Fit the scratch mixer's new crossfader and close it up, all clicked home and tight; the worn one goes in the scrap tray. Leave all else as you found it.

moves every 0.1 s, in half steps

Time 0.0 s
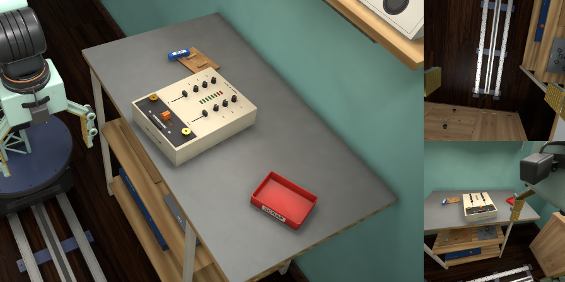C548 R423722424500600500586500551176e371569505

hold
B504500500
B516500500
B531500499
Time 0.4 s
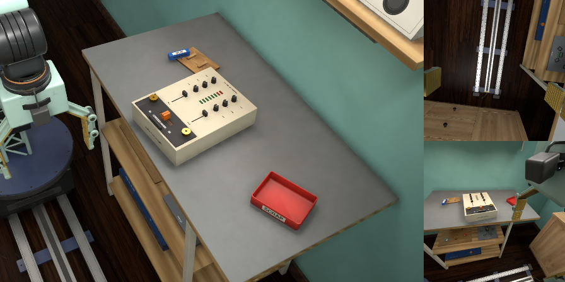C548 R425721421500600499586500551176e372569503

B544500499
B552501499
B555501499
B552500499
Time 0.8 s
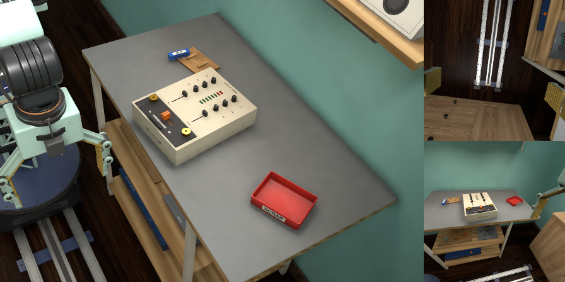C548 R435722404500600500586500551176e382569486

B544500499
B532500499
B516500499
hold
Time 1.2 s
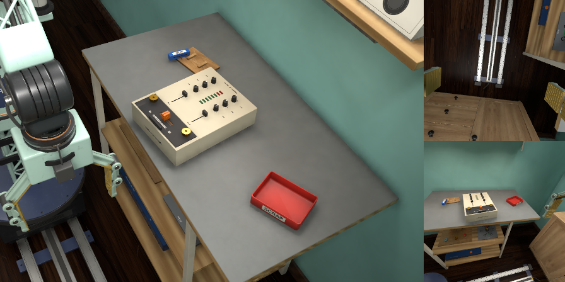C548 R441722391500600501586500551176e390569472

hold
hold
hold
hold
R500500504500500500460
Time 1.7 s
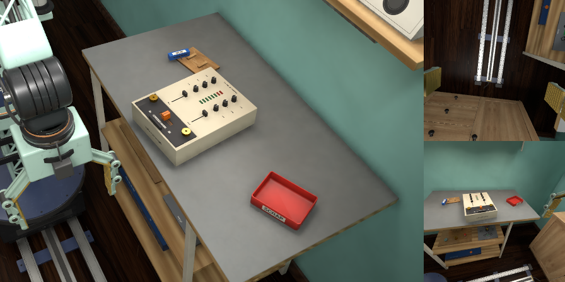C548 R441722392500600500586500551176e389569473

R511504529500498500460
R523510556500498500460
R533512580500496500500
R536514593500496500460
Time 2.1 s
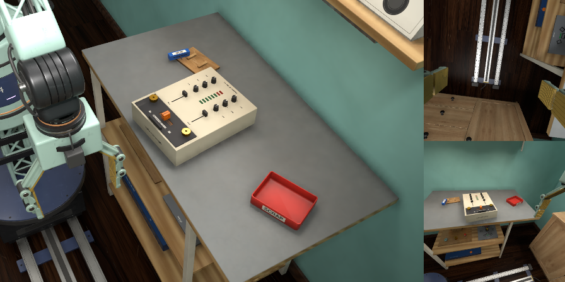C548 R445724402500600500585500552152e392567479

R538514599500496500460
R539514601503496501460
R539514601503496501460
R539514601504496500460
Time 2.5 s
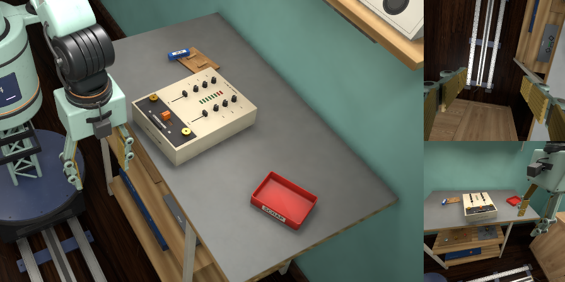C548 R453727423499600499584501554094e396562490

R539516601503496498460
R538516599503496498465
R539514601504496500500
R539514598504494500500
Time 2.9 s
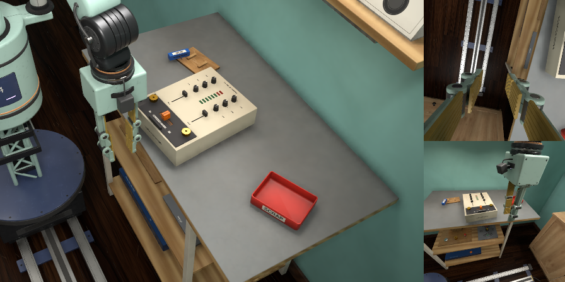C548 R462730444500600499582501557045e402560500

R539516598
R539516601503496498500
R539516601503496498500
R538514596503496498500
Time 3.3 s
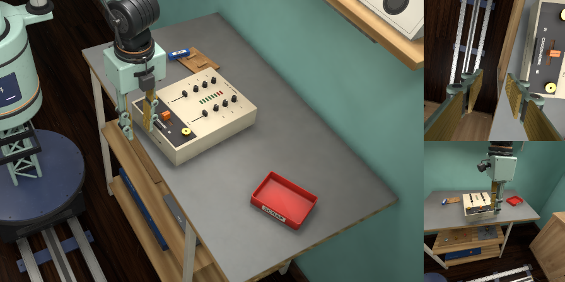C548 R470734466500600498580501559045e408559510

R537514590504496500500
R533512583504496500500
R528512572
R523510561503498498500
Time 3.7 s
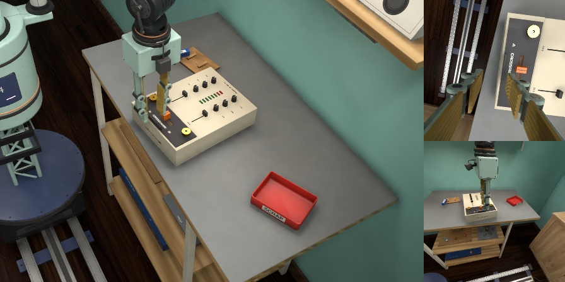C548 R477736483499600498579502561045e413559519

R521508548
R516506537503498498500
R508502521
hold
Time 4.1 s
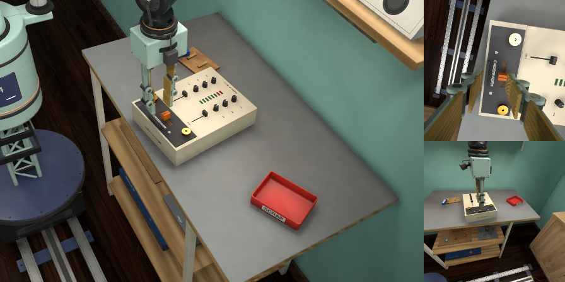C548 R480738492500600499578501562045e415559523

hold
hold
hold
hold
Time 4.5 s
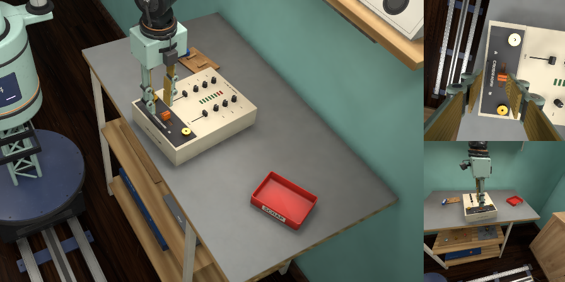C548 R480738491500600500578500562045e415559522

hold
R513516506501500502489
R526530512
R526544512
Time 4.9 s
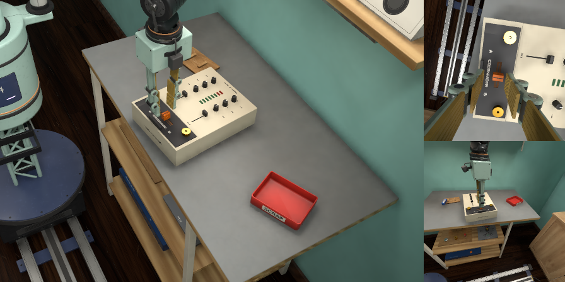C548 R484742493499600500578501562035e419562522

R511542507
R504538502
R503530501
R498516501
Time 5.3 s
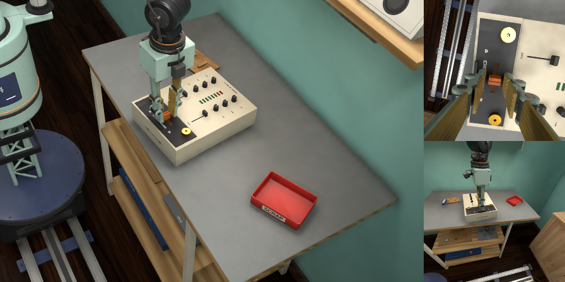C548 R485749493499600500578501562034e425566520

hold
hold
hold
R502500499500500500476
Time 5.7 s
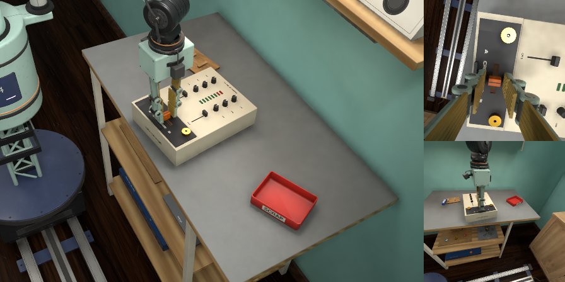C548 R485749494500600500578500562034e425566520

hold
hold
hold
hold
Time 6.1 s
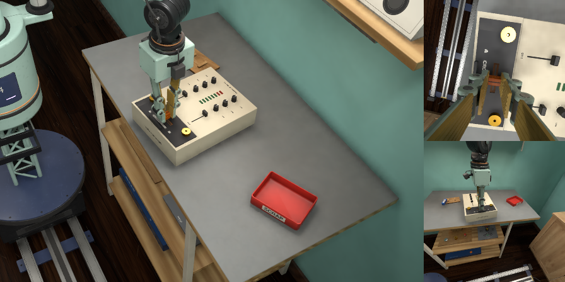C548 R485749494499600500578500562021e425567520

hold
R498498501
R498492501
R498486501
R500480500
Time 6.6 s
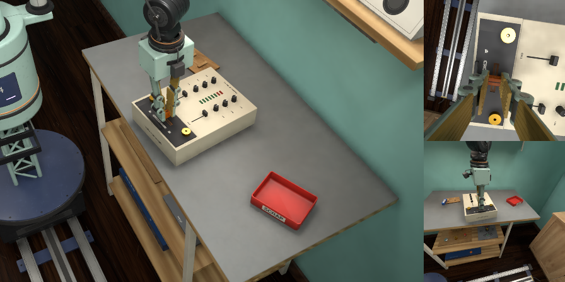C548 R485748494500600500578500562021e424566520

R504480502
R517480513
R532486525
R544496536
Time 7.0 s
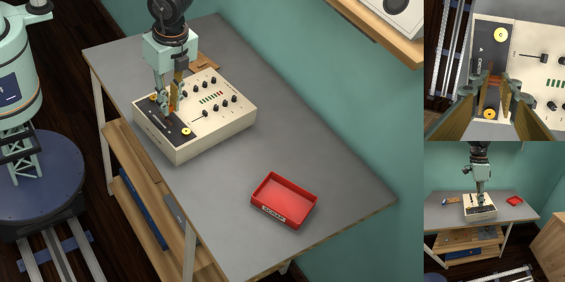C548 R487744495500600500578500562021e424564523

R550508539
R543522535
R531530523
R515528512
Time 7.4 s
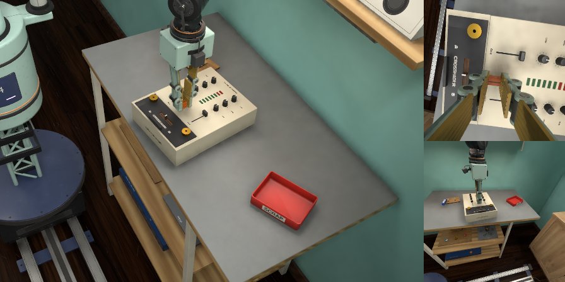C548 R497748503498600500578502562021e431569527

R505524504
hold
R499504498
hold
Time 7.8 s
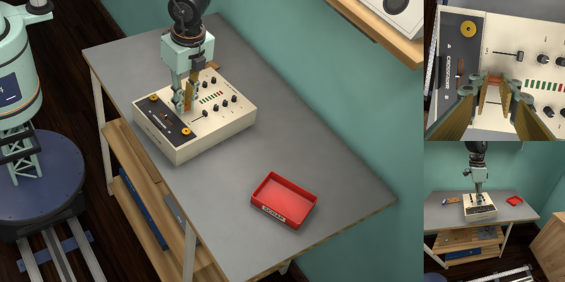C548 R498751504499600500578500562021e433570526

hold
R500500500500500500512
hold
hold
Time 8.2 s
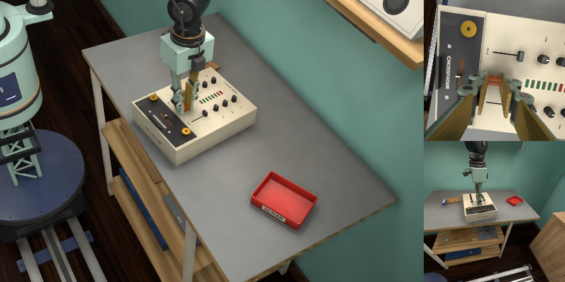C548 R497751504500600500578500562026e433570526

hold
hold
hold
R500496500
R500484500500502500500
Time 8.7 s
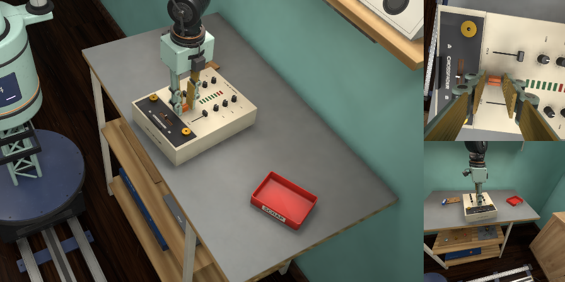C548 R497751504500600500578500562033e433570526

R501472497500508500500
R502472487500520500500
R502480477500532500500
R503488470500536500500
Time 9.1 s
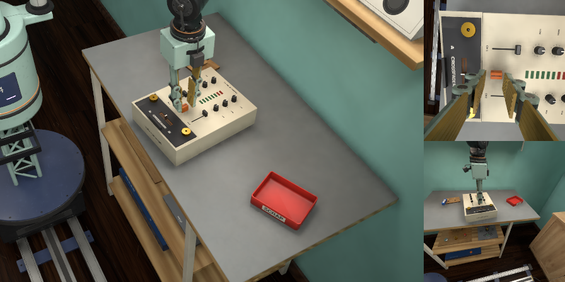C548 R498745501500600500586500551033e429568526

R503492467500538500500
R505496466500538500500
R505500466500536500500
R503500467500536500500
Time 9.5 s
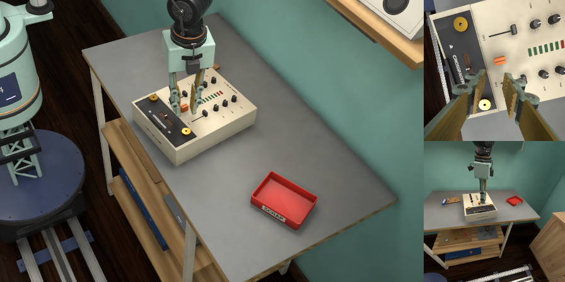C548 R498744494500600501597500525033e429568522

R503500467500536500500
R503500467498538501500
R502500466497538499500
R503498467497536499500
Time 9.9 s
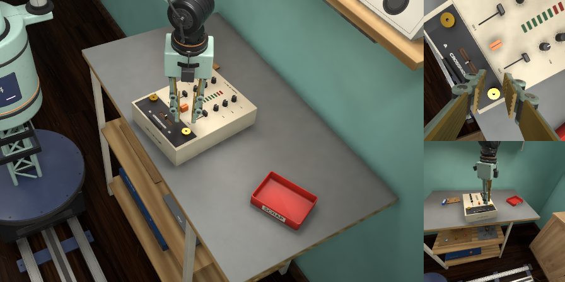C548 R499744487500600501600500497033e429570518

R503498467500536500500
R505498466500536500500
R503500467498534501500
R503498482497520499500
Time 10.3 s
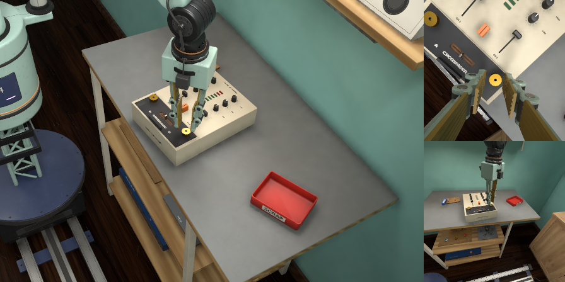C548 R500744480500600501596501471033e429571514

hold
hold
R500500500500500500500
hold
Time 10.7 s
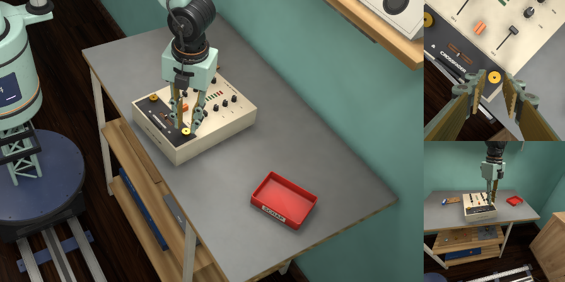C548 R500744480500600500595500469033e429571514

hold
hold
hold
hold
R500516500
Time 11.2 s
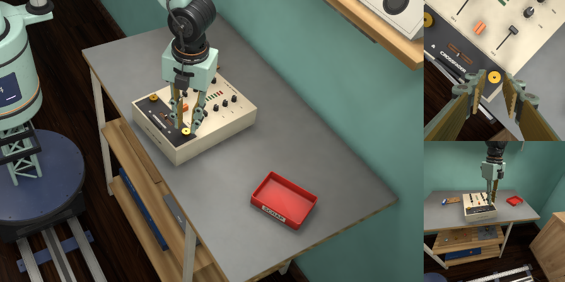C548 R500744479500600500595500469033e429571514

R500530500
R500534500
R500524500
R500512500
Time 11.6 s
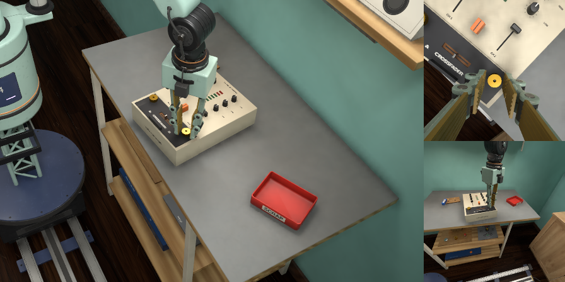C548 R500750479500600501595501469033e432575512

hold
hold
hold
R500500500499502498480
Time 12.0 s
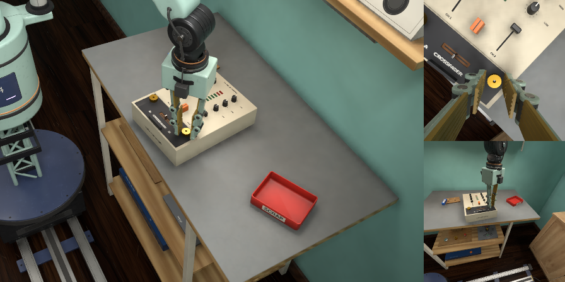C548 R500750479500600500595500469033e433575512

hold
R498500501500500500500
hold
hold
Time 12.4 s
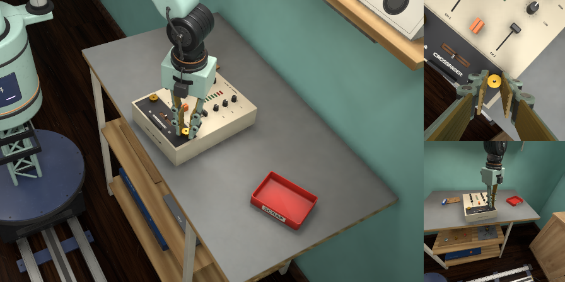C548 R500750479501600500595499468023e432574512

hold
R500500500500494500500
R500500500500466500500
R500500500500436500500
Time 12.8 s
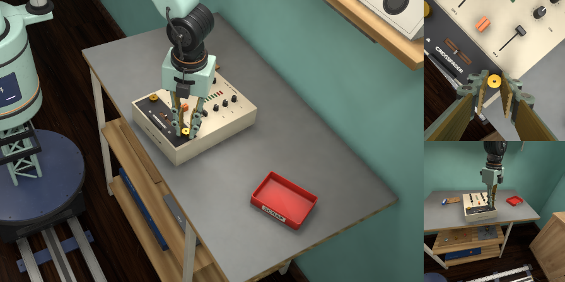C548 R500750479501600500599499484023e432574512

R500500500500422500500
R500500500498418501500
R500500500500416500500
R500500500500416500500
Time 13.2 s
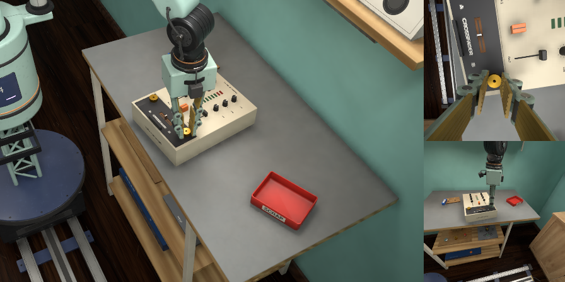C548 R500750479500600500590500544023e432574512

R500500500500416500500
R500500500500418500500
R500500500500418500500
R500500500500418500500
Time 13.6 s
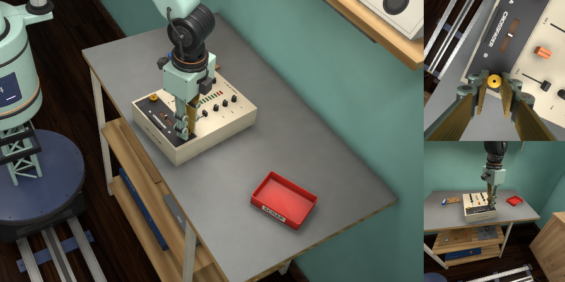C548 R500750479500600501547500588023e432575512

R500500500500418500500
R500500500500418500500
R500500500500418500500
R500500500500418500500
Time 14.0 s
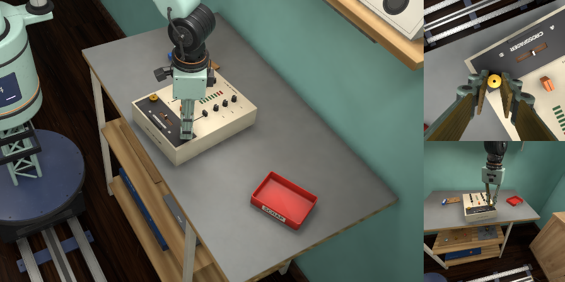C548 R500750479500600500488500599023e433575512

R500500500500416500500
R500500500500416500500
R500500500500416500500
R500500500500416500500
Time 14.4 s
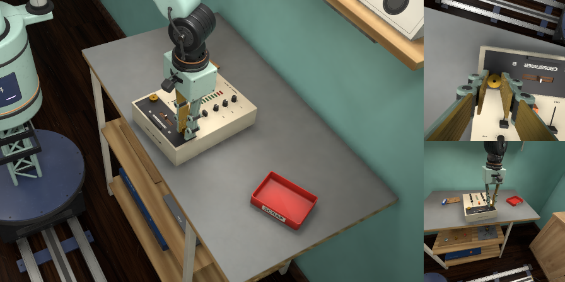C548 R500750479499600500432500573023e433575512

R500500500500416500500
R500500500500416500500
R500500500500418500500
R500500500500418500500
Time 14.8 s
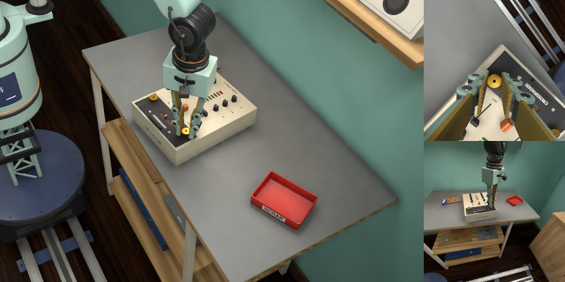C548 R500750479499600500402499520023e433575512

R500500500500416500500
R500500500500416500500
R500500500500416500500
R500500500502416499500
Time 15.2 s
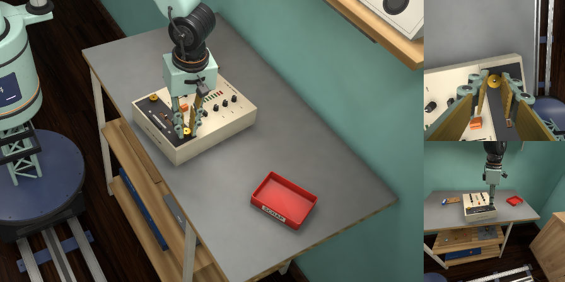C548 R500750479500600500409499458023e433575512

R500500500502416499500
R500500500500430500500
R500500500500462500500
hold
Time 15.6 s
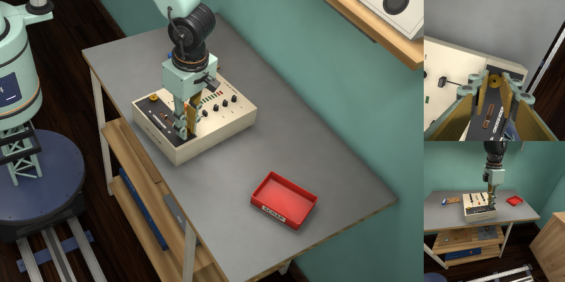C548 R500750479500600500433500426023e433575512

hold
R500500500500500500510
R500500500500500500508
hold
hold
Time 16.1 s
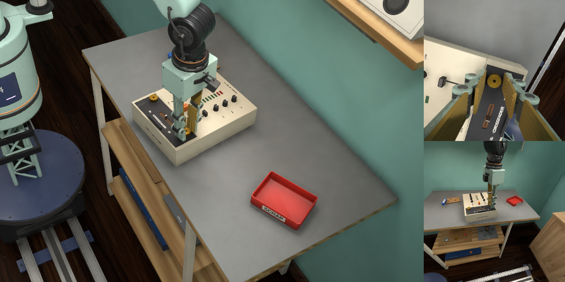C548 R500750479500600500433500426031e432575512

R500500500500502500500
R500500500500528500500
R500500500500560500500
R500500500500578500500
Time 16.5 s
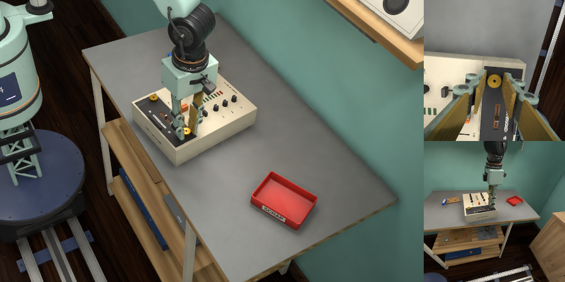C548 R500750479500600500415500448031e432575512

R500500500500582500500
R500500500500582500500
R500500500500580500500
R500500500500580500500
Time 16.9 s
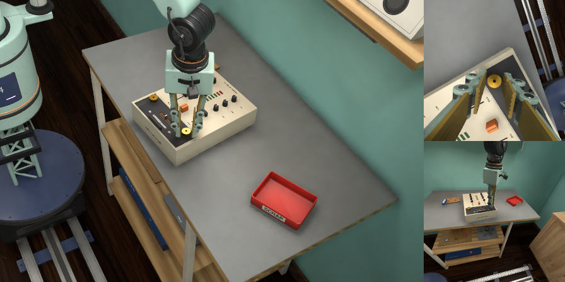C548 R500750479500600500400500498031e432575512

R500500500500582500500
R500500500500582500500
R500500500500580500500
R500500500500580500500
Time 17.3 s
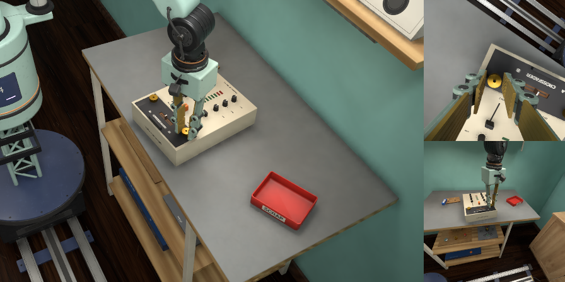C548 R500750479500600500421500562031e432575512

R498500501500582500500
R498500501500582500500
R500500500500580500500
R500500500500580500500
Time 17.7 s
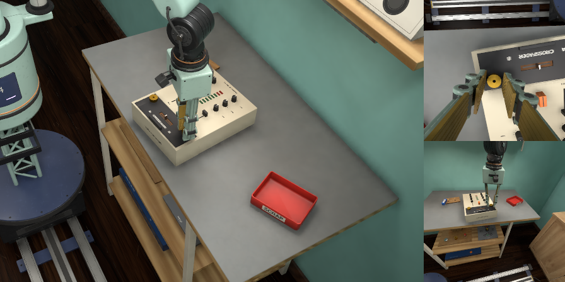C548 R500750479500600500471500596031e432574512

R500500500501582502500
R500500500501582502500
R500502500500580500500
R500500500500580500500
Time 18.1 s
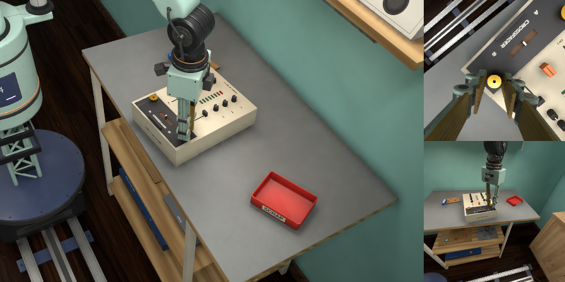C548 R500750479500600500531500595031e432575512

R500500500500580500500
R500500500500580500500
R500500500500582500500
R500500500500582500500
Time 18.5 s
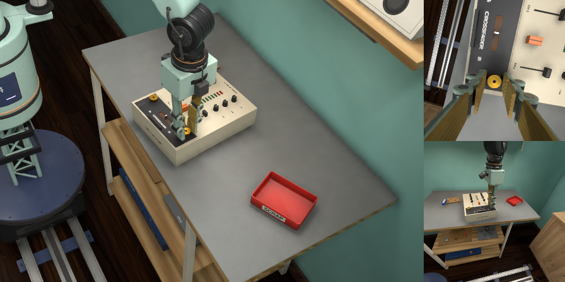C548 R500750479500600500580500560031e432574512

R500500500500580500500
R500500500500580500500
R500500500500580500500
R500500500500582500500
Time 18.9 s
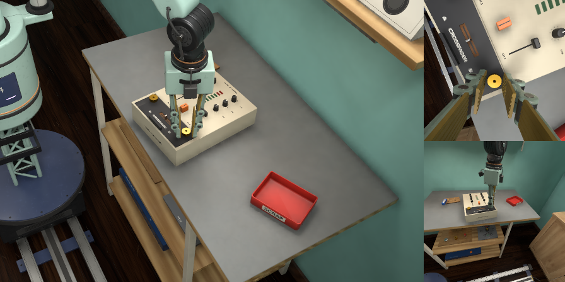C548 R500750479500600500600500505031e432574512

R500500500500582500500
R500500500500580500500
R500500500500580500500
R500500500500582500500
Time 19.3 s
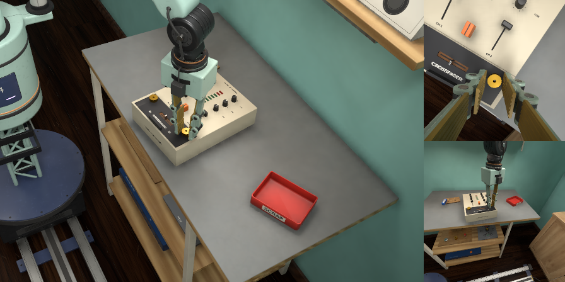C548 R500750479500600500588500453031e432574512

R500500500500582500500
R500500500500580500500
R500500500500580500500
R500500500500582500500
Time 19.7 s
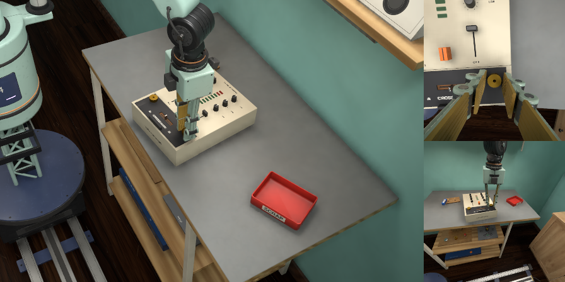C548 R500750479500600500539500408031e432574512

R500500500500582500500
R500500500500580500500
R500500500500574500500
R500500500500548500500
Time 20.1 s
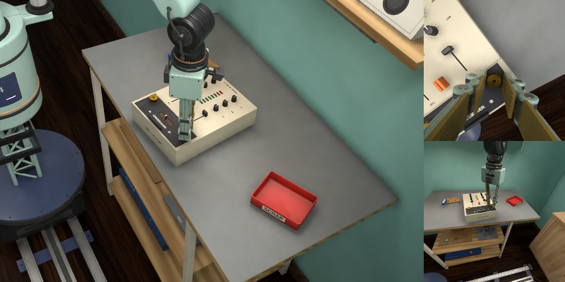C548 R500750479500600500484500401031e432575512

hold
hold
hold
R500500500500500500482
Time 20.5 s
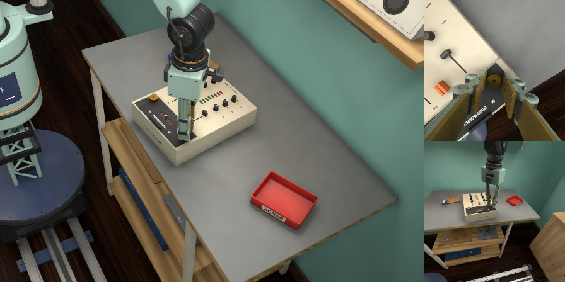C548 R500750479500600500481500402031e432574512

hold
hold
hold
hold
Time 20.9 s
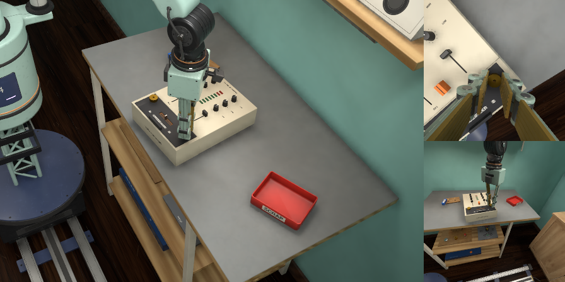C548 R500750479500600500481500402023e432575512

hold
R500500500500482500500
R500500500500448500500
R500500500500426500500
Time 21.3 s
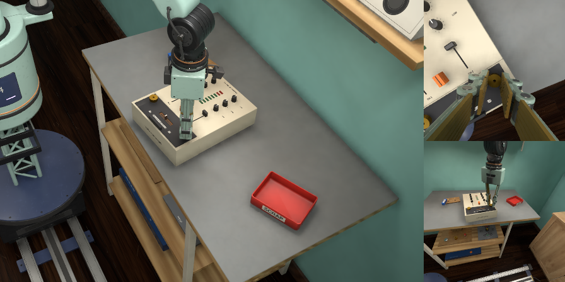C548 R500750479500600500498500400023e432575512

R500500500500420500500
R500500500500418500500
R500500500500418500500
R500500500500420500500
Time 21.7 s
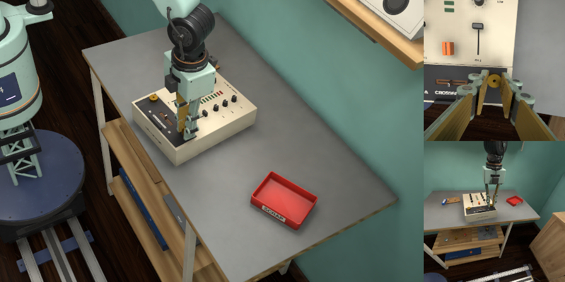C548 R500750479500600500562500421023e432575512

R500500500500420500500
R500500500500420500500
R500500500500418500500
R500500500500418500500
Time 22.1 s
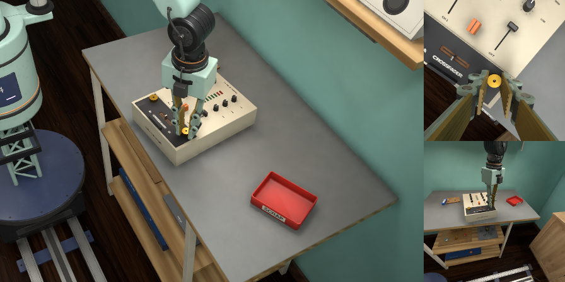C548 R500750479500600500595500470023e432575512

R500500500500420500500
R500500500500420500500
R498500501500418500500
R498500501500418500500
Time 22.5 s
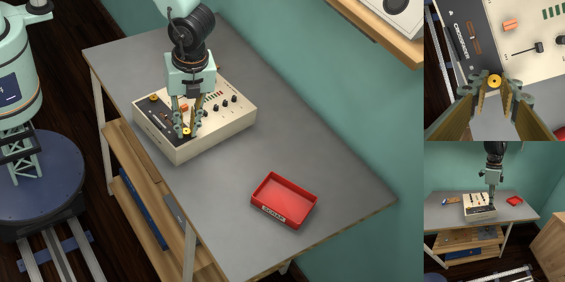C548 R500750479500600500595500530023e432575512

R498500501500418500500
R498500501500420500500
R498500501500420500500
R498500501500418500500
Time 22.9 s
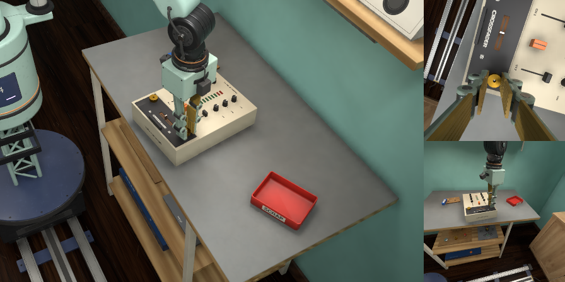C548 R500750479500600500561500579023e432575512

R498500501500418500500
R498500501500420500500
R498500501500420500500
R498500501500418500500
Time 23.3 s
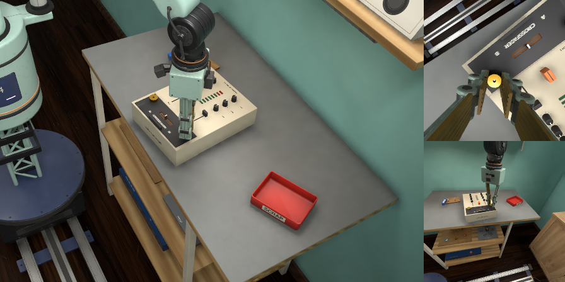C548 R500750479500600500505500600023e432574512

R498500501500418500500
R497500499500420500500
R497500499500420500500
R497500499500418500500
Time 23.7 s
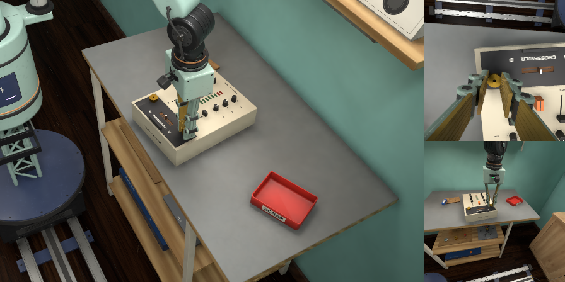C548 R500750479500600500447500585023e432574512

R498500501500418500500
R499500498500420500500
R499500498498420501500
R499500498498420501500
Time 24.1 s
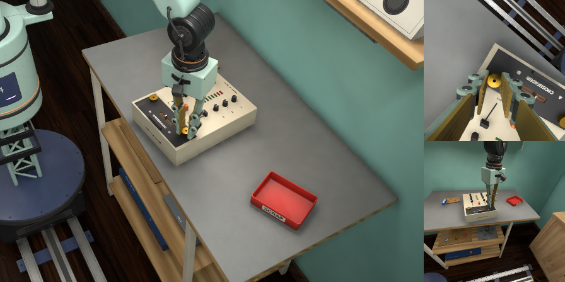C548 R500750480500600500408500540023e432574512

R499500498500418500500
R499500498500418500500
R499500498500418500500
R499500498498420501500
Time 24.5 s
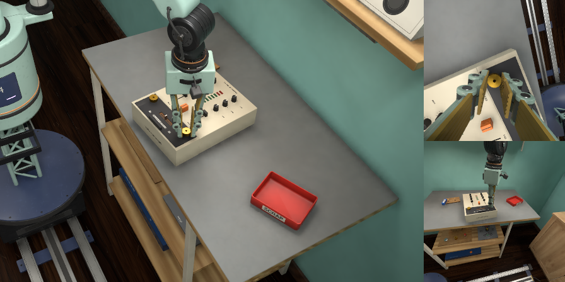C548 R500750480500600500402500480023e432575512

R499500498498420501500
R500500500500420500500
R500500500500420500500
R500500500500442500500
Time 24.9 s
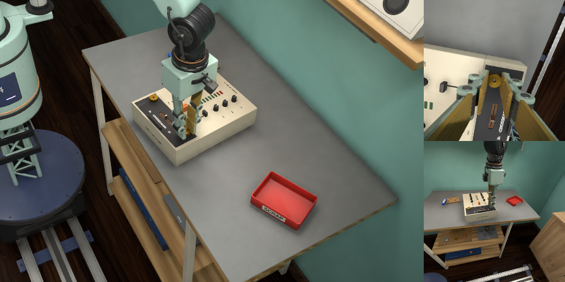C548 R500750479500600500429500429023e432575512

R500500500500474500500
hold
hold
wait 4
R500500500500500500510
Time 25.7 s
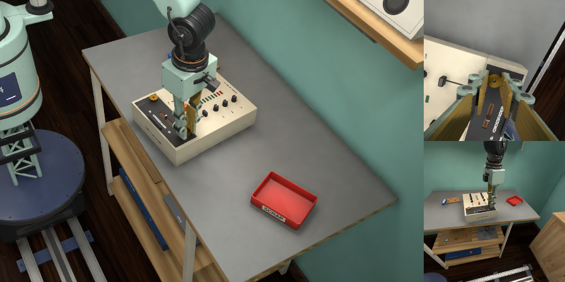C548 R500750479500600500433500426023e432575512

R500500500500500500508
hold
hold
R500500500500510500500
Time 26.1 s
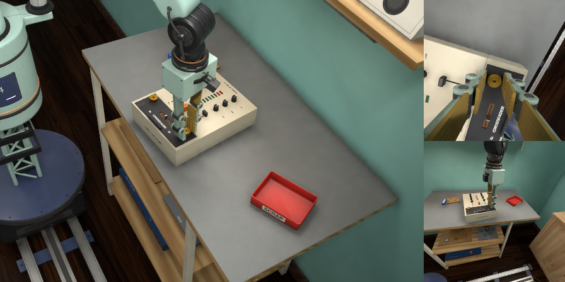C548 R500750480500600500433500426031e432575512

R500500500500540500500
R500500500500568500500
R500500500500580500500
R500500500500582500500
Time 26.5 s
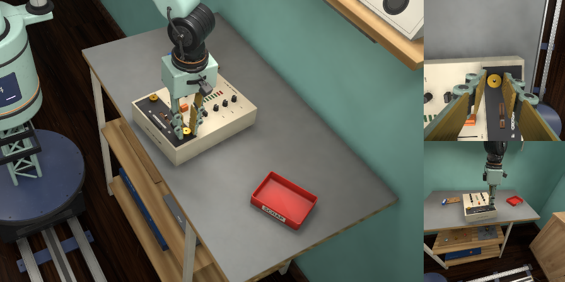C548 R500750480500600500412500453031e432575512

R500500500498582501500
R500500500498582501500
R501500502500582500500
R500500500500582500500
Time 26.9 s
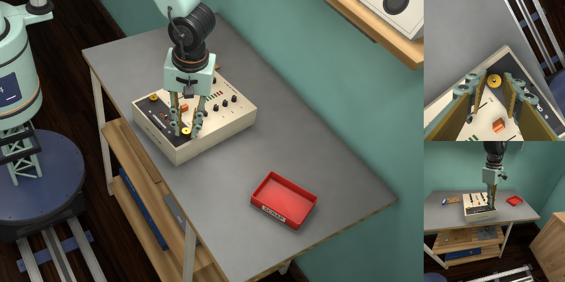C548 R500750480500600500402500520031e432575512

R500500500500580500500
R500500500500580500500
R498500501500580500500
R500500500500582500500
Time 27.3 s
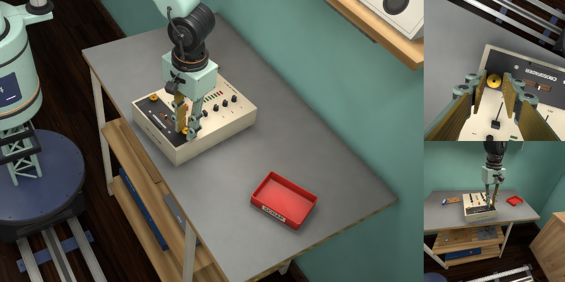C548 R500750480500600500431500572031e432574512

R500500500500582500500
R500500500500580500500
R500500500500580500500
R500500500500582500500
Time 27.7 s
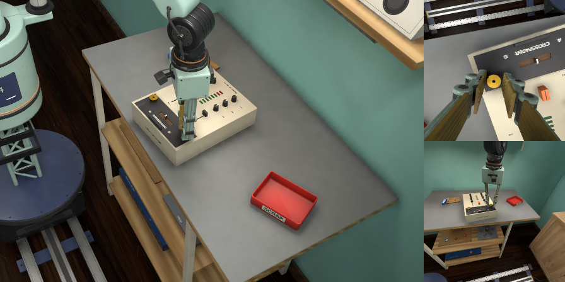C548 R500750480500600500484500599031e432574512

R500500500500582500500
R500500500500580500500
R500500500500580500500
R500500500500582500500
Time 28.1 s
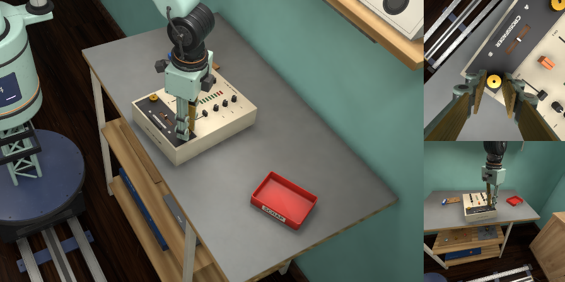C548 R500750480500600500543500590031e432574512

R500500500500582500500
R500500500500580500500
R500500500500580500500
R500500500500580500500
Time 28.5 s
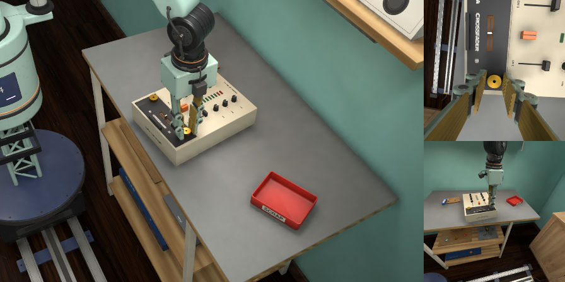C548 R500750480500600500583500556031e432574512

R500500500500580500500
R500500500500582500500
R500500500500582500500
R500500500500580500500
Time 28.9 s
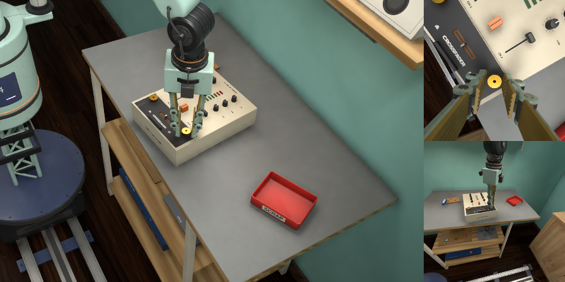C548 R500750479500600500600500490031e432574512

R500500500500580500500
R500500500500582500500
R500500500500582500500
R500500500500580500500
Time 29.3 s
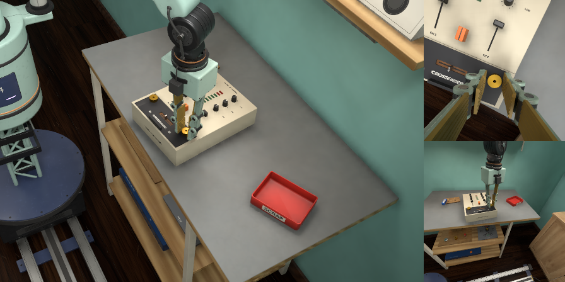C548 R500750479500600500576500435031e432574512

R500500500500580500500
R500500500500582500500
R500500500500582500500
R500500500500580500500
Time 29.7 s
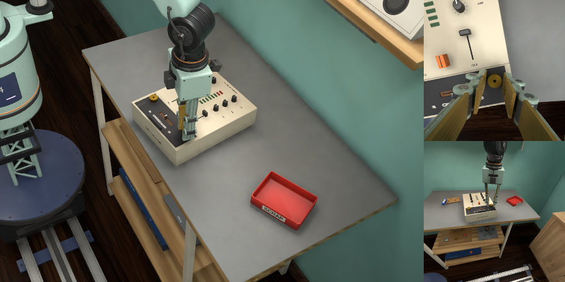C548 R500750479500600500526500403031e432574512

R500500500500580500500
R500500500500566500500
R500500500500534500500
hold
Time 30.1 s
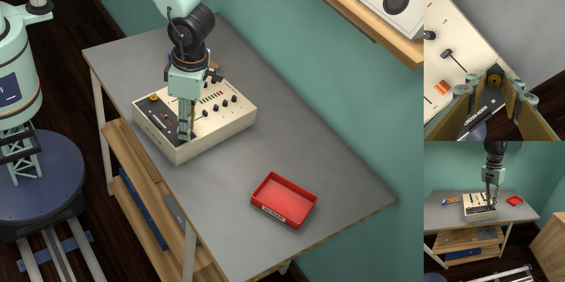C548 R500750479500600500481500402031e432574512

hold
R500500500500498500482
hold
hold
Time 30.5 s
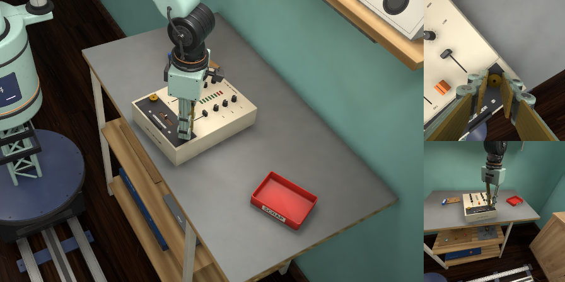C548 R500750479500600500481500402024e432575512

hold
R501500502500496500500
R501500502500470500500
R500500500500438500500
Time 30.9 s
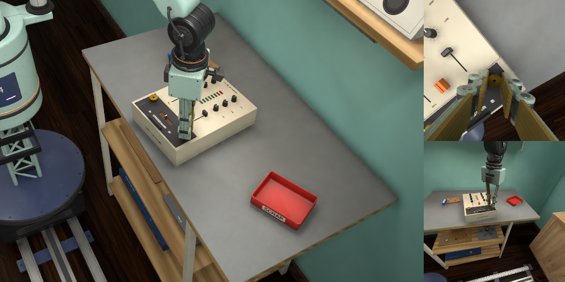C548 R500750479500600500490500401023e432575512

R500500500500422500500
R501500502500418500500
R501500502500418500500
R501500502500418500500
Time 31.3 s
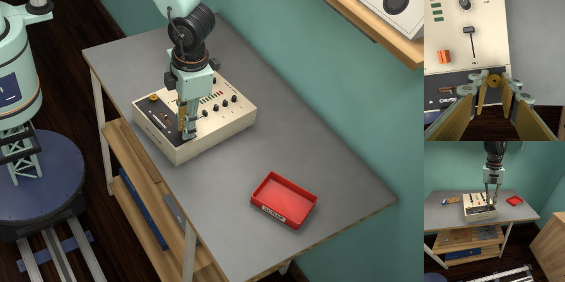C548 R500750479500600500547500412023e432575512

R499500503500420500500
R499500503500420500500
R499500503502418499500
R499500503502418499500
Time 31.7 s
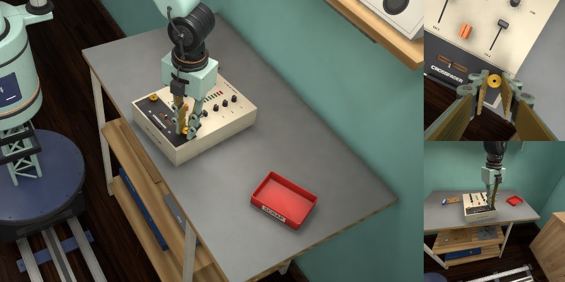C548 R500750479500600500589500455023e432574512

R499500503500420500500
R499500503500420500500
R499500503500418500500
R499500503500418500500
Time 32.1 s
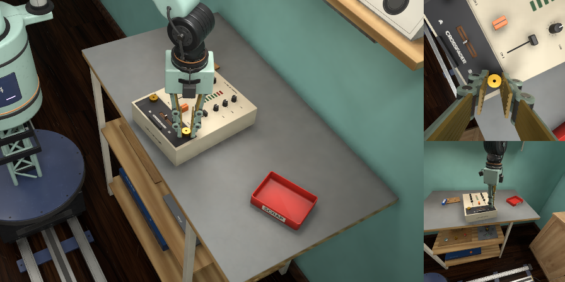C548 R500750479500600500599500513023e432574512

R499500503500418500500
R499500503501418502500
R499500503501418502500
R499500503500420500500
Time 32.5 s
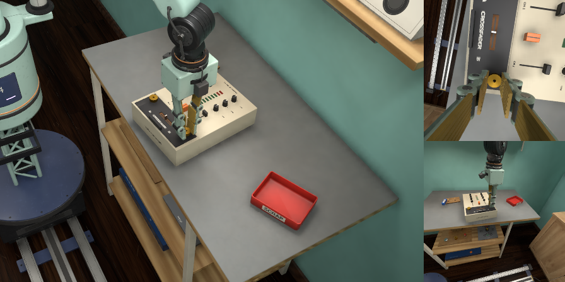C548 R500750479500600500573500568023e432574512

R497500502500420500500
R498500501500418500500
R498500501501418502500
R498500501501420502500
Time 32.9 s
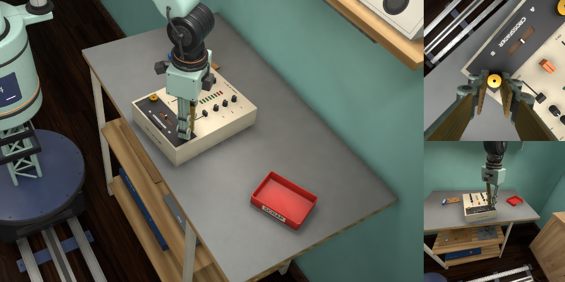C548 R500750479500600500522500598023e432574512

R497500502500420500500
R497500502500418500500
R498500501501418502500
R498500501499420503500
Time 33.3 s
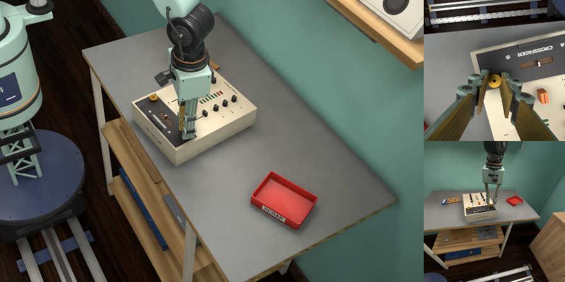C548 R500750479500600500462500593023e432574512

R498500501500420500500
R498500501500418500500
R498500501500418500500
R498500501498420501500
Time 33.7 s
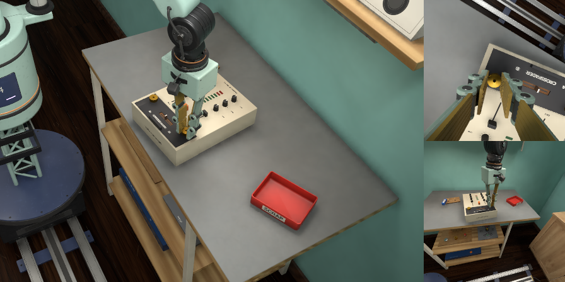C548 R500750480500600500416500554023e432574512

R498500501500420500500
R498500501500418500500
R498500501500418500500
R498500501500420500500
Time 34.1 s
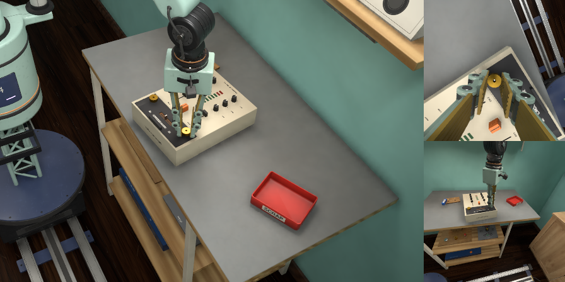C548 R500750480500600500400500497023e432574512

R498500501500420500500
R500500500500418500500
R500500500500418500500
R500500500500428500500
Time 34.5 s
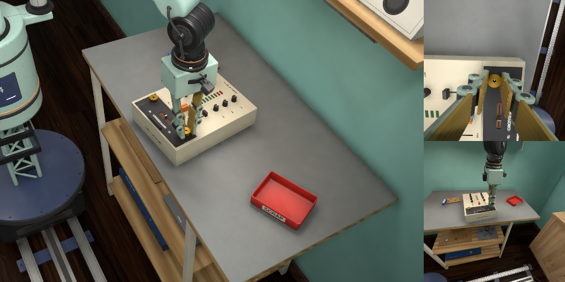C548 R500750480500600500420500440023e432574512

R500500500500458500500
R500500500500484500500
R500500500500498500500
hold
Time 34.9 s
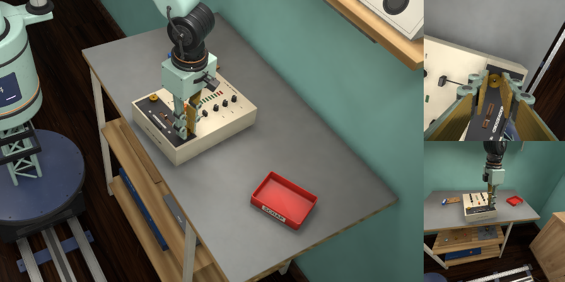C548 R500750480500600500433500426023e432574512

R500500500500500500510
R500500500500500500508
hold
hold
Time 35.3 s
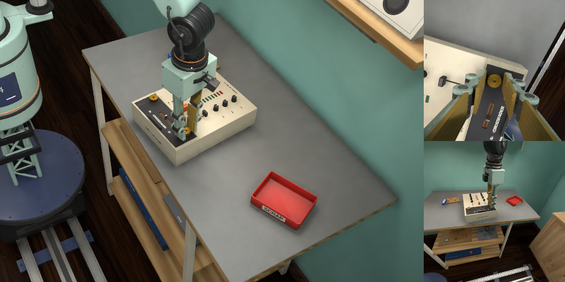C548 R500750480500600500433500426031e432574512

R500500500500508500500
R500500500500538500500
R500500500500566500500
R500500500500580500500
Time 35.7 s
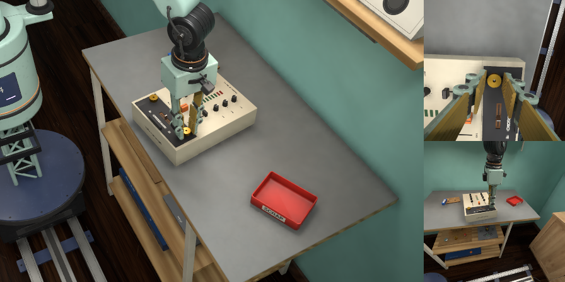C548 R500750480500600500412500452031e432574512

R500500500500582500500
R500500500500582500500
R500500500500582500500
R500500500500580500500
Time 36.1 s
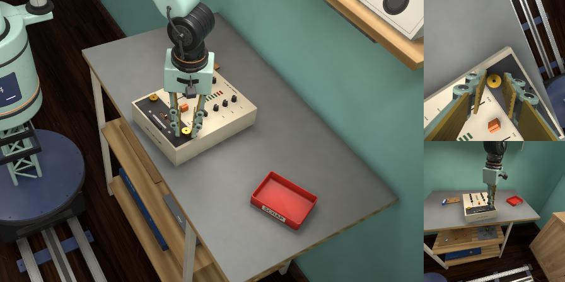C548 R500750480500600500401500511031e432574512

R500500500500580500500
R500500500500580500500
R500500500500582500500
R500500500500582500500
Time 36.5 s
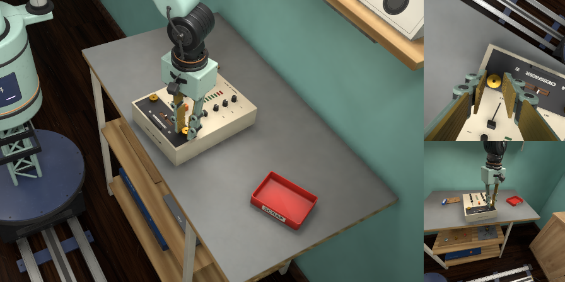C548 R500750479500600500425500566031e432574512

R500500500500580500500
R500500500500580500500
R500500500500582500500
R500500500500582500500
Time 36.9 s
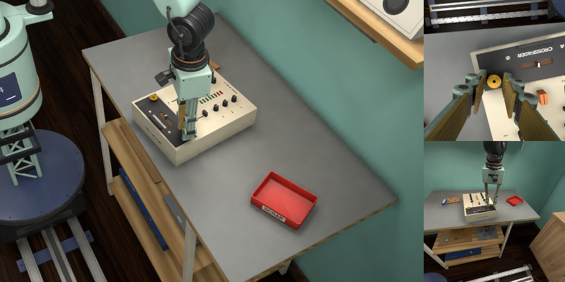C548 R500750479500600500476500597031e432574512

R500500500500580500500
R500500500500580500500
R501500502500582500500
R501500502500582500500
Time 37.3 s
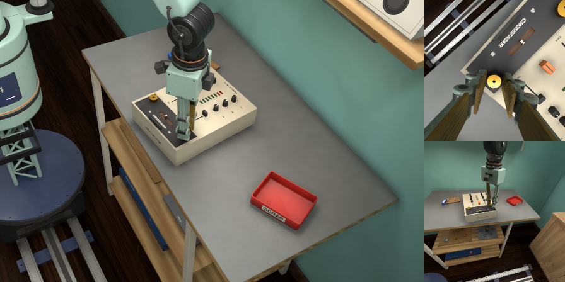C548 R500750480500600500535500594031e432574512

R500500500500580500500
R499500498500580500500
R500500500500580500500
R500500500502582499500
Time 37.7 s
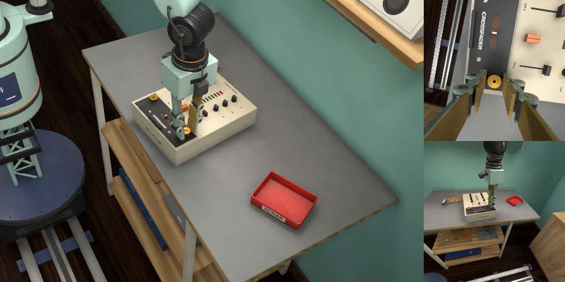C548 R500750480500600500582500557031e432574513

R500500500502582499500
R500500500500580500500
R500500500500580500500
R500500500500582500500
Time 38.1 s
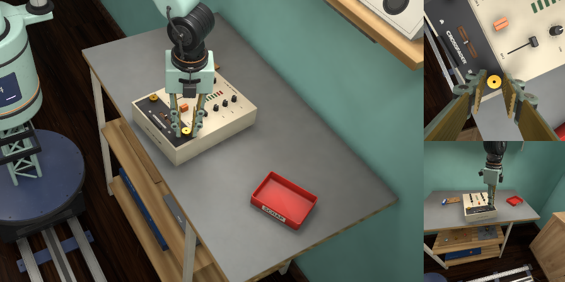C548 R500750480500600500600500500031e432574512

R500500500500582500500
R501500502500580500500
R500500500500580500500
R500500500500582500500
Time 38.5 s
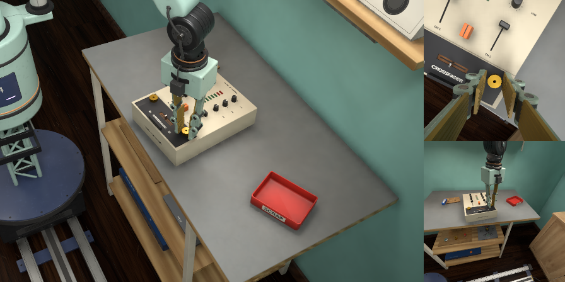C548 R500750480500600500582500443031e432574512

R500500500500582500500
R498500501500580500500
R498500501500580500500
R500500500500582500500
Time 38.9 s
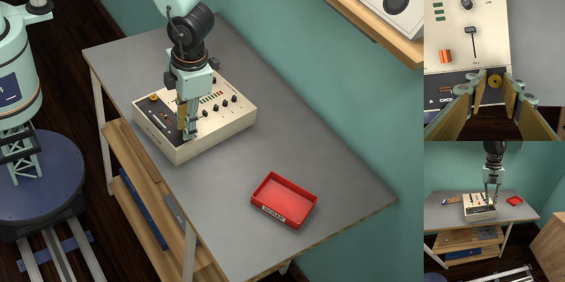C548 R500750480500600500535500406031e432574513

R500500500500582500500
R500500500500580500500
R500500500500568500500
R500500500500538500500
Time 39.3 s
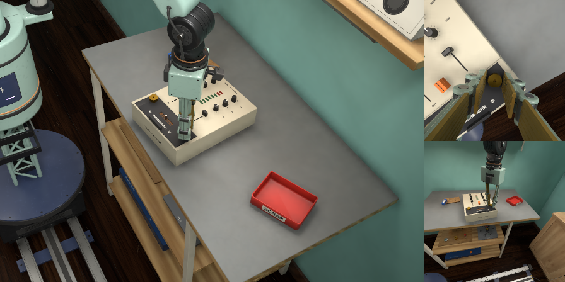C548 R500750480500600500486500401031e432574513

hold
hold
R500500500500498500482
hold
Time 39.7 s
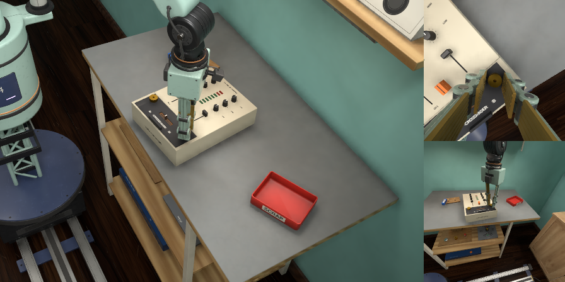C548 R500750480500600500481500402030e432574513

hold
hold
hold
hold
R501500502500498500500
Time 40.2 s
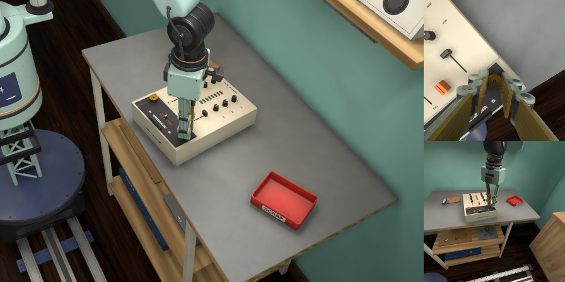C548 R500750479500600500481500402023e432574512

R501500502500472500500
R501500502500440500500
R501500502500420500500
R501500502500416500500
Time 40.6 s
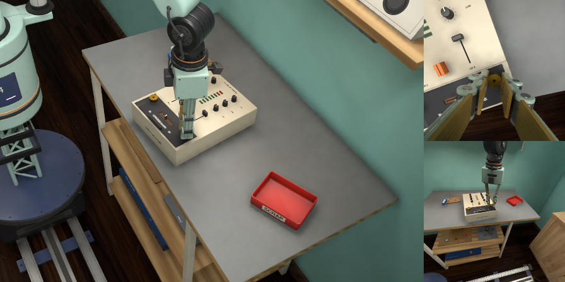C548 R500750479500600500525500403023e432574512

R501500502500416500500
R501500502500416500500
R501500502500414500500
R501500502500414500500
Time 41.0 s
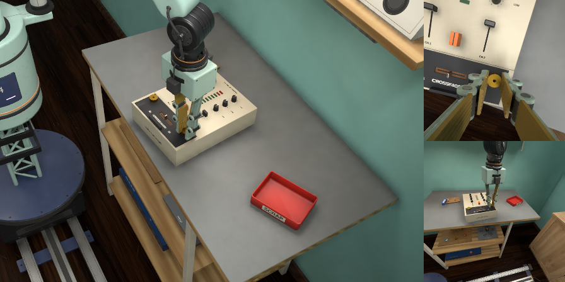C548 R500750479500600500577500436023e432574512

R499500503500416500500
R499500503500416500500
R499500503500416500500
R499500503500416500500
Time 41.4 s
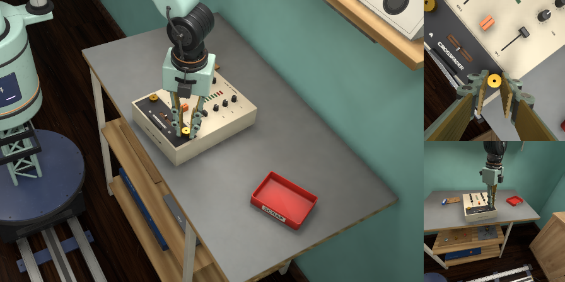C548 R500750479500600500600500492023e432574512

R499500503500416500500
R499500503501416502500
R499500503501416502500
R498500504500416500500
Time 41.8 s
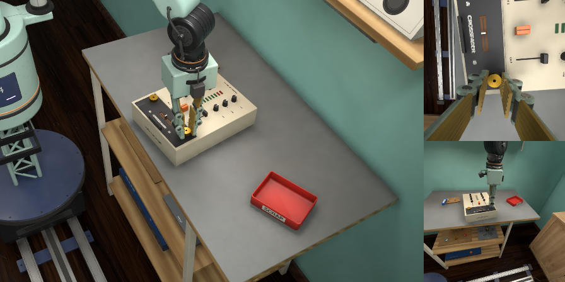C548 R500750479500600500586500551023e432574512

R498500504500416500500
R498500504501416502500
R498500504501416502500
R497500502500414500500
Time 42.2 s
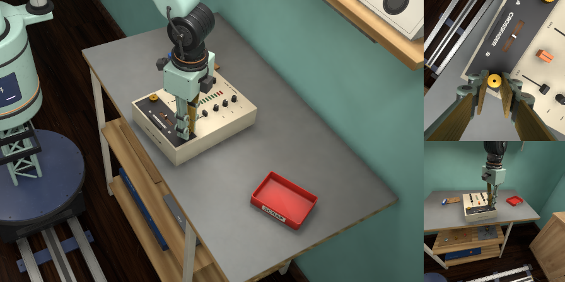C548 R500750479501600500540500592023e432574512

R497500502500416500500
R497500502501416502500
R498500501499416503500
R498498501501432502500
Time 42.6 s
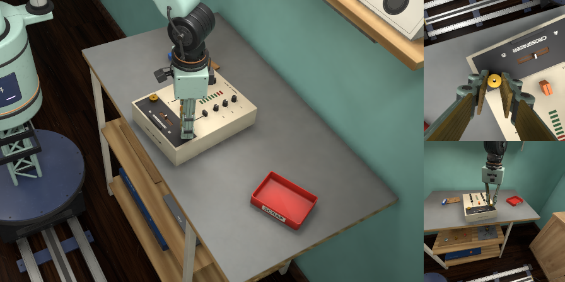C548 R500750480500600500480500598023e432574512

R498496501500464500500
R498494501
hold
hold
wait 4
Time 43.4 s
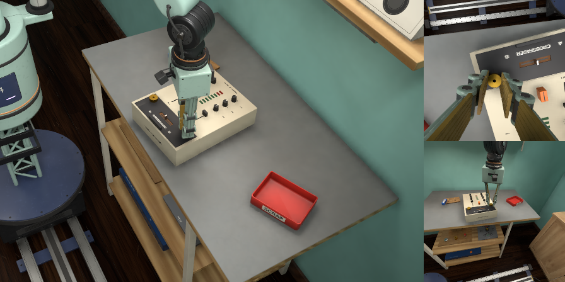C548 R500749480500600500472500596023e432574513

R498486501
R500476500500502500500
R505472504500514500500
R514482508500528500500
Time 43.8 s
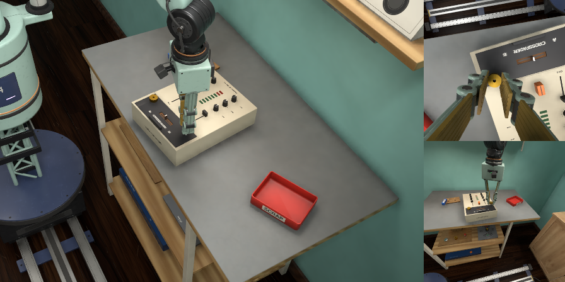C548 R501745480501600500478500598023e430572514

R519492512501536502500
R522496512501536502500
R522500512500536500500
R522502512500536500500
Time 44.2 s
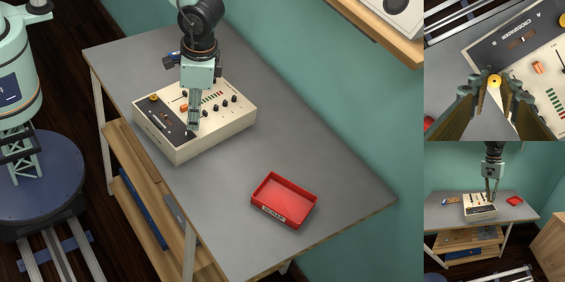C548 R505744483499600500506500600023e432573516

R522504512499536498500
R522506512501534497500
R522508512501534497500
R518512510502536499500
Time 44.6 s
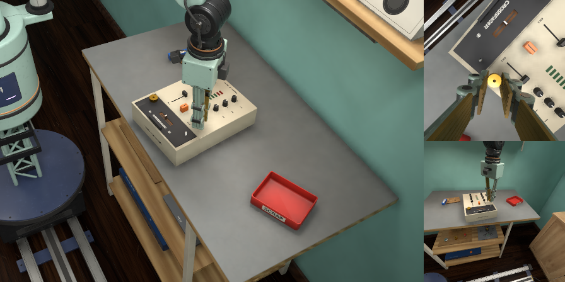C548 R510745485500600500531500595023e435575517

R514518508500536500500
R510522505500534500500
R505522504499522498500
R501520502501510497500
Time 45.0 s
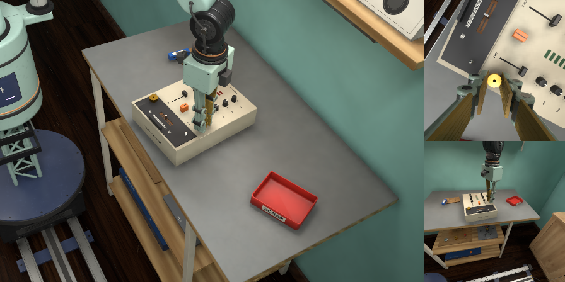C548 R512750486500600500550500587023e438578517

R498512501
hold
hold
R501500497498500501500
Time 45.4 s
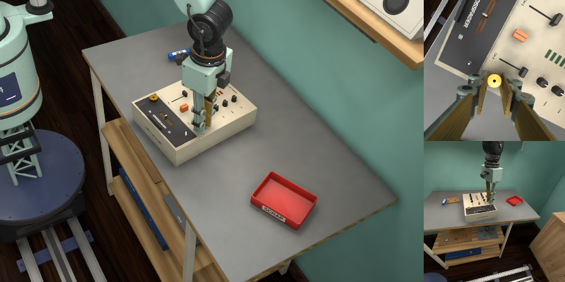C548 R511751486501600500551499586023e438578516

hold
R500500500
R500500500500502500510
hold
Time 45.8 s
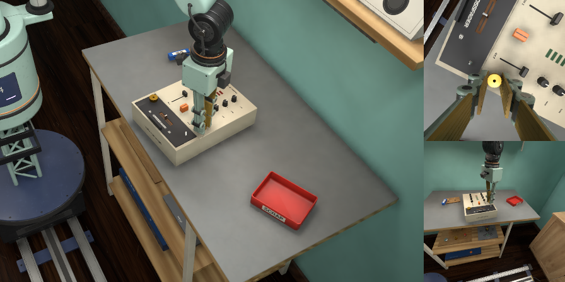C548 R512751486500600500551500586028e439578516

R500500500
hold
R500496500
R498482501500502500500
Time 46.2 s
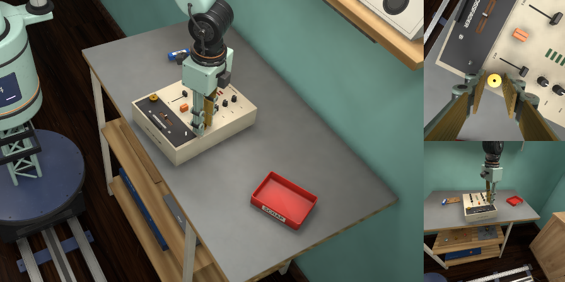C548 R511750486500600500552500586033e439578516

R493468504500508500500
R481468514500520500500
R467476523501530502500
R457488529501536502500
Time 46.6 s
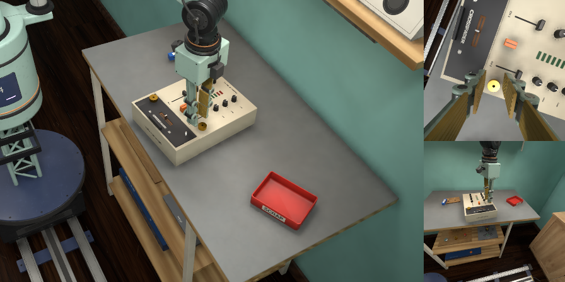C548 R506745490500600500565500576033e434573519

R455494530500536500500
R454500533501536502500
R454500533501536502500
R453498531501536502500
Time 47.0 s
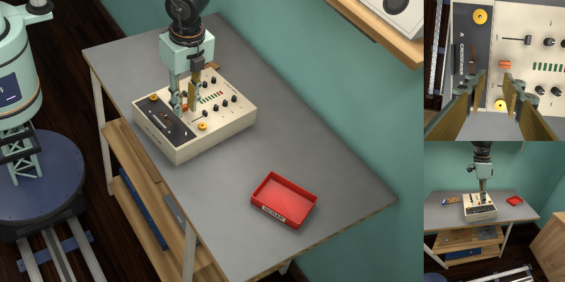C548 R497744497501600499583499555033e428568523

R453498531501534502500
R455498530502534503500
R455500530502536503500
R455498530501536502500
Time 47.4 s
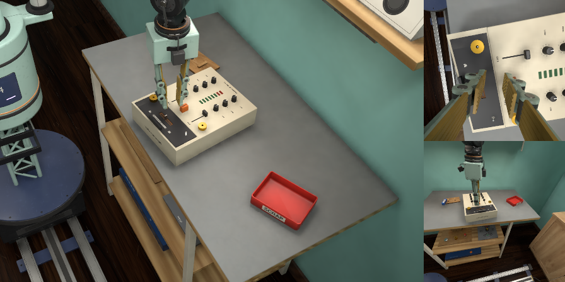C548 R488744502501600499594500535033e424563527

R453498531501536502500
R453500531501534502500
R457500529501534502500
R459498525502530503500
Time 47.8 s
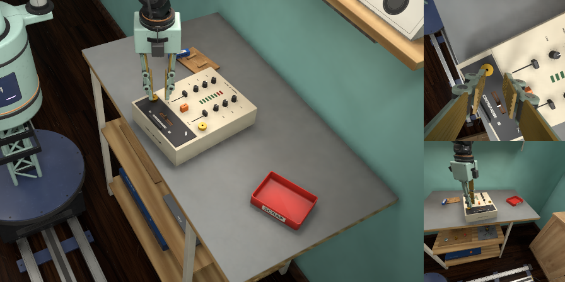C548 R478744510501600499600499506033e419559530

R468500520504524502500
R481500512503514501500
hold
hold
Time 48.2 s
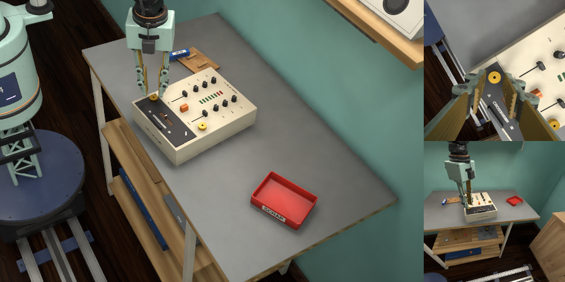C548 R474744512501600500600499497033e416558532

hold
hold
hold
hold
R500516500
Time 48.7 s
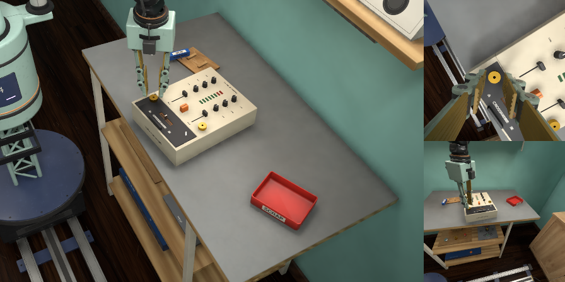C548 R474744512501600500600499498033e417558531

R500530500
R500534500
R500524500
R500514500
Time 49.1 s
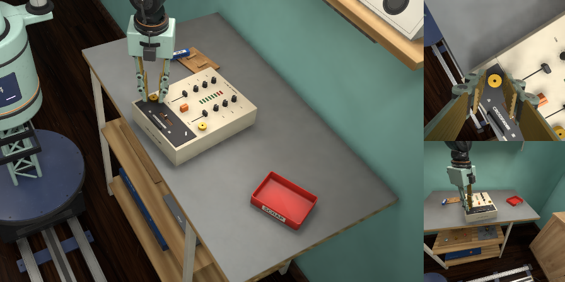C548 R474750512500600500600500498033e421561530

R500504500498500501500
hold
R501498502500500500500
R500500500
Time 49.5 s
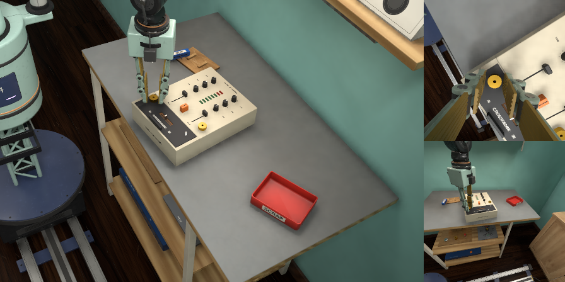C548 R474750512500600500600500498033e422561530

hold
R500500500500500500480
hold
hold
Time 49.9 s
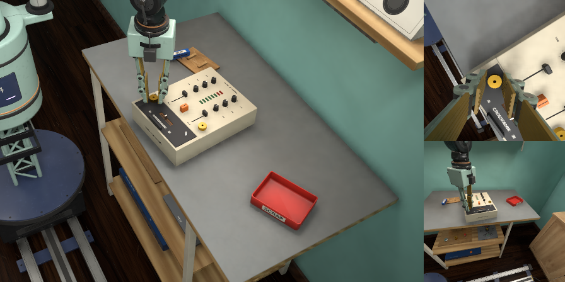C548 R474750512500600500600500498030e422561530

hold
hold
hold
R500500500500494500500
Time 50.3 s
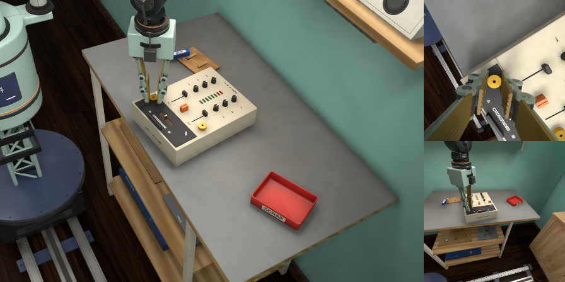C548 R474750512500600500600500498024e422561530

R500500500500466500500
R500500500500436500500
R500500500500422500500
R500500500500418500500
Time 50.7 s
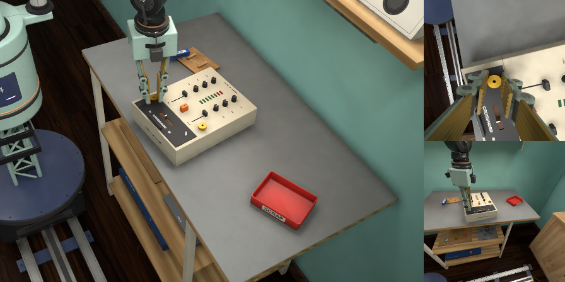C548 R474750512500600500593500536024e422561530

R500500500500418500500
R500500500500418500500
R500500500500420500500
R500500500500420500500
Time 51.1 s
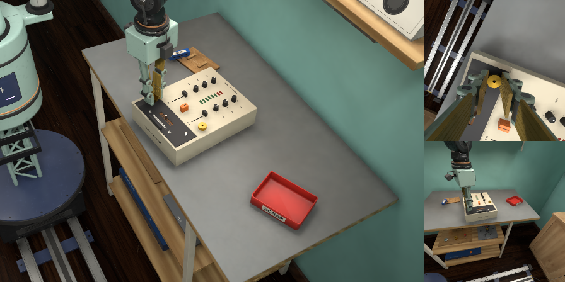C548 R474750512500600500562500579024e422561530

R500500500500418500500
R500500500500418500500
R500500500500418500500
R501500502500418500500
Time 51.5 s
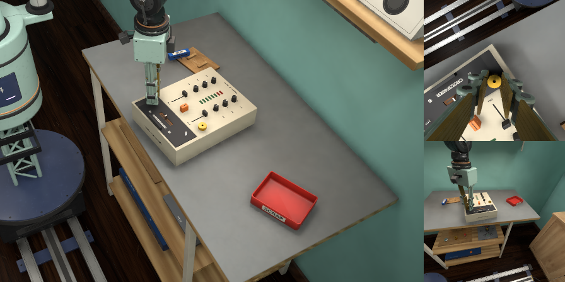C548 R474750511500600500498500600024e422561530

R501500502500420500500
R501500502500420500500
R501500502500418500500
R501500502500418500500
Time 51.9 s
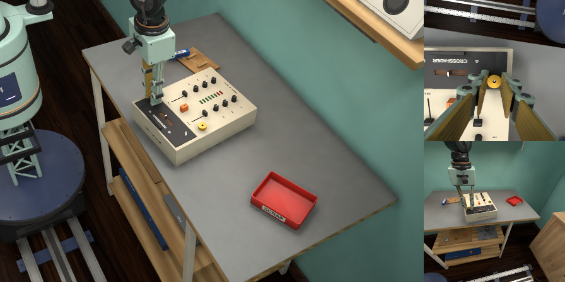C548 R474750511500600500441500581024e422561530

R501500502500418500500
R501500502500418500500
R501500502501418502500
R501500502500420500500
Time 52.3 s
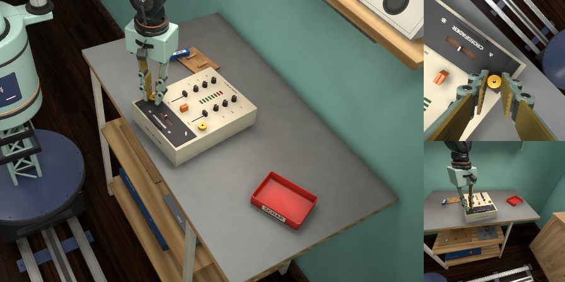C548 R474750511500600500405500532024e422561530

R499500503500420500500
R499500503500418500500
R499500503500418500500
R499500503500418500500
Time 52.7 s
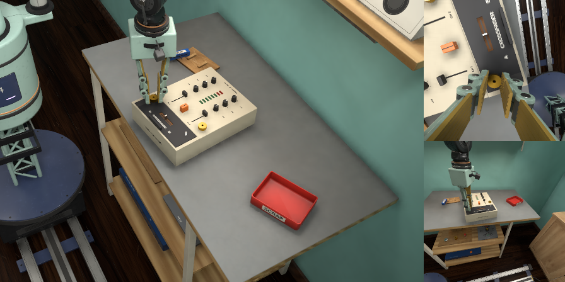C548 R474750511500600500404500473024e422561530

R499500503501418502500
R499500503501418502500
R499500503500424500500
R498500501500454500500
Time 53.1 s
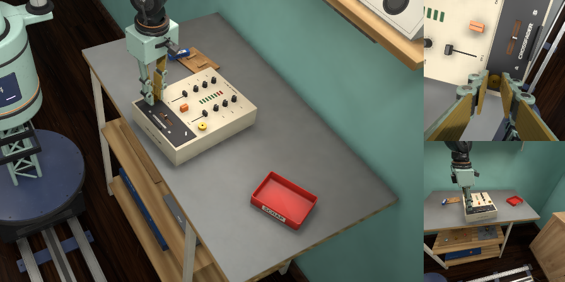C548 R475750511500600500431500427024e422561530

R498500501500484500500
R498500501501498502500
hold
hold
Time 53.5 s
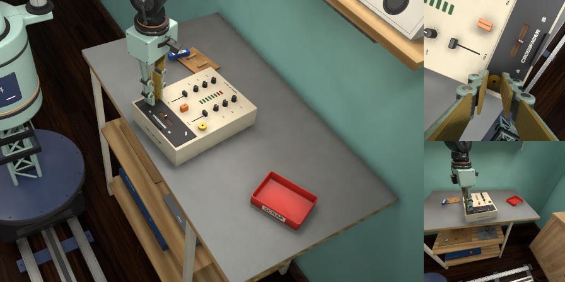C548 R475750511500600500442500418023e422561530

R498500501500500500510
R498500501500500500507
hold
hold
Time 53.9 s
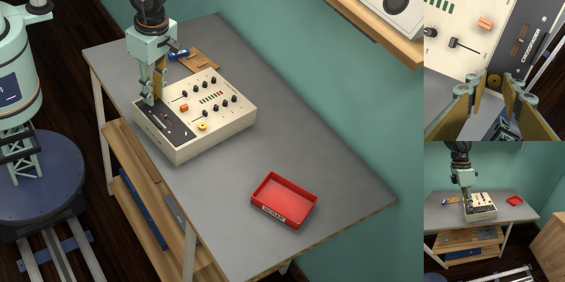C548 R474750512500600500442500418031e422561530

R500500500500508500500
R500500500500536500500
R500500500500566500500
R500500500500580500500
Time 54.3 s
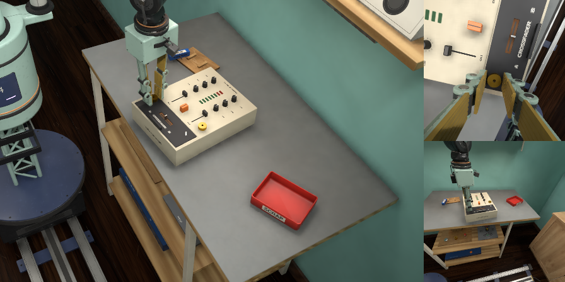C548 R474750512500600500424500435031e422561530

R500500500500582500500
R500500500500582500500
R500500500500582500500
R500500500500584500500
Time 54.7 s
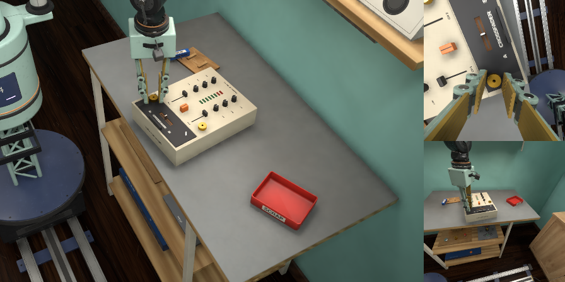C548 R474750511500600500401500483031e422561530

R500500500500584500500
R500500500500584500500
R500500500500584500500
R500500500500582500500
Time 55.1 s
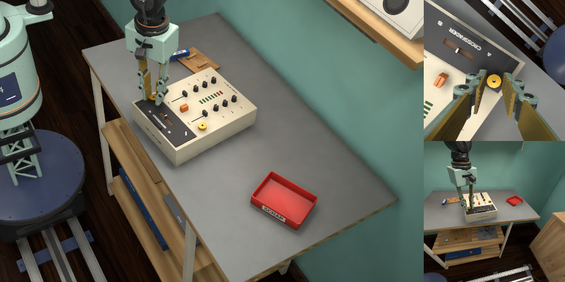C548 R474750511500600500414500552031e422561530

R500500500500580500500
R500500500500580500500
R500500500500580500500
R500500500500582500500
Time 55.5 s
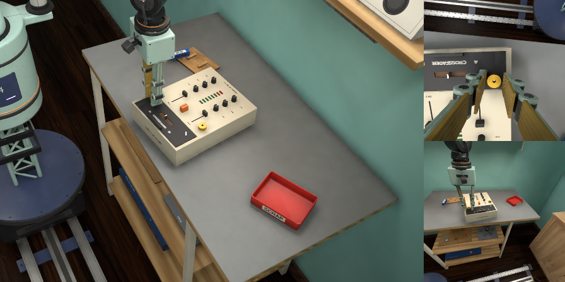C548 R474750511500600500458500591031e422561530

R500500500500582500500
R500500500500582500500
R500500500500582500500
R500500500500582500500
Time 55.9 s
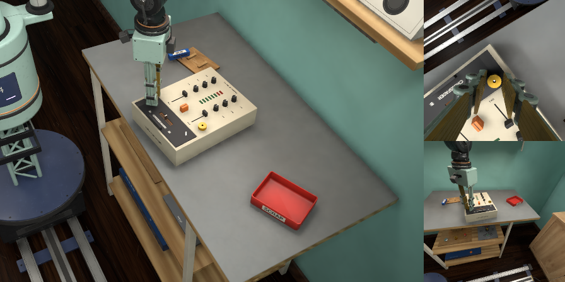C548 R474750511500600500519500598031e422561530

R500500500500582500500
R500500500500582500500
R500500500500582500500
R500500500500582500500
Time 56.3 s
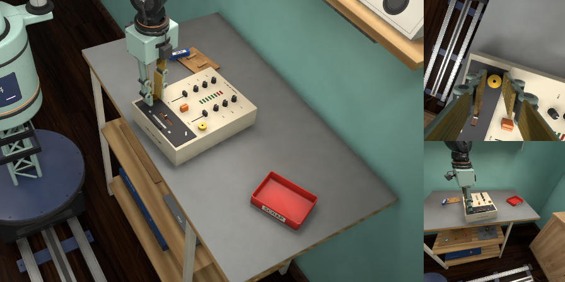C548 R474750511500600500572500569031e422561530

R500500500500582500500
R500500500500584500500
R500500500500584500500
R500500500500584500500
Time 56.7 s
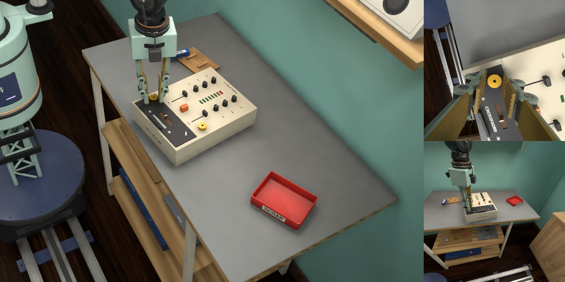C548 R474750511500600500599500514031e422561530

R500500500500584500500
R500500500500582500500
R500500500500582500500
R500500500500580500500
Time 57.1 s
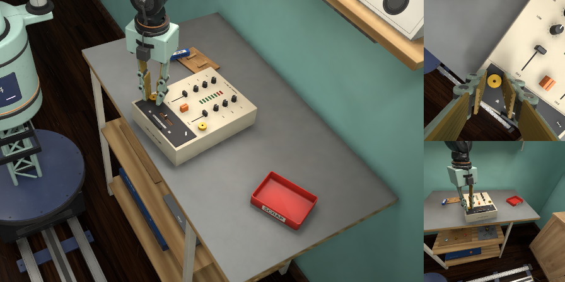C548 R474750511500600500592500461031e422561530

R500500500500580500500
R500500500500582500500
R500500500500584500500
R498500501500582500500
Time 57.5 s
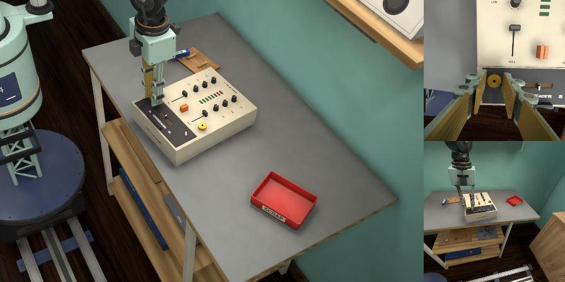C548 R474750511500600500546500411031e422562529

R498500501500580500500
R500500500500576500500
R502500499500548500500
hold
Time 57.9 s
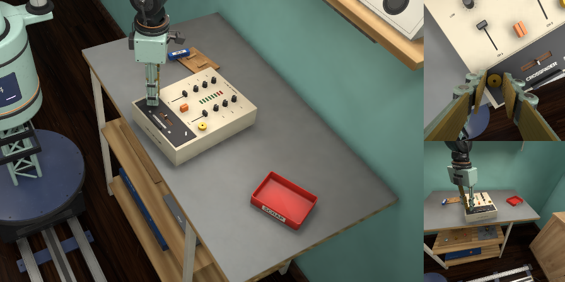C548 R474750511500600500497500400031e422561529

hold
hold
R500500500500500500483
hold
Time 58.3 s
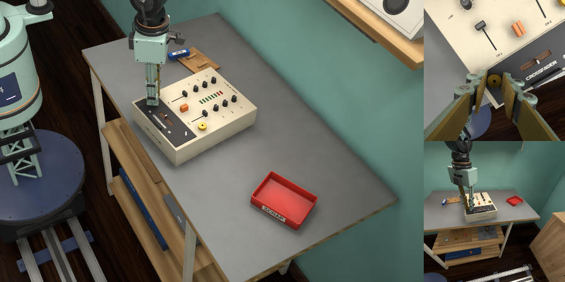C548 R474750511500600500496500400024e422561529

hold
hold
hold
hold
R500500500500480500500
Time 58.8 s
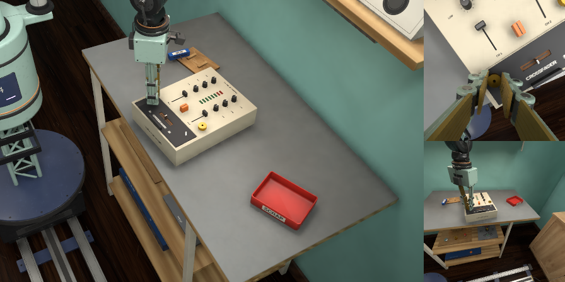C548 R474750511500600500496500400023e422562529

R500500500500448500500
R501500502500424500500
R501500502500418500500
R500500500500418500500
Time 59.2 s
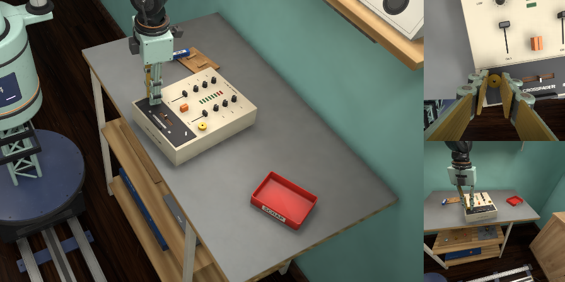C548 R474750511500600500543500410023e422562530

R500500500500420500500
R498500501500418500500
R499500503500416500500
R499500503500418500500
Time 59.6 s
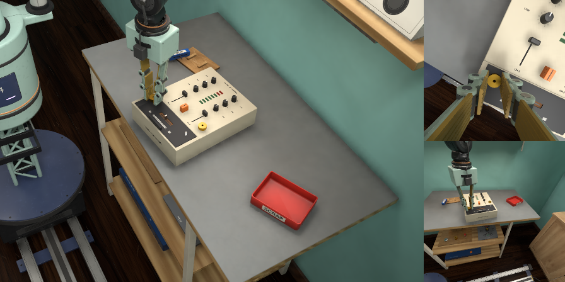C548 R474750511500600500587500451023e422561530

R498500501500418500500
R498500501500420500500
R498500501500418500500
R498500501500416500500
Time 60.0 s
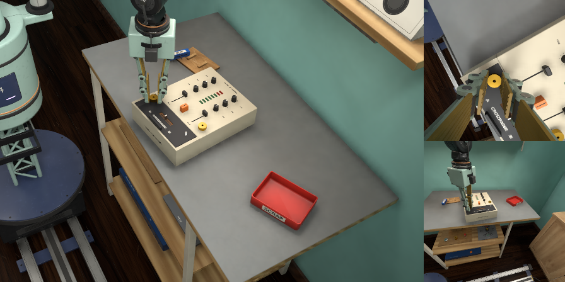C548 R474750511500600500600500510023e422561530

R498500501500416500500
R498500501500418500500
R498500501500416500500
R498500501502416499500
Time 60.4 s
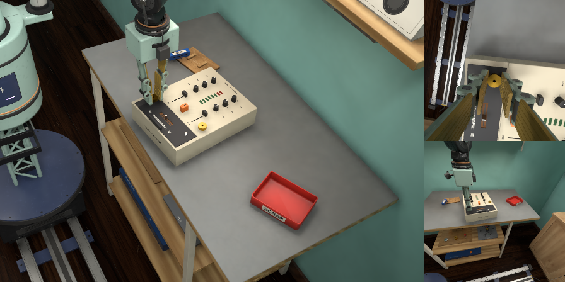C548 R474750511500600499575500566023e422561530

R498500501502418499500
R498500501500420500500
R498500501500418500500
R498500501500416500500
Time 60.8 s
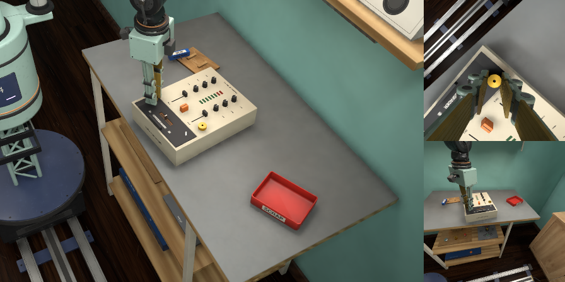C548 R474750511500600500523500597023e422561530

R498500501500418500500
R498500501501420502500
R498500501501420502500
R498500501500418500500
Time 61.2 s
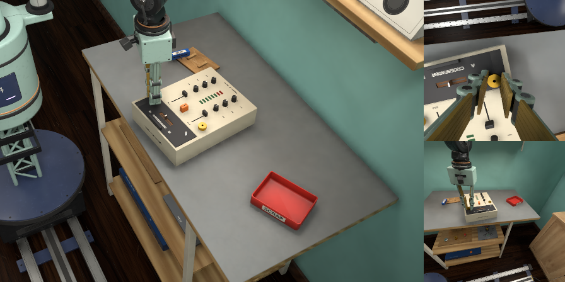C548 R474750511500600500463500593023e422561530

R498500501500416500500
R498500501500416500500
R498500501498416501500
R498500501500416500500
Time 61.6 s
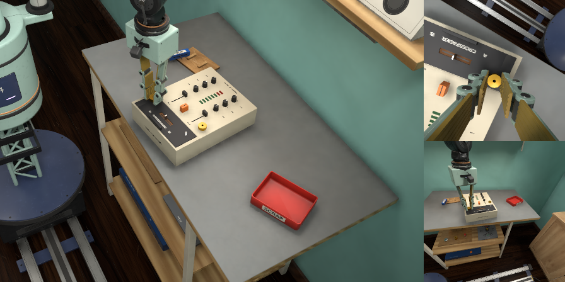C548 R474750511500600500416500554023e422561530

R498500501500418500500
R500500500500420500500
R500500500500420500500
R500500500500418500500
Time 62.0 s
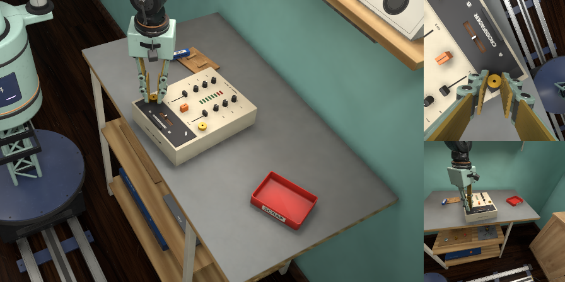C548 R474750511500600500400500496023e422561530

R500500500500416500500
R500500500500416500500
R500500500500418500500
R500500500500420500500
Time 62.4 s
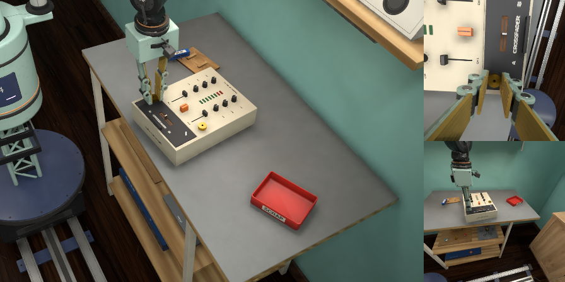C548 R474750511500600500421500438023e422561530

R500500500500438500500
R500500500500470500500
hold
R500500500500500500500
hold
R500500500500500500510
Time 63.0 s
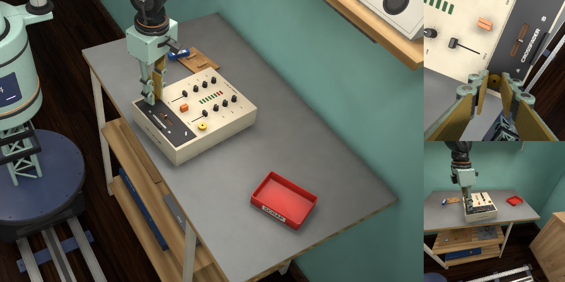C548 R474750511500600500442500419023e422561530

R500500500500500500507
hold
hold
R500500500500518500500
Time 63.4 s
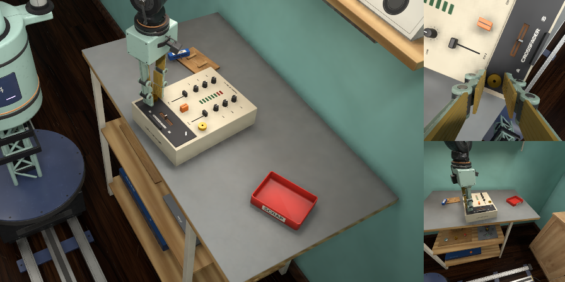C548 R474750511500600500442500419034e422561530

R500500500500552500500
R500500500500576500500
R500500500500582500500
R500500500500582500500
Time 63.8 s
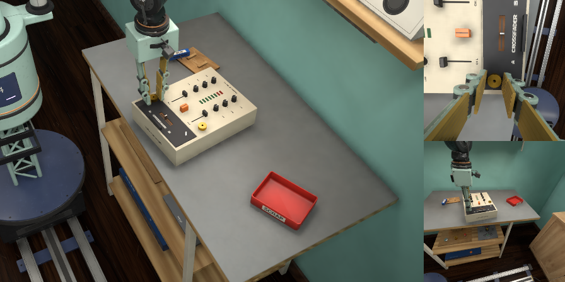C548 R474750511500600500415500448031e422561530

R500500500500582500500
R500500500500582500500
R500500500500584500500
R500500500500582500500
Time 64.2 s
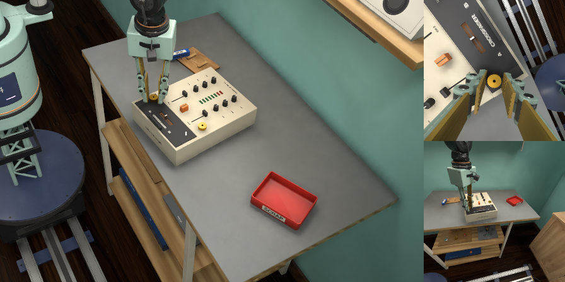C548 R474750511500600500401500515031e422561530

R500500500500582500500
R500500500500580500500
R500500500500580500500
R500500500500580500500
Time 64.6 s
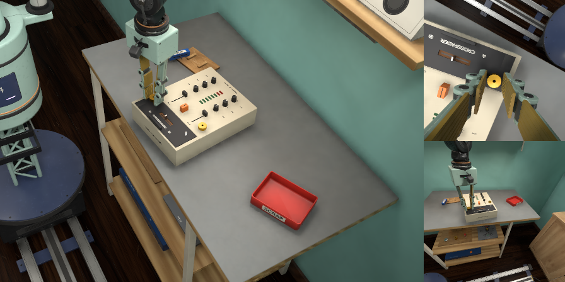C548 R474750511500600500422500563031e422561530

R500500500500582500500
R500500500500582500500
R500500500500582500500
R501500502500582500500
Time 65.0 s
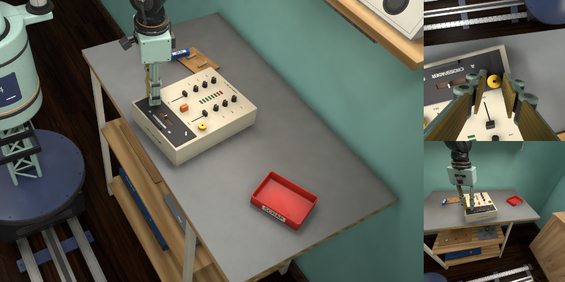C548 R474750511500600500480500598031e422561530

R501500502500582500500
R500500500500582500500
R499500498500582500500
R500500500500582500500
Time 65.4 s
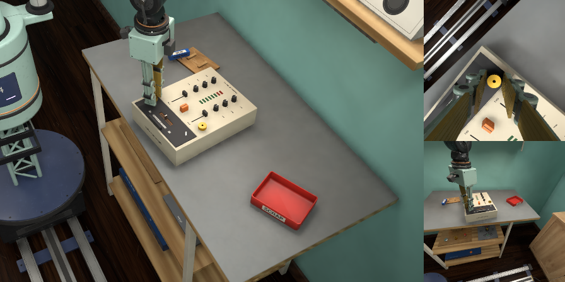C548 R474750511500600500540500592031e422561530

R500500500500584500500
R500500500500584500500
R500500500500584500500
R500500500500582500500
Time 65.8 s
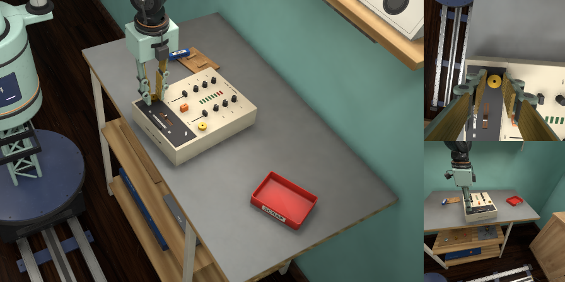C548 R474750512500600500586500551031e422561530

R500500500500580500500
R500500500500580500500
R500500500500582500500
R500500500500584500500
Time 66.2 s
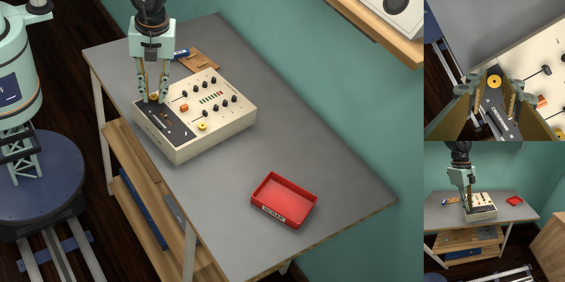C548 R474750512500600500600500493031e422561530

R500500500500584500500
R500500500500582500500
R500500500500580500500
R498500501500580500500
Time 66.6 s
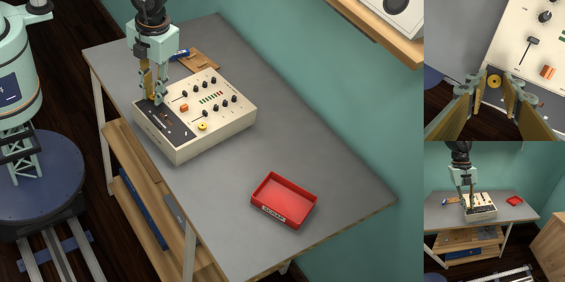C548 R474750511500600500577500436031e422561530

R498500501500582500500
R500500500500584500500
R500500500500582500500
R500500500500580500500
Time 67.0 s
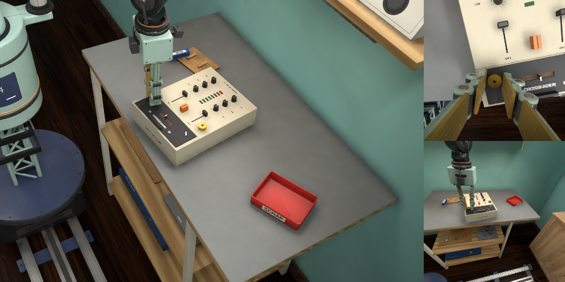C548 R474750512500600500533500406031e422561530

R500500500499566498500
R500500500499534498500
R500500500500508500500
hold
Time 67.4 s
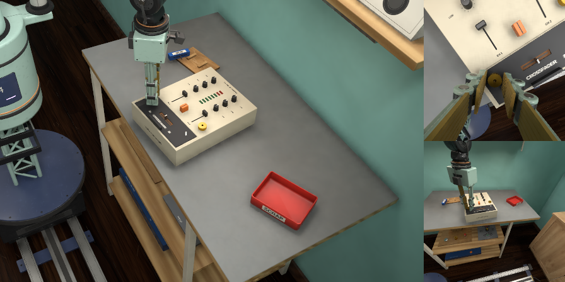C548 R474750512500600500496500400031e422561530

hold
R500500500500500500483
hold
hold
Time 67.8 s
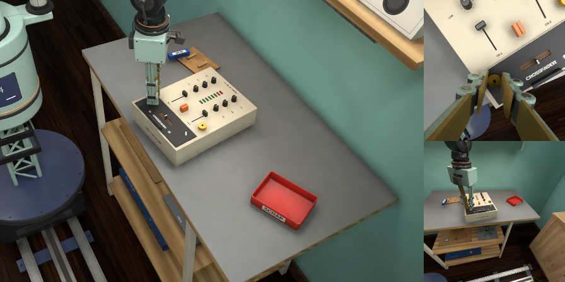C548 R474750511500600500496500400024e422561530

hold
hold
hold
R500500500500484500500
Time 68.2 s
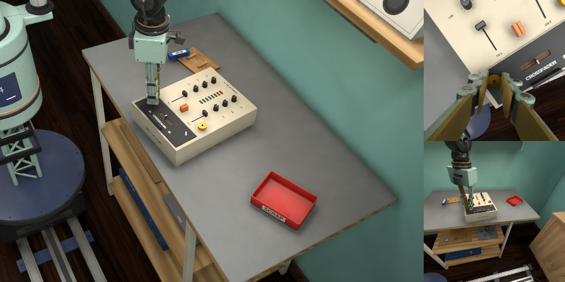C548 R474750511500600500497500400023e422561530

R500500500500452500500
R500500500500426500500
R500500500500418500500
R500500500500418500500
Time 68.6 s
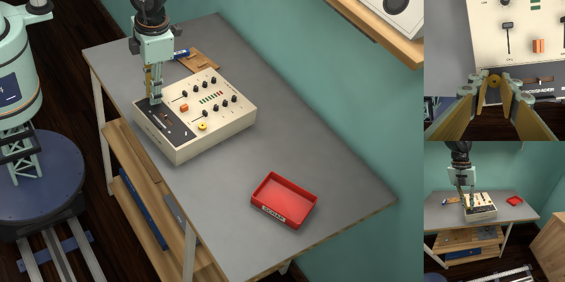C548 R474750511500600500548500413023e422561530

R501500502500418500500
R501500502500418500500
R500500500500418500500
R500500500500418500500
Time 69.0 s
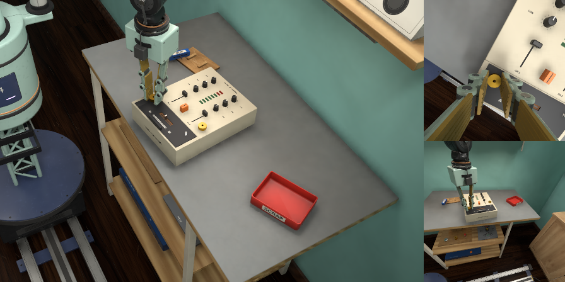C548 R474750511500600500590500456023e422561530

R500500500500416500500
R499500503500416500500
R499500503500418500500
R498500501500418500500
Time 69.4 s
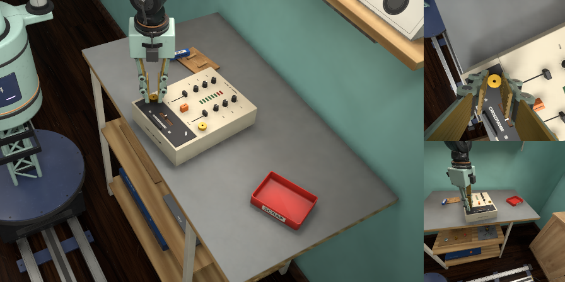C548 R474750511500600500599500517023e422561530

R498500501500418500500
R498500501500418500500
R499500503500418500500
R498500501500418500500
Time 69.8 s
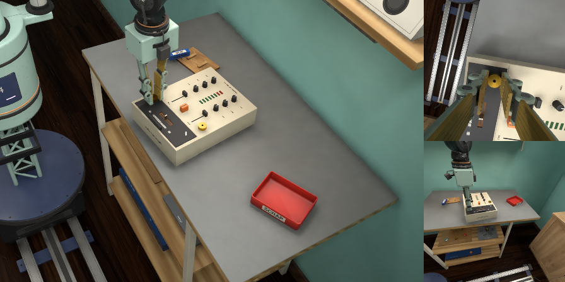C548 R474750511500600500571500571023e422561530

R498500501500418500500
R498500501500418500500
R498500501500420500500
R498500501500420500500
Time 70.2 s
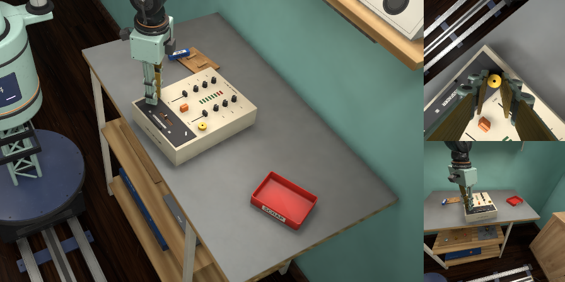C548 R474750511500600500518500598023e422561530

R498500501500420500500
R498500501500418500500
R498500501500416500500
R498500501500416500500
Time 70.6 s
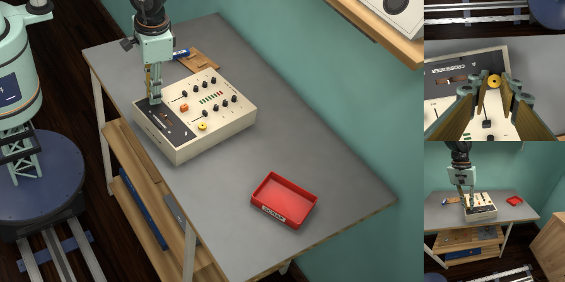C548 R474750511500600500457500590023e421561530

R498500501500416500500
R498500501500416500500
R498500501500418500500
R498500501500420500500
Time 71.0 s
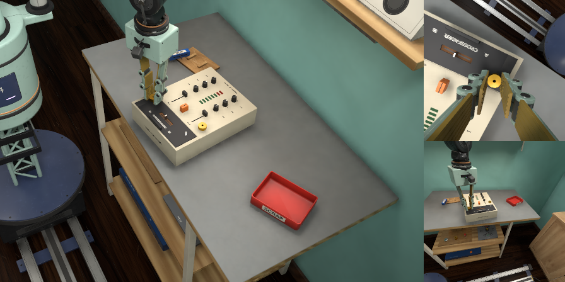C548 R474750511500600500413500549023e421561530

R500500500500420500500
R500500500498418501500
R500500500498416501500
R500500500500416500500
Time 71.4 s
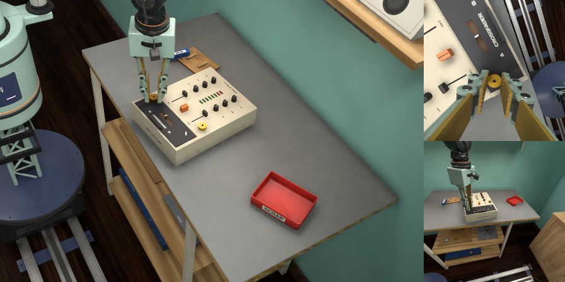C548 R474750512500600499401500489023e422561530

R500500500503416501500
R500500500501416502500
R500500500497418499500
R500500500499420498500
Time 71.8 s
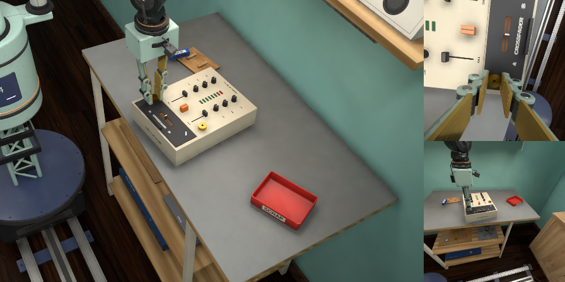C548 R474750512500600499425500434023e422561530

R500500500500434500500
R500500500501466502500
hold
R500500500500500500500
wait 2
R500500500500500500510
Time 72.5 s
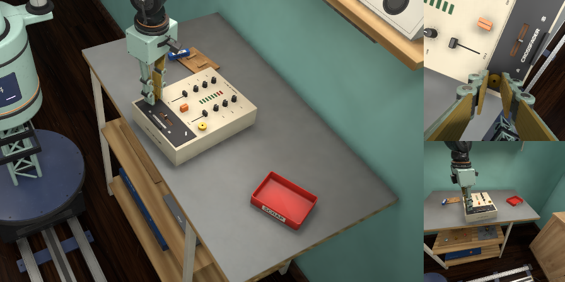C548 R474750511500600500442500419023e422561530

R500500500500500500508
hold
hold
hold
hold
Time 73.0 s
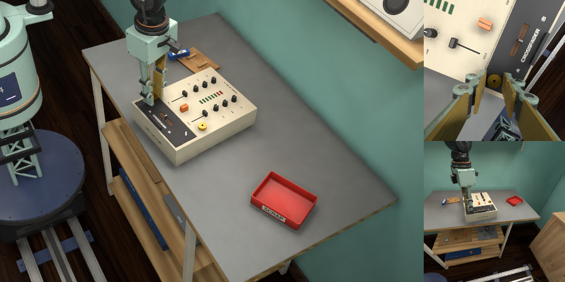C548 R474750511500600500442500419031e422561530

R500500500500516500500
R500500500500548500500
R500500500500574500500
R500500500500584500500
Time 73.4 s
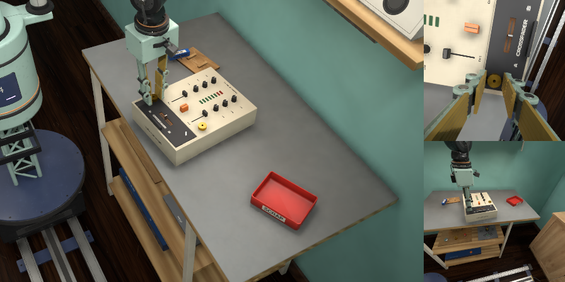C548 R474750511500600500420500440031e422561530

R500500500500582500500
R500500500500580500500
R500500500500582500500
R500500500500584500500
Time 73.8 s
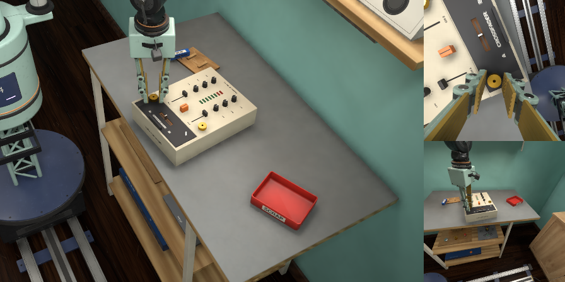C548 R474750511500600500400500497031e422561530

R500500500500584500500
R500500500500584500500
R500500500500584500500
R500500500500582500500
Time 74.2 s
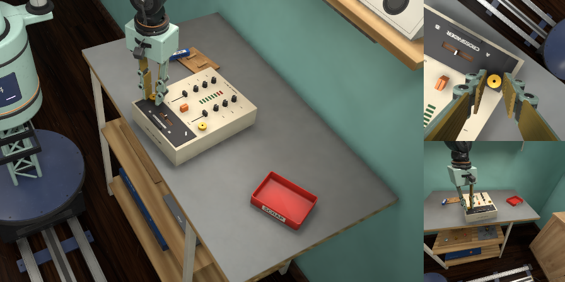C548 R474750511500600500418500557031e421561530

R500500500500582500500
R500500500500584500500
R500500500500582500500
R500500500500580500500
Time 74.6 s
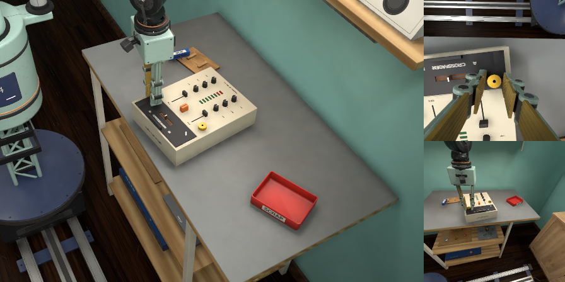C548 R474750511500600500466500594031e421561530

R500500500500580500500
R500500500500580500500
R501500502500582500500
R501500502500582500500
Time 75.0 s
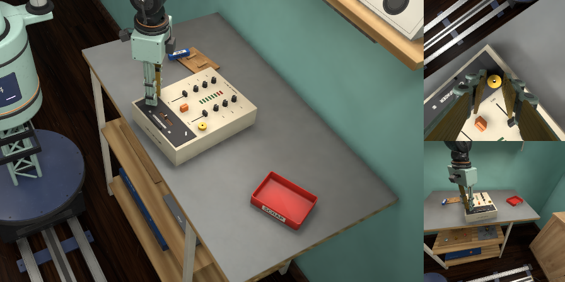C548 R474750512500600500525500597031e421561530

R500500500500582500500
R499500498500582500500
R500500500500582500500
R500500500500582500500
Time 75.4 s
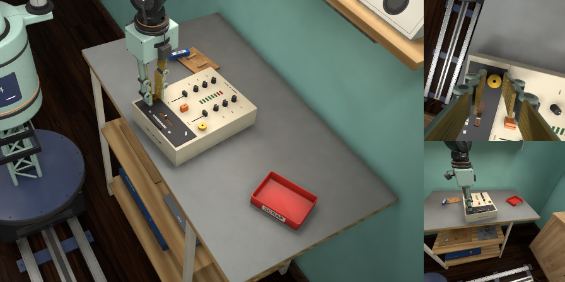C548 R474750512500600500577500564031e422561530

R500500500500582500500
R500500500500582500500
R500500500500582500500
R500500500500584500500
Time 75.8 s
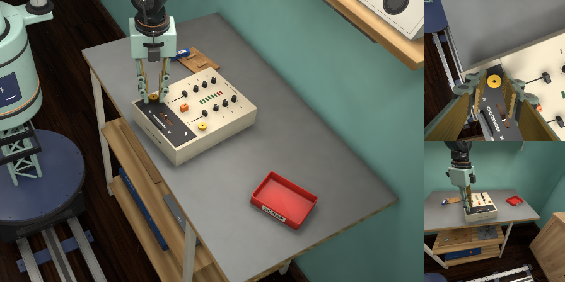C548 R474750512500600500600500508031e422561530

R500500500500584500500
R500500500500584500500
R498500501500584500500
R498500501500582500500
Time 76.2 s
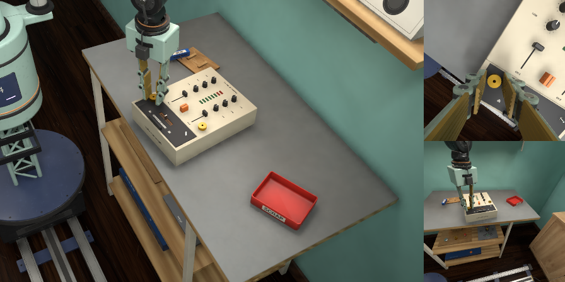C548 R474750512500600500585500448031e422561530

R500500500500582500500
R500500500500582500500
R500500500500580500500
R500500500500582500500
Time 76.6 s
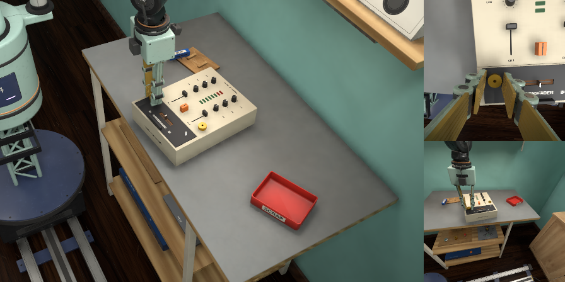C548 R474750512500600500540500408031e422561530

R500500500500582500500
R500500500500564500500
R500500500500532500500
hold
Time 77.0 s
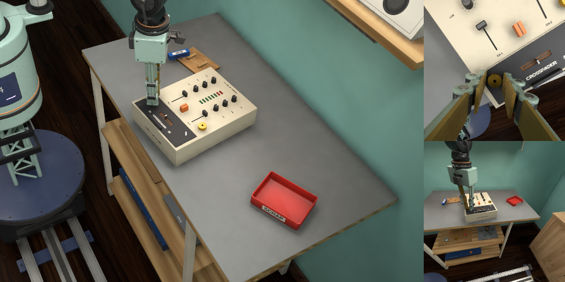C548 R474750512500600500496500400031e422561530

hold
R500500500500498500482
hold
hold
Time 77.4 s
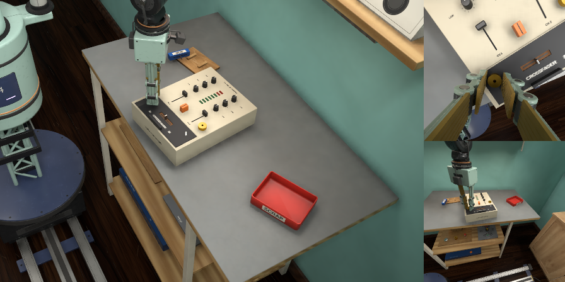C548 R474750511500600500497500400024e422561530

hold
hold
hold
R500500500500496500500
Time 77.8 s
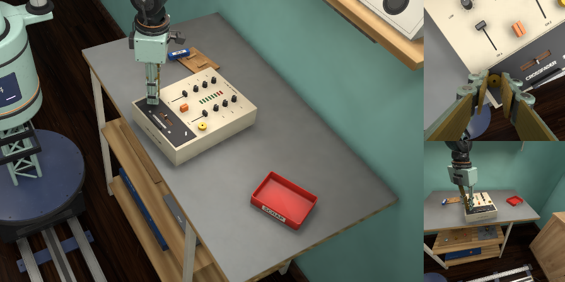C548 R474750511500600500497500400023e422561530

R500500500500466500500
R500500500500434500500
R500500500500420500500
R500500500500418500500
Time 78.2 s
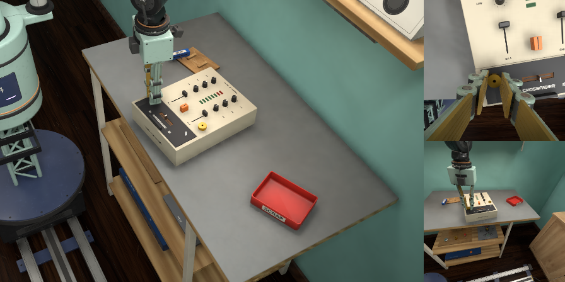C548 R474750511500600500543500410023e422561530

R500500500500416500500
R500500500500416500500
R498500501500418500500
R498500501500418500500
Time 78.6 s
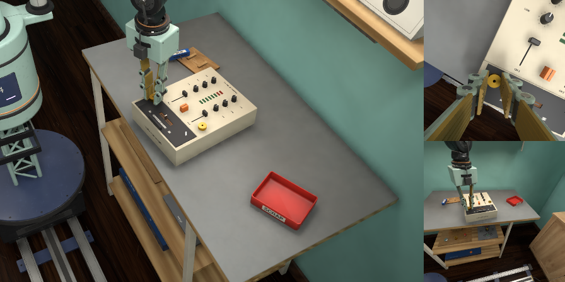C548 R474750511500600500583500445023e422561530

R498500501500416500500
R500500500500416500500
R498500501500416500500
R498500501500416500500
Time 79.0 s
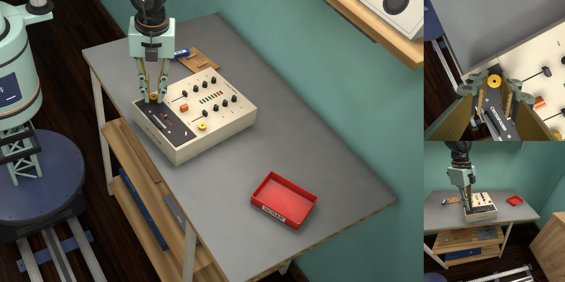C548 R474750511500600500599500512023e422561530

R498500501500418500500
R498500501500418500500
R498500501501416502500
R498500501501416502500
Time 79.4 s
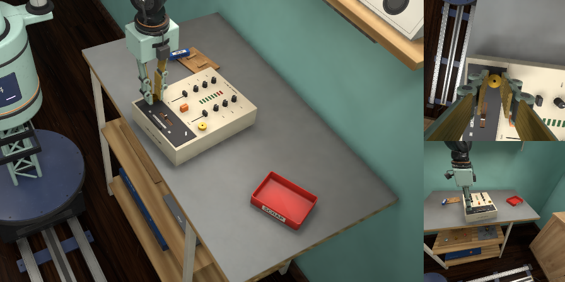C548 R474750511500600500574500568023e422561530

R498500501500418500500
R498500501500418500500
R498500501501416502500
R498500501501416502500
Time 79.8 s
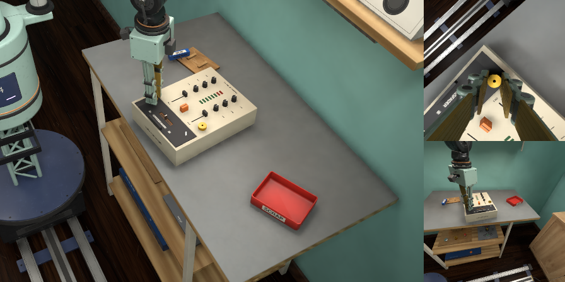C548 R474750511500600500520500598023e421561530

R498500501500418500500
R498500501500418500500
R498500501500416500500
R498500501500416500500
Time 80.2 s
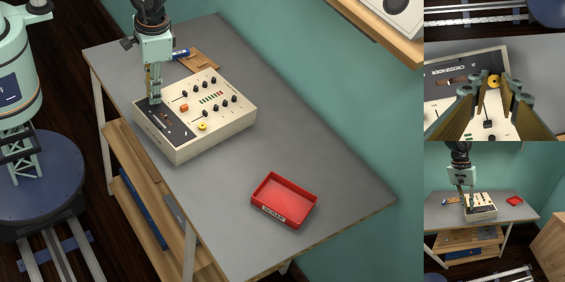C548 R474750512500600500459500591023e421561530

R500500500500424500500
R500496500501452502500
R500494500
R500496500500498500500
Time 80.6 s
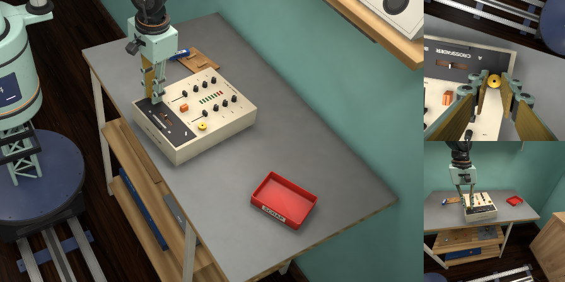C548 R474749512499600500435499576023e421561530

hold
hold
hold
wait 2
R500484500500502500500
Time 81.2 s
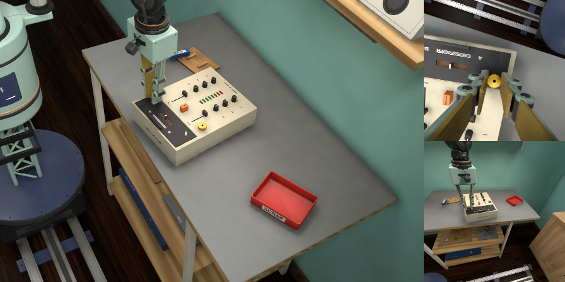C548 R474749512500600500435500576023e421561530

R501472502500506500500
R509472511500520500500
R520486521500532500500
R523496526501538502500
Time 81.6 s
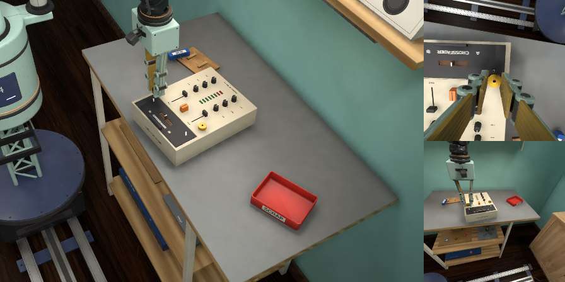C548 R477744514500600500449500586023e418559533

R524500527500538500500
R526506526500538500500
R523510526502538499500
R520518521501538497500
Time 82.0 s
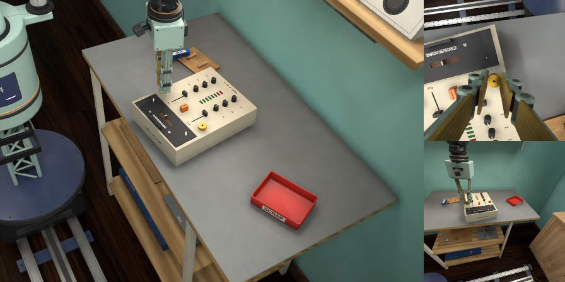C548 R482746520499600500476500597023e422560536

R514524515501536497500
R508526509502526499500
R504524502502512499500
R500514500
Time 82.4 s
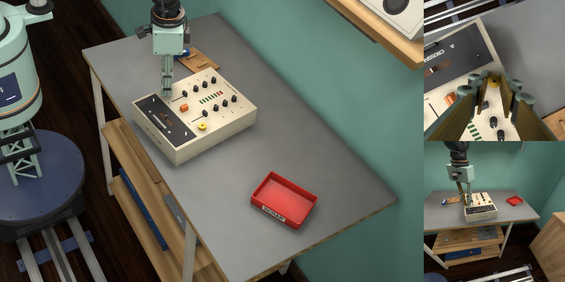C548 R483751521499600500491500600023e427564536

hold
R500500500
hold
R500500500500502500510
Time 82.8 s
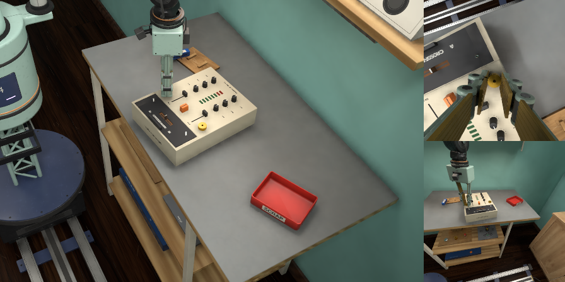C548 R483751521500600500491500600023e427564536

R500500500500502500508
hold
hold
R500498500
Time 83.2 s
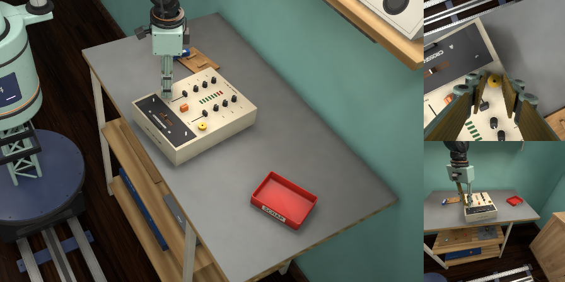C548 R483751521500600500492500600031e427564536

R500482500500504500500
R500468496500508500500
R496468482500520500500
R495480465500532500500
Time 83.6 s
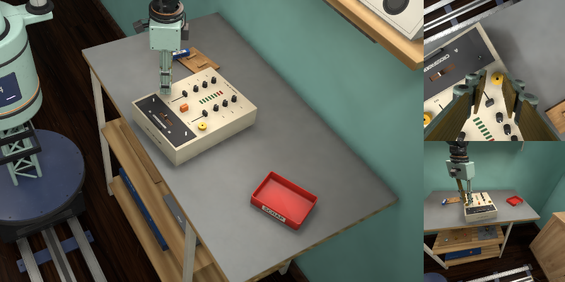C548 R483746519500600500503500600031e423561536

R493488455500538500500
R492494453500538500500
R492498453498536501500
R492500453498536501500
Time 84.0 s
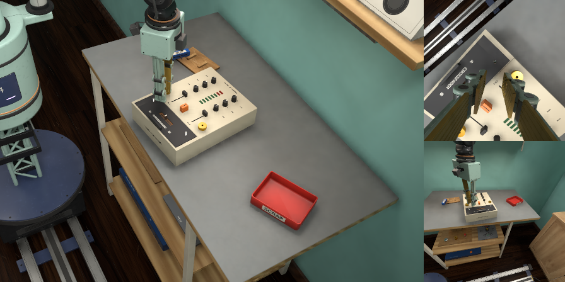C548 R481744509500600500530500595031e421560530

R490500454498536501500
R492500453498536501500
R492500453498538501500
R492498453498538501500
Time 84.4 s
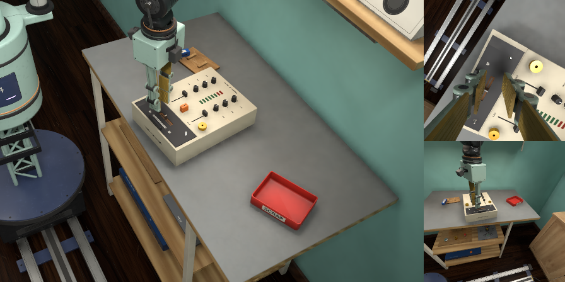C548 R480744499500600501555499583031e420561525

R490500454498536501500
R491500456498536501500
R493500458497534499500
R495500461497528499500
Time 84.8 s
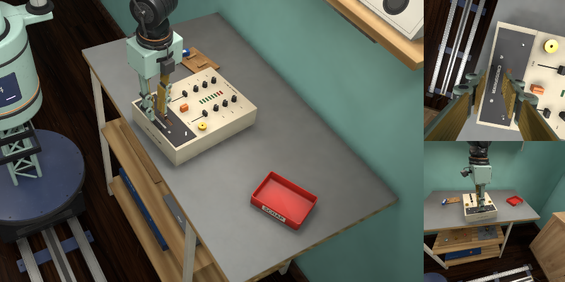C548 R478744490500600501575500566031e418562519

R498500478498516501500
R500500493498506501500
R500500500
hold
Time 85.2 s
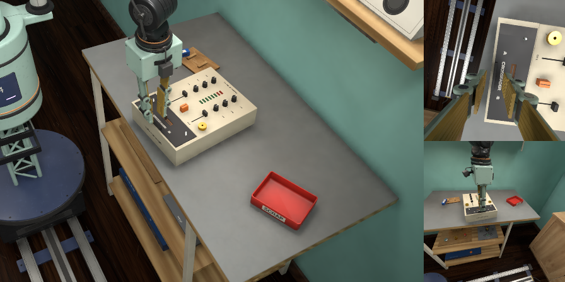C548 R478744488500600500578500563031e418562518

hold
hold
hold
hold
R500516500500500500489
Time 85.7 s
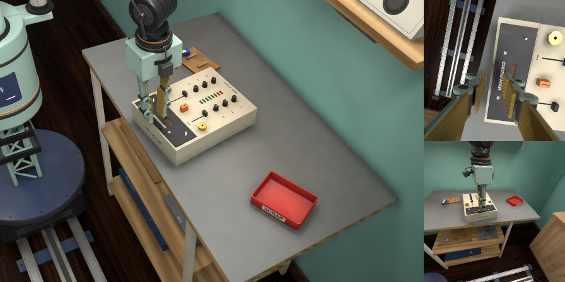C548 R478744488500600500578500563031e418562518

R500530500
R500536500
R500524500
R500512500
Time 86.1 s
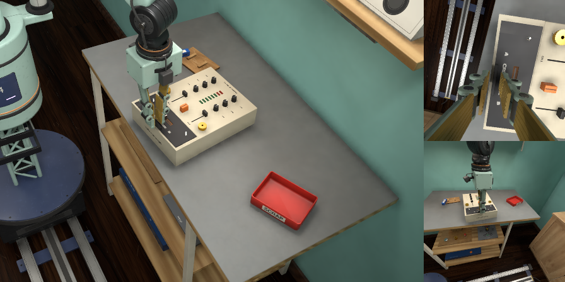C548 R478750488500600500578500563020e422565516

hold
hold
hold
R500500500500500500480
hold
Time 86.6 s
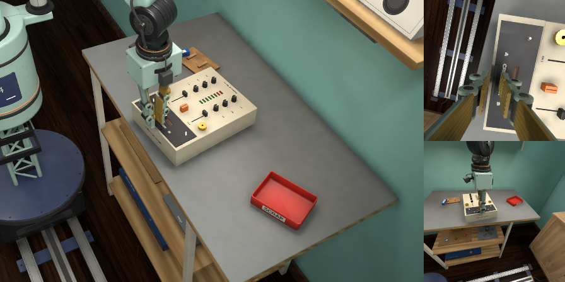C548 R478751488500600500578500563019e422566516

hold
hold
hold
hold
hold
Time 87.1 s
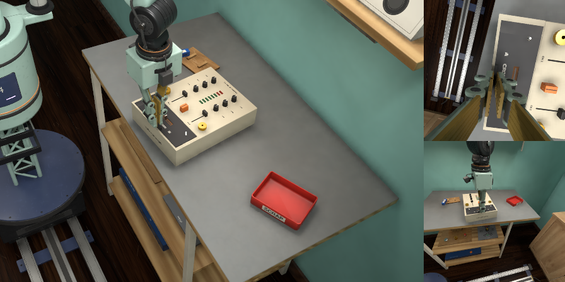C548 R478751488500600500578500563005e422566516

R500492500
R500482500
R498474501
R501472497
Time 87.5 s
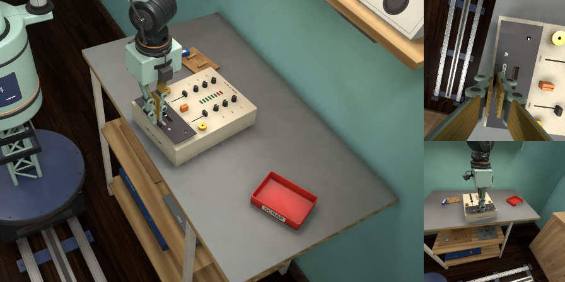C548 R477747488500600500578500563005e420564517

R511474484
R524478466
R536490445
R546498429
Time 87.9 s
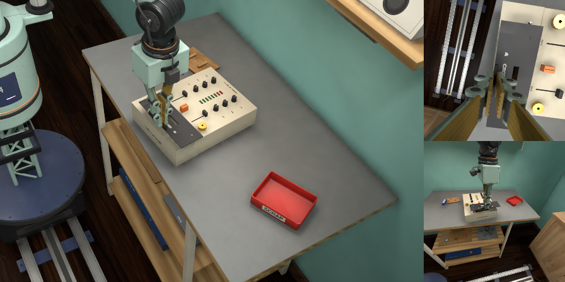C548 R483743479499600501578500563005e420564514

R553502418
R555504414
R557504410
R557504410
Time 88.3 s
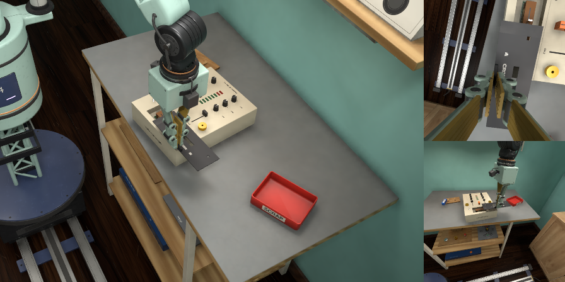C548 R495744461498600502578500563005e426573504

R557504410
R557504410
R558510412
R554520417
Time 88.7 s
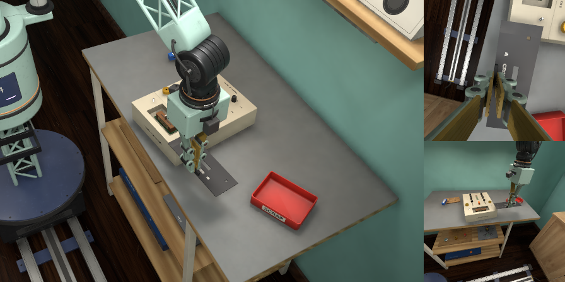C548 R507745442498600502578500563005e432584493

R541546437
R526570463
R511578484
R504570495
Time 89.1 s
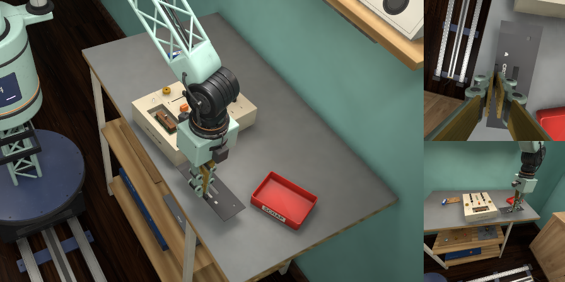C548 R512759435498600501578501563005e440596486

R499558503
R499548503
R498536501
R498524501
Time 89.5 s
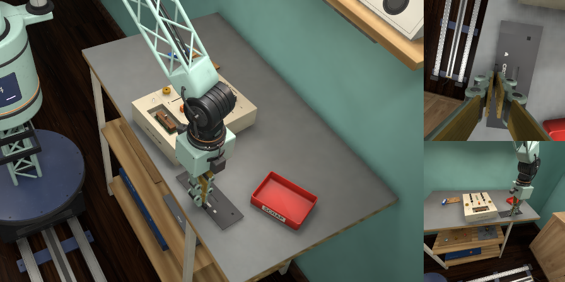C548 R511769435499600500578501563005e443601484

R498512501
hold
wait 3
R501502502500500500540
R500502500500500500540
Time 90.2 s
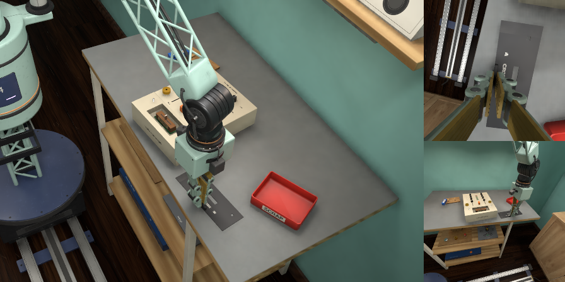C548 R511769435500600500578500563005e443602483

R500502500500500500540
R500502500500500500540
R500500500500500500540
R500498500500500500540
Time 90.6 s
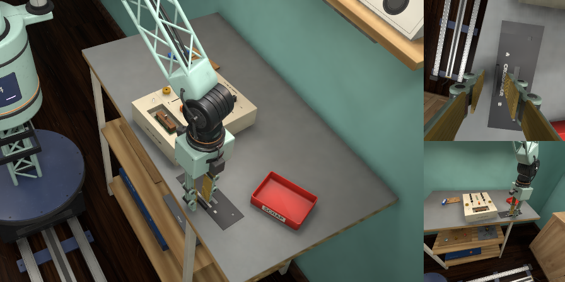C548 R511770435500600500578500563046e443602483

R500500500500500500539
hold
hold
hold
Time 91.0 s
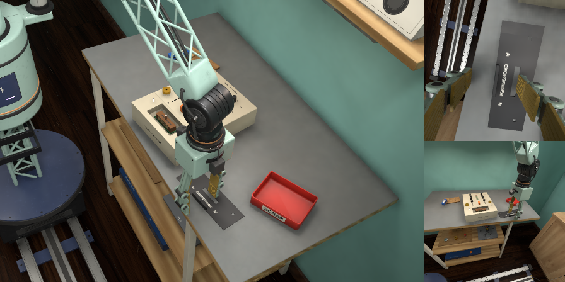C548 R511770435500600500578500563085e443602483

R500496500500502500500
R500482504500508500500
R497464511500516500500
R490452522500526500500
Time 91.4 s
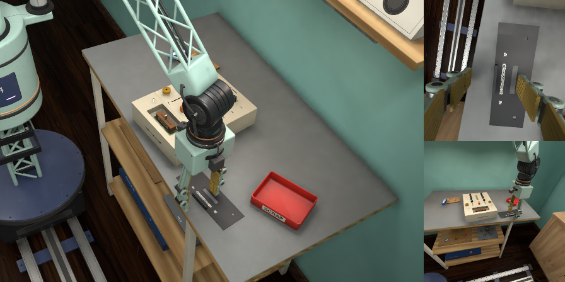C548 R511766436500600500582500558085e442599485

R484450531500534500500
R481452538500538500500
R482452539501538502500
R482454539503538501500
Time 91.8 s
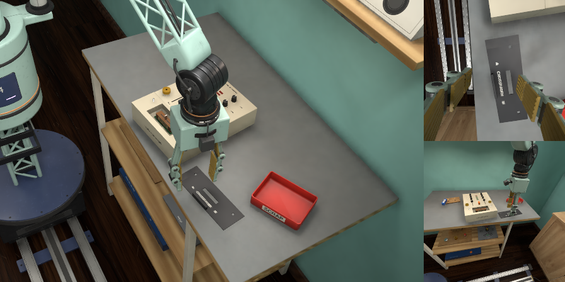C548 R508755443501600499594500534085e436589491

R482456539503538501500
R481458542501536502500
R480464548502536503500
R476474552504538502500
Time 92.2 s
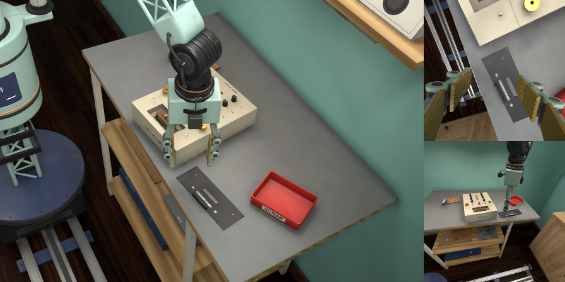C548 R504748451501600499599499511085e431580499

R476482552503538501500
R474492556501538502500
R474498556502536503500
R473500559504536502500
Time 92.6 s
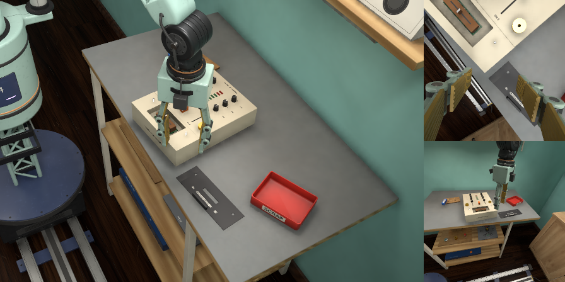C548 R498744464501600499598499479085e428574506

R474500556503538501500
R474498556503538501500
R475500558501536502500
R474500556501536502500
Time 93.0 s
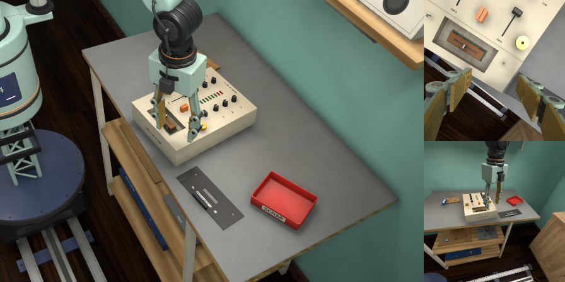C548 R493744476501600499588499452085e425569512

R473500559503538501500
R474500556504538502500
R474500554504536502500
R479502546503530501500
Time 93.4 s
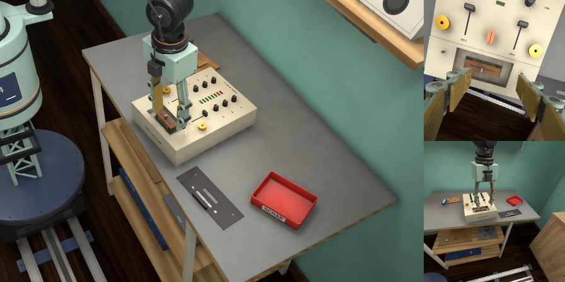C548 R487744489501600499571499429085e423565519

R481504538503524501500
R490502522501514502500
hold
hold
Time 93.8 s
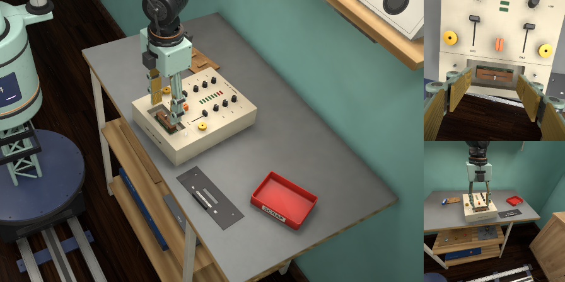C548 R485745494500600499562499422085e422564522

hold
hold
hold
hold
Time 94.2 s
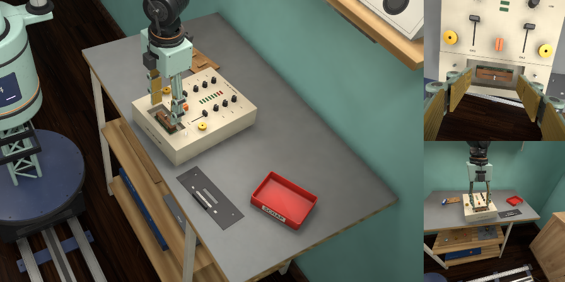C548 R485745494500600499562500422085e422564521

R500516500
R500530500
R500538500
R500534500
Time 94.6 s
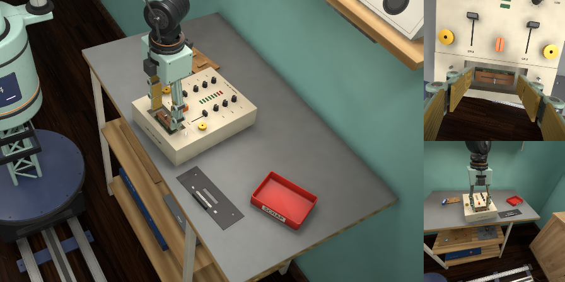C548 R485751494500600500562500422085e426567520

R500528500
R500520500
R498510501
R500504500
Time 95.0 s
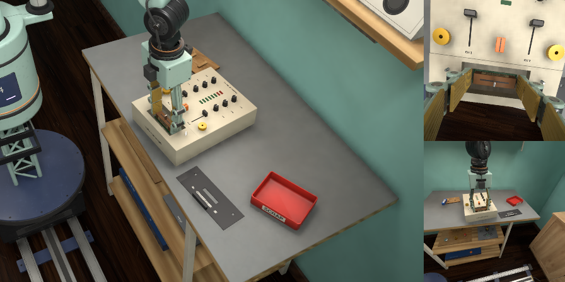C548 R485755494500600500562500422085e429569519

hold
hold
R500500500502500499479
hold
hold
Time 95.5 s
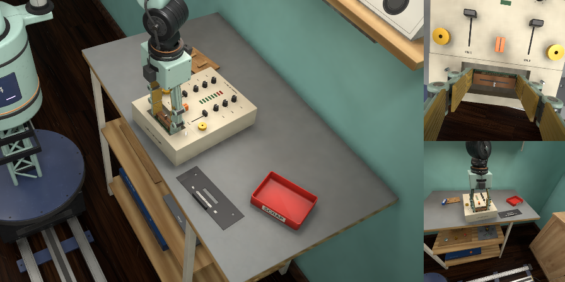C548 R485755494500600500562500422076e428569518

hold
hold
hold
R500494500
R500482500
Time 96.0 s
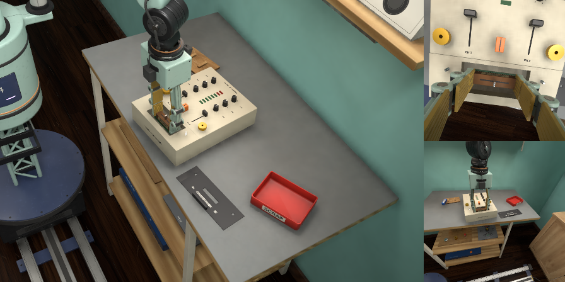C548 R485755494500600500562500422074e428569518

R503460498500498500500
R509440495
R527446483500496500500
R555462464501494502500
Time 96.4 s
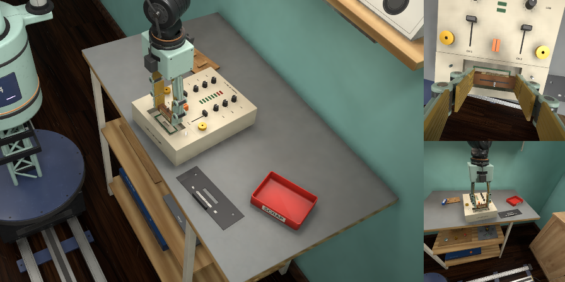C548 R486746493501600500563499423074e423565520

R581482448499492503500
R590494440499492503500
R591502439499492498500
R590504440498492497500
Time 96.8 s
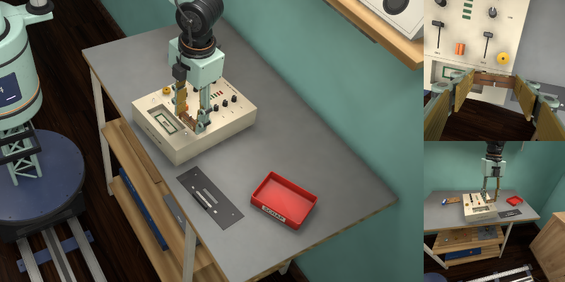C548 R505742480498600501568502427074e431573515

R590504440497492495500
R592506440497492495500
R592514440497492495500
R591522441498492497500
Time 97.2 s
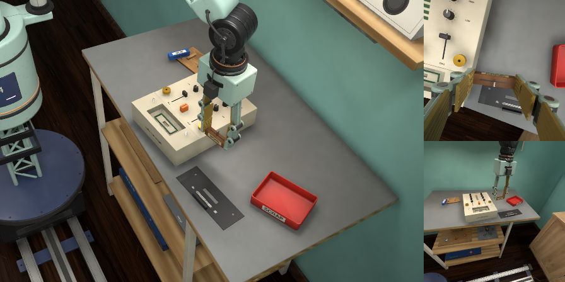C548 R524742468498600501573502431074e442585508

R588528441498492497500
R588528441497490495500
R589530443497492495500
R591530441497492495500
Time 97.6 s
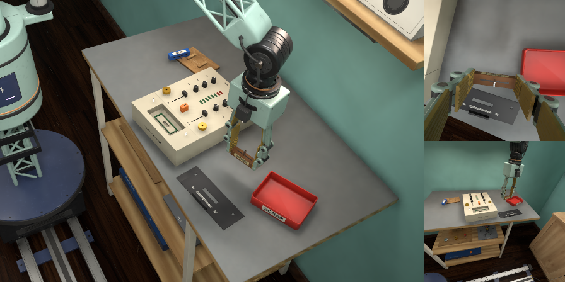C548 R542747456497600501577503436074e454602500

R586530442497492495500
R581530445499492494500
R573526450499494494500
R565524457497494495500
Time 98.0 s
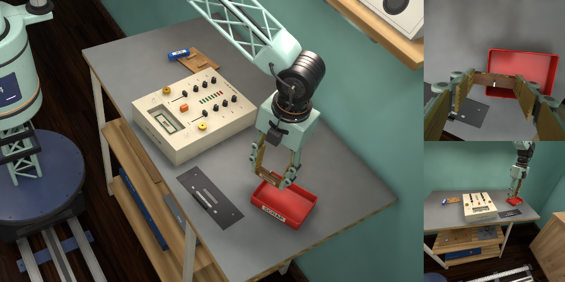C548 R559753444498600502580503440074e464623493

R554520466497494495500
R544518473497496495500
R530514479
R515508491498498497500
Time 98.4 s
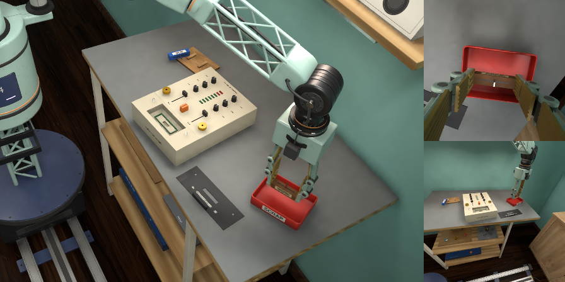C548 R568756438499600501582501443074e469637490

hold
hold
hold
hold
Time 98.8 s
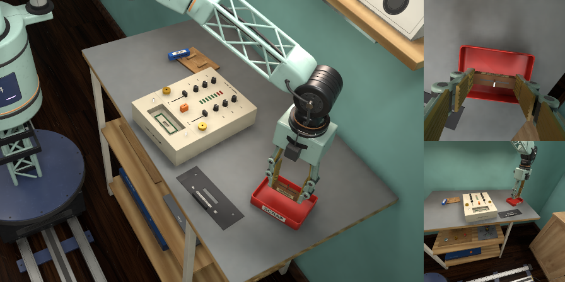C548 R569756438500600500582500443074e469636490

hold
hold
R500516500
R500532500
R500540500
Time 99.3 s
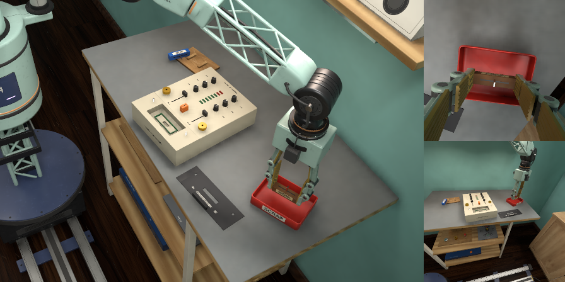C548 R569759438500600500582500443074e469638490

R500534500
R500528500
R500522500
R500510500
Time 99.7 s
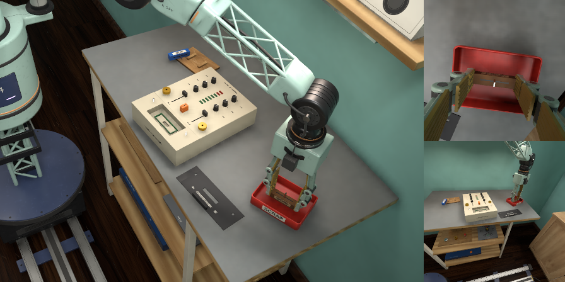C548 R569766438500600500582500443074e470641489

hold
hold
R500500500500500500512
hold
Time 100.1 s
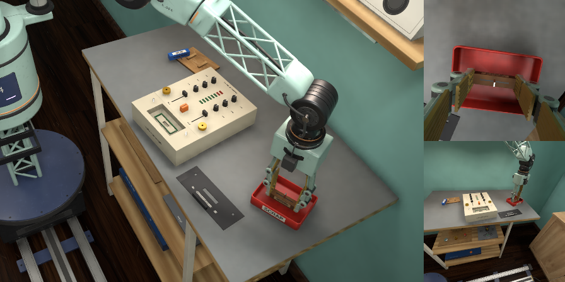C548 R569766438500600500582500443075e470641489

hold
hold
R500496500
R500482500
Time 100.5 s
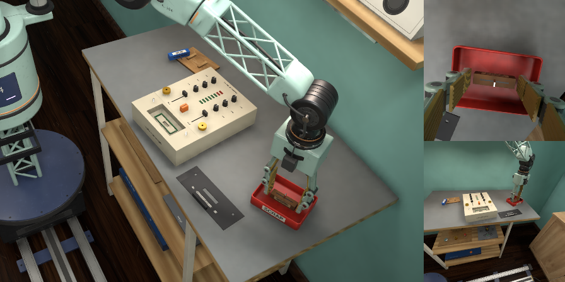C548 R569766438500600500582500443087e470641489

R497464502500498500500
R487456513500488500500
R475460525500476500500
R467466534500468500500
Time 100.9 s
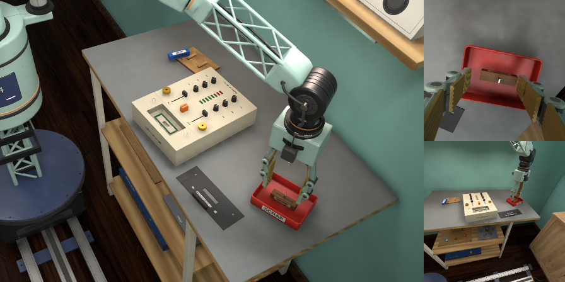C548 R566758441501600500587499451087e467632491

R460472539501464502500
R459478540501464502500
R457480541501466502500
R457478541502466503500
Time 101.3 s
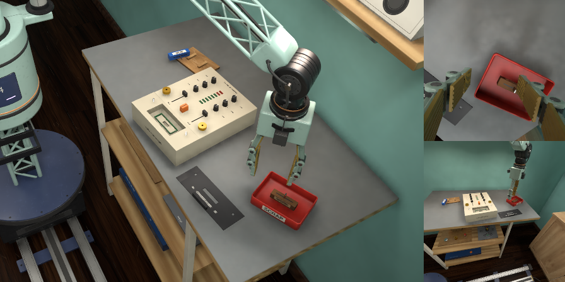C548 R558753449502600499597498475087e462616497

R457478541500466504500
R459480540500464504500
R457478541502464503500
R459478540502466503500
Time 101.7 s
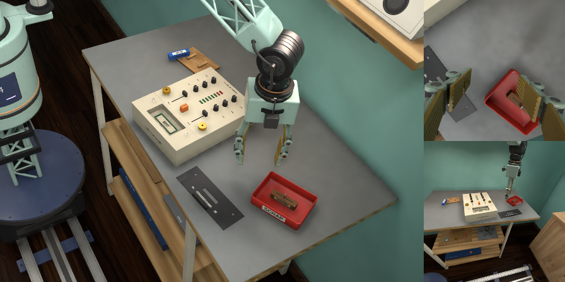C548 R549749458501600499600499502087e456604502

R460478541502466503500
R461480540502468503500
R464482534502472503500
R477490519502482503500
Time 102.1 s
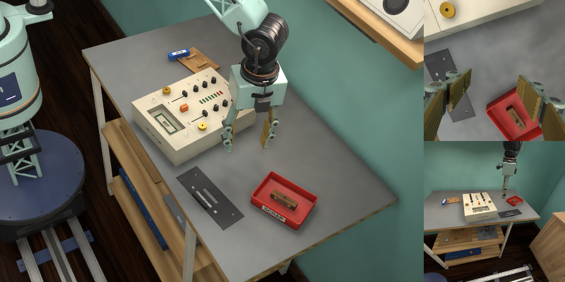C548 R541745465501600499597499523087e450594507

hold
hold
hold
B499500500
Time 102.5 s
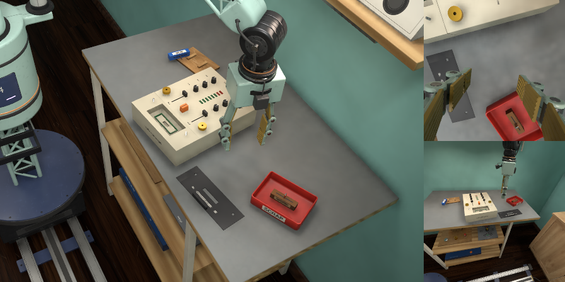C548 R539744467500600500596500528087e450594507

B494500500
B486500500
B476500500
B467500501
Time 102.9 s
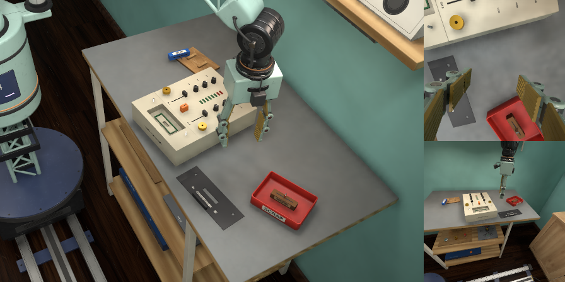C548 R537744471499600501596500528087e448594512

R499500503499500498500 B458499501
B450499500
B444500500
B439500501
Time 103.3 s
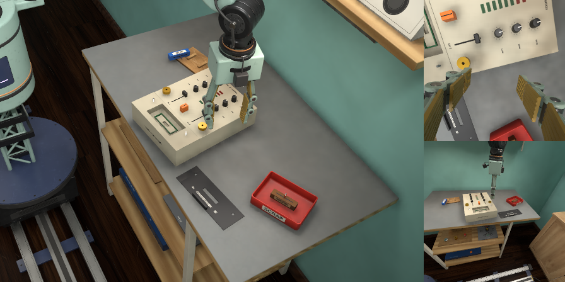C548 R527744489500600500596500528087e437594529

B436499501
B435499500
B435499500
B436499501
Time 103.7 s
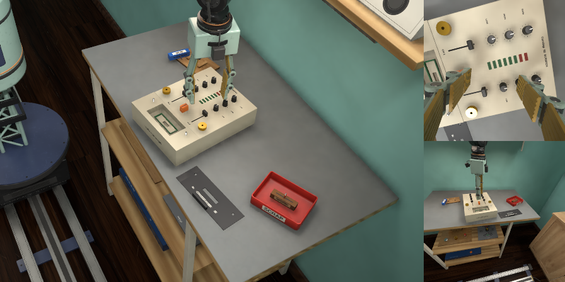C548 R512744513500600500596500528087e423594553

B438500501
B443500501
B449499500
B457500500
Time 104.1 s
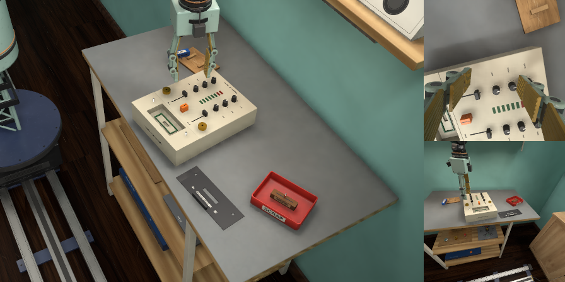C548 R500744535500600500596500529087e410594575

B465500500
B474499501
B483500500
hold
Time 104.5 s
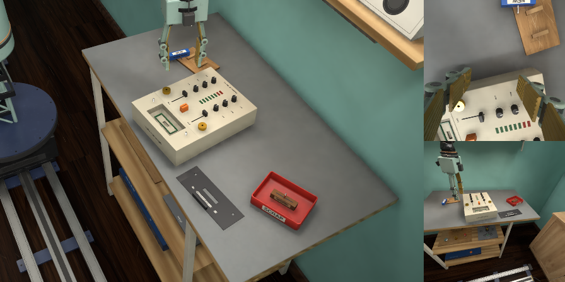C548 R494744545500600500596500529087e404593585

hold
hold
hold
hold
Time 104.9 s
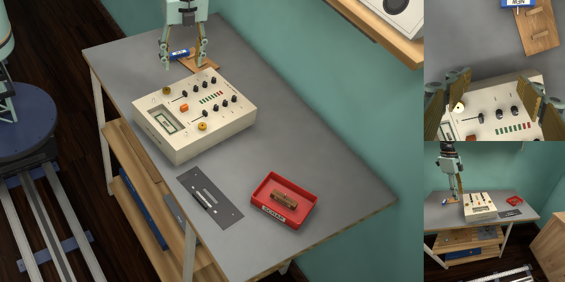C548 R494744545500600500596500529087e404594585

hold
R500500519513498506506
R501502539525494510500
R503508550533492515500
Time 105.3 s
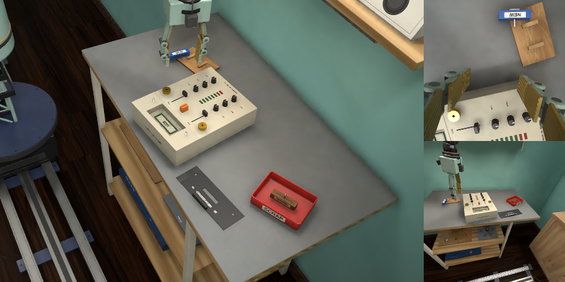C548 R494744550495599511595501531093e406597583

R500508554537494515500
R501514551537494515500
R499520548537494515500
R501528547539492514500
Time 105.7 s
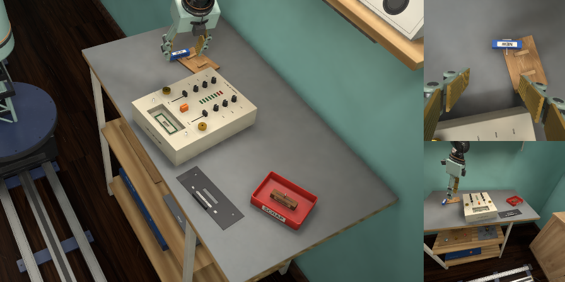C548 R494747561484593533593503536093e413609578

R501532544540492515500
R500534542540494515500
R500536542540494515500
R499534540540494515500
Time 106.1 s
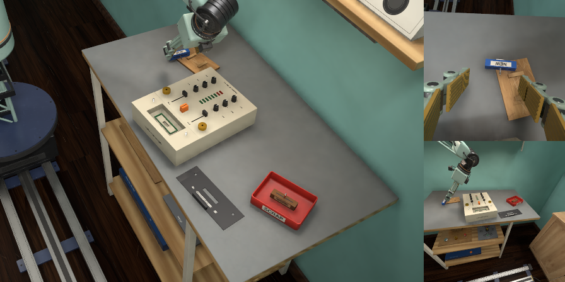C548 R494754570473579554591502542093e422630571

R501536539539494514500
R499534536536494513500
R498526532531496512500
R498516520521498508500
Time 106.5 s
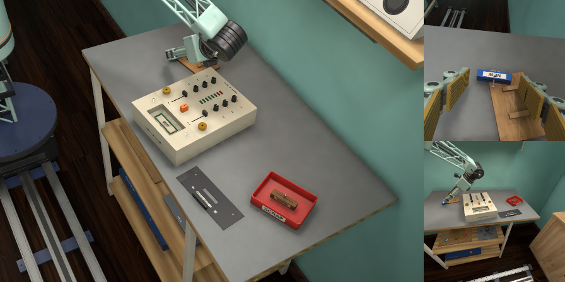C548 R494760577464564568589501547093e429653567

hold
hold
hold
hold
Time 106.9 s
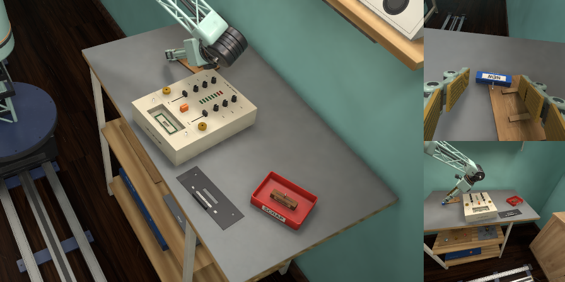C548 R494760577464562570589500546093e429658566

hold
R502502499
hold
hold
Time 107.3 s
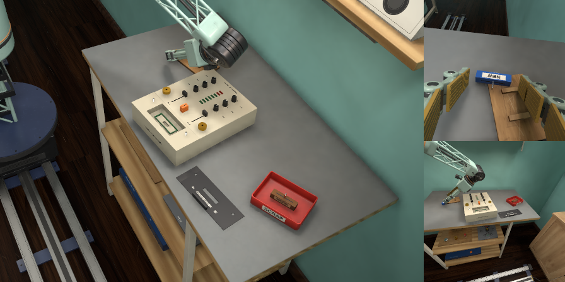C548 R494760577464562570589500546093e429658566

hold
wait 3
R496508509
R490518518500502500500
R487522525
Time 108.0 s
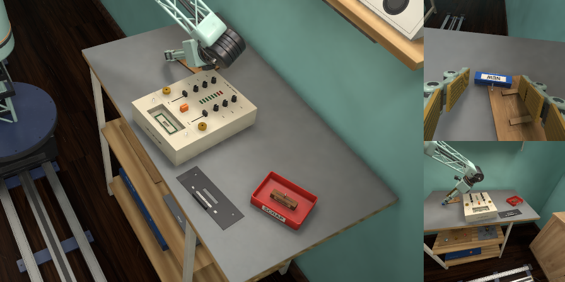C548 R493763579464561570589500546093e430657566

R488518522
R492514517
R493510511
R497506507
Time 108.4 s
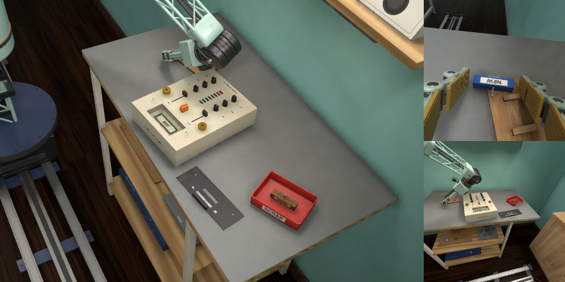C548 R491766583464561570589500545093e430655568

hold
hold
hold
R500500500498500501472
hold
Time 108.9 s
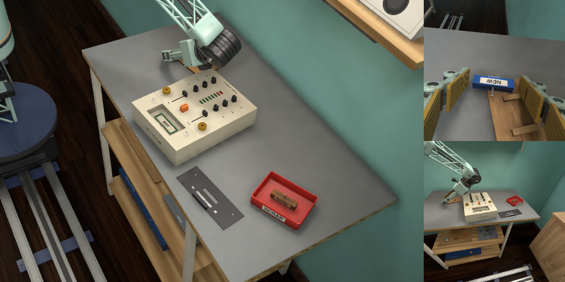C548 R491766583464562570589500545093e430654568

hold
hold
hold
hold
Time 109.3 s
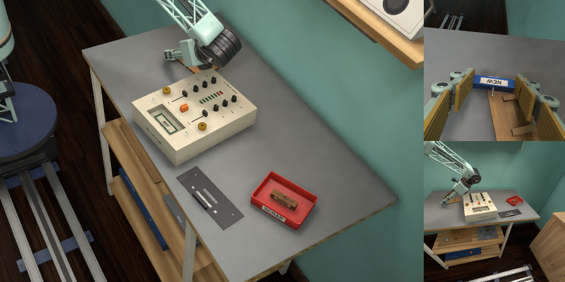C548 R491766583464562570589500545074e430654568

R500494500
R500484500
R500478500500494493500
R500484500498484482500
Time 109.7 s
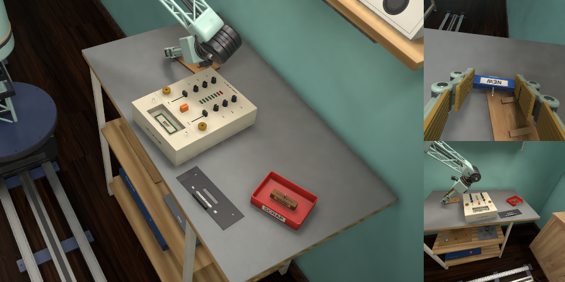C548 R491763583464563569588497548074e429652569

R502490499496478474500
R503490498494476471500
R503492498493476469500
R505492497491476470500
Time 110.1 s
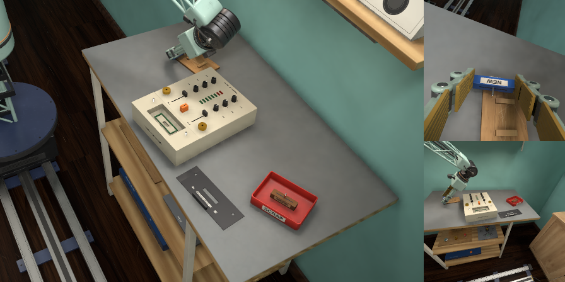C548 R492762583467572561576481563074e427642572

R506492494491476470500
R507492493493476469500
R507494496493476469500
R507496496493476469500
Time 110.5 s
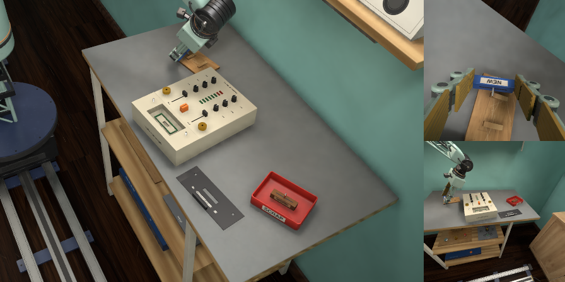C548 R493760582474581553558469576074e424630576

R509496495493476469500
R509498495493476469500
R509498495493476469500
R509498495493478469500
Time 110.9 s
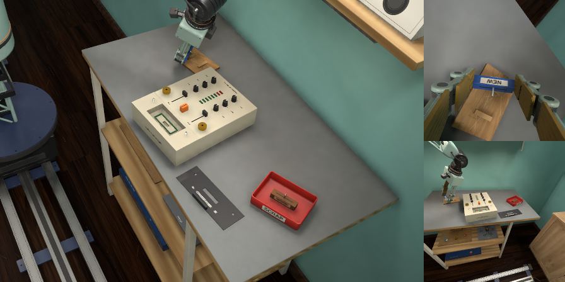C548 R495760580484587546535461585074e420620580

R509498495493478469500
R509498495493476469500
R509498495494476471500
R509498495494478471500
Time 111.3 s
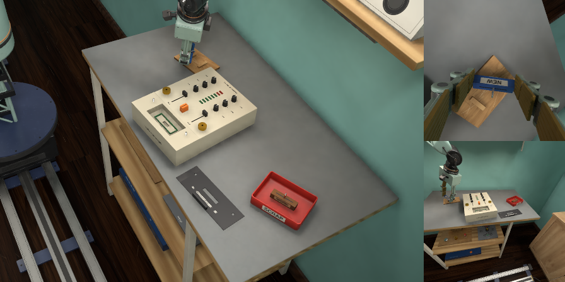C548 R497760579496591541510460591074e415610582

R509500495495478470500
R507498496494476468500
R507498496494476468500
R509500495494478471500
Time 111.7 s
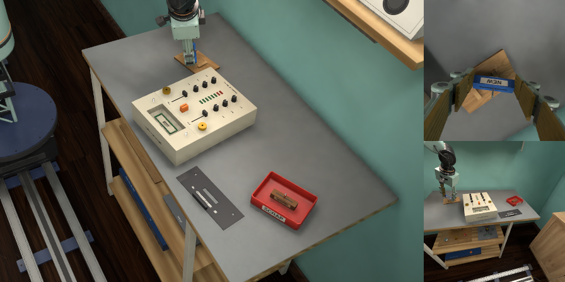C548 R498760579510592538485464592074e411603582

R507500493494478471500
R507502496495476470500
R507502496495476470500
R507502496495478470500
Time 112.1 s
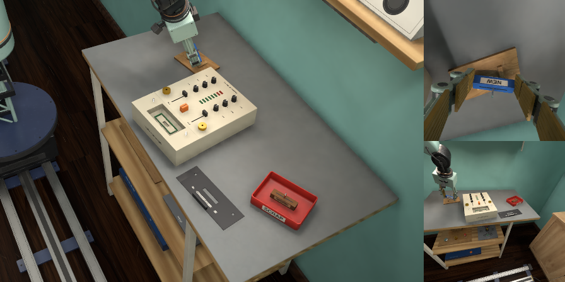C548 R500761578523590537462474589074e407599581

R507504496495478470500
R505506497495476470500
R503508498498476471500
R503508498498476471500
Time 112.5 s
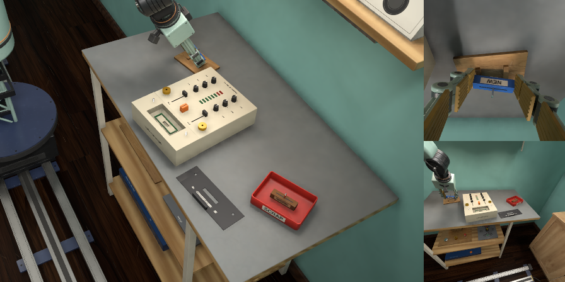C548 R501762577536585539443487581074e405598578

R503508498495478470500
R502510499497478472500
R502514499498484478500
R500518500
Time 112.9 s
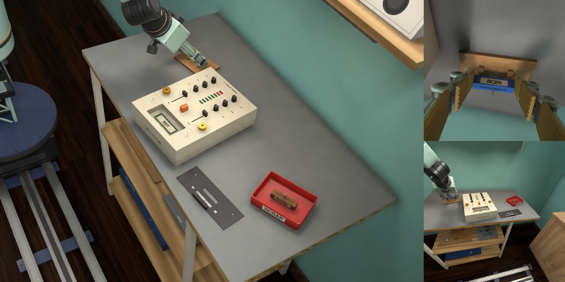C548 R501764577544579542431500573074e404601574

R500516500
R500508500
hold
hold
R500502500500500500517
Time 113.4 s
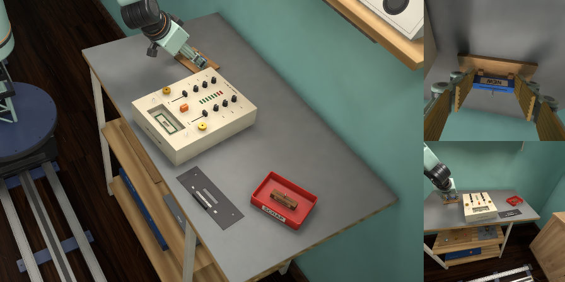C548 R501766577545579542431500572074e405602573

hold
hold
hold
R499496503494500506500
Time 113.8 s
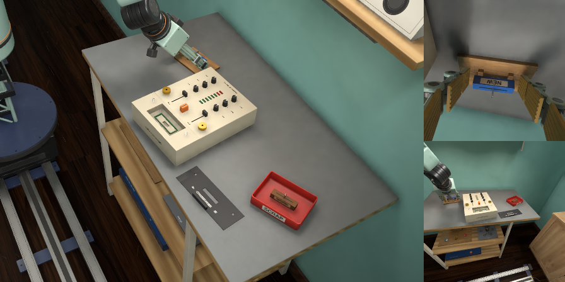C548 R501767577545579543431500572092e405603573

R500490504484498517500
R504484507477500524500
R505484504475500527500
R506484506474500526500
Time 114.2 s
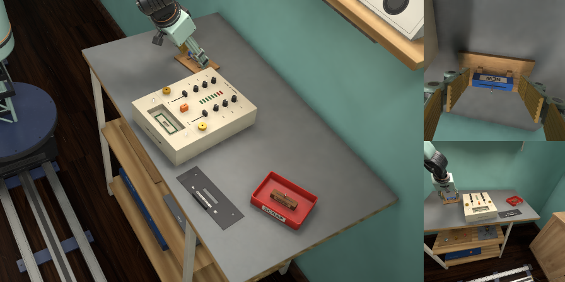C548 R502764578533589533431499572092e406598582

R509488506472500527500
R510488508472500527500
R511490507472500527500
R511492510470500528500
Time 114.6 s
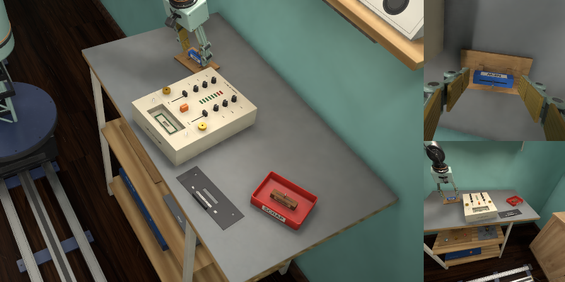C548 R503762579518597519430499572092e410597593

R512494511470500528500
R512498509473500524500
hold
hold
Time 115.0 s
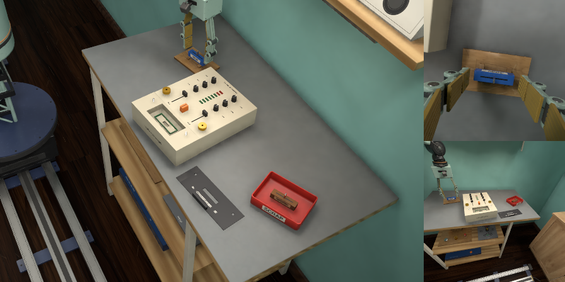C548 R506761581501600501430500572092e417602603

R499498498
R501498502498500501500
R500500500
hold
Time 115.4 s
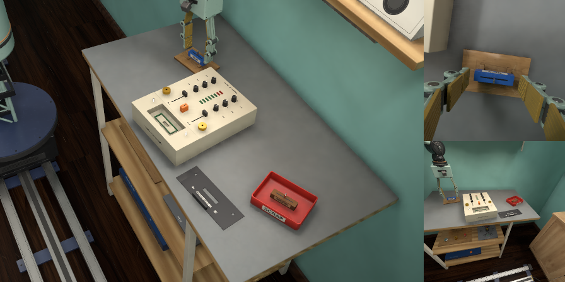C548 R506761581500600500430500572092e417602604

hold
hold
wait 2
R500508500500500500493
R502516499
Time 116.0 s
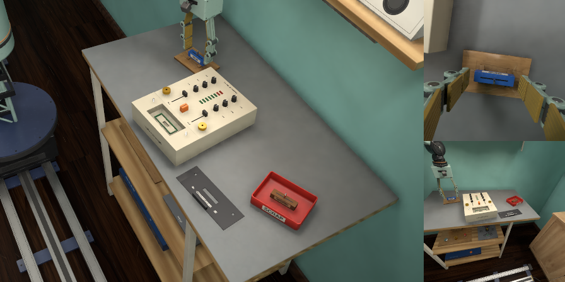C548 R506762581500600500430500572088e417602604

R502518499
R500512500
R498506501
hold
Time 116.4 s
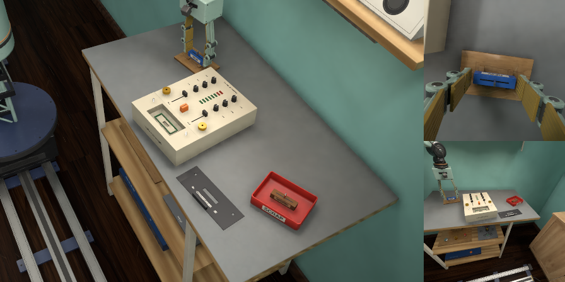C548 R506764581500600500430500572085e418604603

hold
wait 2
R502500499500502500480
hold
R500500500500500500500
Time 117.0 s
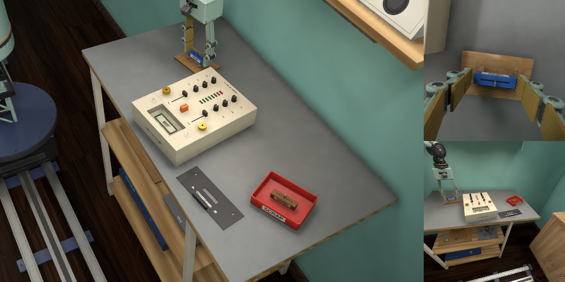C548 R506764581500600500431500572079e418604603

hold
hold
hold
R500496500
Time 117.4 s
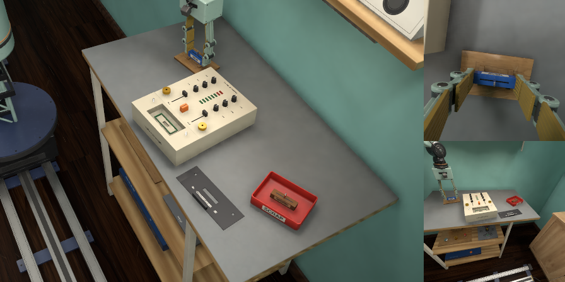C548 R506764581500600500431500572074e418604603

R500482500
R495466496
R474458485500502500500
R451460469
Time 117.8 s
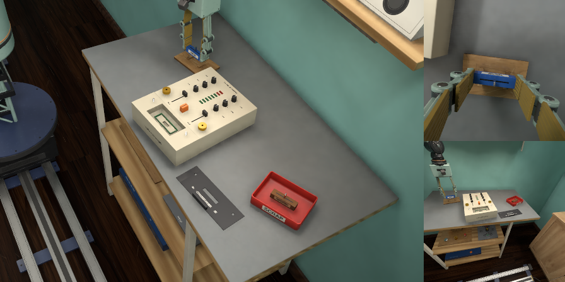C548 R502758579501600499431501573074e415599603

R429464457501504502500
R419470449501504502500
R414474448502504503500
R412472446500504504500
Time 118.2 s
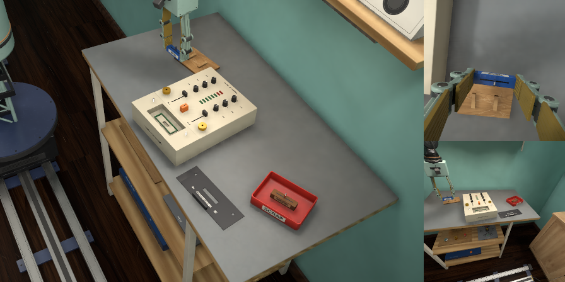C548 R485751568502600500433501575074e403588597

R415472447500504504500
R415474447500504504500
R415474447500504504500
R419476449498504504500
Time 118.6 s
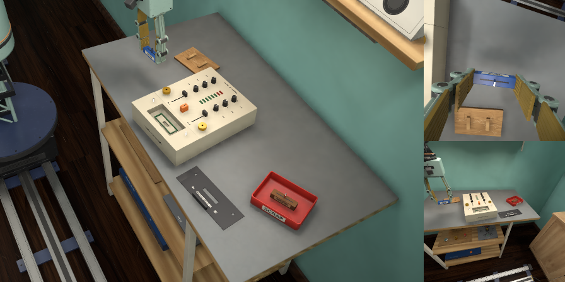C548 R467746557502600501436501577074e391578591

R428478455498504504500
R437480459
R446482465500502504500
R454486472500502504500
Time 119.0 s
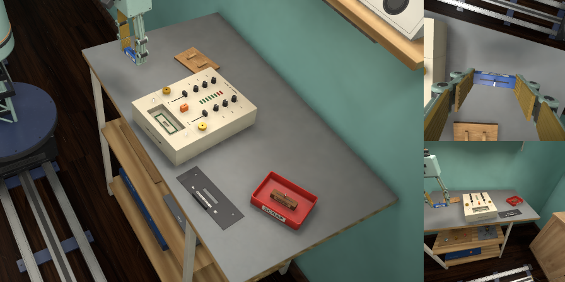C548 R454741549502600501437501578074e382572587

R473494484
hold
hold
hold
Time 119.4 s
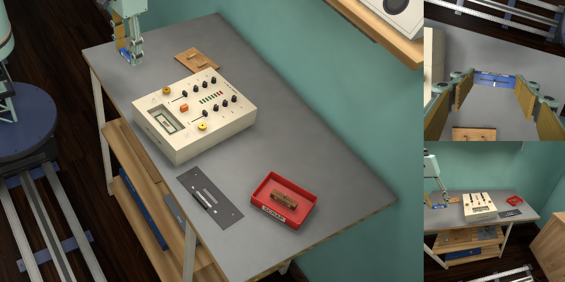C548 R452741548500600500438500578074e380571586

B501500500
B507500500
B517500500
B529500500
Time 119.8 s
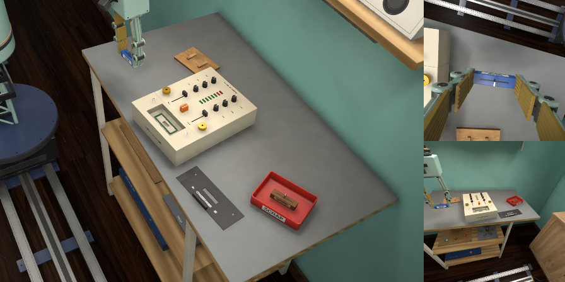C548 R454741544500600499438501578074e382571584

B540500500
B550501500
B556501500
B561500500
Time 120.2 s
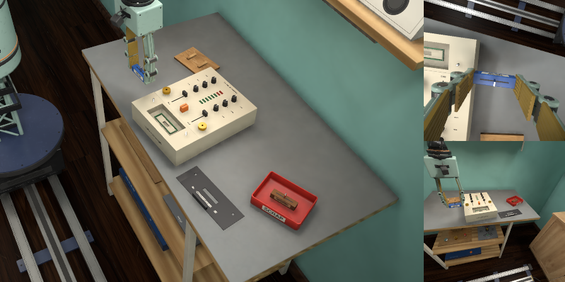C548 R465741526500600500438500578074e392571567

B562500500
B561500500
B557500500
B551501500
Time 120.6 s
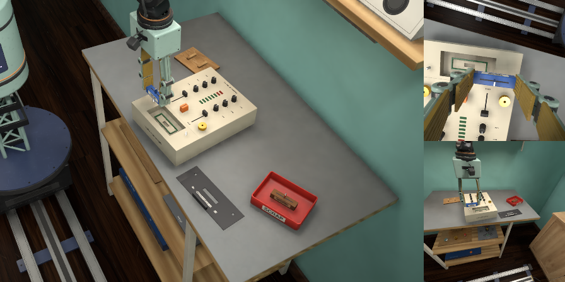C548 R478741504500600501438499578074e405571545

B543501500
B533500500
B522500500
hold
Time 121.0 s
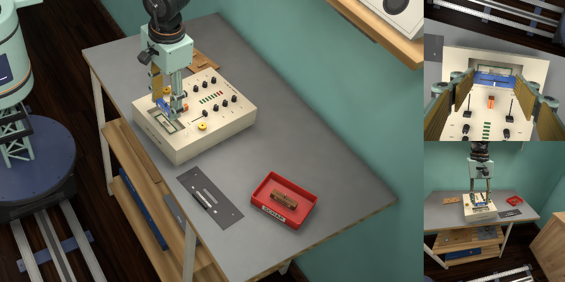C548 R485741493500600501438499578074e413571532

hold
hold
hold
hold
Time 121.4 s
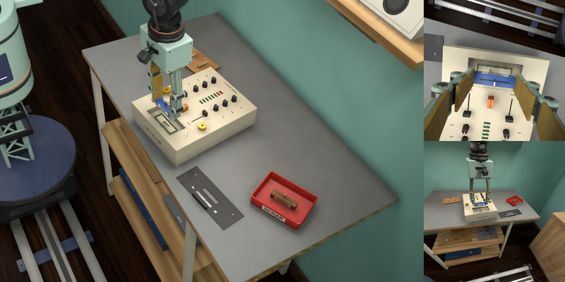C548 R485741494500600500438500578074e413571532

hold
R500510500
R500522500
R500530500
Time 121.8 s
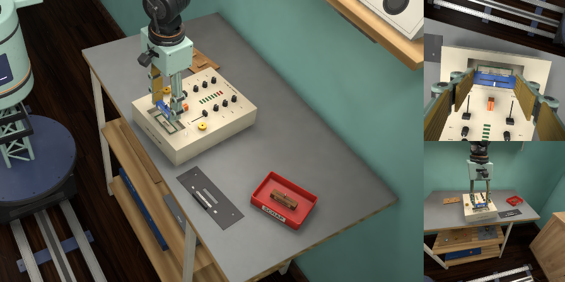C548 R485744493500600500438500578074e414572532

R500530500
R500524500
R500518500
hold
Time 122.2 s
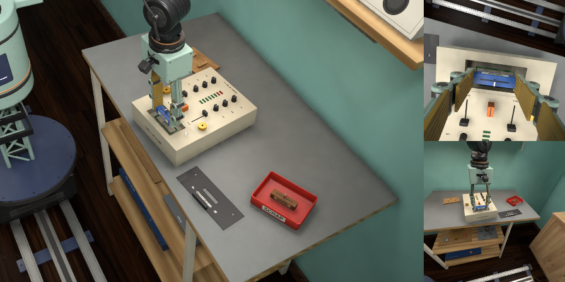C548 R485749493500600500438500578074e417575530

hold
hold
hold
R500502500
hold
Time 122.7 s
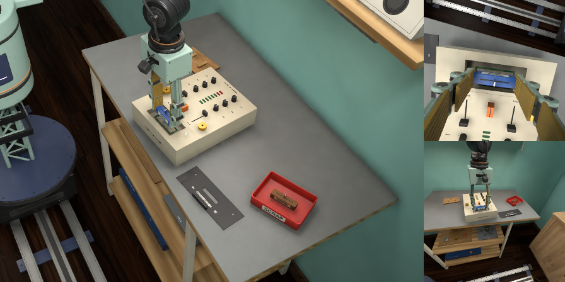C548 R485749493500600500438500578074e417575530

hold
R498500501
hold
R498500501
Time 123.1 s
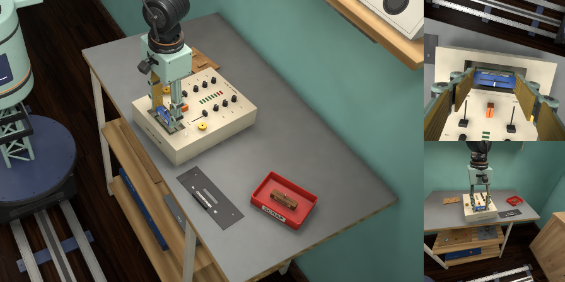C548 R485749494500600500438500578074e417575530

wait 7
R500498500
hold
hold
hold
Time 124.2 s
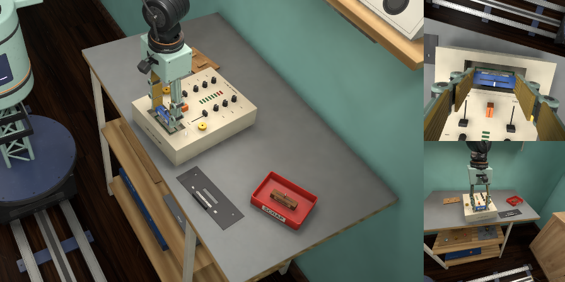C548 R485749494500600500438500578074e417575530

R500508500
R501516502
R503518501
R500514500
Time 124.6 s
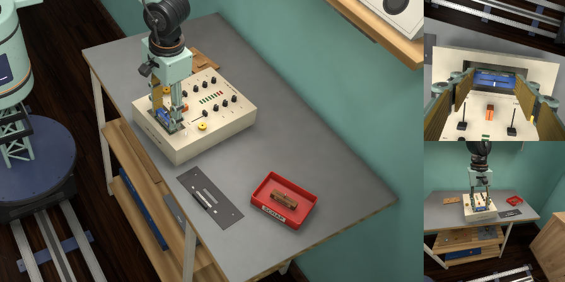C548 R485751494500600500438500578074e419576529

R500512500
R500510500499500498500
R500508500
R500508500
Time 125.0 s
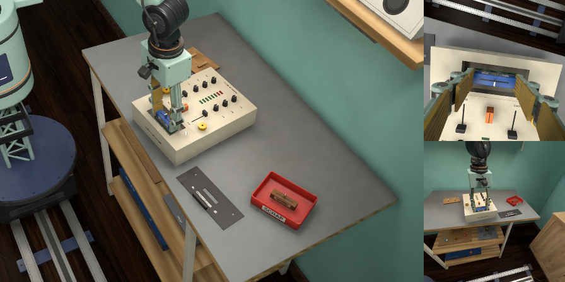C548 R485754494501600500438501578074e419577529

R500512500
R500514500
R500516500
R500516500
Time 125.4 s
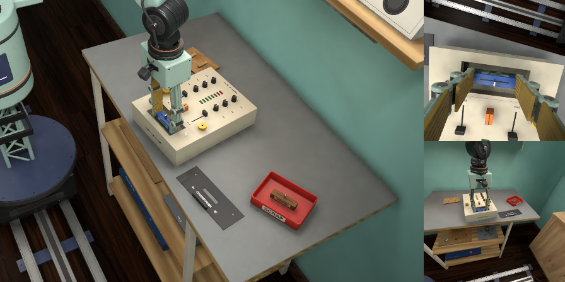C548 R485755494500600500438500578074e420578529

hold
hold
R500506500
R500502500
R500500500
R500496500
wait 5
R500500500
hold
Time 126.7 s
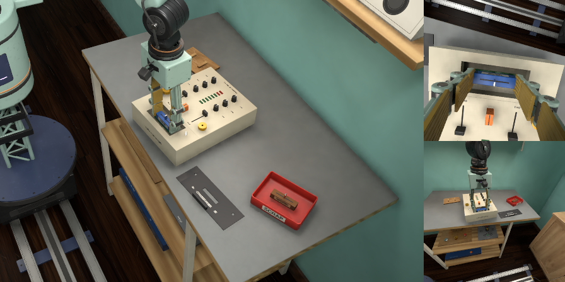C548 R485755494500600500438500578074e420578529

hold
hold
R500500500500500500510
hold
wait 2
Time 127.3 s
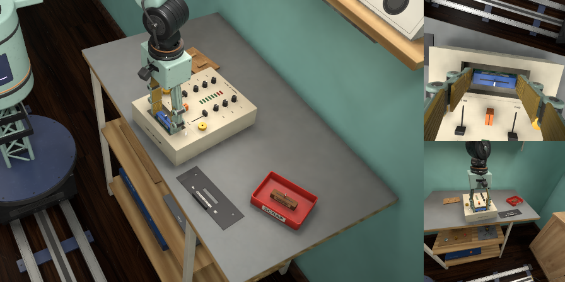C548 R485755494500600500438500578085e420578529

R500492500
R500470500500504500500
R503454493500512500500
R510454478500524500500
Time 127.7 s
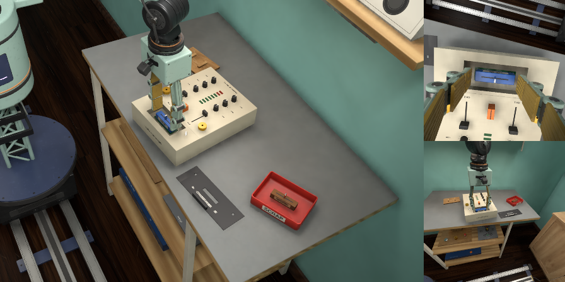C548 R485749493501600499441501580085e417575530

R517468459501534502500
R524482448501538502500
R526494444500540500500
R527502441500540500500
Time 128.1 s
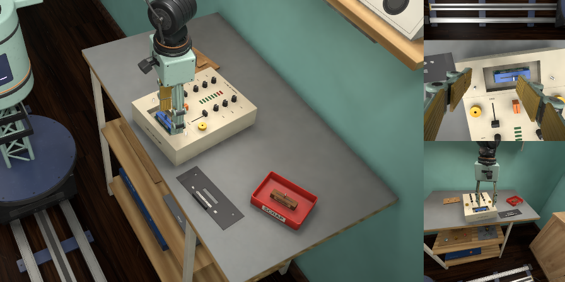C548 R489744485500600500461500592085e417577526

R527502441500538500500
R527500441499538498500
R525502442497538499500
R525500442497538499500
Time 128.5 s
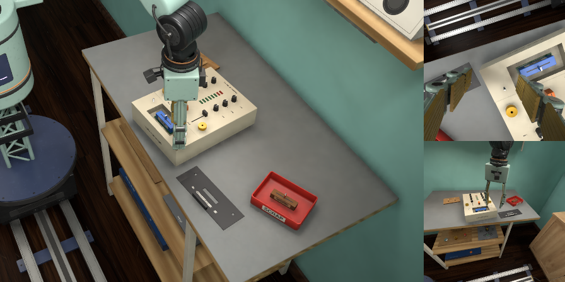C548 R495744471499600501493499600085e420583519

R528502443497538499500
R527502441499540498500
R525504442499540498500
R525512442496538498500
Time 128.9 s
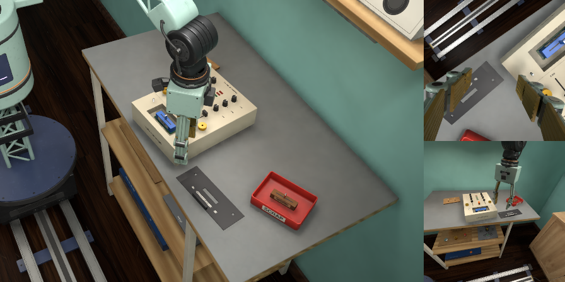C548 R501745458499600501522499597085e423590511

R525520445496538498500
R522530449497538499500
R520538452497538499500
R522544456496538498500
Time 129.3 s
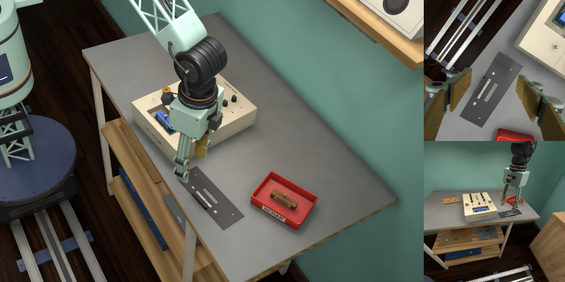C548 R505749448499600501546500589085e427600504

R521544459498538497500
R520544460498538497500
R518542461497536499500
R514536466497530499500
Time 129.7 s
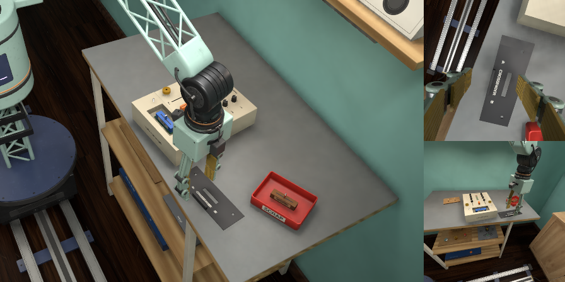C548 R510759438499600501571500570085e432611498

R512526474498522497500
R506512487
hold
R501500502497500499500
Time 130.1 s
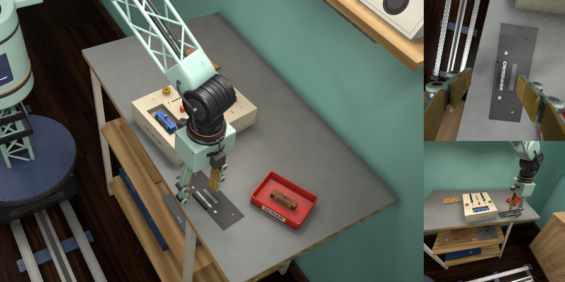C548 R511763435500600501578500562085e433615495

hold
hold
hold
hold
hold
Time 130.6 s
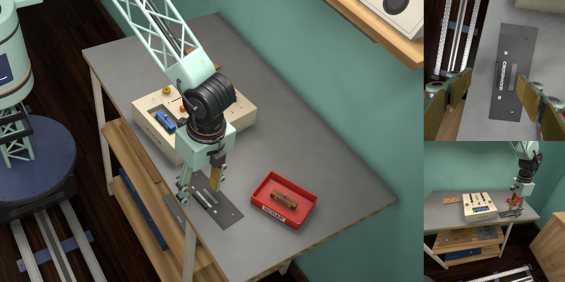C548 R511763435500600500578500562085e433615496

R501516502500498500460
R502530503500496500460
R502536503500498500460
R501526502
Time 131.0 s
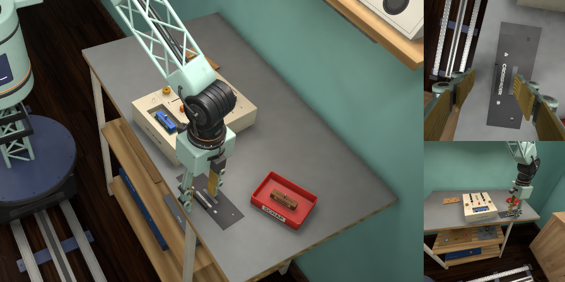C548 R512768436499600500577500563066e434617495

R500512500499500498460
R500504500500500500461
R500498500500500500500
R500500500
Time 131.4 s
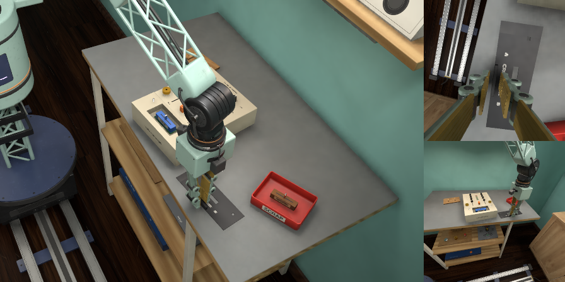C548 R512769435500600500577500563020e435618495

hold
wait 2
R500500500500500500480
hold
hold
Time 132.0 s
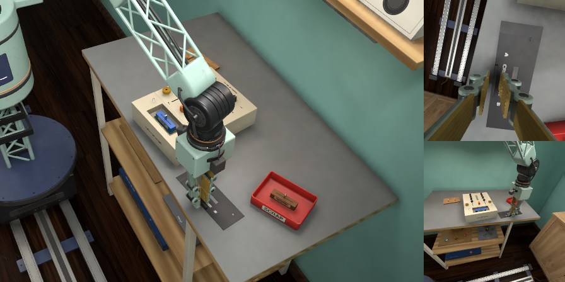C548 R512769435500600500577500563016e435618495

hold
hold
hold
R500490500
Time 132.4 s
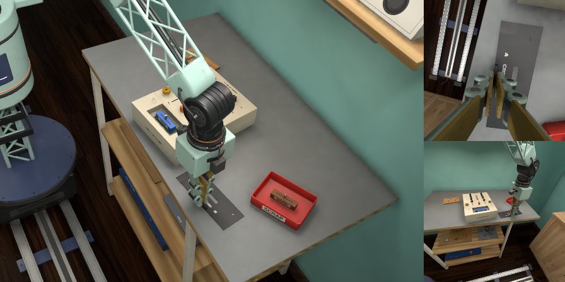C548 R512769435500600500577500563005e435618495

R500476500
R500454500
R500436500
R496420505
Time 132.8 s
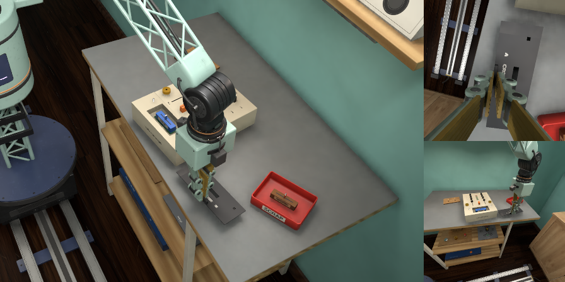C548 R512761435500600499577500563005e432613497

R490408514
R475418536
R459448563
R446478583
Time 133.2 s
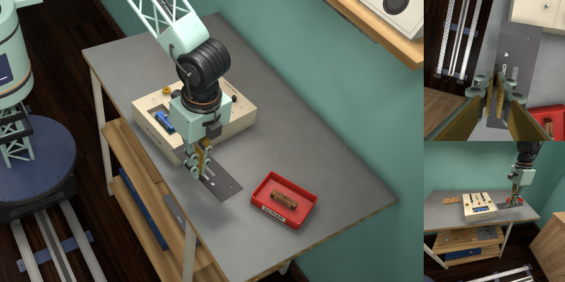C548 R507745443501600499577500563005e426598504

R443490590
R441494591
R441496591
R442496588505502504500
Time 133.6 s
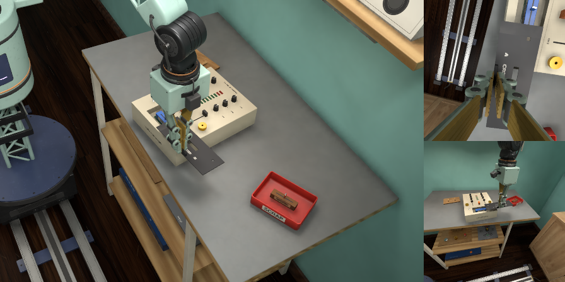C548 R494744462501600498577500563005e419584515

R444496584
R450498578
R454500571
R461500559
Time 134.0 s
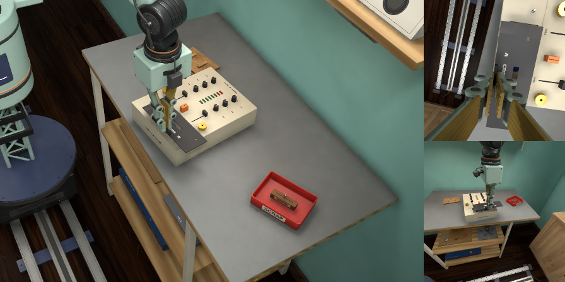C548 R483743479501600498578500563005e413574524

R468502548
R475506536
R484512524
R491512512
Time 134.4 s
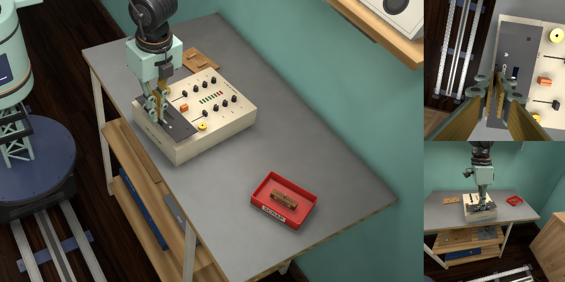C548 R478745487500600499578500563005e411571528

hold
hold
hold
hold
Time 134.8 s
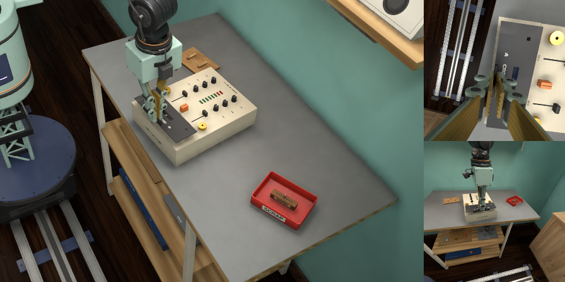C548 R478746488500600500578500563005e412572528

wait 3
R501504502
R499508503
R498512501
R500510500
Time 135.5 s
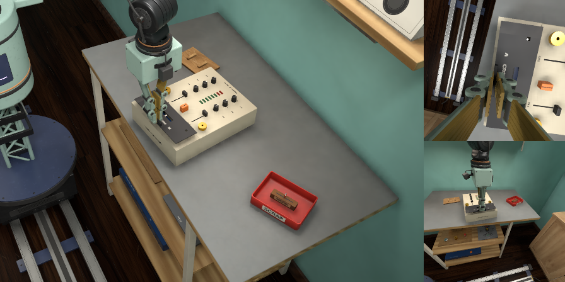C548 R477747488500600500578500563005e412572527

R500510500
R500510500
R500510500499500498500
R500508500
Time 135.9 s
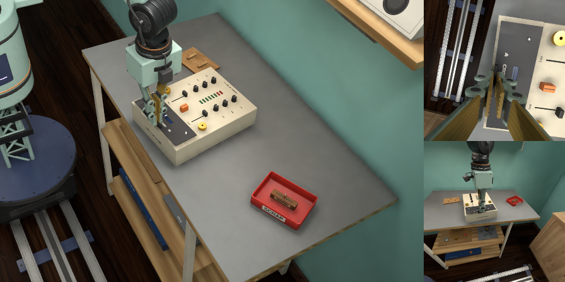C548 R477749488500600500578500563005e413573527

R500506500
R500506500
hold
hold
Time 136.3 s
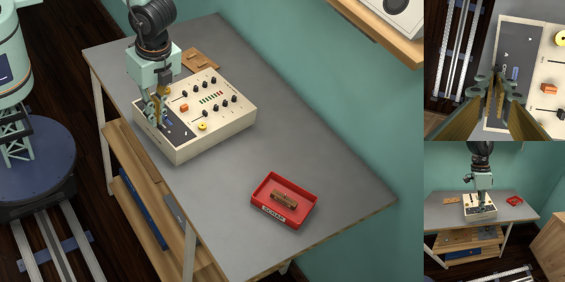C548 R477751488500600500578500563005e414574526

hold
hold
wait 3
R500500500500500500525
hold
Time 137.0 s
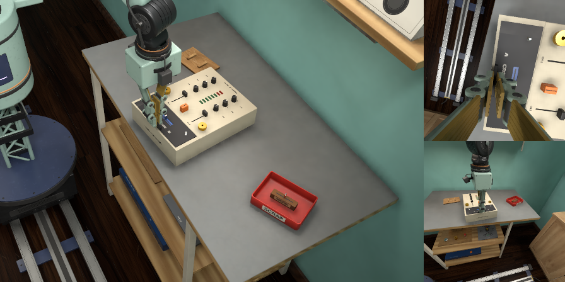C548 R477751488500600500578500563005e414574526

hold
hold
hold
hold
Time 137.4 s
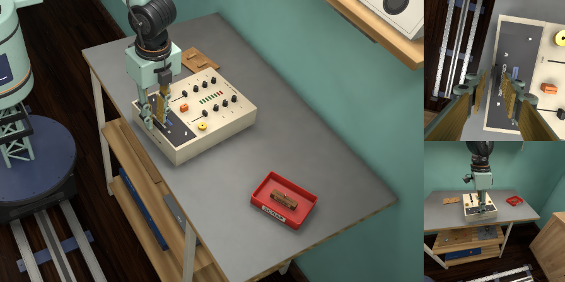C548 R477751488500600500578500563031e414574526

R500494500500498500500
R501478502500496500500
R502468511500488500500
R504472526500476500500
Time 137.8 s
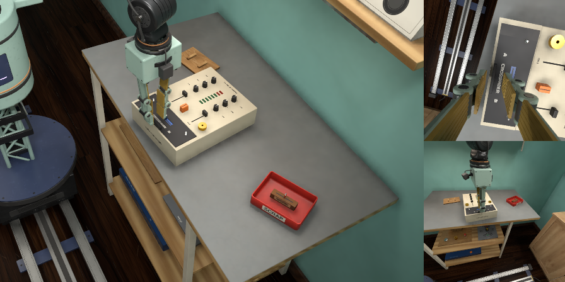C548 R478746490501600500574500568031e412572528

R507484538500466500500
R509492544501464502500
R507496545501464502500
R508500547500462500500
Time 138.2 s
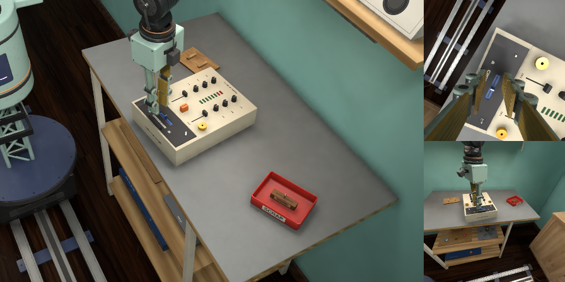C548 R479744499500600499553500585031e412569534

R508500547500462500500
R507498545503464501500
R509500544503464501500
R507500545503464501500
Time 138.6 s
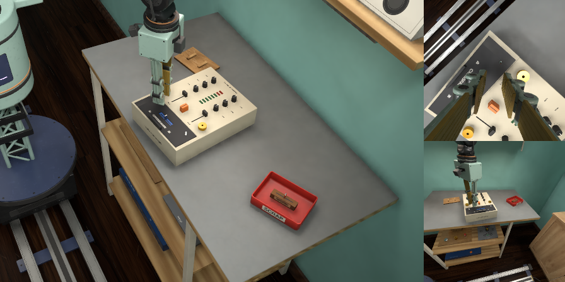C548 R481744508500600500528500596031e413568539

R508500547500464500500
R510500546500464500500
R509498544502464499500
R508500540503466501500
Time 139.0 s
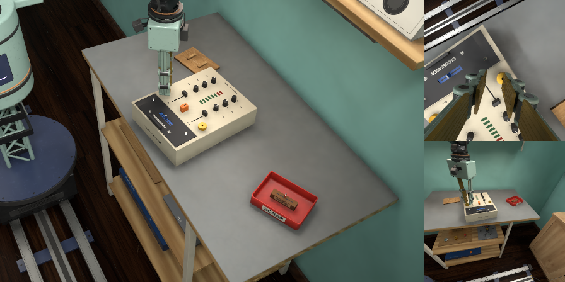C548 R483744518500600499501501600031e414567545

R506500532503474501500
R504500518
R500498504502496499500
hold
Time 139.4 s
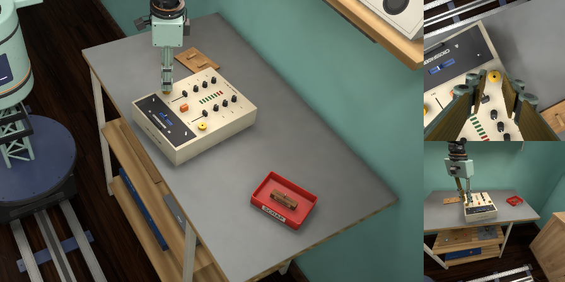C548 R483744521500600500492500600031e415567547

hold
hold
hold
hold
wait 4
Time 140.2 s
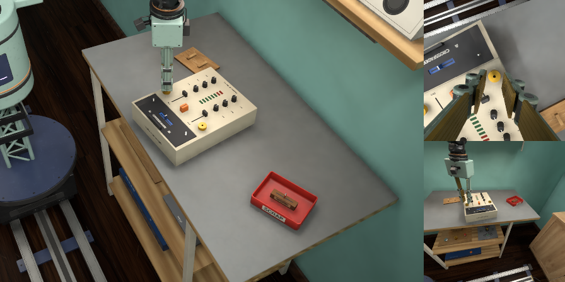C548 R483744521500600500492500600031e415567547

R499516498500500500503
R499532498
R500536500
R498526501
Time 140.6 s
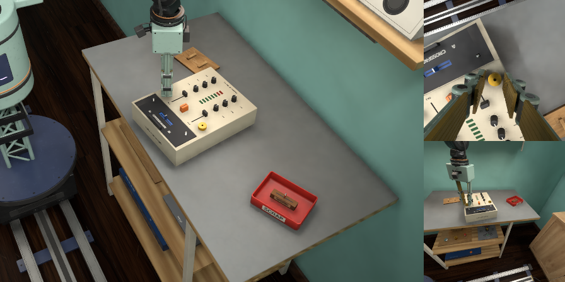C548 R483750521500600500492500600034e418570546

R498514501
hold
hold
hold
R500500500500500500480
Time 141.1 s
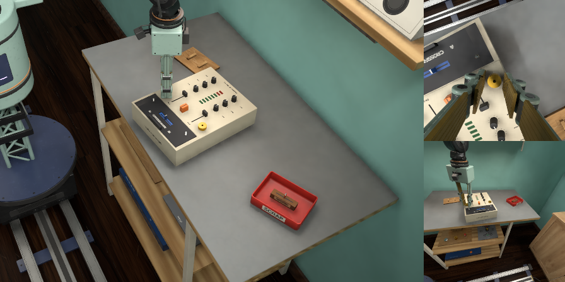C548 R483751521500600500492500600034e419570545

hold
hold
hold
hold
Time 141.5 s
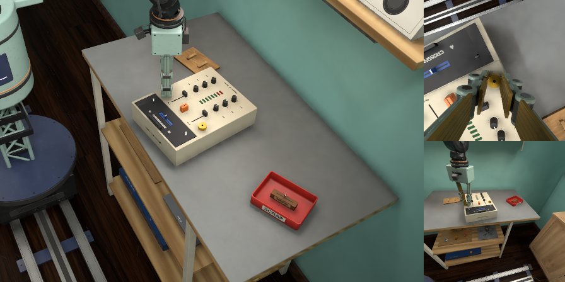C548 R483751521500600500492500600023e419570545

hold
R500498500
R500486500500496500500
R499476498500490500500
R493472493500478500500
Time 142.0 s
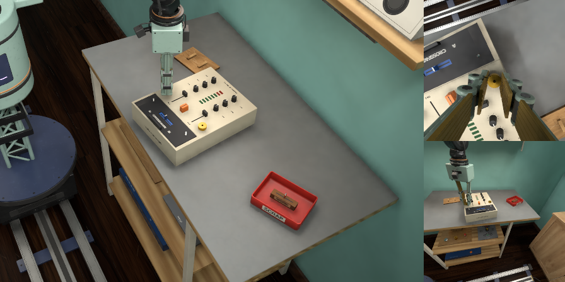C548 R483748521500600500488500599023e417569546

R490478487500468500500
R487484482500462500500
R483490480501462502500
R482494478499462503500
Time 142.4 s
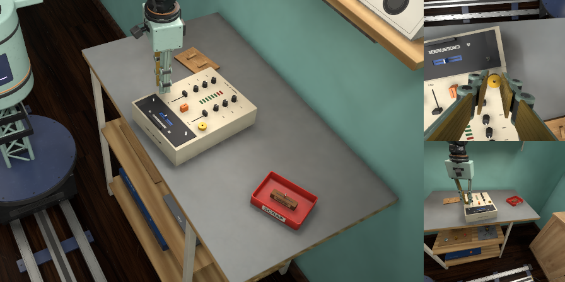C548 R480745518501600500463500593023e413566545

R481496477498462501500
R479498478498462501500
R480500479500464500500
R485506483500466500500
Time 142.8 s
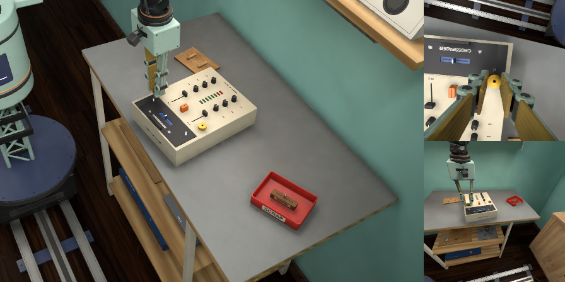C548 R476744513500600500439500579023e411566542

R489510486498470501500
R493510493498482501500
R496504498
hold
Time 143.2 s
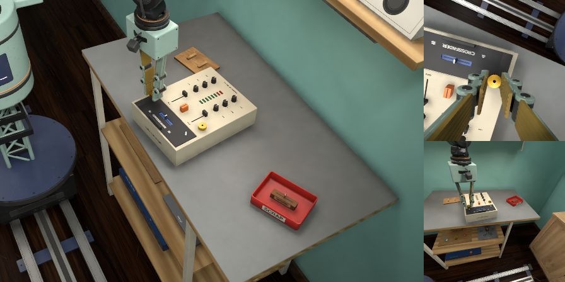C548 R474746511500600500428500569023e411566541

hold
hold
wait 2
R500504500
R500510500
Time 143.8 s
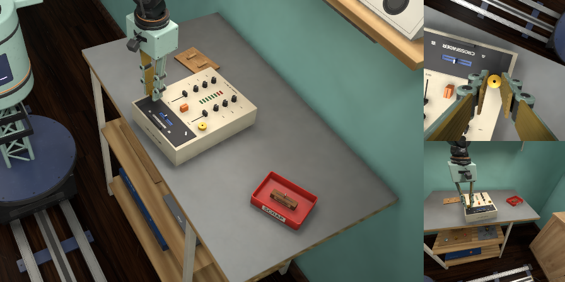C548 R474746511500600500428500569023e411566541

R500512500
R500510500
R500508500
R500510500
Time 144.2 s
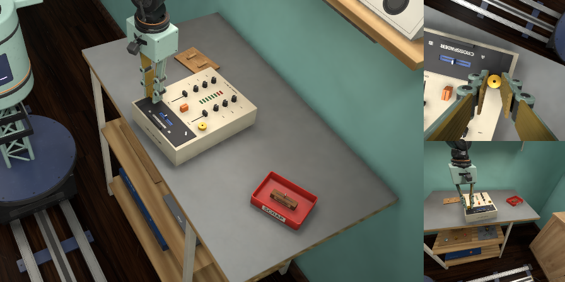C548 R474748511500600500428500570023e412567540

R500510500
R500508500
hold
hold
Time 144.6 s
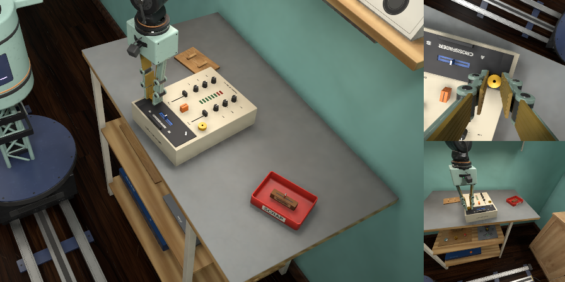C548 R474750511500600500428500569023e413568540

R502502499500534500500
R500502500500566500500
R500502500499580498500
R500502500499582498500
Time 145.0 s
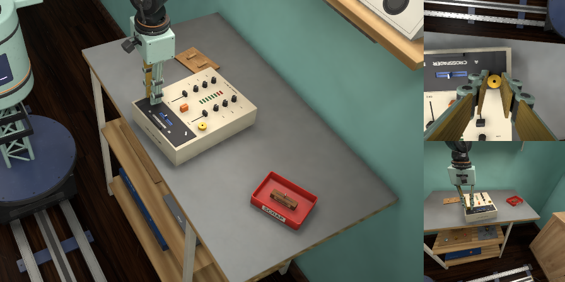C548 R474750511500600500460500591023e413568540

R502502499500582500500
R502502499500582500500
R502502499500582500500
R502502499500582500500
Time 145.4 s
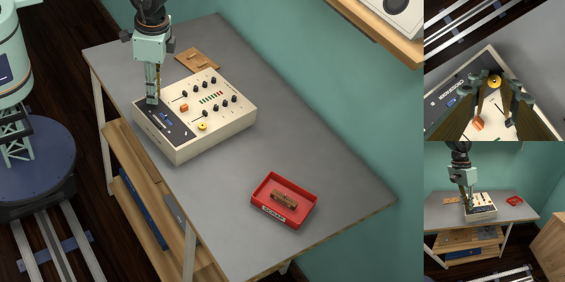C548 R474750511500600500519500598023e413568540

R502502499500580500500
R502502499499580498500
R502502499499582498500
R502502499499582498500
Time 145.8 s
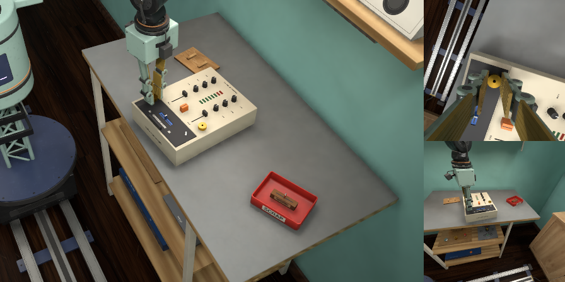C548 R474750511500600500572500569023e413568540

R501502497500580500500
R501502497500580500500
R501502497500582500500
R502502499500582500500
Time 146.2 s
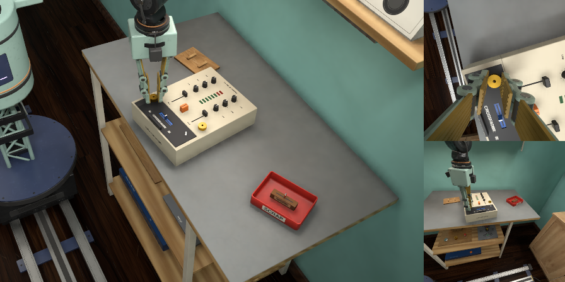C548 R474750511500600500599500516023e413568540

R502502499500580500500
R501502497500580500500
R501502497500582500500
R499502498500582500500
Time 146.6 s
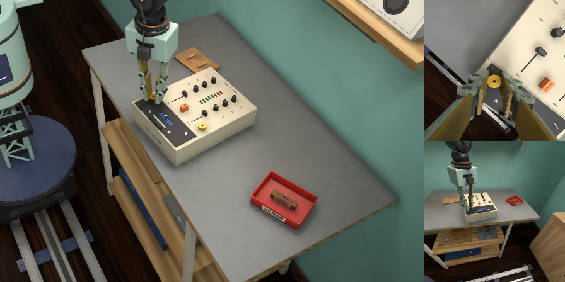C548 R474750511500600500590500457023e413568540

R499502498500582500500
R499502498500582500500
R499502498500580500500
R499502498500580500500
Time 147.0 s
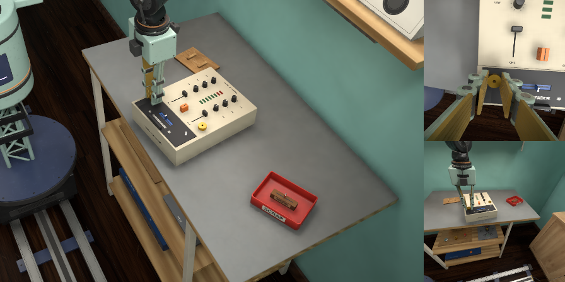C548 R474750511500600500550500413023e413568539

R499502498500582500500
R499502498500582500500
R499502498500580500500
R500502500500562500500
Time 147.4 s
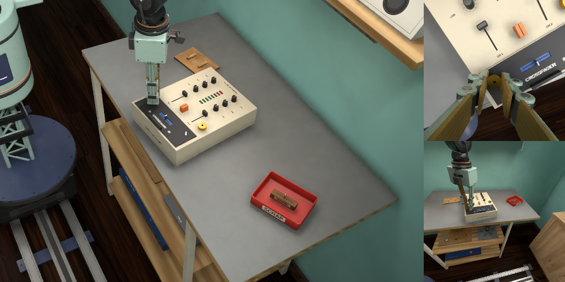C548 R474750511500600500492500400023e413568539

R500502500500532500500
hold
hold
R499502498500498500510
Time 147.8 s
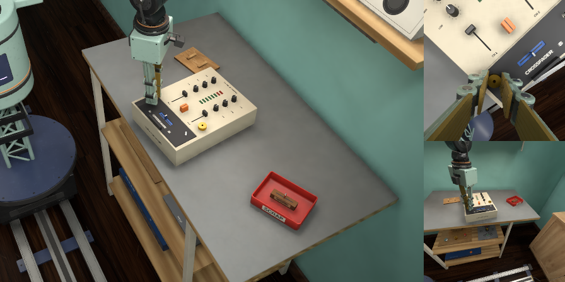C548 R474750511500600500478500403023e413568540

R499502498500498500508
hold
hold
R501500502500494500500
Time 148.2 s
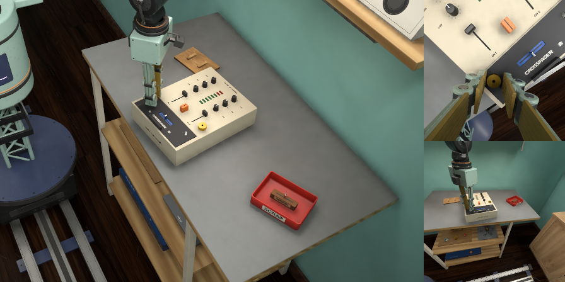C548 R474750511500600500478500402031e413568539

R501500502500466500500
R500500500500434500500
R499500498500418500500
R500500500500416500500
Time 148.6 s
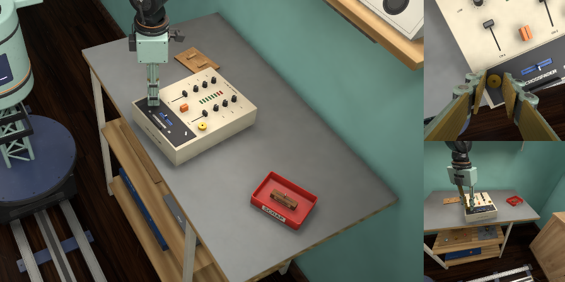C548 R474750511500600500518500402031e413568539

R500500500500416500500
R500500500500418500500
R500500500500420500500
R500500500500418500500
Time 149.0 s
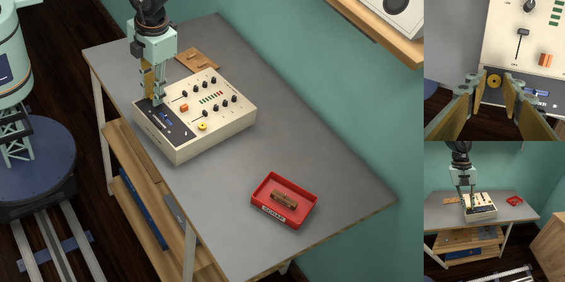C548 R474750511500600500572500430031e413568539

R500500500500418500500
R500500500500418500500
R500500500500418500500
R500500500500418500500
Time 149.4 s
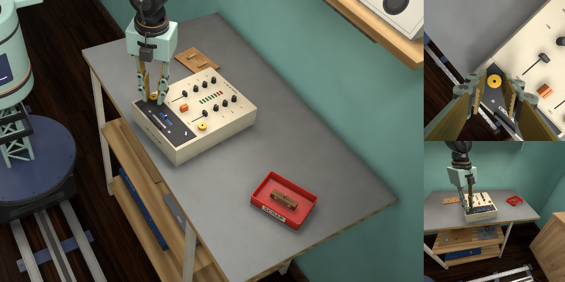C548 R474750511500600500599500485031e413568539

R500500500500420500500
R500500500500420500500
R500500500500420500500
R500500500500418500500
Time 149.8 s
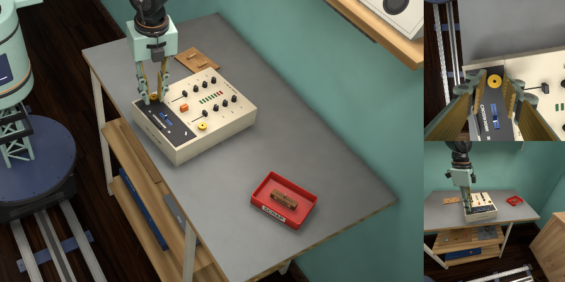C548 R474750511500600500593500537031e413568539

R500500500500418500500
R500500500500418500500
R502500499500418500500
R502500499500418500500
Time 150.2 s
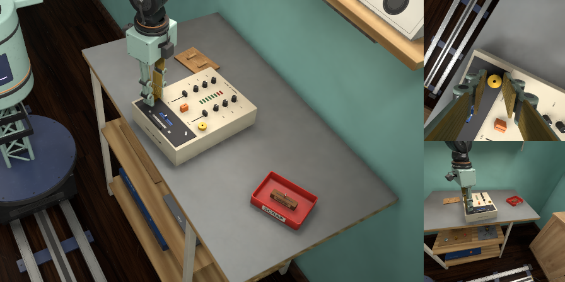C548 R474750511500600500548500588031e413568539

R500500500500420500500
R498500501500420500500
R500500500500420500500
R500500500500418500500
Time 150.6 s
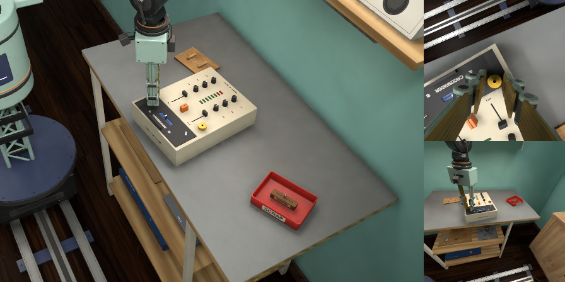C548 R474750511500600500497500600031e413568539

R500500500500418500500
R500500500500418500500
R500500500500418500500
R500500500500418500500
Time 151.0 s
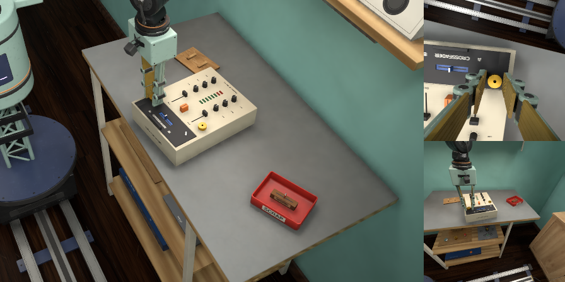C548 R474750511500600500434500575031e414568539

R500500500500418500500
R500500500500418500500
R500500500500418500500
R500500500500416500500
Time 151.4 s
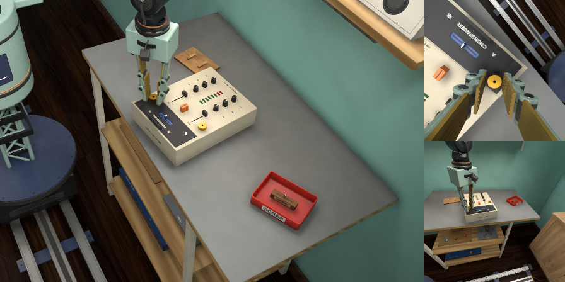C548 R474750511500600500403500524031e414568539

R500500500500416500500
R500500500500418500500
R500500500500420500500
R500500500502420499500
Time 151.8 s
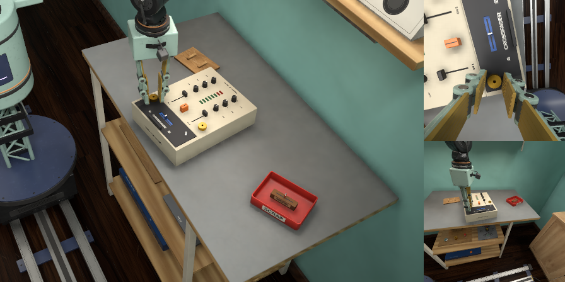C548 R474750511500600500407500463031e414568540

R500500500502418499500
R499500498500418500500
R500500500500444500500
R500500500500478500500
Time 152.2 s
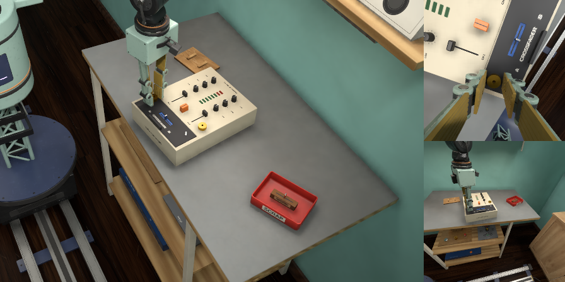C548 R474750511500600500440500420031e414568539

R500500500
hold
R500500500500502500482
hold
R500500500500500500500
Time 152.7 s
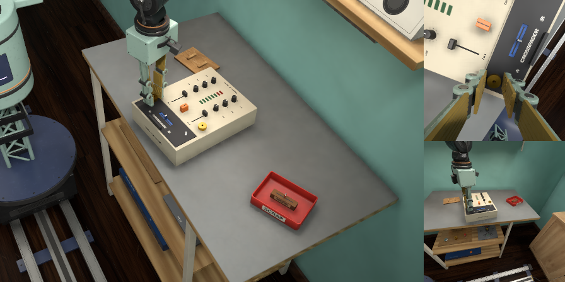C548 R474750511500600500441500420031e414568539

hold
hold
hold
R500500500500502500500
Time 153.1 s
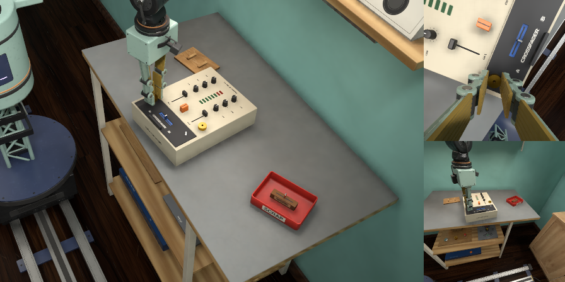C548 R474750511500600500441500420023e414568539

R500500500500528500500
R500500500500562500500
R500500500500580500500
R500500500500582500500
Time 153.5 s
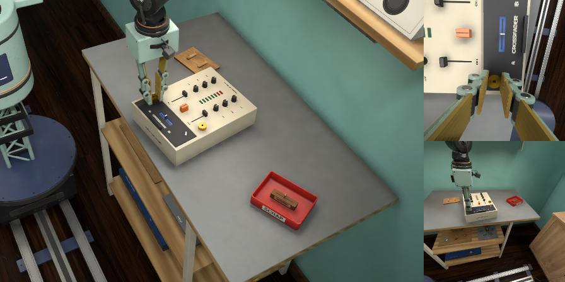C548 R474750511500600500411500454023e413568539

R500500500500582500500
R500500500500584500500
R500500500500584500500
R500500500500584500500
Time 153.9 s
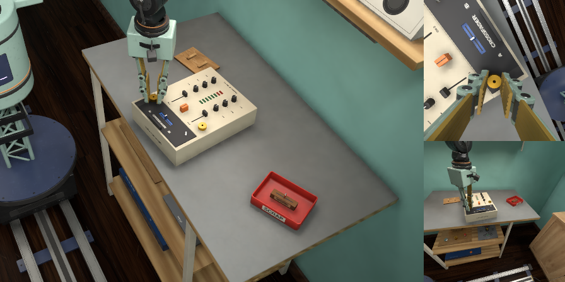C548 R474750511500600500401500514023e413568539

R500500500500582500500
R500500500500582500500
R500500500500580500500
R500500500500580500500
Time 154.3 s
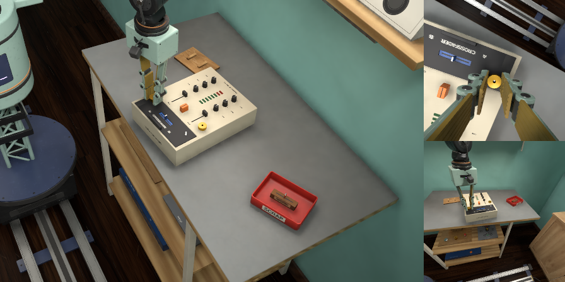C548 R474750511500600500427500568023e413568539

R502500499500580500500
R502500499500582500500
R502500499500584500500
R502500499500582500500
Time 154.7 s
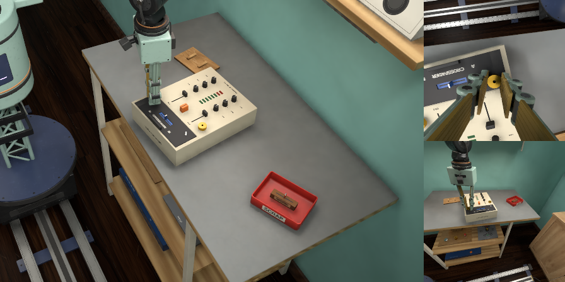C548 R474750511500600500480500598023e413568539

R502500499500580500500
R502500499500582500500
R502500499500582500500
R502500499500582500500
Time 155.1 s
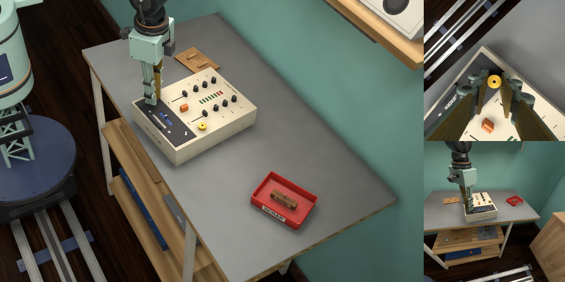C548 R474750511500600500539500592023e413568539

R502500499500584500500
R502500499500584500500
R502500499500584500500
R502500499500584500500
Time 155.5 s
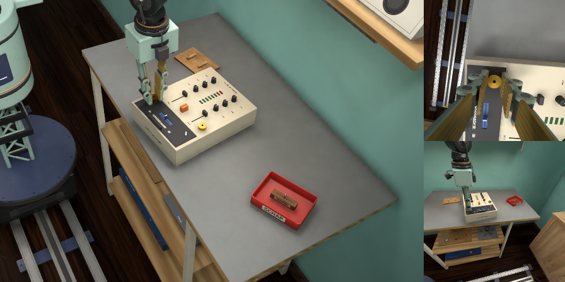C548 R474750512500600500586500551023e413568539

R501500497500584500500
R501500497500582500500
R501500497500580500500
R501500497500580500500
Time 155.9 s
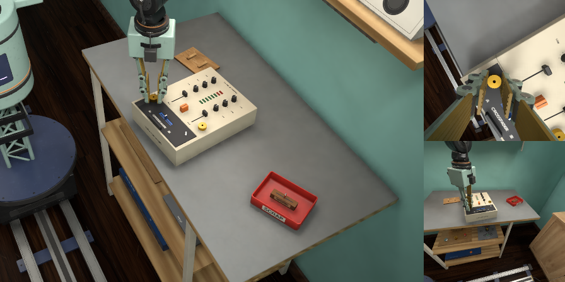C548 R474750512500600500600500493023e413568539

R501500497500580500500
R501500497500582500500
R501500497500582500500
R499500498500582500500
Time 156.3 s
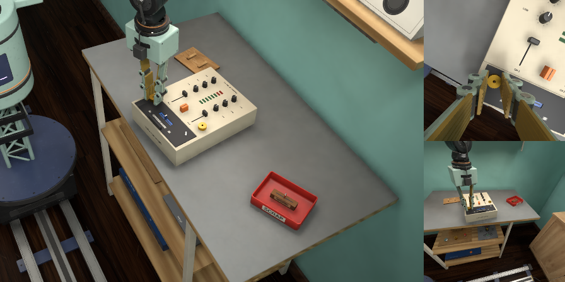C548 R474750512500600500582500443023e414568539

R499500498500582500500
R499500498500584500500
R499500498500584500500
R499500498500584500500
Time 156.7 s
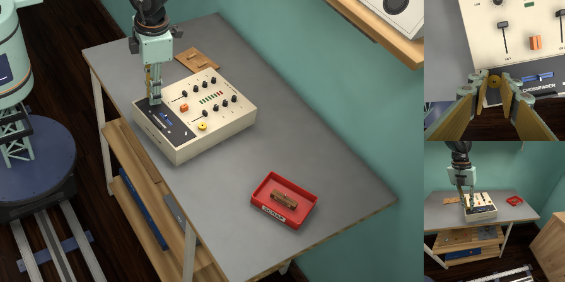C548 R474750511500600500526500403023e413568539

R499500498500584500500
R499500498500580500500
R499500498501556502500
hold
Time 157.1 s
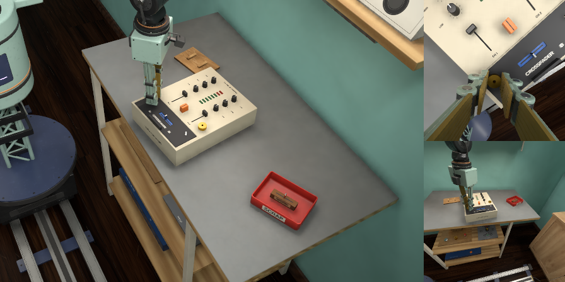C548 R475750511500600500478500402023e414568539

R499500498500504500500
hold
hold
R500500500500500500500
hold
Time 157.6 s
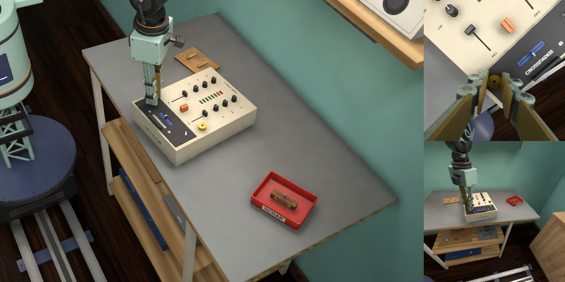C548 R474750511500600500477500403023e413568539

hold
hold
R500500500500500500510
R500500500500500500507
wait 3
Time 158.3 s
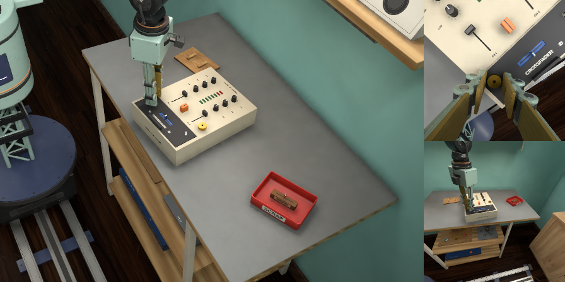C548 R474750511500600500477500403031e413568539

R500500500500478500500
R500500500500444500500
R499500498500424500500
R499500498500418500500
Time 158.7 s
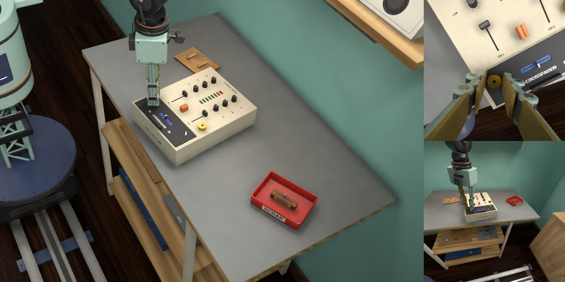C548 R474750511500600500511500401031e413568539

R500500500500416500500
R501500502500416500500
R500500500498416501500
R500500500498416501500
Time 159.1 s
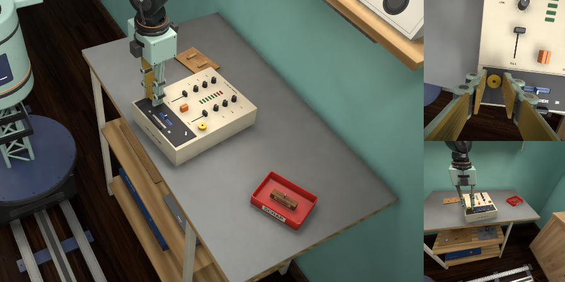C548 R474750511500600500561500421031e414568540

R500500500500418500500
R500500500500420500500
R499500498500420500500
R500500500500420500500
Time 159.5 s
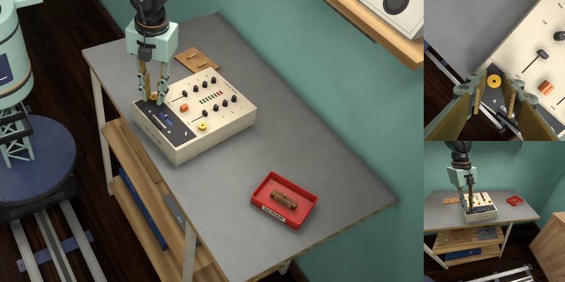C548 R474750511500600500597500478031e413568540

R500500500500420500500
R500500500500418500500
R500500500500416500500
R500500500501418502500
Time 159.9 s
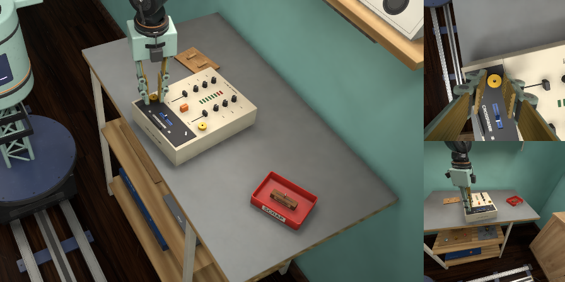C548 R474750511500600500593500538031e413568539

R500500500500418500500
R500500500500418500500
R500500500500420500500
R503500501500418500500
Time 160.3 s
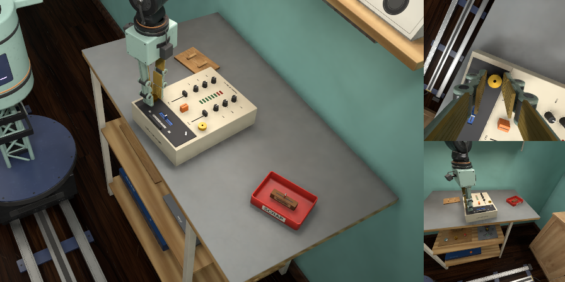C548 R474750511500600500554500584031e413568539

R500500500500416500500
R498500501500416500500
R500500500500416500500
R500500500500418500500
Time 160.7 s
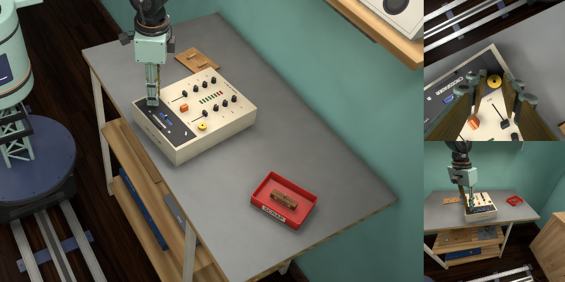C548 R474750511500600500494500600031e414568539

R500500500500420500500
R500500500500420500500
R500500500500420500500
R500500500500420500500
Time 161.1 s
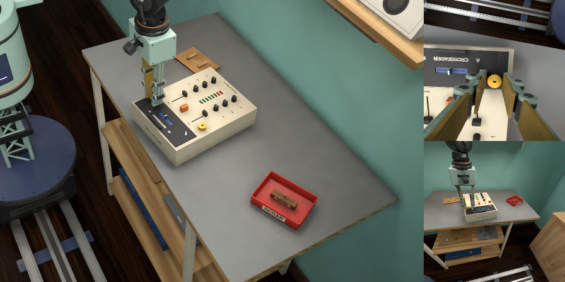C548 R474750511500600500439500579031e414569539

R500500500500418500500
R500500500500418500500
R500500500500418500500
R500500500500416500500
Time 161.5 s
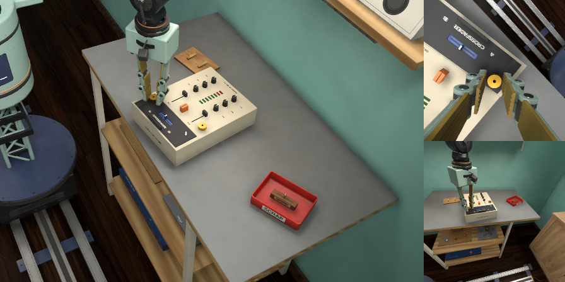C548 R474750511500600500404500530031e414569539

R500500500500416500500
R500500500500416500500
R500500500500416500500
R500500500500418500500
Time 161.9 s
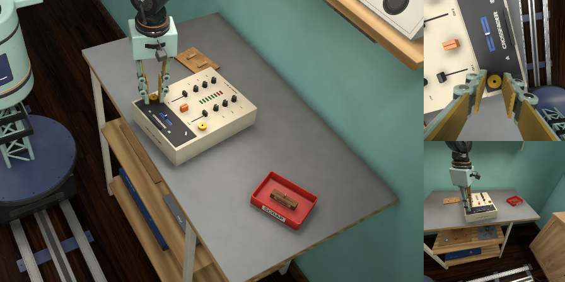C548 R474750511500600500405500467031e414569540

R500500500500418500500
R500500500502420499500
R499500498502434499500
R499500498500466500500
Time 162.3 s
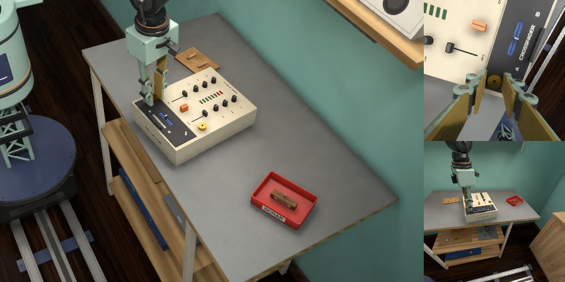C548 R474750511500600500434500425031e414569539

hold
hold
hold
R500500500500500500483
hold
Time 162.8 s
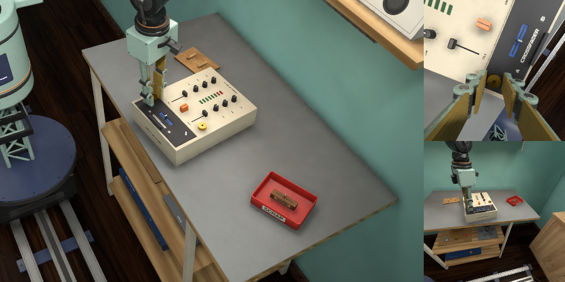C548 R474750511500600500441500419031e414569539

hold
hold
hold
hold
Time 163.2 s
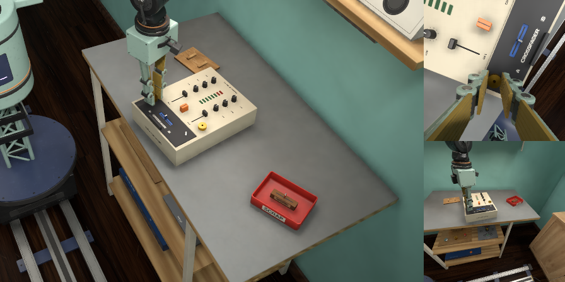C548 R474750511500600500441500419024e414569539

R500500500500516500500
R500500500500550500500
R500500500500574500500
R500500500500582500500
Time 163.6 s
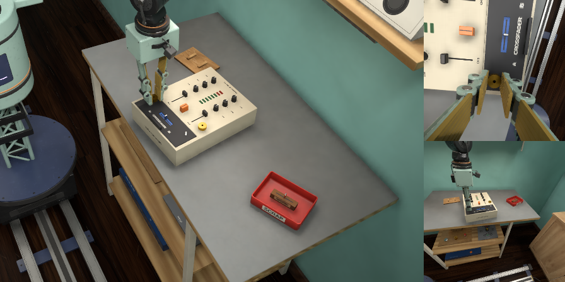C548 R474750511500600500415500448024e414569539

R500500500500584500500
R500500500500584500500
R500500500500582500500
R500500500500580500500
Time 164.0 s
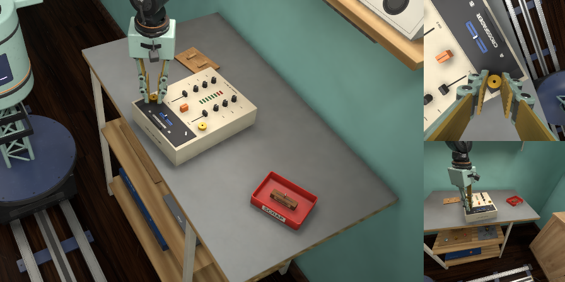C548 R474750511500600500400500507024e414569539

R500500500500582500500
R500500500500584500500
R500500500500584500500
R500500500500582500500
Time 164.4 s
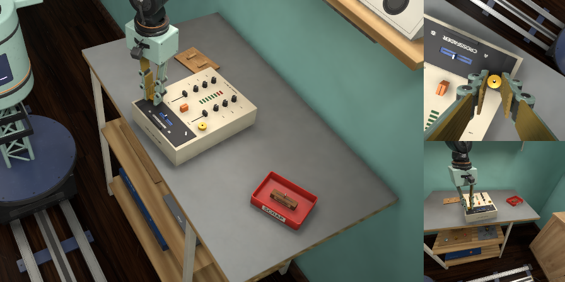C548 R474750511500600500423500564024e413568539

R500500500500582500500
R502500499500584500500
R502500499500584500500
R502500499500584500500
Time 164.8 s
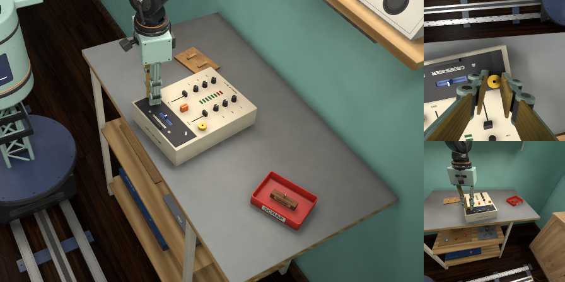C548 R474750511500600500475500597024e413568539

R502500499500582500500
R502500499500580500500
R502500499500580500500
R502500499500580500500
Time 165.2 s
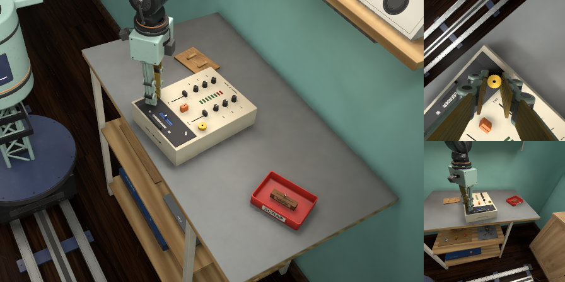C548 R474750511500600500534500594024e413568539

R502500499500580500500
R502500499500580500500
R502500499500580500500
R502500499500580500500
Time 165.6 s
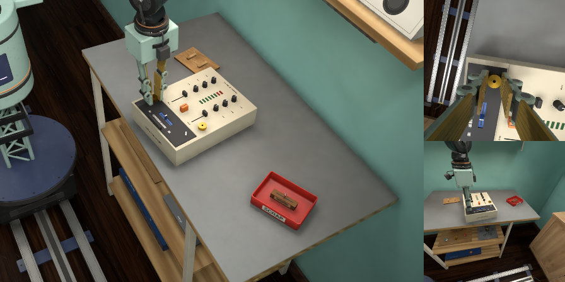C548 R474750511500600500581500558024e413568539

R502500499500580500500
R502500499500580500500
R501500497500580500500
R501500497500582500500
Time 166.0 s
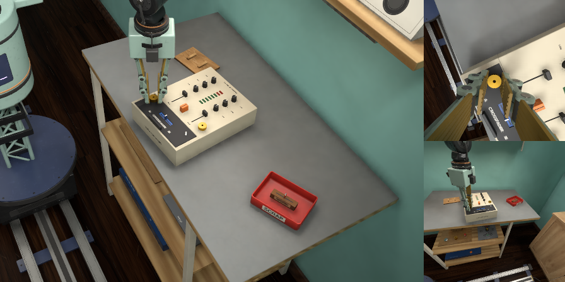C548 R474750511500600500600500502024e413568539

R501500497500582500500
R502500499500582500500
R502500499500582500500
R501500497500584500500
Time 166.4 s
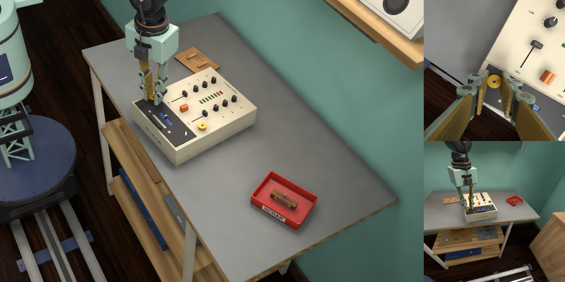C548 R474750511500600500583500444024e414568540

R501500497500584500500
R499500498500584500500
R499500498500584500500
R499500498500584500500
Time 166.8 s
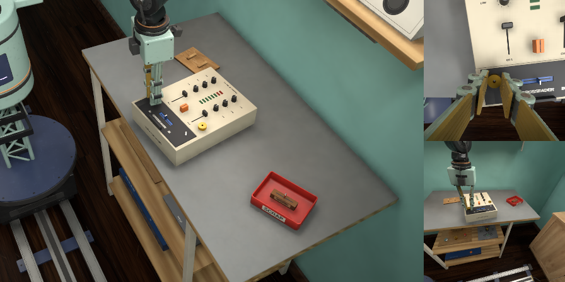C548 R474750511500600500534500406024e414568540

R499500498500584500500
R499500498500584500500
R499500498500570500500
R499500498502538499500
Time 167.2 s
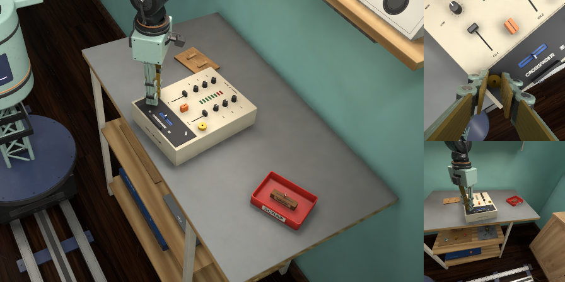C548 R474750511500600500479500402024e414568540

hold
hold
R500500500500500500500
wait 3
R500500500500500500510
R500500500500500500507
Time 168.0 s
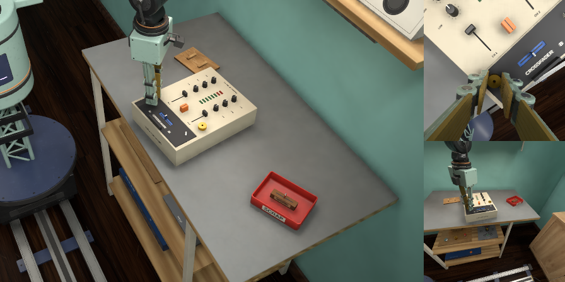C548 R474750511501600500478500403024e413568539

hold
hold
hold
R500500500501478502500
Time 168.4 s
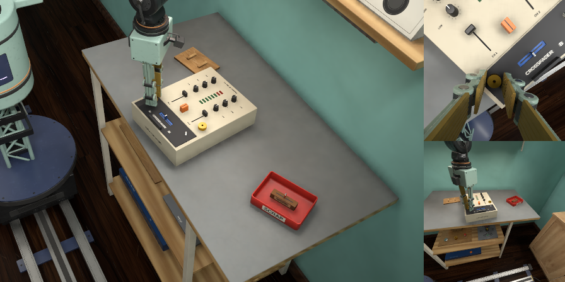C548 R474750511501600500478500403031e413568539

R500500500501444502500
R502500499500422500500
R500500500500416500500
R500500500500416500500
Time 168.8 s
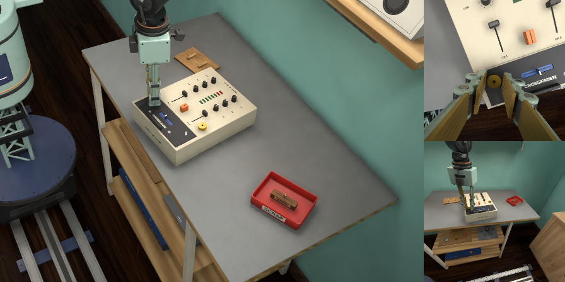C548 R474750511500600500527500404031e414569539

R500500500500416500500
R499500498500418500500
R500500500500420500500
R500500500500418500500
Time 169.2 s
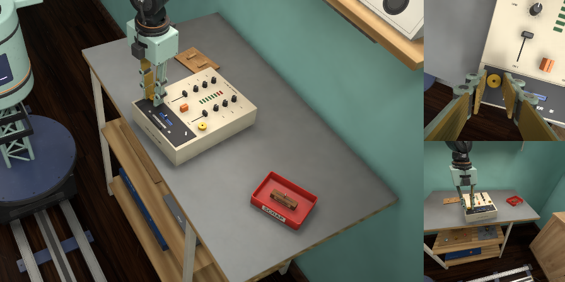C548 R474750511500600500578500437031e414569539

R500500500500416500500
R500500500500416500500
R500500500500418500500
R500500500500418500500
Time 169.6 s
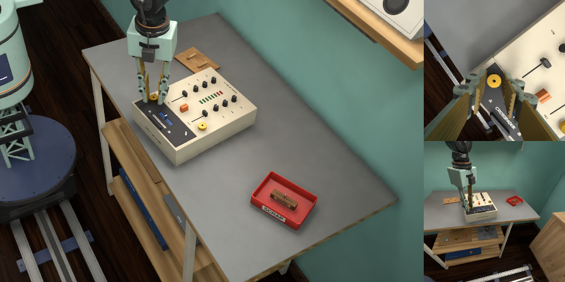C548 R474750511500600500600500495031e414569539

R500500500500418500500
R500500500500418500500
R500500500500420500500
R500500500500420500500
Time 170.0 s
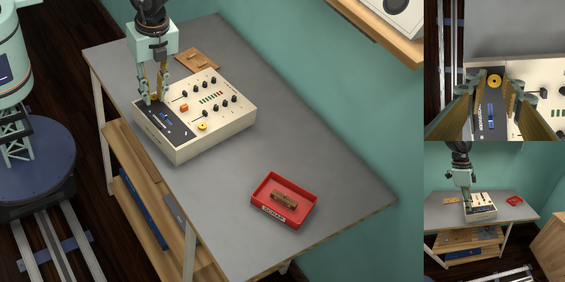C548 R474750511500600500589500546031e414568540

R500500500500420500500
R500500500500418500500
R500500500500416500500
R500500500500418500500
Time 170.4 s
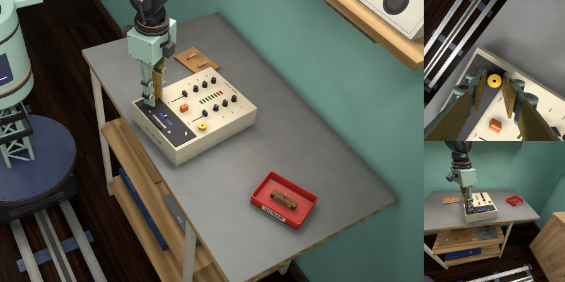C548 R475750511500600500539500592031e414568539

R500500500500418500500
R500500500500420500500
R500500500500420500500
R500500500500420500500
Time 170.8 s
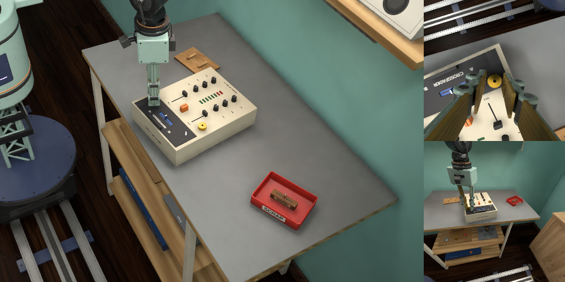C548 R474750511500600500480500598031e414568539

R500500500500420500500
R500500500500420500500
R500500500500420500500
R500500500500418500500
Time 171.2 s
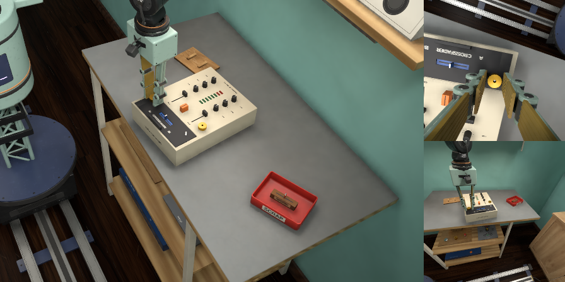C548 R474750511500600500433500574031e414568539

R500500500500418500500
R500500500500418500500
R500500500500416500500
R500500500500416500500
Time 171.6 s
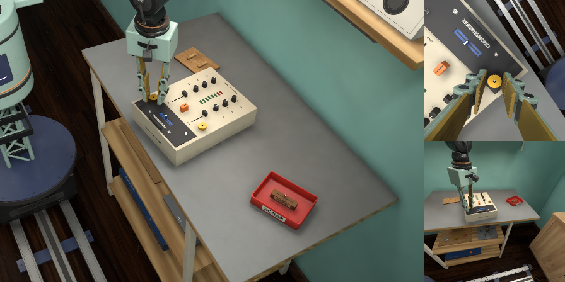C548 R474750511500600500401500514031e414569539

R500500500500416500500
R500500500500416500500
R500500500500416500500
R500500500500418500500
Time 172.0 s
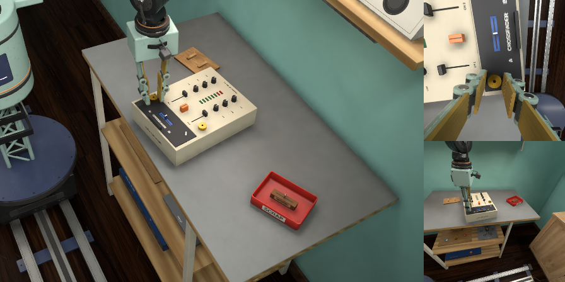C548 R474750511500600500408500460031e414569539

R500500500500418500500
R500500500500436500500
R500500500500468500500
hold
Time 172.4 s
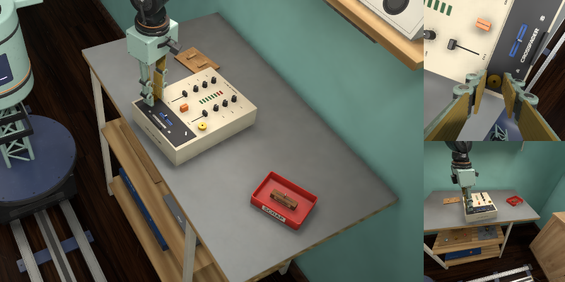C548 R474750511500600500441500419031e414569539

R500500500500500500500
hold
hold
R500500500500500500482
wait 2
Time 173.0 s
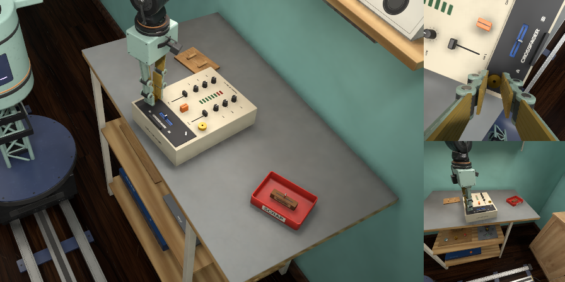C548 R474750511500600500441500419024e414569539

hold
hold
hold
R500500500500520500500
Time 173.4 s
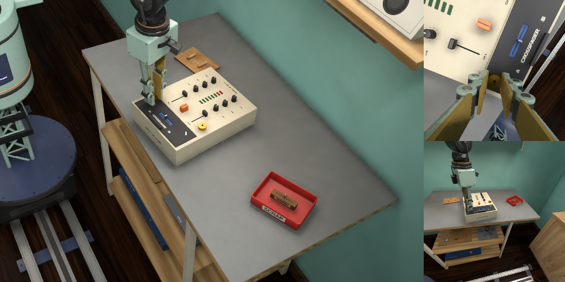C548 R474750511500600500440500420023e414569539

R500500500500552500500
R500500500500574500500
R500500500500580500500
R500500500500582500500
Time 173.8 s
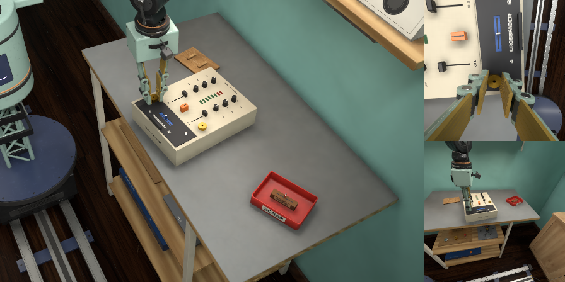C548 R474750511500600500407500462023e414569539

R500500500500582500500
R500500500500582500500
R500500500500582500500
R500500500500582500500
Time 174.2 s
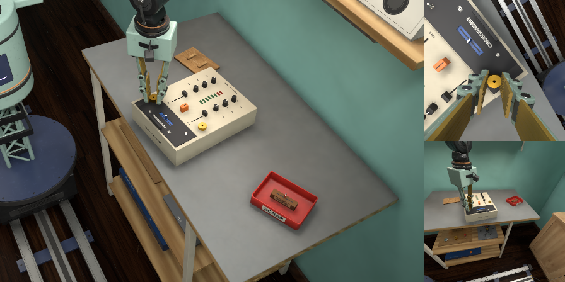C548 R474750511500600500403500523023e414569539

R500500500500582500500
R500500500500582500500
R500500500500582500500
R500500500500582500500
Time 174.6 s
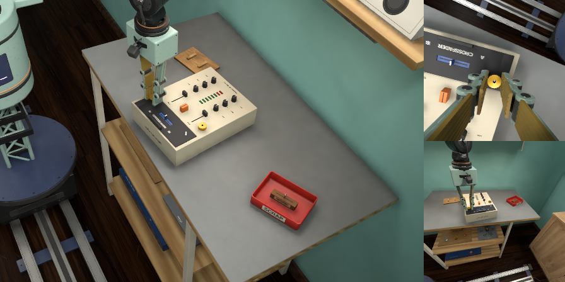C548 R474750511500600500433500575023e414569539

R502500499500582500500
R502500499500582500500
R502500499500582500500
R502500499500582500500
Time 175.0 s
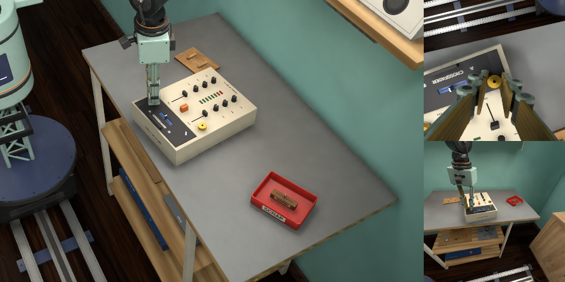C548 R474750511500600500489500599023e414569539

R502500499500580500500
R502500499500580500500
R502500499500582500500
R502500499500582500500
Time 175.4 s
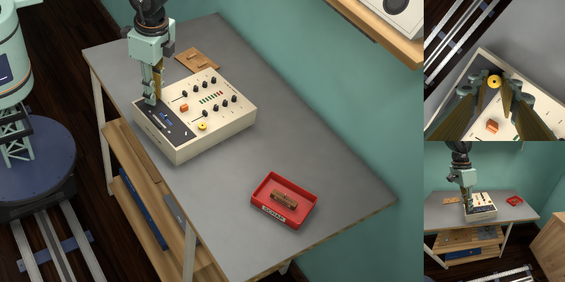C548 R474750511500600500548500588023e413568539

R502500499500582500500
R502500499500582500500
R502500499500584500500
R502500499500584500500
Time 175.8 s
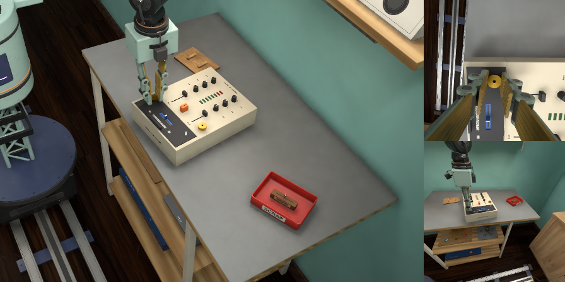C548 R474750511500600500589500545023e413568539

R502500499500584500500
R502500499500584500500
R500500500500584500500
R500500500500582500500
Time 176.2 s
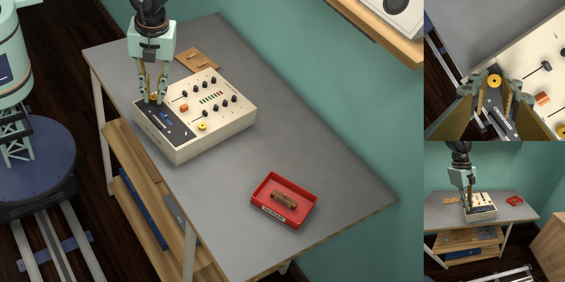C548 R474750511500600500599500486023e414569539

R500500500500584500500
R500500500500568500500
R500500500500534500500
hold
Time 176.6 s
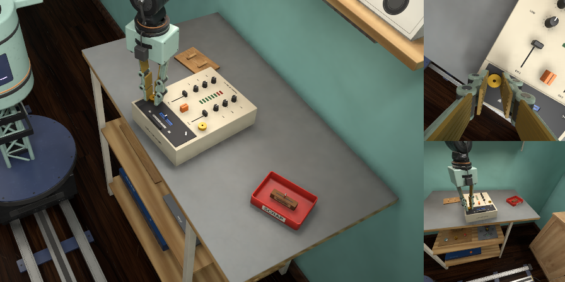C548 R474750511500600500587500451023e414569539

R500500500500502500500
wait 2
R500500500500502500510
R500500500500502500507
hold
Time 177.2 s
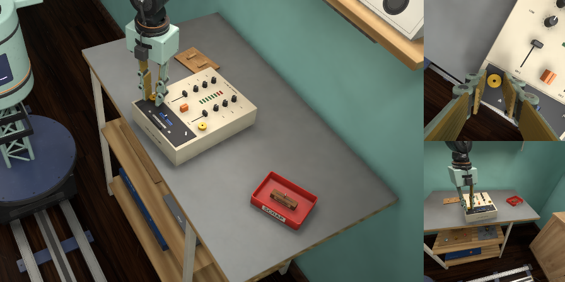C548 R474750511500600500587500450031e414569539

hold
R502490499500498500500
R502476499500494500500
R510468494500486500500
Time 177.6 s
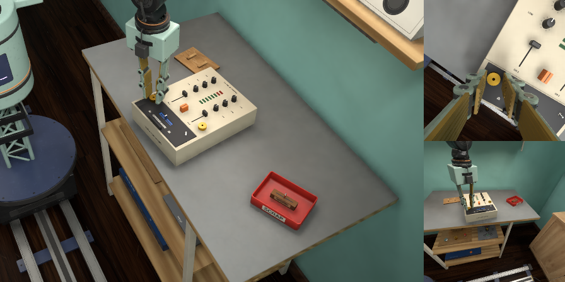C548 R475747511500600500588500453031e412567540

R522476486500474500500
R531488478500466500500
R535496476500464500500
R536498475500464500500
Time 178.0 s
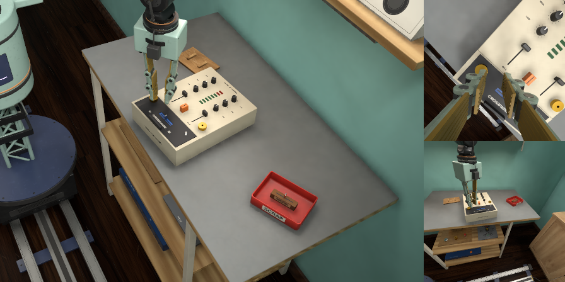C548 R481744507500600500597500476031e413568539

R537500477500464500500
R537500477499464498500
R535500476499466498500
R535500476499466498500
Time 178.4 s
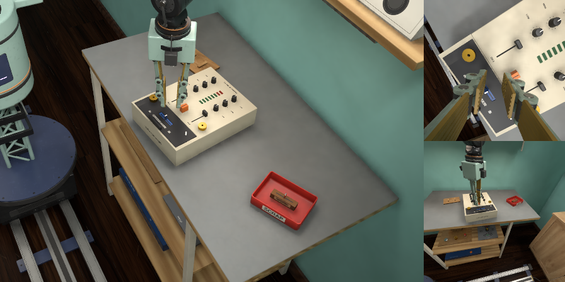C548 R489744501499600500600501502031e417572536

R535502476499464498500
R535500476499464498500
R536498475499466498500
R536500475499466498500
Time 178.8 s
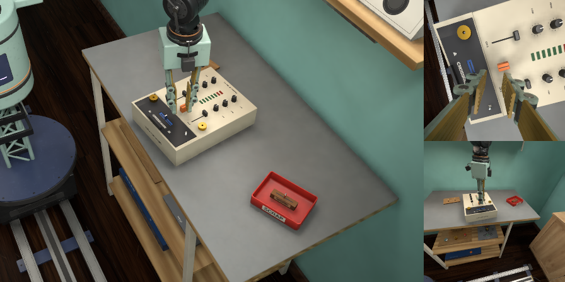C548 R497744496499600500596501528031e421576534

R536502475499464498500
R535500476499464498500
R536500478499464498500
R535500476499464498500
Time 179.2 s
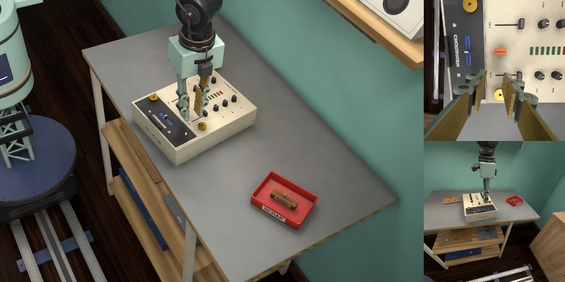C548 R504744491499600500585501553031e425581531

R535500476499466498500
R535502476499466498500
R534502479499468498500
R526500484499476498500
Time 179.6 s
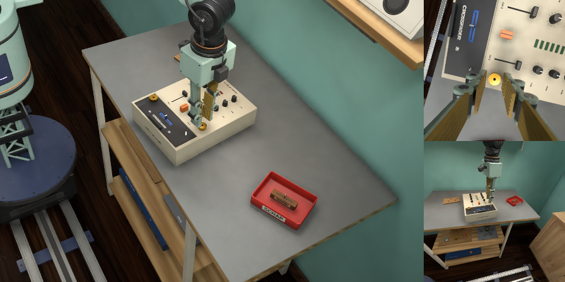C548 R511744486499600500569500572031e429586528

hold
R502500499
hold
hold
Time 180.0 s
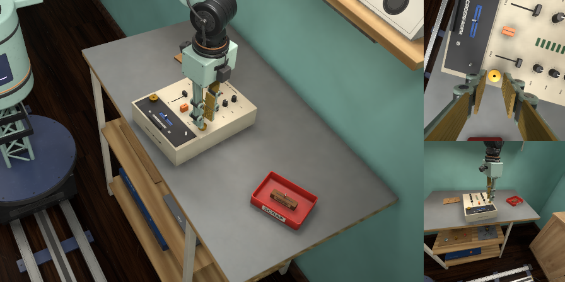C548 R512744486500600500568500574031e429587528

hold
hold
hold
R498516501500500500503
R497532502
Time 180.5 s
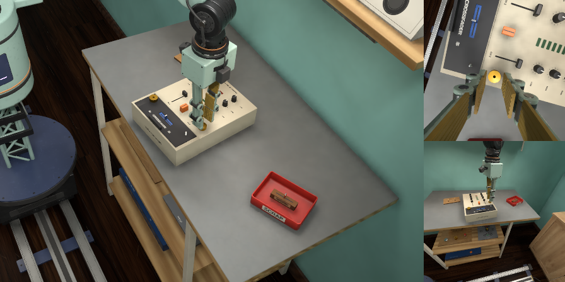C548 R512745486500600500568500574031e429587528

R498536501
R500526500
R500512500
hold
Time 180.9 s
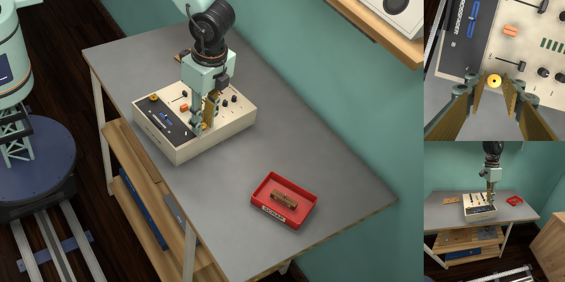C548 R511751486500600500568500574034e432590527

hold
hold
R500500500500500500480
hold
hold
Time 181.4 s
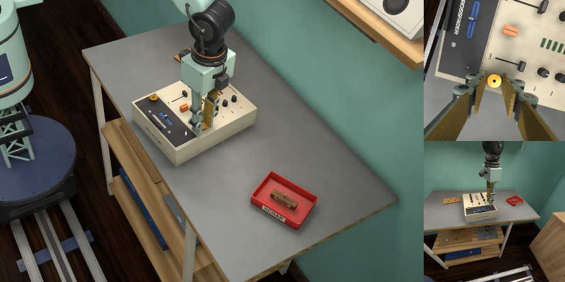C548 R511751486500600500568500574025e431590527

hold
hold
hold
hold
R499490498500498500500
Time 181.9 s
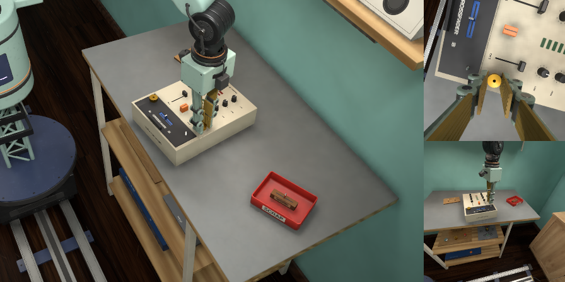C548 R511751486500600500568500574023e431590527

R499480498500494500500
R497476499500482500500
R496482498500470500500
R493488497500464500500
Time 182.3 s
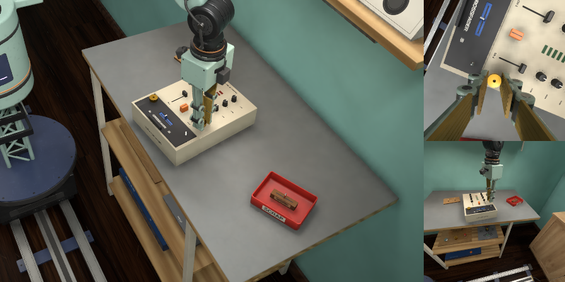C548 R511747486500600500555500584023e430587527

R490488495500464500500
R489490493500464500500
R488492491501464502500
R488496491501462502500
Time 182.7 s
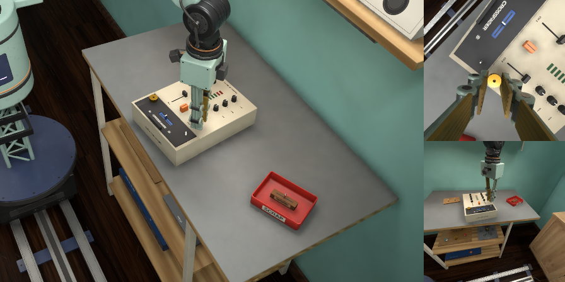C548 R508745484500600500530500595023e427585527

R488496491501462502500
R486496492500464500500
R485496491500464500500
R485498491500464500500
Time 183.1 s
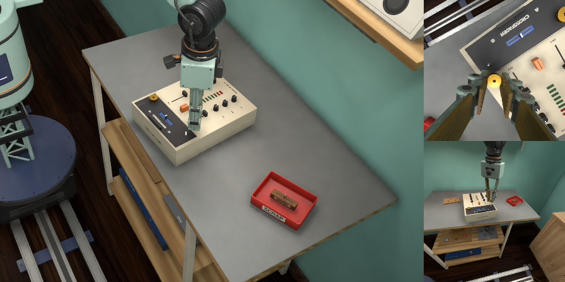C548 R505744482500600500502500600023e426584526

R485498491500464500500
R486500492500464500500
R488498491500464500500
R488500491498462501500
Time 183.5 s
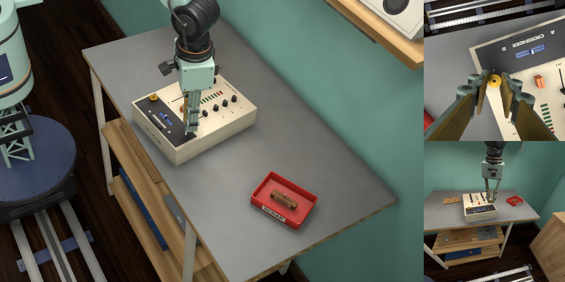C548 R502744481500600500475500597023e424583525

R486504492498464501500
R489508493500466500500
R491510494500470500500
R496508498501482502500
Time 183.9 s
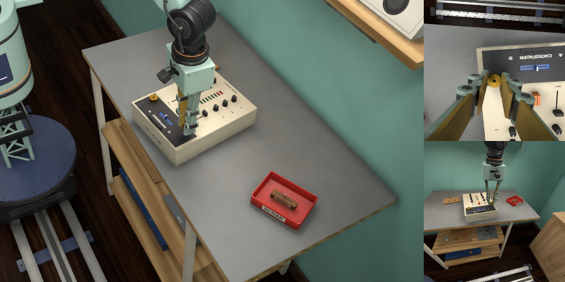C548 R500746479500600500453500588023e423583524

hold
hold
hold
R500500500499498498500
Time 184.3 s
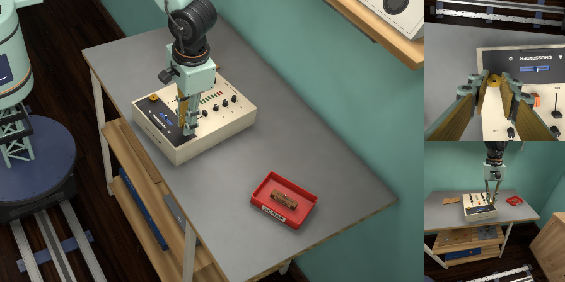C548 R500746479500600500452500588023e423583523

hold
hold
hold
R500504500
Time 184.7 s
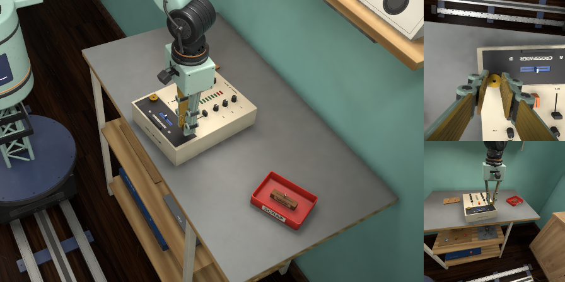C548 R500746479500600500451500587023e423583524

R500508500
R500510500
R500510500
R500510500
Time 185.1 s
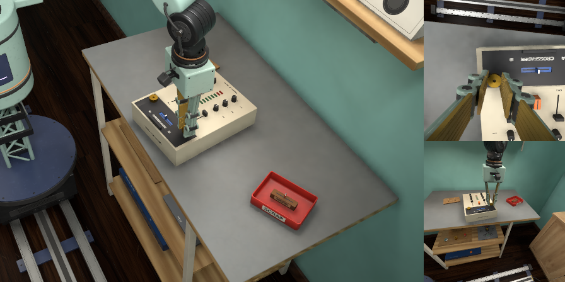C548 R500748479500600500451500587023e424584523

R500510500
R500508500
R500508500
hold
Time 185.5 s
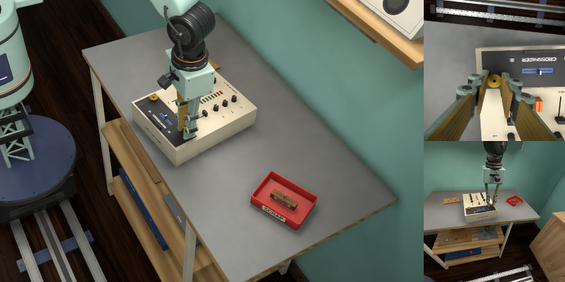C548 R500750479500600500452500587023e425585523

hold
R500502500500534500500
R500502500501568502500
R500502500500582500500
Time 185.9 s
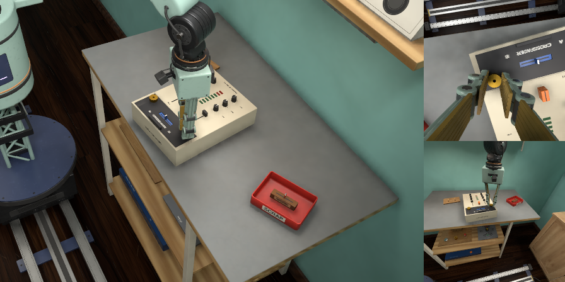C548 R500750479500600500481500598023e425585523

R500502500502582499500
R500502500502582499500
R500502500500582500500
R500502500500582500500
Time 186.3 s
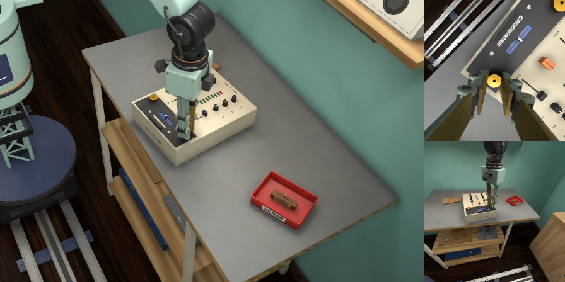C548 R500750479500600500541500591023e425585523

R500502500500582500500
R500502500500582500500
R500502500500582500500
R500502500500580500500
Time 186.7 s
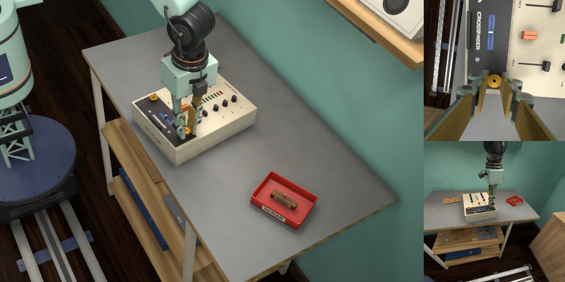C548 R500750479500600499586500551023e425585523

R501502502500580500500
R501502502500582500500
R500502500502582499500
R500502500502582499500
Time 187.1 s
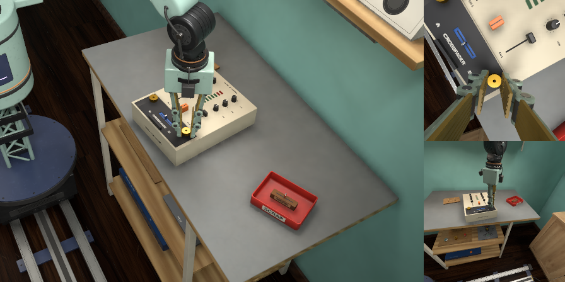C548 R500750479500600500600500493023e425585523

R500502500500580500500
R501502502500580500500
R501502502500582500500
R501502502500582500500
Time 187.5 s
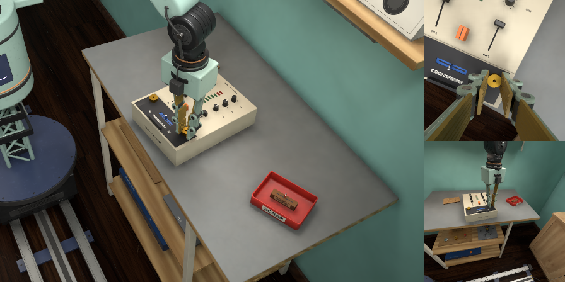C548 R500750479500600500577500437023e425585523

R501502502500580500500
R501500502499580498500
R501500502499582498500
R501500502499582498500
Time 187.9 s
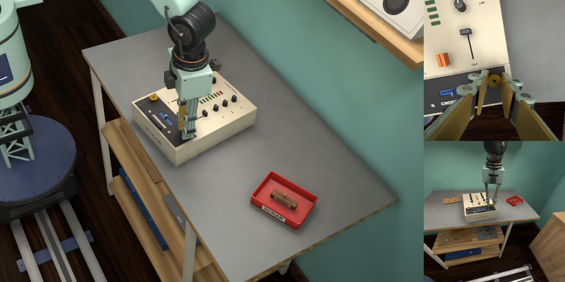C548 R500750479500600500528500404023e425585523

R500500500500582500500
R502500499500582500500
R503500501499576498500
R501500502499546498500
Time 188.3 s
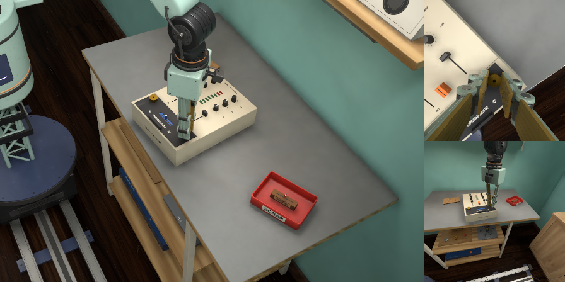C548 R500750479500600500472500404023e425585523

R501500502500516500500
R502500499500502500500
hold
hold
R503500501500500500510
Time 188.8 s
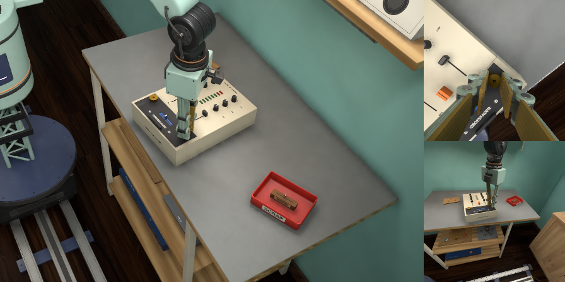C548 R500750479500600500469500405023e425585523

R503500501500500500507
hold
hold
R497502499500494500500
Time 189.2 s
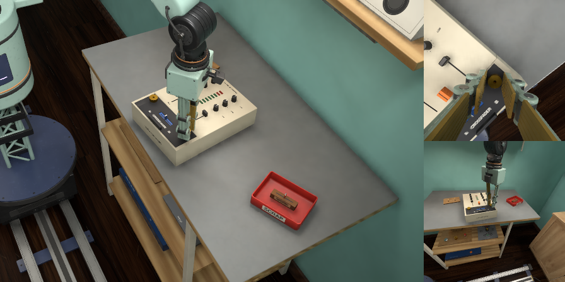C548 R500750480499600500469500405031e425585523

R497500499500464500500
R500500500500432500500
R502500499500418500500
R500500500500416500500
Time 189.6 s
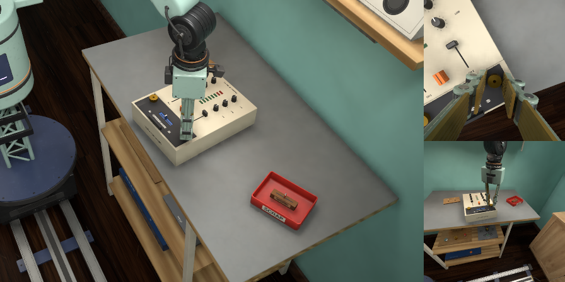C548 R500750479500600500509500400031e425585523

R500500500500416500500
R500500500502418499500
R500500500500420500500
R500500500500420500500
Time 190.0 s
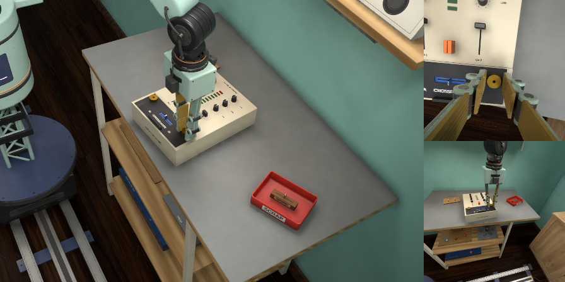C548 R500750479500600500565500424031e425585523

R501498502500420500500
R499500498500420500500
R500500500500420500500
R500500500500420500500
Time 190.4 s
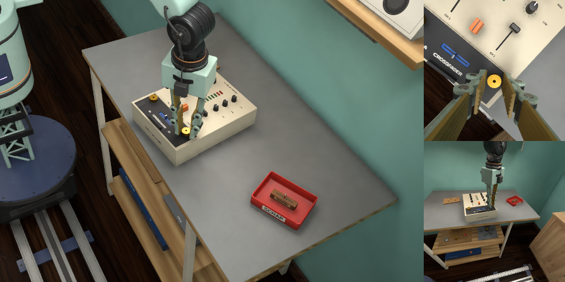C548 R500750479500600500597500474031e425585523

R500500500500418500500
R500500500500420500500
R500500500500420500500
R500500500500420500500
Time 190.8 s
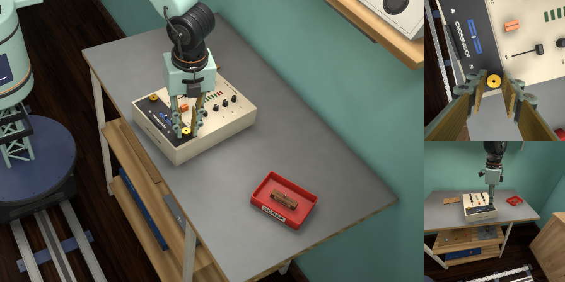C548 R500750479500600500594500534031e425585523

R500500500500420500500
R500500500500420500500
R500500500500418500500
R500500500500418500500
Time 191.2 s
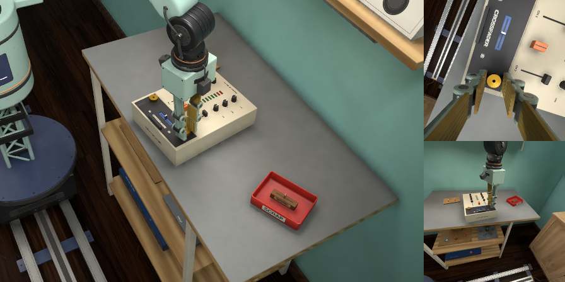C548 R500750479501600500558500581031e425585523

R500500500500416500500
R500500500500416500500
R500500500500416500500
R500500500500418500500
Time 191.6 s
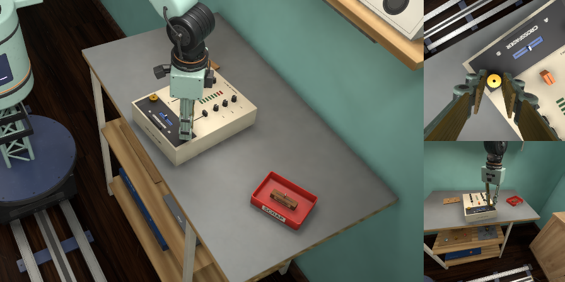C548 R500750480500600500499500600031e425585522

R500500500498416501500
R500500500500416500500
R500500500500416500500
R499502498500418500500
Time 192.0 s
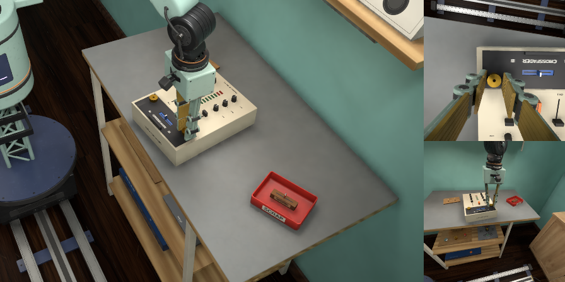C548 R500750479500600500441500581031e425585522

R500500500500418500500
R500500500500416500500
R500500500500416500500
R500500500500416500500
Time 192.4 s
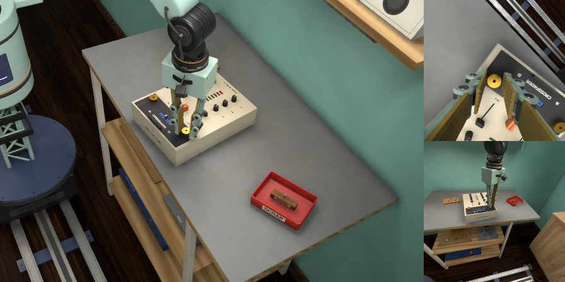C548 R500750479500600500405500531031e425585522

R500500500500416500500
R500500500500416500500
R500500500500418500500
R500500500500418500500
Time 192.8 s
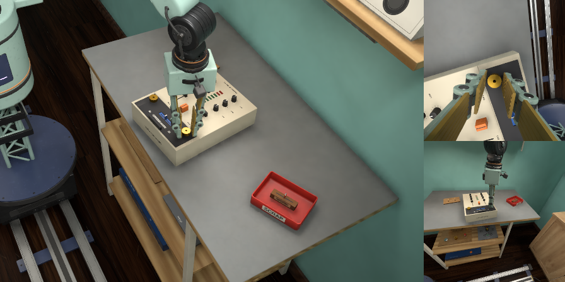C548 R500750479500600500405500469031e425585523

R500500500500416500500
R500500500500422500500
R500500500500452500500
R500500500500482500500
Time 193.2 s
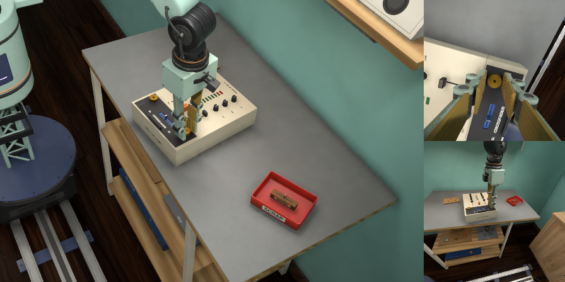C548 R500750479500600500433499426031e425585523

hold
hold
R500500500500502500483
hold
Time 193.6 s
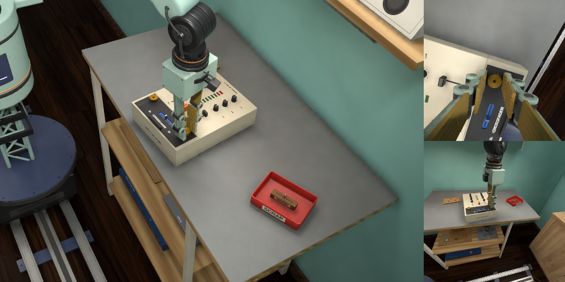C548 R500750480500600500433499425031e425585523

hold
hold
hold
hold
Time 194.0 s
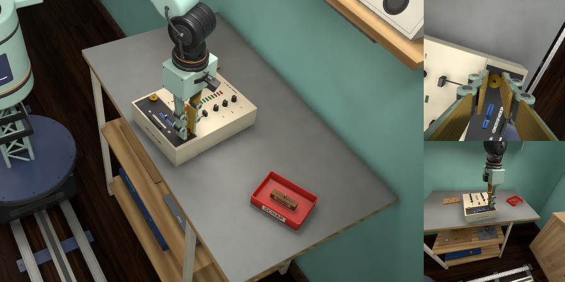C548 R500750479499600500433499425023e425585523

R500500500500506500500
R500500500500534500500
R500500500500566500500
R500500500500582500500
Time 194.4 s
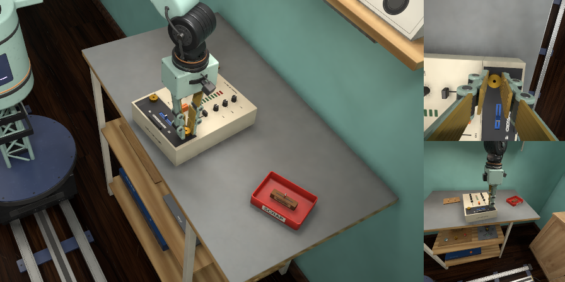C548 R500750479499600500413499451023e425585523

R500500500500584500500
R500500500500584500500
R500500500500584500500
R500500500500582500500
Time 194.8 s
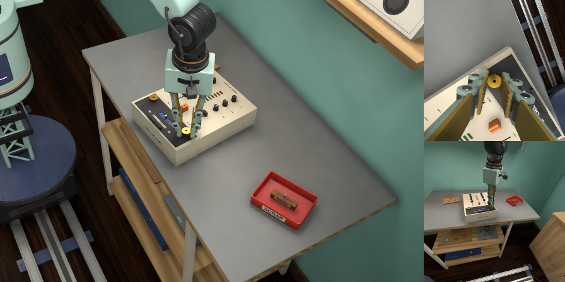C548 R500750479499600500401499511023e425585522

R500500500500582500500
R500500500500584500500
R500500500500584500500
R500500500500584500500
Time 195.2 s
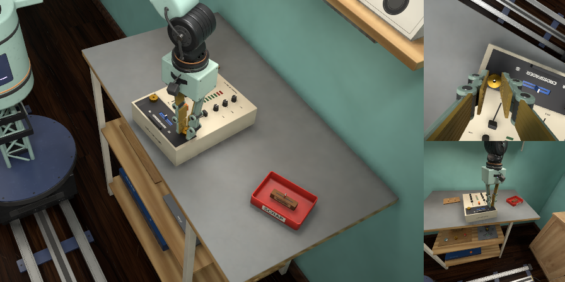C548 R500750479500600501426499567023e425585522

R500500500500584500500
R500500500500584500500
R500500500500584500500
R500500500500582500500
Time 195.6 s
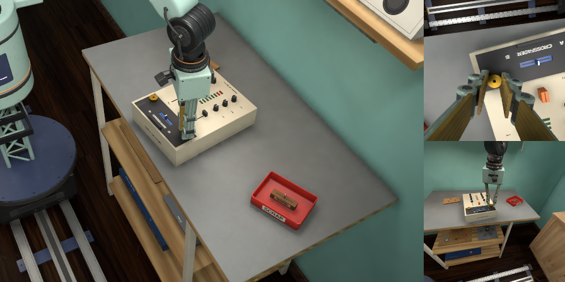C548 R500750479500600501480499598023e425585522

R500500500500582500500
R500500500498584501500
R500500500498584501500
R500500500500584500500
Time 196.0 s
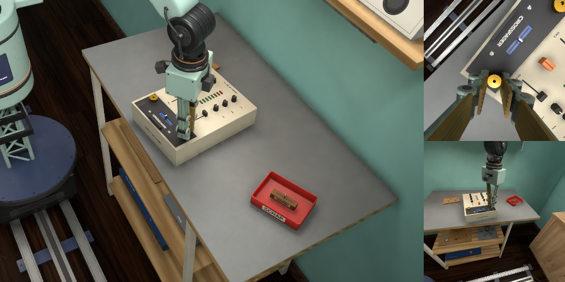C548 R500750479500600500541500591023e425585522

R500500500500584500500
R500500500500582500500
R501500502500580500500
R501500502500580500500
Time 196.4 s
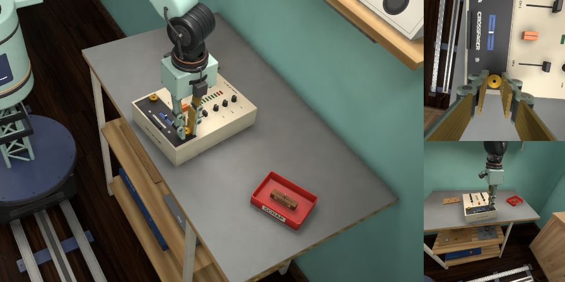C548 R500750479500600500582500558023e425585522

R500498500500580500500
R500498500500582500500
R500498500500582500500
R501500502500580500500
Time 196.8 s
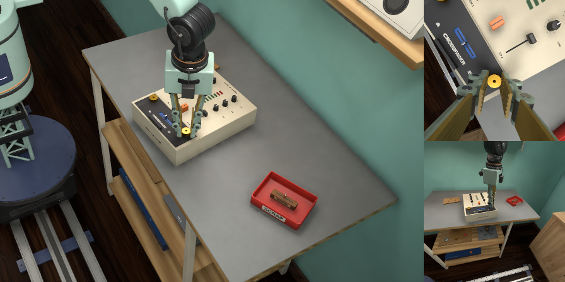C548 R500750479500600500600500493023e425585522

R501500502500580500500
R500498500500580500500
R500498500500580500500
R500498500500580500500
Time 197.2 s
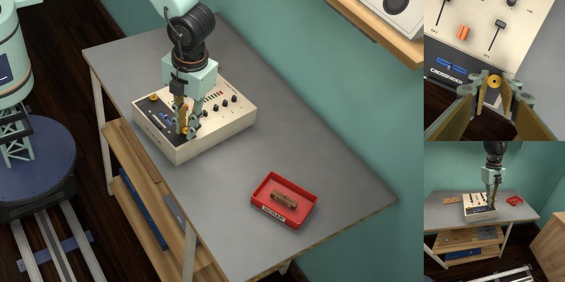C548 R500750479500600500579500438023e425585523

R501498502500580500500
R501498502500580500500
R501498502500582500500
R500498500500584500500
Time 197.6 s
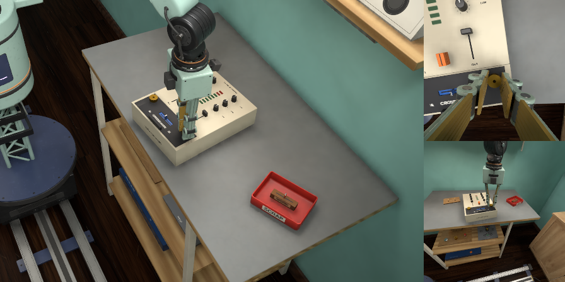C548 R500750479500600500529500404023e425585523

R500498500500584500500
R500498500500582500500
R501498502500576500500
R501498502500550500500
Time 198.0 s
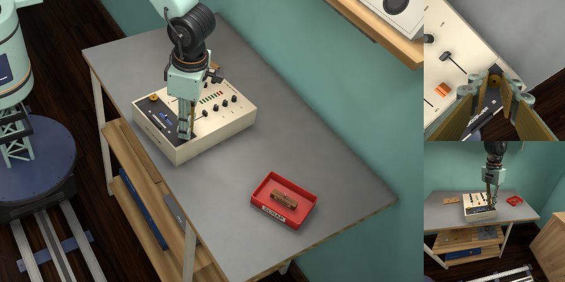C548 R500750479500600500472500404023e425585522

hold
hold
hold
R500498500500498500510
R500498500500500500508
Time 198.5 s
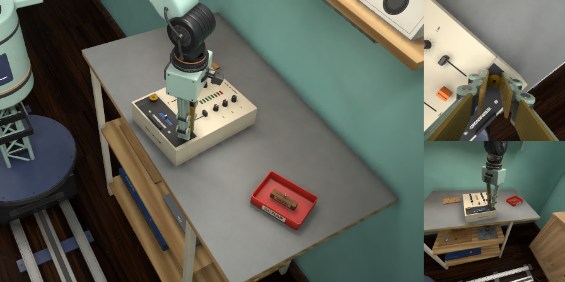C548 R500750479500600500469500405023e425585522

hold
hold
R500502500500480500500
R500502500500446500500
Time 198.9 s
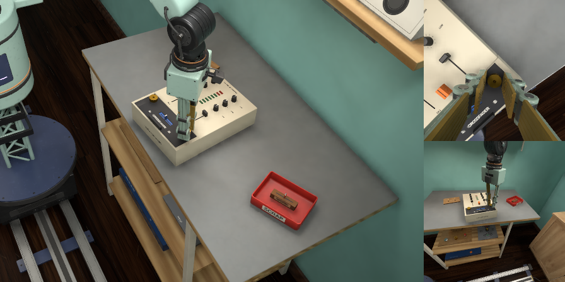C548 R500750479500600500479500402031e425585522

R500500500500424500500
R500500500500416500500
R500500500500416500500
R500500500500416500500
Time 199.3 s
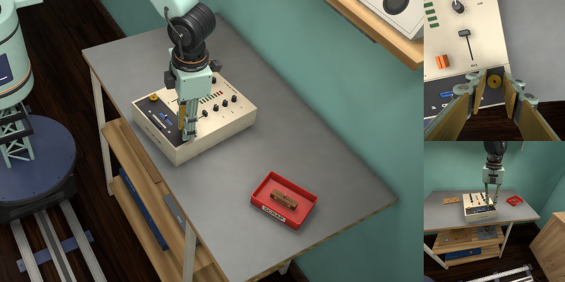C548 R500750479500600500540500408031e425585522

R500500500500418500500
R500500500500420500500
R500500500500420500500
R500500500500420500500
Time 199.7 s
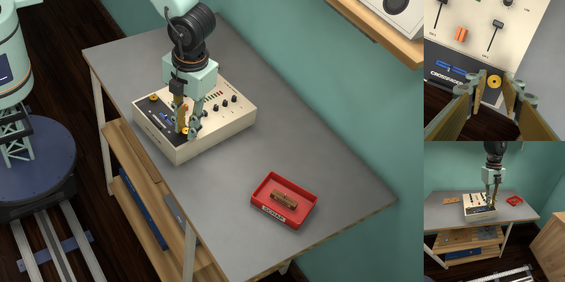C548 R500750479500600500585500447031e425585523

R500500500500420500500
R500500500500420500500
R500500500500420500500
R500500500500420500500
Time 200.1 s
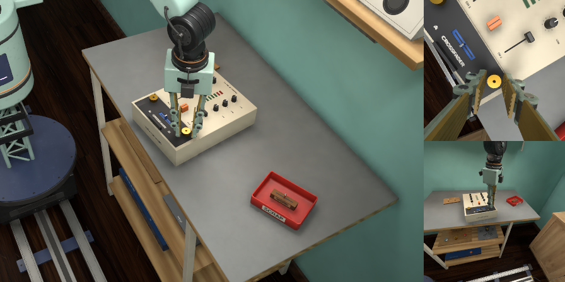C548 R500750480500600500600500504031e425585523

R500500500500420500500
R500500500500420500500
R500500500500420500500
R500500500500420500500
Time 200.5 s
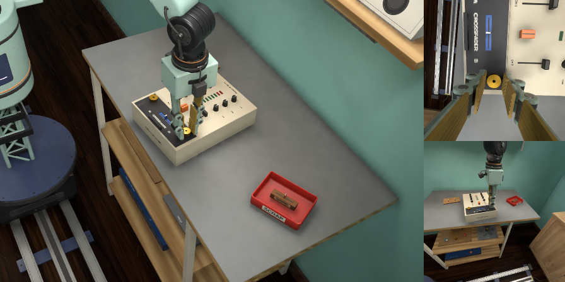C548 R500750480500600500580500560031e425585523

R500500500500418500500
R500500500500418500500
R500500500500416500500
R500500500500416500500
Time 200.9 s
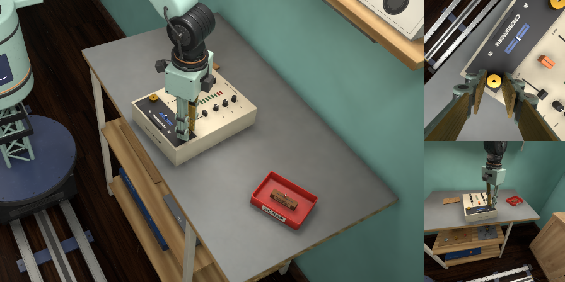C548 R500750480500600500538500593031e425585523

R500500500500416500500
R500500500500418500500
R500500500500418500500
R500500500500416500500
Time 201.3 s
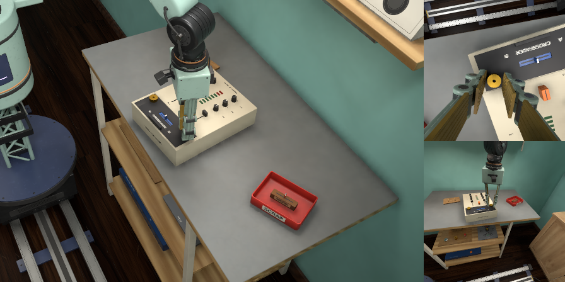C548 R500750480500600500469500595031e425585522

R500500500500416500500
R500500500500416500500
R500500500500416500500
R500500500500416500500
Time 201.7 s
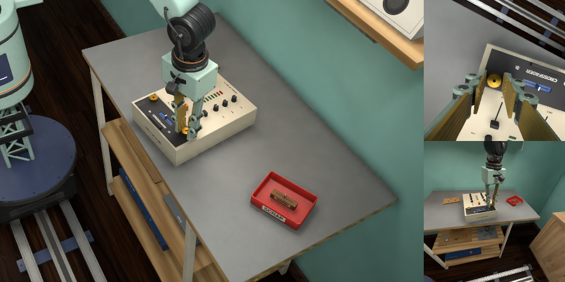C548 R500750480500600500419500559031e425585522

R500500500500418500500
R500500500500418500500
R500500500500416500500
R500500500500416500500
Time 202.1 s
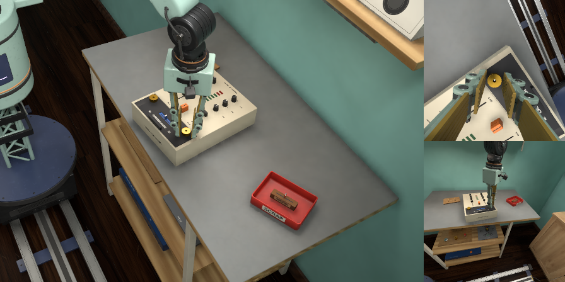C548 R500750480500600500400500500031e425585522

R500500500500416500500
R500500500500416500500
R500500500500416500500
R500500500500416500500
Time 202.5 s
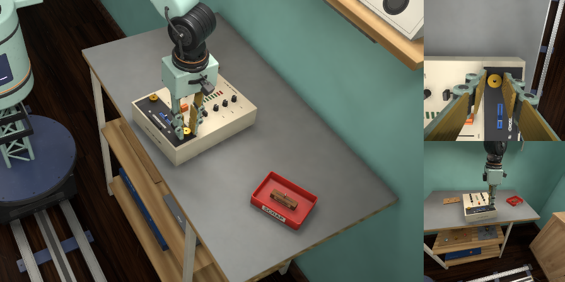C548 R500750480500600500419500441031e425585523

R500500500500436500500
R500500500500470500500
hold
R500500500500500500500
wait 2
R502500499500500500482
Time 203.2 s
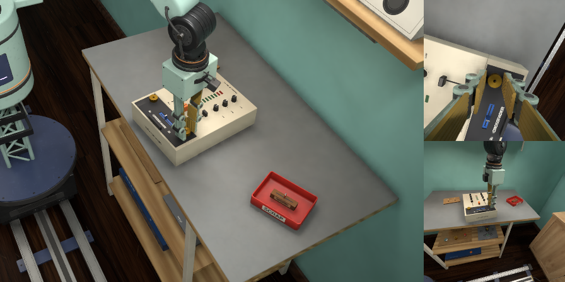C548 R500750480499600500434500425031e425585523

hold
R500500500
hold
hold
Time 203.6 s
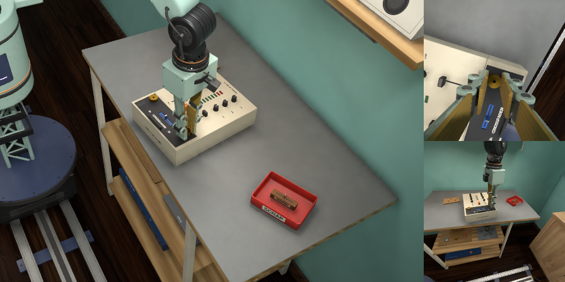C548 R500750479499600500434500425024e425585523

hold
R500500500500520500500
R500500500500552500500
R500500500500576500500
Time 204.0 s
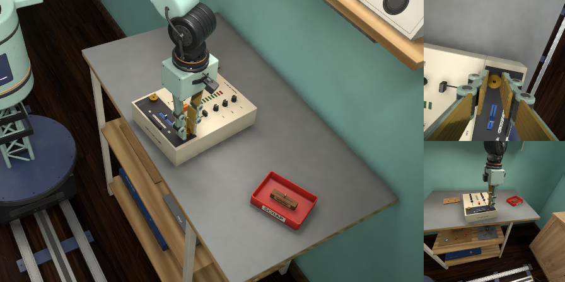C548 R500750479499600500422500438023e425586523

R501500502500584500500
R501500502500584500500
R501500502500584500500
R501500502500584500500
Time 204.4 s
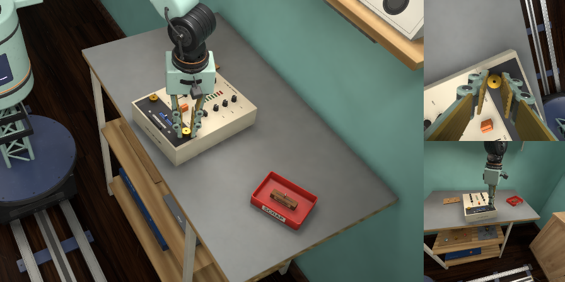C548 R500750479500600500401500488023e425586522

R501500502500584500500
R501500502500582500500
R501500502500582500500
R501500502500584500500
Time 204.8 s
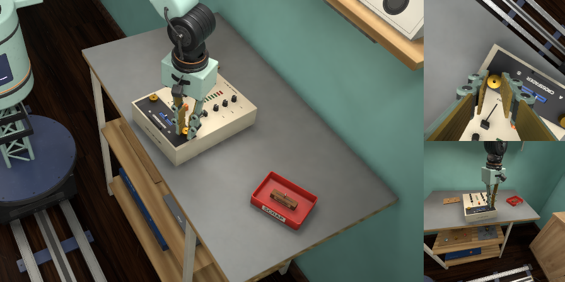C548 R500750479500600500416500555023e425585522

R501498502500584500500
R501498502500584500500
R501498502500584500500
R501498502500584500500
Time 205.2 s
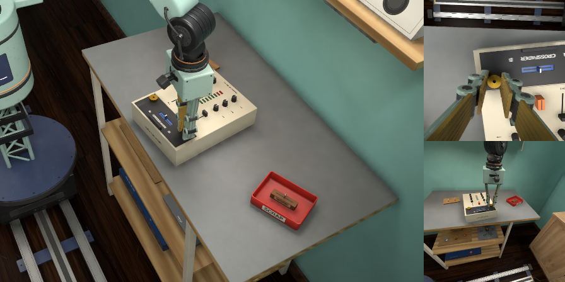C548 R500750479500600500465500594023e425585522

R503498501500584500500
R503498501500584500500
R503498501500582500500
R503498501499582498500
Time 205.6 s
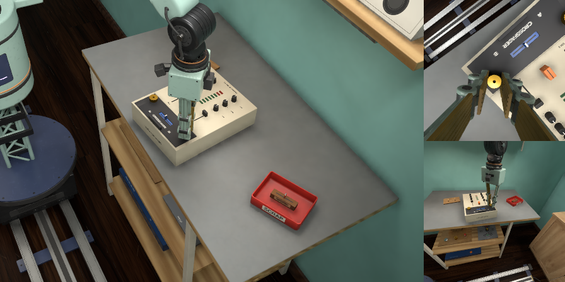C548 R500750479499600500526500597023e425586522

R503498501499584498500
R502498499499584498500
R502498499500582500500
R502498499500580500500
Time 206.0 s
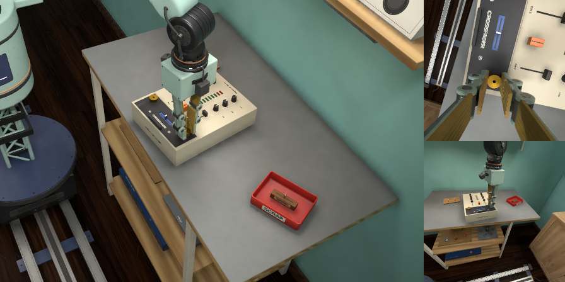C548 R500750480500600500577500563023e425585522

R502498499500580500500
R502498499500580500500
R502498499500580500500
R502498499500580500500
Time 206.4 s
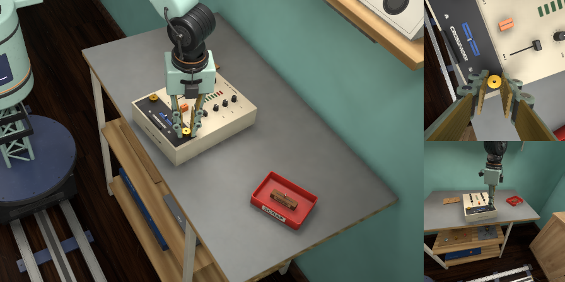C548 R500750480500600500600500509023e425585522

R500498500500580500500
R500498500500580500500
R500498500500580500500
R500498500500580500500
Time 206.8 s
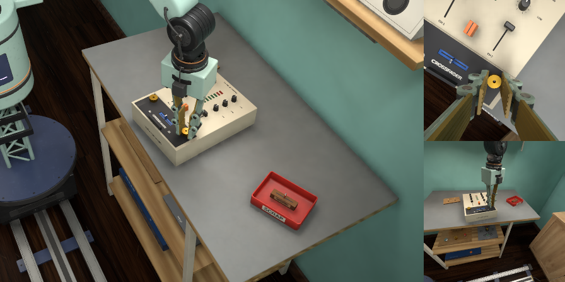C548 R500750480500600500587500451023e425585522

R500498500500582500500
R500498500500582500500
R500498500500580500500
R500498500500582500500
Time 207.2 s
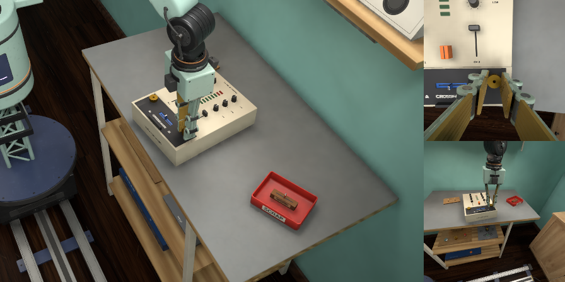C548 R500750479500600500544500410023e425585522

R500498500500584500500
R500498500500584500500
R500498500500584500500
R500498500500564500500
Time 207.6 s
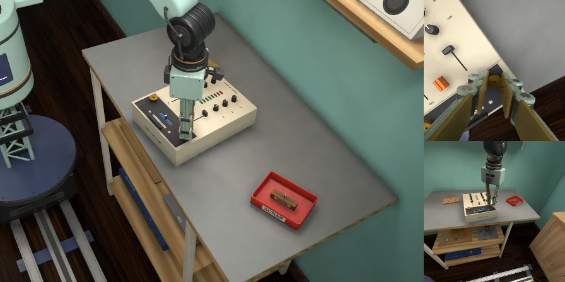C548 R500750479500600500483500402023e425585523

R500498500500532500500
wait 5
R500496500
hold
hold
R500496500500500500510
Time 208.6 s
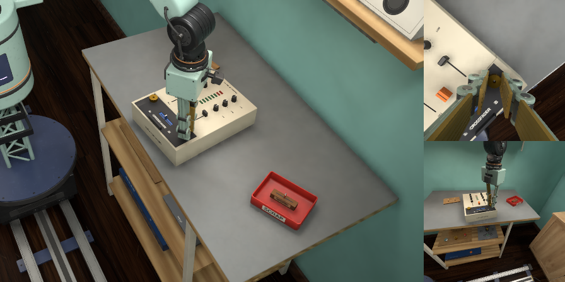C548 R500750479500600500469500405023e425585523

R500496500500500500508
hold
hold
hold
hold
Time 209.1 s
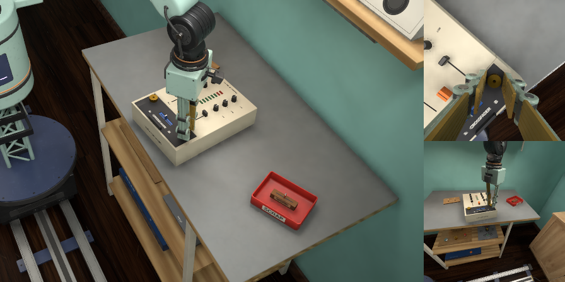C548 R500750479500600500469500405031e425585523

R498500501500480500500
R500500500500448500500
R500500500500424500500
R500502500501416502500
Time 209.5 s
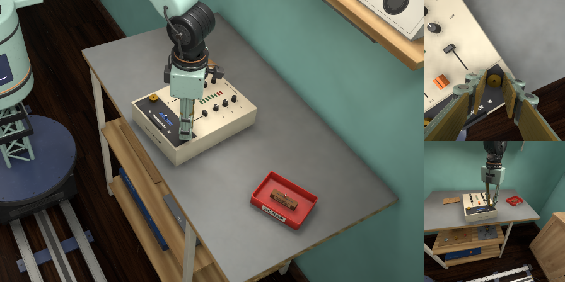C548 R500750479500600500501500400031e425585523

R500500500500416500500
R500500500500418500500
R500500500500418500500
R500500500500420500500
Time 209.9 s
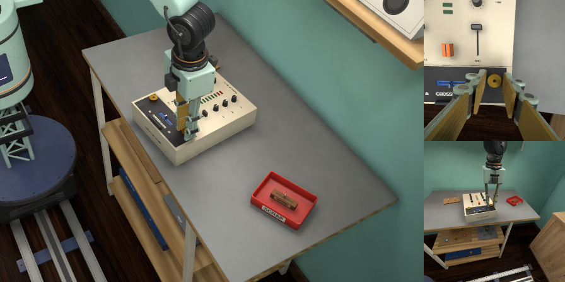C548 R500750479500600500560500420031e425585523

R500500500500420500500
R500498500500420500500
R500500500500420500500
R500500500500420500500
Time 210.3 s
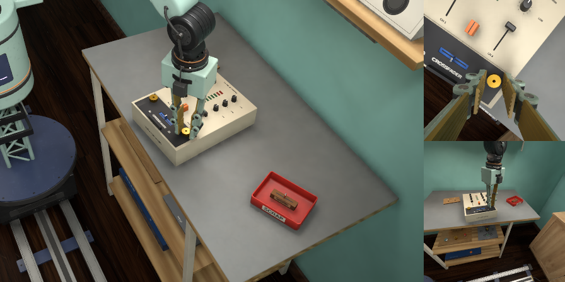C548 R500750479500600500594500467031e425585523

R500500500500420500500
R500500500500420500500
R500500500500420500500
R500500500500420500500
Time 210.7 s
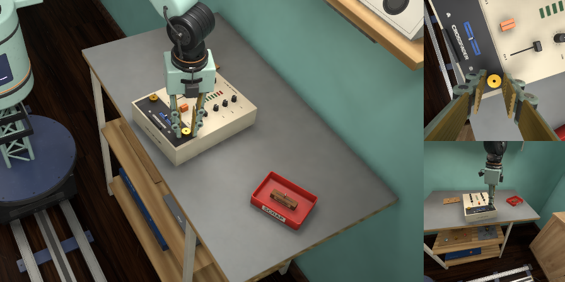C548 R500750479500600500596500526031e425585523

R500502500500420500500
R500500500500420500500
R500500500500418500500
R500500500500418500500
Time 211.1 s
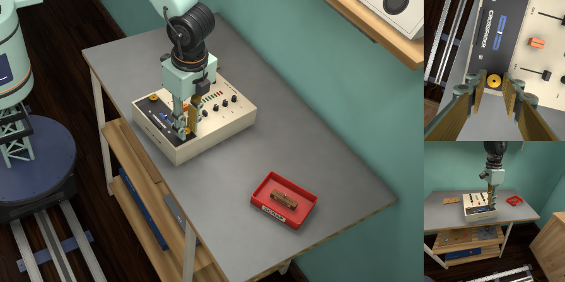C548 R500750480500600500564500577031e425585522

R500500500500418500500
R500500500500416500500
R500500500500416500500
R500500500500416500500
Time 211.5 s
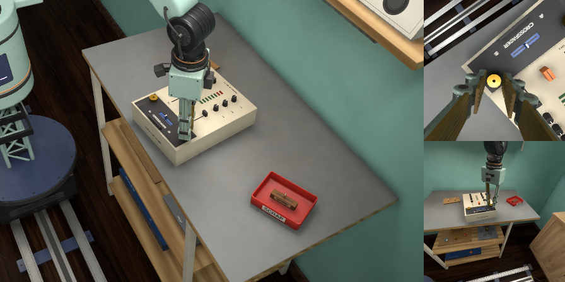C548 R500750480500600500508500600031e425585522

R500500500500416500500
R500500500500416500500
R500500500500416500500
R500500500500416500500
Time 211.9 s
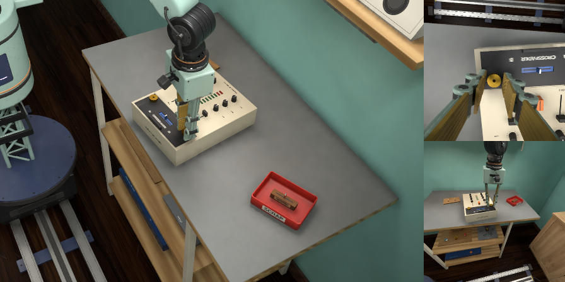C548 R500750480500600500447499585031e425585522

R500500500500418500500
R500500500500418500500
R500500500500416500500
R500500500500416500500
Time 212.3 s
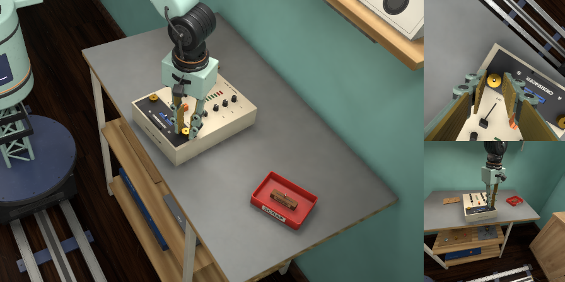C548 R500750480500600500408499538031e425585522

R500500500500416500500
R500500500500416500500
R500500500500418500500
R500500500500418500500
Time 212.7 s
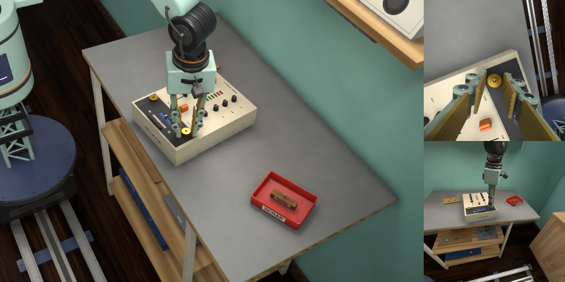C548 R500750480499600500403499477031e425585523

R500500500500416500500
R500500500502416499500
R500500500502436499500
R499500498500468500500
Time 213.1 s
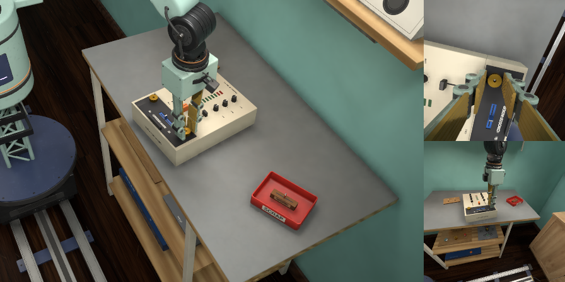C548 R500750480500600500431500428031e425585523

R500500500
hold
hold
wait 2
R500502500
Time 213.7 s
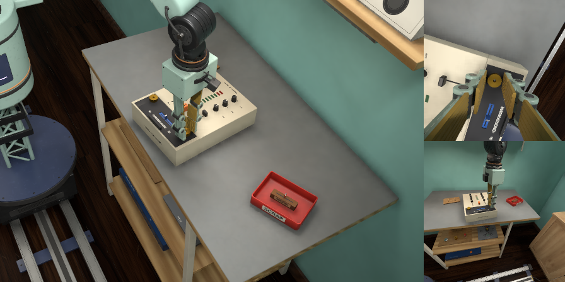C548 R500750480499600500434500425031e425585523

hold
hold
hold
R500500500500500500482
hold
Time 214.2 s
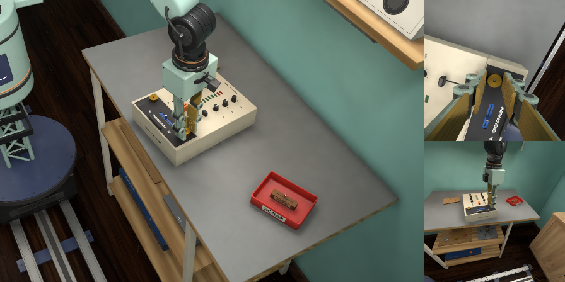C548 R500750480499600500434500425026e425585523

hold
hold
R502500499500506500500
R502500499500534500500
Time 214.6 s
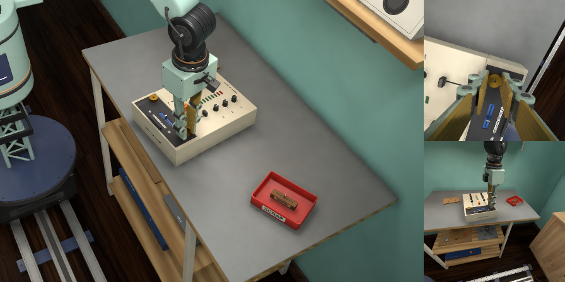C548 R500750480499600500430500428024e425586523

R502500499500566500500
R500500500499580498500
R500500500499584498500
R500500500500584500500
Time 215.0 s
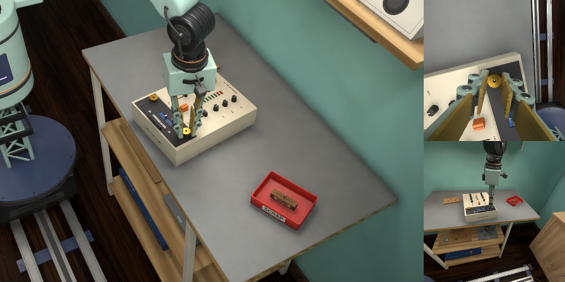C548 R500750480500600499402500479024e425585523

R502500499503582501500
R500500500500582500500
R500500500498582501500
R500500500498582501500
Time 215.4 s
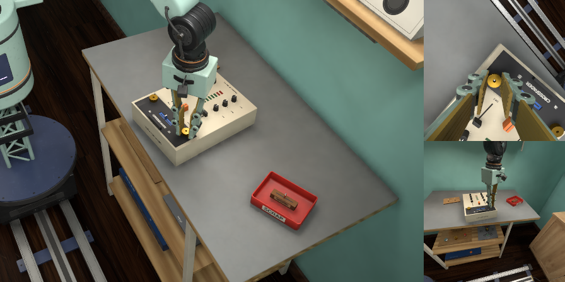C548 R500750480499600499408500539024e425585523

R500500500502582499500
R500500500502582499500
R500500500500582500500
R500500500500582500500
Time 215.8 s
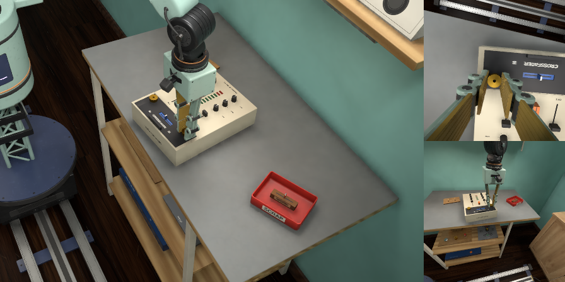C548 R500750479500600500448500585024e425585522

R500500500500582500500
R500498500500584500500
R500498500500584500500
R500500500500582500500
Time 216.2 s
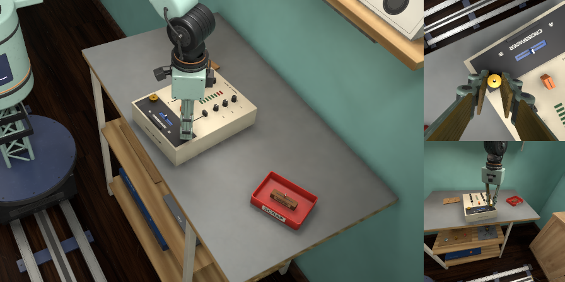C548 R500750479500600500507500600023e425585522

R500500500500582500500
R500500500500582500500
R500498500500582500500
R500498500500582500500
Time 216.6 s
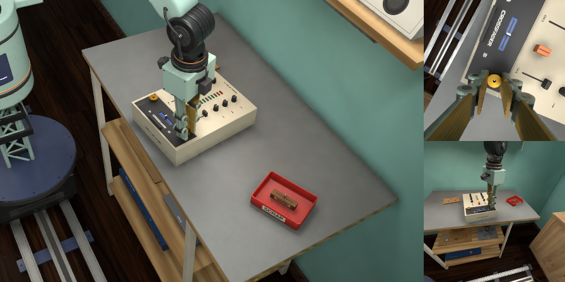C548 R500750479500600500563500577023e425585522

R501498502500582500500
R501498502500582500500
R501498502500582500500
R500498500500584500500
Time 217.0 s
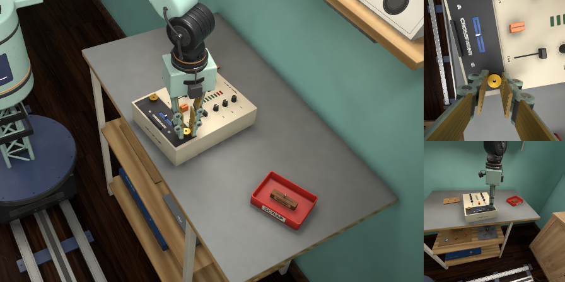C548 R500750479500600500596500527024e425585522

R501498502500584500500
R501500502500584500500
R501500502502584499500
R500500500502584499500
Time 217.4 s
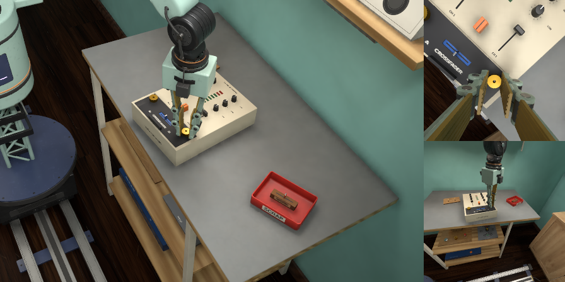C548 R500750480500600500594500467023e425585523

R500500500500586500500
R500500500500584500500
R500500500500556500500
R500500500499524498500
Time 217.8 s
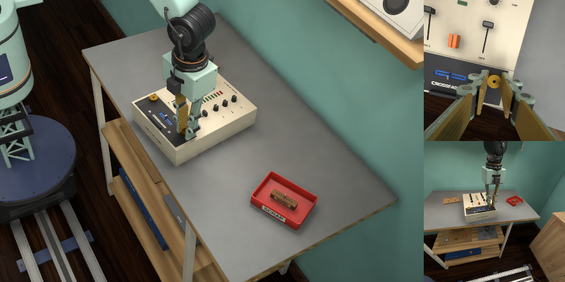C548 R500750480500600500569500427023e425585522

hold
hold
R500500500500500500510
hold
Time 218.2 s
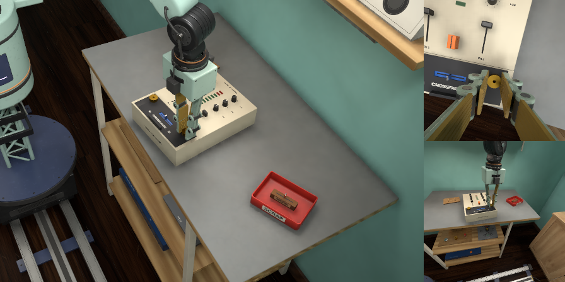C548 R500750480500600500568500427023e425585523

hold
hold
R500498500
R500488500
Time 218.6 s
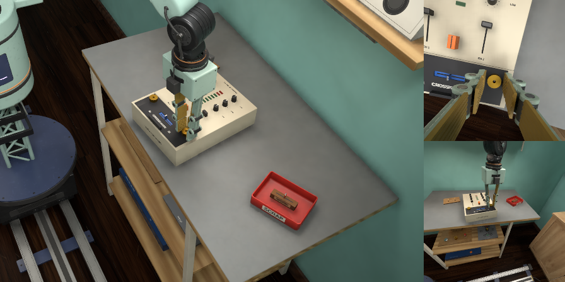C548 R500750480500600500568500427033e425585523

R500476500500498500500
R499474506500486500500
R499480510500472500500
R498490515500466500500
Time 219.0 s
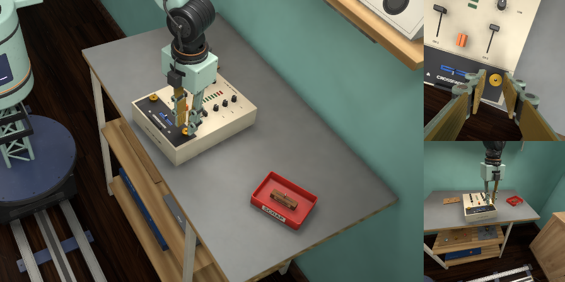C548 R500745481501600499577499437033e423582524

R497494518501464502500
R499496522501464502500
R499496522500464500500
R498496523500464500500
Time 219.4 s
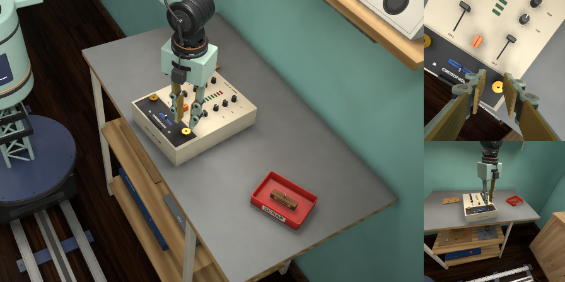C548 R499744485500600499591499460033e422581527

R497498521500464500500
R498500520501464502500
R497500521501464502500
R498500523500464500500
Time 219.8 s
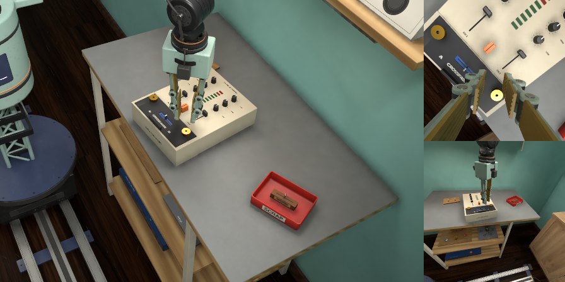C548 R499744489500600499598500482033e422579530

R498498523500464500500
R498498520501464502500
R498500520503464501500
R498500523502464499500
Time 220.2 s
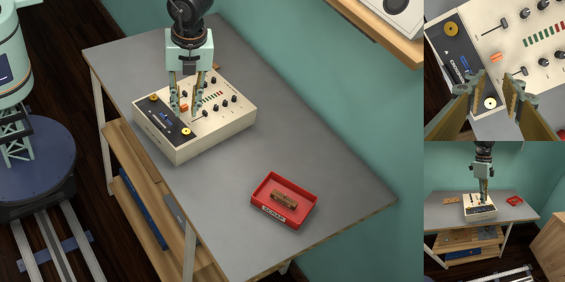C548 R499744494500600500599500513033e422578532

R498500523500466500500
R499498522500466500500
R498500520500464500500
R497498521501464502500
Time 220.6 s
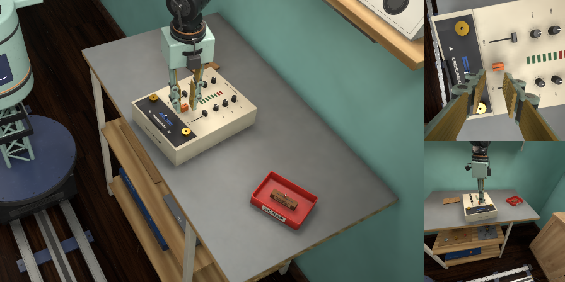C548 R498744499501600499592500539033e422577535

R498500523501464502500
R498500523501464502500
R497500521502466499500
R498500513502476499500
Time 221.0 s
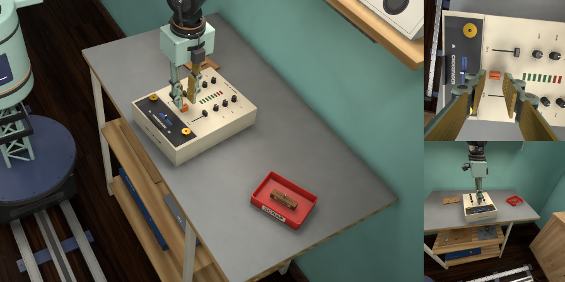C548 R498744504500600500579500561033e421575537

hold
hold
hold
R500500500
hold
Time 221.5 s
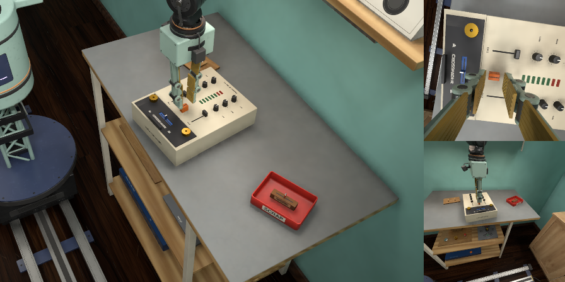C548 R498744504500600500578500562033e421575537

hold
R500516500
R499532498
R499536498
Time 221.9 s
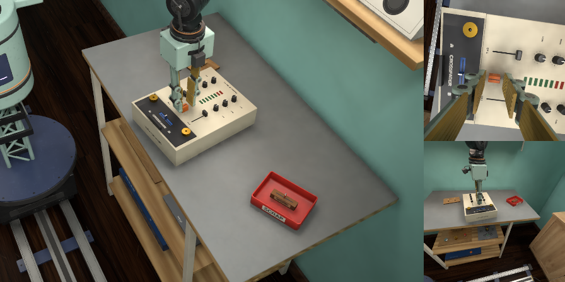C548 R498748504500600500578500562033e423577536

R500524500
R498512501
hold
hold
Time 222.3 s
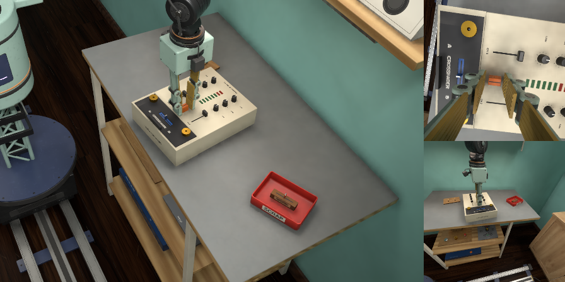C548 R497751504500600500578500562033e425579536

hold
R500500500498500501476
hold
R501500502500500500500
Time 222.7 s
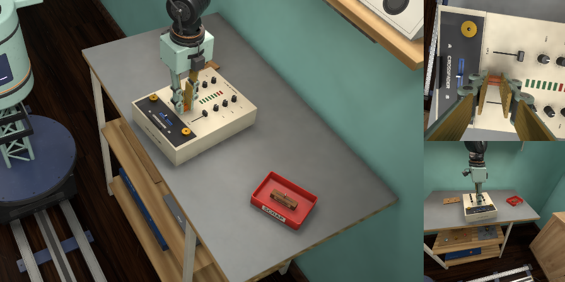C548 R497751504500600500578500562021e425579536

hold
hold
hold
R500498500
R499484498
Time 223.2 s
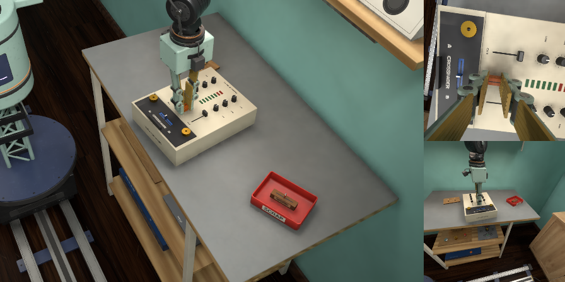C548 R497751504500600500578500562021e425579536

R493468493
R473464479
R456474466
R450486461
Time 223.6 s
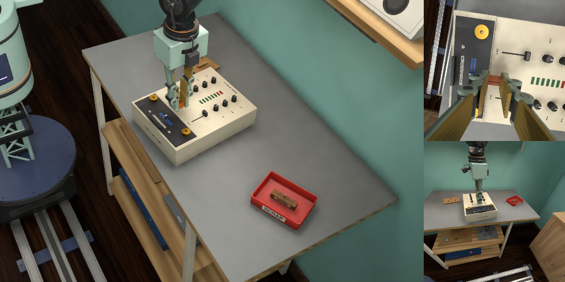C548 R492744500501600500578500562021e419574535

R456496464
R467506473
R481512484
R491510494
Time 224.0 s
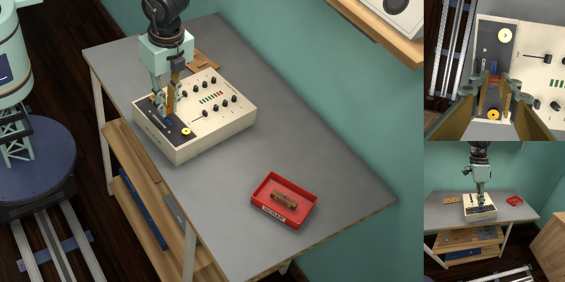C548 R485745494501600501578499562021e415573531

hold
hold
hold
hold
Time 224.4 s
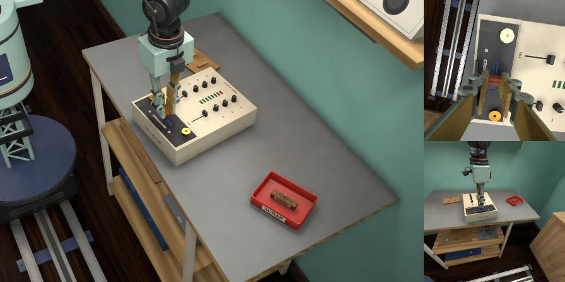C548 R485745494500600500578500562021e415573531

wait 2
R500502500
R500506500
R500508500
R500508500
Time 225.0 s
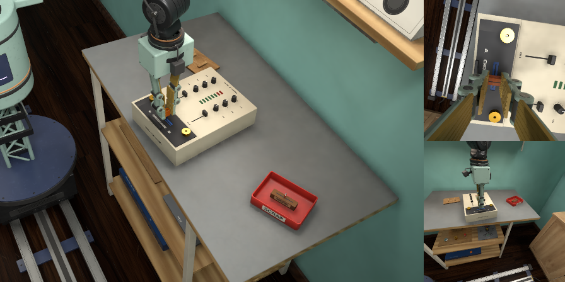C548 R485747494500600500578500562021e416573531

R500506500
R500504500
R500502500
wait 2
R500504500
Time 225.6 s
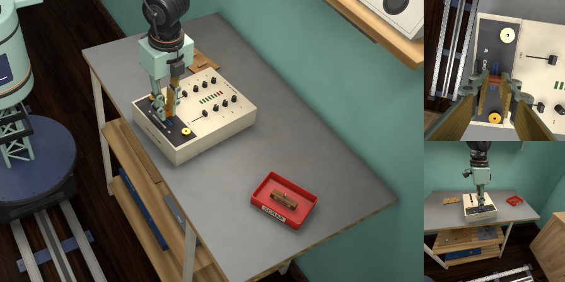C548 R485747494500600500578500562021e416574531

R500508500
R500512500
R500512500
R500510500
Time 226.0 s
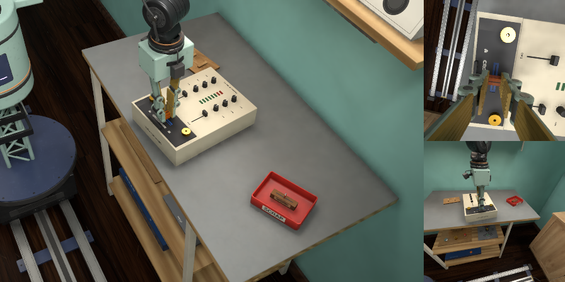C548 R485749494500600500578500562021e417575530

R500512500
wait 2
R500508500
R500502500
R500500500
R500498500
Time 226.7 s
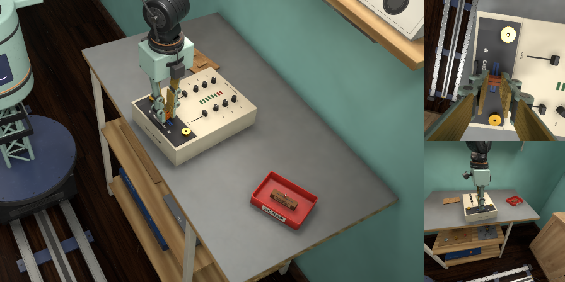C548 R485749494500600500578500562021e417575530

hold
hold
R500496500500500500528
hold
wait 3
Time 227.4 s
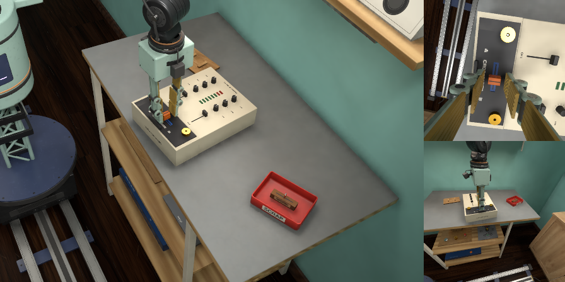C548 R485749494500600500578500562039e417575530

hold
R498494501
R498476501
R494454494
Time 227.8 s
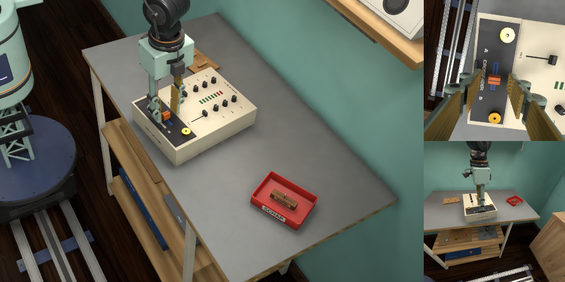C548 R485747494500600500578500562049e416573531

R485436483
R468440463
R448456443500500500500
R436474427
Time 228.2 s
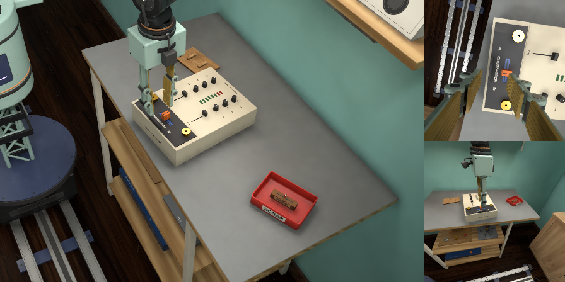C548 R478735487501600499578500562049e406567530

R432480424
R437482429
R443484434
R451486443
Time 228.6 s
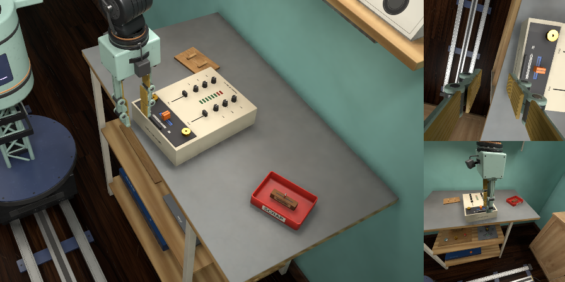C548 R465731472501600501578499562049e397564523

R459488453
R470492467
hold
R498500497
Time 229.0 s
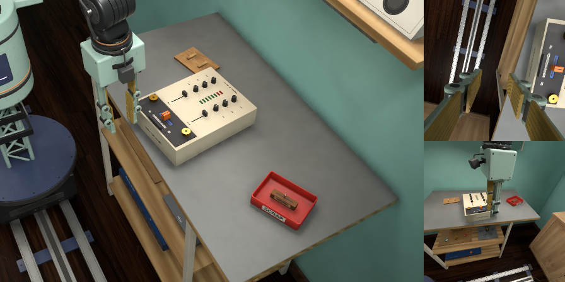C548 R458729464501600500578499562049e392563520

hold
hold
hold
hold
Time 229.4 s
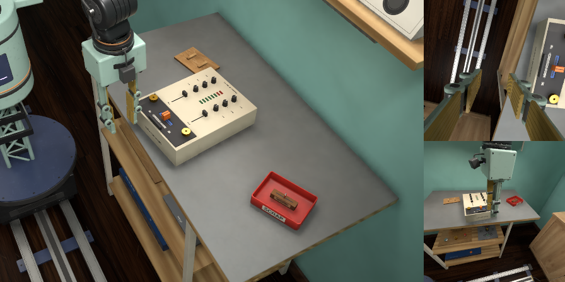C548 R458729464500600500578500562049e393563520

hold
hold
hold
hold
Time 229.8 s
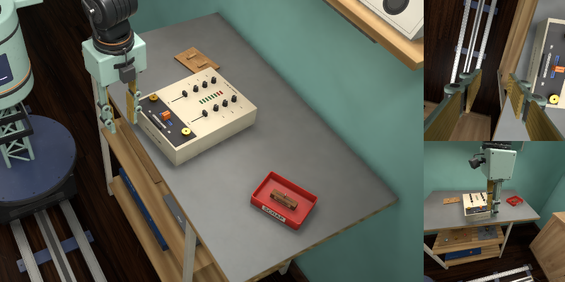C548 R458729464500600500578500562049e393563520

hold
hold
hold
hold
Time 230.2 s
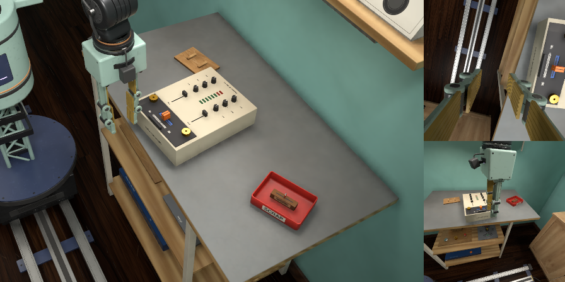C548 R458729464500600500578500562049e393563520

done
